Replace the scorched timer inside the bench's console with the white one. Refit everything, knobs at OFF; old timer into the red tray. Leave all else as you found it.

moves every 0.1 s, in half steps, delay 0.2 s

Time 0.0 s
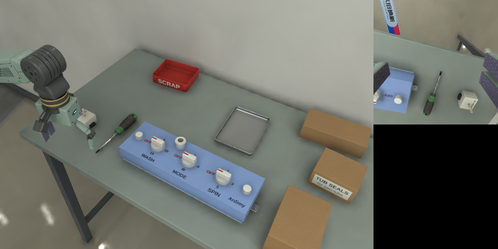C544 R426659396500600500404500529120e351635429

hold
R500494500
R500480500e500482500
R500464500e500464500
R500452500e500454500
R500454500e501456498
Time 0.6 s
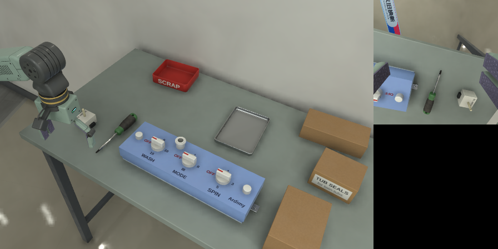C544 R426655396500600500404500529120e351632429

R500460500e500460500
R500472500e499466502
hold
R500500500
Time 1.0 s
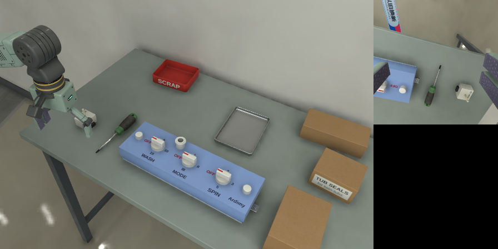C544 R426647396500600500404500530120e351623429

hold
hold
hold
B500499500
B502495500
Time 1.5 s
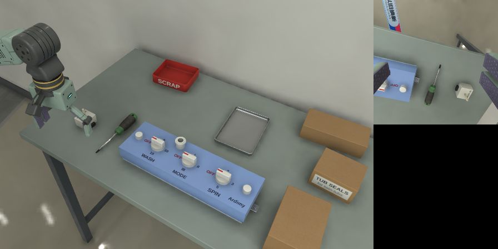C544 R426647396500600500404500529120e351623429

B504487499
B506479499
B508473499
B510467498
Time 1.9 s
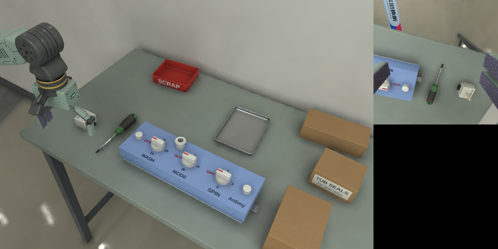C544 R431647395500600500404500530120e356623429

B512463498
B512461498
B513459498
B512460498
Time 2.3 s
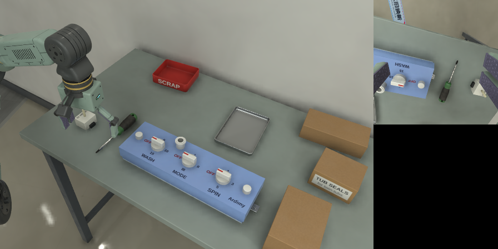C544 R447647395500600500405500530120e372623429

B512462498
B511465498
B509470498
B507476499
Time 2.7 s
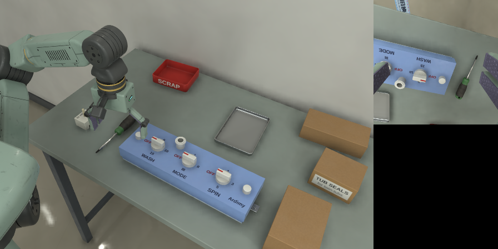C544 R465647394500600500405500531120e390623429

B505483499
B503491500
hold
hold
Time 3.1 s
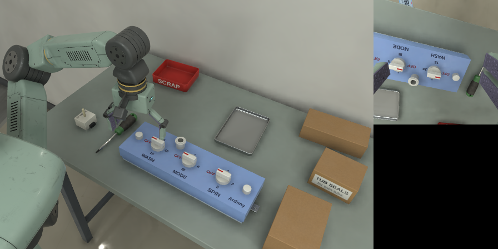C544 R474647394500600500405500531120e399623429

hold
hold
hold
hold
R522506495500488500460
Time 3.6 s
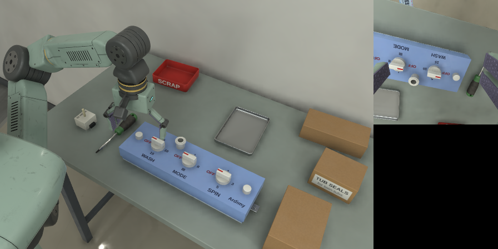C544 R473647394500600500405500531120e399623429

R547516490500476500460
R580526484500460500460e574496504
R604532477500446500460e610514511
R620538474500438500460e627522507
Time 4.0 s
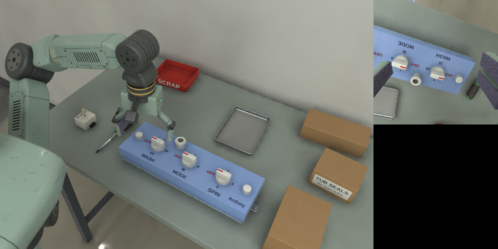C544 R482649392500600500401500515107e406620428

R620538474501438498460e624524498
R624538472501436498460e616514483
R620538474501436498460e609518476
R623538473501436498468e606514467
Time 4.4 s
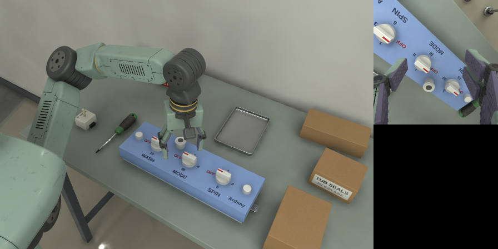C544 R507657387499600500404499471071e432624428

R623538473499436497500e601514459
R622536475501438496500e601526456
R612536476502442497500e593530454
R587530481501454498500
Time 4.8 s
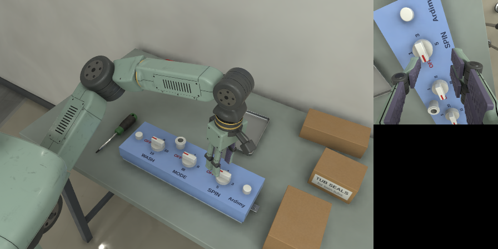C544 R533665382499600500428499431039e455628419

R559518486501468498500
R530508494499484497500
R513504499499494497500
hold
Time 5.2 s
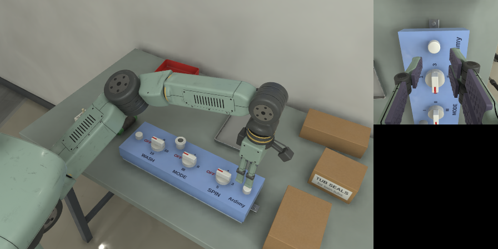C544 R547670378499600500447499415039e466631412

hold
R498522499
R500544500
R502556501
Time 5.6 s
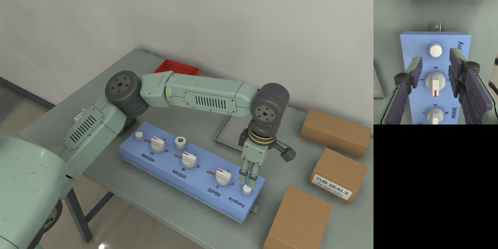C544 R547671378500600500447500415039e466632412

R500552500
R498546499
R499536502
R500520500
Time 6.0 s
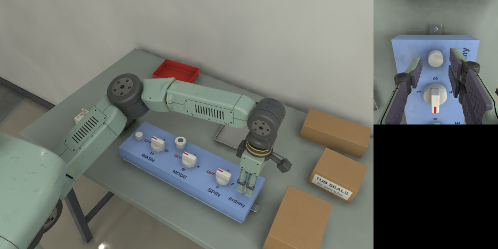C544 R547682378500600500447500415039e466636415

hold
hold
R500500500501500498475
hold
R500500500500500500500
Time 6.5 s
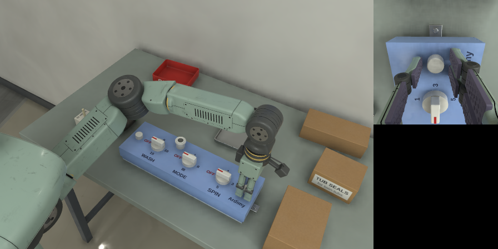C544 R547685378500600500447500415039e466637416

hold
hold
hold
hold
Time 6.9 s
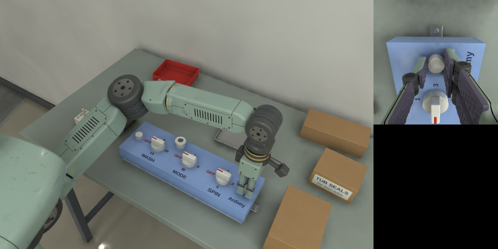C544 R547685379500600500448500415023e466637416

hold
hold
hold
R500480500
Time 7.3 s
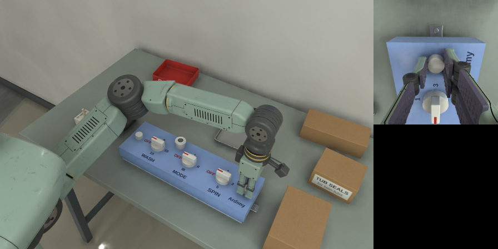C544 R547685378500600500448500415022e466637416

R501460503
R509452515
R521464533
R540488563
R554514586
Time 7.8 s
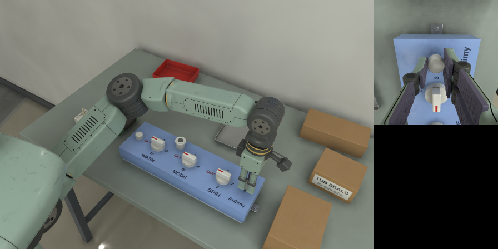C544 R548678380500600500447500415022e467635414

R556544590
R551566582
R535584556
R520592532
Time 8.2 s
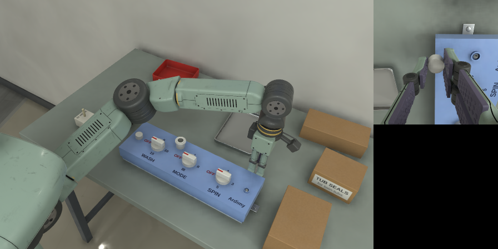C544 R559682397499600499447499415022e472641412

R508574513
R503548502501500498500
R500522500
hold
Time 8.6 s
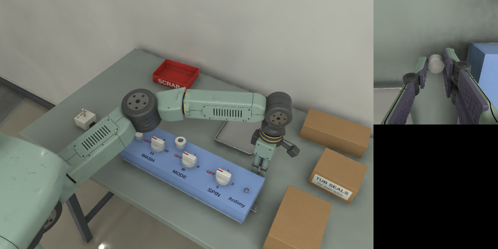C544 R563698404500600500447500415022e473648414

R500502500
hold
R500500500500500500517
hold
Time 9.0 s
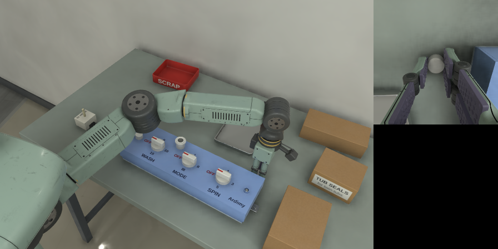C544 R563700403501600500447501415022e473649414

hold
hold
hold
hold
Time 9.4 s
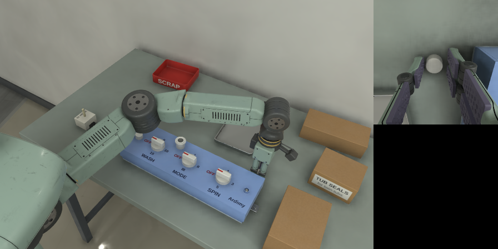C544 R563700403501600500447501415039e473649414

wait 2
R500476500
R498450499
R488420492
R476406486
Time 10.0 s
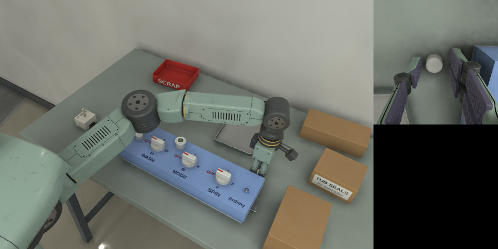C544 R563697404501600500447501415039e473647413

R451410477
R427426466500500500493
R408448458499500502500
R399464453
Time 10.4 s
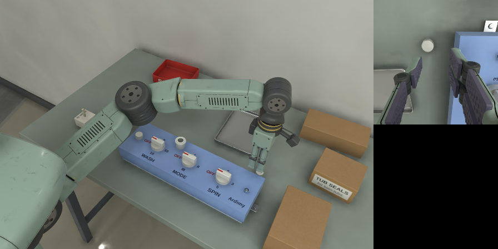C544 R555679400501600501447501415039e466637416

R409484457
R425498465
R451520477
R474540488
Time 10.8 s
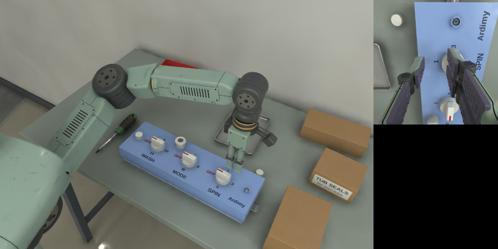C544 R536673391501600501447501415032e452631423

R493546496
R498538499499500502468
R500522500
hold
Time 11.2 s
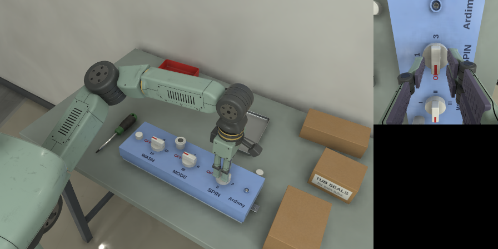C544 R531680388500600500447500415032e450634426

R500500500
hold
hold
hold
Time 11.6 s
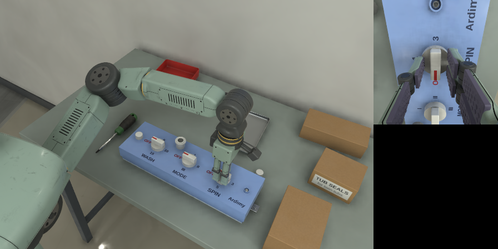C544 R531682388500600500447500415030e450635426

hold
hold
hold
hold
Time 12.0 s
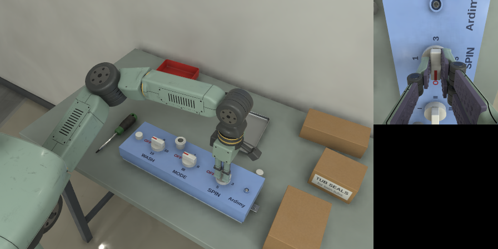C544 R531682388500600500447500415013e450635426

hold
hold
hold
R500482500
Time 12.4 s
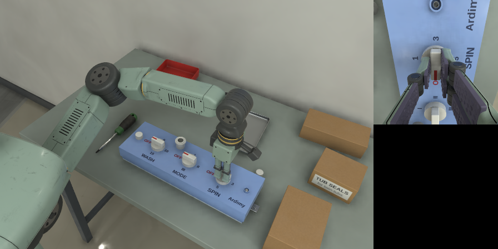C544 R531682388500600500447500415013e450635426

R500462500
R502438504
R509442511
R525470535
R537500556
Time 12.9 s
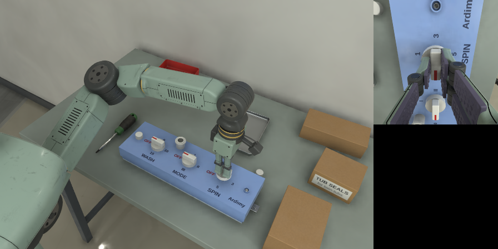C544 R531673389500600500447500415013e450631423

R550530574
R557548584
R558558586
R554566579
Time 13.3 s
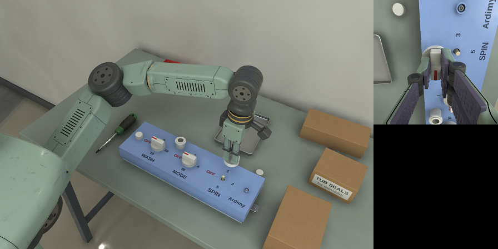C544 R540674401499600499447499415013e456635423

R541578558
R523582534
R509568515
R503548507
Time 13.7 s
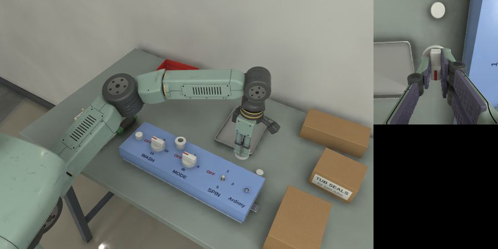C544 R550689416499600499447499415013e461644423

R500524500
hold
hold
hold
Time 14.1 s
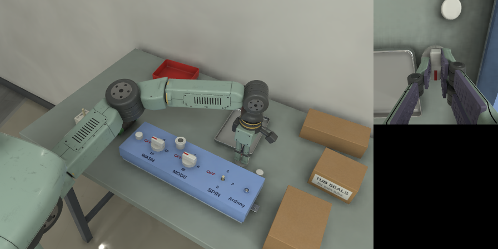C544 R550698417500600500447500415013e461647424

R500500500
R500500500500500500519
hold
hold
hold
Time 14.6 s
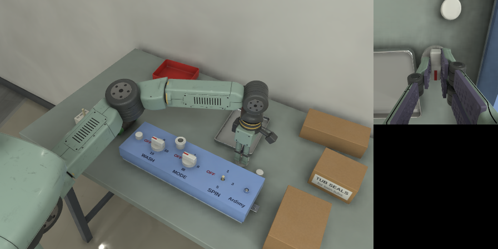C544 R550698417500600500447500415016e461647424

hold
hold
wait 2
R498474499
R492446497
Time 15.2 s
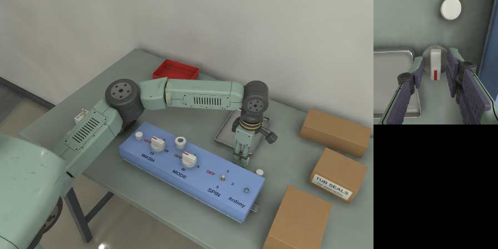C544 R550698417500600500447500415032e461647424

R466426490
R434426480
R405434473
R391446466
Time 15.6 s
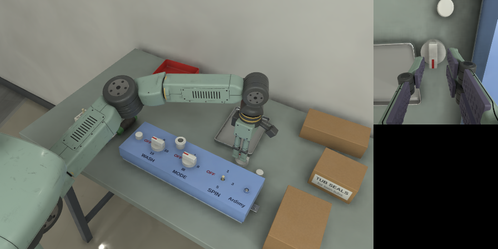C544 R546686415500600500447500415032e455640425

R384452464
R384456464
R396468469
R412486473
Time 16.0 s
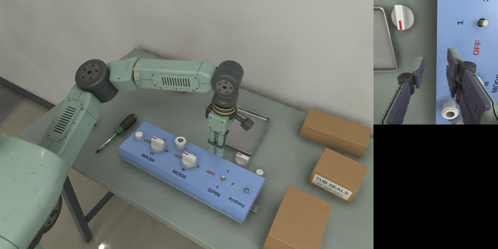C544 R523675408501600501447501415032e435632431

R442518483
R469544492
R491552496
R498542499499500502468
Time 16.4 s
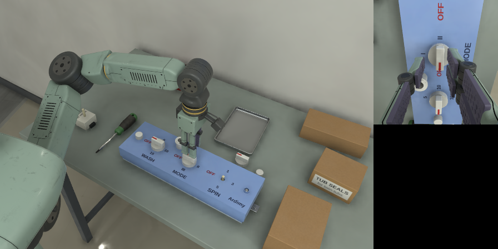C544 R507674404501600501447501415032e423633434

R500524500
R500508500
hold
hold
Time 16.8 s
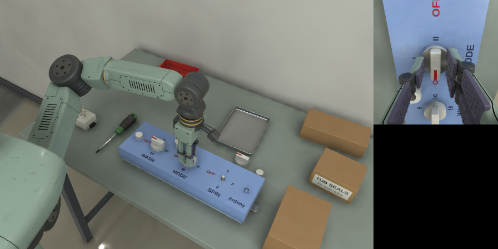C544 R507682404500600500447500415023e423635435

hold
hold
hold
hold
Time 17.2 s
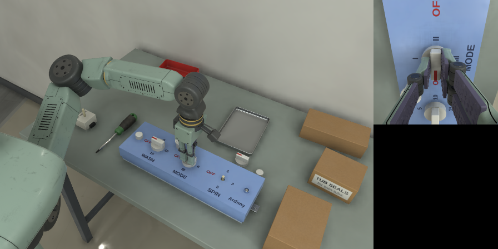C544 R507682404500600500447500415013e423635435

hold
R498482499
R500462500
R501444506
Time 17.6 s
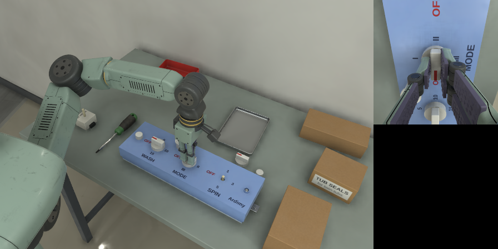C544 R507682404500600500447500415013e423635435

R507446514
R518468538
R529498562
R538528585
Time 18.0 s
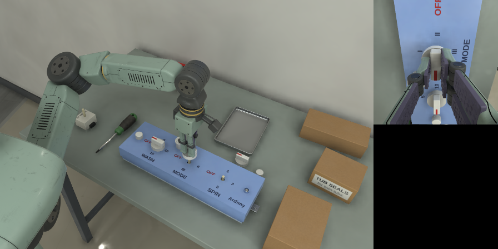C544 R508671406500600500447500415013e424631433

R543546595
R541558594
R538568587
R527578564
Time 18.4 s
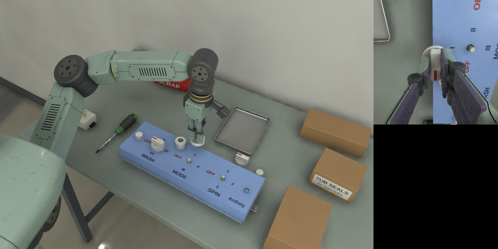C544 R515677423499600499447499415013e429638435

R517582540
R509568515
R504546505
R500524500
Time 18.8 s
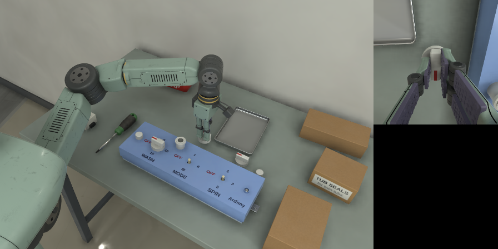C544 R521693435500600500447500415013e431646437

hold
hold
hold
R500500500500500500519
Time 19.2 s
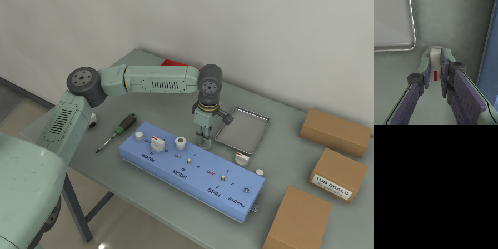C544 R521698435500600500447500415013e431647438

hold
hold
hold
hold
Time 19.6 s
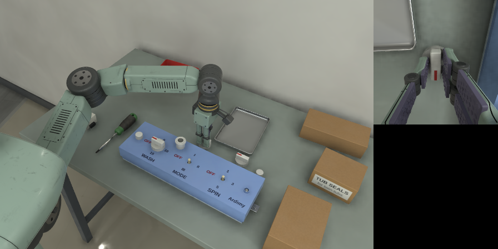C544 R521698435500600500447500415027e431647438

hold
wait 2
R500474500
R496446499
R479414491
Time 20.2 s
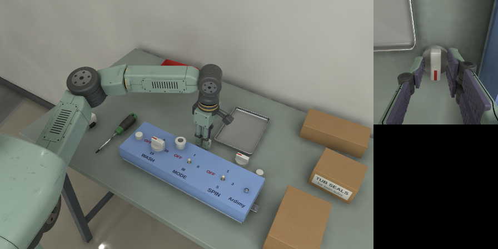C544 R521696435500600500447500415032e431646438

R457404481
R429412470
R407436460
R392456453
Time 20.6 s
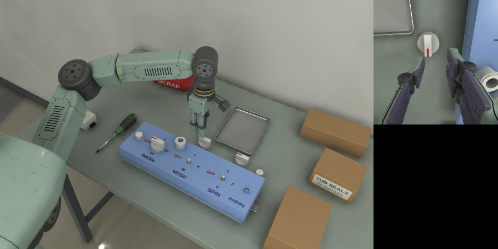C544 R512678432501600500447501415032e424637436

R389470451
R397486456
R413504464
R443528477
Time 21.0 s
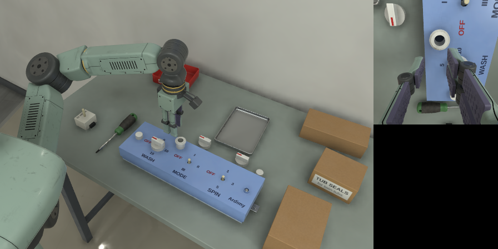C544 R490671422501600501447502415032e404633435

R472548488
R491552496
R497542498499502502468
R498524499e502520508
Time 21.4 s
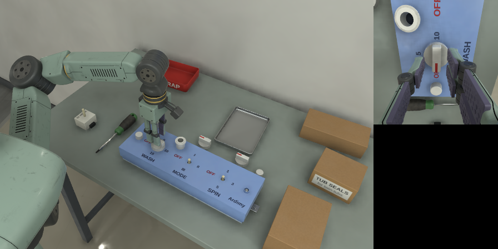C544 R482679419500600500447501415032e396637436

Re504512505
hold
hold
hold
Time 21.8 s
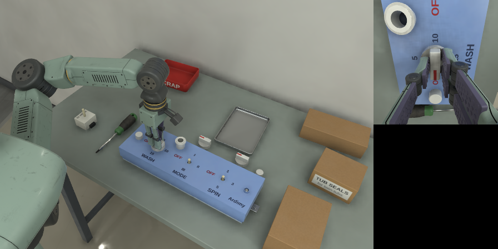C544 R482682419500600500447500415014e396640437

hold
hold
hold
hold
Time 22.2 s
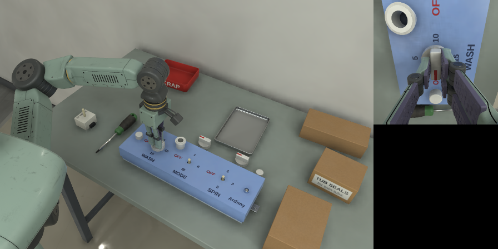C544 R482682419500600500447500415013e396640437

R501480498
R501460498
R505436503
R509440511500500500500
R526470534
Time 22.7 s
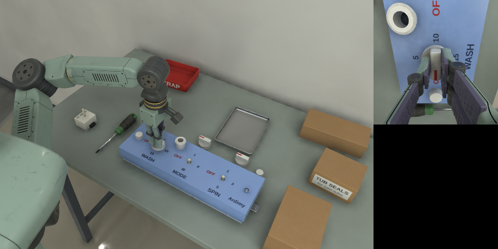C544 R482677419500600500447500415013e397637436

R540502555
R556528571
R562546580
R565560583
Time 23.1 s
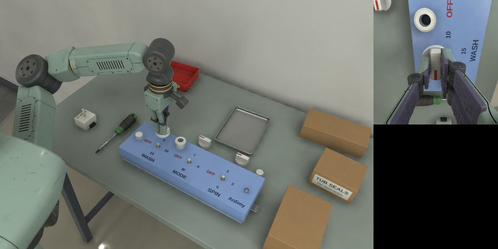C544 R489672427500600499447499415013e404637437

R559570577
R543578555
R526582534
R512570515
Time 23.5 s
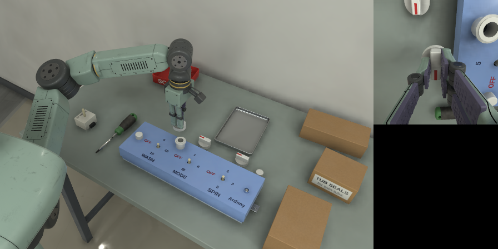C544 R501685443499600499447499415013e414644439

R504548505
R500524500
hold
hold
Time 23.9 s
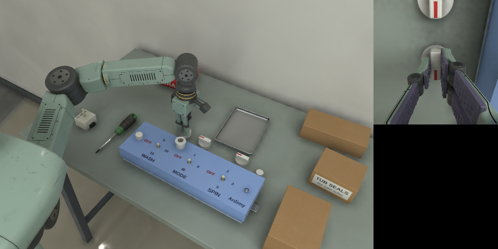C544 R504697446500600500447500415013e414649441

hold
R500500500500500500519
hold
hold
hold
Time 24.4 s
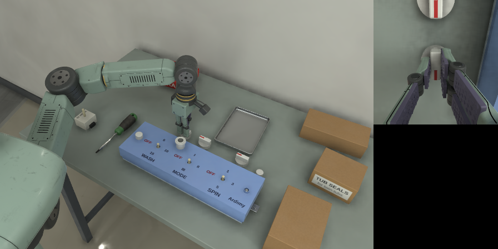C544 R504698446500600500447500415014e414649441

hold
hold
hold
hold
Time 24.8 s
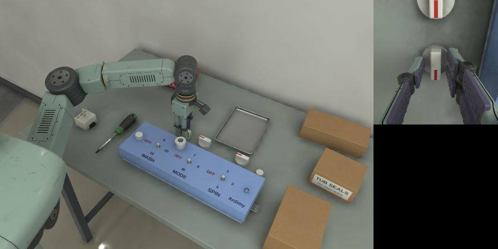C544 R504698446500600500447500415032e414649441

R498476499
R495452497
R476428489
R454424479500500500507
R426436468
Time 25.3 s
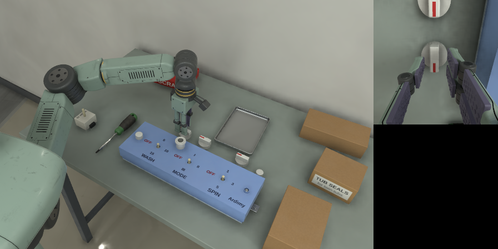C544 R502689445500600500447500415032e413645440

R404456456
R395470452
R396474451
R407484455
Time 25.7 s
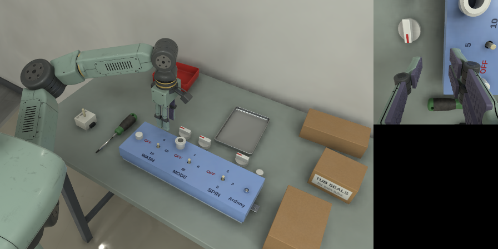C544 R483678437501600501447501415039e396640437

R420496462
R451520477
R476538489
R492544497
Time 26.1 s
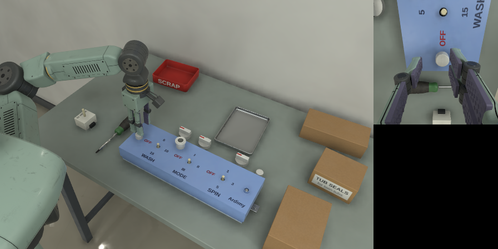C544 R467677429501600501447501415039e380641433

R497538498499500502474
R500522500
hold
hold
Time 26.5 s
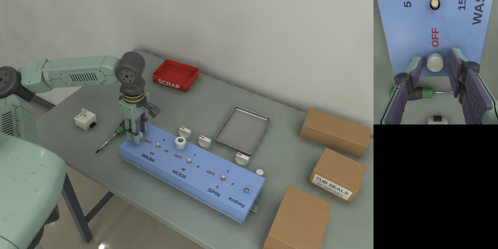C544 R466685428500600500447500415033e379645434

hold
hold
hold
hold
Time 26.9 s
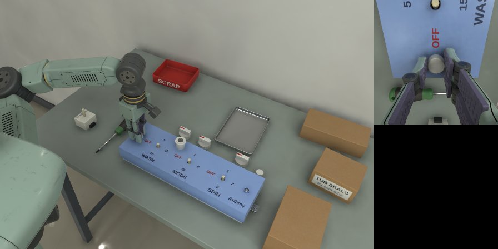C544 R466685429500600500447500415022e379645434

hold
hold
R500480500
R501460503
R504456519
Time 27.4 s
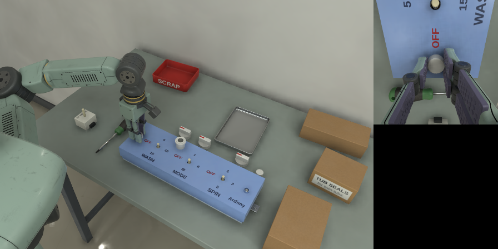C544 R466684429500600500447500415022e379644433

R508462542
R519488573e517482499
R526514599e522486503
R525542608e526510512
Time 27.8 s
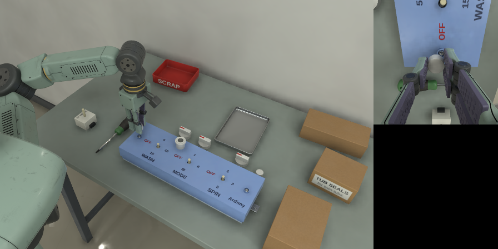C544 R468676435500600500447500415022e382640433

R524564602
R516582570
R510590540
R505578515
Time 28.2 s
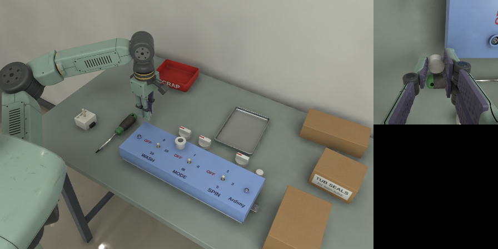C544 R473686456499600499447499415022e387645437

R502552504
R500526500
hold
hold
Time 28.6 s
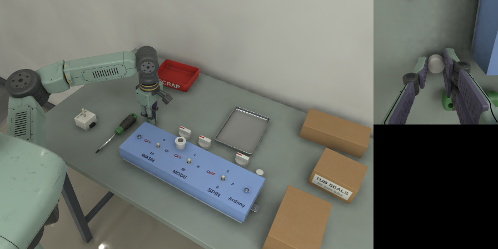C544 R474700459500600500447500415022e387651438

hold
R500500500500500500517
hold
hold
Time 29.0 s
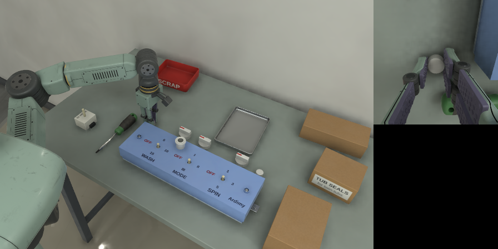C544 R474700459500600500447500415022e386651438

hold
hold
hold
hold
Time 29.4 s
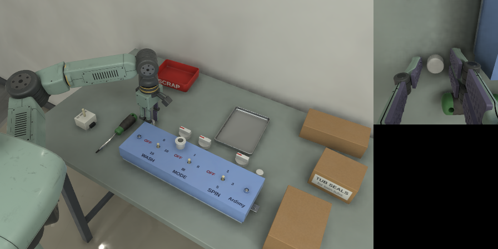C544 R474700459500600500447500415039e386651438

hold
R500472500500498500500
R497448501500492500500
R485440497500472500500
R474454495500450500510
R466470494500434500500
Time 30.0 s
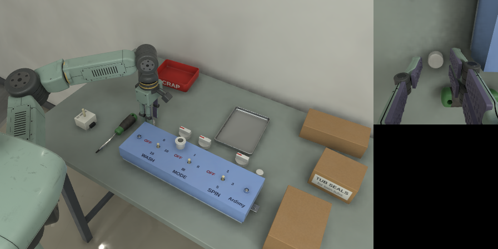C544 R473694459500600500451500413039e386646437

R463488495500426500500
R461496494500424500500
R460496495500422500500
R461496494498422499500
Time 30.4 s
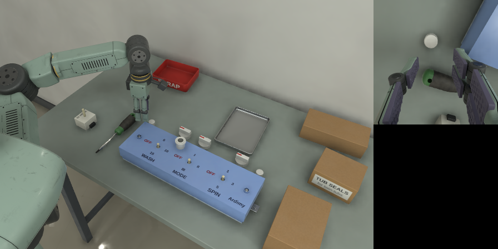C544 R466688458500600501497501400049e379640432

R461496494498422499500
R459498492499422502500e467488478
R463496495500426500500e468506486
R467498495500434500500e472506488
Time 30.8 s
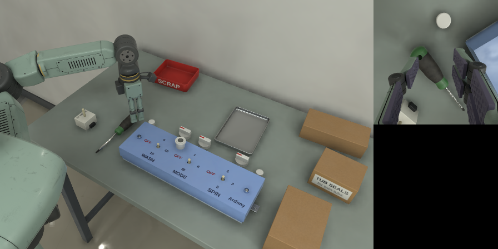C544 R457687456500600500551500414049e371636427

R475498498500450500500
R487498498499472502500
hold
R500500500
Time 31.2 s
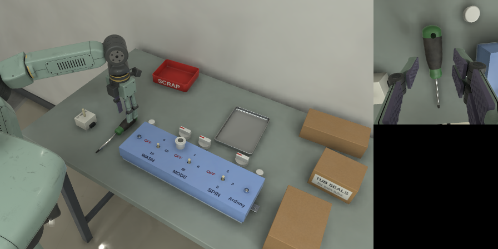C544 R451687455500600500583500444049e367636424

hold
R500504500
R502518501
R502534501
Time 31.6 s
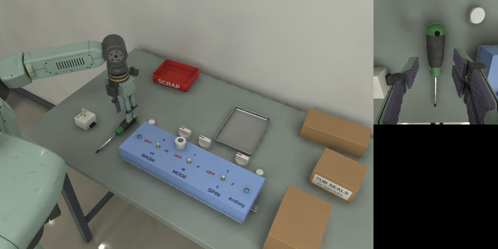C544 R451687455500600500583500445049e367636425

R502546501
R502552501
R502546501
R499536502
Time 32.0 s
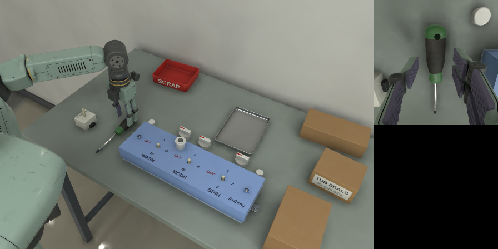C544 R451694455500600500583500445049e366640426

R500518500501500498500
R500506500
hold
R500500500500500500460
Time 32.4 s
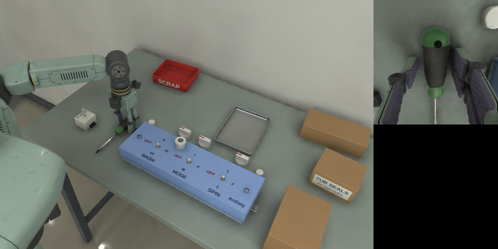C544 R452701456500600500583500445049e366642426

R500500500500500500460
R500500500500500500460
R500500500500500500460
R500500500500500500463
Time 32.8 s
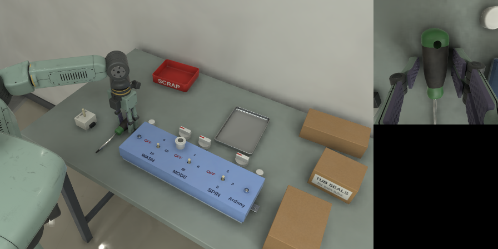C544 R451701456500600500583500445041e366642426

hold
hold
hold
hold
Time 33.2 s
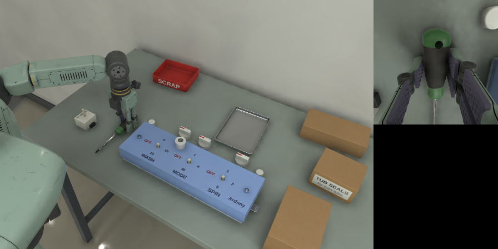C544 R451701456500600500583500445032e366642426

hold
R500476500
R498450499500496500500
R491422496506486502500
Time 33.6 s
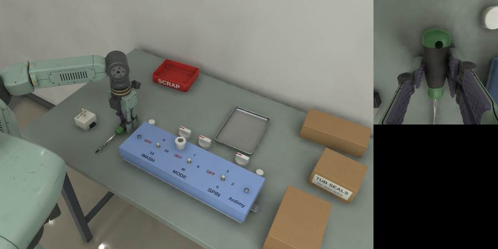C544 R451700456500600500583500445032e366641426

R483410493511472502500e494462477
R473420490517454504500e485472476
R466440487520440506500e485474476
R461460486522436507500e485468471
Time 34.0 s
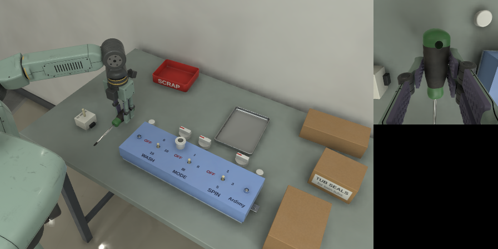C544 R449684455499600506590503457032e364634422

R461468486523434505500e487480480
R461470486523434505500e491474477
R461470486523434505500e497462472
R461470486524434507500e502472482
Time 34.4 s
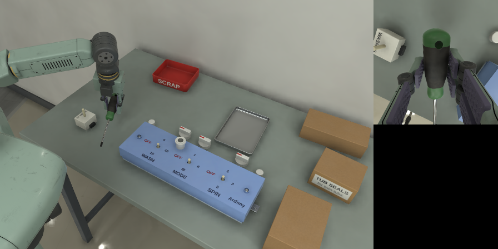C544 R441675452489597520599510504032e361629416

R461470486524432507500e505474484
R461470486523432505500e509464479
R462472485523434505500e509476487
R465482484521440504500e508482491
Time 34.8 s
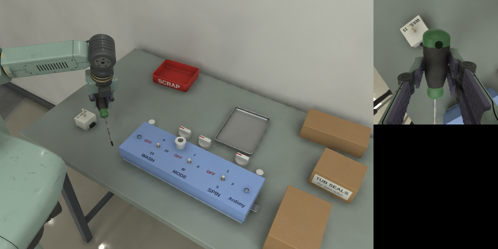C544 R433669449474592528585509552032e361622412

R470500487518448505500e508480488
R479522491512464503500
R489536495506482502500
R496528499
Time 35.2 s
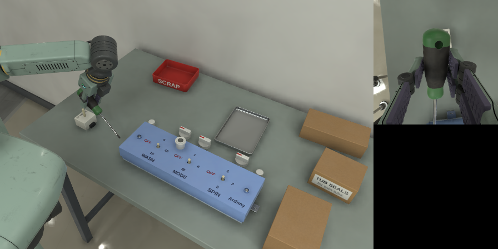C544 R426667446459587527557501582032e363618410

hold
hold
hold
R517494489498498499500
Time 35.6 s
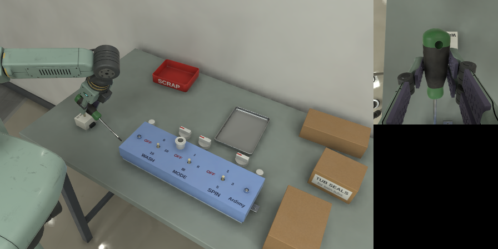C544 R425672445458587527553500585032e363619410

R536484478498498496500
R545468472494500491500e523494513
R545454472491500485500e516500513
R553450468487500477500e512502510
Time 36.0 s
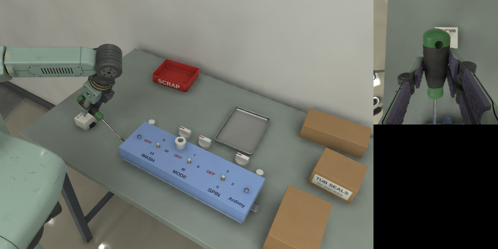C544 R429669443458587526553500585032e366617411

R554452466483500475500
R558458464481500471500
R560464463480500468500
R560474463480500468504
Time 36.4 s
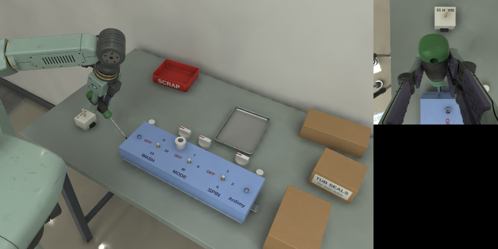C544 R440659436472594517553500585031e369617413

R556482465481500471500
R546490470483500475500e502522518
R536494478487500480500e502520518
R520496487492500487500
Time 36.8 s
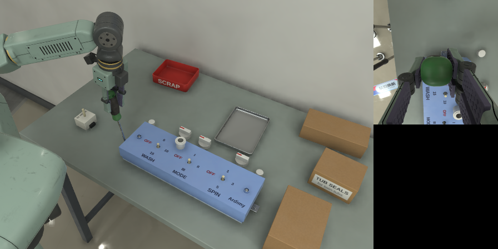C544 R452654429493600505553500585031e370619416

R509498494
hold
hold
R500496500498520499490
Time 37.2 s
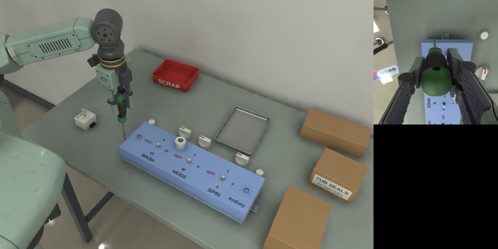C544 R456654426500600500553500585031e371621417

R500492500498544499500
R499488502499572497500
R499486502499592497500e523550544
R499484502500604500500e523538534
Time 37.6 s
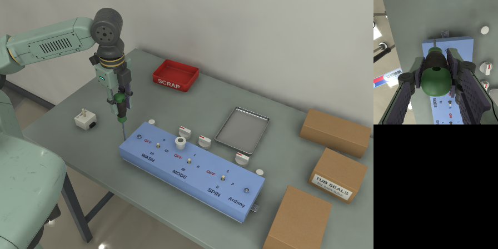C544 R456652426500600500570500572031e372625421

R500484500500608500500e515508510
R500482500502606501500e511496502
R498480499502610501500e509496504
R502486501500610500500e508496503
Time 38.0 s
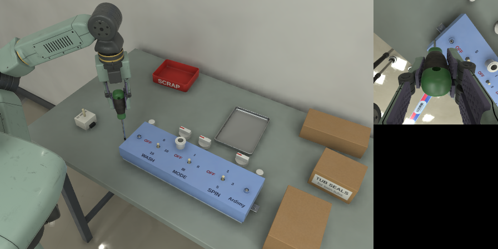C544 R456649427501600499600500506031e375629425

R502492504500606500500e504494498
R505494503500608500500e506494499
R508496503500608500500e507494500
R509498504500608500500e509496501
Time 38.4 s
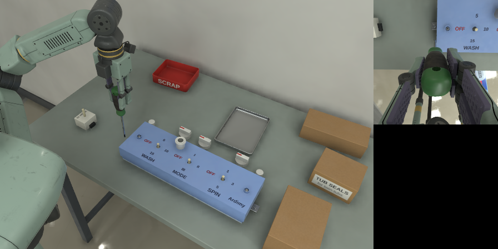C544 R456647427500600500574500433031e377628426

R509498504501610498500e508500503
R509498504501608498500e506498502
R508498503500608500500e506496502
R508498503500608500500e509496501
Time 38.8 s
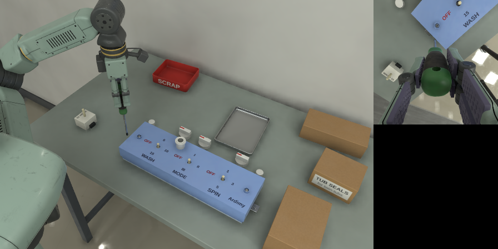C544 R458646428500600500504500400031e378628426

R507498504500610500500e509498501
R507498504500608500500e509498501
R509498504500608500500e508498503
R509498504500606500500e508496503
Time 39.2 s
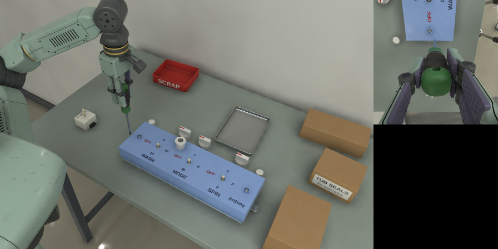C544 R459646429500600500432500427031e380628426

R508498503500600500500e506496502
R506498502500582500500e504498501
R504498501500558500500e504500501
R502498501500530500500
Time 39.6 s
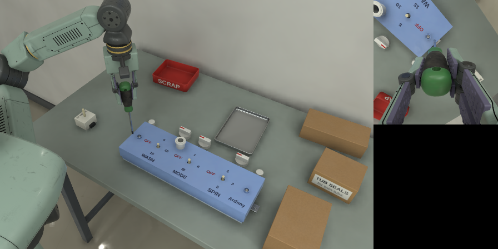C544 R461645429500600500400500492031e382627427

hold
hold
R517506499
R531510497
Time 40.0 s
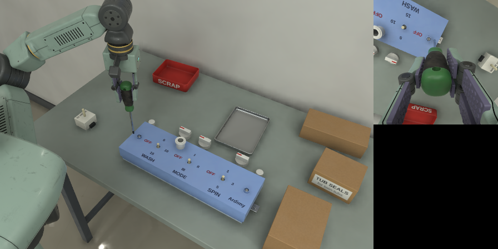C544 R461645429500600500401500511031e382627427

R526508498
hold
R500500500501500498500
hold
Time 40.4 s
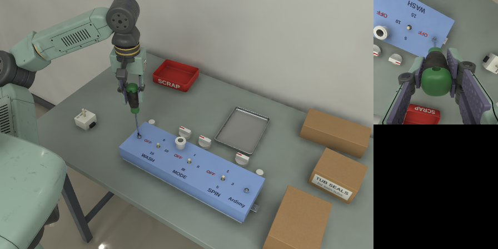C544 R466647429499600500401499511031e386627428

hold
R500502500
R500506500
R500512500
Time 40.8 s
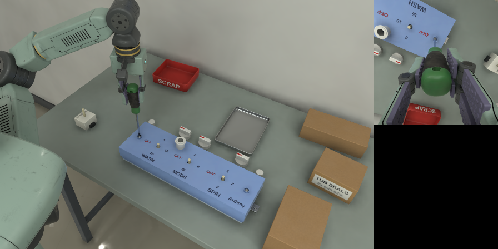C544 R466647429500600500401500511031e385627428

R500514500
R500510500
hold
hold
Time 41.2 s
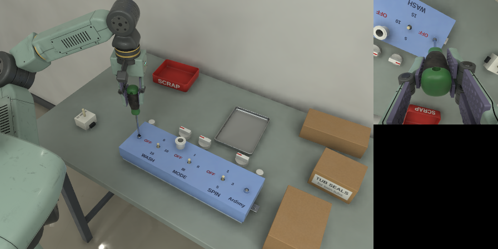C544 R466648429500600500401500511031e385628429

R500510500500454500500e484476480
R501510498500406500500
R501510498500384500500e481466471
R501510498500384500500e496492492
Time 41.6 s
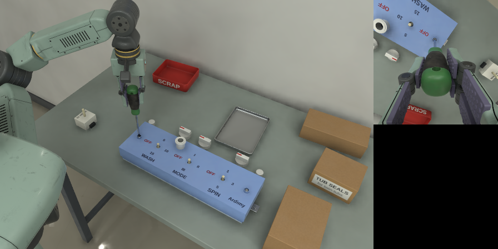C544 R466648429500600500402500479031e383623425

R503510499500382500500e497498498
R503510499500384500500e498498499
R503510499500382500500e498500499
R503510499500380500500e499504502
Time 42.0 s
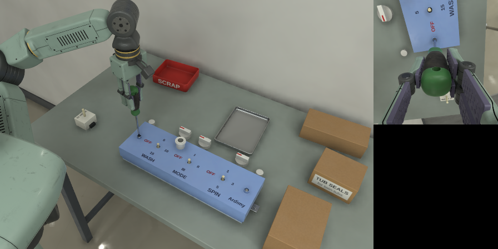C544 R466648428500600500450500413031e382620423

R503510502500382500500e501506503
R503510502500382500500e501508506
R503510502500380500500e503508507
R503510502500380500500e500508507
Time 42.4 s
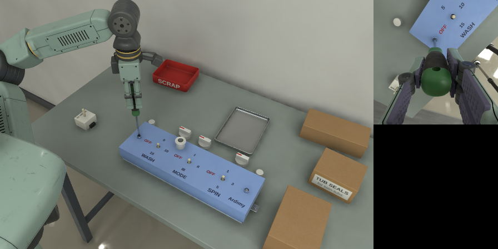C544 R467648428500600500532500405031e383621423

R502510504500382500500e499506504
R502510504500384500500e497498498
R502510504500380500500e495498497
R501510503500382500500e496504502
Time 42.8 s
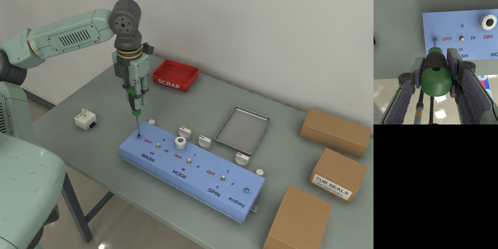C544 R467648428500600500592500462031e384620423

R499510504500380500500e497510505
R499510504500382500500e498510506
R499510504500382500500e493496496
R499508504500388500500e493496496
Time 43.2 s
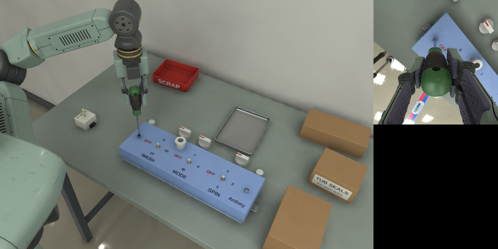C544 R467648429500600500590500544031e384621424

R499500502500430500500e498500499
R500492500500480500500
R500490500500542500500
R501492498500592500500e517532528
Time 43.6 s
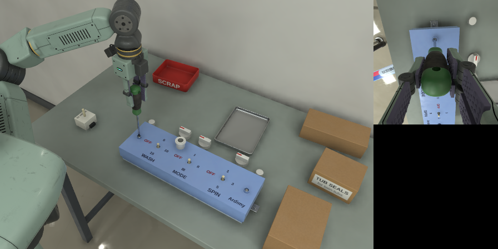C544 R467648429500600500557500582031e383620423

R501500498500618500500
R501502498500620500500e520536528
R501500496500620500500e510518514
R501498496500620500500e503502502
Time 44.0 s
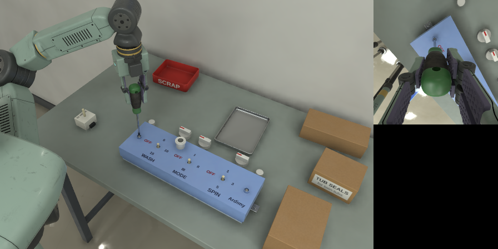C544 R467647429500600500598500521031e387628429

R499500497500622500500e500500500
R498502499500620500500e498500499
R497500498500618500500e497498498
R497498498500620500500e494500498
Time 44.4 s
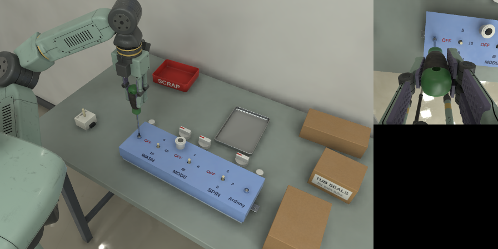C544 R467647428500600500579500439031e387628430

R497500498500622500500e497502501
R497500501500622500500e497502501
R497500501500620500500e497498498
R497500501500620500500e497498498
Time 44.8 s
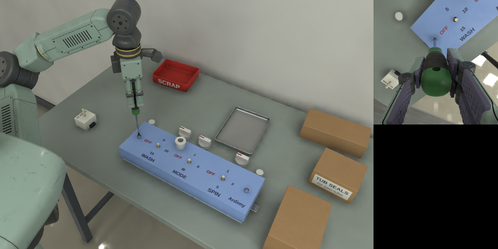C544 R466647428500600500504500400031e387629430

R497500501500622500500e498500499
R499500502500620500500e498500499
R499500502500620500500e498500499
R499500504500622500500e498498499
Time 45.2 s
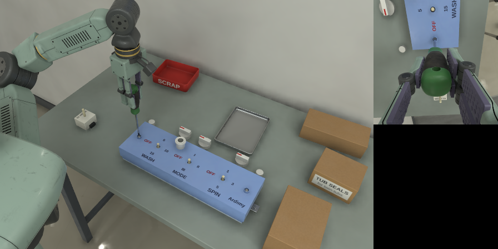C544 R466647428500600500426500433031e386628429

R499500504500618500500e500500500
R501500503500620500500e500500500
R501500503500620500500e500500500
R501500503500610500500e500500500
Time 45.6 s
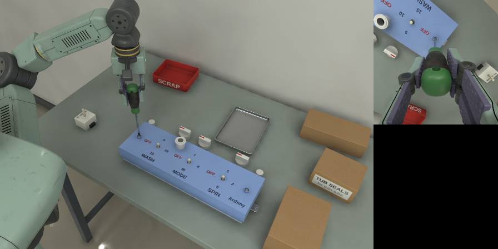C544 R466647429500600500401500515031e386629429

R502510501500574500500
R500516500e495508504
R500512500
R500510500
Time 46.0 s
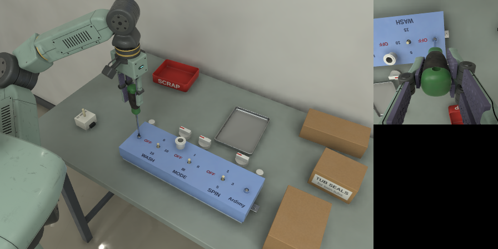C544 R466648429500600500422500563031e386629430

hold
hold
R500510500500452500500
R498510499500402500500
R498510499500380500500
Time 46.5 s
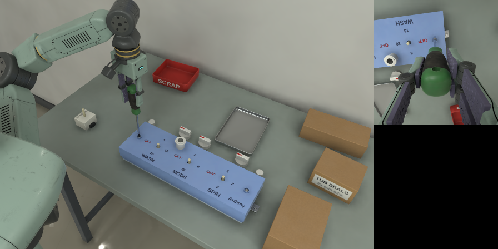C544 R466648429500600500420500561031e385628429

R501510498499376502500e486470474
R501510498499378502500e497494493
R501510498499378502500e501504503
R501510498500378500500e499504502
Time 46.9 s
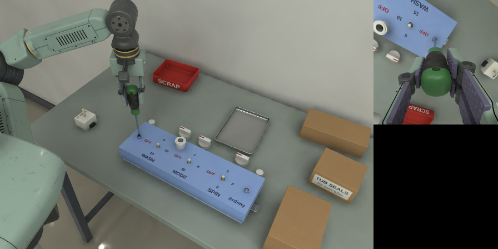C544 R466648429500600500402500480031e382621423

R501510498500376500500e501504503
R503510499500378500500e501506506
R504510501500378500500e501504506
R504510501500376500500e501502503
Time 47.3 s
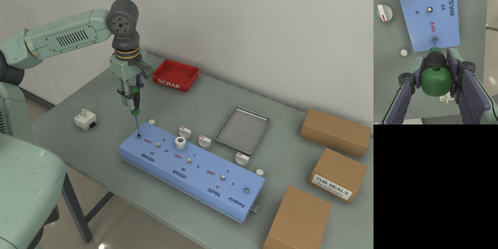C544 R466648428500600500451501413031e382621423

R504510501500378500500e500502500
R503510502500376500500e500502500
R503510502498378499500e499504502
R502510504500378500500e498506503
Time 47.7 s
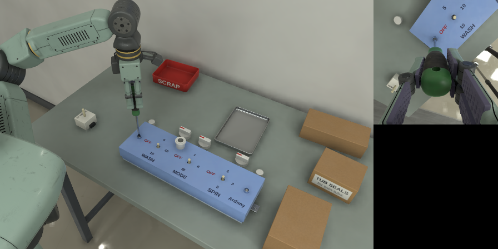C544 R467648428500600500536501407031e383620423

R502510504500378500500e499508504
R502510504500376500500e498508506
R502510504500378500500e494498498
R501510503500378500500e493496496
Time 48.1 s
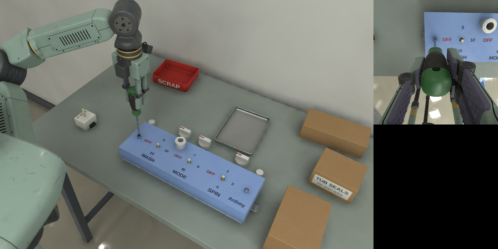C544 R467648428500600500595500468031e384621424

R499510504500376500500e493500496
R499510504500374500500e494506501
R499508504500382500500e491490489
R499500502500426500500
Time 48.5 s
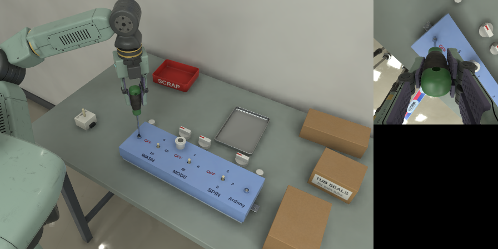C544 R467648429500600500586500552031e383620423

R499492502500476500500
R502490501500542500500
R503492499500592500500
R502500497500616500500e520546539
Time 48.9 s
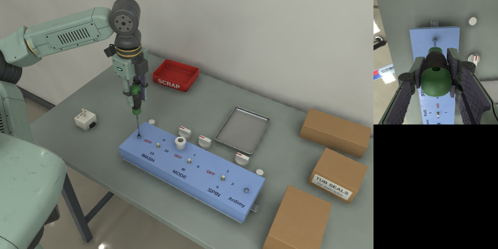C544 R467647429500600500560500580031e383619422

R501500496500620500500
R501500496500618500500e516530523
R499500497500620500500e508514510
R499500497500618500500e499504502
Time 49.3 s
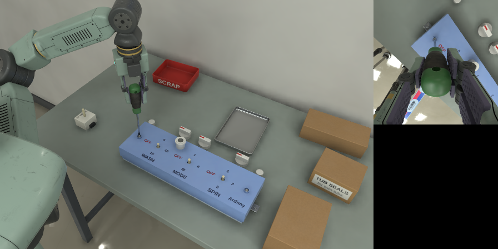C544 R467646429500600500600500510031e387628429

R497500498500620500500e500500500
R498500499500622500500e497500498
R498500499500618500500e497498498
R498500499500620500500e496500499
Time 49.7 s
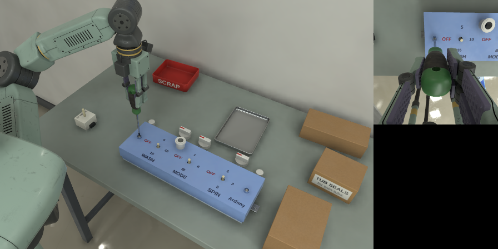C544 R467647428500600500572500430031e387628430

R496500499500620500500e496500499
R497500501500620500500e496502499
R497500501500620500500e496500499
R497500501500620500500e496500499
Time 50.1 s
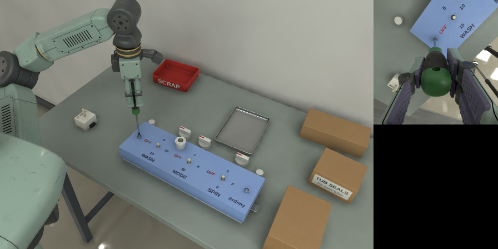C544 R466647428500600500493500400031e387628429

R497500501500620500500e497500498
R499500502500618500500e498500499
R499500504500618500500e500500500
R499500504500620500500e500500500
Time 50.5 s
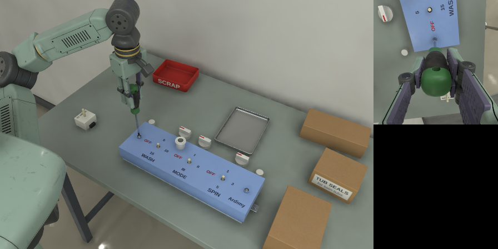C544 R466647428500600500419500442031e386628429

R501500503500620500500e500500500
R501500503500620500500e501498498
R502502501500614500500e500500500
R502510501500574500500
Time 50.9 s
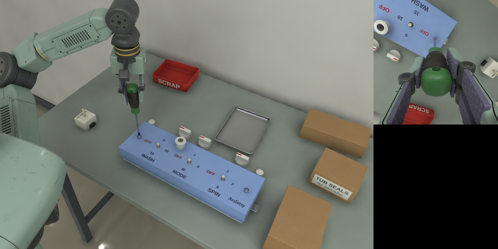C544 R466647429500600500403500524031e386628429

R500514500500528500500e498506503
R500512500
R500510500
hold
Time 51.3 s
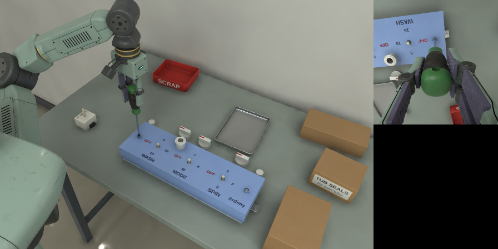C544 R466648429501600500423501563031e386629430

hold
R500510500500450500500
R498510499500402500500
R498510499500380500500
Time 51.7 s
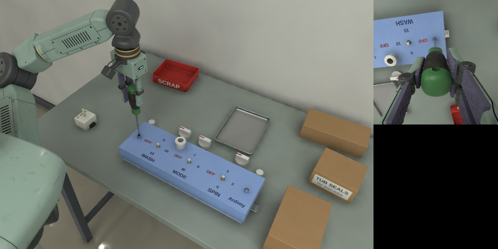C544 R466648429501600500421500561031e385627428

R501510498499376502500e488470475
R501510498499380502500e499494494
R501510498499378502500e501502503
R501510498500378500500e499504502
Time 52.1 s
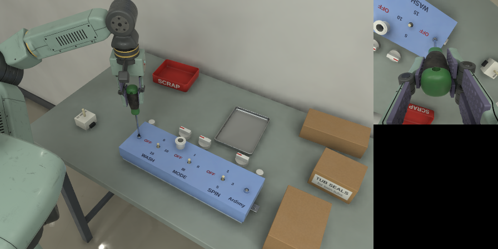C544 R466648429500600500402500481031e382621423

R501510498500376500500e501504503
R503510499500374500500e502506504
R504510501498376499500e501504506
R504510501498378499500e501504503
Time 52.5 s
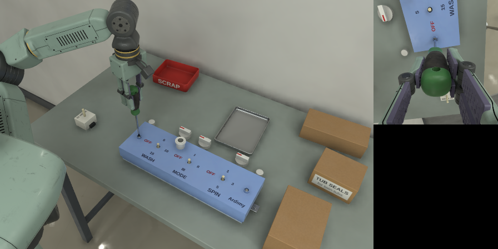C544 R466648428500600501452501412031e382621423

R504510501500378500500e499502502
R504510501500376500500e499502502
R503510502498378499500e499504502
R502510504498376499500e498506503
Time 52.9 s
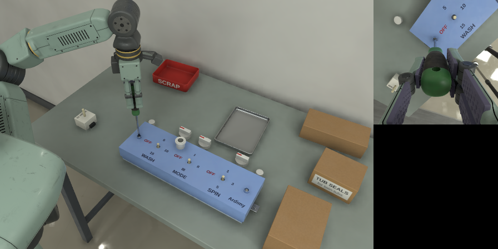C544 R467648428500600500536501407031e383620423

R502510504500376500500e499508504
R502510504500380500500e498508506
R502510504500378500500e499508504
R502510504500376500500e498506503
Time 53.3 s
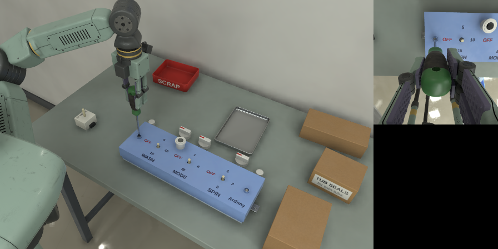C544 R467648428500600500595500468031e384621424

R501510503500376500500e493498496
R499510504501376498500e492496494
R499508504500384500500e489484483
R499500504500426500500e493480481
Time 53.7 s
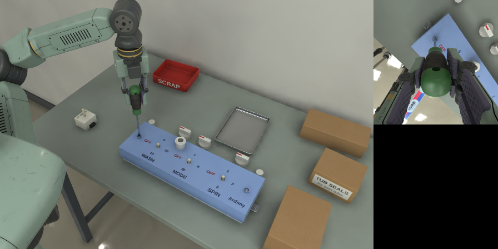C544 R467648429500600500585500552031e383620423

R499492502502476501500
R501488498503542499500
R502492497501592498500
R501500498500614500500
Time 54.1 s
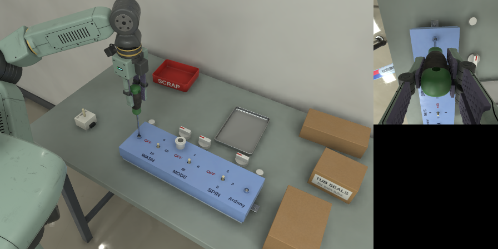C544 R467647429500600500560500580031e383619422

R501502498499618502500e523546537
R501500496499620502500e518528524
R499500497500622500500e508512510
R499500497500620500500e499502502
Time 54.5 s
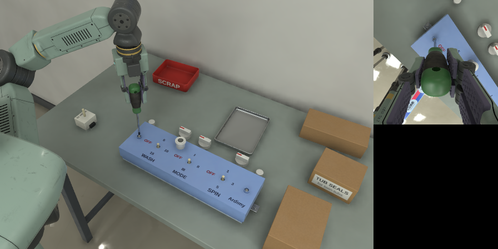C544 R467646429500600500599500511031e387628429

R498500499500622500500e498500499
R498500499500620500500e497500498
R497500498500620500500e496502499
R497500498500618500500e496500499
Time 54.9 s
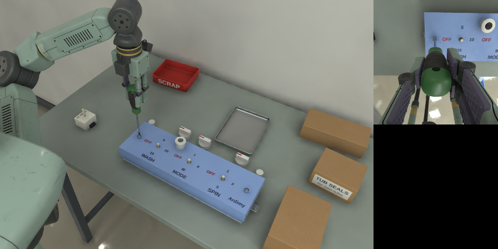C544 R467646428500600500571500430031e387628429

R498500499500622500500e496500499
R497500501500620500500e497500498
R497500501500620500500e496500499
R497500501500620500500e496500499
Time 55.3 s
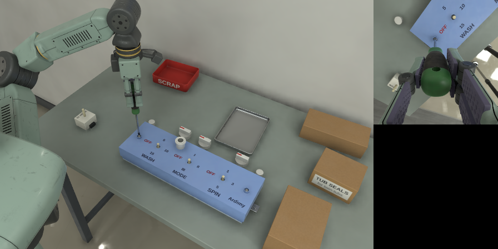C544 R466647428500600500493500400031e387628429

R499500502500622500500e498500499
R498500503500622500500e498500499
R498500503500622500500e498500499
R501500503500618500500e500500500
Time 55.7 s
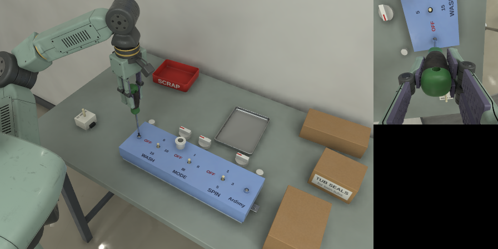C544 R466647428500600500419500442031e386628429

R501500503500620500500e500500500
R501500503500622500500e502498501
R501502503500612500500e500500500
R502510501500572500500
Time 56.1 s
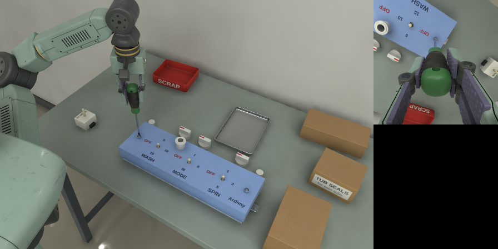C544 R466647429500600500403500525031e386628429

R500516500502528501500
Re496502499
R499508502
hold
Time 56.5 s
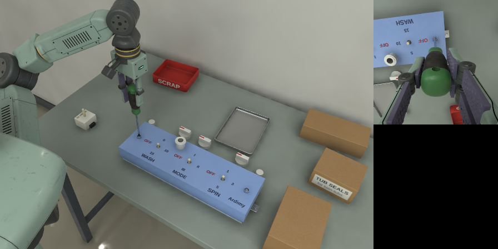C544 R466648429501600500423500564031e386629430

hold
R500508500499450502500
R498508499499402502500
R499508497500380500500
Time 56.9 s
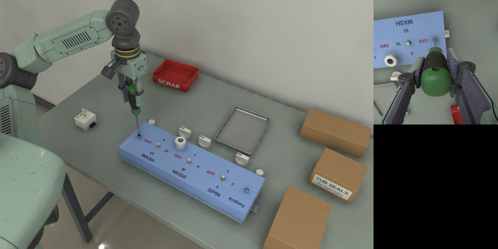C544 R466648429501600500421500561031e385628428

R499508497499376502500e486468474
R501508498499376502500e497492493
R501508498499378502500e501502503
R501508498500378500500e501502503
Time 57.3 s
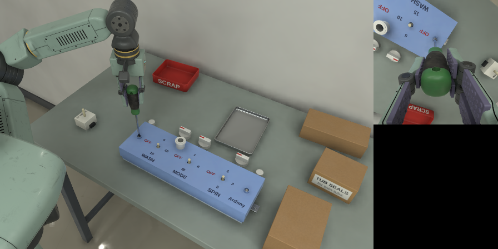C544 R466648429500600500402501481031e382621423

R502508497500378500500e501504503
R503508499500378500500e502504504
R503508499498378499500e502504504
R504508501498378499500e501504503
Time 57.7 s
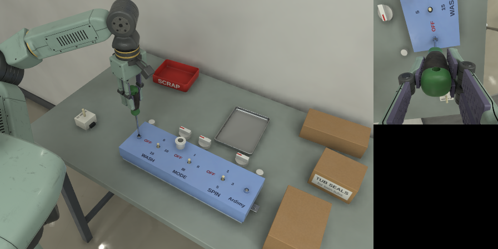C544 R466648428500600501452501412031e382621423

R504508501500376500500e502502501
R504508501500378500500e500502500
R503508502498378499500e497502501
R502508504499378497500e498504503
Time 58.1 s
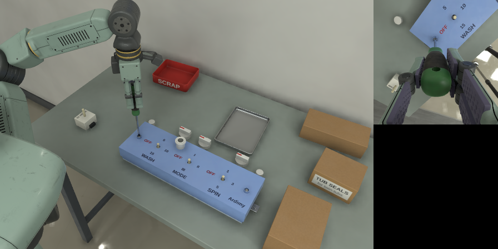C544 R467648428499600500536501407031e383620423

R502508504500378500500e499506504
R503508502500378500500e499508504
R502508504500378500500e499506504
R501508503501374498500e498506503
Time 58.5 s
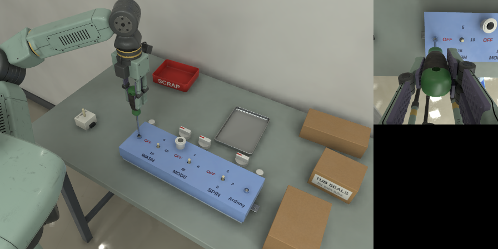C544 R467648428499600500594500467031e384620423

R499508504501378498500e496504502
R499508504500378500500e495498497
R499506504500382500500e489478481
R501498503500422500500
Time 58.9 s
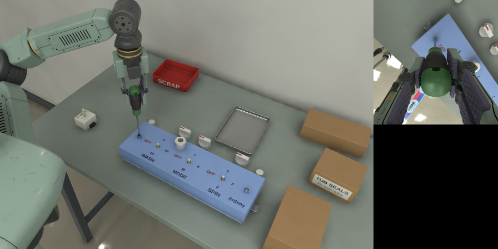C544 R467648429500600500586500551031e383620423

R502490501502476501500
R502488501502542501500
R501492498501592498500
R499498497500616500500
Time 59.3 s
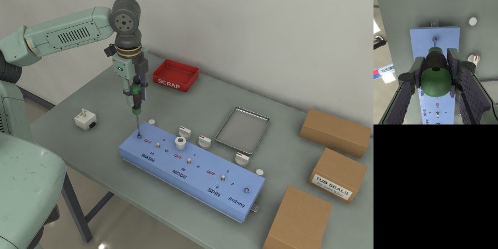C544 R467647429499600500560500580031e383618422

R499502497500618500500e523548537
R501502496500622500500e518532524
R499500497500622500500e508514510
R499498497500622500500e502500501
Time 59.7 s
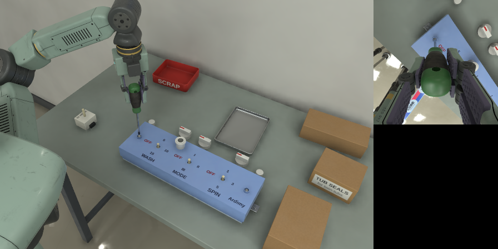C544 R467646429500600500599500511031e387628429

R499500497500618500500e498498499
R498500499500618500500e498498499
R497500498500620500500e498500499
R497500498500620500500e498500499
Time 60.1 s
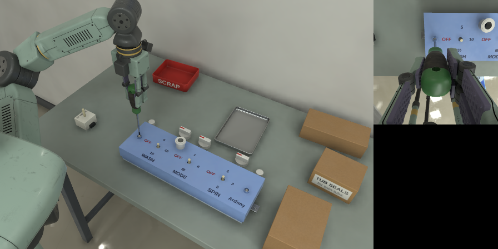C544 R467646428500600500572500430031e387628429

R497500501500618500500e498500499
R497500501500618500500e498500499
R497500501500622500500e494500498
R497500501500624500500e497498498
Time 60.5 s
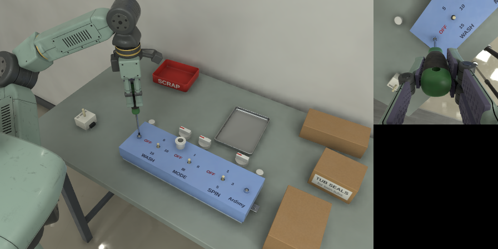C544 R466646428500600500494500400031e387628429

R499500502500622500500e498498499
R498500503500620500500e500500500
R498500503500622500500e500500500
R498500503500620500500e500500500
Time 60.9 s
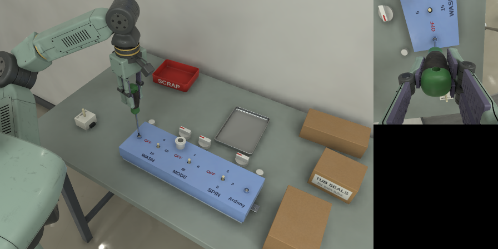C544 R466646428500600500419500442031e386628429

R501500503500618500500e500500500
R502500504500618500500e500500500
R503502502500614500500e502500501
R502508501500572500500
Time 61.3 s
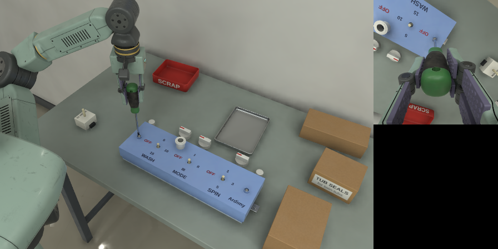C544 R466647429500600500403500524031e386628429

R500516500500528500500e496508502
R500512500
hold
R500508500
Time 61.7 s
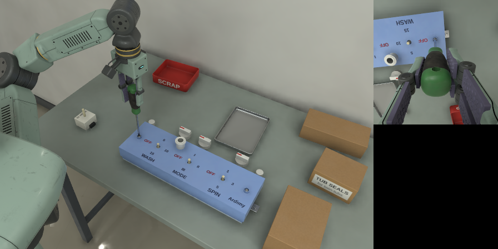C544 R466648429500600500422501563031e386629429

hold
R500508500500492500500
R500508500500452500500
R498508499499406502500
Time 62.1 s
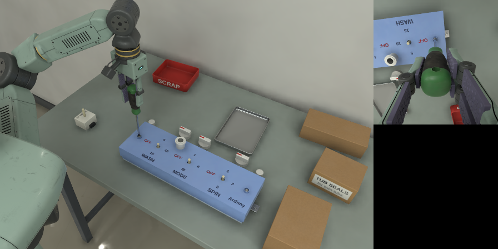C544 R466648429501600500421500562031e386629429

R498508499500384500500
R499508497499378502500e485470476
R501508498499376502500e497490493
R501508498499378502500e502500501
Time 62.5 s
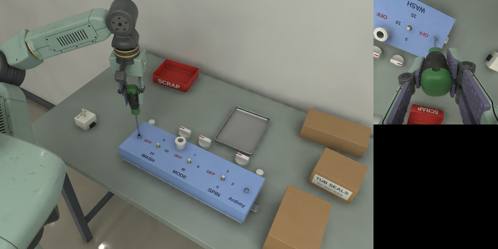C544 R466648429501600500400501492031e382621423

R501508498500378500500e501504503
R502508497500376500500e501504503
R503508499500376500500e502504504
R503508499498378499500e502504504
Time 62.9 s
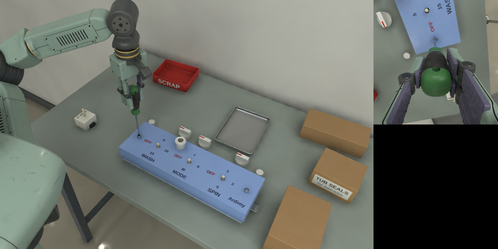C544 R466648428500600501443501418031e382620423

R503508499498376499500e501504503
R504508501500376500500e500502500
R504508501500378500500e502500501
R503508502500376500500e499502502
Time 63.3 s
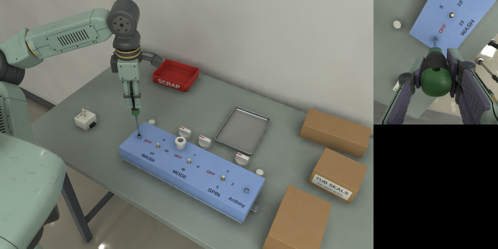C544 R466648428500600500525500403031e383620423

R503508502498376499500e498504503
R502508504501376498500e499506504
R502508504500378500500e499508504
R502508504500378500500e498508503
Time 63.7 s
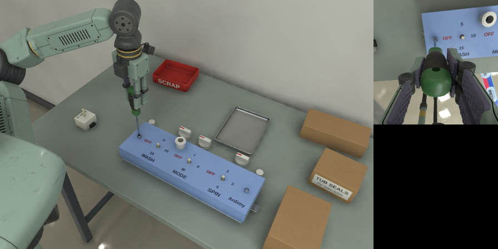C544 R467648428500600500591500458031e383620423

R502508504501376498500e496504502
R501508503501376498500e494502501
R499508504501376498500e493498496
R499506504500386500500e492492490
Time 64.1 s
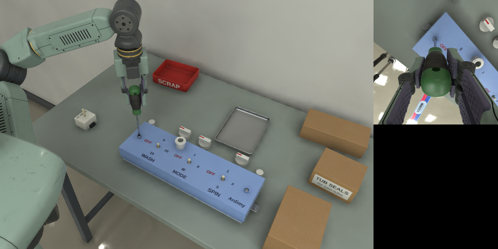C544 R467648429500600500590500543031e383620423

R499498504500426500500e499496497
R501488503502478501500e506508509
R502488501503542499500e517528525
R502494497501592498500e517534528
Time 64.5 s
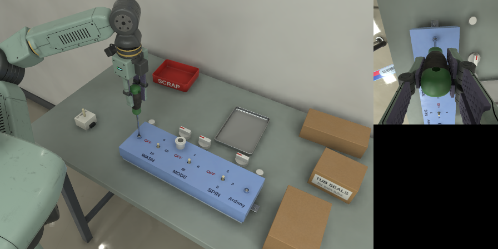C544 R467647429500600500557501582031e384620423

R502500497500614500500
R501500496499620502500e516528523
R499500497499620502500e508514510
R499500497500620500500e502502501
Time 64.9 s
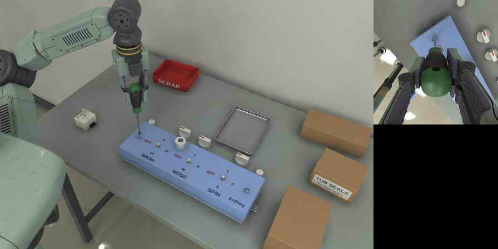C544 R467646429500600500598500521031e387627429

R499500497500622500500e498500499
R499500497500618500500e498498499
R497500498500620500500e496500499
R497500498500620500500e496500499
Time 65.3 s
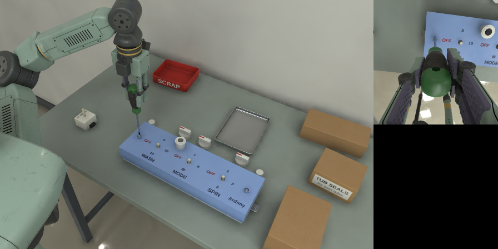C544 R467646428500600500579500439031e388628429

R497500501500622500500e496500499
R497500501500622500500e498500499
R497500501500622500500e497500498
R497500501500620500500e497500498
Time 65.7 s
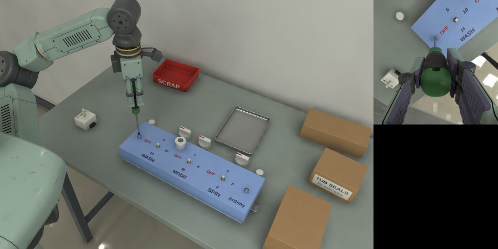C544 R466646428500600500504500400031e387628429

R497498501500620500500e498500499
R497500501500622500500e497500501
R498500503500620500500e496500499
R499500504500618500500e500500500
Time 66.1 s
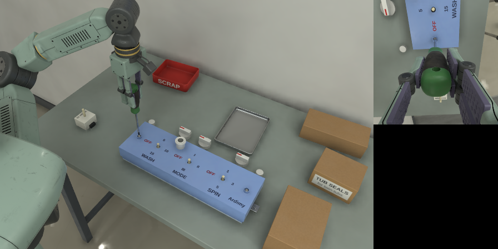C544 R466646428500600500425500434031e386628429

R501500503500620500500e502502501
R501500503500620500500e504498501
R501500503500622500500e501498498
R501502503500614500500e501498498
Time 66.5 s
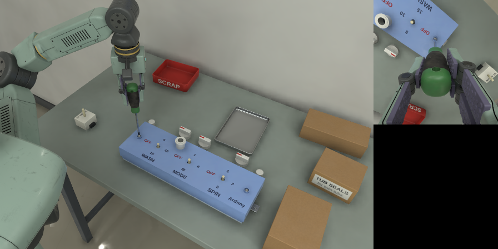C544 R466646429500600500401500513031e386628429

R500508500502572501500
R500514500502528501500
R500512500
R499508502
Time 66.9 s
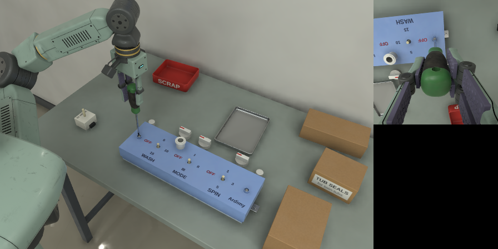C544 R466648429500600500423500563031e386629430

hold
hold
R500508500499452502500e484474480
R498508499499406502500e475450462
R498508499500386500500e474448459
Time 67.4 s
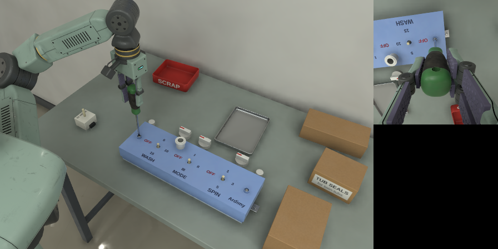C544 R466648429500600500416500555031e385628428

R499508497499386502500e488470475
R501508498499384502500e498490492
R501508498499382502500e502504504
R501508498499384502500e501506506
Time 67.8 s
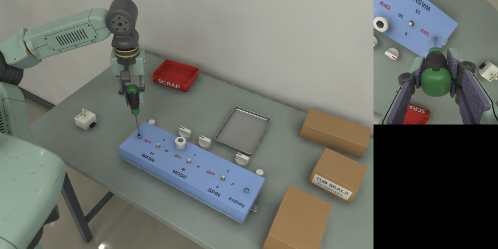C544 R466648429500600500403500476031e382620422

R501508498500384500500e501506506
R502508497500386500500e500502500
R503508499500382500500e499498497
R504508501497384501500e500500500
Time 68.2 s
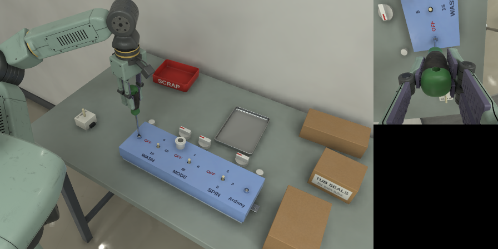C544 R466648428500600501453501412031e382621423

R504508501498386499500e503506507
R503508499500386500500e501506506
R504508501500384500500e501508506
R503508502498384499500e499504502
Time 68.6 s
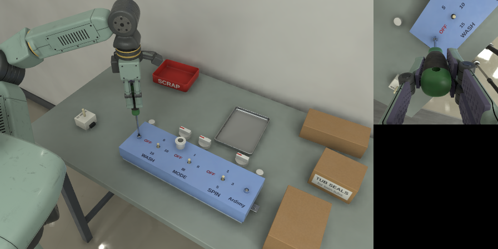C544 R466648428500600500532501405031e383620423

R503508502498384499500e498500499
R503508502501384498500e497502501
R502508504500384500500e500508507
R502508504500382500500e498508506
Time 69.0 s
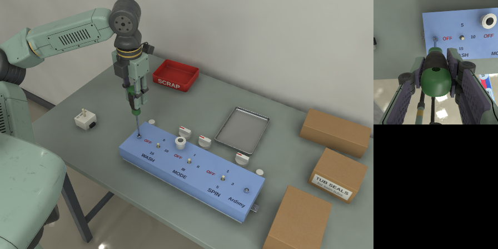C544 R467648428500600500591500459031e383620423

R501508506500384500500e496502499
R501508503501386498500e494498494
R499508504501386498500e494500498
R499508504500382500500e492490490
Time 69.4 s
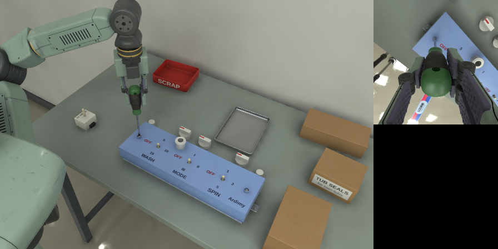C544 R467648429500600500592500539031e383620423

R499508504500390500500e494492491
R499508502502432501500e496498495
R501508503502470501500
R501508503
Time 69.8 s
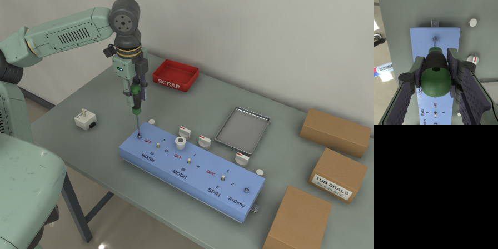C544 R467648429500600500545500589031e383619422

hold
R500504500
R501486498500502500500
R503466495500508500500
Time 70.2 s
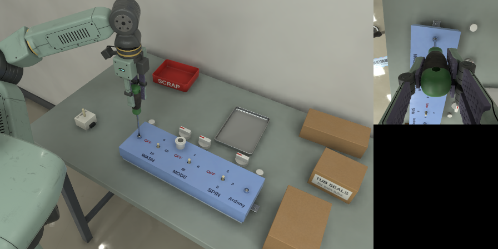C544 R467648429500600500542500591031e383618421

R512464486500532500500
R520480477502558501500
R529492471502584501500e543528536
R534494463500604500500
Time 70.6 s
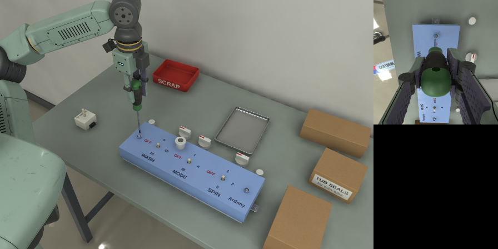C544 R469642427500600500561500579031e387618423

R538494458498614499500e555524529
R538496458500616500500e547506512
R539494459500618500500e546498506
R541496460500618500500e548496503
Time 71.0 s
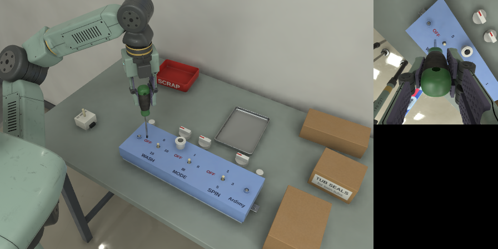C544 R476641418500600500599500512031e398623429

R544498459498614499500e551498503
R546500459498616499500e554500502
R548498460500616500500e558498500
R550500461500618500500e559498498
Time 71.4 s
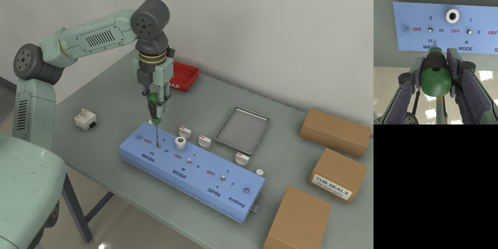C544 R486640410500600500575500434031e409622429

R550500461500618500500e558500495
R550500461499614497500e557500494
R551500459499616497500e559500491
R551500462500618500500e559500486
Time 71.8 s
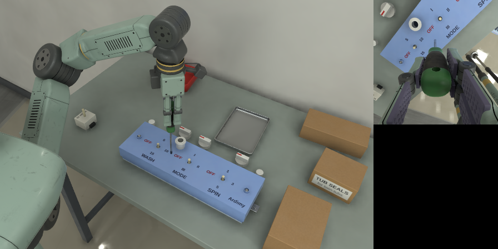C544 R496640402500600500500500400031e421622428

R554500466500616500500e559500484
R555500467498616499500e560500482
R559500469498616499500e559500479
R560502470501618498500e559500476
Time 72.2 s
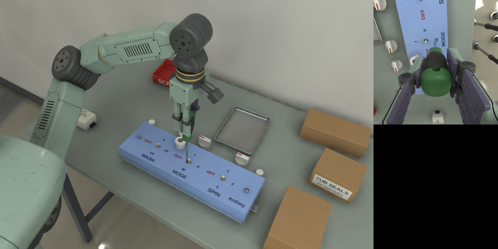C544 R507640394500600500425499434031e434622425

R560502470501616498500e558498474
R560500470501616498500e558498471
R559500469500616500500e554500469
R562502471498618499500e555500464
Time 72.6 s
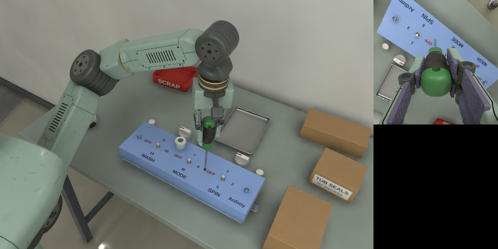C544 R520640388500600500401500512031e447621419

R566506476498616499500e553504463
R569510486501614498500e556508463
R574516494501612498500e557512461
R571518501501600498500e553514463
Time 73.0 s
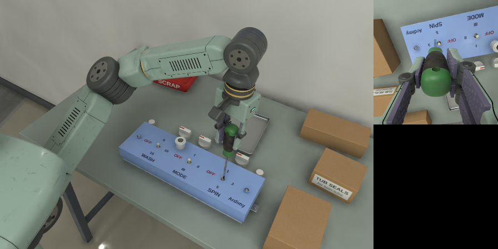C544 R534642383499600500444500583031e460622411

R557516504499578497500e541512470
R541512503499554497500e527508477
R519506503501526498500
hold
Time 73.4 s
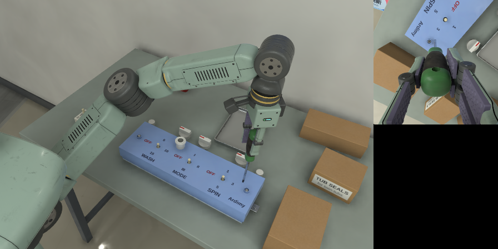C544 R547645383500600500499500600031e469625405

hold
R498500499500500500500
R499500497
R499504483
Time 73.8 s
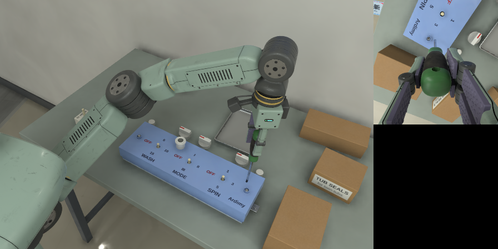C544 R547645384500600500503500600031e469625404

R499508468
R499508473
hold
hold
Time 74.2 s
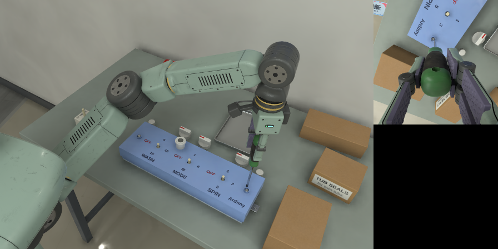C544 R547646379500600501503499600031e470625404

hold
R500504500
R501508498
R503512499
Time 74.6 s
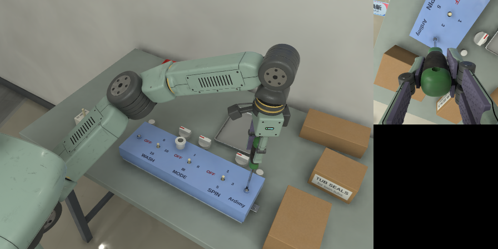C544 R547647379500600500503500600031e470625404

R500514500
hold
hold
hold
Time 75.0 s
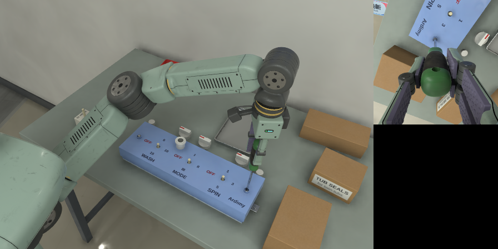C544 R547648379501600500503499600031e469626405

R502508501499456502500
R501508503499410502500
R499508502499390502500
R500508500500388500500
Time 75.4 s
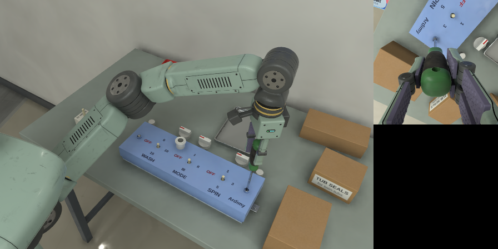C544 R547648379500600500473500596031e469625404

R500508500500388500500
R500508500499386502500
R500508500499388502500
R501508498500388500500e496498502
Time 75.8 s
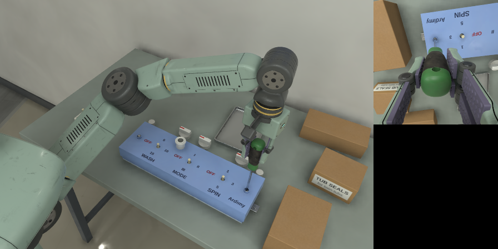C544 R547648379500600500412500547031e467622404

R501508498500388500500e499502504
R501508498500386500500e503508507
R500508500498386499500
R500508500498388499500e499502504
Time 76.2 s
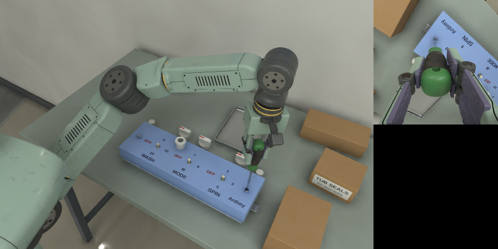C544 R547648378500600501405500468031e467621403

R503508499500388500500e502506501
R504508498500386500500
R503508499500386500500e501504503
R503508502498386499500e501504503
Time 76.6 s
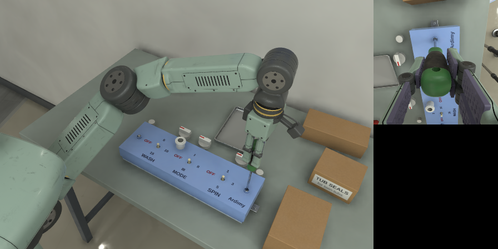C544 R547648378500600501457501410031e467621403

R503506502500388500500
R503506499500388500500e502504501
R503506499500388500500
R503506502500388500500e502504504
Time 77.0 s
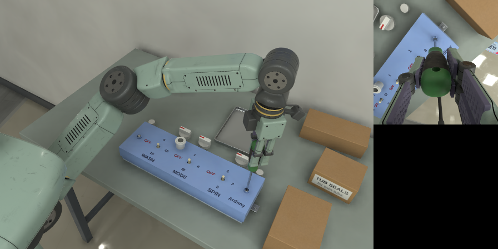C544 R547648378500600500537500407031e467621403

R502506501500388500500e502504504
R502506501500386500500
R502506501500386500500
R502504501500396500500e497494498
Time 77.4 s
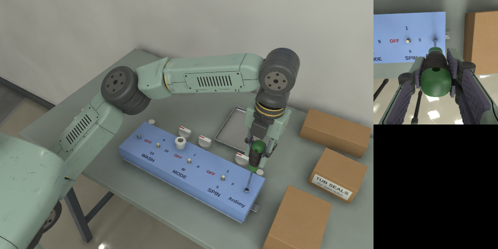C544 R547648378500600500593500462031e467621403

R502496501500432500500
R502488501500480500500
R500486500500544500500e508508498
R499492497500592500500e512518503
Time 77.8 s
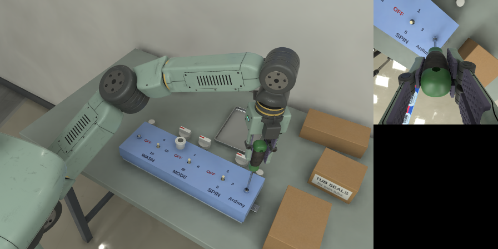C544 R548647379500600500600500509031e467619402

R498500499500614500500
R498500499500618500500
R498500499500620500500
R498500499500622500500
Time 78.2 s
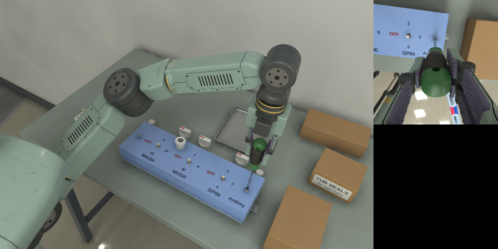C544 R547647378500600500579500439031e469623403

R497500501500618500500
R497500501500618500500
R499500502500620500500e501506503
R500500500500618500500
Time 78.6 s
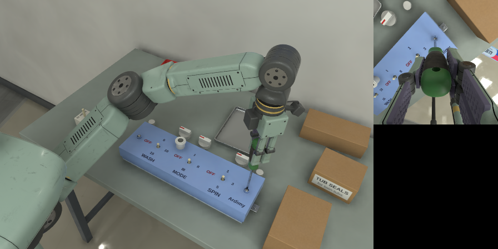C544 R547647378500600500503500400031e471626404

R499498502500618500500e499500502
R499500502500620500500e496498502
R499500502500622500500
R499500502500624500500e499502502
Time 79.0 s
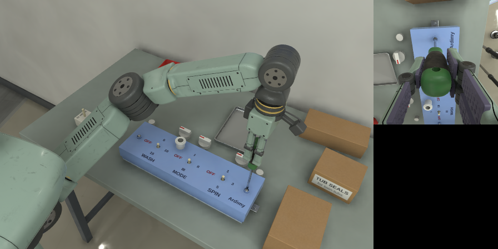C544 R547647378500600500427500432031e470626404

R502500501500622500500e498498499
R502500501500622500500
R502500501500620500500e500500500
R502500501500620500500e497496501
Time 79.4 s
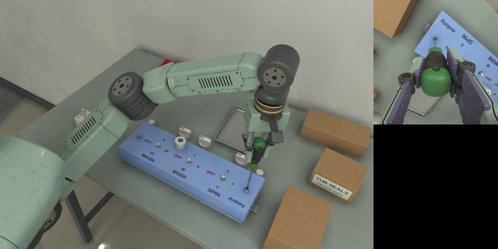C544 R547647379500600500401500514031e471627404

R500500500500622500500
R500500500500620500500e500500500
R502500501500620500500e499498497
R502500501500612500500e499498497
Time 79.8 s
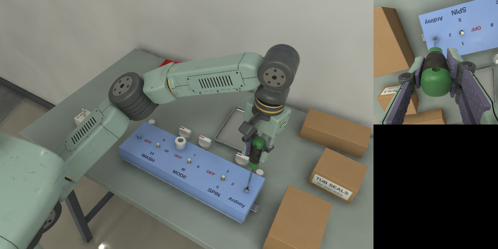C544 R547647379500600500448500585031e471627404

R500508500500574500500
R500516500
R500514500500504500500
hold
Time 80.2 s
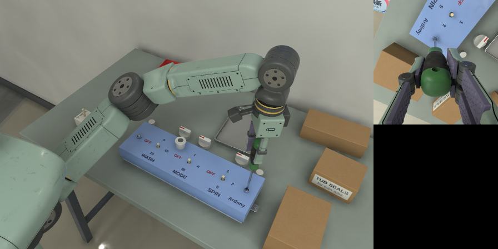C544 R547648379500600500498500600031e470627405

hold
R502506501
R502506501499492502500
R500506500500450500500
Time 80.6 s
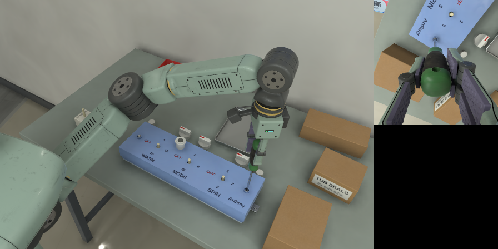C544 R547648379500600500499500600031e470627405

R500506500500406500500
R500506500500384500500
R500506500499378502500
R500506500500378500500
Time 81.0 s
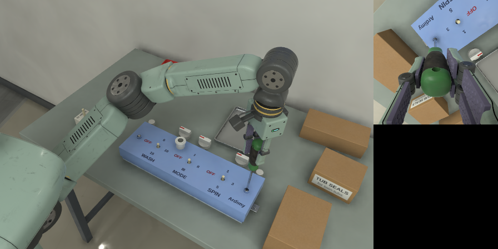C544 R547648379500600500446500584031e469625405

R500506500500378500500
R501506498500376500500
R501506498500378500500e494490498
R501506498500378500500
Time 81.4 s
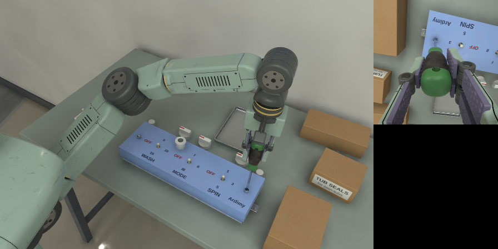C544 R547648379500600500401500513031e467622404

R501506498500378500500e499502502
R503506499498376499500e502506504
R503506499498376499500
R503506499500378500500e502504501
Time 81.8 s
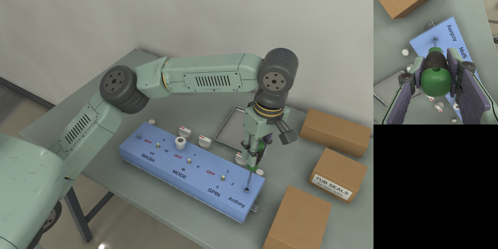C544 R547648378500600500426500432031e467621403

R503506499500378500500
R503506499500376500500e502506504
R502506501500376500500
R502506501500380500500
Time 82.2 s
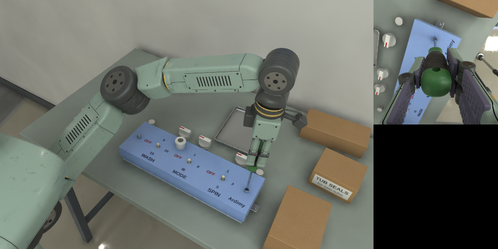C544 R547648378500600500505500400031e467621403

R503506502500378500500e495494497
R503506502500376500500e500502500
R503506502502376501500e502504501
R502506501502376501500e499500502
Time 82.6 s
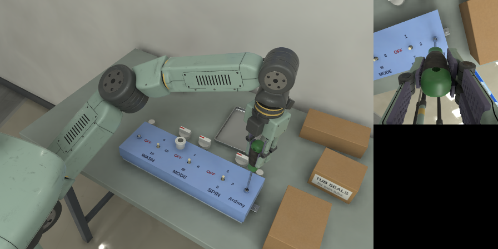C544 R547648378500600500579500439031e467620402

R502504501502386501500e498500499
R502496501500426500500
R502488501500478500500e505504496
R500486500500542500500
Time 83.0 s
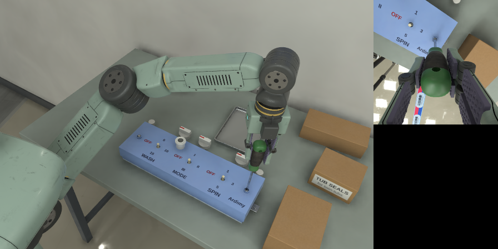C544 R548648378500600500600500509031e467619402

R498494499500590500500
R499500497500616500500
R499500497501620498500
R498500499500622500500
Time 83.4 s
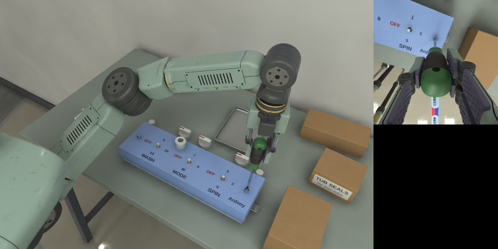C544 R547646378500600500591500458031e469622402

R497500501500622500500
R497500501500620500500
R498500499500622500500
R499500502500620500500e503506502
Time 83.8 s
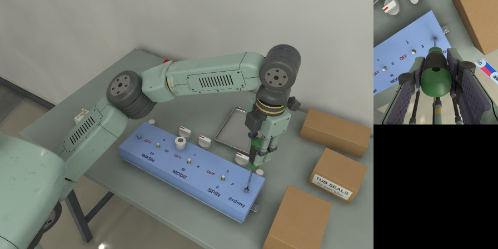C544 R547646378500600500526500403031e470625404

R499500502500622500500
R499498502500620500500e494498501
R499500502500622500500
R499500502500620500500e497498501
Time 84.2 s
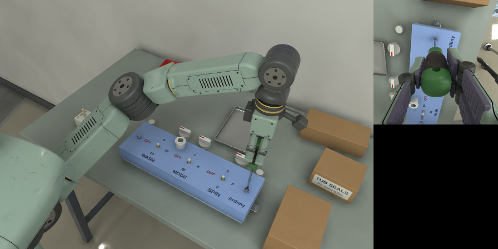C544 R547647378500600500442500418031e471626404

R499500502500618500500
R499498502500622500500e497498501
R502500501500622500500
R502500501500618500500e498498499
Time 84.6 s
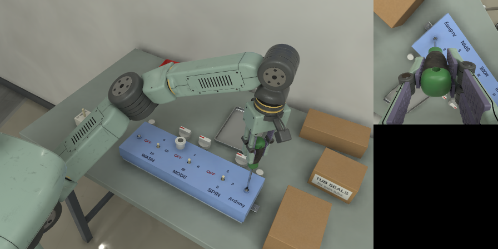C544 R547647379500600500400500493031e470627404

R502500501500622500500
R502500501500622500500e498498499
R502500501500622500500
R502500501500622500500e498496499
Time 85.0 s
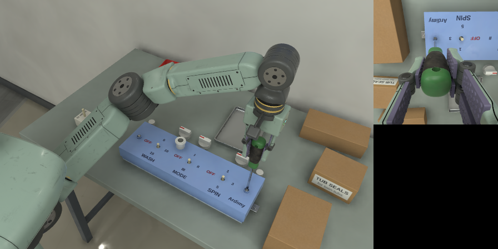C544 R547647379500600500430500571031e471627404

R501502498500612500500
R501508498500572500500
R500516500500528500500
hold
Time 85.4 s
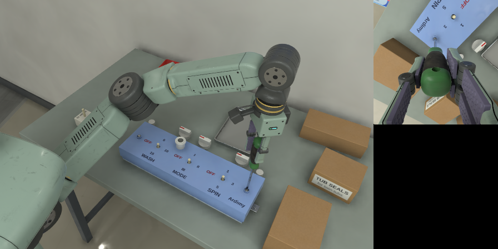C544 R547647379500600500496500600031e471627404

R500506500
hold
hold
R499506502500450500500e493490500
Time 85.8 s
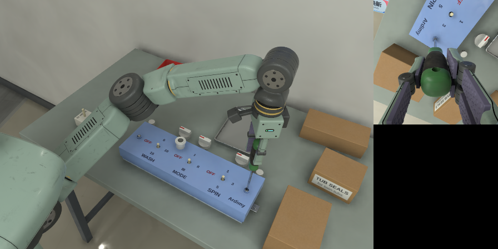C544 R547648379500600500499500600031e471628405

R499506502500402500500
R499506502500380500500
R500506500499378502500
R500506500499376502500
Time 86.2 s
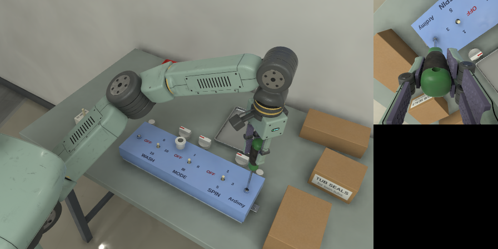C544 R547648379501600500447500585031e469625405

R499506497500378500500
R499506497500378500500
R501506498500376500500e496492499
R501506498499378502500
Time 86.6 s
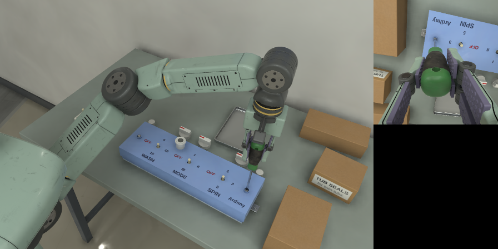C544 R546648379500600500401500513031e467621404

R501506498500378500500e499502502
R501506498500376500500
R503506499498378499500e501502503
R503506499498378499500e504508505
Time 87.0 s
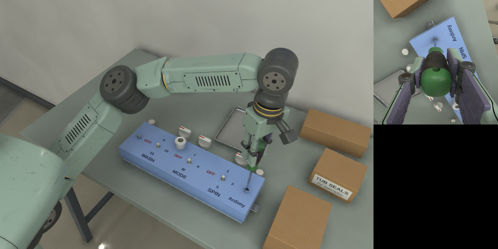C544 R547648378500600501426500432031e467621403

R503506499500376500500
R503506499500378500500e499502502
R503506499500376500500
R502506501500376500500e501504503
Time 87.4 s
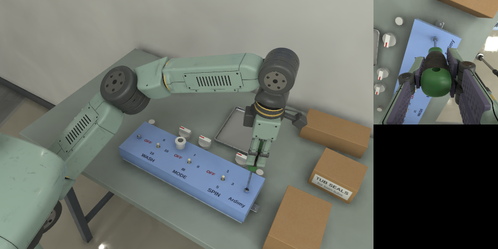C544 R547648378500600500504500400031e467621403

R503506502500378500500e502508504
R503506502500376500500
R503506502500376500500
R502506501503378499500e496494499
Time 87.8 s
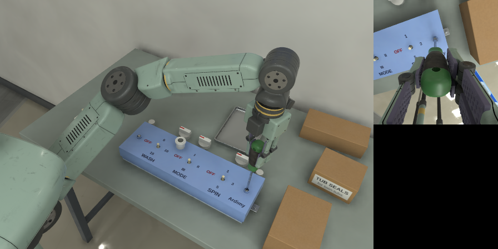C544 R547648378500600499580500440031e467621403

R502504501502386501500
R502496501500426500500e504502498
R502488501500478500500
R500486500500542500500
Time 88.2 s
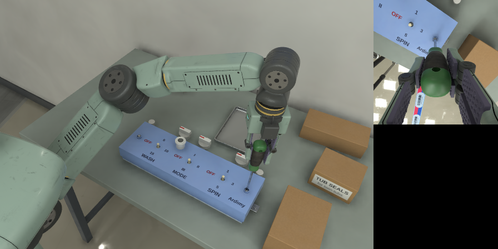C544 R548648378500600500600500509031e467619402

R498492499500592500500
R498500499500616500500
R498500499500618500500
R498500499500620500500
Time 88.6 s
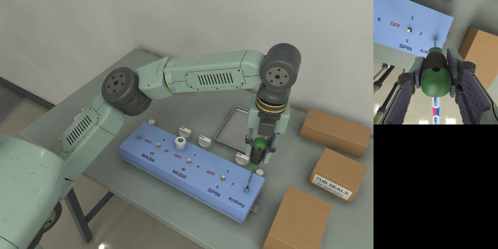C544 R547646378500600500591500458031e468622402

R498500499501618498500
R498500499500620500500
R497500501500620500500
R499500502500622500500
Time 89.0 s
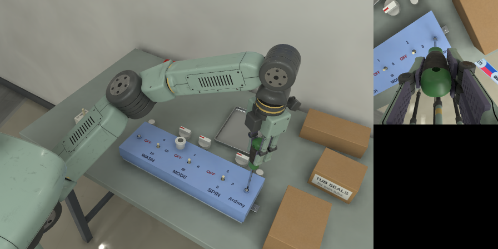C544 R547646378500600500526500403031e470625403

R499500502500622500500e501502503
R500500500500620500500
R499500502500620500500e497496501
R499500502500620500500
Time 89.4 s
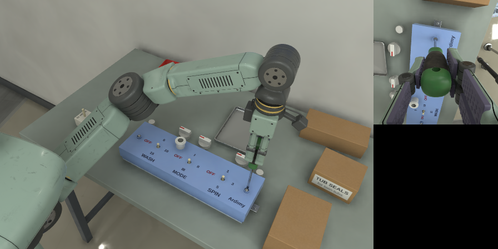C544 R547646378500600500442500418031e471626404

R499498502500620500500e497498501
R500500500500622500500e497498501
R501500503500622500500
R501500503500620500500e500500500
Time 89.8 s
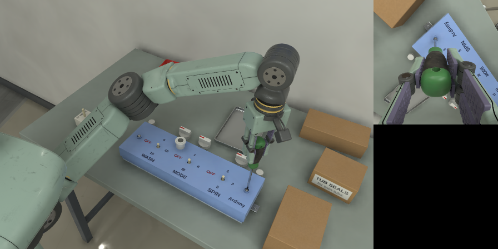C544 R547646379500600500400500492031e470626404

R502500501500620500500e498496499
R502500501500622500500
R502500501500620500500e501500498
R503500499500620500500e499496497
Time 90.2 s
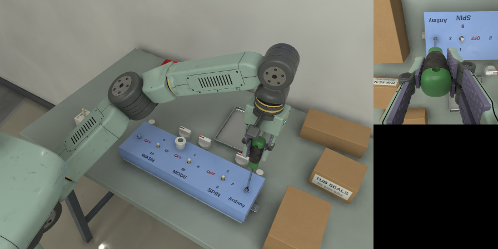C544 R547646379500600500430500572031e471627404

R501500498500612500500
R500508500500574500500e499504504
R500518500
R500512500500504500500
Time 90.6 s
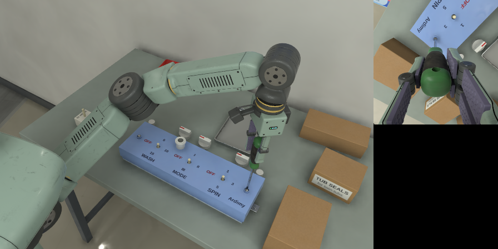C544 R547647379500600500497500600031e471627404

R500506500
hold
hold
R500506500500450500500
R500506500500402500500
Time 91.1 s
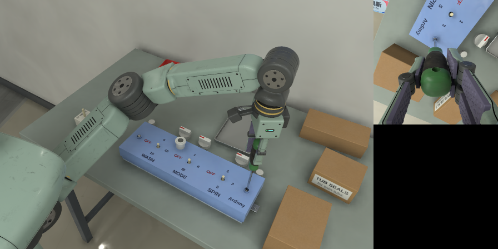C544 R547648379500600500499500600031e470627405

R500506500500382500500
R500506500500378500500
R500506500500376500500
R500506500500378500500
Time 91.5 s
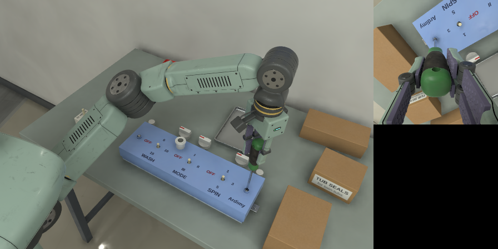C544 R547648379500600500438500578031e468624405

R500506500500374500500
R501506498500376500500e496496499
R501506498500378500500
R501506498500376500500e500500500
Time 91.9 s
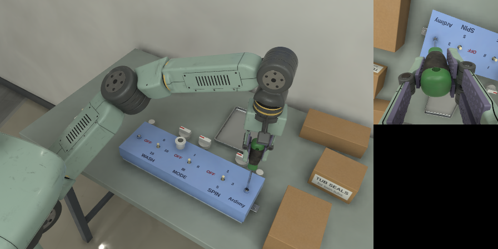C544 R547648379500600500400500503031e467621404

R502506501498376499500e499502502
R503506499500376500500e497502501
R503506499500378500500e503504502
R503506499500376500500
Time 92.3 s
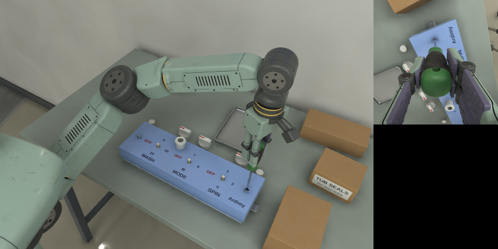C544 R547648378500600500434500425031e467621403

R503506499500378500500
R503506499500378500500e495494497
R503506499500378500500e500502500
R503506502500376500500e501504503
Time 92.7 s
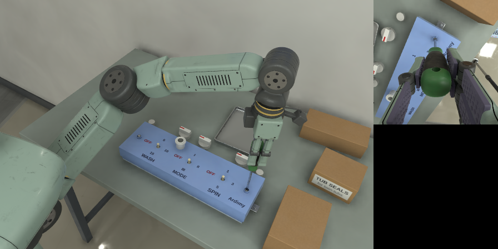C544 R547648378500600500515500401031e466619402

R503506502500376500500e501502503
R502506501500376500500e499502502
R502506501500378500500e500502500
R502504501500386500500e502502501
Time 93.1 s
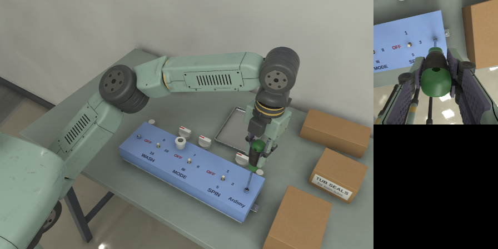C544 R547648378500600500586500449031e467620402

R502496501502426501500
R502488501502476501500
R500486500500542500500e508508498
R499492497500592500500e511518505
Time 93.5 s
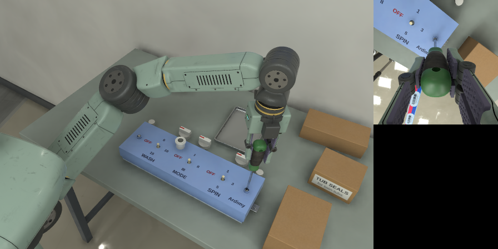C544 R548648378500600500600500510031e467619401

R498500499500614500500
R498500499500620500500
R498500499500618500500
R498500499500620500500
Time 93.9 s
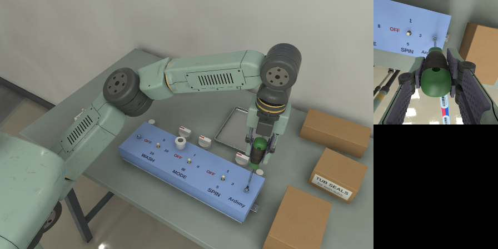C544 R547646378500600500585500448031e469623403

R498500499500622500500
R500500500500620500500
R499500502500618500500e501506503
R499500502500620500500e496498502
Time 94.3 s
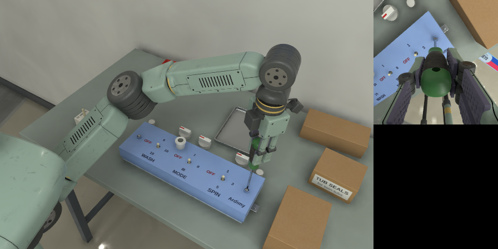C544 R547646378500600500514500401031e471626404

R497498501500622500500
R499500502500622500500e499500502
R499502502500620500500
R499500502500622500500e497498501
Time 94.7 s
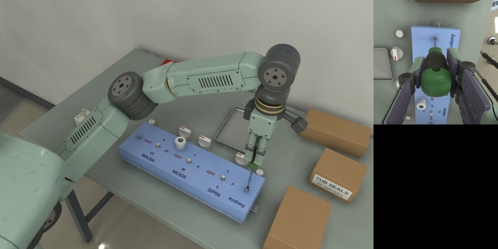C544 R547646378500600500434500425031e470626404

R501500503500620500500
R501498503500622500500e498498499
R502500501500622500500e498498499
R502498501500620500500e499496497
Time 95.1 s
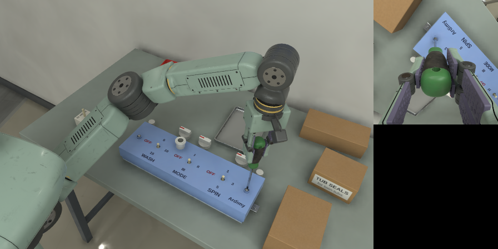C544 R547646379500600500400500502031e470626404

R502500501500620500500e501500498
R502500501500620500500e501500498
R502500501500620500500e501500498
R501500498500614500500
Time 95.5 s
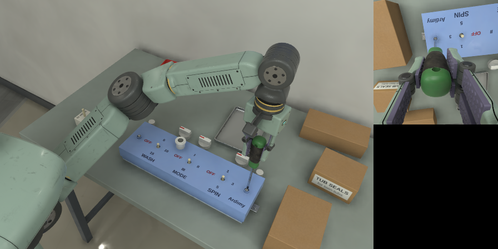C544 R547646379500600500438500578031e470626404

R501510498500574500500e499504504
R500518500
R499512502500504500500
hold
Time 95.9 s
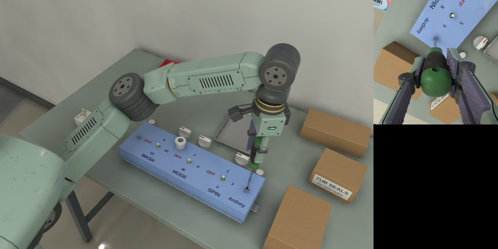C544 R547648379500600500498500600031e470627405

hold
R500506500502450501500
R500506500502402501500
R500506500500380500500
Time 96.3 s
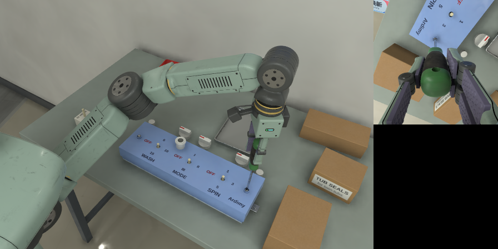C544 R547648379500600500496500600031e470626405

R500506500500378500500
R500506500500376500500
R500506500500378500500
R500506500500378500500
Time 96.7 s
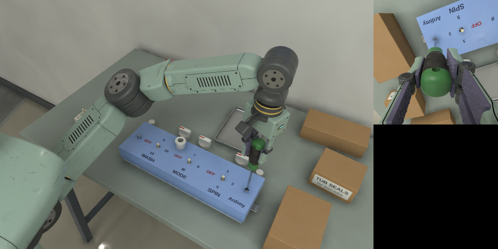C544 R547648379500600500422500562031e468623404

R500506500500378500500e496496499
R501506498500378500500
R501506498500378500500e502504501
R501506498500378500500
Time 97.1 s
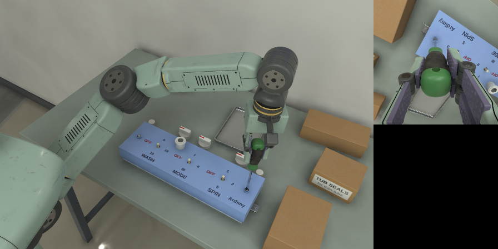C544 R547648379500600500402500481031e467621403

R503506499500378500500
R503506499498376499500e496494499
R503506499500378500500e499502502
R503506499500376500500e499502502
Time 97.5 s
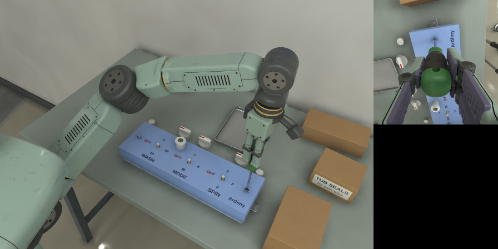C544 R547648378500600500451500413031e466619402

R503506499500376500500e499502502
R502506501500378500500e501504503
R503506502500378500500e501504503
R503506502500376500500e502502501
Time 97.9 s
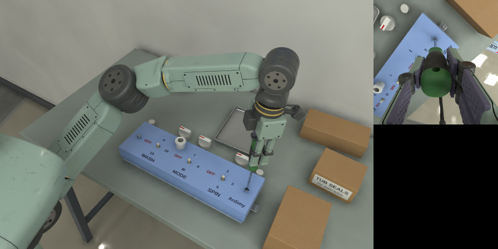C544 R547648378500600500536500407031e466620402

R503506502500378500500e500502500
R502506501500378500500e502502501
R502504501500386500500e502502501
R502496501502426501500
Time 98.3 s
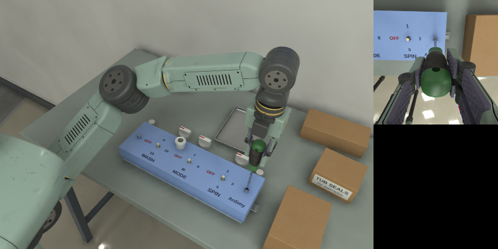C544 R547648378500600499595500468031e467620402

R502486501502478501500
R500486500500542500500
R499494497500592500500
R500500500500614500500
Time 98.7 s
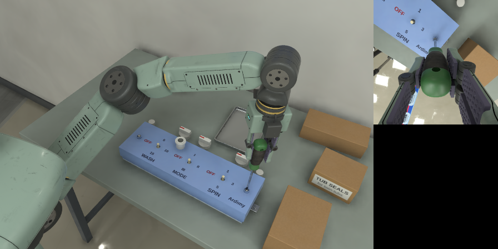C544 R548646379500600500600500506031e467620401

R498500499500618500500e512522510
R497500498500620500500
R498500499500622500500
R498500499500622500500
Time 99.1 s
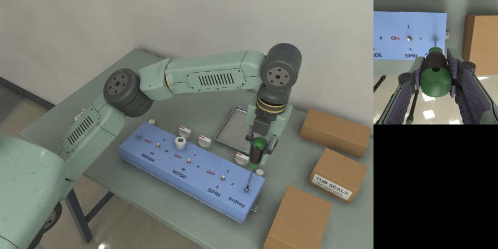C544 R547646378500600500572500431031e470624403

R500500500500622500500
R497500501500620500500e499504502
R499500502500618500500
R499498502500622500500e496498502
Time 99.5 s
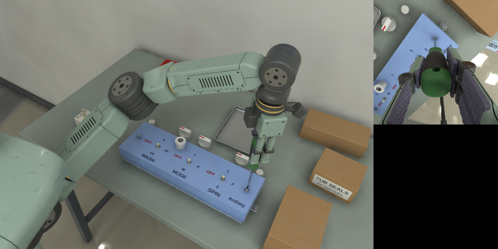C544 R547646378500600500493500400031e471626404

R499500502500622500500e496496502
R499500502500622500500
R499500502500620500500e500500500
R501500503500622500500
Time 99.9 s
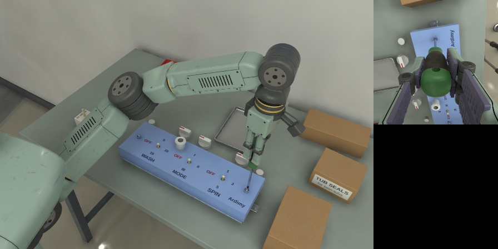C544 R547646378500600500419500441031e470626404

R501500503500618500500e500498500
R502500501500622500500e498496499
R502498501500620500500
R502500501500620500500e501500498
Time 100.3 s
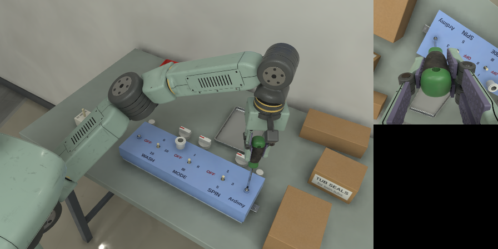C544 R547646379500600500403500525031e470626404

R502502501500620500500
R500500500500620500500e499496497
R501500498500612500500
R501508498500572500500
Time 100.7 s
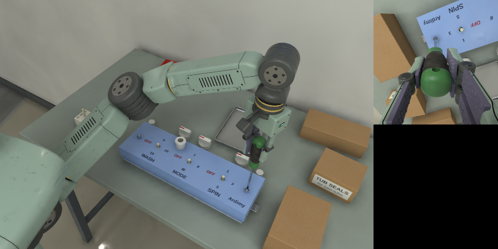C544 R547646379500600500457500590031e471626404

R500516500500528500500
R500514500
hold
hold
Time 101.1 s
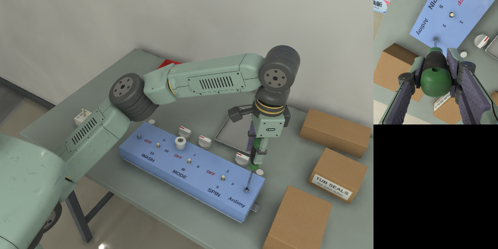C544 R547648379500600500499500600031e471628405

hold
R499506502500452500500e494488501
R499506502500406500500
R499506502500384500500
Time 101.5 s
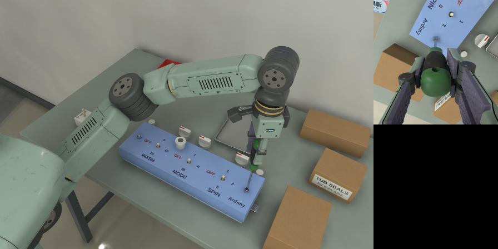C544 R547648379500600500496500600031e470627405

R500506500501384503500
R500506500499384502500
R500506500500382500500
R498506499500382500500
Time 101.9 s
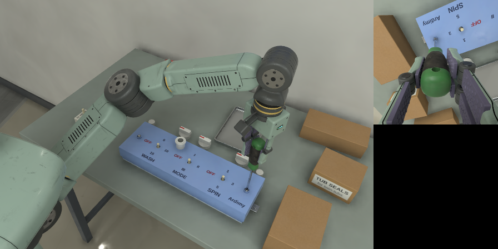C544 R547648379500600500425500567031e468623404

R501506498499382502500e497494498
R501506498499382502500
R501506498500382500500
R501506498500380500500e494494498
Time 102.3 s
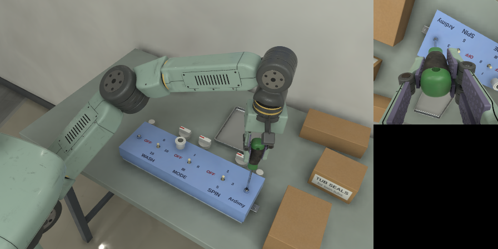C544 R547648379500600500401500490031e467621403

R501506498500380500500e500502500
R503506499500384500500e502504501
R503506499500384500500e502504501
R503506499498384499500
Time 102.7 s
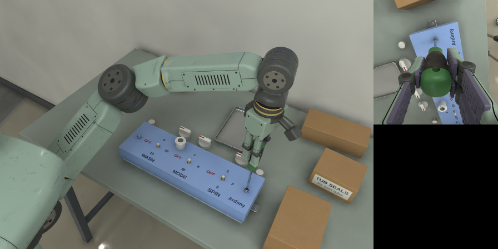C544 R547648378500600501442501419031e466619402

R503506499498384499500e501502503
R503506499500382500500e501506503
R504506501500382500500e503506502
R503506502500382500500e502502501
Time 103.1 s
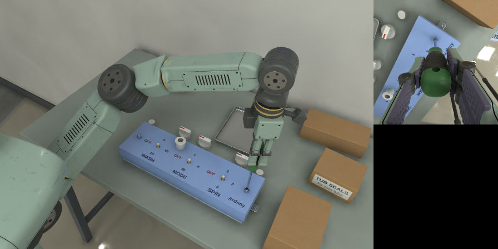C544 R547648378500600500521500402031e466619402

R503506502500382500500e499502502
R502506501500382500500e499502502
R502506501500380500500e499502502
R502506501500382500500e499502502
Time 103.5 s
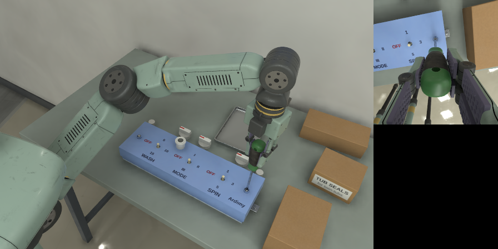C544 R547648378500600500586500449031e467620402

R503506502500384500500e501502503
R502506504500384500500e501502503
R501506503500392500500e498502503
R501506503500428500500
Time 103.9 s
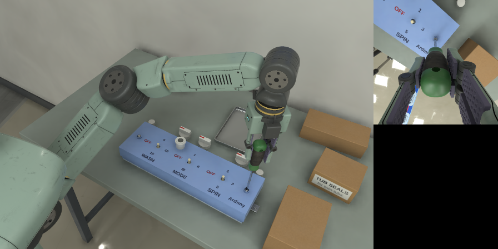C544 R547648378500600500595500531031e467620402

R502506501
hold
hold
R499484502e505502496
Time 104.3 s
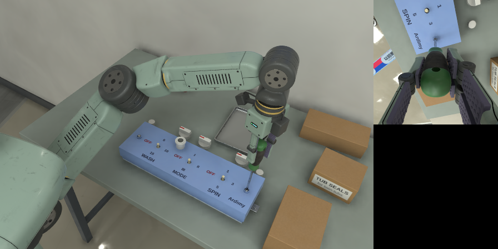C544 R547648379500600499575500566031e466619402

R493464503500500500500e507500493
R470464509500508500500e487496513
R442480519500518500500e458494542
R411494533500528500500e426496569
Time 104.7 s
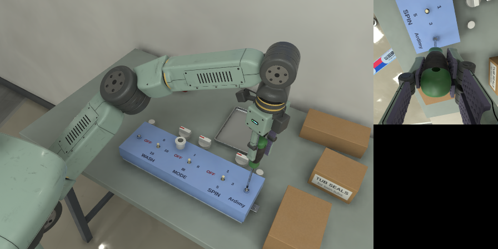C544 R546643379500600499575500566031e466619402

R388500539500534500500e407502580
R380502540499538502500
R375504540501538503500
R377504541499538504500
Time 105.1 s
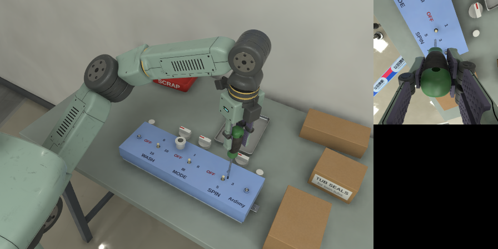C544 R527642386501600500588499548031e447620418

R374504542501540503500
R379502542499540502500e396526544
R379504542499538502500e385518532
R374504542499538504500e374510517
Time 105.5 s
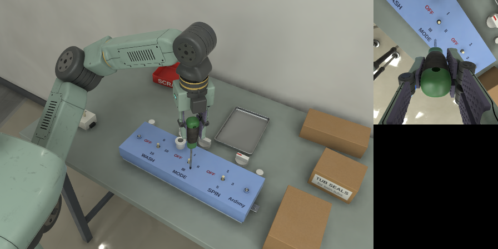C544 R501643394501600501598499522031e425624429

R374504542499538504500e366506503
R377502541499540502500e362506491
R377502541499540502500e360504477
R377502541501538503500e358502461
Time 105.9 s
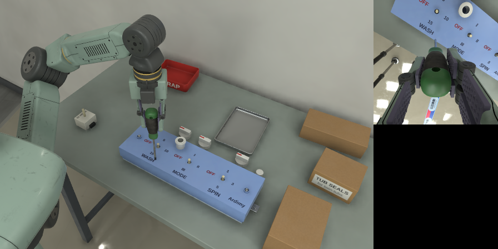C544 R475644403501600500600499494031e397626431

R376504543501538503500e359502445
R376506543499540502500e362504430
R380512540499538502500e373512423
R395538536499534502500e394534439
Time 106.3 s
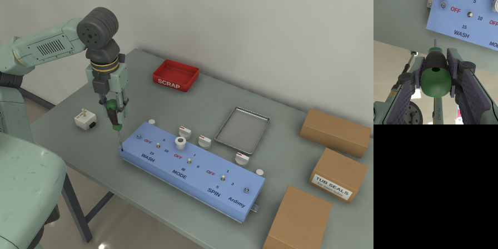C544 R449645411501600500594500466031e367628420

R416566529501526503504e410540443
R447582518501516503500e429522441
R477576509500508500500e454514457
R499554512e483512489
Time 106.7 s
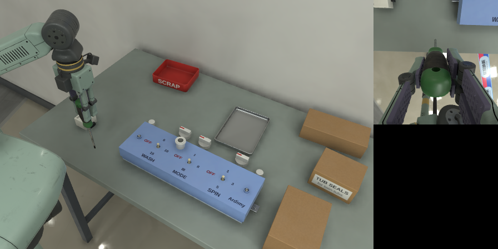C544 R429655418500600500585500447031e348634407

R513534523
R528518540
R539516557
R547526570
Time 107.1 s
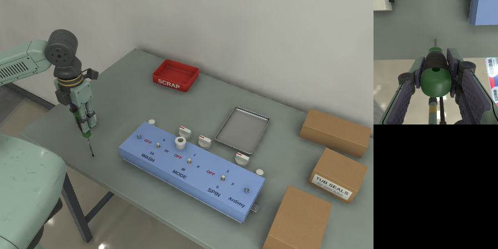C544 R429664422500600499583500445031e347635408

R550536574
R548544572
R547550570
R544556565
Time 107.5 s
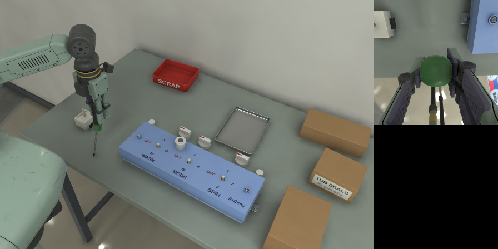C544 R439669436500600499583500445031e357636417

R540562560
R533570551
R527574542
R517570528
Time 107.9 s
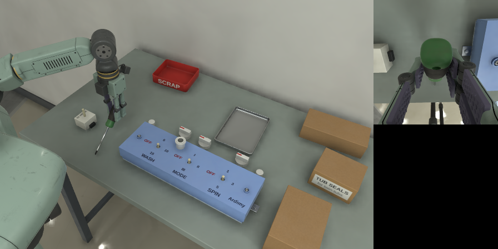C544 R447682449499600499583500445031e364641425

R512562518
R508554510
R506546509
R504528505
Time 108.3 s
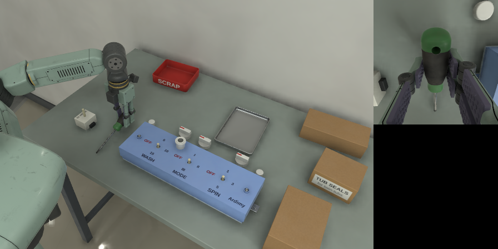C544 R451696455500600499583500445031e366647428

hold
hold
hold
R500500500500500500518
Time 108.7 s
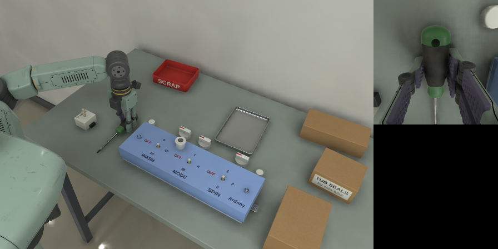C544 R451701455500600500583500445031e366649429

hold
hold
hold
hold
hold
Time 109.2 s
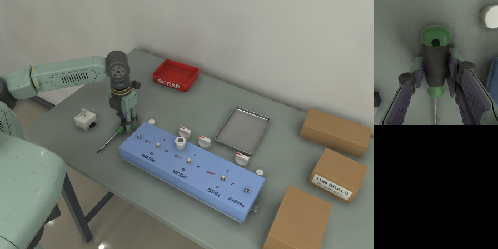C544 R451701455500600500583500445031e366649429

hold
hold
hold
hold
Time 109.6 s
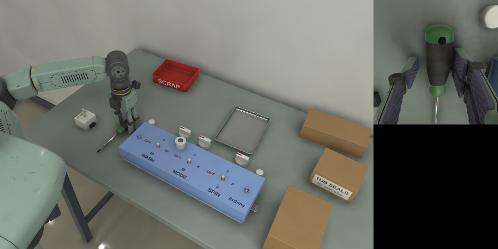C544 R451701455500600500583500445049e366649429

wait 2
R500478500
R501454498e504486498
R513428492500504500500
R527420482500510500500
R553430460500520500500
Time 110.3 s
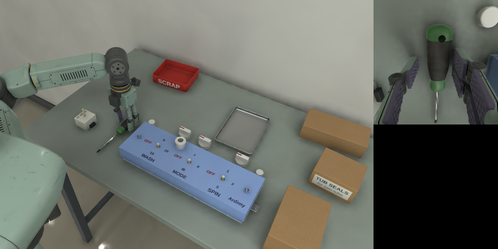C544 R452694455500600500583500444049e367645428

R576450443500528500500
R591466435500530500500
R596474431500532500500
R596474427500534500500
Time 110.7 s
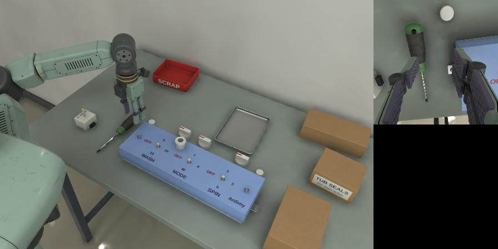C544 R464681446500600500573500432049e379638431

R594474430500534500500
R594474430500534500500
R589480434500532500500
R577492441499528497500
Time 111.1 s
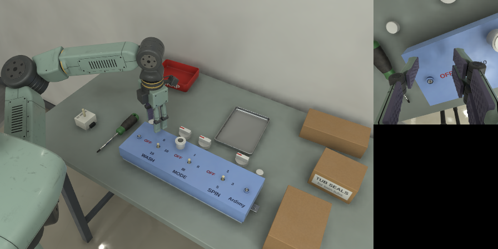C544 R484675431499600500555501416049e399633435

R558508456499520497500
R533528476498512499500
R515540491
R503530499
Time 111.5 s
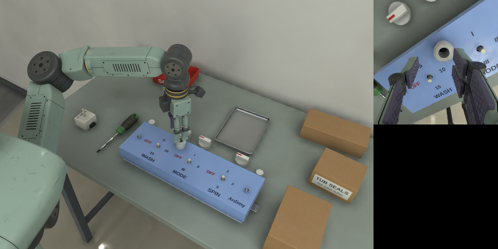C544 R499675420500600500538500408049e413633435

hold
hold
hold
R500520500e500516507
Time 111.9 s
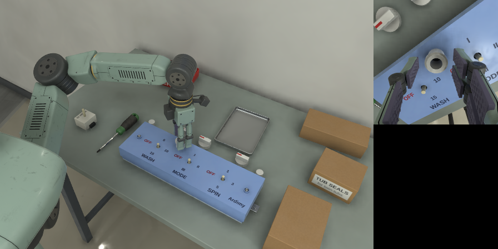C544 R500680420500600500538500407049e413635436

R500536500500500500460
R500530500500500500460
R500510500500500500460
R500500500500500500460
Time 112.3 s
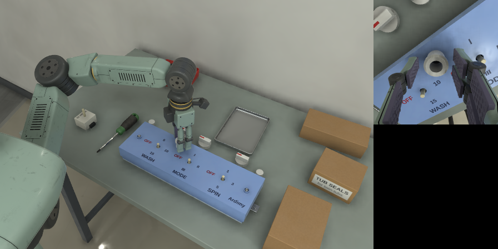C544 R500684420500600500538500407045e412638437

R500500500500500500466
hold
hold
hold
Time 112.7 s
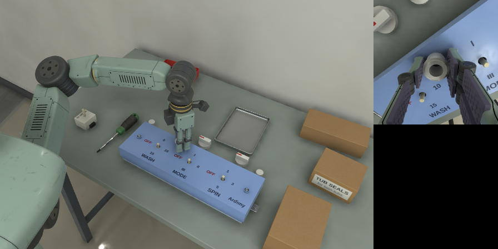C544 R500685420500600500538500407032e412638437

hold
hold
R500496500
R500492500
R500490500
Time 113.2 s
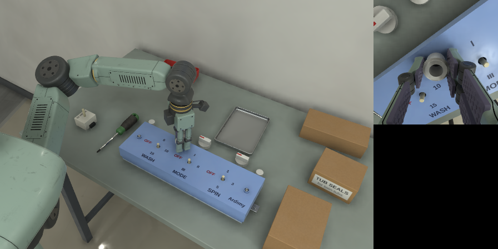C544 R500685420500600500538500407031e412638437

hold
hold
hold
R500478500
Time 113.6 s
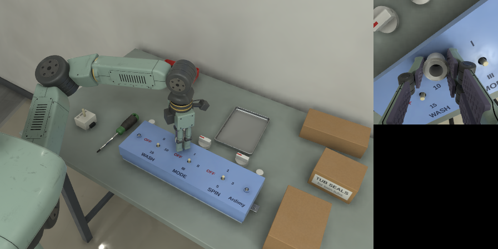C544 R500684420500600500538501407031e413637437

R500456500
R500440500
R500436500
R496434502
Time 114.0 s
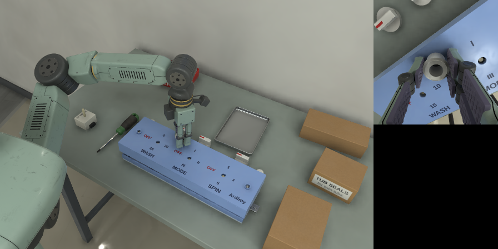C544 R500677420500600500538500407031e413634436

R488436507500498500500
R469456525500492500500
R447478544498486499500
R432494556498482499500
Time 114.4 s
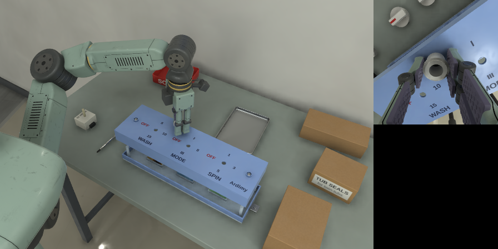C544 R497664422499600501540501408031e411628433

R425500559498482499500
R424504560500482500500
R423504562500480500500
R424504560497480501500
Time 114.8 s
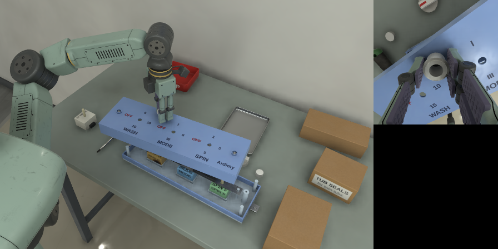C544 R482664434500600501551501414031e396631433

R424502560497482501500
R423502562500482500500e442520490
R424502560500480500500
R427502560498480499500
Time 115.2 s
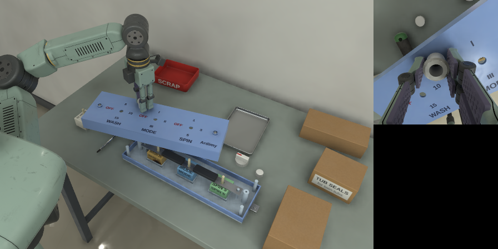C544 R465665447500600500563500422031e382634431

R424502560498482499500
R423502562500482500500
R424504560500482500500
R426504561500480500500
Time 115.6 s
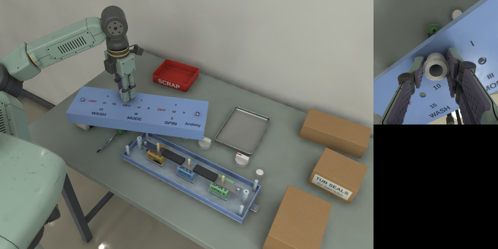C544 R449666460500600500573500432031e371637427

R423504562500480500500e465484472
R423502562500480500500e470482473
R424500560501480498500e476494482
R424502560499482497500e481506490
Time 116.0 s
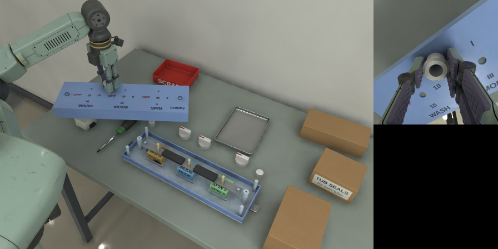C544 R433667473499600500582501443031e365635423

R423504562500482500500
R424502560500480500500
R427502560500480500500
R423506562500480500500
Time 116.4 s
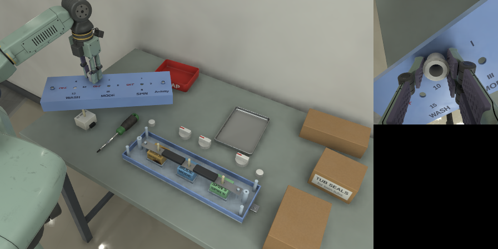C544 R417668486500600500589500454031e362637421

R427512560501482498500
R433530554501484498500
R443548546500486500500
R459568533500490500500
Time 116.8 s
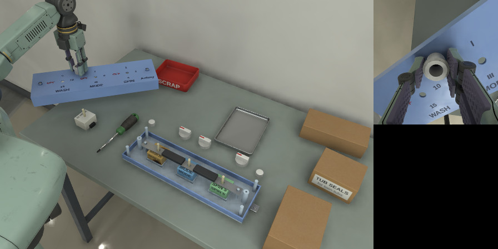C544 R402672498500600500594500467031e362639422

R477574521501494498500
R490566508
R499546502
R503522499
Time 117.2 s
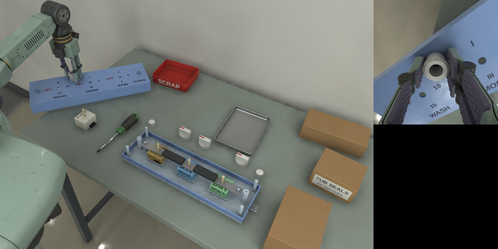C544 R395687503500600500596500472031e359646423

hold
hold
hold
R501500498500500500517
hold
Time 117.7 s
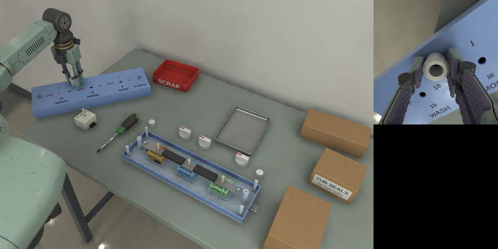C544 R396690503500600500596500472031e358648423

R500500500
hold
hold
hold
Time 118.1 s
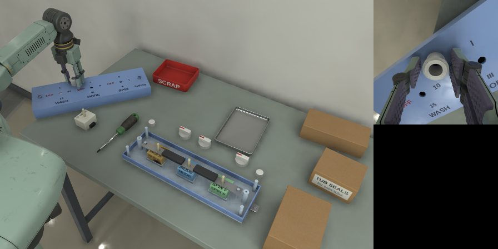C544 R396690503500600500596500472049e358648423

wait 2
R500476500
R502452497
R516438487500506500500
R533440472500514500495
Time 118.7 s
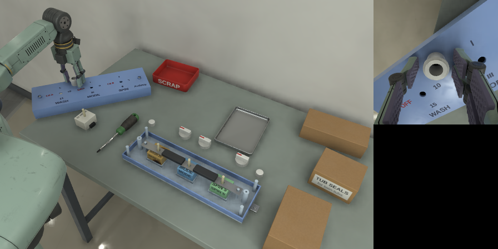C544 R396686503500600500596500472049e359645423

R560460449500526500500
R581482429500536500500
R592498419500540500500
R596502417498540499500
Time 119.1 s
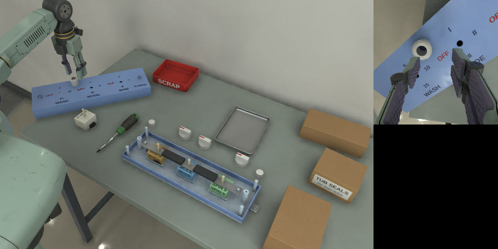C544 R405676495500600500591500459044e359641421

R597502415497542501500
R598500414498542499500e516502513
R596500417498542499500e519508518
R597502415498542499500
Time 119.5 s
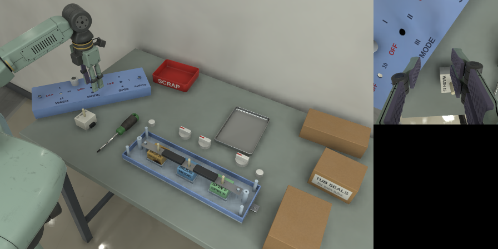C544 R425676478499600501575501434044e360640421

R601502413498542499500
R598500414498542499500
R597500415498542499500
R597500415498542499500
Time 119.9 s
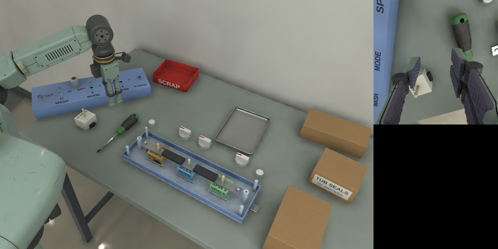C544 R445676460500600501552501415044e367640426

R597500418498542499500
R598502416498542499500
R597502415500540500500
R597500415500542500500
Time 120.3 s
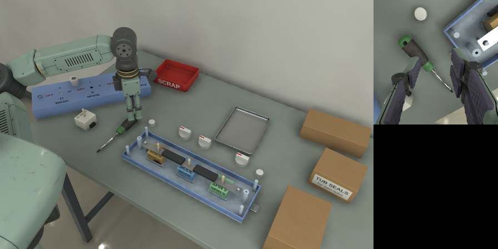C544 R466676442500600500523500403044e381638432

R596500417498542499500
R596500417498540499500
R596500417498540499500
R597500415499542497500
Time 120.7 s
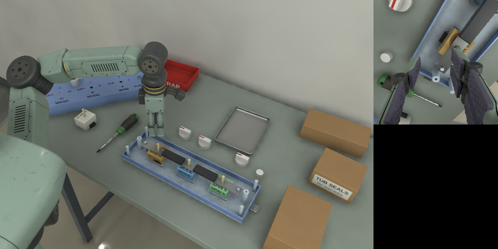C544 R486676425499600500493500400044e402636436

R596500417499542497500
R596502417501542498500
R583514425500536500500
R566530440498528499500
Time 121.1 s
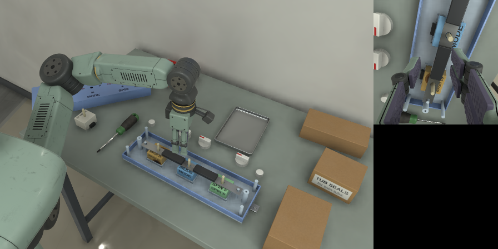C544 R507676407500600500463500407044e426634434

R542546465499518497500
R519554486
R504552498
R500540500498500499472
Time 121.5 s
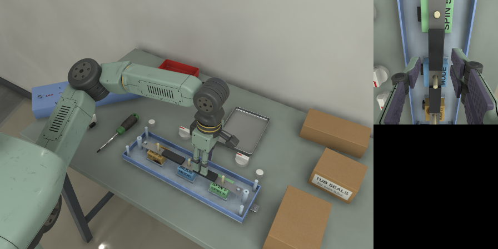C544 R519684396500600500447500415044e438638433

R499524502
hold
hold
hold
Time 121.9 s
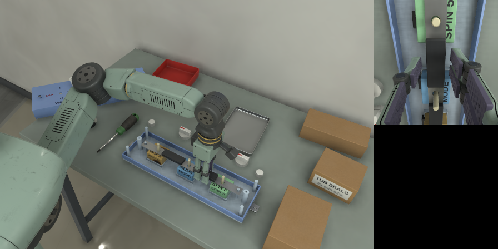C544 R519691396500600500447500415034e437641434

hold
hold
hold
hold
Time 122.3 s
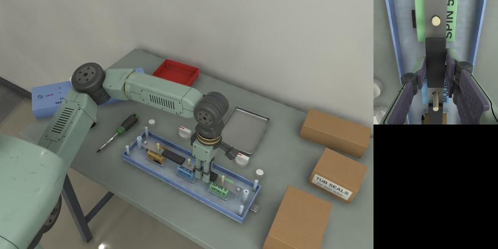C544 R519691396500600500447500415026e437641434

hold
R500480500
R500458500
R498440499e504480491
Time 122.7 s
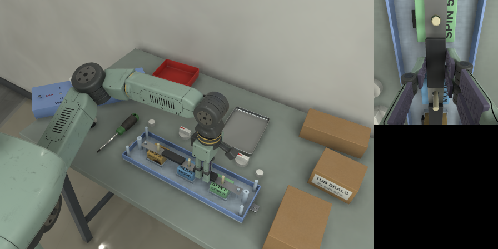C544 R519690396500600500447500415026e437640434

R498436496
R489452481
R478478464
R464514442
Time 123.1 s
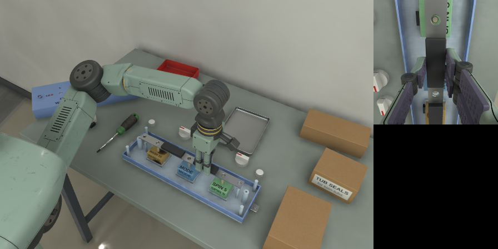C544 R518679395501600500447500415026e437636432

R454542429
R447558417
R449562418
R459566435
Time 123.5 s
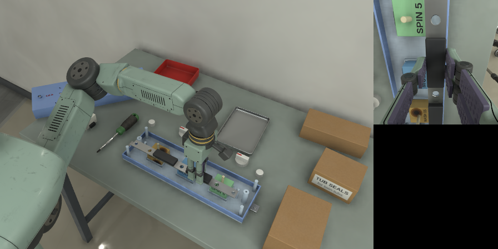C544 R511683383501600500447501415026e436636432

R473566458
R485558478
R496540492
R499520497
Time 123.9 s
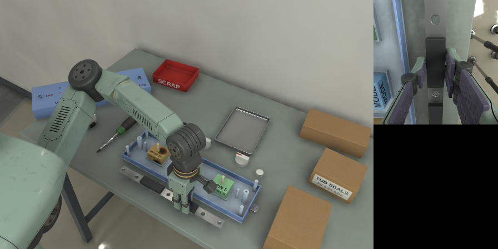C544 R503697370501600500447500415026e437639433

R500506500
hold
hold
R500500500500500500518
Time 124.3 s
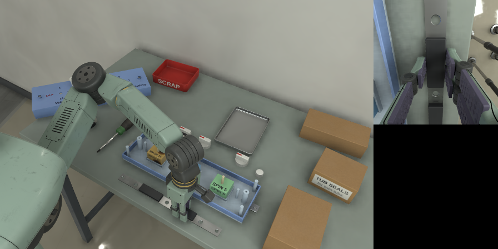C544 R503701370500600500447500415026e438640433

hold
hold
hold
hold
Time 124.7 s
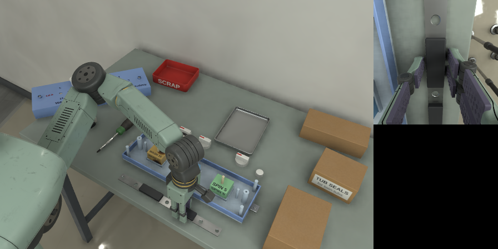C544 R503701370500600500447500415041e438640433

hold
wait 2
R499476502
R497454508
R488446528
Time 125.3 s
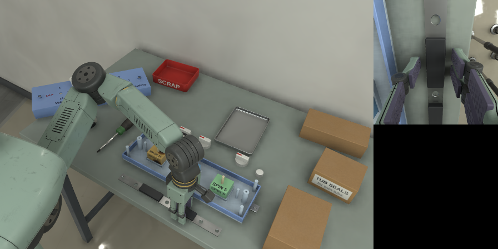C544 R503700370500600500447500415044e438639433

R478454555500500500524
R467460583
R458470599
R456474607
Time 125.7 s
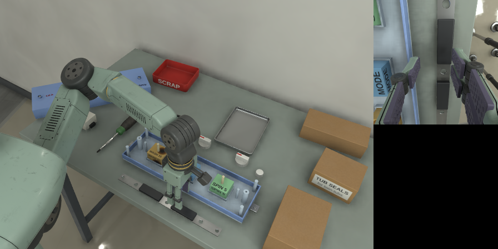C544 R499689381501600500447500415051e427637436

R456476607e416524514
R456474607e422524509
R456478607e424516503
R461496592e431494493
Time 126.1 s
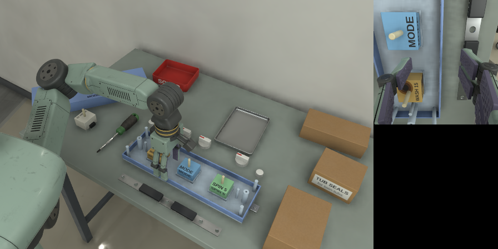C544 R489684403501600499447500415068e408642439

R471518569e446490491
R484538542
R493548517502500501500
R499548504
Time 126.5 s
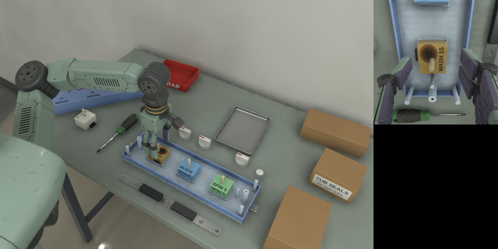C544 R483686418501600499447500415068e396643438

R500538500502500501472
R501520498
hold
hold
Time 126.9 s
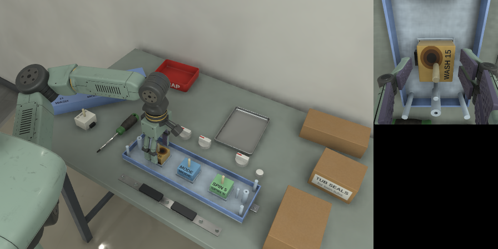C544 R482694419500600500447500415062e395646439

hold
hold
hold
hold
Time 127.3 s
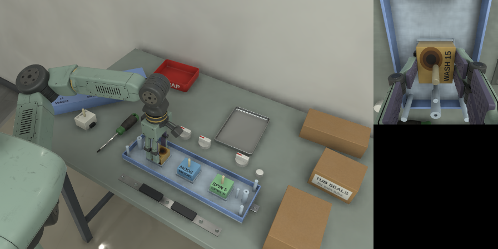C544 R482694419500600500447500415049e395646439

hold
hold
R499472502
R500444507500502500500
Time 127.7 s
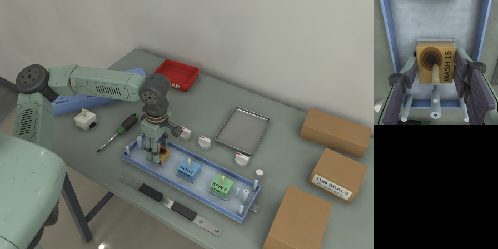C544 R482694419500600500447500415049e395646439

R507426529500508500500
R514426555500516500500
R521452588500524500500
R524482612500530500500e520490499
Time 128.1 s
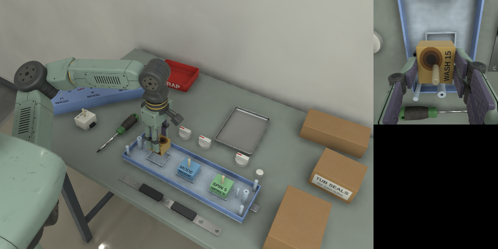C544 R484680425500600500442500419049e397642438

R528502624500534500500e524492499
R529506630503536499500
R529508630504538498500
R528510629503536499500
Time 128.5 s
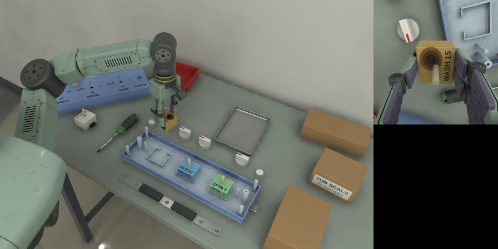C544 R489678450500600499424499435049e403641438

R529510630503536499500
R529510630503536499500
R526508620504534498500
R525508615504532498500
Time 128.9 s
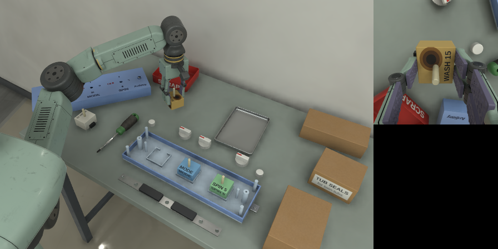C544 R495680476500600498410499456049e417645439

R523508596504526501500
R519506577504520501500
R511502545504512501500
R504500519504506501500
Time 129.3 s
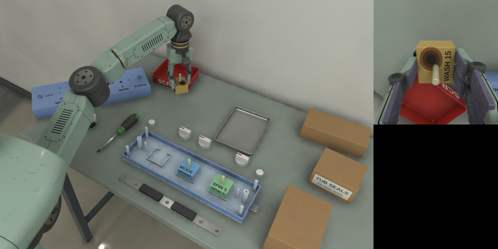C544 R499681496500600498403500475049e439646435

hold
hold
hold
B505504500
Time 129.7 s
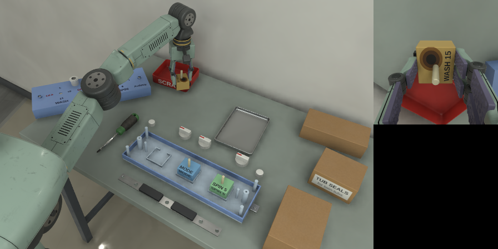C544 R500681499500600500403500477049e442645434

B517511500
B530520500
B539525499
B540526499
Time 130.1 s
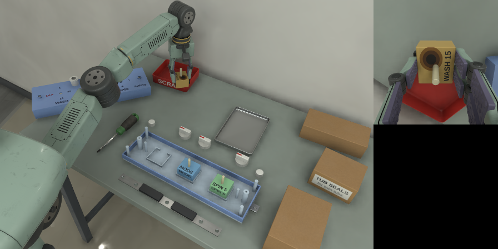C544 R498681506500600500403500477049e440645441

B534522499
B520513500
hold
hold
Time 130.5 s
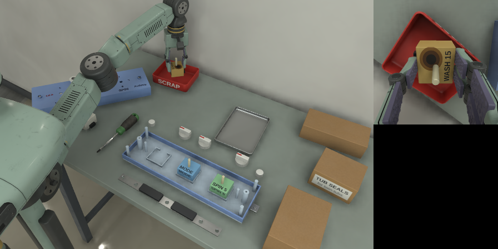C544 R494682522500600499403500477049e436646457

hold
hold
hold
hold
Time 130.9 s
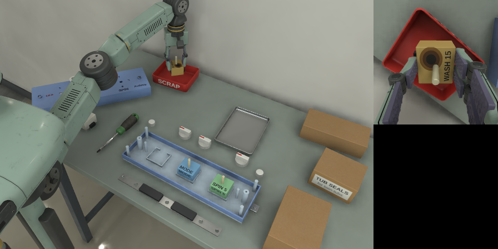C544 R494681521500600500403500478049e436645457

hold
R493514510
R488530518
R488544518
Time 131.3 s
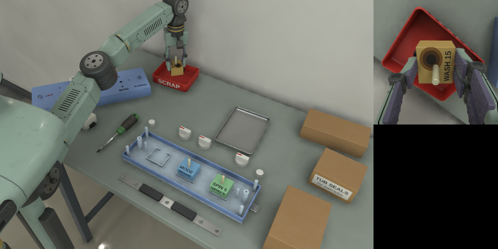C544 R494682522500600500403500478049e436646457

R493548510
R498544503
R499534502
R500518500
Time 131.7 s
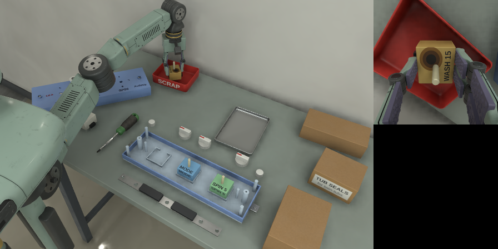C544 R492692525500600500403500478049e433651459

hold
hold
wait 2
R500498500500500500519
hold
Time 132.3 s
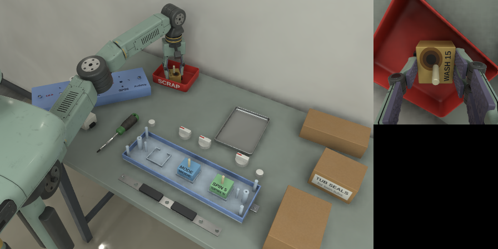C544 R492694525500600500403500477049e432652460

hold
hold
hold
hold
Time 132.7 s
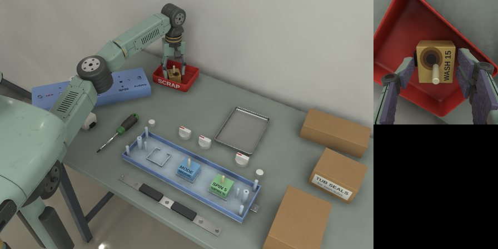C544 R492694525500600500403500477068e432652460

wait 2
R500478500
R498454496
R487432487500504500500
R474428478500508500500
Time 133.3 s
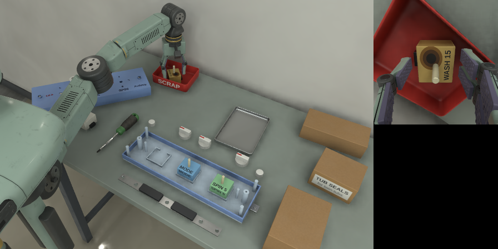C544 R492691525500600500403500477068e433649459

R454448465500512500500
R441478452500516500500
R429494441500520500500
R419498430497524501500
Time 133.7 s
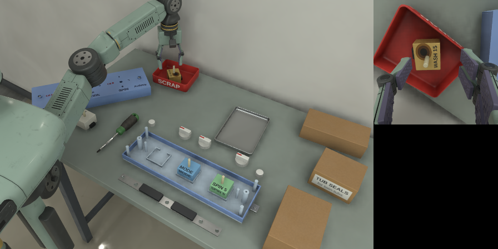C544 R485679519500600501401500484068e417644462

R407502422497528501500e362486491
R402506419497528501500e365484480
R404506417497528501500
R405506418496528499500
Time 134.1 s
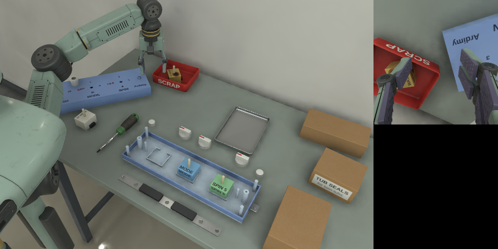C544 R467679504500600502400500502068e388642460

R404506420496528499500e389498458
R402504419497528501500e390486445
R405504418497528501500e398492440
R402506416496528502500
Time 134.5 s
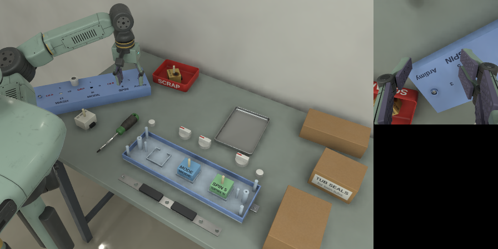C544 R448680487501600501402500522068e364641451

R404504420497528501500e405508430
R404504420497528501500e406498417
R414504427497526501500e420506421
R435504443497520501500e441510437
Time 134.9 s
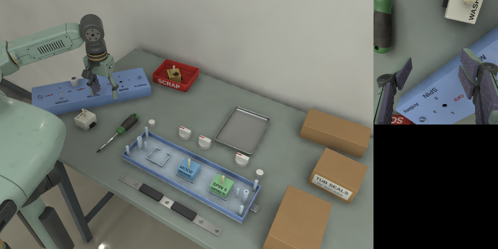C544 R427681470500600501409500541068e343642436

R455504463497514501500e461504453
R479500481e483494475
hold
R502500501
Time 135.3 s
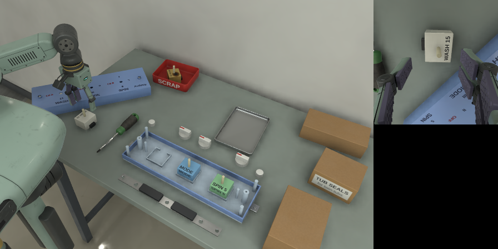C544 R415681459500600501415500552068e334643425

hold
R499506502
R499524502
R499540502500502500500
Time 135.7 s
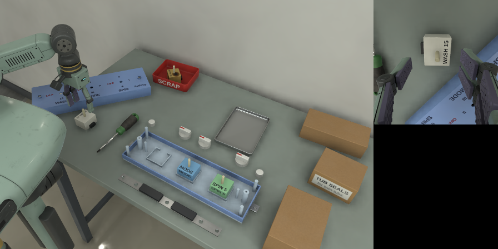C544 R415681459500600500415500552068e334643425

R499550502
R496552502
R497544501
R500530500
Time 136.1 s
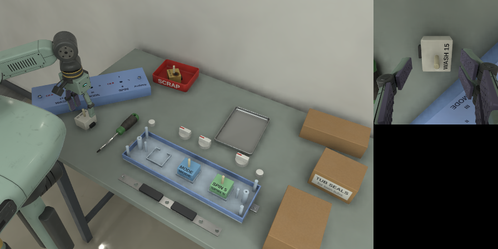C544 R414690459500600500415500553068e332648426

R500514500
R500504500
R500500500500500500472
hold
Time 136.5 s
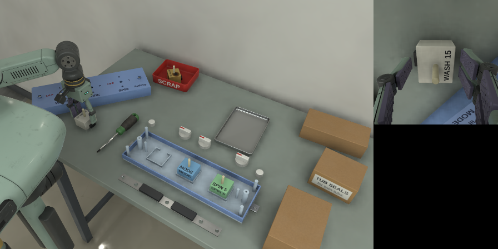C544 R414695459500600500415500553068e332650426

hold
hold
hold
hold
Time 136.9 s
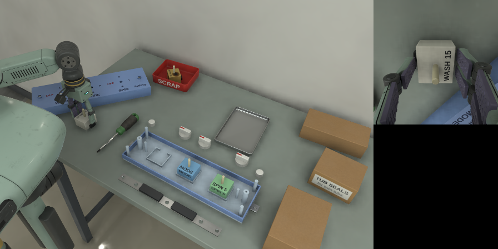C544 R414695459500600500415500553050e332650426

hold
hold
hold
hold
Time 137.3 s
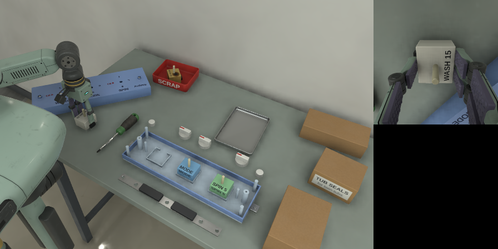C544 R414695459500600500415500553049e332650426

R500474500
R506446499500496500500e508468498
R520422494500486500500e522442503
R541414489500472500500e535426509
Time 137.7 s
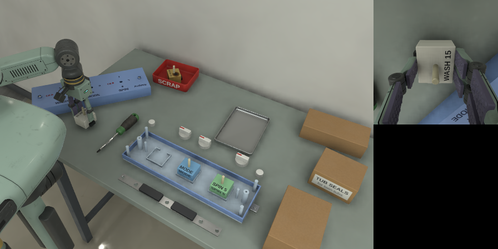C544 R415690459500600500415500552049e332647426

R567432482500452500500e552416515
R587464473500436500500e563434532
R598488471500428500500e571470556
R602498472498426499500e577498572
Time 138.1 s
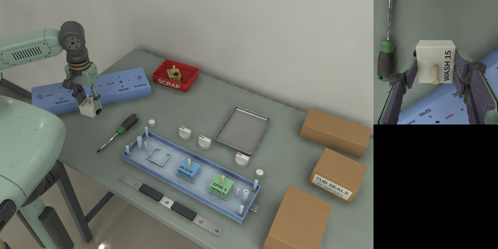C544 R427677456499600500403499523049e342632430

R602504472499424497500e584510577
R602502472501424498500e589512573
R602502469501426498500e593500559
R602502469499426497500e598500550
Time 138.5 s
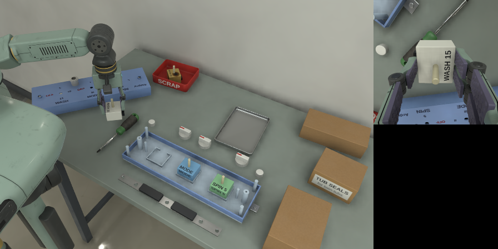C544 R449677450499600500405500470049e360632445

R600500472501426498500e600504544
R590502476500432500500e596508537
R571502480500446500500e574508525
R548500486499464497500e547500512
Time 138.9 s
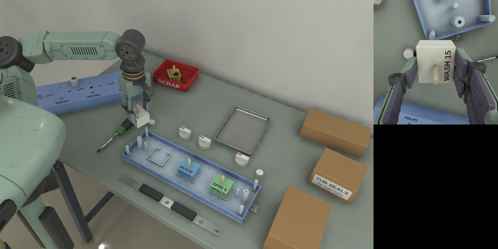C544 R470677444499600500433499426049e382632454

R524500492499480497500e521498504
R508500498
hold
hold
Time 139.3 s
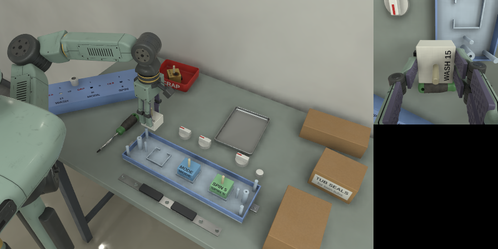C544 R476677441500600500447500415049e388632456

B499499500
B492495500
B479487500
B466478501
R501496496 B459473501
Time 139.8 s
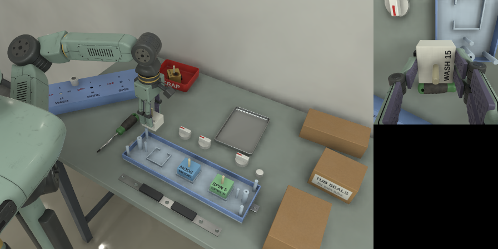C544 R477677440500600499447499415049e389632452

B461474501
B470480500
B485490500
hold
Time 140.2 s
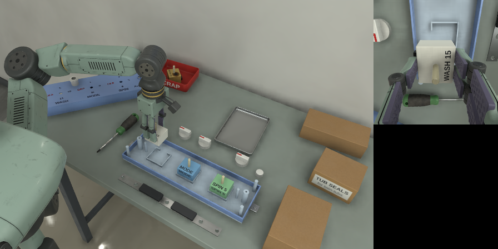C544 R482677421500600500447500415049e394632434

hold
hold
hold
hold
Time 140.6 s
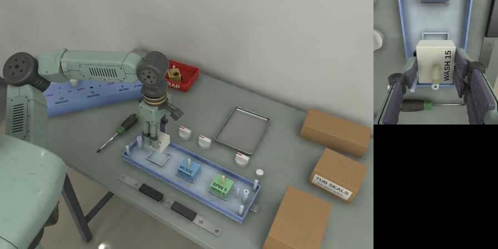C544 R482677419500600499447500415049e394632433

hold
R500520500
R501540498
R501550498
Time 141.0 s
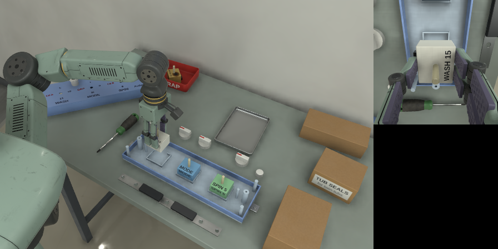C544 R482678419500600500447500415049e394632433

R500544500
R498526499
hold
hold
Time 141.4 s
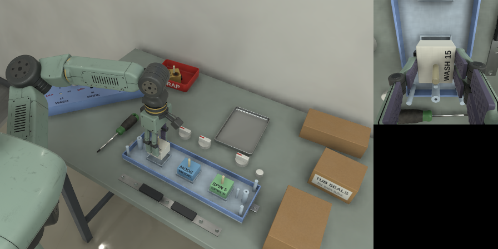C544 R482687419500600499447500415049e394636435

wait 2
R502504501502500497500
R502508501504500491500
R500512500502502489500
R497512501501500491500
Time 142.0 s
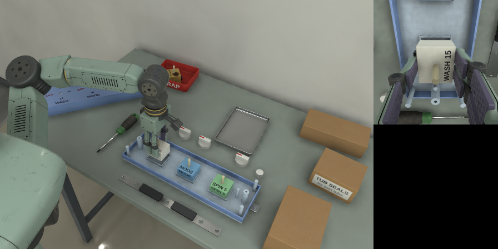C544 R483688419502600501447501415049e392637435

R498514499501500496500
R500512500
R497508501
R494502498
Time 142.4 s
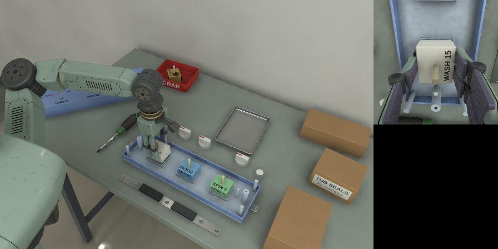C544 R482691419507600502447505416049e390639435

R494500498
R496500499499500502500
R500504500497500508500
R502508501497500515500
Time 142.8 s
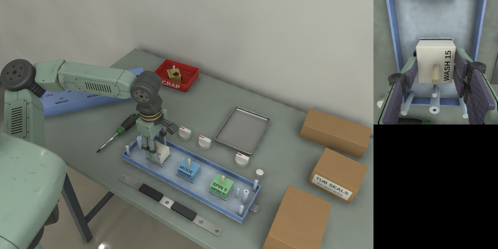C544 R481691419507600502447505416049e389639435

R504512501
R504512501
R502508501
hold
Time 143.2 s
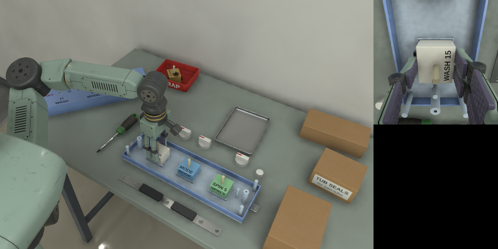C544 R482693419500600500447500415049e393638436

R500500500
hold
R500500500500500500519
hold
hold
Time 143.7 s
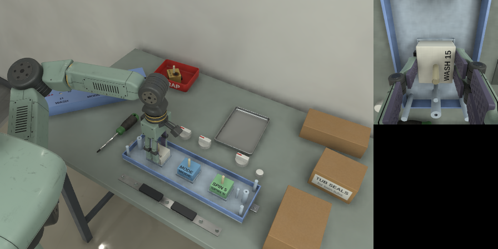C544 R482694419501600500447500415049e393639436

hold
hold
hold
hold
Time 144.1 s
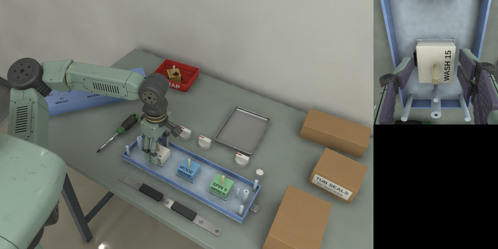C544 R482694419500600500447500415068e393639436

hold
R500476500
R503452495
R510448478
R519464453499500502476e536486500
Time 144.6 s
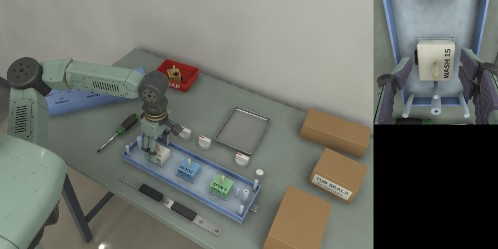C544 R482689419501600500447500415068e394636435

R533488421e559494505
R544510397e584514515
R548518383e597510509
R549520379e610514503
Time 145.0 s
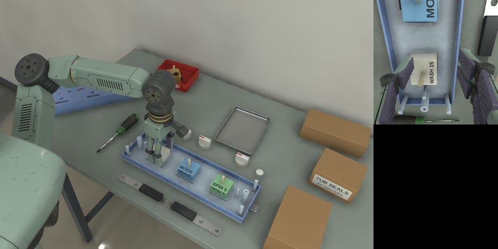C544 R489685404500600500447500415056e405635436

R548518381500498500500e614514494
R546518387e612504483
R539516408
R528510432e567504482
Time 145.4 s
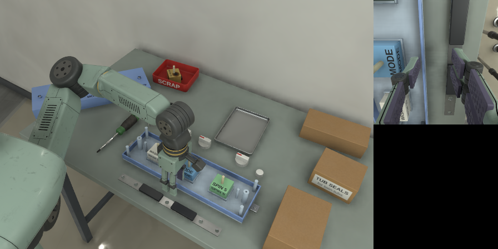C544 R499690379499600500447500415044e429637435

R514506464e539514492
R505502489
hold
hold
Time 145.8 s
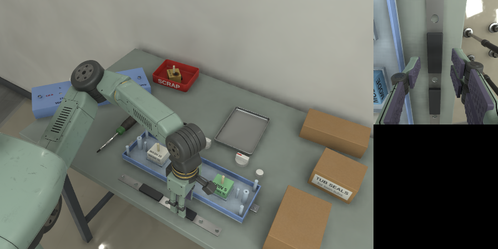C544 R503691370499600500447500415044e438638432

hold
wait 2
R502500501
hold
hold
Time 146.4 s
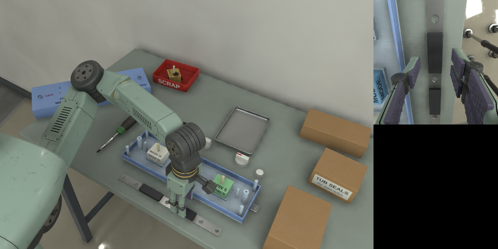C544 R503691370500600500447500415044e438638432

hold
R500522500
R500544500
R500550500
R499540502
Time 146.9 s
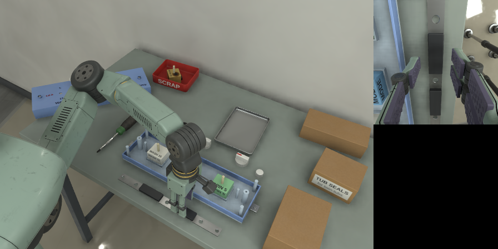C544 R503694370500600500447500415044e438640433

R500524500
hold
hold
R500500500500500500472
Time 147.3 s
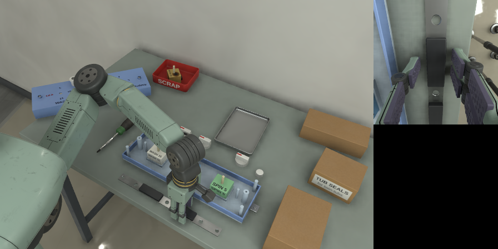C544 R503701370500600500447500415044e439642434

hold
hold
hold
hold
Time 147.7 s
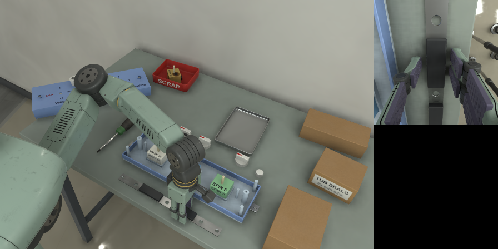C544 R503701370500600500447500415033e439642434

hold
hold
hold
hold
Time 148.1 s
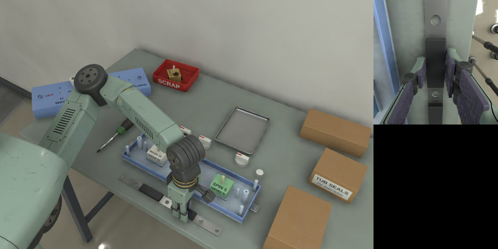C544 R503701370500600500447500415026e439642434

hold
R501474503
R507446512
R522428536
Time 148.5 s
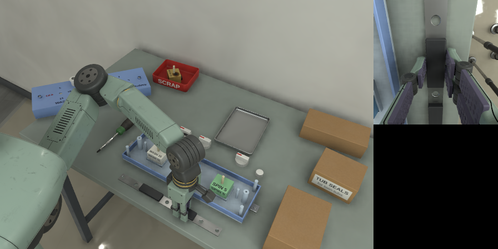C544 R503700370500600500447500415026e438641434

R539422561
R550420581
R554426586
R549446578
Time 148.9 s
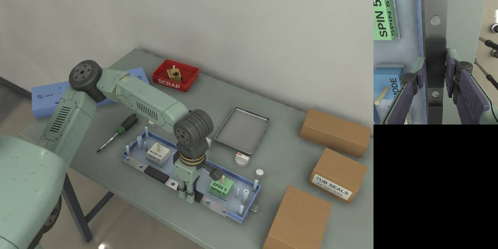C544 R510684382500600499447499415026e437637433

R540468563
R526502541
R515526522
R504526508
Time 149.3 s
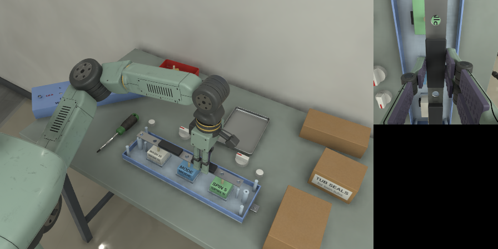C544 R518677395500600499447499415026e438636432

R501512503
hold
hold
hold
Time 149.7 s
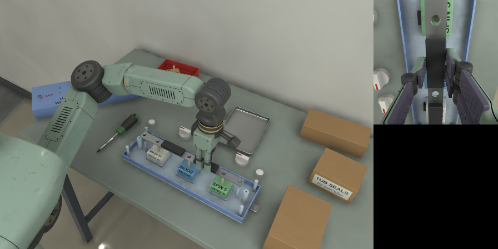C544 R519680396500600500447500415026e438638433

hold
R501514498
R501530498
R500538500
R499536502502500501500
R500530500
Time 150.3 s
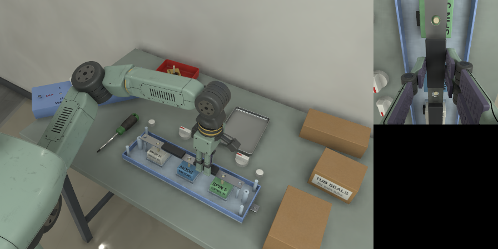C544 R519685396500600500447500415026e438640433

R500522500
R500512500
hold
R500500500
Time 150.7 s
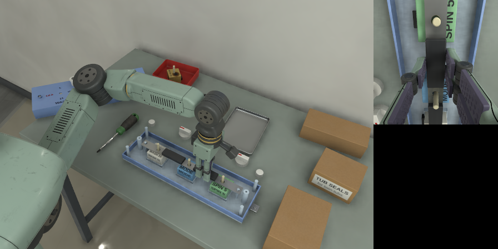C544 R519691396500600500447500415026e438642434

hold
R500502500500500500518
hold
hold
hold
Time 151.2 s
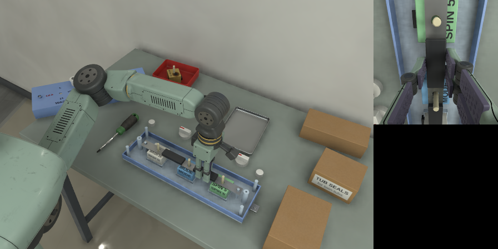C544 R519691396500600500447500415032e438642434

hold
hold
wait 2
R499474502
R495448504500498500500
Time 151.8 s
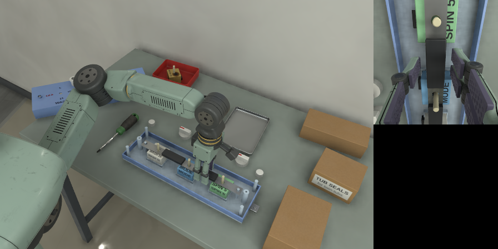C544 R519691396500600500447500415044e438642434

R477440521500490500500
R455450540500480500505e448484509
R430472562500470500500
R413490577500462500500
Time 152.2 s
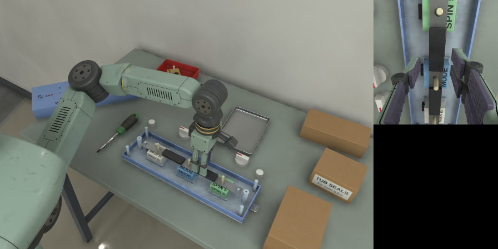C544 R514680400500600500453500412044e433638434

R402498586499458502500
R400500585499458502500
R400500585499458502500
R403500585502458501500
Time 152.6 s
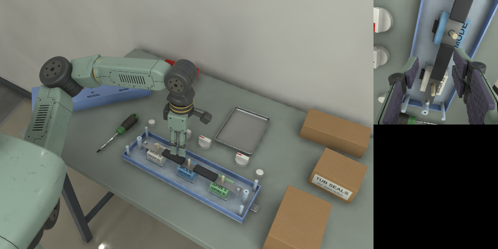C544 R495679417500600500480500402049e409638437

R403500585502458501500
R403500585499458502500
R402500586499458502500
R402500586502458501500
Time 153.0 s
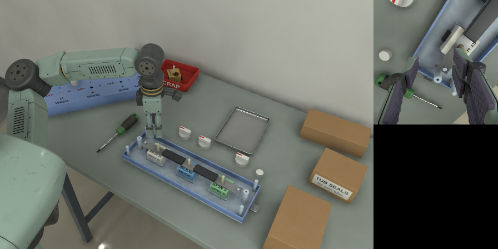C544 R474679435500600500511500401049e387640435

R404500583502460501500e427510473
R404500583501458503500e436512474
R402500586499458502500
R403500585500458500500
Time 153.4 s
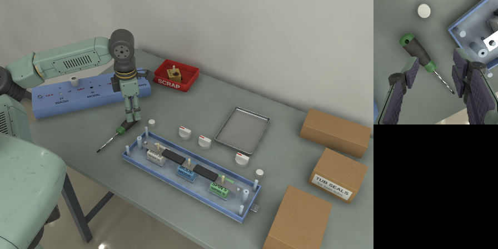C544 R454679453500600500541500409049e370642429

R403500585502458501500e454474460
R403500585502458501500e465468462
R402498586502458501500e473486475
R404498587502460501500e482502488
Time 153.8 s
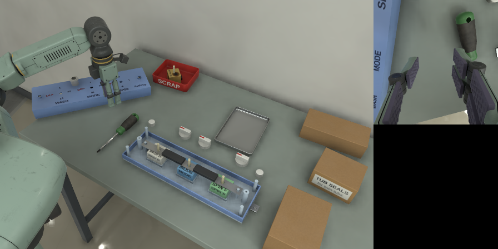C544 R433679470500600499567499425049e360640422

R405500586502458501500
R402500586502458501500
R403500585502458501500
R410500582502462501500
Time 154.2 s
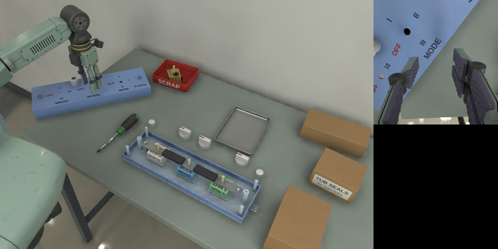C544 R412678488501600499586499449049e358640420

R431500565502470501500
R451500545502478501500
R477500523503488502500
R494500508
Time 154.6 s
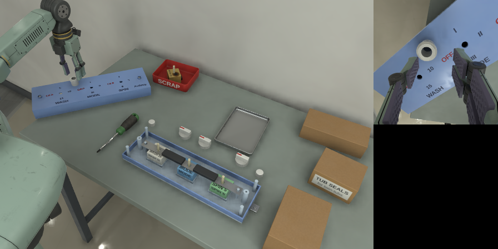C544 R396678502501600499595499470049e361641422

hold
hold
R502524501
R503548502
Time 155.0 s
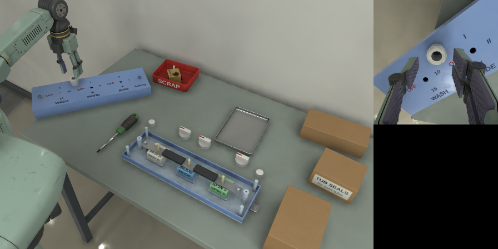C544 R395678503500600500596500472049e361641423

R503558502
R502548501
R500528500
hold
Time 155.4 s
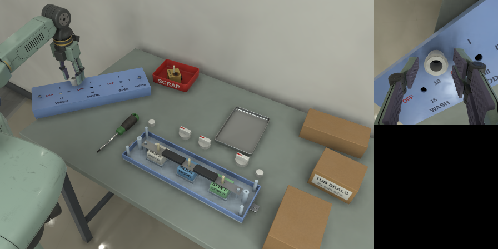C544 R396688503500600500596500472049e358645423

hold
R500498500500500500460
R500498500500500500460
R500500500500500500460
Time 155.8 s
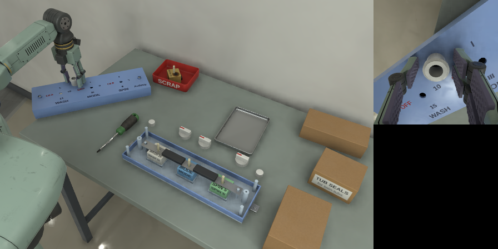C544 R396690503500600500596500472048e358646423

R500500500500500500460
R500500500500500500466
hold
hold
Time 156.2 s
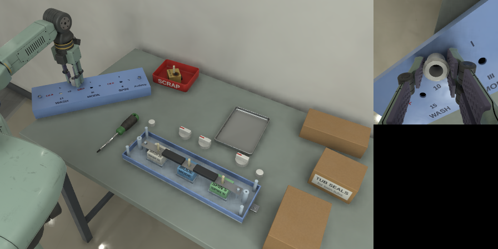C544 R396690503500600500596500472032e358646423

hold
hold
hold
R503476499
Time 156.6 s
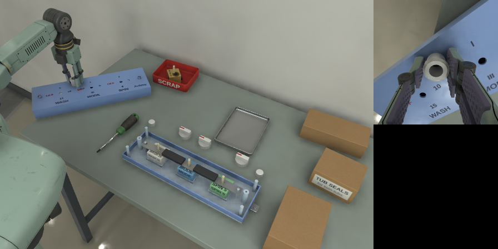C544 R396690503500600500596500472031e358646423

R505450496500502500500
R521430483498506499500
R541428467498510499500
R561446452500514500500
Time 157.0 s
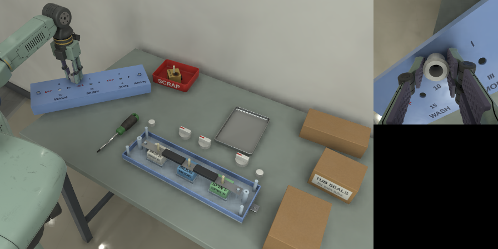C544 R397682502499600500595501470031e360642422

R571470444499516497500
R574484439499518497500
R578486436498520496500
R577486438498520499500
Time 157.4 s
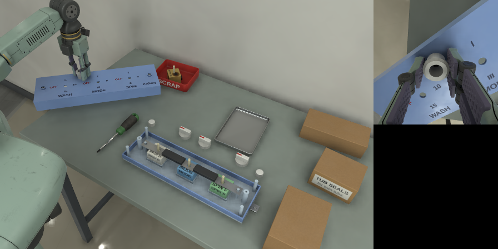C544 R412674491499600501591501459031e360637420

R576486440498520499500
R578486436498520499500
R577486438497518498500
R578486436498518496500
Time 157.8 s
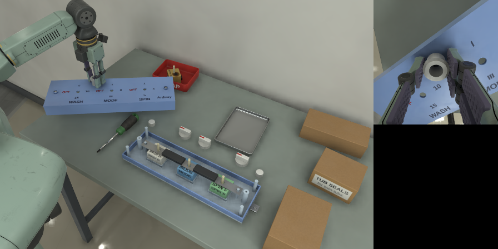C544 R428671478499600501585502447031e362634420

R578486436499520497500
R577488438498520499500
R579486439498520499500
R577486438497518498500
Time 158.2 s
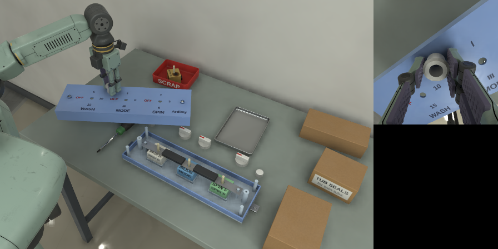C544 R444669465499600501576501435031e368631422

R578486436499518497500
R578486436499520497500
R577486438498520499500
R574488439497520498500
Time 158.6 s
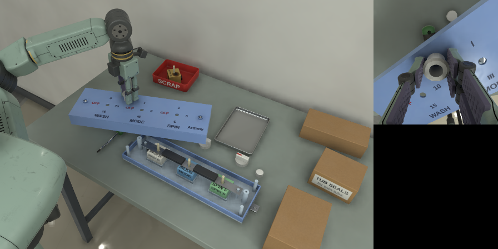C544 R460666452499600501567501425031e377628425

R576488440498518499500
R576486440498518499500e566510524
R577486438498518499500e574522530
R577488438497520498500e574514522
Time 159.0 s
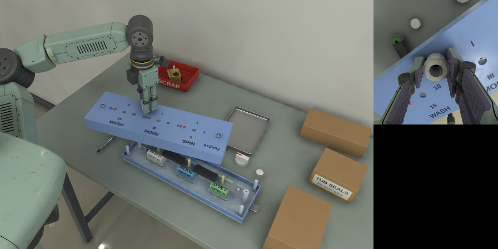C544 R476664439499600501556501417031e390626429

R576488440498520499500
R573492440499518497500
R568504444499516497500
R548528460498512499500
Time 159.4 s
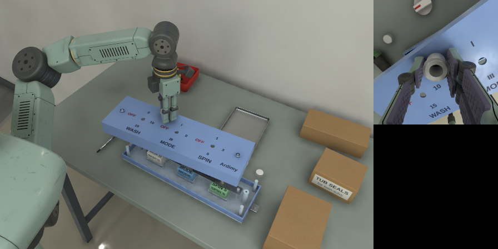C544 R493662426499600501543501410031e407626432

R527548477498508499500
R510550492
R501538498
R500520500
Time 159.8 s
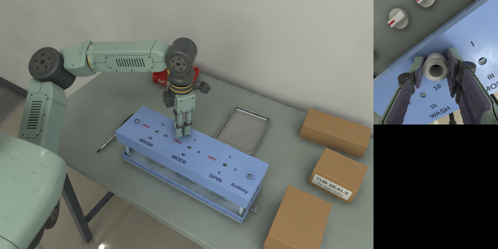C544 R500670420500600501538501407031e413628433

hold
hold
hold
hold
R498512499497500498500
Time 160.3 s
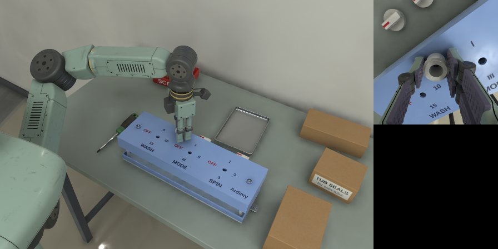C544 R500673420500600501538501407031e413630434

R498528499
R499536502
R500532500
R500518500
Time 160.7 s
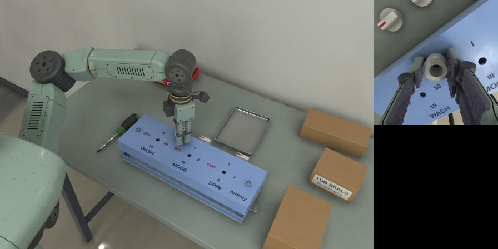C544 R500678420501600500538500407031e412632435

hold
hold
hold
R498502499
R498506499
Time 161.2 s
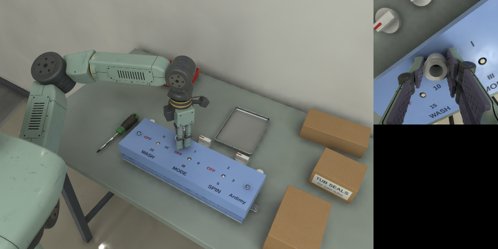C544 R500681420500600500538500407031e412633435

R500508500
R500506500
R500500500
R500492500
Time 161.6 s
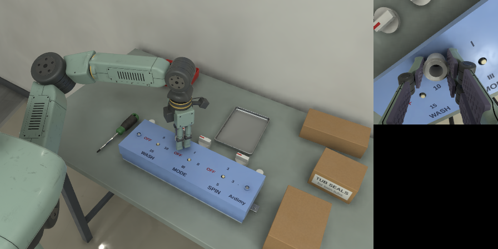C544 R500683420501600500538500407031e411634436

R500488500
R501490498
hold
R500498500
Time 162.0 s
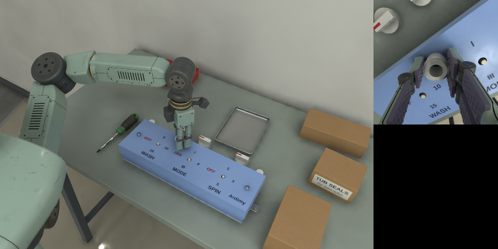C544 R500682420501600500538500407031e412633435

R498502499
R498506499
R500506500
R500504500
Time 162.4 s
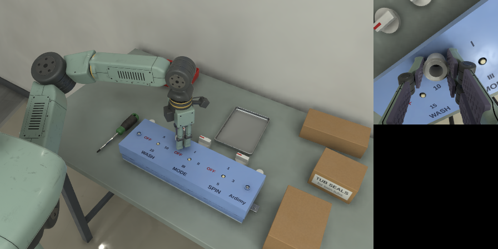C544 R500682420501600500538500407031e411633435

R500504500
R500504500
R500504500
R501504498
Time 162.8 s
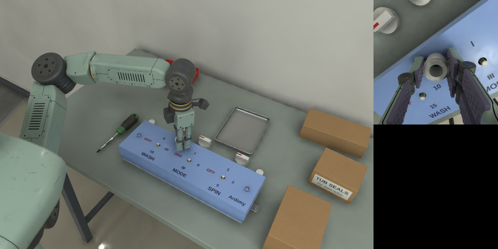C544 R500683420500600500538500407031e411634436

hold
hold
hold
R500498500
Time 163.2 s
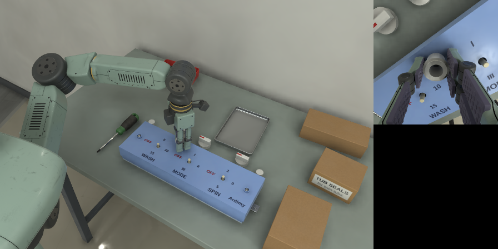C544 R500684420500600500538500407031e412634436

R500502500500500500517
hold
hold
hold
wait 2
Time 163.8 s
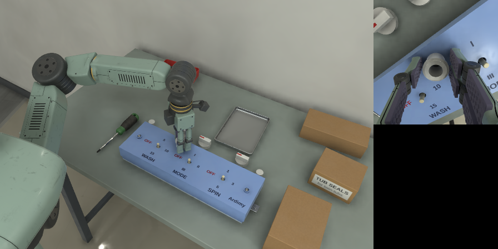C544 R500685420500600500538500407047e412634436

hold
hold
R500476500
R496452502
R482440512500494500500
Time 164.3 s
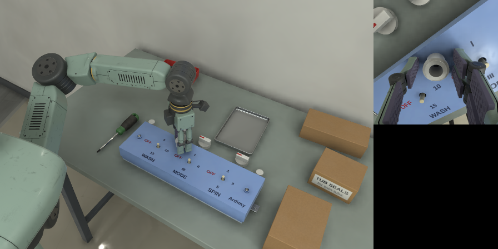C544 R500683420500600500538500407049e412634436

R462448528500486500500
R435474548499476502500
R414502565499468502500
R399520577500464500500e398522495
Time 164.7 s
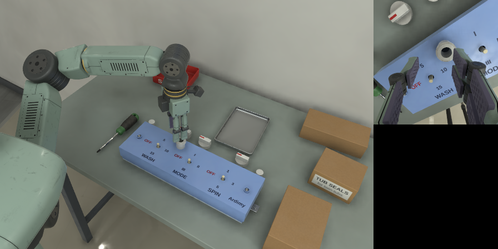C544 R493673425501600500546500411049e404630433

R398522579500464500500
R397522576499462502500
R400520575501464503500
R402522572501464503500
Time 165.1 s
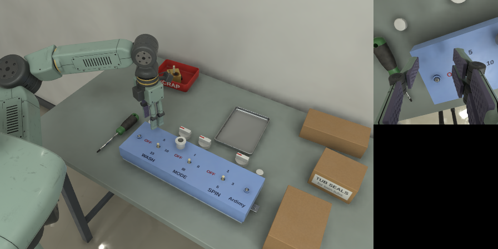C544 R471677441501600499568499427049e383634431

R414526565500468500500
R441536545500478500500
R467542524502488501500
R490530508
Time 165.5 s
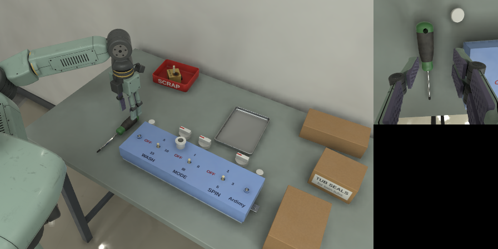C544 R453683455501600499583499444049e369638426

hold
hold
hold
hold
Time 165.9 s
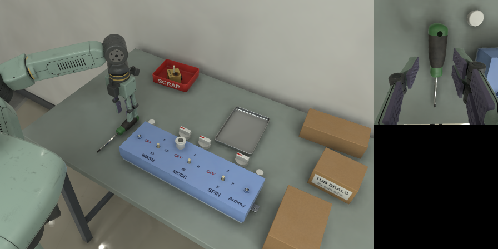C544 R452687456500600500584500445049e367639426

R503518499500502500500
R503536499500504500500
R504550501500504500500
R504552501500504500500
R503546499
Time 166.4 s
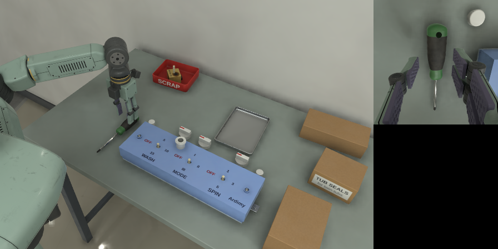C544 R452692456500600500583500444049e367642427

R502534501
R500520500
hold
hold
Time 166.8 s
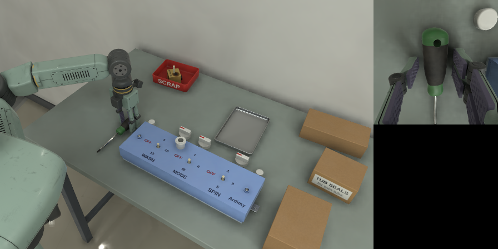C544 R453700456500600500582500443049e367646428

R500498500500500500460
R500498500500500500460
R500500500500500500460
R500500500500500500460
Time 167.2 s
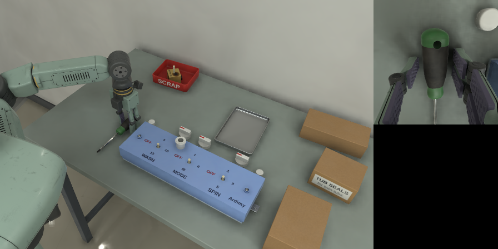C544 R453701456500600500582500443044e367646428

R500500500500500500463
hold
hold
hold
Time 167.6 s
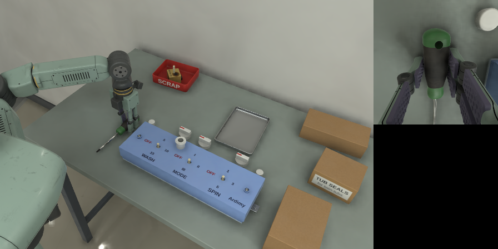C544 R453701456500600500582500443032e367646428

hold
hold
R500476500
R498448499500498500500
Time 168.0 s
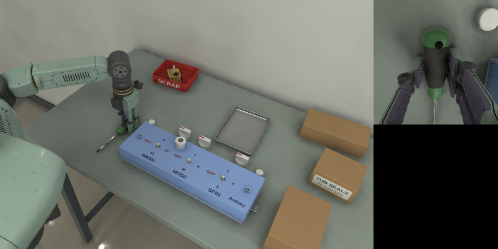C544 R453701456500600500582500443032e367646428

R491418499504486501500
R482404495509472504500
R473414490517456504500e488438463
R466434487521442504500e483454465
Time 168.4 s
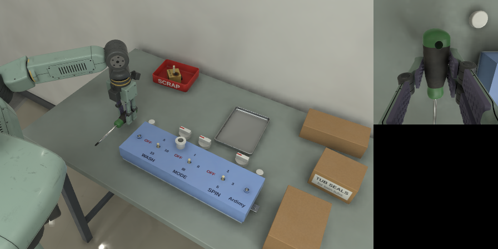C544 R451686455499600504587502451032e367637425

R461456486523436505500e482476473
R460468488523434505500e487482480
R460474488523432505500e490468472
R459474485523434505500e494470477
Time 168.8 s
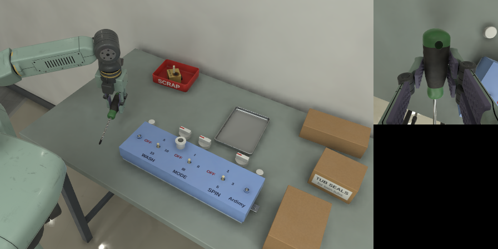C544 R443675452491598518599510495032e363630418

R459474485523434505500e499476483
R459474485523432505500e503466478
R459474485523430505500e506470480
R461476484523432505500e506480487
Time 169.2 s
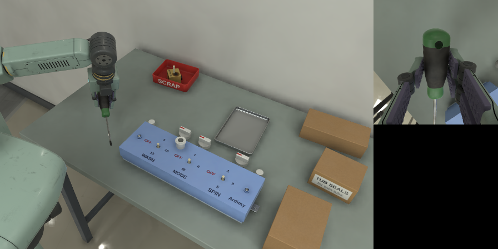C544 R435669449476593527589510544032e362623413

R461486486523436505500e507478486
R467500488520446506500e507472483
R478522490514462504500e503486492
R489538495506480502500
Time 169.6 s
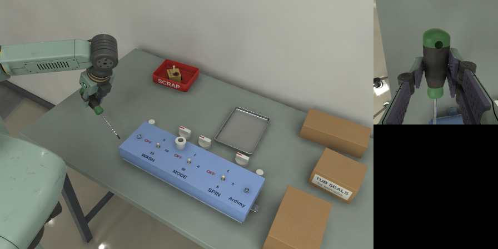C544 R427666446460588527560502580032e363618410

R496530499
hold
hold
hold
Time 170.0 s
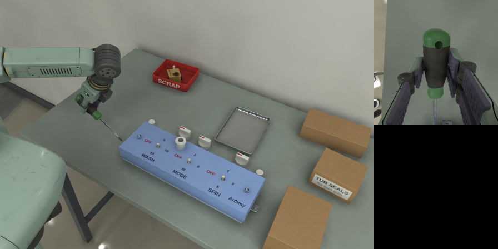C544 R425672446457587526553501585032e363619410

R518494490499500497500
R536486478499500494500
R546468470494500491500e523494513
R545454472490500486500e517500514
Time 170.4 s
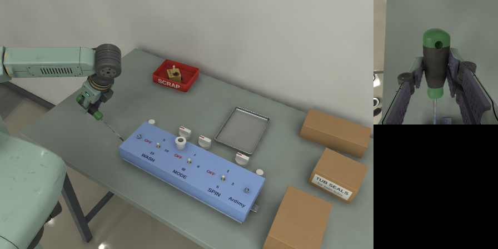C544 R429670444459587526553500585032e365617411

R551450469487500477500e512502510
R555450467484500473500e511502509
R559456462481500471500e511506512
R559466462479500470504
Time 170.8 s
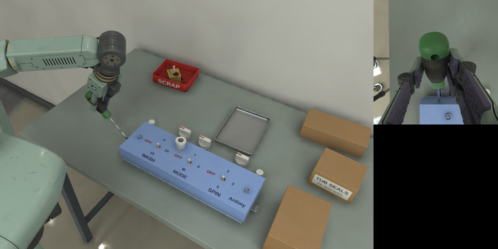C544 R439660437471594519553500585031e369617413

R558476464479500470500
R554482466481500471500
R545488472485500476500
R536494478487500480500
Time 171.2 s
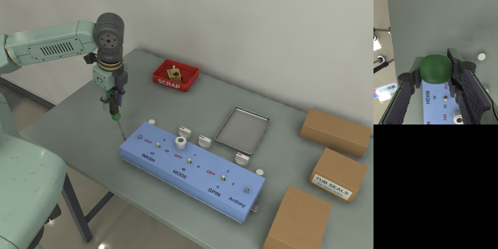C544 R451654430491599506553500585031e371619416

R522498488
R508498496496500495500
R503498499498500496500
hold
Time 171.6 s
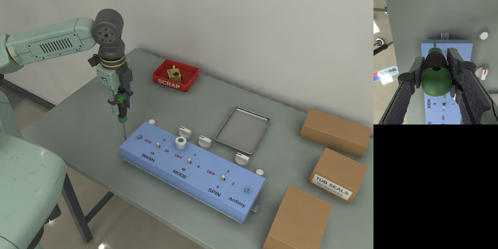C544 R456654427499600500553500585031e371620417

R500498500499500497490
R500482500499502497500
R502464501499506497500e511494502
R516460498500510500500e526490508
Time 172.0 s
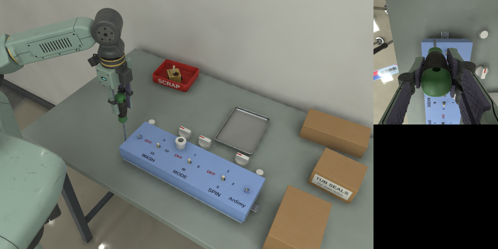C544 R456652427500600500554500584031e371620417

R530472494500512500500
R540482493500512500500
R538490494500512500500
R524496497
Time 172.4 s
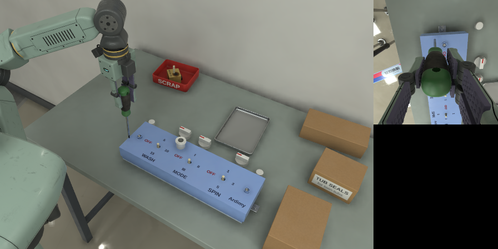C544 R461646426501600500560500580031e377618419

hold
hold
hold
R509502515
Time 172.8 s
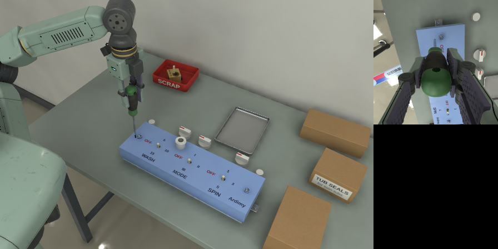C544 R464645425501600500563500578031e380617419

R516502527
R515502522
R504500508502500501500
hold
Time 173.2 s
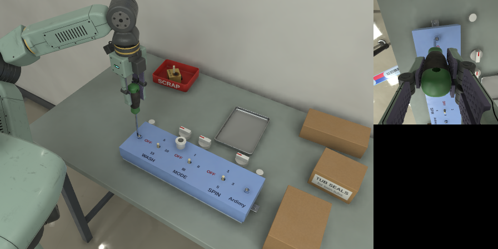C544 R467646429501600499563500578031e383617421

hold
R502504501
R503508499
R501512498
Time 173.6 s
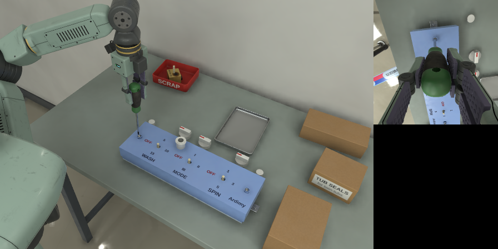C544 R467646429500600500563500578031e383617421

R501514498
hold
hold
hold
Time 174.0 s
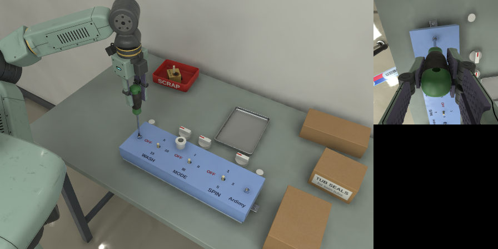C544 R467647429500600500563500578031e382618421

R500510500500548500500
R500510500500596500500e516556544
R500510500500616500500e525568553
R500510500500618500500e523558542
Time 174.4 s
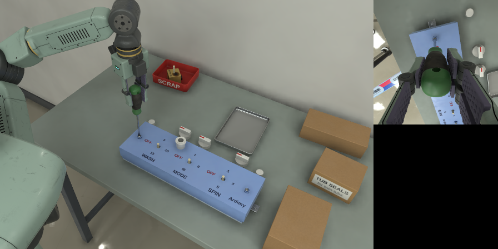C544 R467647429500600500584500554031e384622425

R498510499500618500500e512534522
R498510499500620500500e502516508
R498510499500620500500e496506502
R497510501500622500500e494504501
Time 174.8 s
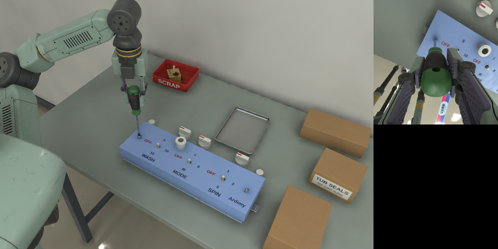C544 R467647428500600500596500473031e387629430

R497510501499620502500e494504501
R496510502499622502500e497504501
R496510502499618502500e497504501
R498510503499620502500e497502501
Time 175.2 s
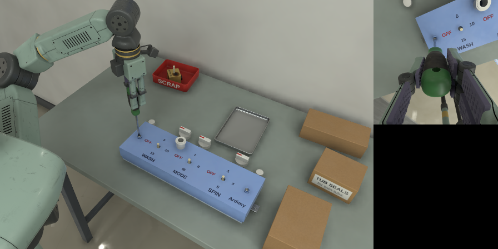C544 R466647428500600500542500409031e387629430

R498510503499620502500e497502501
R498510503500622500500e497502501
R498510503500622500500e497504501
R499510504502618501500e499502502
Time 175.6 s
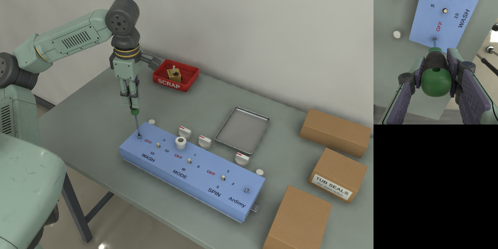C544 R466647428501600500458500409031e386630430

R499510504502620501500e499502502
R501510506501620503500e499502502
R501510506502618501500e502504501
R502510504502618501500e502504501
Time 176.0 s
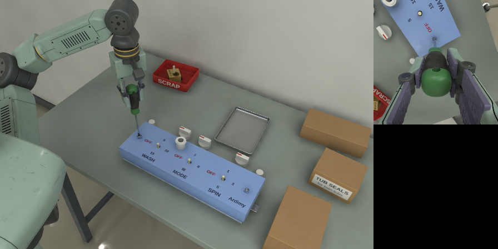C544 R465647429500600500404500472031e386629430

R502510504502622501500e502502501
R502510504500620500500e502502501
R502510504500622500500e501504503
R503508502502612501500e502502501
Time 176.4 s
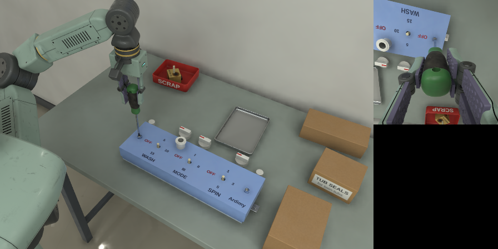C544 R466647429500600500416500554031e386630430

R503500502502572501500e502492497
R502490501500522500500
R499488502500458500500e486462474
R497492498500408500500e475444457
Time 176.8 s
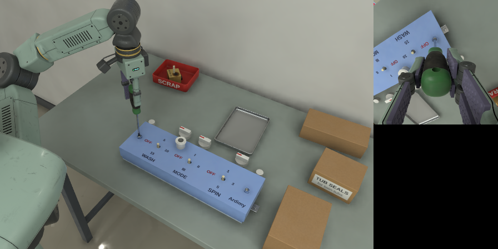C544 R466647430500600500453500588031e387629429

R497498498500384500500e478452461
R498500499500382500500e487476480
R498502499500382500500e496492492
R498500499500378500500e498498496
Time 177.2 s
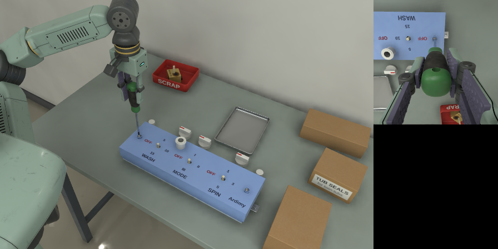C544 R466646429500600500406500534031e383620422

R499498497500378500500e498500499
R499498497500378500500e501502503
R499500497500378500500e501506506
R499502497500380500500e501506506
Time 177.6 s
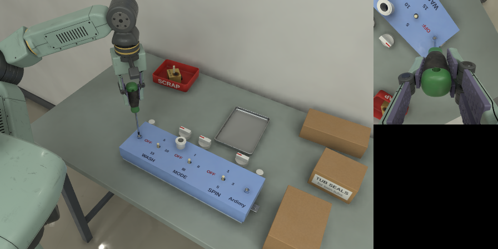C544 R466646429500600500414500449031e382619422

R502500497500378500500e502504504
R502500497500380500500e503502502
R503500499500378500500e502500501
R503500499500380500500e501496498
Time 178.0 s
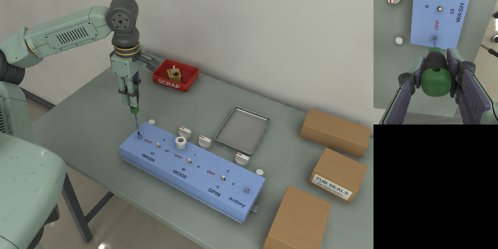C544 R466646428500600500484500401031e383620423

R503500499500382500500e501496498
R503500499500378500500e501498498
R502500501500380500500e501500498
R502500501500378500500e502500501
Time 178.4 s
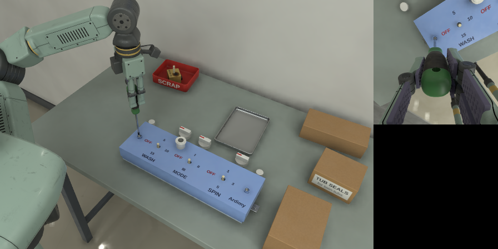C544 R466646428500600500565500424031e383620423

R503500502500378500500e503502502
R503500502500382500500e503502502
R501500503500378500500e502500501
R501500503500390500500e498494496
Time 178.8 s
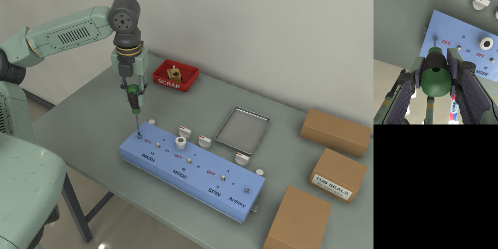C544 R467646429500600500600500502031e384620423

R500508500500430500500
R500516500500472500500
R500514500500494500500
hold
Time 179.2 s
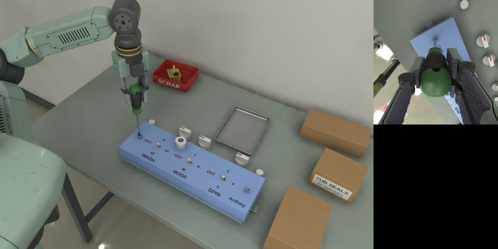C544 R467647429500600500585500553031e383619422

hold
R500510500500550500500e508534527
R500510500500598500500e518558545
R500510500499622502500e525566550
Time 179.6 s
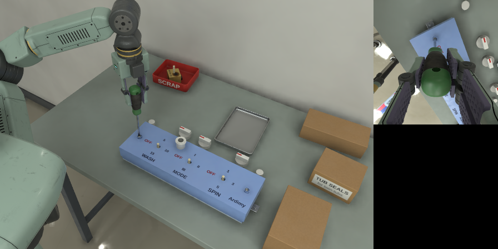C544 R467647428500600500590500543031e383620423

R498510499497622501500e518550534
R498510499500622500500e506526516
R496510499500624500500e497512505
R497510501499624502500e496506502
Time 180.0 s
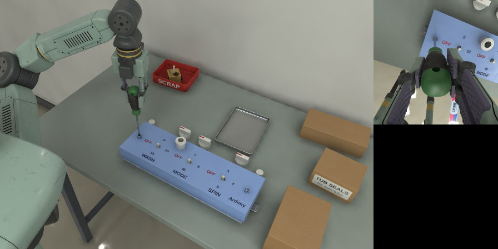C544 R467647428500600500591500459031e387629430

R496510502499620502500e496504499
R496510502499622502500e493504500
R496510502499622502500e494504501
R498510503501622503500e497502501
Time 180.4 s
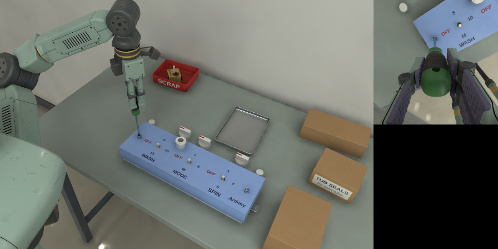C544 R466647428501600500527500404031e386630430

R498510503501626503500e499504502
R498510503501622503500e497504501
R499510504502624501500e497502501
R499510504501624503500e497502501
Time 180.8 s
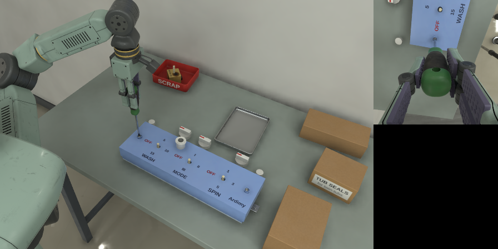C544 R466647428501600500444500417031e386630430

R501510506501626503500e499502502
R501510506502626501500e499504502
R501510506502624501500e499504502
R501510506502622501500e499504502
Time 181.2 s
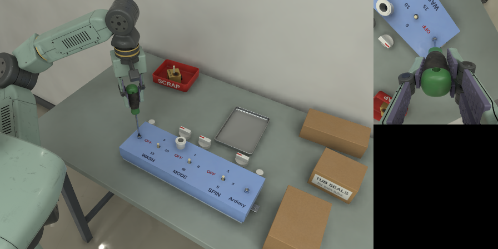C544 R466648429500600500400500491031e386630430

R502510504502624501500e502502501
R503510502502624501500e502502501
R503508502502616501500e502500501
R502500504500574500500e499494497
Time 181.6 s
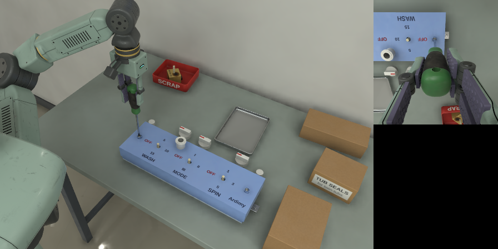C544 R466648429500600500429500571031e387630430

R501490503500522500500
R499488502502458501500e488464475
R498492499502410501500e477444458
R497498498500384500500e476452460
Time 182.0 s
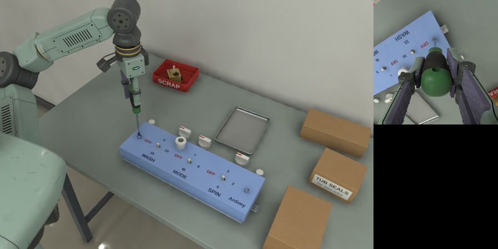C544 R466646430500600500444500583031e386626428

R497500498501378498500e484476477
R498502499501378498500e492492490
R499500497500378500500e497498498
R499498497498380499500e500500500
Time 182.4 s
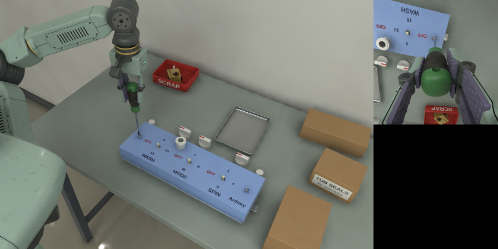C544 R466646429500600501401500512031e382619422

R499500497500380500500e499502502
R499500497500378500500e501502503
R501500496500378500500e503506507
R502500497500378500500e503508507
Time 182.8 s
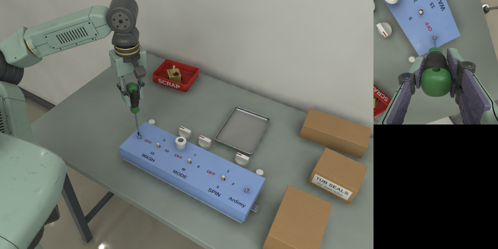C544 R466646429500600500427500432031e382619422

R501500498500380500500e503504502
R503500499500378500500e501500498
R503500499500380500500e501498498
R503500499500380500500e501496498
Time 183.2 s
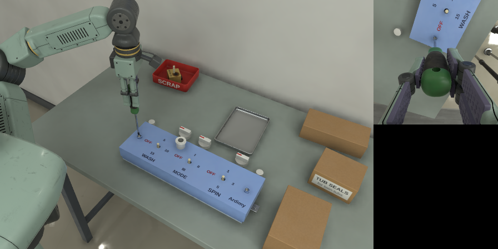C544 R466646428500600500506500400031e383620423

R503500499500382500500e500498500
R503500499500380500500e502498501
R502500501500378500500e503502502
R503500502500378500500e503502502
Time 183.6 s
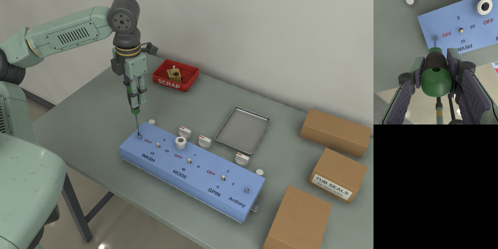C544 R467646428500600500580500440031e383620423

R502500504500382500500e502502501
R501498503500380500500e502500501
R501500503500386500500e498496496
R500508500500428500500
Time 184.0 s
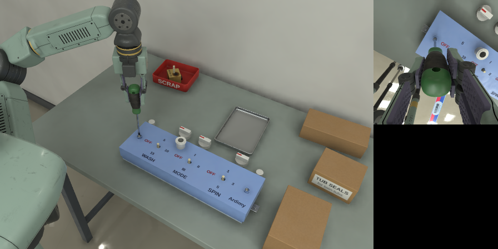C544 R467646429500600500597500523031e384620423

R500516500500472500500
R500514500
hold
hold
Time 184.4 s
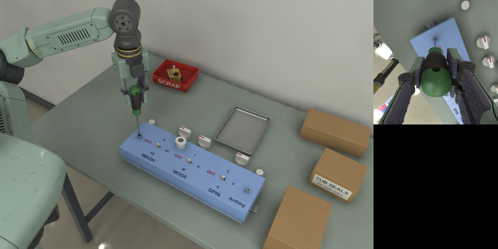C544 R467648429500600500585500553031e383619422

R500510500500548500500
R501510498500598500500e519556544
R500510500500620500500e526568551
R498510499500624500500e519552537
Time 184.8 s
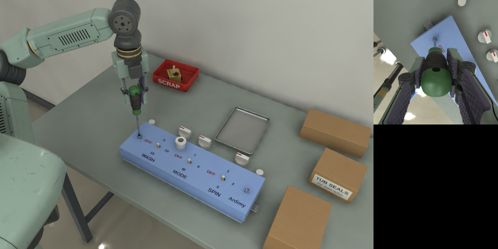C544 R467648428500600501597500524031e385624426

R497510501498620499500e504526515
R498510499500622500500e497510505
R497510501499622502500e496506502
R497510501499622502500e496506502
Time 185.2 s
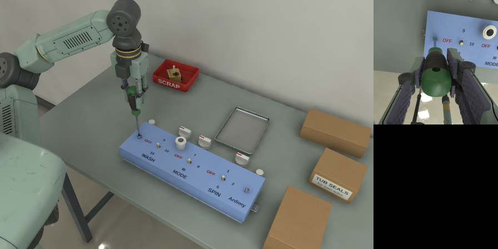C544 R466648428501600500580500440031e387630430

R496510502499624502500e494506501
R496510502499624502500e496502499
R498510503499622502500e496502499
R498510503501624503500e497502501
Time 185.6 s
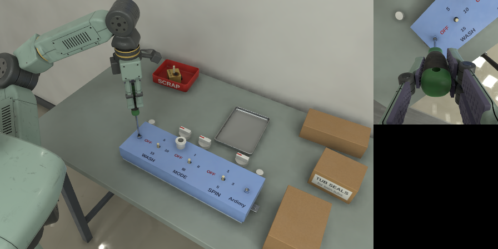C544 R466648428501600500506500400031e386630430

R498510503501622503500e499504502
R498510503501624503500e499504502
R498510506499624502500e499504502
R499508504501622503500e500500500
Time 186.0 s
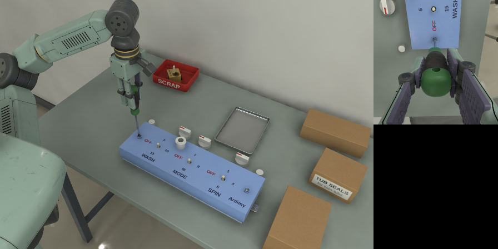C544 R466648428501600500427500432031e386630430

R501508506502622501500e500500500
R502508504502622501500e502502501
R502508504502622501500e502502501
R502508504502624501500e502502501
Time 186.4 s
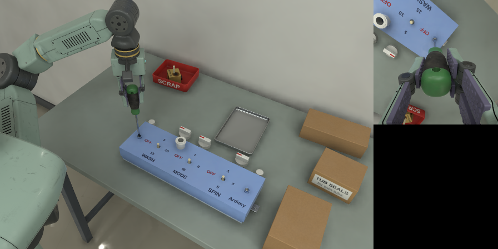C544 R466648429500600500401500512031e386630430

R502508504502624501500e501502503
R503506502502616501500e502500501
R503498502502574501500e501492496
R501488503502524501500
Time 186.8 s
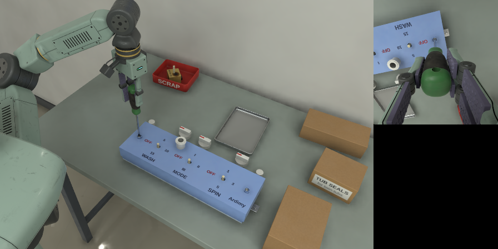C544 R466648429500600500444500583031e387630430

R499486502500458500500e486462474
R497492498503408499500e473444458
R497498498501386498500e475454462
R498500499501382498500e485476478
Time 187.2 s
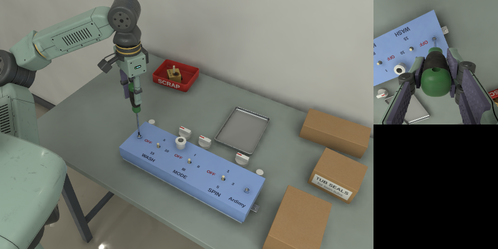C544 R466646430500600500428500570031e384623425

R498502499498378499500e494492491
R498500496498380499500e497498498
R498500496500378500500e500500500
R499500497500380500500e502502501
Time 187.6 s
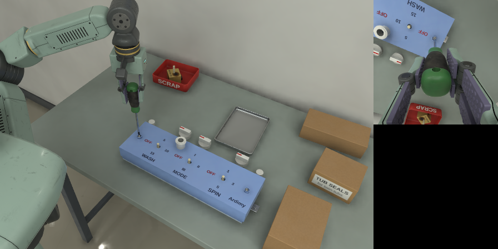C544 R466646429500600500401500490031e382620422

R501500498500380500500e502502501
R501498498500378500500e502500501
R501498498500380500500e500498500
R502500497500378500500e504506505
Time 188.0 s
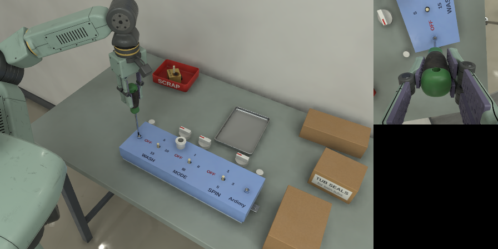C544 R466646429500600500443500418031e382620422

R502502497500378500500e504506505
R503500499500378500500e503502502
R503500499500378500500e501496498
R503500499500380500500e500498500
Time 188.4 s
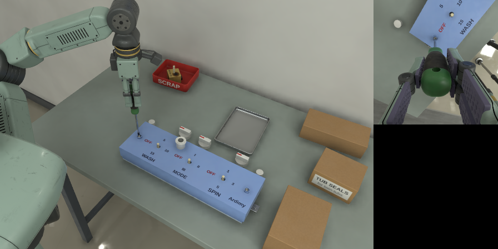C544 R466646428500600500527500404031e383620423

R502500501500380500500e502500501
R503500502500380500500e503502502
R503500502500376500500e503502502
R502500501500380500500e502502501
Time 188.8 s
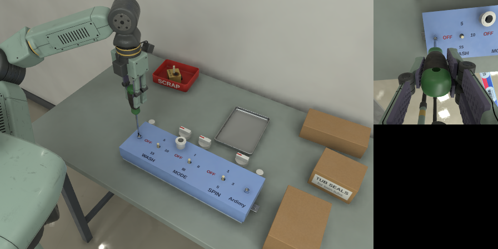C544 R467647428500600500591500460031e383620423

R501500503500380500500e500500500
R501500503500388500500e498496496
R501508503500426500500
R500516500
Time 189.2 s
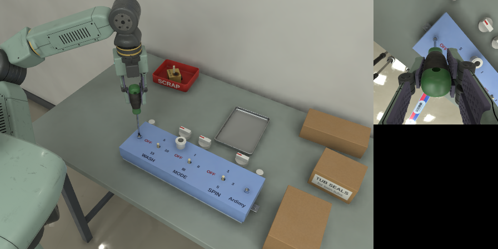C544 R467647429500600500591500542031e384620423

hold
R500508500500500500500
hold
hold
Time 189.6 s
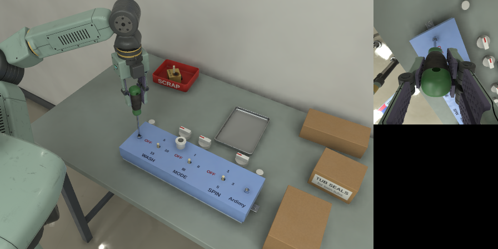C544 R467648429500600500585500553031e383619422

R500508500500550500500e508532524
R501508498500598500500e518558545
R499508497500620500500
R498508499498622499500e517548533
R498508499498622499500e504526515
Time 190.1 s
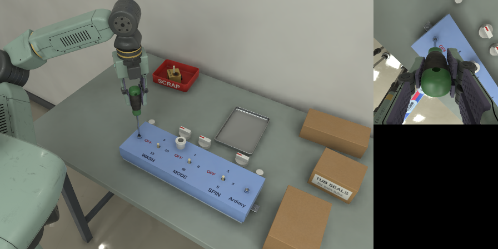C544 R467648428500600500599500512031e386627429

R498508499499624502500e499510504
R498508499499626502500e496504502
R496508499499624502500e494504501
R496508502499622502500e494504501
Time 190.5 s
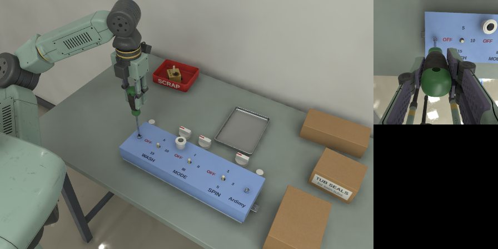C544 R467648428500600501573500432031e387630430

R496508502499622502500e497504501
R498508503499624502500e497502501
R498508503499622502500e497502501
R498508503501626503500e497502501
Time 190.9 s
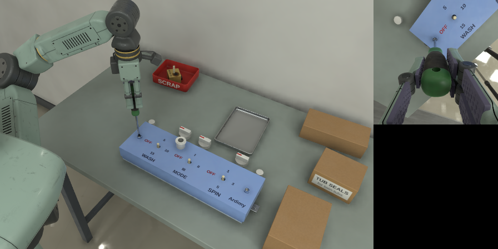C544 R466648428501600500495500400031e386630430

R498508503502624501500e497504501
R498508506502624501500e497504501
R498508506501622503500e500502500
R501508506502620501500e502500501
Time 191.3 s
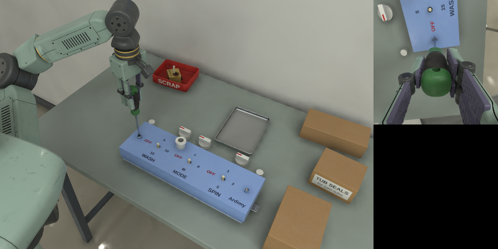C544 R466648428501600500419501441031e386630430

R502508504502622501500e502500501
R502508504502622501500e502500501
R502508504502624501500e502502501
R502508504502624501500e502502501
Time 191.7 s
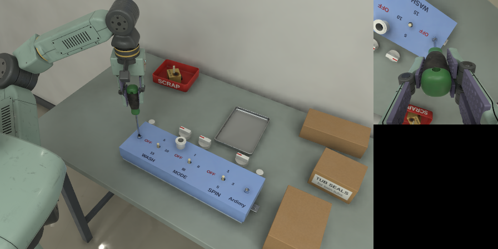C544 R466648429500600499403500522031e386630430

R503506502503618499500e502502501
R503498502503578499500e501492496
R502488501502522501500
R499486502500458500500e486462474
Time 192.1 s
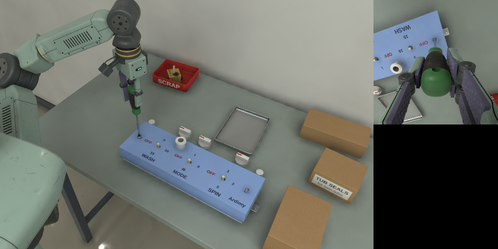C544 R466648429500600500451500587031e387630430

R496492499503408499500
R496498499501384498500e475454462
R498500499501382498500e485476478
R498500499498382499500e496492492
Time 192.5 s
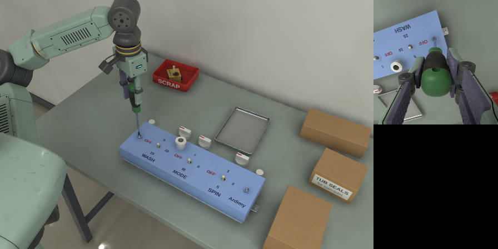C544 R466646430500600501421499561031e383621423

R498500496498380499500e498498499
R498500496500380500500e500500500
R499500497500380500500e502502501
R501500498500378500500e502502501
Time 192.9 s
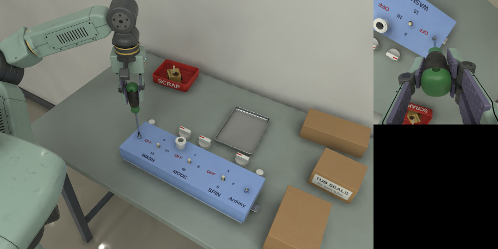C544 R465646429500600500402500480031e382620422

R502500497500380500500e502500501
R502500497500378500500e502498501
R502500497500382500500e501498498
R501500498500380500500e502504504
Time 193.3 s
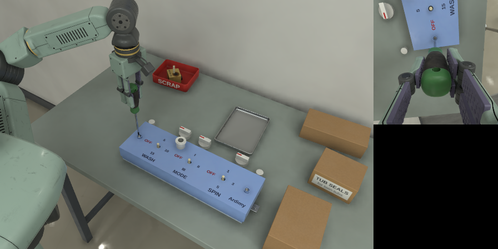C544 R466647429500600500453500412031e382620422

R503500499500380500500e504506505
R503500499500380500500e503502502
R503500499500380500500e501498498
R502498501500378500500e502498501
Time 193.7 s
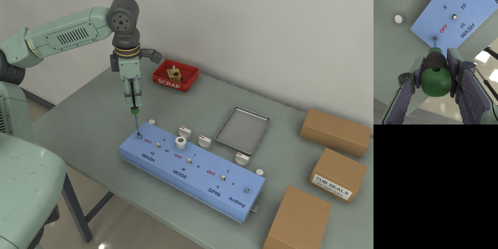C544 R466647428500600500537500407031e383620423

R502500501500380500500e502502504
R503500502500378500500e502504504
R503500502500378500500e502502501
R501500503500378500500e500500500
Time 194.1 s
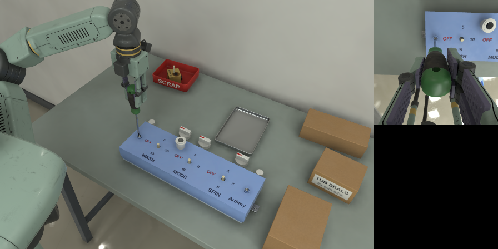C544 R467647428500600500595500469031e384620423

R501502503500388500500e498496496
R499508502500428500500
R500514500
R500512500
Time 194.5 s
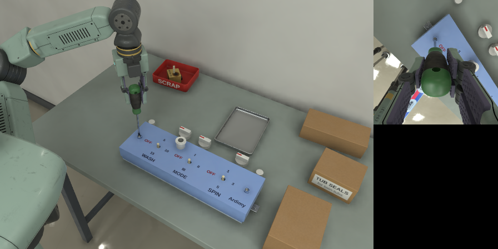C544 R467647429500600500587500548031e383620423

R500508500500500500500
hold
hold
R501508498500550500500e510532525
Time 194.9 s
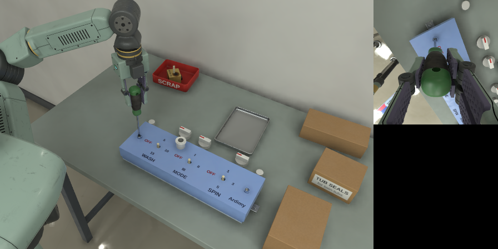C544 R467648429500600500585500553031e383619422

R501508498500598500500e519556544
R501508498500620500500e526564548
R498508499498622499500e517548533
R498508499498624499500e504526515
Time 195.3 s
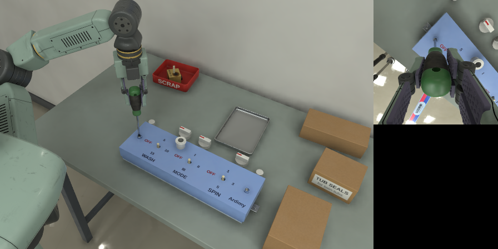C544 R467648428500600501600500502031e386627429

R497508498498622499500e498510503
R497508501499624502500e496506502
R497508501499624502500e497504501
R496508502499624502500e497504501
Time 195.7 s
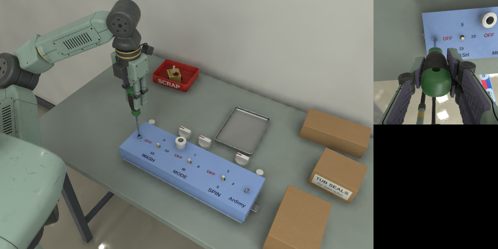C544 R466648428501600501566500425031e387630430

R496508502499624502500e496502499
R496508502499624502500e497502501
R498508503501622503500e499502502
R498508503501624503500e499502502
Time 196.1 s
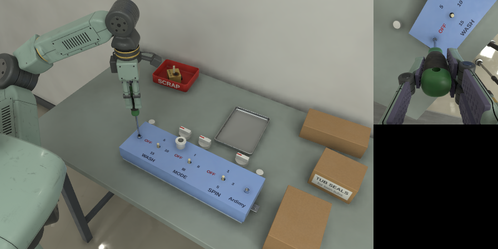C544 R466648428501600500484500401031e386630430

R498508503501622503500e500500500
R499508504502626501500e498500499
R499508504502624501500e500502500
R501508506502622501500e502502501
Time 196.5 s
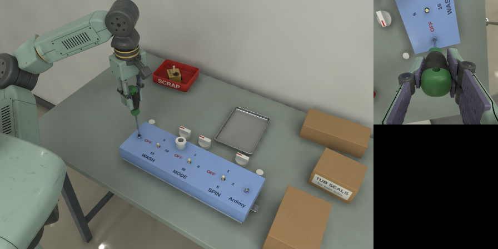C544 R466648429501600500414501449031e386630430

R501508506502624501500e502502501
R501508506502622501500e502500501
R502508504502624501500e502500501
R503508502502624501500e502502501
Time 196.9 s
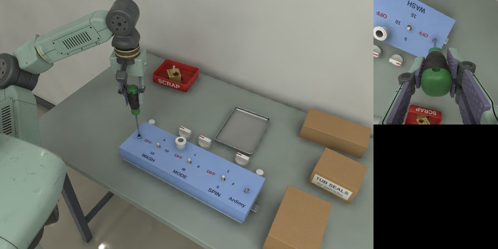C544 R466648429500600499406501533031e386630430

R503506502503616499500e502500501
R503496502503574499500e499494497
R501488503500522500500
R499488502502458501500e486462474
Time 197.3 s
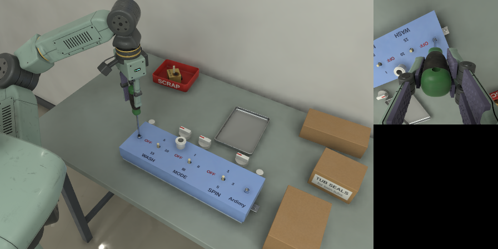C544 R466648429500600500453500588031e387630430

R498492499503408499500e473444458
R497498498501384498500e474450459
R497500498499380497500e487476477
R498500499498380499500e496492492
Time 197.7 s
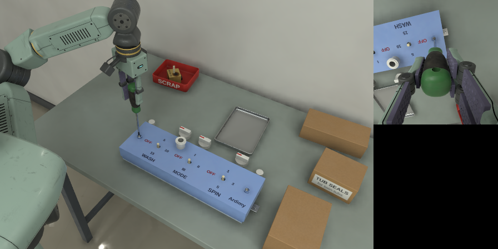C544 R466646429500600501415500553031e383621424

R499500497500380500500e498498499
R499500497500380500500e500500500
R499500497500378500500e499502502
R499500497498380499500e501502503
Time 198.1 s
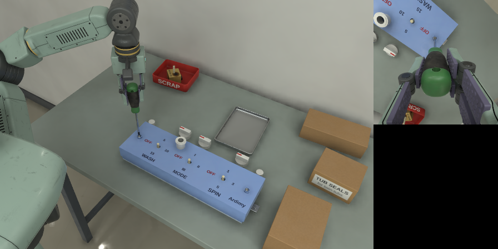C544 R466647429500600500405500469031e382620422

R499500497500380500500e502502501
R499500497500380500500e501500498
R502500497500380500500e501496498
R504500498500378500500e501494498
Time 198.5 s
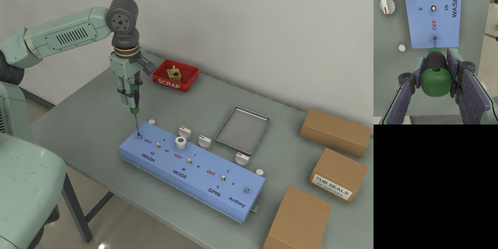C544 R466647428500600500462500408031e382620422

R503500499500378500500e504504505
R503500499500378500500e506506506
R503500499500378500500e505504503
R503500499500380500500e502500501
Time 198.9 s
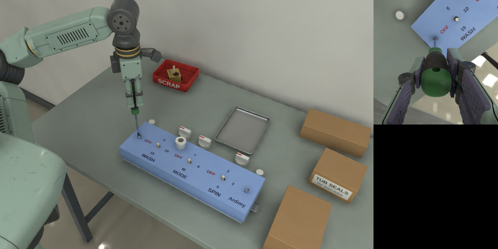C544 R466647428500600500548500412031e383620423

R502498501500376500500e503502502
R502500504500380500500e503502502
R502500504500380500500e503502502
R501500503500380500500e502500501
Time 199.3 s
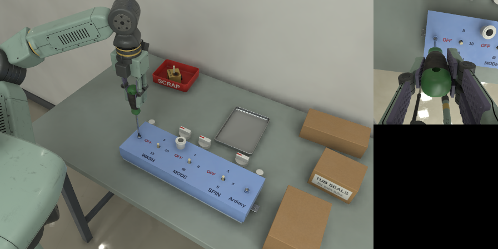C544 R467647428500600500598500480031e384620423

R502500501500386500500e498496496
R500510500500426500500
R500516500
R500512500
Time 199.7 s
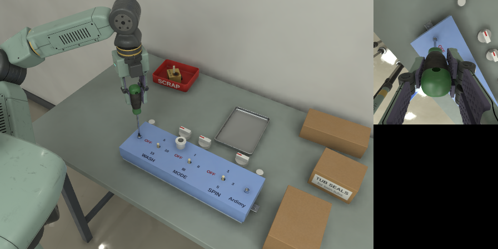C544 R467648429500600500586500551031e383620423

hold
hold
R500508500500548500500
R498506499500598500500e517556543
R498506499500620500500
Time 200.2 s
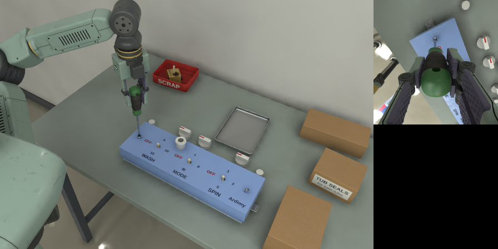C544 R467648429500600500586500551031e383621424

R498506499498622499500e518548534
R498506499498624499500e507522514
R498506499500624500500e499508504
R498506499499624502500e497504501
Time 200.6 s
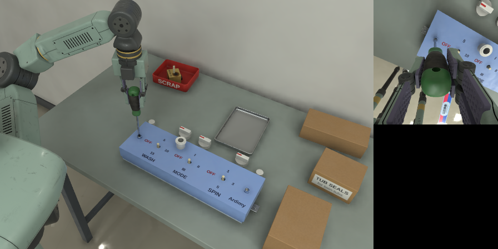C544 R467648428500600500595500470031e387630430

R497506501499624502500e497504501
R496506502499624502500e493504500
R496506502499624502500e494502501
R496506502499622502500e497502501
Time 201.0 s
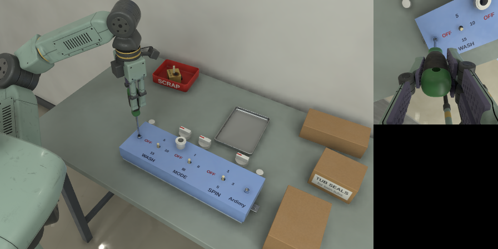C544 R466648428500600500537500407031e386630430

R496506502501624503500e497502501
R498506503501624503500e498500499
R498506503501626503500e500500500
R499506504501624503500e500502500
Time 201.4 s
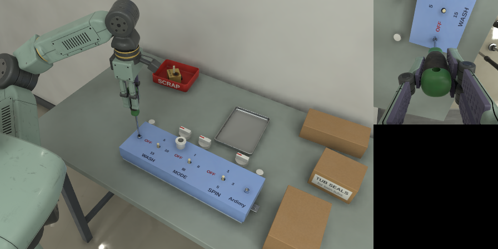C544 R466648428501600500453500412031e386630430

R499506504502622501500e500502500
R499506504502624501500e500500500
R501506506502620501500e502500501
R500500500500460500500e500500500
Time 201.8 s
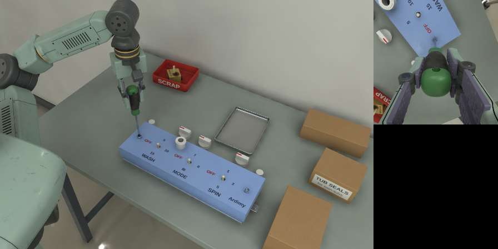C544 R466648429501600500402501479031e386630430

hold
hold
hold
hold
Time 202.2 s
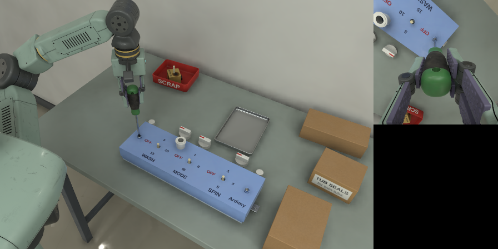C544 R466648429501600499403500474031e386631430

R503480499500494500500e502478489
R506460494502486501500e505456477
R514452483502468501500e510444471
R525462466503450499500e512442467
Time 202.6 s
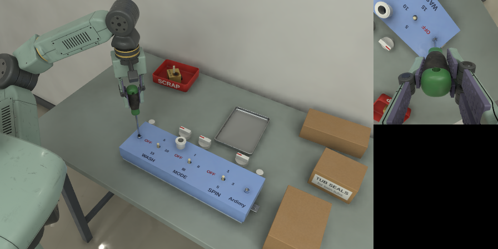C544 R466648429500600499404499471031e386627428

R541490455500428500500e520450470
R552494446500410500500e539470488
R561492437500400500500e562490508
R569494433501394498500e577502515
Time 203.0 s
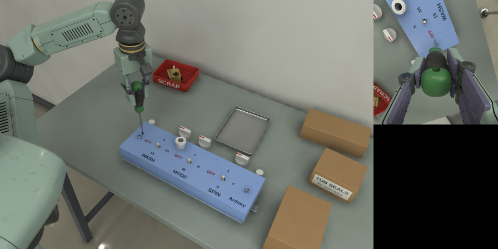C544 R472641422500600500425500434031e392617423

R577498434499392497500e589504514
R584498435498390499500e597504509
R586500435498390499500e604504502
R590502437500390500500e607506494
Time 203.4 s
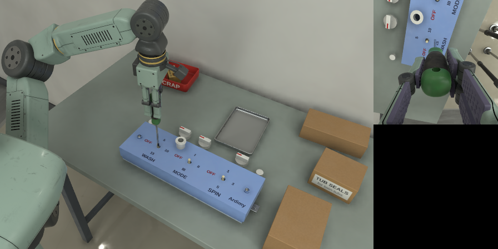C544 R487640408500600500490500400031e410617425

R591502443501394498500e604506485
R594500442501392498500e604504477
R599500445501392498500e605506469
R599502448499392497500e603506460
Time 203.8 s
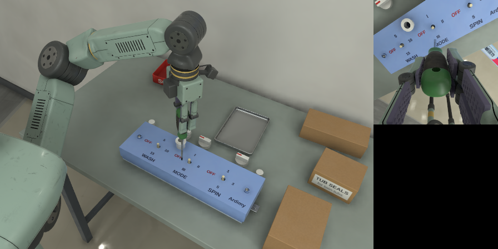C544 R507640395499600500564501423031e433617422

R602506450499390497500e600508451
R599508452501394498500e591506445
R594514456501400498500e582504444
R580520462501414498500e565504449
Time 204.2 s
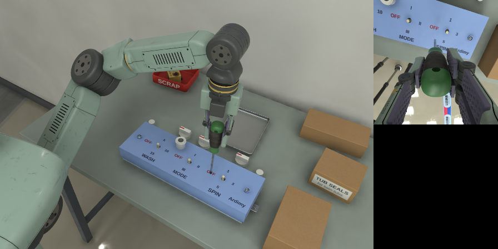C544 R527641384499600500600501490031e454619412

R558520474501436498500e544506462
R538514487499458497500e525504476
R521506494499478497500
hold
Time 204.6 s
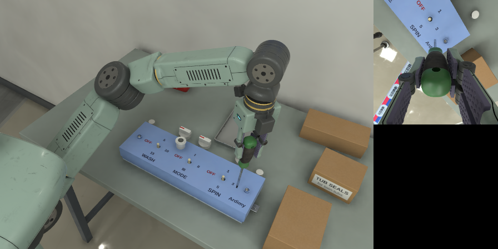C544 R542645377499600500590501544031e465620403

hold
R499500502
R501502503
R512502510
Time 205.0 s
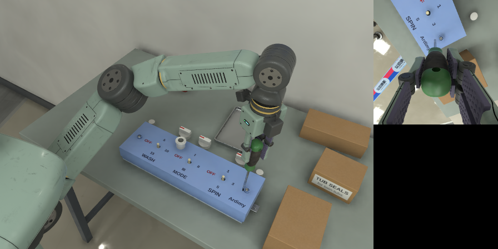C544 R544645376500600500587500549031e465620403

R525504517
R520504513
hold
hold
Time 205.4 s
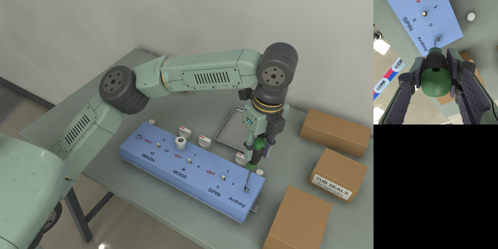C544 R547646379500600500587500549031e468621401

hold
hold
hold
hold
R501498498
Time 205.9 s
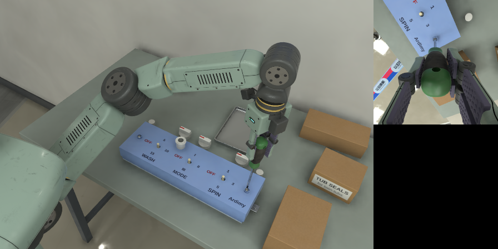C544 R547646379500600500587500549031e468621402

hold
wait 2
R500504500
R500508500
R500512500
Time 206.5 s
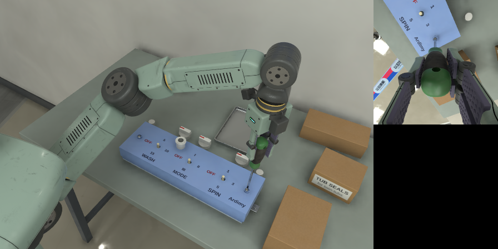C544 R548646379500600500587500549031e468621401

R500514500
R498510499
hold
hold
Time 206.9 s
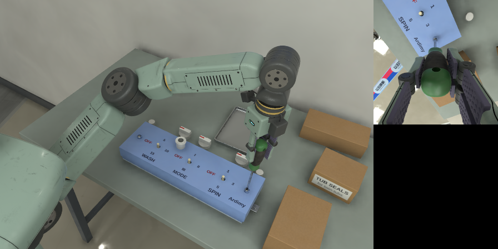C544 R547648379500600500587500549031e467621403

hold
R502506501499548502500
R503506499499596502500
R503506499502616501500
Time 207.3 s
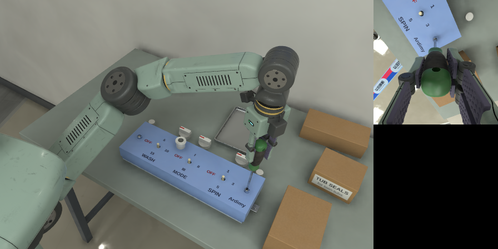C544 R547648379500600500593500538031e468622403

R501506498500618500500
R500506500500620500500
R500506500500622500500
R500506500500620500500
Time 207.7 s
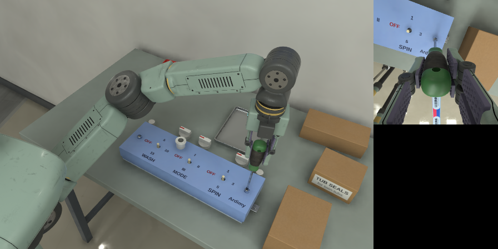C544 R547648378500600500590500456031e470625403

R499506502500620500500
R499506502500618500500
R499506502500620500500e500506507
R499506502500622500500
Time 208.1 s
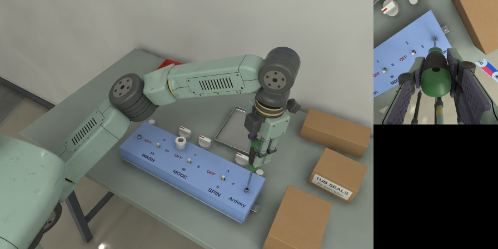C544 R547648378500600500525500403031e471628404

R499506502500620500500e497500505
R501506503500618500500
R501506503500622500500e496500502
R501506503500620500500
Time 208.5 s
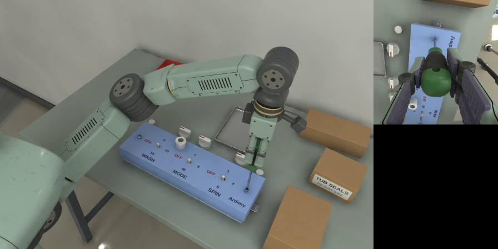C544 R547648378500600500443500418031e471628405

R501506503500620500500e498500503
R501506503500620500500
R502506501500622500500e499500502
R502506501500622500500e498498499
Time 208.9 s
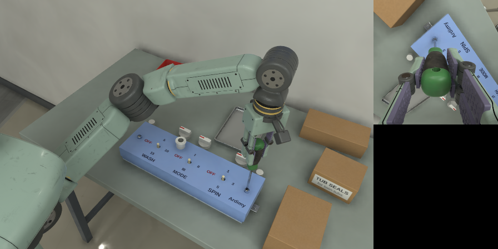C544 R546648379500600500401500490031e471628405

R503506502500622500500
R503506502500618500500e502502501
R503506502500618500500
R502506501500622500500e499500502
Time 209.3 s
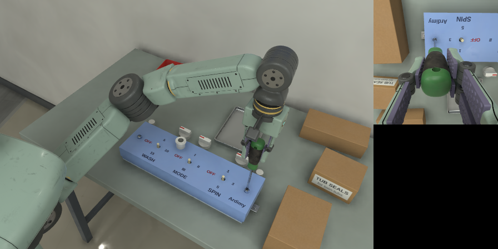C544 R547648379500600500427500569031e471628405

R503504499500614500500e498496499
R503496499500570500500
R502488501500520500500e497484491
R500486500500458500500
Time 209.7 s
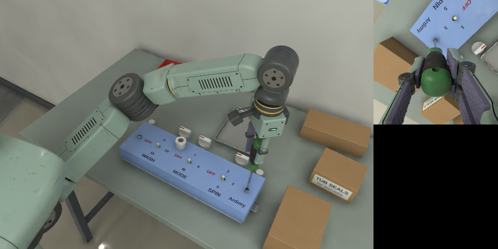C544 R547648379500600500492500600031e471628404

R497492501500408500500
R498500499500384500500
R498500499500382500500
R497498498500380500500
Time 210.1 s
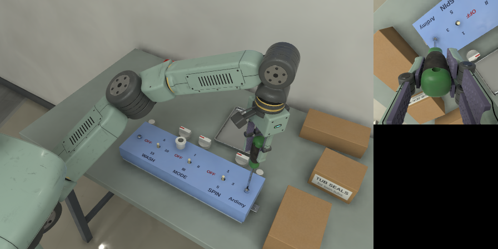C544 R547646379500600500443500582031e469624403

R498500499500378500500
R500500500500378500500
R499500497500380500500e495490497
R499498497500378500500e498496499
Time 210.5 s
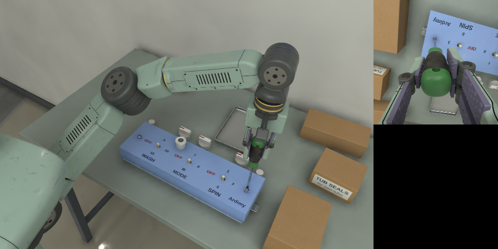C544 R547646379500600500400500510031e467620402

R501500498500380500500e500500500
R501500498500378500500e498500499
R501500498500380500500e501502498
R501500498500380500500e501502498
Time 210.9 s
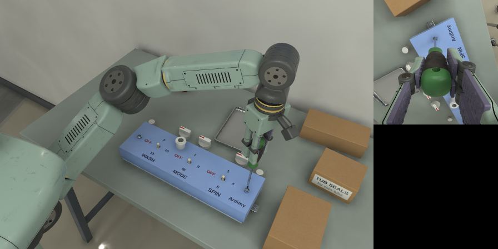C544 R547646378500600500430500429031e467620402

R503500499500376500500e501500498
R503500499500380500500e501500498
R501500498500380500500e501500498
R500500500500378500500e500500500
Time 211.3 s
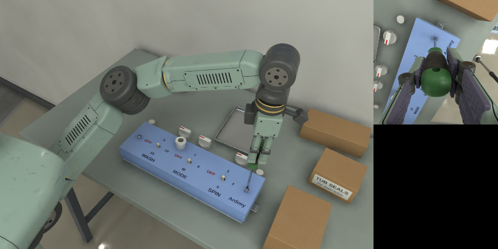C544 R547646378500600500508500400031e467620401

R502500501500380500500e501500498
R502500501500378500500e503500499
R502500501500380500500e503500499
R502500501500380500500e501500498
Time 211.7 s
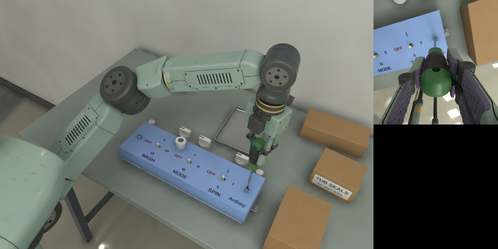C544 R547646378500600500582500443031e467620401

R501502503500386500500e500500500
R500508500500428500500
R500514500
R500512500500496500500
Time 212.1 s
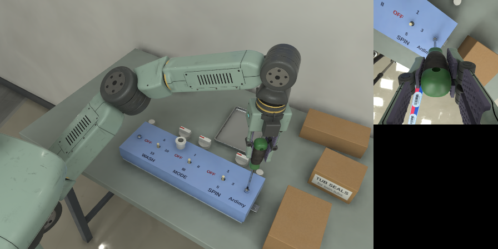C544 R548647379500600500599500513031e467620402

R499506502
hold
hold
R502506501501548503500
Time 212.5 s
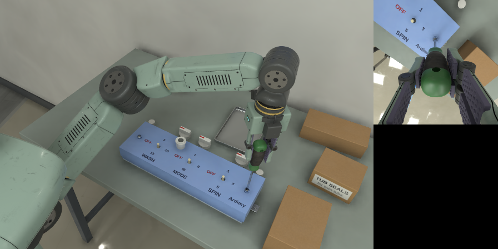C544 R547648378501600500599499515031e467620402

R501506498502596501500
R501506498500622500500
R500506500500622500500
R500506500500624500500
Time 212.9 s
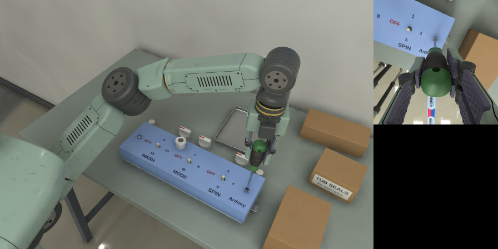C544 R547648378500600500593500462031e468622403

R500506500500622500500
R499506502500624500500
R499506502500624500500
R499506502500622500500
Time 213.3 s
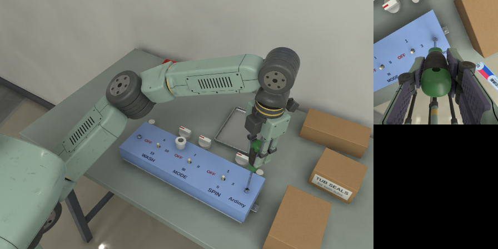C544 R547648378500600500530500405031e470626404

R499506502500622500500
R501506503500620500500e501506506
R501506503500620500500
R501506503500622500500e498502503
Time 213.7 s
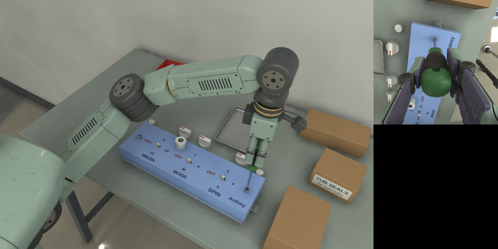C544 R547648378500600500446500416031e471628405

R501506503500622500500e496500502
R502506504500624500500
R502506504500624500500e498502503
R502506504500624500500
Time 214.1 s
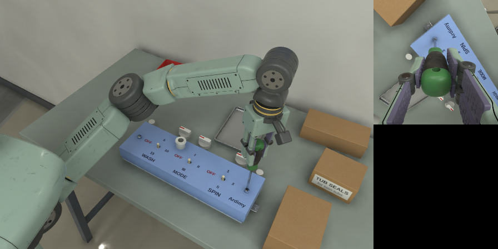C544 R546648378500600500401500486031e471628405

R502506504500622500500e498500503
R503506502500622500500e499498502
R503506502500624500500
R502506501500622500500e500502500
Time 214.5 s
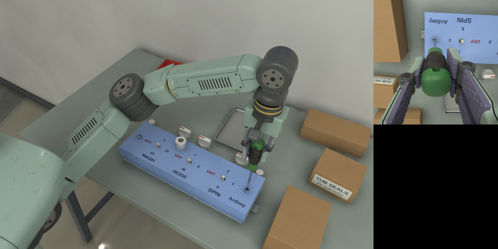C544 R547648379500600500426500567031e471628405

R503504499500616500500
R502496501500574500500e499490494
R502488501500524500500
R499486502500458500500
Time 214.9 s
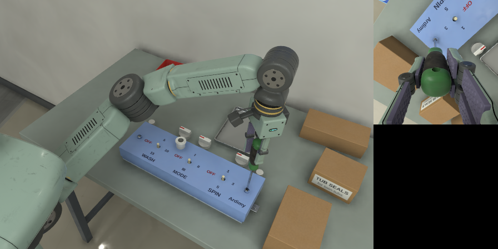C544 R547648379500600500491500600031e471628404

R498492499500408500500
R498498499500386500500e486478496
R498500499500380500500
R498500499500378500500
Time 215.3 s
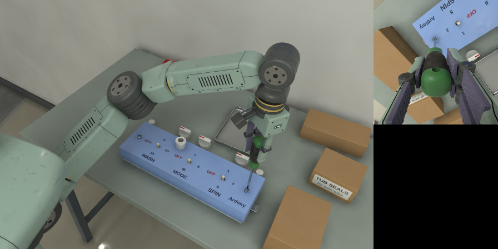C544 R547646379500600500443500582031e469624403

R498500499500380500500
R498500499500382500500
R499500497500378500500e494490498
R499498497498382499500e499498502
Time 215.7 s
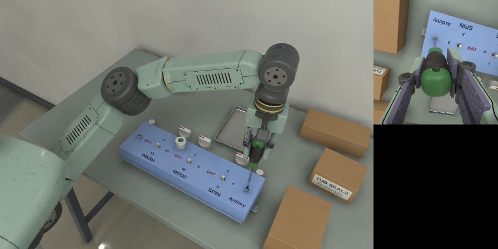C544 R547646379500600500400500507031e467620402

R501500498500382500500e500502500
R501500498500378500500e501500498
R501500498500380500500e501500498
R501500498500380500500e501500498
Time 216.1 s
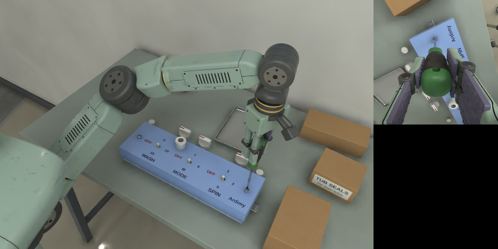C544 R547646378500600500430500428031e467620402

R503500499500378500500e501500498
R503498499500382500500e502500497
R503500499500378500500e501500498
R502500501500378500500e501500498
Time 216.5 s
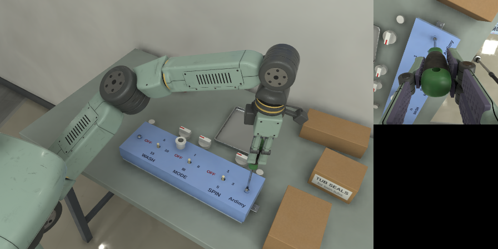C544 R547646378500600500509500400031e467620402

R502500501500380500500e503500499
R500500500500378500500e503500499
R500500500500380500500e503500499
R501500503500382500500e501500498
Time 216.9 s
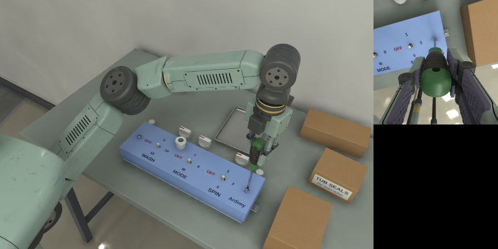C544 R547646378500600500583500445031e467620401

R501502503500386500500e503500499
R500508500500428500500
R500516500
R500512500499496502500
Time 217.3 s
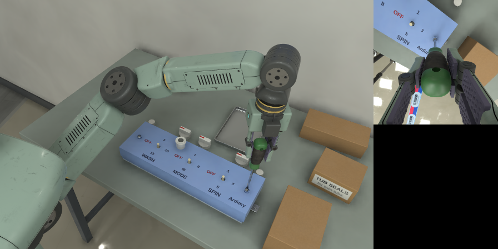C544 R548647379500600500599500514031e467620402

hold
R500506500
hold
R500506500500508500500
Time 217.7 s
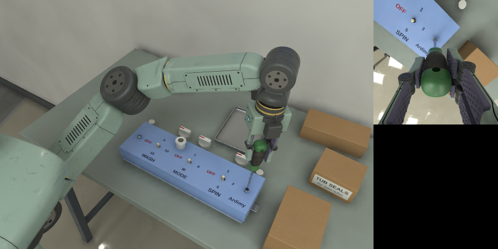C544 R548648378500600500599500516031e467620402

R500506500500550500500
R500506500500594500500
R500506500500616500500
R500506500500622500500
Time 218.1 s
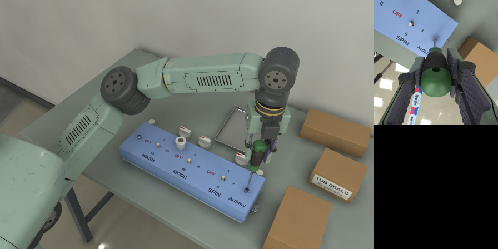C544 R547648378500600500599500484031e468622403

R500506500502622501500
R500506500502624501500
R500506500500622500500
R499506502500622500500
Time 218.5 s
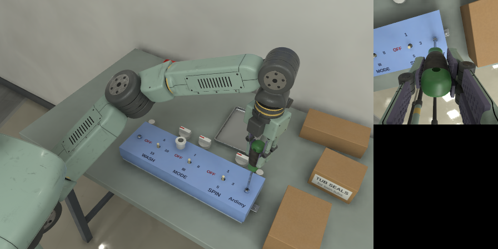C544 R547648378500600500551500414031e470625404

R499506502500622500500
R499506502500622500500
R501506503500624500500e499506504
R501506503500622500500
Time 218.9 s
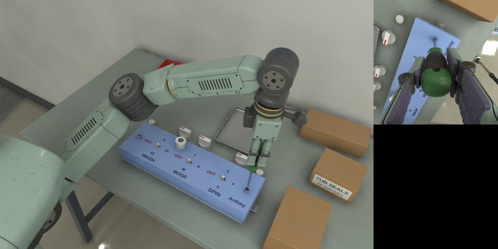C544 R547648378500600500466500406031e471628405

R501506503500624500500e497502505
R501506503500620500500
R502506504500622500500e498500503
R502506504500624500500
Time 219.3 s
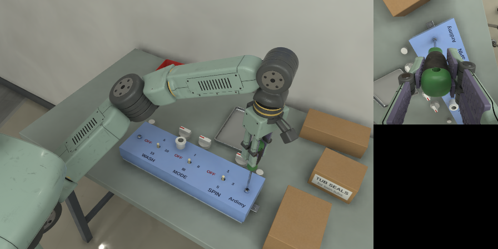C544 R546648378500600500407500464031e471629405

R502506504500624500500e498500503
R503506502500626500500e497500501
R503506502500624500500e497500501
R503506502500624500500
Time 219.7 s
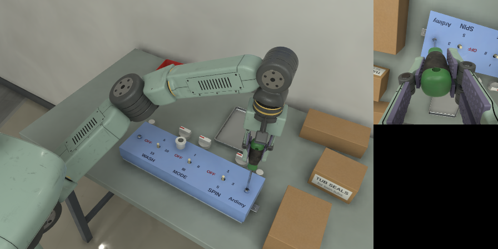C544 R547648379500600500413500549031e471628405

R503506502500622500500e501502503
R502504501500616500500e497498501
R502496501500574500500
R502488501500522500500e497484491
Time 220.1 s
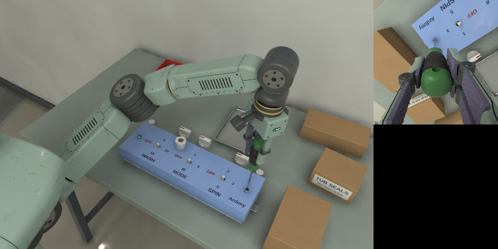C544 R547648379500600500481500598031e471628405

R500486500500458500500
R498492499500408500500
R498498499500384500500
R497500501500382500500
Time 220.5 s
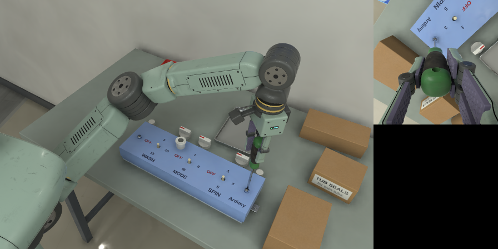C544 R547646379500600500460500592031e470625403

R498500499500380500500
R498500499500380500500
R499500497500378500500
R499500497500380500500
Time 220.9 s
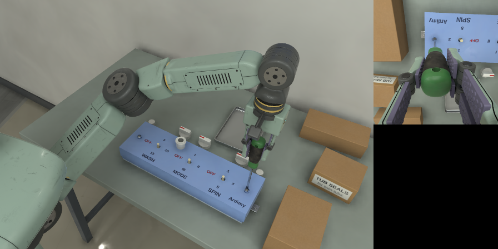C544 R547646379500600500404500529031e468621403

R501498498500380500500e494496498
R501498498500378500500e499504502
R501500498500382500500e499504502
R501502498500380500500e500500500
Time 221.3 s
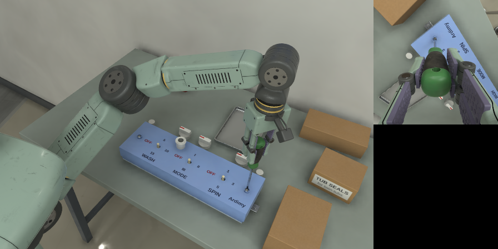C544 R547646378500600500416500446031e467620402

R501500498500380500500e500500500
R501500498500378500500e501500498
R502500501500382500500e501500498
R502500501500380500500e504500498
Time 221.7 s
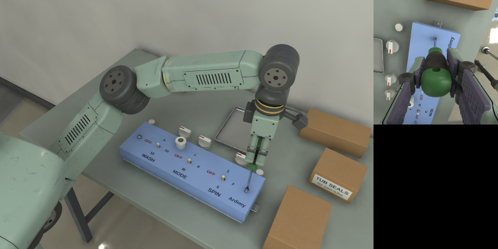C544 R547646378500600500488500401031e467620402

R502498501500376500500e504500498
R503500499500380500500e502500497
R502500501500380500500e501500498
R500500500500380500500e503500499
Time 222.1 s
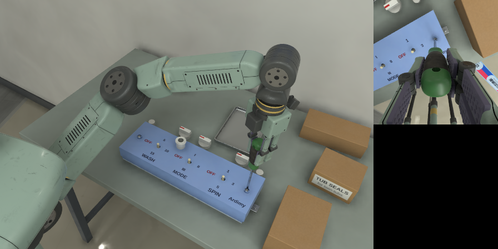C544 R547646378500600500569500427031e467620401

R499500502500380500500e502500501
R501502503500386500500
R502508501500426500500e499502504
R500514500
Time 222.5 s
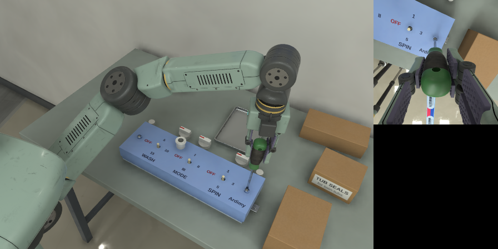C544 R548647379500600500600500503031e467620401

R500514500
R500506500500500500500
R500506500
hold
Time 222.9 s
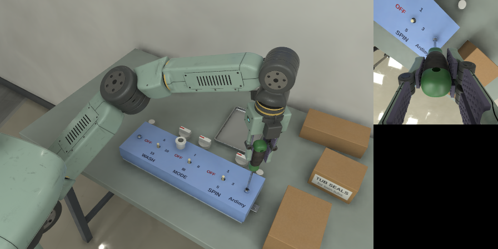C544 R547648378500600500599500516031e467621403

R502506501499508502500
R500506500499550502500
R500506500500594500500
R498506499500618500500
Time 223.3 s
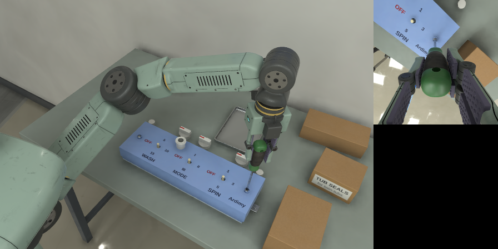C544 R548648378500600500600500503031e467621403

R500506500499620502500
R500506500502622501500
R498506499500624500500
R497506501500624500500
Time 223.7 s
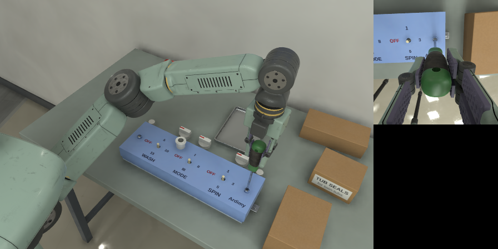C544 R547648378500600500569500428031e469625404

R499506502500624500500
R499506502502622501500
R499506502502622501500
R501506503500624500500e501506503
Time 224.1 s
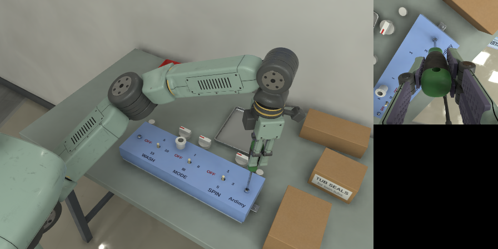C544 R547648378501600500488500401031e471628405

R501506503499622502500
R501506503500622500500e499500502
R501506503500622500500
R501506503500622500500e498500503
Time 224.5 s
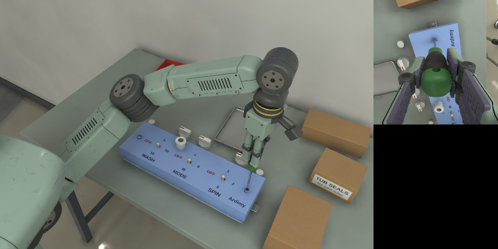C544 R546648378500600500416500446031e471629405

R502506504500622500500
R502506504500624500500e499500502
R503506502500622500500e499498502
R503506502500622500500
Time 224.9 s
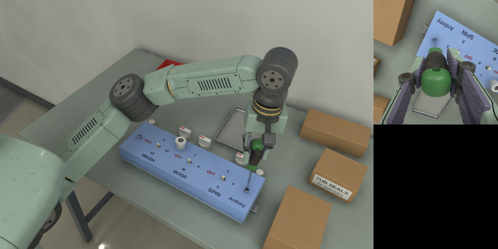C544 R546648379500600500405500530031e471629405

R503506502500626500500e500502500
R503506502500624500500e498498499
R502504501500616500500
R503496499500576500500e498492496
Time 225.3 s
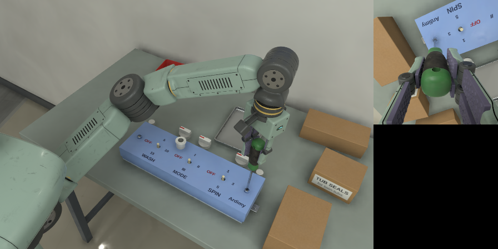C544 R547648379500600500461500592031e471628405

R502488501500524500500
R500486500500458500500
R498492499500408500500
R498498499500384500500
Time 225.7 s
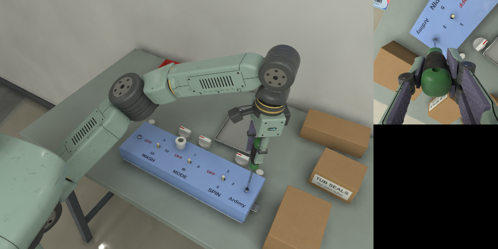C544 R547647379500600500480500598031e470626404

R497500501500380500500
R498500499500382500500e483476496
R498500499500380500500
R499498497500380500500
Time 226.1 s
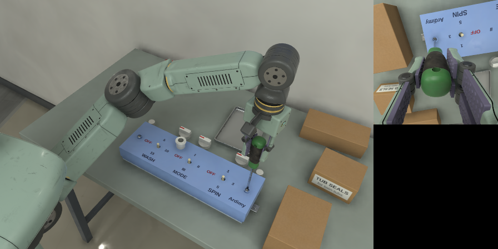C544 R547647379500600500413500549031e468622403

R498500499500380500500e495492497
R501500498500378500500e498498499
R501500498500378500500e500502500
R501500498500380500500e500500500
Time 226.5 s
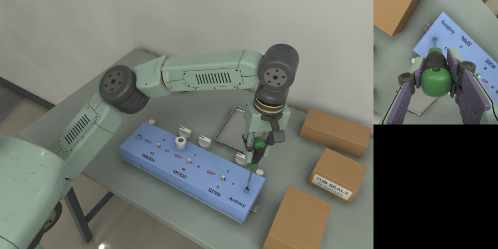C544 R547647379500600500406500465031e467620402

R501500498500380500500e500502500
R501500498500378500500e501500498
R501500498500380500500e501500498
R503498499500380500500e501500498
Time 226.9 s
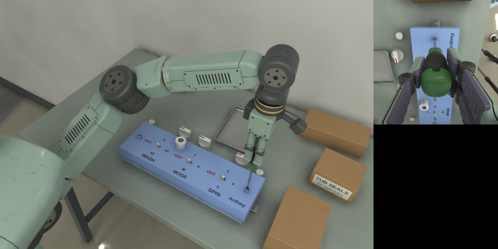C544 R547647378500600500467500406031e467620402

R502498501500380500500e504500498
R502500501500378500500e501500498
R502500501500378500500e501500498
R502500501500380500500e501500498
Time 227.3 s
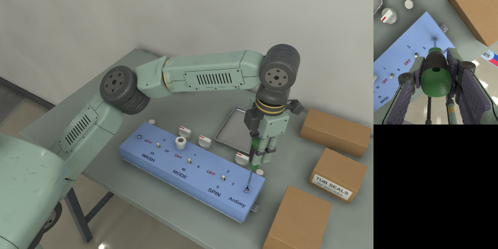C544 R547647378500600500552500414031e467620402

R500500500500378500500e503500499
R500500500500380500500e503500499
R500502500500390500500
R502510501500428500500e501502503
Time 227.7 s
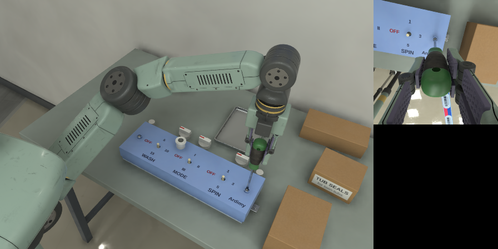C544 R547647378500600500599500484031e467620402

R499516502
hold
R500506500500500500500
hold
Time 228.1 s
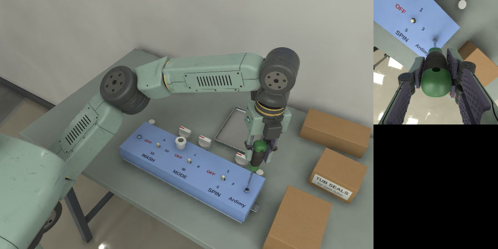C544 R547648379501600500599499516031e467620403

hold
R502506501499550502500
R500506500499598502500
R500506500500618500500
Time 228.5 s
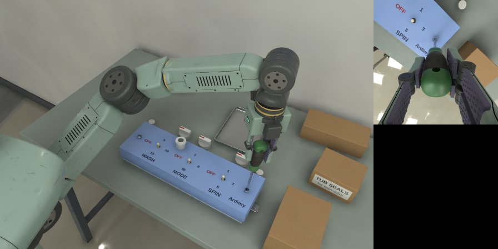C544 R547648378500600500600500504031e467621403

R498506499500624500500
R498506499500624500500
R500506500500622500500
R500506500500620500500
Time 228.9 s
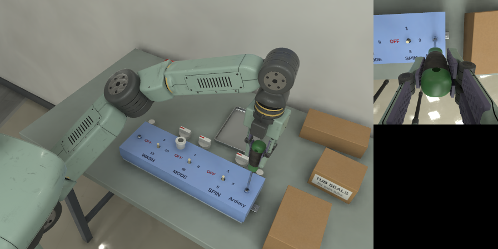C544 R547648378501600500568500426031e469625404

R499506502500622500500
R499506502500622500500
R499506502500624500500
R501506503502624501500e501506503
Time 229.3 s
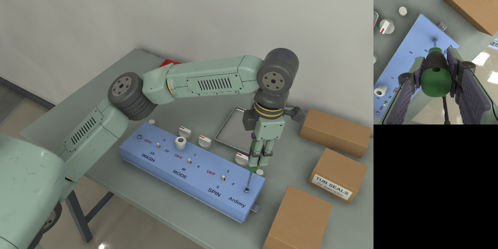C544 R547648378501600500488500401031e470628405

R501506503500622500500
R501506503500622500500e498502503
R501506503500622500500e496500502
R501506503500622500500
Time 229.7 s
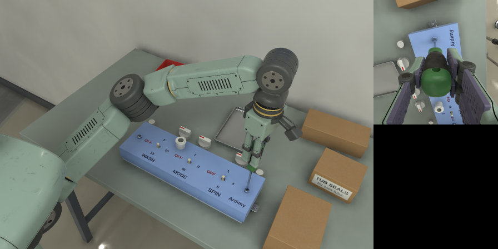C544 R546648378500600500416500446031e471629405

R502506504500624500500e501502503
R502506504500622500500e499498502
R503506502500622500500
R503506502500624500500e500502500
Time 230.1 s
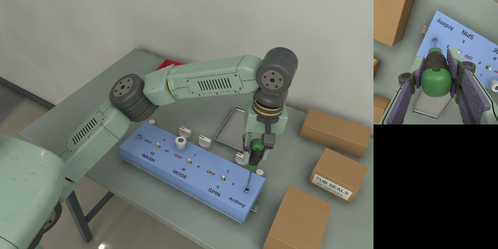C544 R546648379500600500404500529031e471628405

R503506502500622500500
R503506502500622500500e499500502
R503504499500614500500
R502496501500574500500e498490496
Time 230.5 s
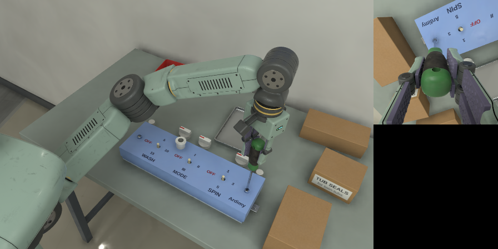C544 R547648379500600500462500592031e471629405

R502486501500522500500
R500486500500458500500
R498494499500408500500e489478495
R498500499500384500500
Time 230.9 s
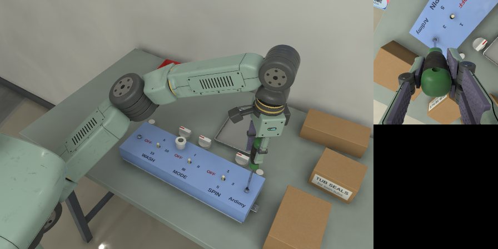C544 R547647379500600500480500598031e471627404

R497498501500382500500
R498498499500380500500
R498500499500378500500
R499500497500380500500
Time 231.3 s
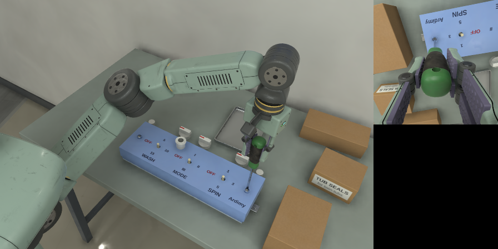C544 R547647379500600500413500549031e468622403

R499500497500380500500
R499500497501380498500e496496499
R498500499501378498500
R500500500500382500500e502502501
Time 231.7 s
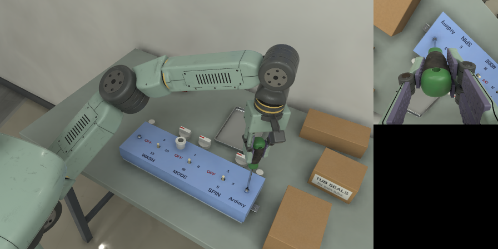C544 R547647378500600500407500464031e466620402

R501498498500380500500e506504499
R502500497500380500500
R503500499500380500500e502500497
R502498501500380500500e503504499
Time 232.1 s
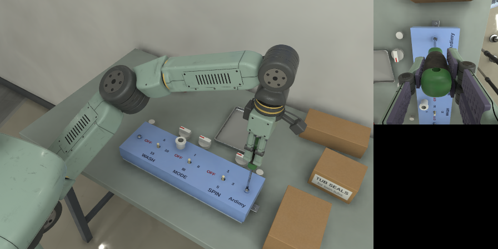C544 R547647378500600500467500406031e466619402

R503500499500380500500e503504499
R503500499500380500500e501502498
R503500499500378500500e501502498
R502500501500378500500e498500499
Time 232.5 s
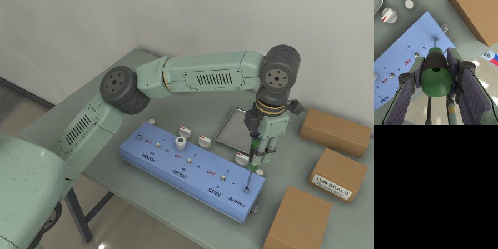C544 R547647378500600500550500414031e467620401

R501500503500382500500e500500500
R499500502500382500500e499500502
R499502502500386500500e499502502
R500508500500426500500
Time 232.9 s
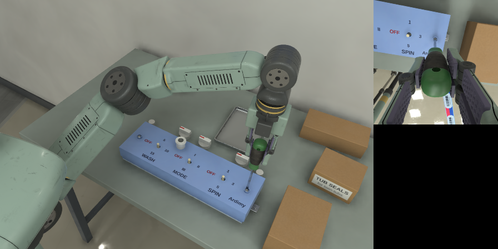C544 R547647378500600500599500483031e467620401

R500516500500470500500
R500512500
hold
hold
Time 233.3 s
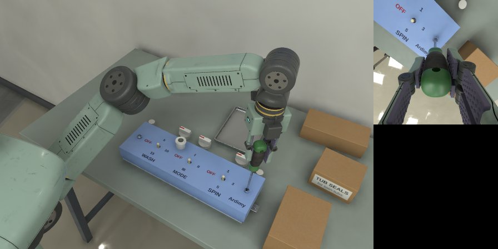C544 R547648378500600500599500517031e467620402

R502506501500550500500
R501506498500598500500
R501506498500620500500
R500506500500620500500
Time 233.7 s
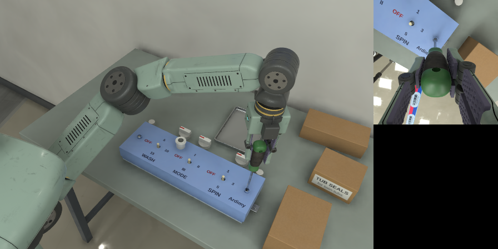C544 R547648378500600500599500483031e468622403

R500506500500622500500
R498506499500624500500
R498506499500622500500
R499506502500624500500
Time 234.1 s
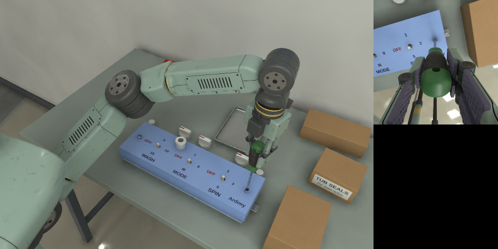C544 R547648378500600500551500414031e469625404

R499506502500624500500
R499506502500624500500
R501506503500624500500e501508506
R500500500500500500500e500500500
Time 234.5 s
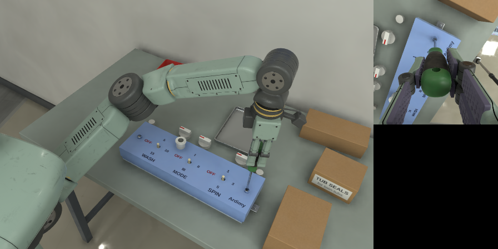C544 R547648378501600500468500405031e471629405

hold
hold
hold
hold
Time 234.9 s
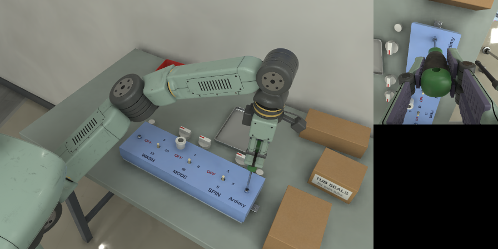C544 R547648378501600500467500406031e471629405

R502496501
R499478502500498500500e495478489
R493458503500496500500e483460482
R467450510501488498500
R440466515501482498500
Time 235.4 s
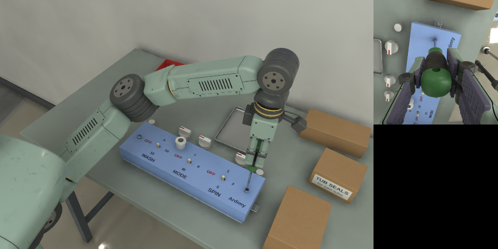C544 R547648378499600499468499405031e470625404

R412498531500472500500
R391506541499466502500
R376504543499462502500
R374502542499460502500
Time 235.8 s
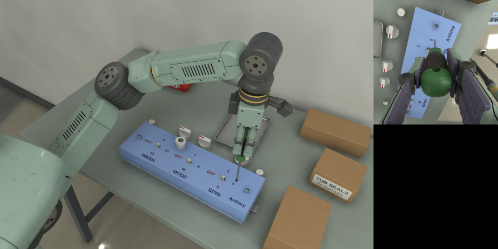C544 R533642383501600500483501401031e454621415

R376504543498460503500
R378504544498462503500
R375504544498460503500
R376504543501460503500
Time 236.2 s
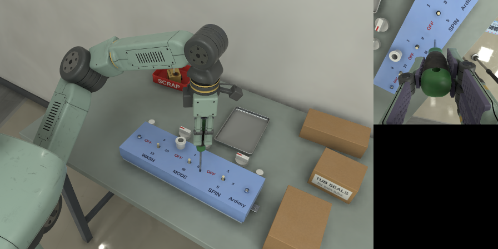C544 R507643391501600500512500401031e428620426

R376504543501462503500e379516516
R379504542499462502500
R376504543498460503500
R375504544498460503500
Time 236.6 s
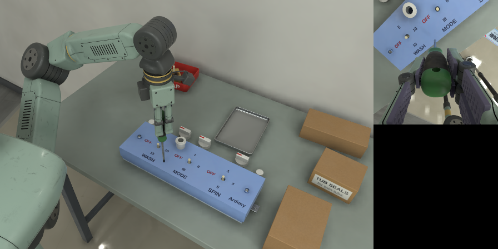C544 R481643400501600501538500408031e402623429

R376504543499462502500e371522474
R379506542499462502500e366514452
R376508543501460503500e367508433
R380514540501462503500e377514426
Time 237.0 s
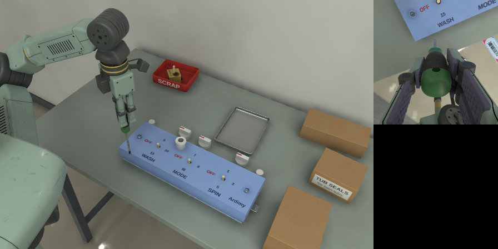C544 R455644409501600500563499422031e374627423

R394540538500466500500e383520420
R416570529500474500504e403530429
R450582517499484502500e435536457
R480574508e463524473
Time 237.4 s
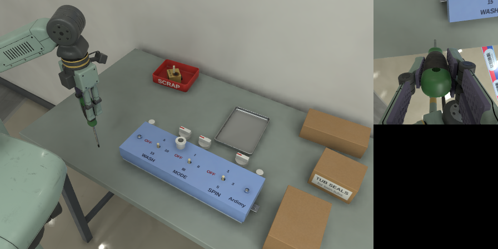C544 R432650417501600500581499441031e350632408

R500554514502498501500e484498477
R513530523e502488494
R528516540e521490519
R539516557
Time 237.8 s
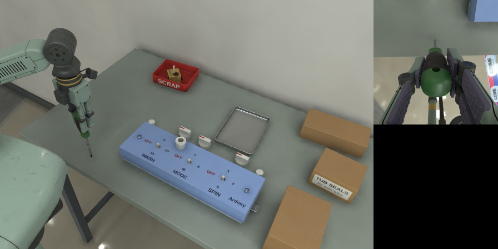C544 R428664420500600500584500445031e346633404

R546528571
R550536574501500498500
R550544574
R549550571
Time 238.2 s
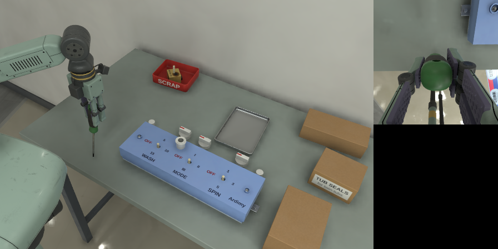C544 R437667432500600500584500445031e354632412

R544556565
R538562559
R533572551
R528576540
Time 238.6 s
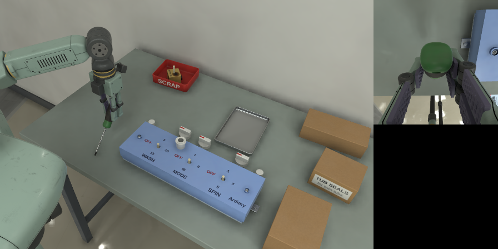C544 R446678446499600499584500445031e363636421

R518570527
R511560517
R507552512
R506546509
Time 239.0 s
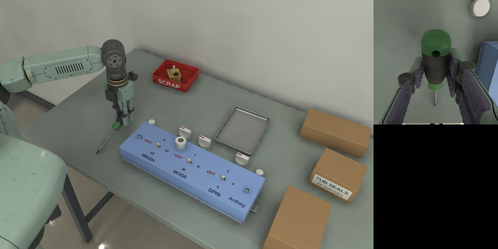C544 R450693454499600499584500445031e366642426

R504528505
hold
hold
hold
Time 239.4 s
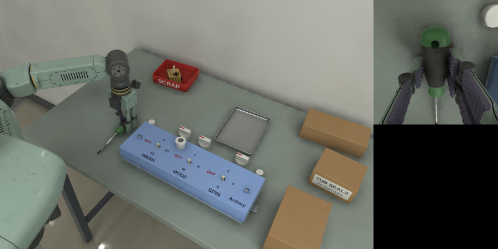C544 R451701455499600499584500445031e366645427

R500500500501500498518
hold
hold
hold
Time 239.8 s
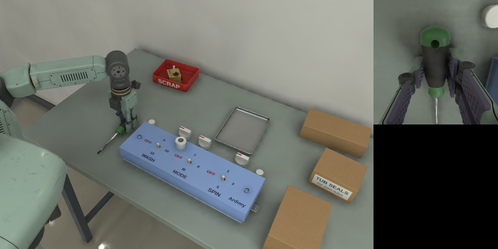C544 R451701455500600499584500445035e365645427

hold
hold
hold
hold
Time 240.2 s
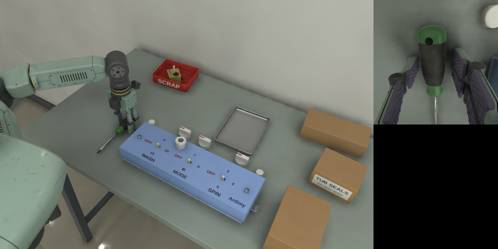C544 R451701455500600500584499445049e365645427

R500476500
R503450499500502500500
R509426501500516500500
R517422504502534501490
R528442504500554500500
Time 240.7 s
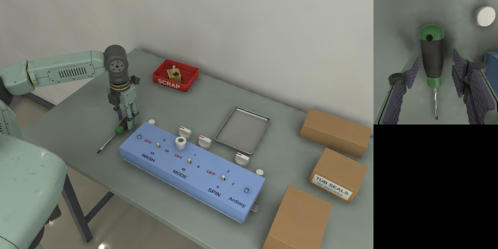C544 R452692455501600500581499442049e367642426

R536470504500568500500
R539488507500576500500
R539494507500576500500
R539494507500578500500
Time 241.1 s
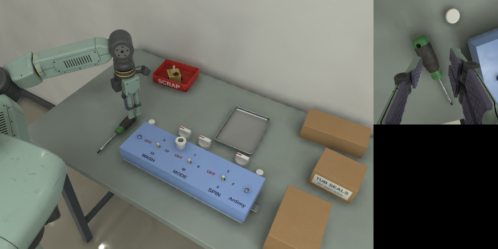C544 R459683456501600500547500412039e374641430

R539494507500576500500e539502516
R537494505500576500500e537490510
R537496505502576501500e536498512
R534512506501572498500e532518517
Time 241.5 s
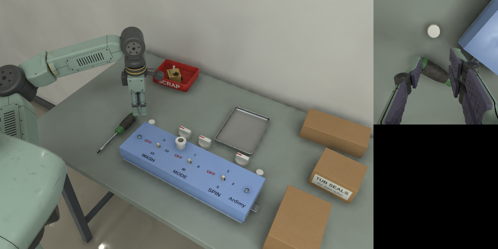C544 R467682458500600499493499400039e382642434

R533532505501564498500
R522548503500544500500
R511550502500522500500
R503534499
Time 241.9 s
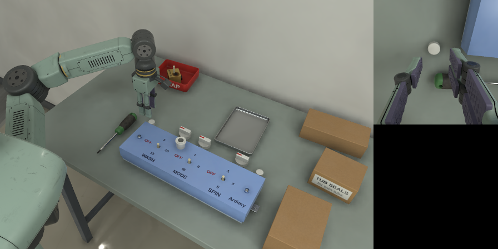C544 R473687459500600500450500413039e388647437

R500514500
hold
hold
R500520500
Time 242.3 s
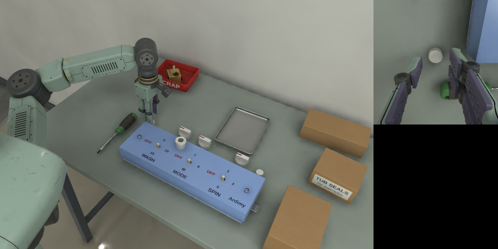C544 R474692459500600499448500415039e388650438

R500538500
R499544502
R499536502
R498522499
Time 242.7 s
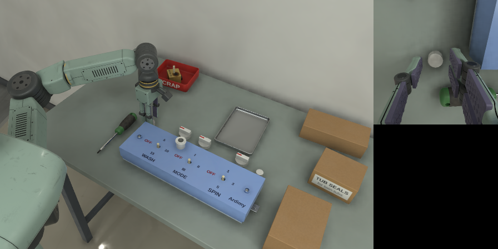C544 R474698459500600499448500415039e387653438

hold
hold
R500498500500500500474
hold
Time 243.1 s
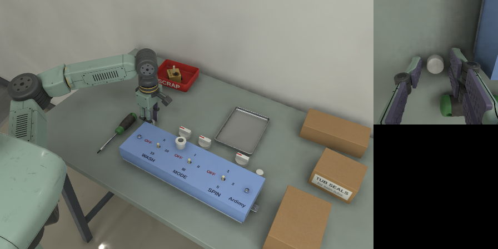C544 R473701459500600499448500415039e386654439

hold
hold
hold
hold
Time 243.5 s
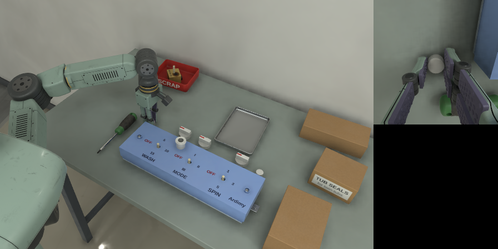C544 R473700459500600499448500415023e386654439

hold
hold
hold
hold
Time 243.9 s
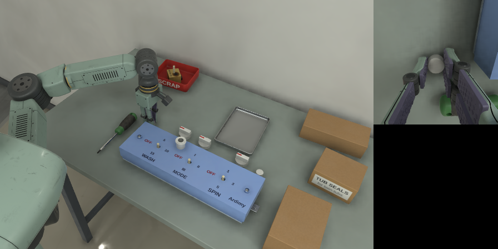C544 R473700459500600499448500415022e386654439

R500476500
R500448500
R498418492
R495406475
R488422446
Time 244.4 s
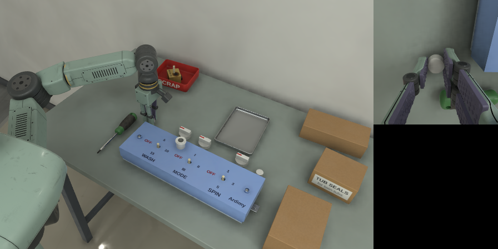C544 R473693459500600499448500415022e387649438

R482450419
R477482401
R477504394
R480514410
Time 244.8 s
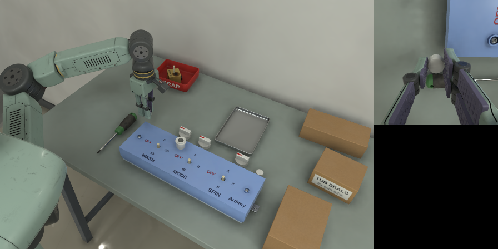C544 R471679446501600500448501415022e383642434

R484512434
R492508466
R498504489
hold
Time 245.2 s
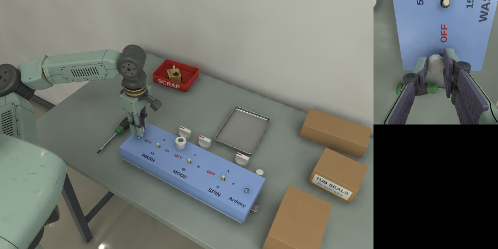C544 R467681429500600500448500415022e379642433

R500500500
hold
R500508500
R498516499
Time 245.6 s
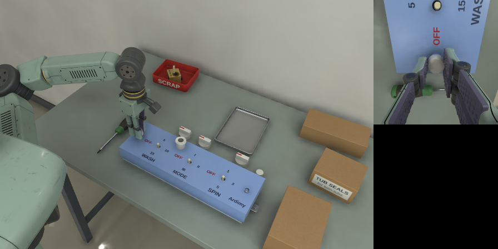C544 R467681429500600499448500415022e379642433

R498516499
R500512500
hold
hold
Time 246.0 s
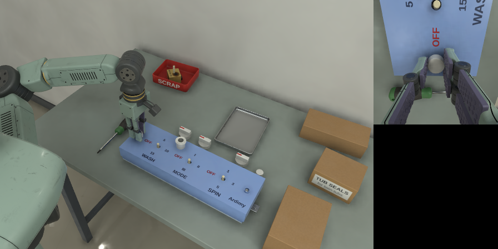C544 R467684429500600499448500415022e378643433

hold
R500506500
R500512500
R500514500
R500518500
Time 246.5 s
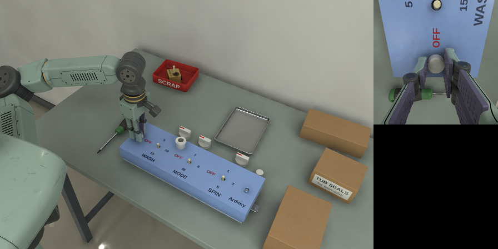C544 R467685429500600500448500415022e378643433

hold
R500520500
hold
hold
hold
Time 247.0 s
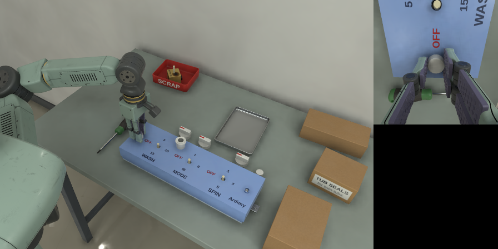C544 R467685429501600500448500415022e378644433

R500508500
R500500500
R500498500
hold
hold
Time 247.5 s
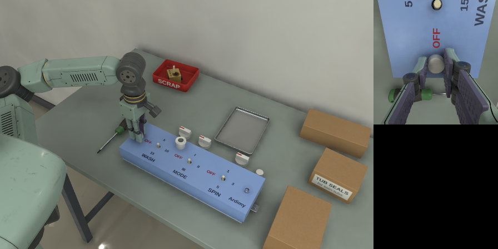C544 R467685429500600500448500415022e378643433

R500498500500500500517
hold
hold
hold
hold
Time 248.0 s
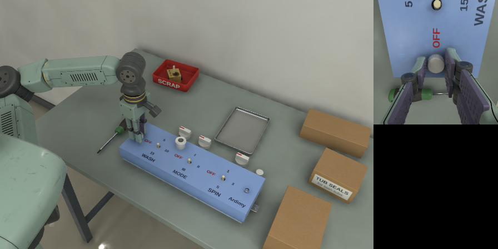C544 R467685429500600500448500415033e378643433

hold
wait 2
R500478500
R504456501
R522450510
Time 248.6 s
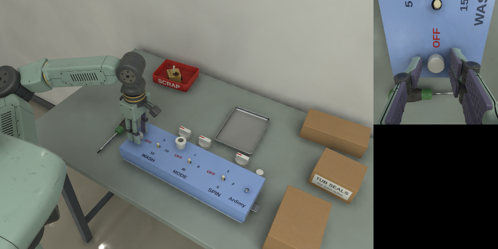C544 R467684429500600499448500415039e379643433

R544464520500500500493
R570488532
R589512540
R599526546
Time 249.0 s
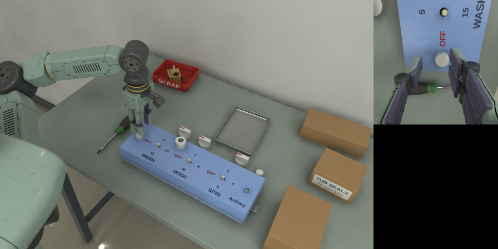C544 R473675432500600499448500415035e388638434

R603530547
R596532544503502499500
R584534539
R557540526
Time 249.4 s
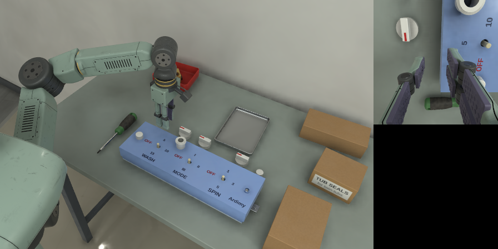C544 R494680441500600499448499415032e408640438

R530544513
R508530506
hold
R500500500
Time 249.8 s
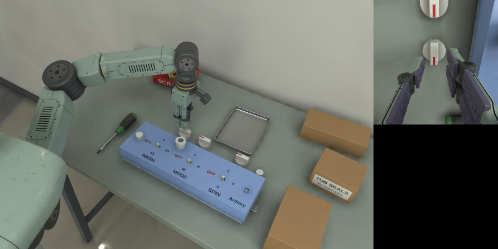C544 R504688446499600500447499415032e415643439

hold
R500504500
R498520499500502500500
R498538499
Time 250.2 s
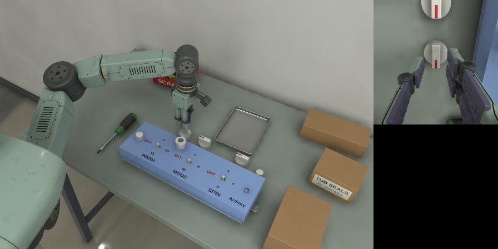C544 R504689446500600500447500415032e415643439

R500542500
R499538502
R500522500
R500508500
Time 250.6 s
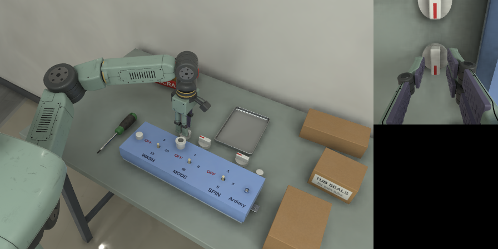C544 R504696446500600500446500416032e414647440

hold
R500500500500502500468
hold
R500500500500500500500
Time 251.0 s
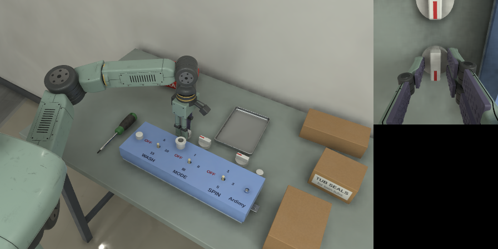C544 R504698446500600500446500416032e414648440

hold
hold
hold
hold
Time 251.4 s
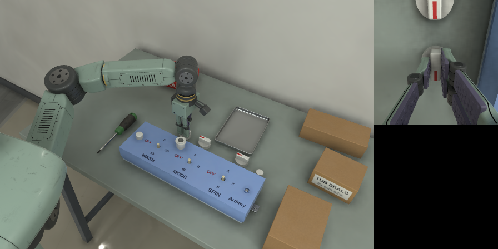C544 R504698446500600500446500416014e414648440

hold
hold
hold
R500478500
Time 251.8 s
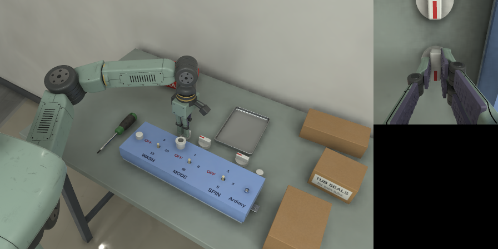C544 R504698446500600500446500416013e414648440

R498450499
R497420498
R493402493
R480404480
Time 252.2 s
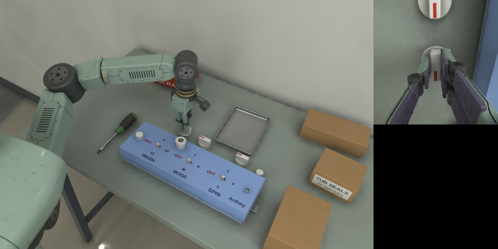C544 R503689446500600500446500416013e415643439

R461424465
R437456446500498500500
R423490435
R418512429
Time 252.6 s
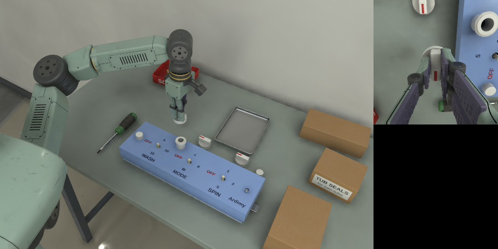C544 R496672439501600501446501416013e408635436

R422520429
R437520444496498502500
R454516460
R476510479
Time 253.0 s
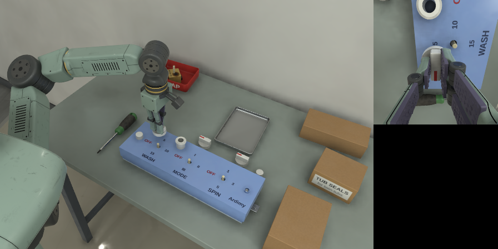C544 R480675425501600501447501415013e392635434

hold
R501502498500500500500
hold
R500500500
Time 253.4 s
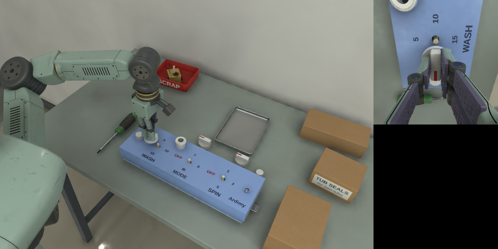C544 R477677422500600500447500415013e390636434

R500500500
R511500495
R520502487
R525504483
R524506485
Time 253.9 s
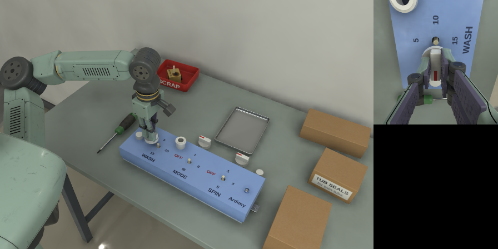C544 R479677421500600500447500415013e392635434

R515506491
R508508496
R500510500
R500510500
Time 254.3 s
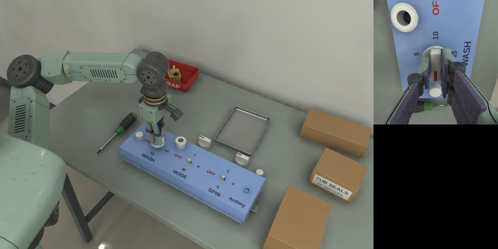C544 R483678419500600500447500415013e395635435

R500508500
R500508500
hold
hold
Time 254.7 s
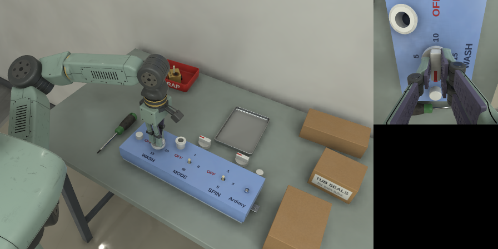C544 R483679419500600500447500415013e395636435

R500502500
R499496502
R499496502
hold
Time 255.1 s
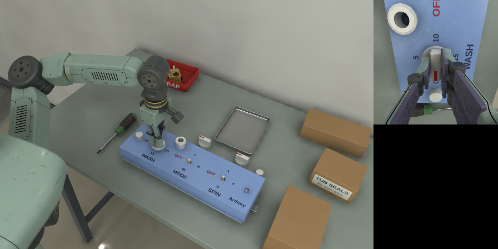C544 R483680419500600500447500415013e395636435

R498500499
R498500496
hold
R501500498
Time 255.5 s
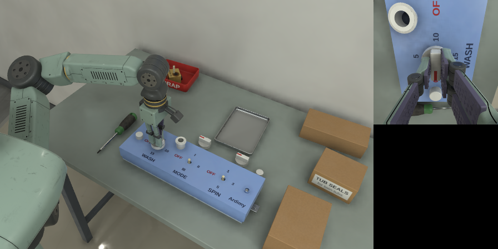C544 R482680419500600500447500415013e395636435

R503500499
hold
R502500501
R503500502
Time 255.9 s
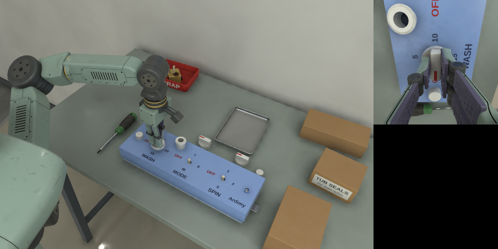C544 R483680418500600500447500415013e395636435

R501500503
hold
hold
R498504499
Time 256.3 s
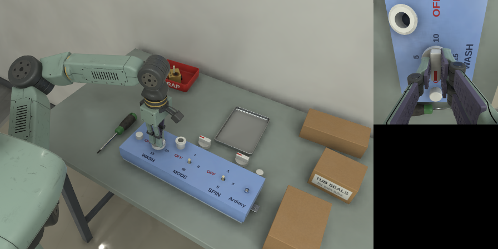C544 R483680419500600500447500415013e395636435

hold
hold
hold
R500508500
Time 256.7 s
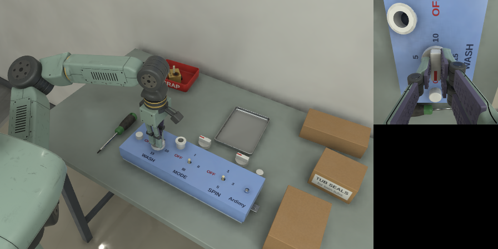C544 R482680419500600500447500415013e395636435

R500516500
R500520500
R500522500
R500526500
R502528501
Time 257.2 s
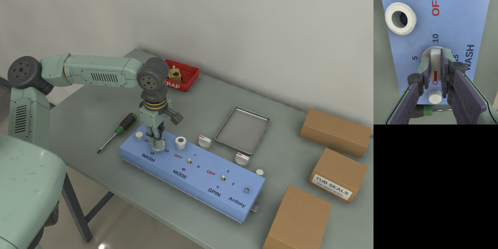C544 R482682419501600500447501415013e395637435

hold
hold
hold
R500512500
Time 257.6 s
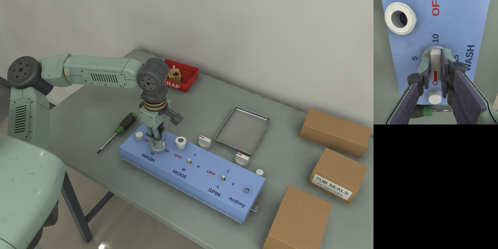C544 R482682419500600501447501415013e395637435

R500500500
R500496500
hold
hold
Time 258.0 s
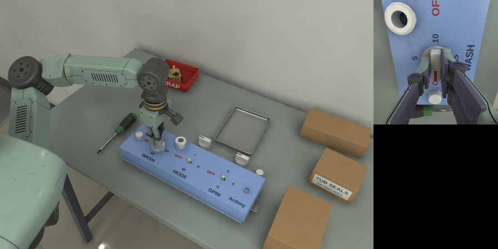C544 R482682419500600500447500415013e395637435

R500500500
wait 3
R500500500500500500519
hold
hold
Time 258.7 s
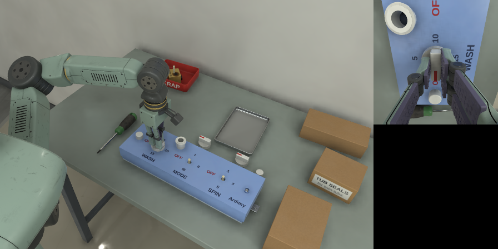C544 R482682419500600500447500415014e395637435

hold
hold
hold
hold
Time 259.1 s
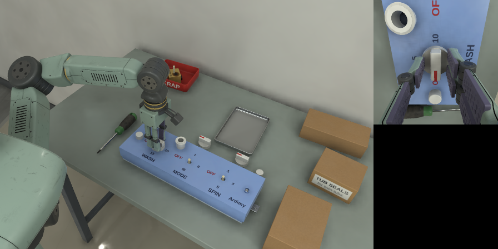C544 R482682419500600500447500415032e395637435

hold
R502474501
R508450503
R527446510
R549462520
R577488532
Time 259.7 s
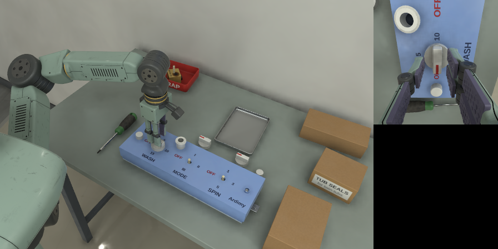C544 R485674420500600500447500415032e398633434

R599510542
R611522547
R609528546
R598542541
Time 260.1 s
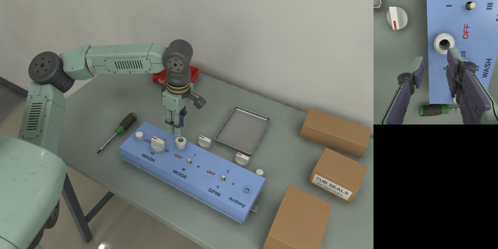C544 R503674428500600500447499415032e416633435

R581558534
R549564523
R524558511
R505534503
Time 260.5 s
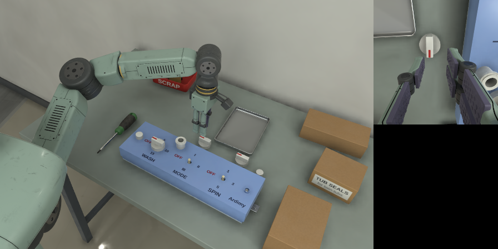C544 R520684435499600499447499415032e431639435

R502514501
R500502500
hold
R500504500
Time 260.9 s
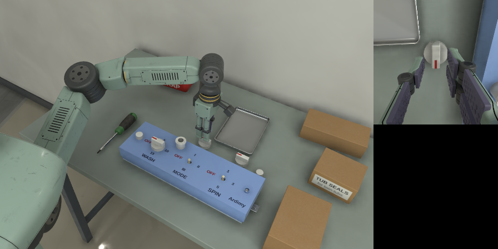C544 R521689435500600500447500415032e431641436

R500520500
R497536501
R497542501
R499538502
R500522500
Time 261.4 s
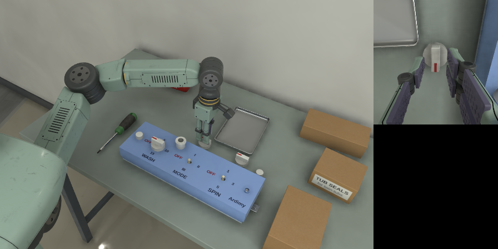C544 R521694435500600500447500415032e431644437

R500508500
hold
R500500500500500500468
hold
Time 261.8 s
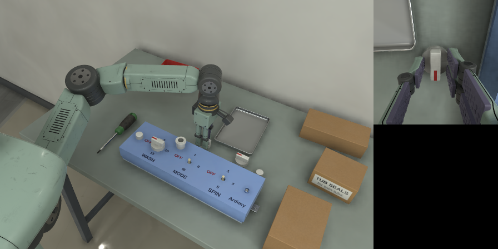C544 R521698435500600500447500415032e430645437

hold
hold
hold
hold
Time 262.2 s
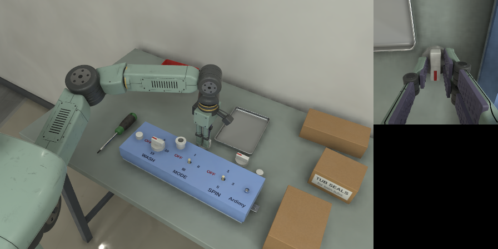C544 R521698435500600500447500415014e431645437

hold
hold
hold
hold
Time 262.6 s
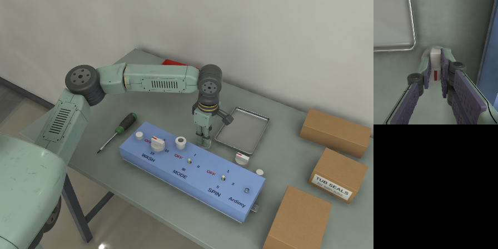C544 R521698435500600500447500415013e431645437

R500476500
R497448498
R490418486
R481402471
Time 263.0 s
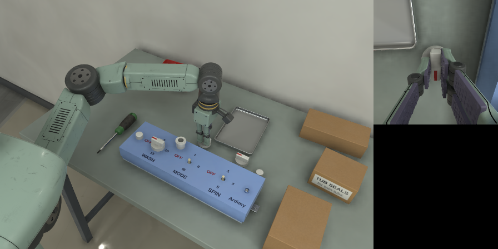C544 R521693435500600500447500415013e431643436

R468408450
R454420431
R443442419
R440460413
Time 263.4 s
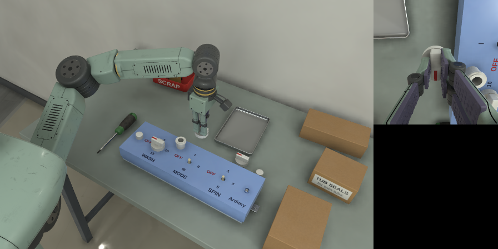C544 R514674425501600501447501415013e426633433

R448490423
R456514435
R473536461
R487546480
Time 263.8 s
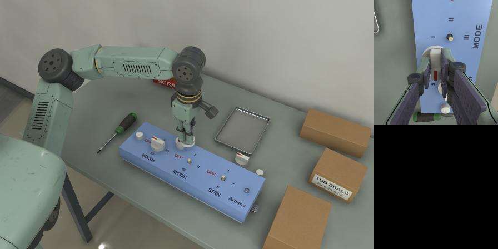C544 R503670409501600501447501415013e418628432

R496532495
R498512499
hold
hold
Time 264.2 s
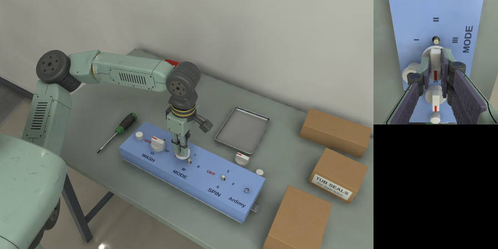C544 R502676407500600500447500415013e416630434

R512502493e520518506
R520504487e536534512
R527506484
R524504485
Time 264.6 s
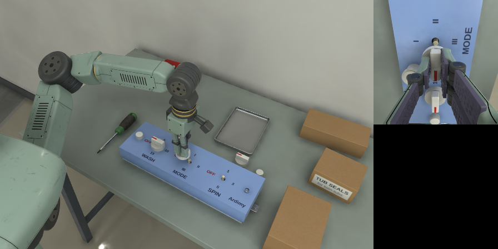C544 R504677405500600500447500415013e420634435

R515504488
R505508496
R500510500
R499510502
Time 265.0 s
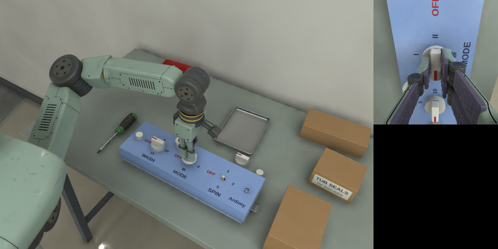C544 R507678403500600500447500415013e424635435

R500510500
R500508500
hold
hold
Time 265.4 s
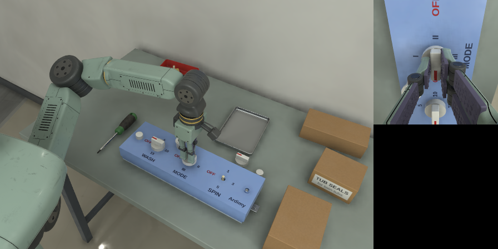C544 R507680403500600500447500415013e424636435

R500500500
hold
R500502500
R500508500
R500516500
R500520500
R500522500
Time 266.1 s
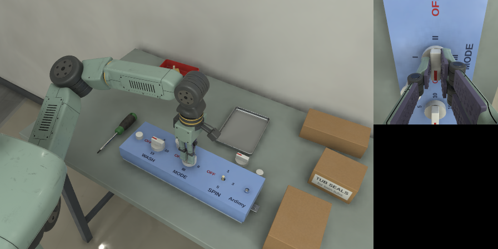C544 R507681403500600500447500415013e424636435

R500526500
R500526500
hold
hold
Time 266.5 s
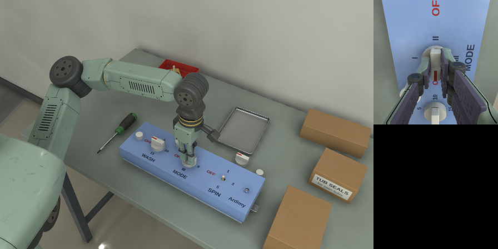C544 R507682403501600501447501415013e424636435

R500512500
R500500500
R500496500
hold
hold
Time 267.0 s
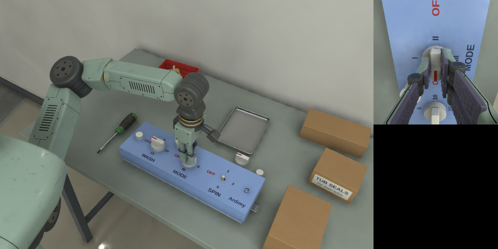C544 R507682404500600500447500415013e423636435

R500500500
hold
hold
hold
R500500500500500500519
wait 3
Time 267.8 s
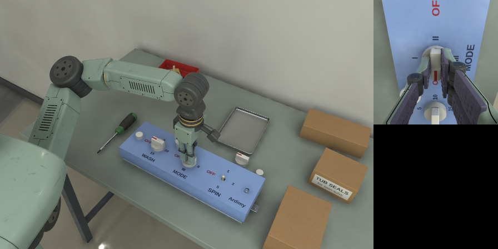C544 R507682404500600500447501415019e423636435

hold
hold
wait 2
R500472500
R506444502
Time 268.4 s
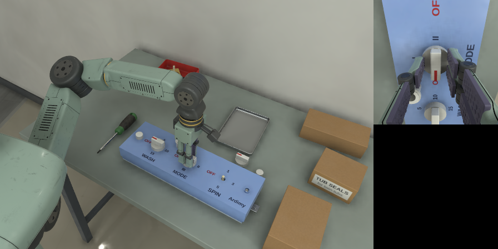C544 R507682404500600500447500415032e423636435

R523430505
R543440511
R571478520
R592520527
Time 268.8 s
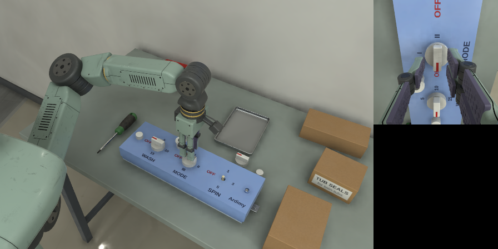C544 R510671404500600500447500415032e428631432

R603552532
R608564533500500500500
R608568533
R602564531
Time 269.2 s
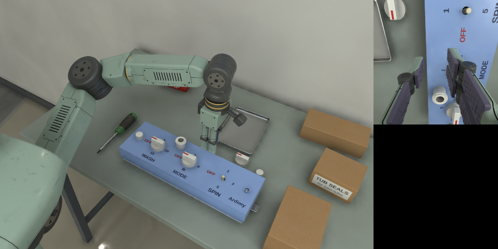C544 R529675410500600500447499415032e446636428

R582554525
R560540518
R532524509
R512510503
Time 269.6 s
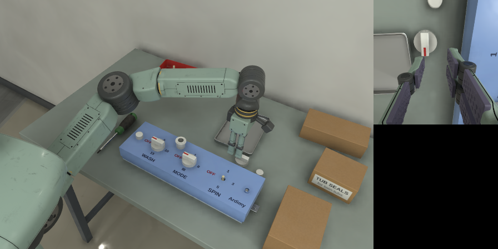C544 R548687416499600499447499415032e461643422

hold
hold
R499520502
R497540501
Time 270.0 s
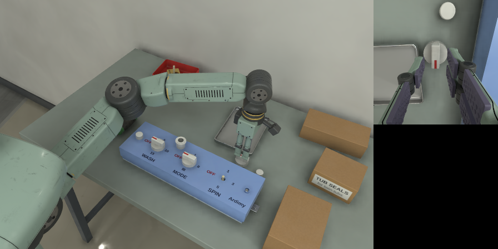C544 R551689417500600500447500415032e462643422

R497546501
R500536500
R500522500
hold
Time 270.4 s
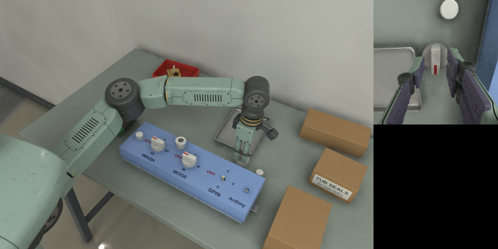C544 R550696417500600500447500415032e461647424

hold
R500500500500500500468
hold
hold
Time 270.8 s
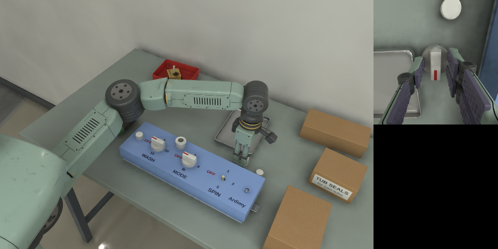C544 R550698417500600500447500415032e461648424

hold
hold
hold
hold
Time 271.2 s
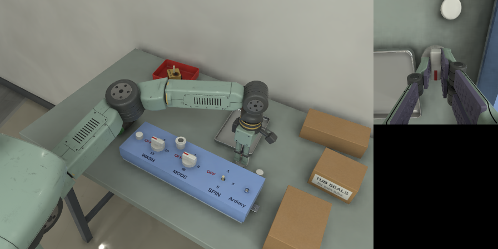C544 R550698417500600500447500415014e461648424

hold
hold
hold
R500474500
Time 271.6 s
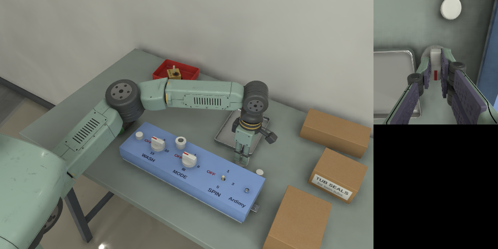C544 R550698417500600500447500415013e461648424

R498446496
R487420484
R470412468
R448424449
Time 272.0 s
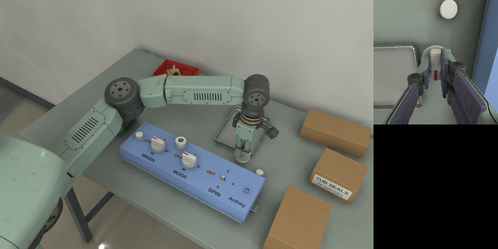C544 R549688416500600500447500415013e460643423

R431450430
R422478422
R420494421
R433500434
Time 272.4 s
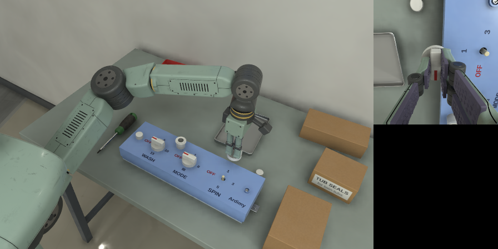C544 R536677402501600501447501415013e451635425

R454500453
R476502475
hold
hold
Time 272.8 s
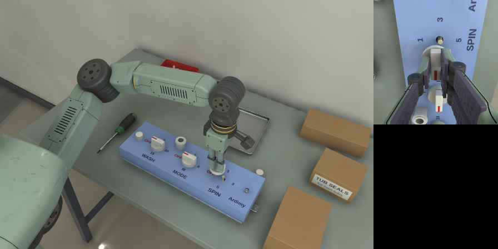C544 R526676392500600500447500415013e444633427

hold
R509502494
R520502487
R527504482
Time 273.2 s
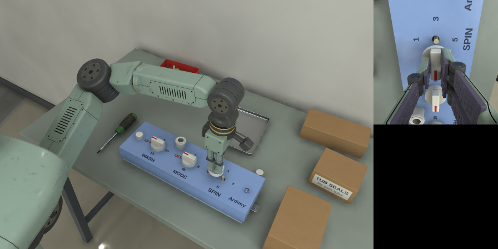C544 R526677391500600500447500415013e445633427

R525504483
R515506491
R506508499
R500510500
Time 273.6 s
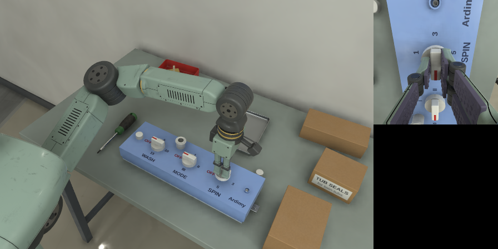C544 R531678388500600500447500415013e450633425

R500510500
R500510500
R500508500
hold
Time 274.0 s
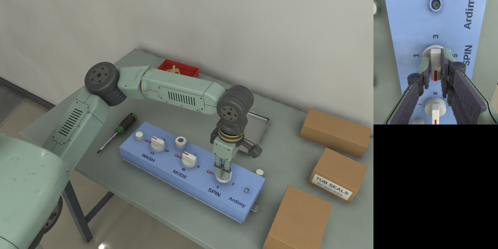C544 R531680388500600500447500415013e450634425

hold
hold
R500510500
R500518500
R500520500
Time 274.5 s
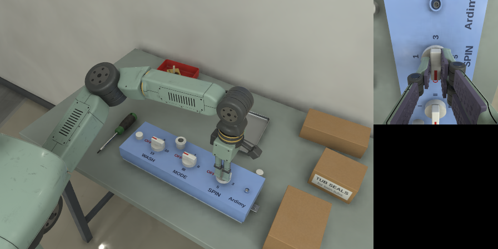C544 R531681388500600500447500415013e450634425

R500522500
R500526500
R500528500
hold
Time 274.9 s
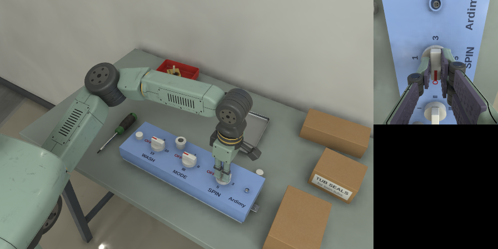C544 R531682388501600500447501415013e450635426

hold
R500512500
R500498500
R500496500
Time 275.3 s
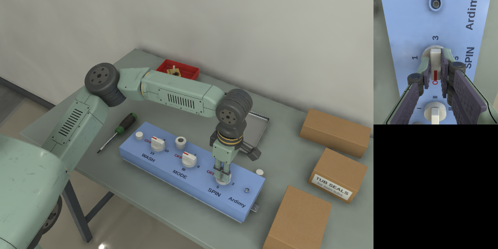C544 R531682388500600500447500415013e450635426

hold
hold
R500500500
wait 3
R500500500500500500519
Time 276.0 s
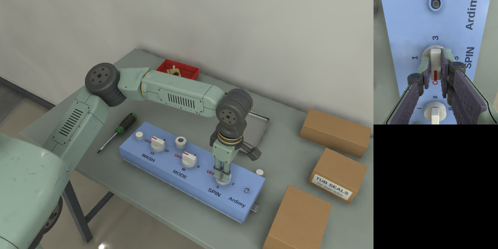C544 R531682388500600500447500415013e450635426

hold
hold
hold
hold
hold
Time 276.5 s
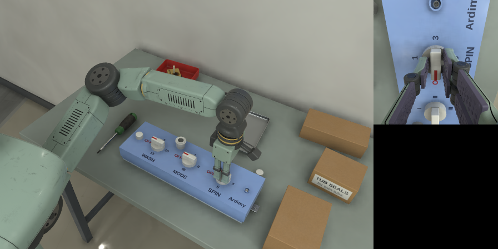C544 R531682388500600500447500415028e450635426

hold
hold
R500476500
R504454501
R519448508
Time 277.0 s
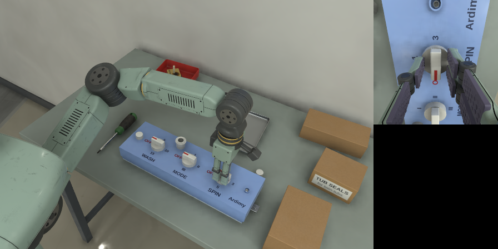C544 R531680389500600500447500415032e450634425

R538462518500500500507
R564490530
R582516540
R593532545
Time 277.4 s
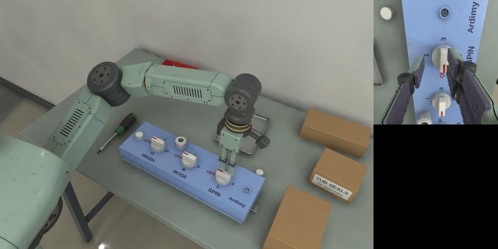C544 R539672392500600500448500415038e455632421

R593538545
R583554538
R566568531
R542568520
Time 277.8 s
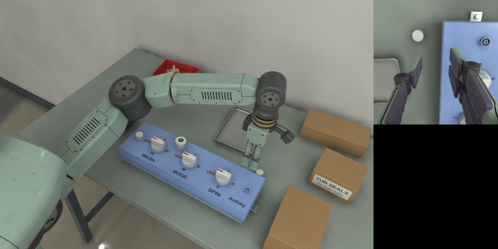C544 R557680401499600499447499415039e470639413

R518554509
R506532502
hold
hold
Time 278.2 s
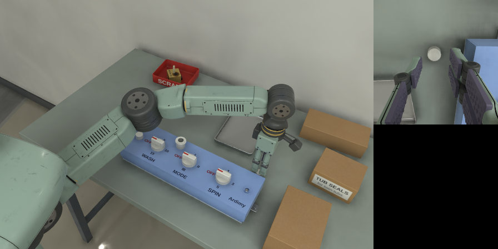C544 R563691403500600500447500415039e474645412

hold
R499518502
R501538503
R501546503
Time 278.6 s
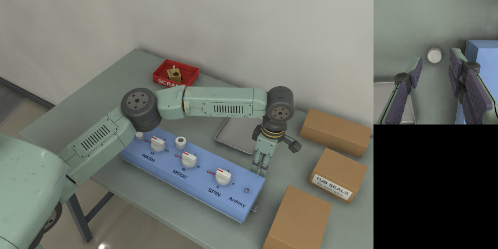C544 R563693403500600500447500415039e474646412

R500538500
R500522500
hold
hold
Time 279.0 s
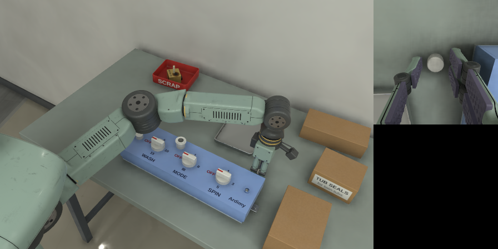C544 R563700404500600500447500415039e473649414

R500500500500500500474
hold
hold
hold
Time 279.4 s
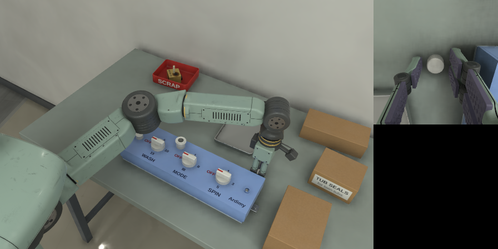C544 R563701404500600500447500415036e473649414

hold
hold
hold
hold
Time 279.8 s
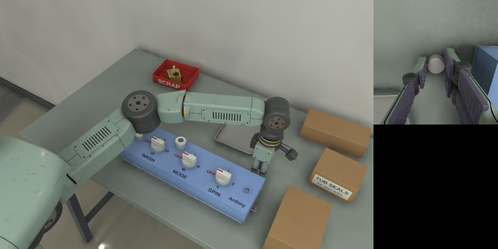C544 R563701404500600500447500415022e473649414

hold
hold
R500478500
R498452499
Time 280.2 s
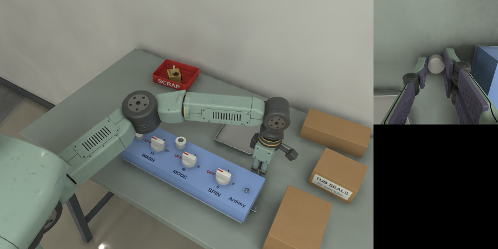C544 R563701404500600500447500415022e473649414

R495424489
R487412477
R472426452
R457452431
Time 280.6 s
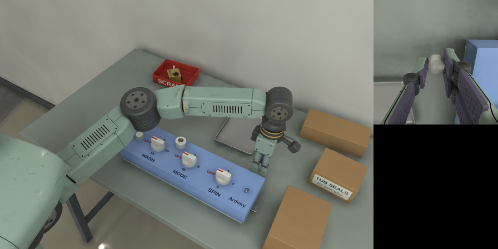C544 R561687402501600500448500415022e473642412

R449482418
R446498414
R455506427
R469504449
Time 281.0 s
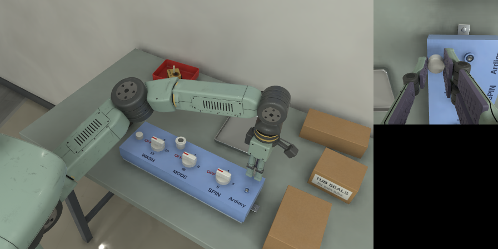C544 R551681385501600501447501415022e467637414

R483504475
R494502491
hold
hold
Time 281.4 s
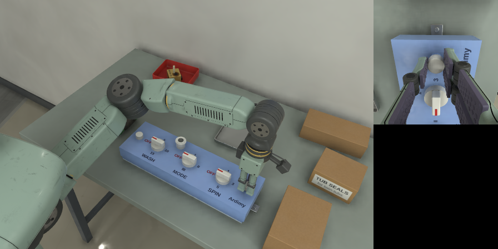C544 R547681379500600500448500415022e466636415

R502508501
R502516501
R502518501
R500512500
R500506500
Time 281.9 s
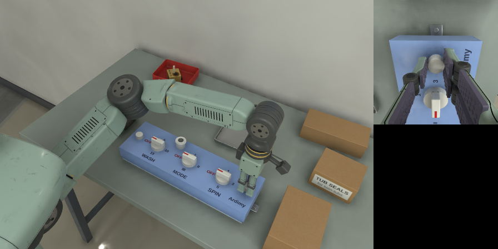C544 R547683379500600500447500415022e466637416

hold
hold
hold
R500506500
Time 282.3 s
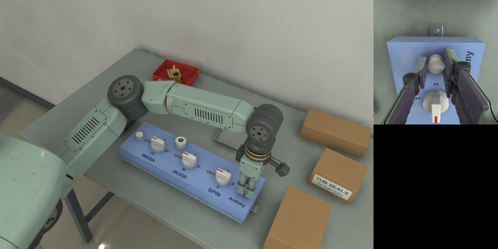C544 R547685379500600500447500415022e466637416

R500512500
R500514500
R500518500
hold
R500520500
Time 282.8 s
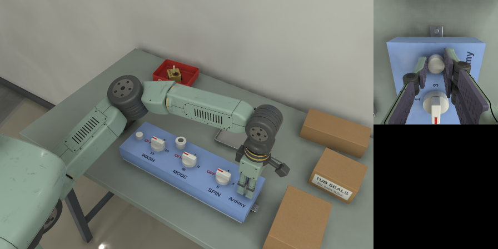C544 R547685379501600500448501415022e466638416

hold
hold
R500508500
R500500500
R500498500
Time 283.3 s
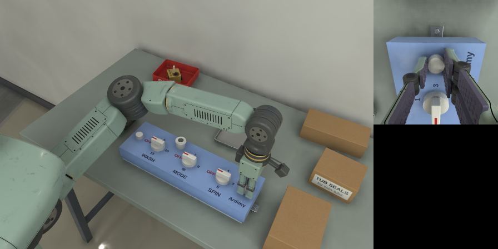C544 R547685379501600500448501415022e466638416

hold
hold
R500498500500500500517
hold
hold
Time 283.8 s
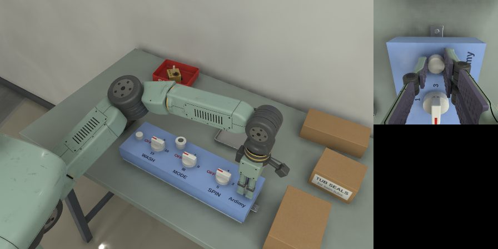C544 R547685379501600500448501415023e466638416

hold
hold
hold
hold
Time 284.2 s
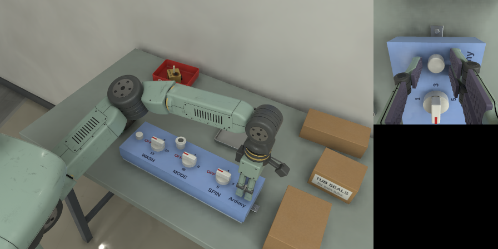C544 R547685379501600500448501415039e466637416

hold
R500478500
R499452497
R496424492
R489412483500500500530
R474414459
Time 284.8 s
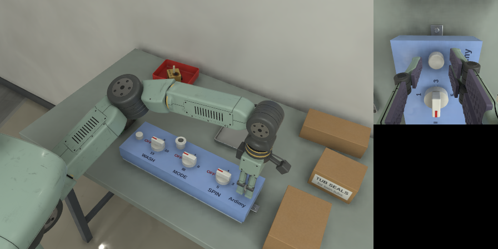C544 R547678378501600500448500415039e466634414

R461424436
R458446434
R468468447e499488490
R484488473e505504496
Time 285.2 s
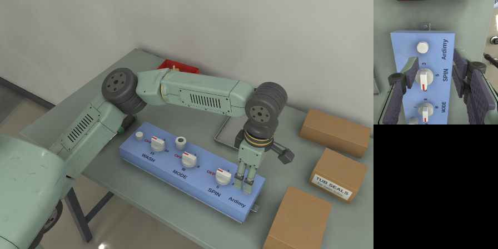C544 R541661368501600500447501415058e464625409

R494498491
R500500500
hold
hold
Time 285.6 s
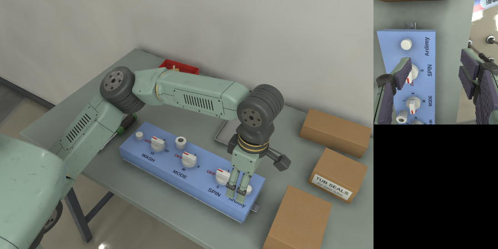C544 R538658363501600500448501415069e465625409

hold
hold
hold
hold
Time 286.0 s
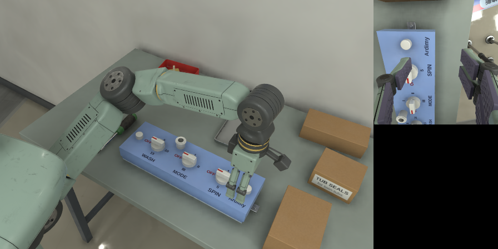C544 R538658363501600500448500415069e465625409

hold
hold
hold
hold
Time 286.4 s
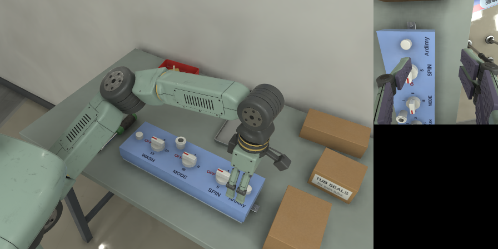C544 R538658363500600500448500415069e465625409

done
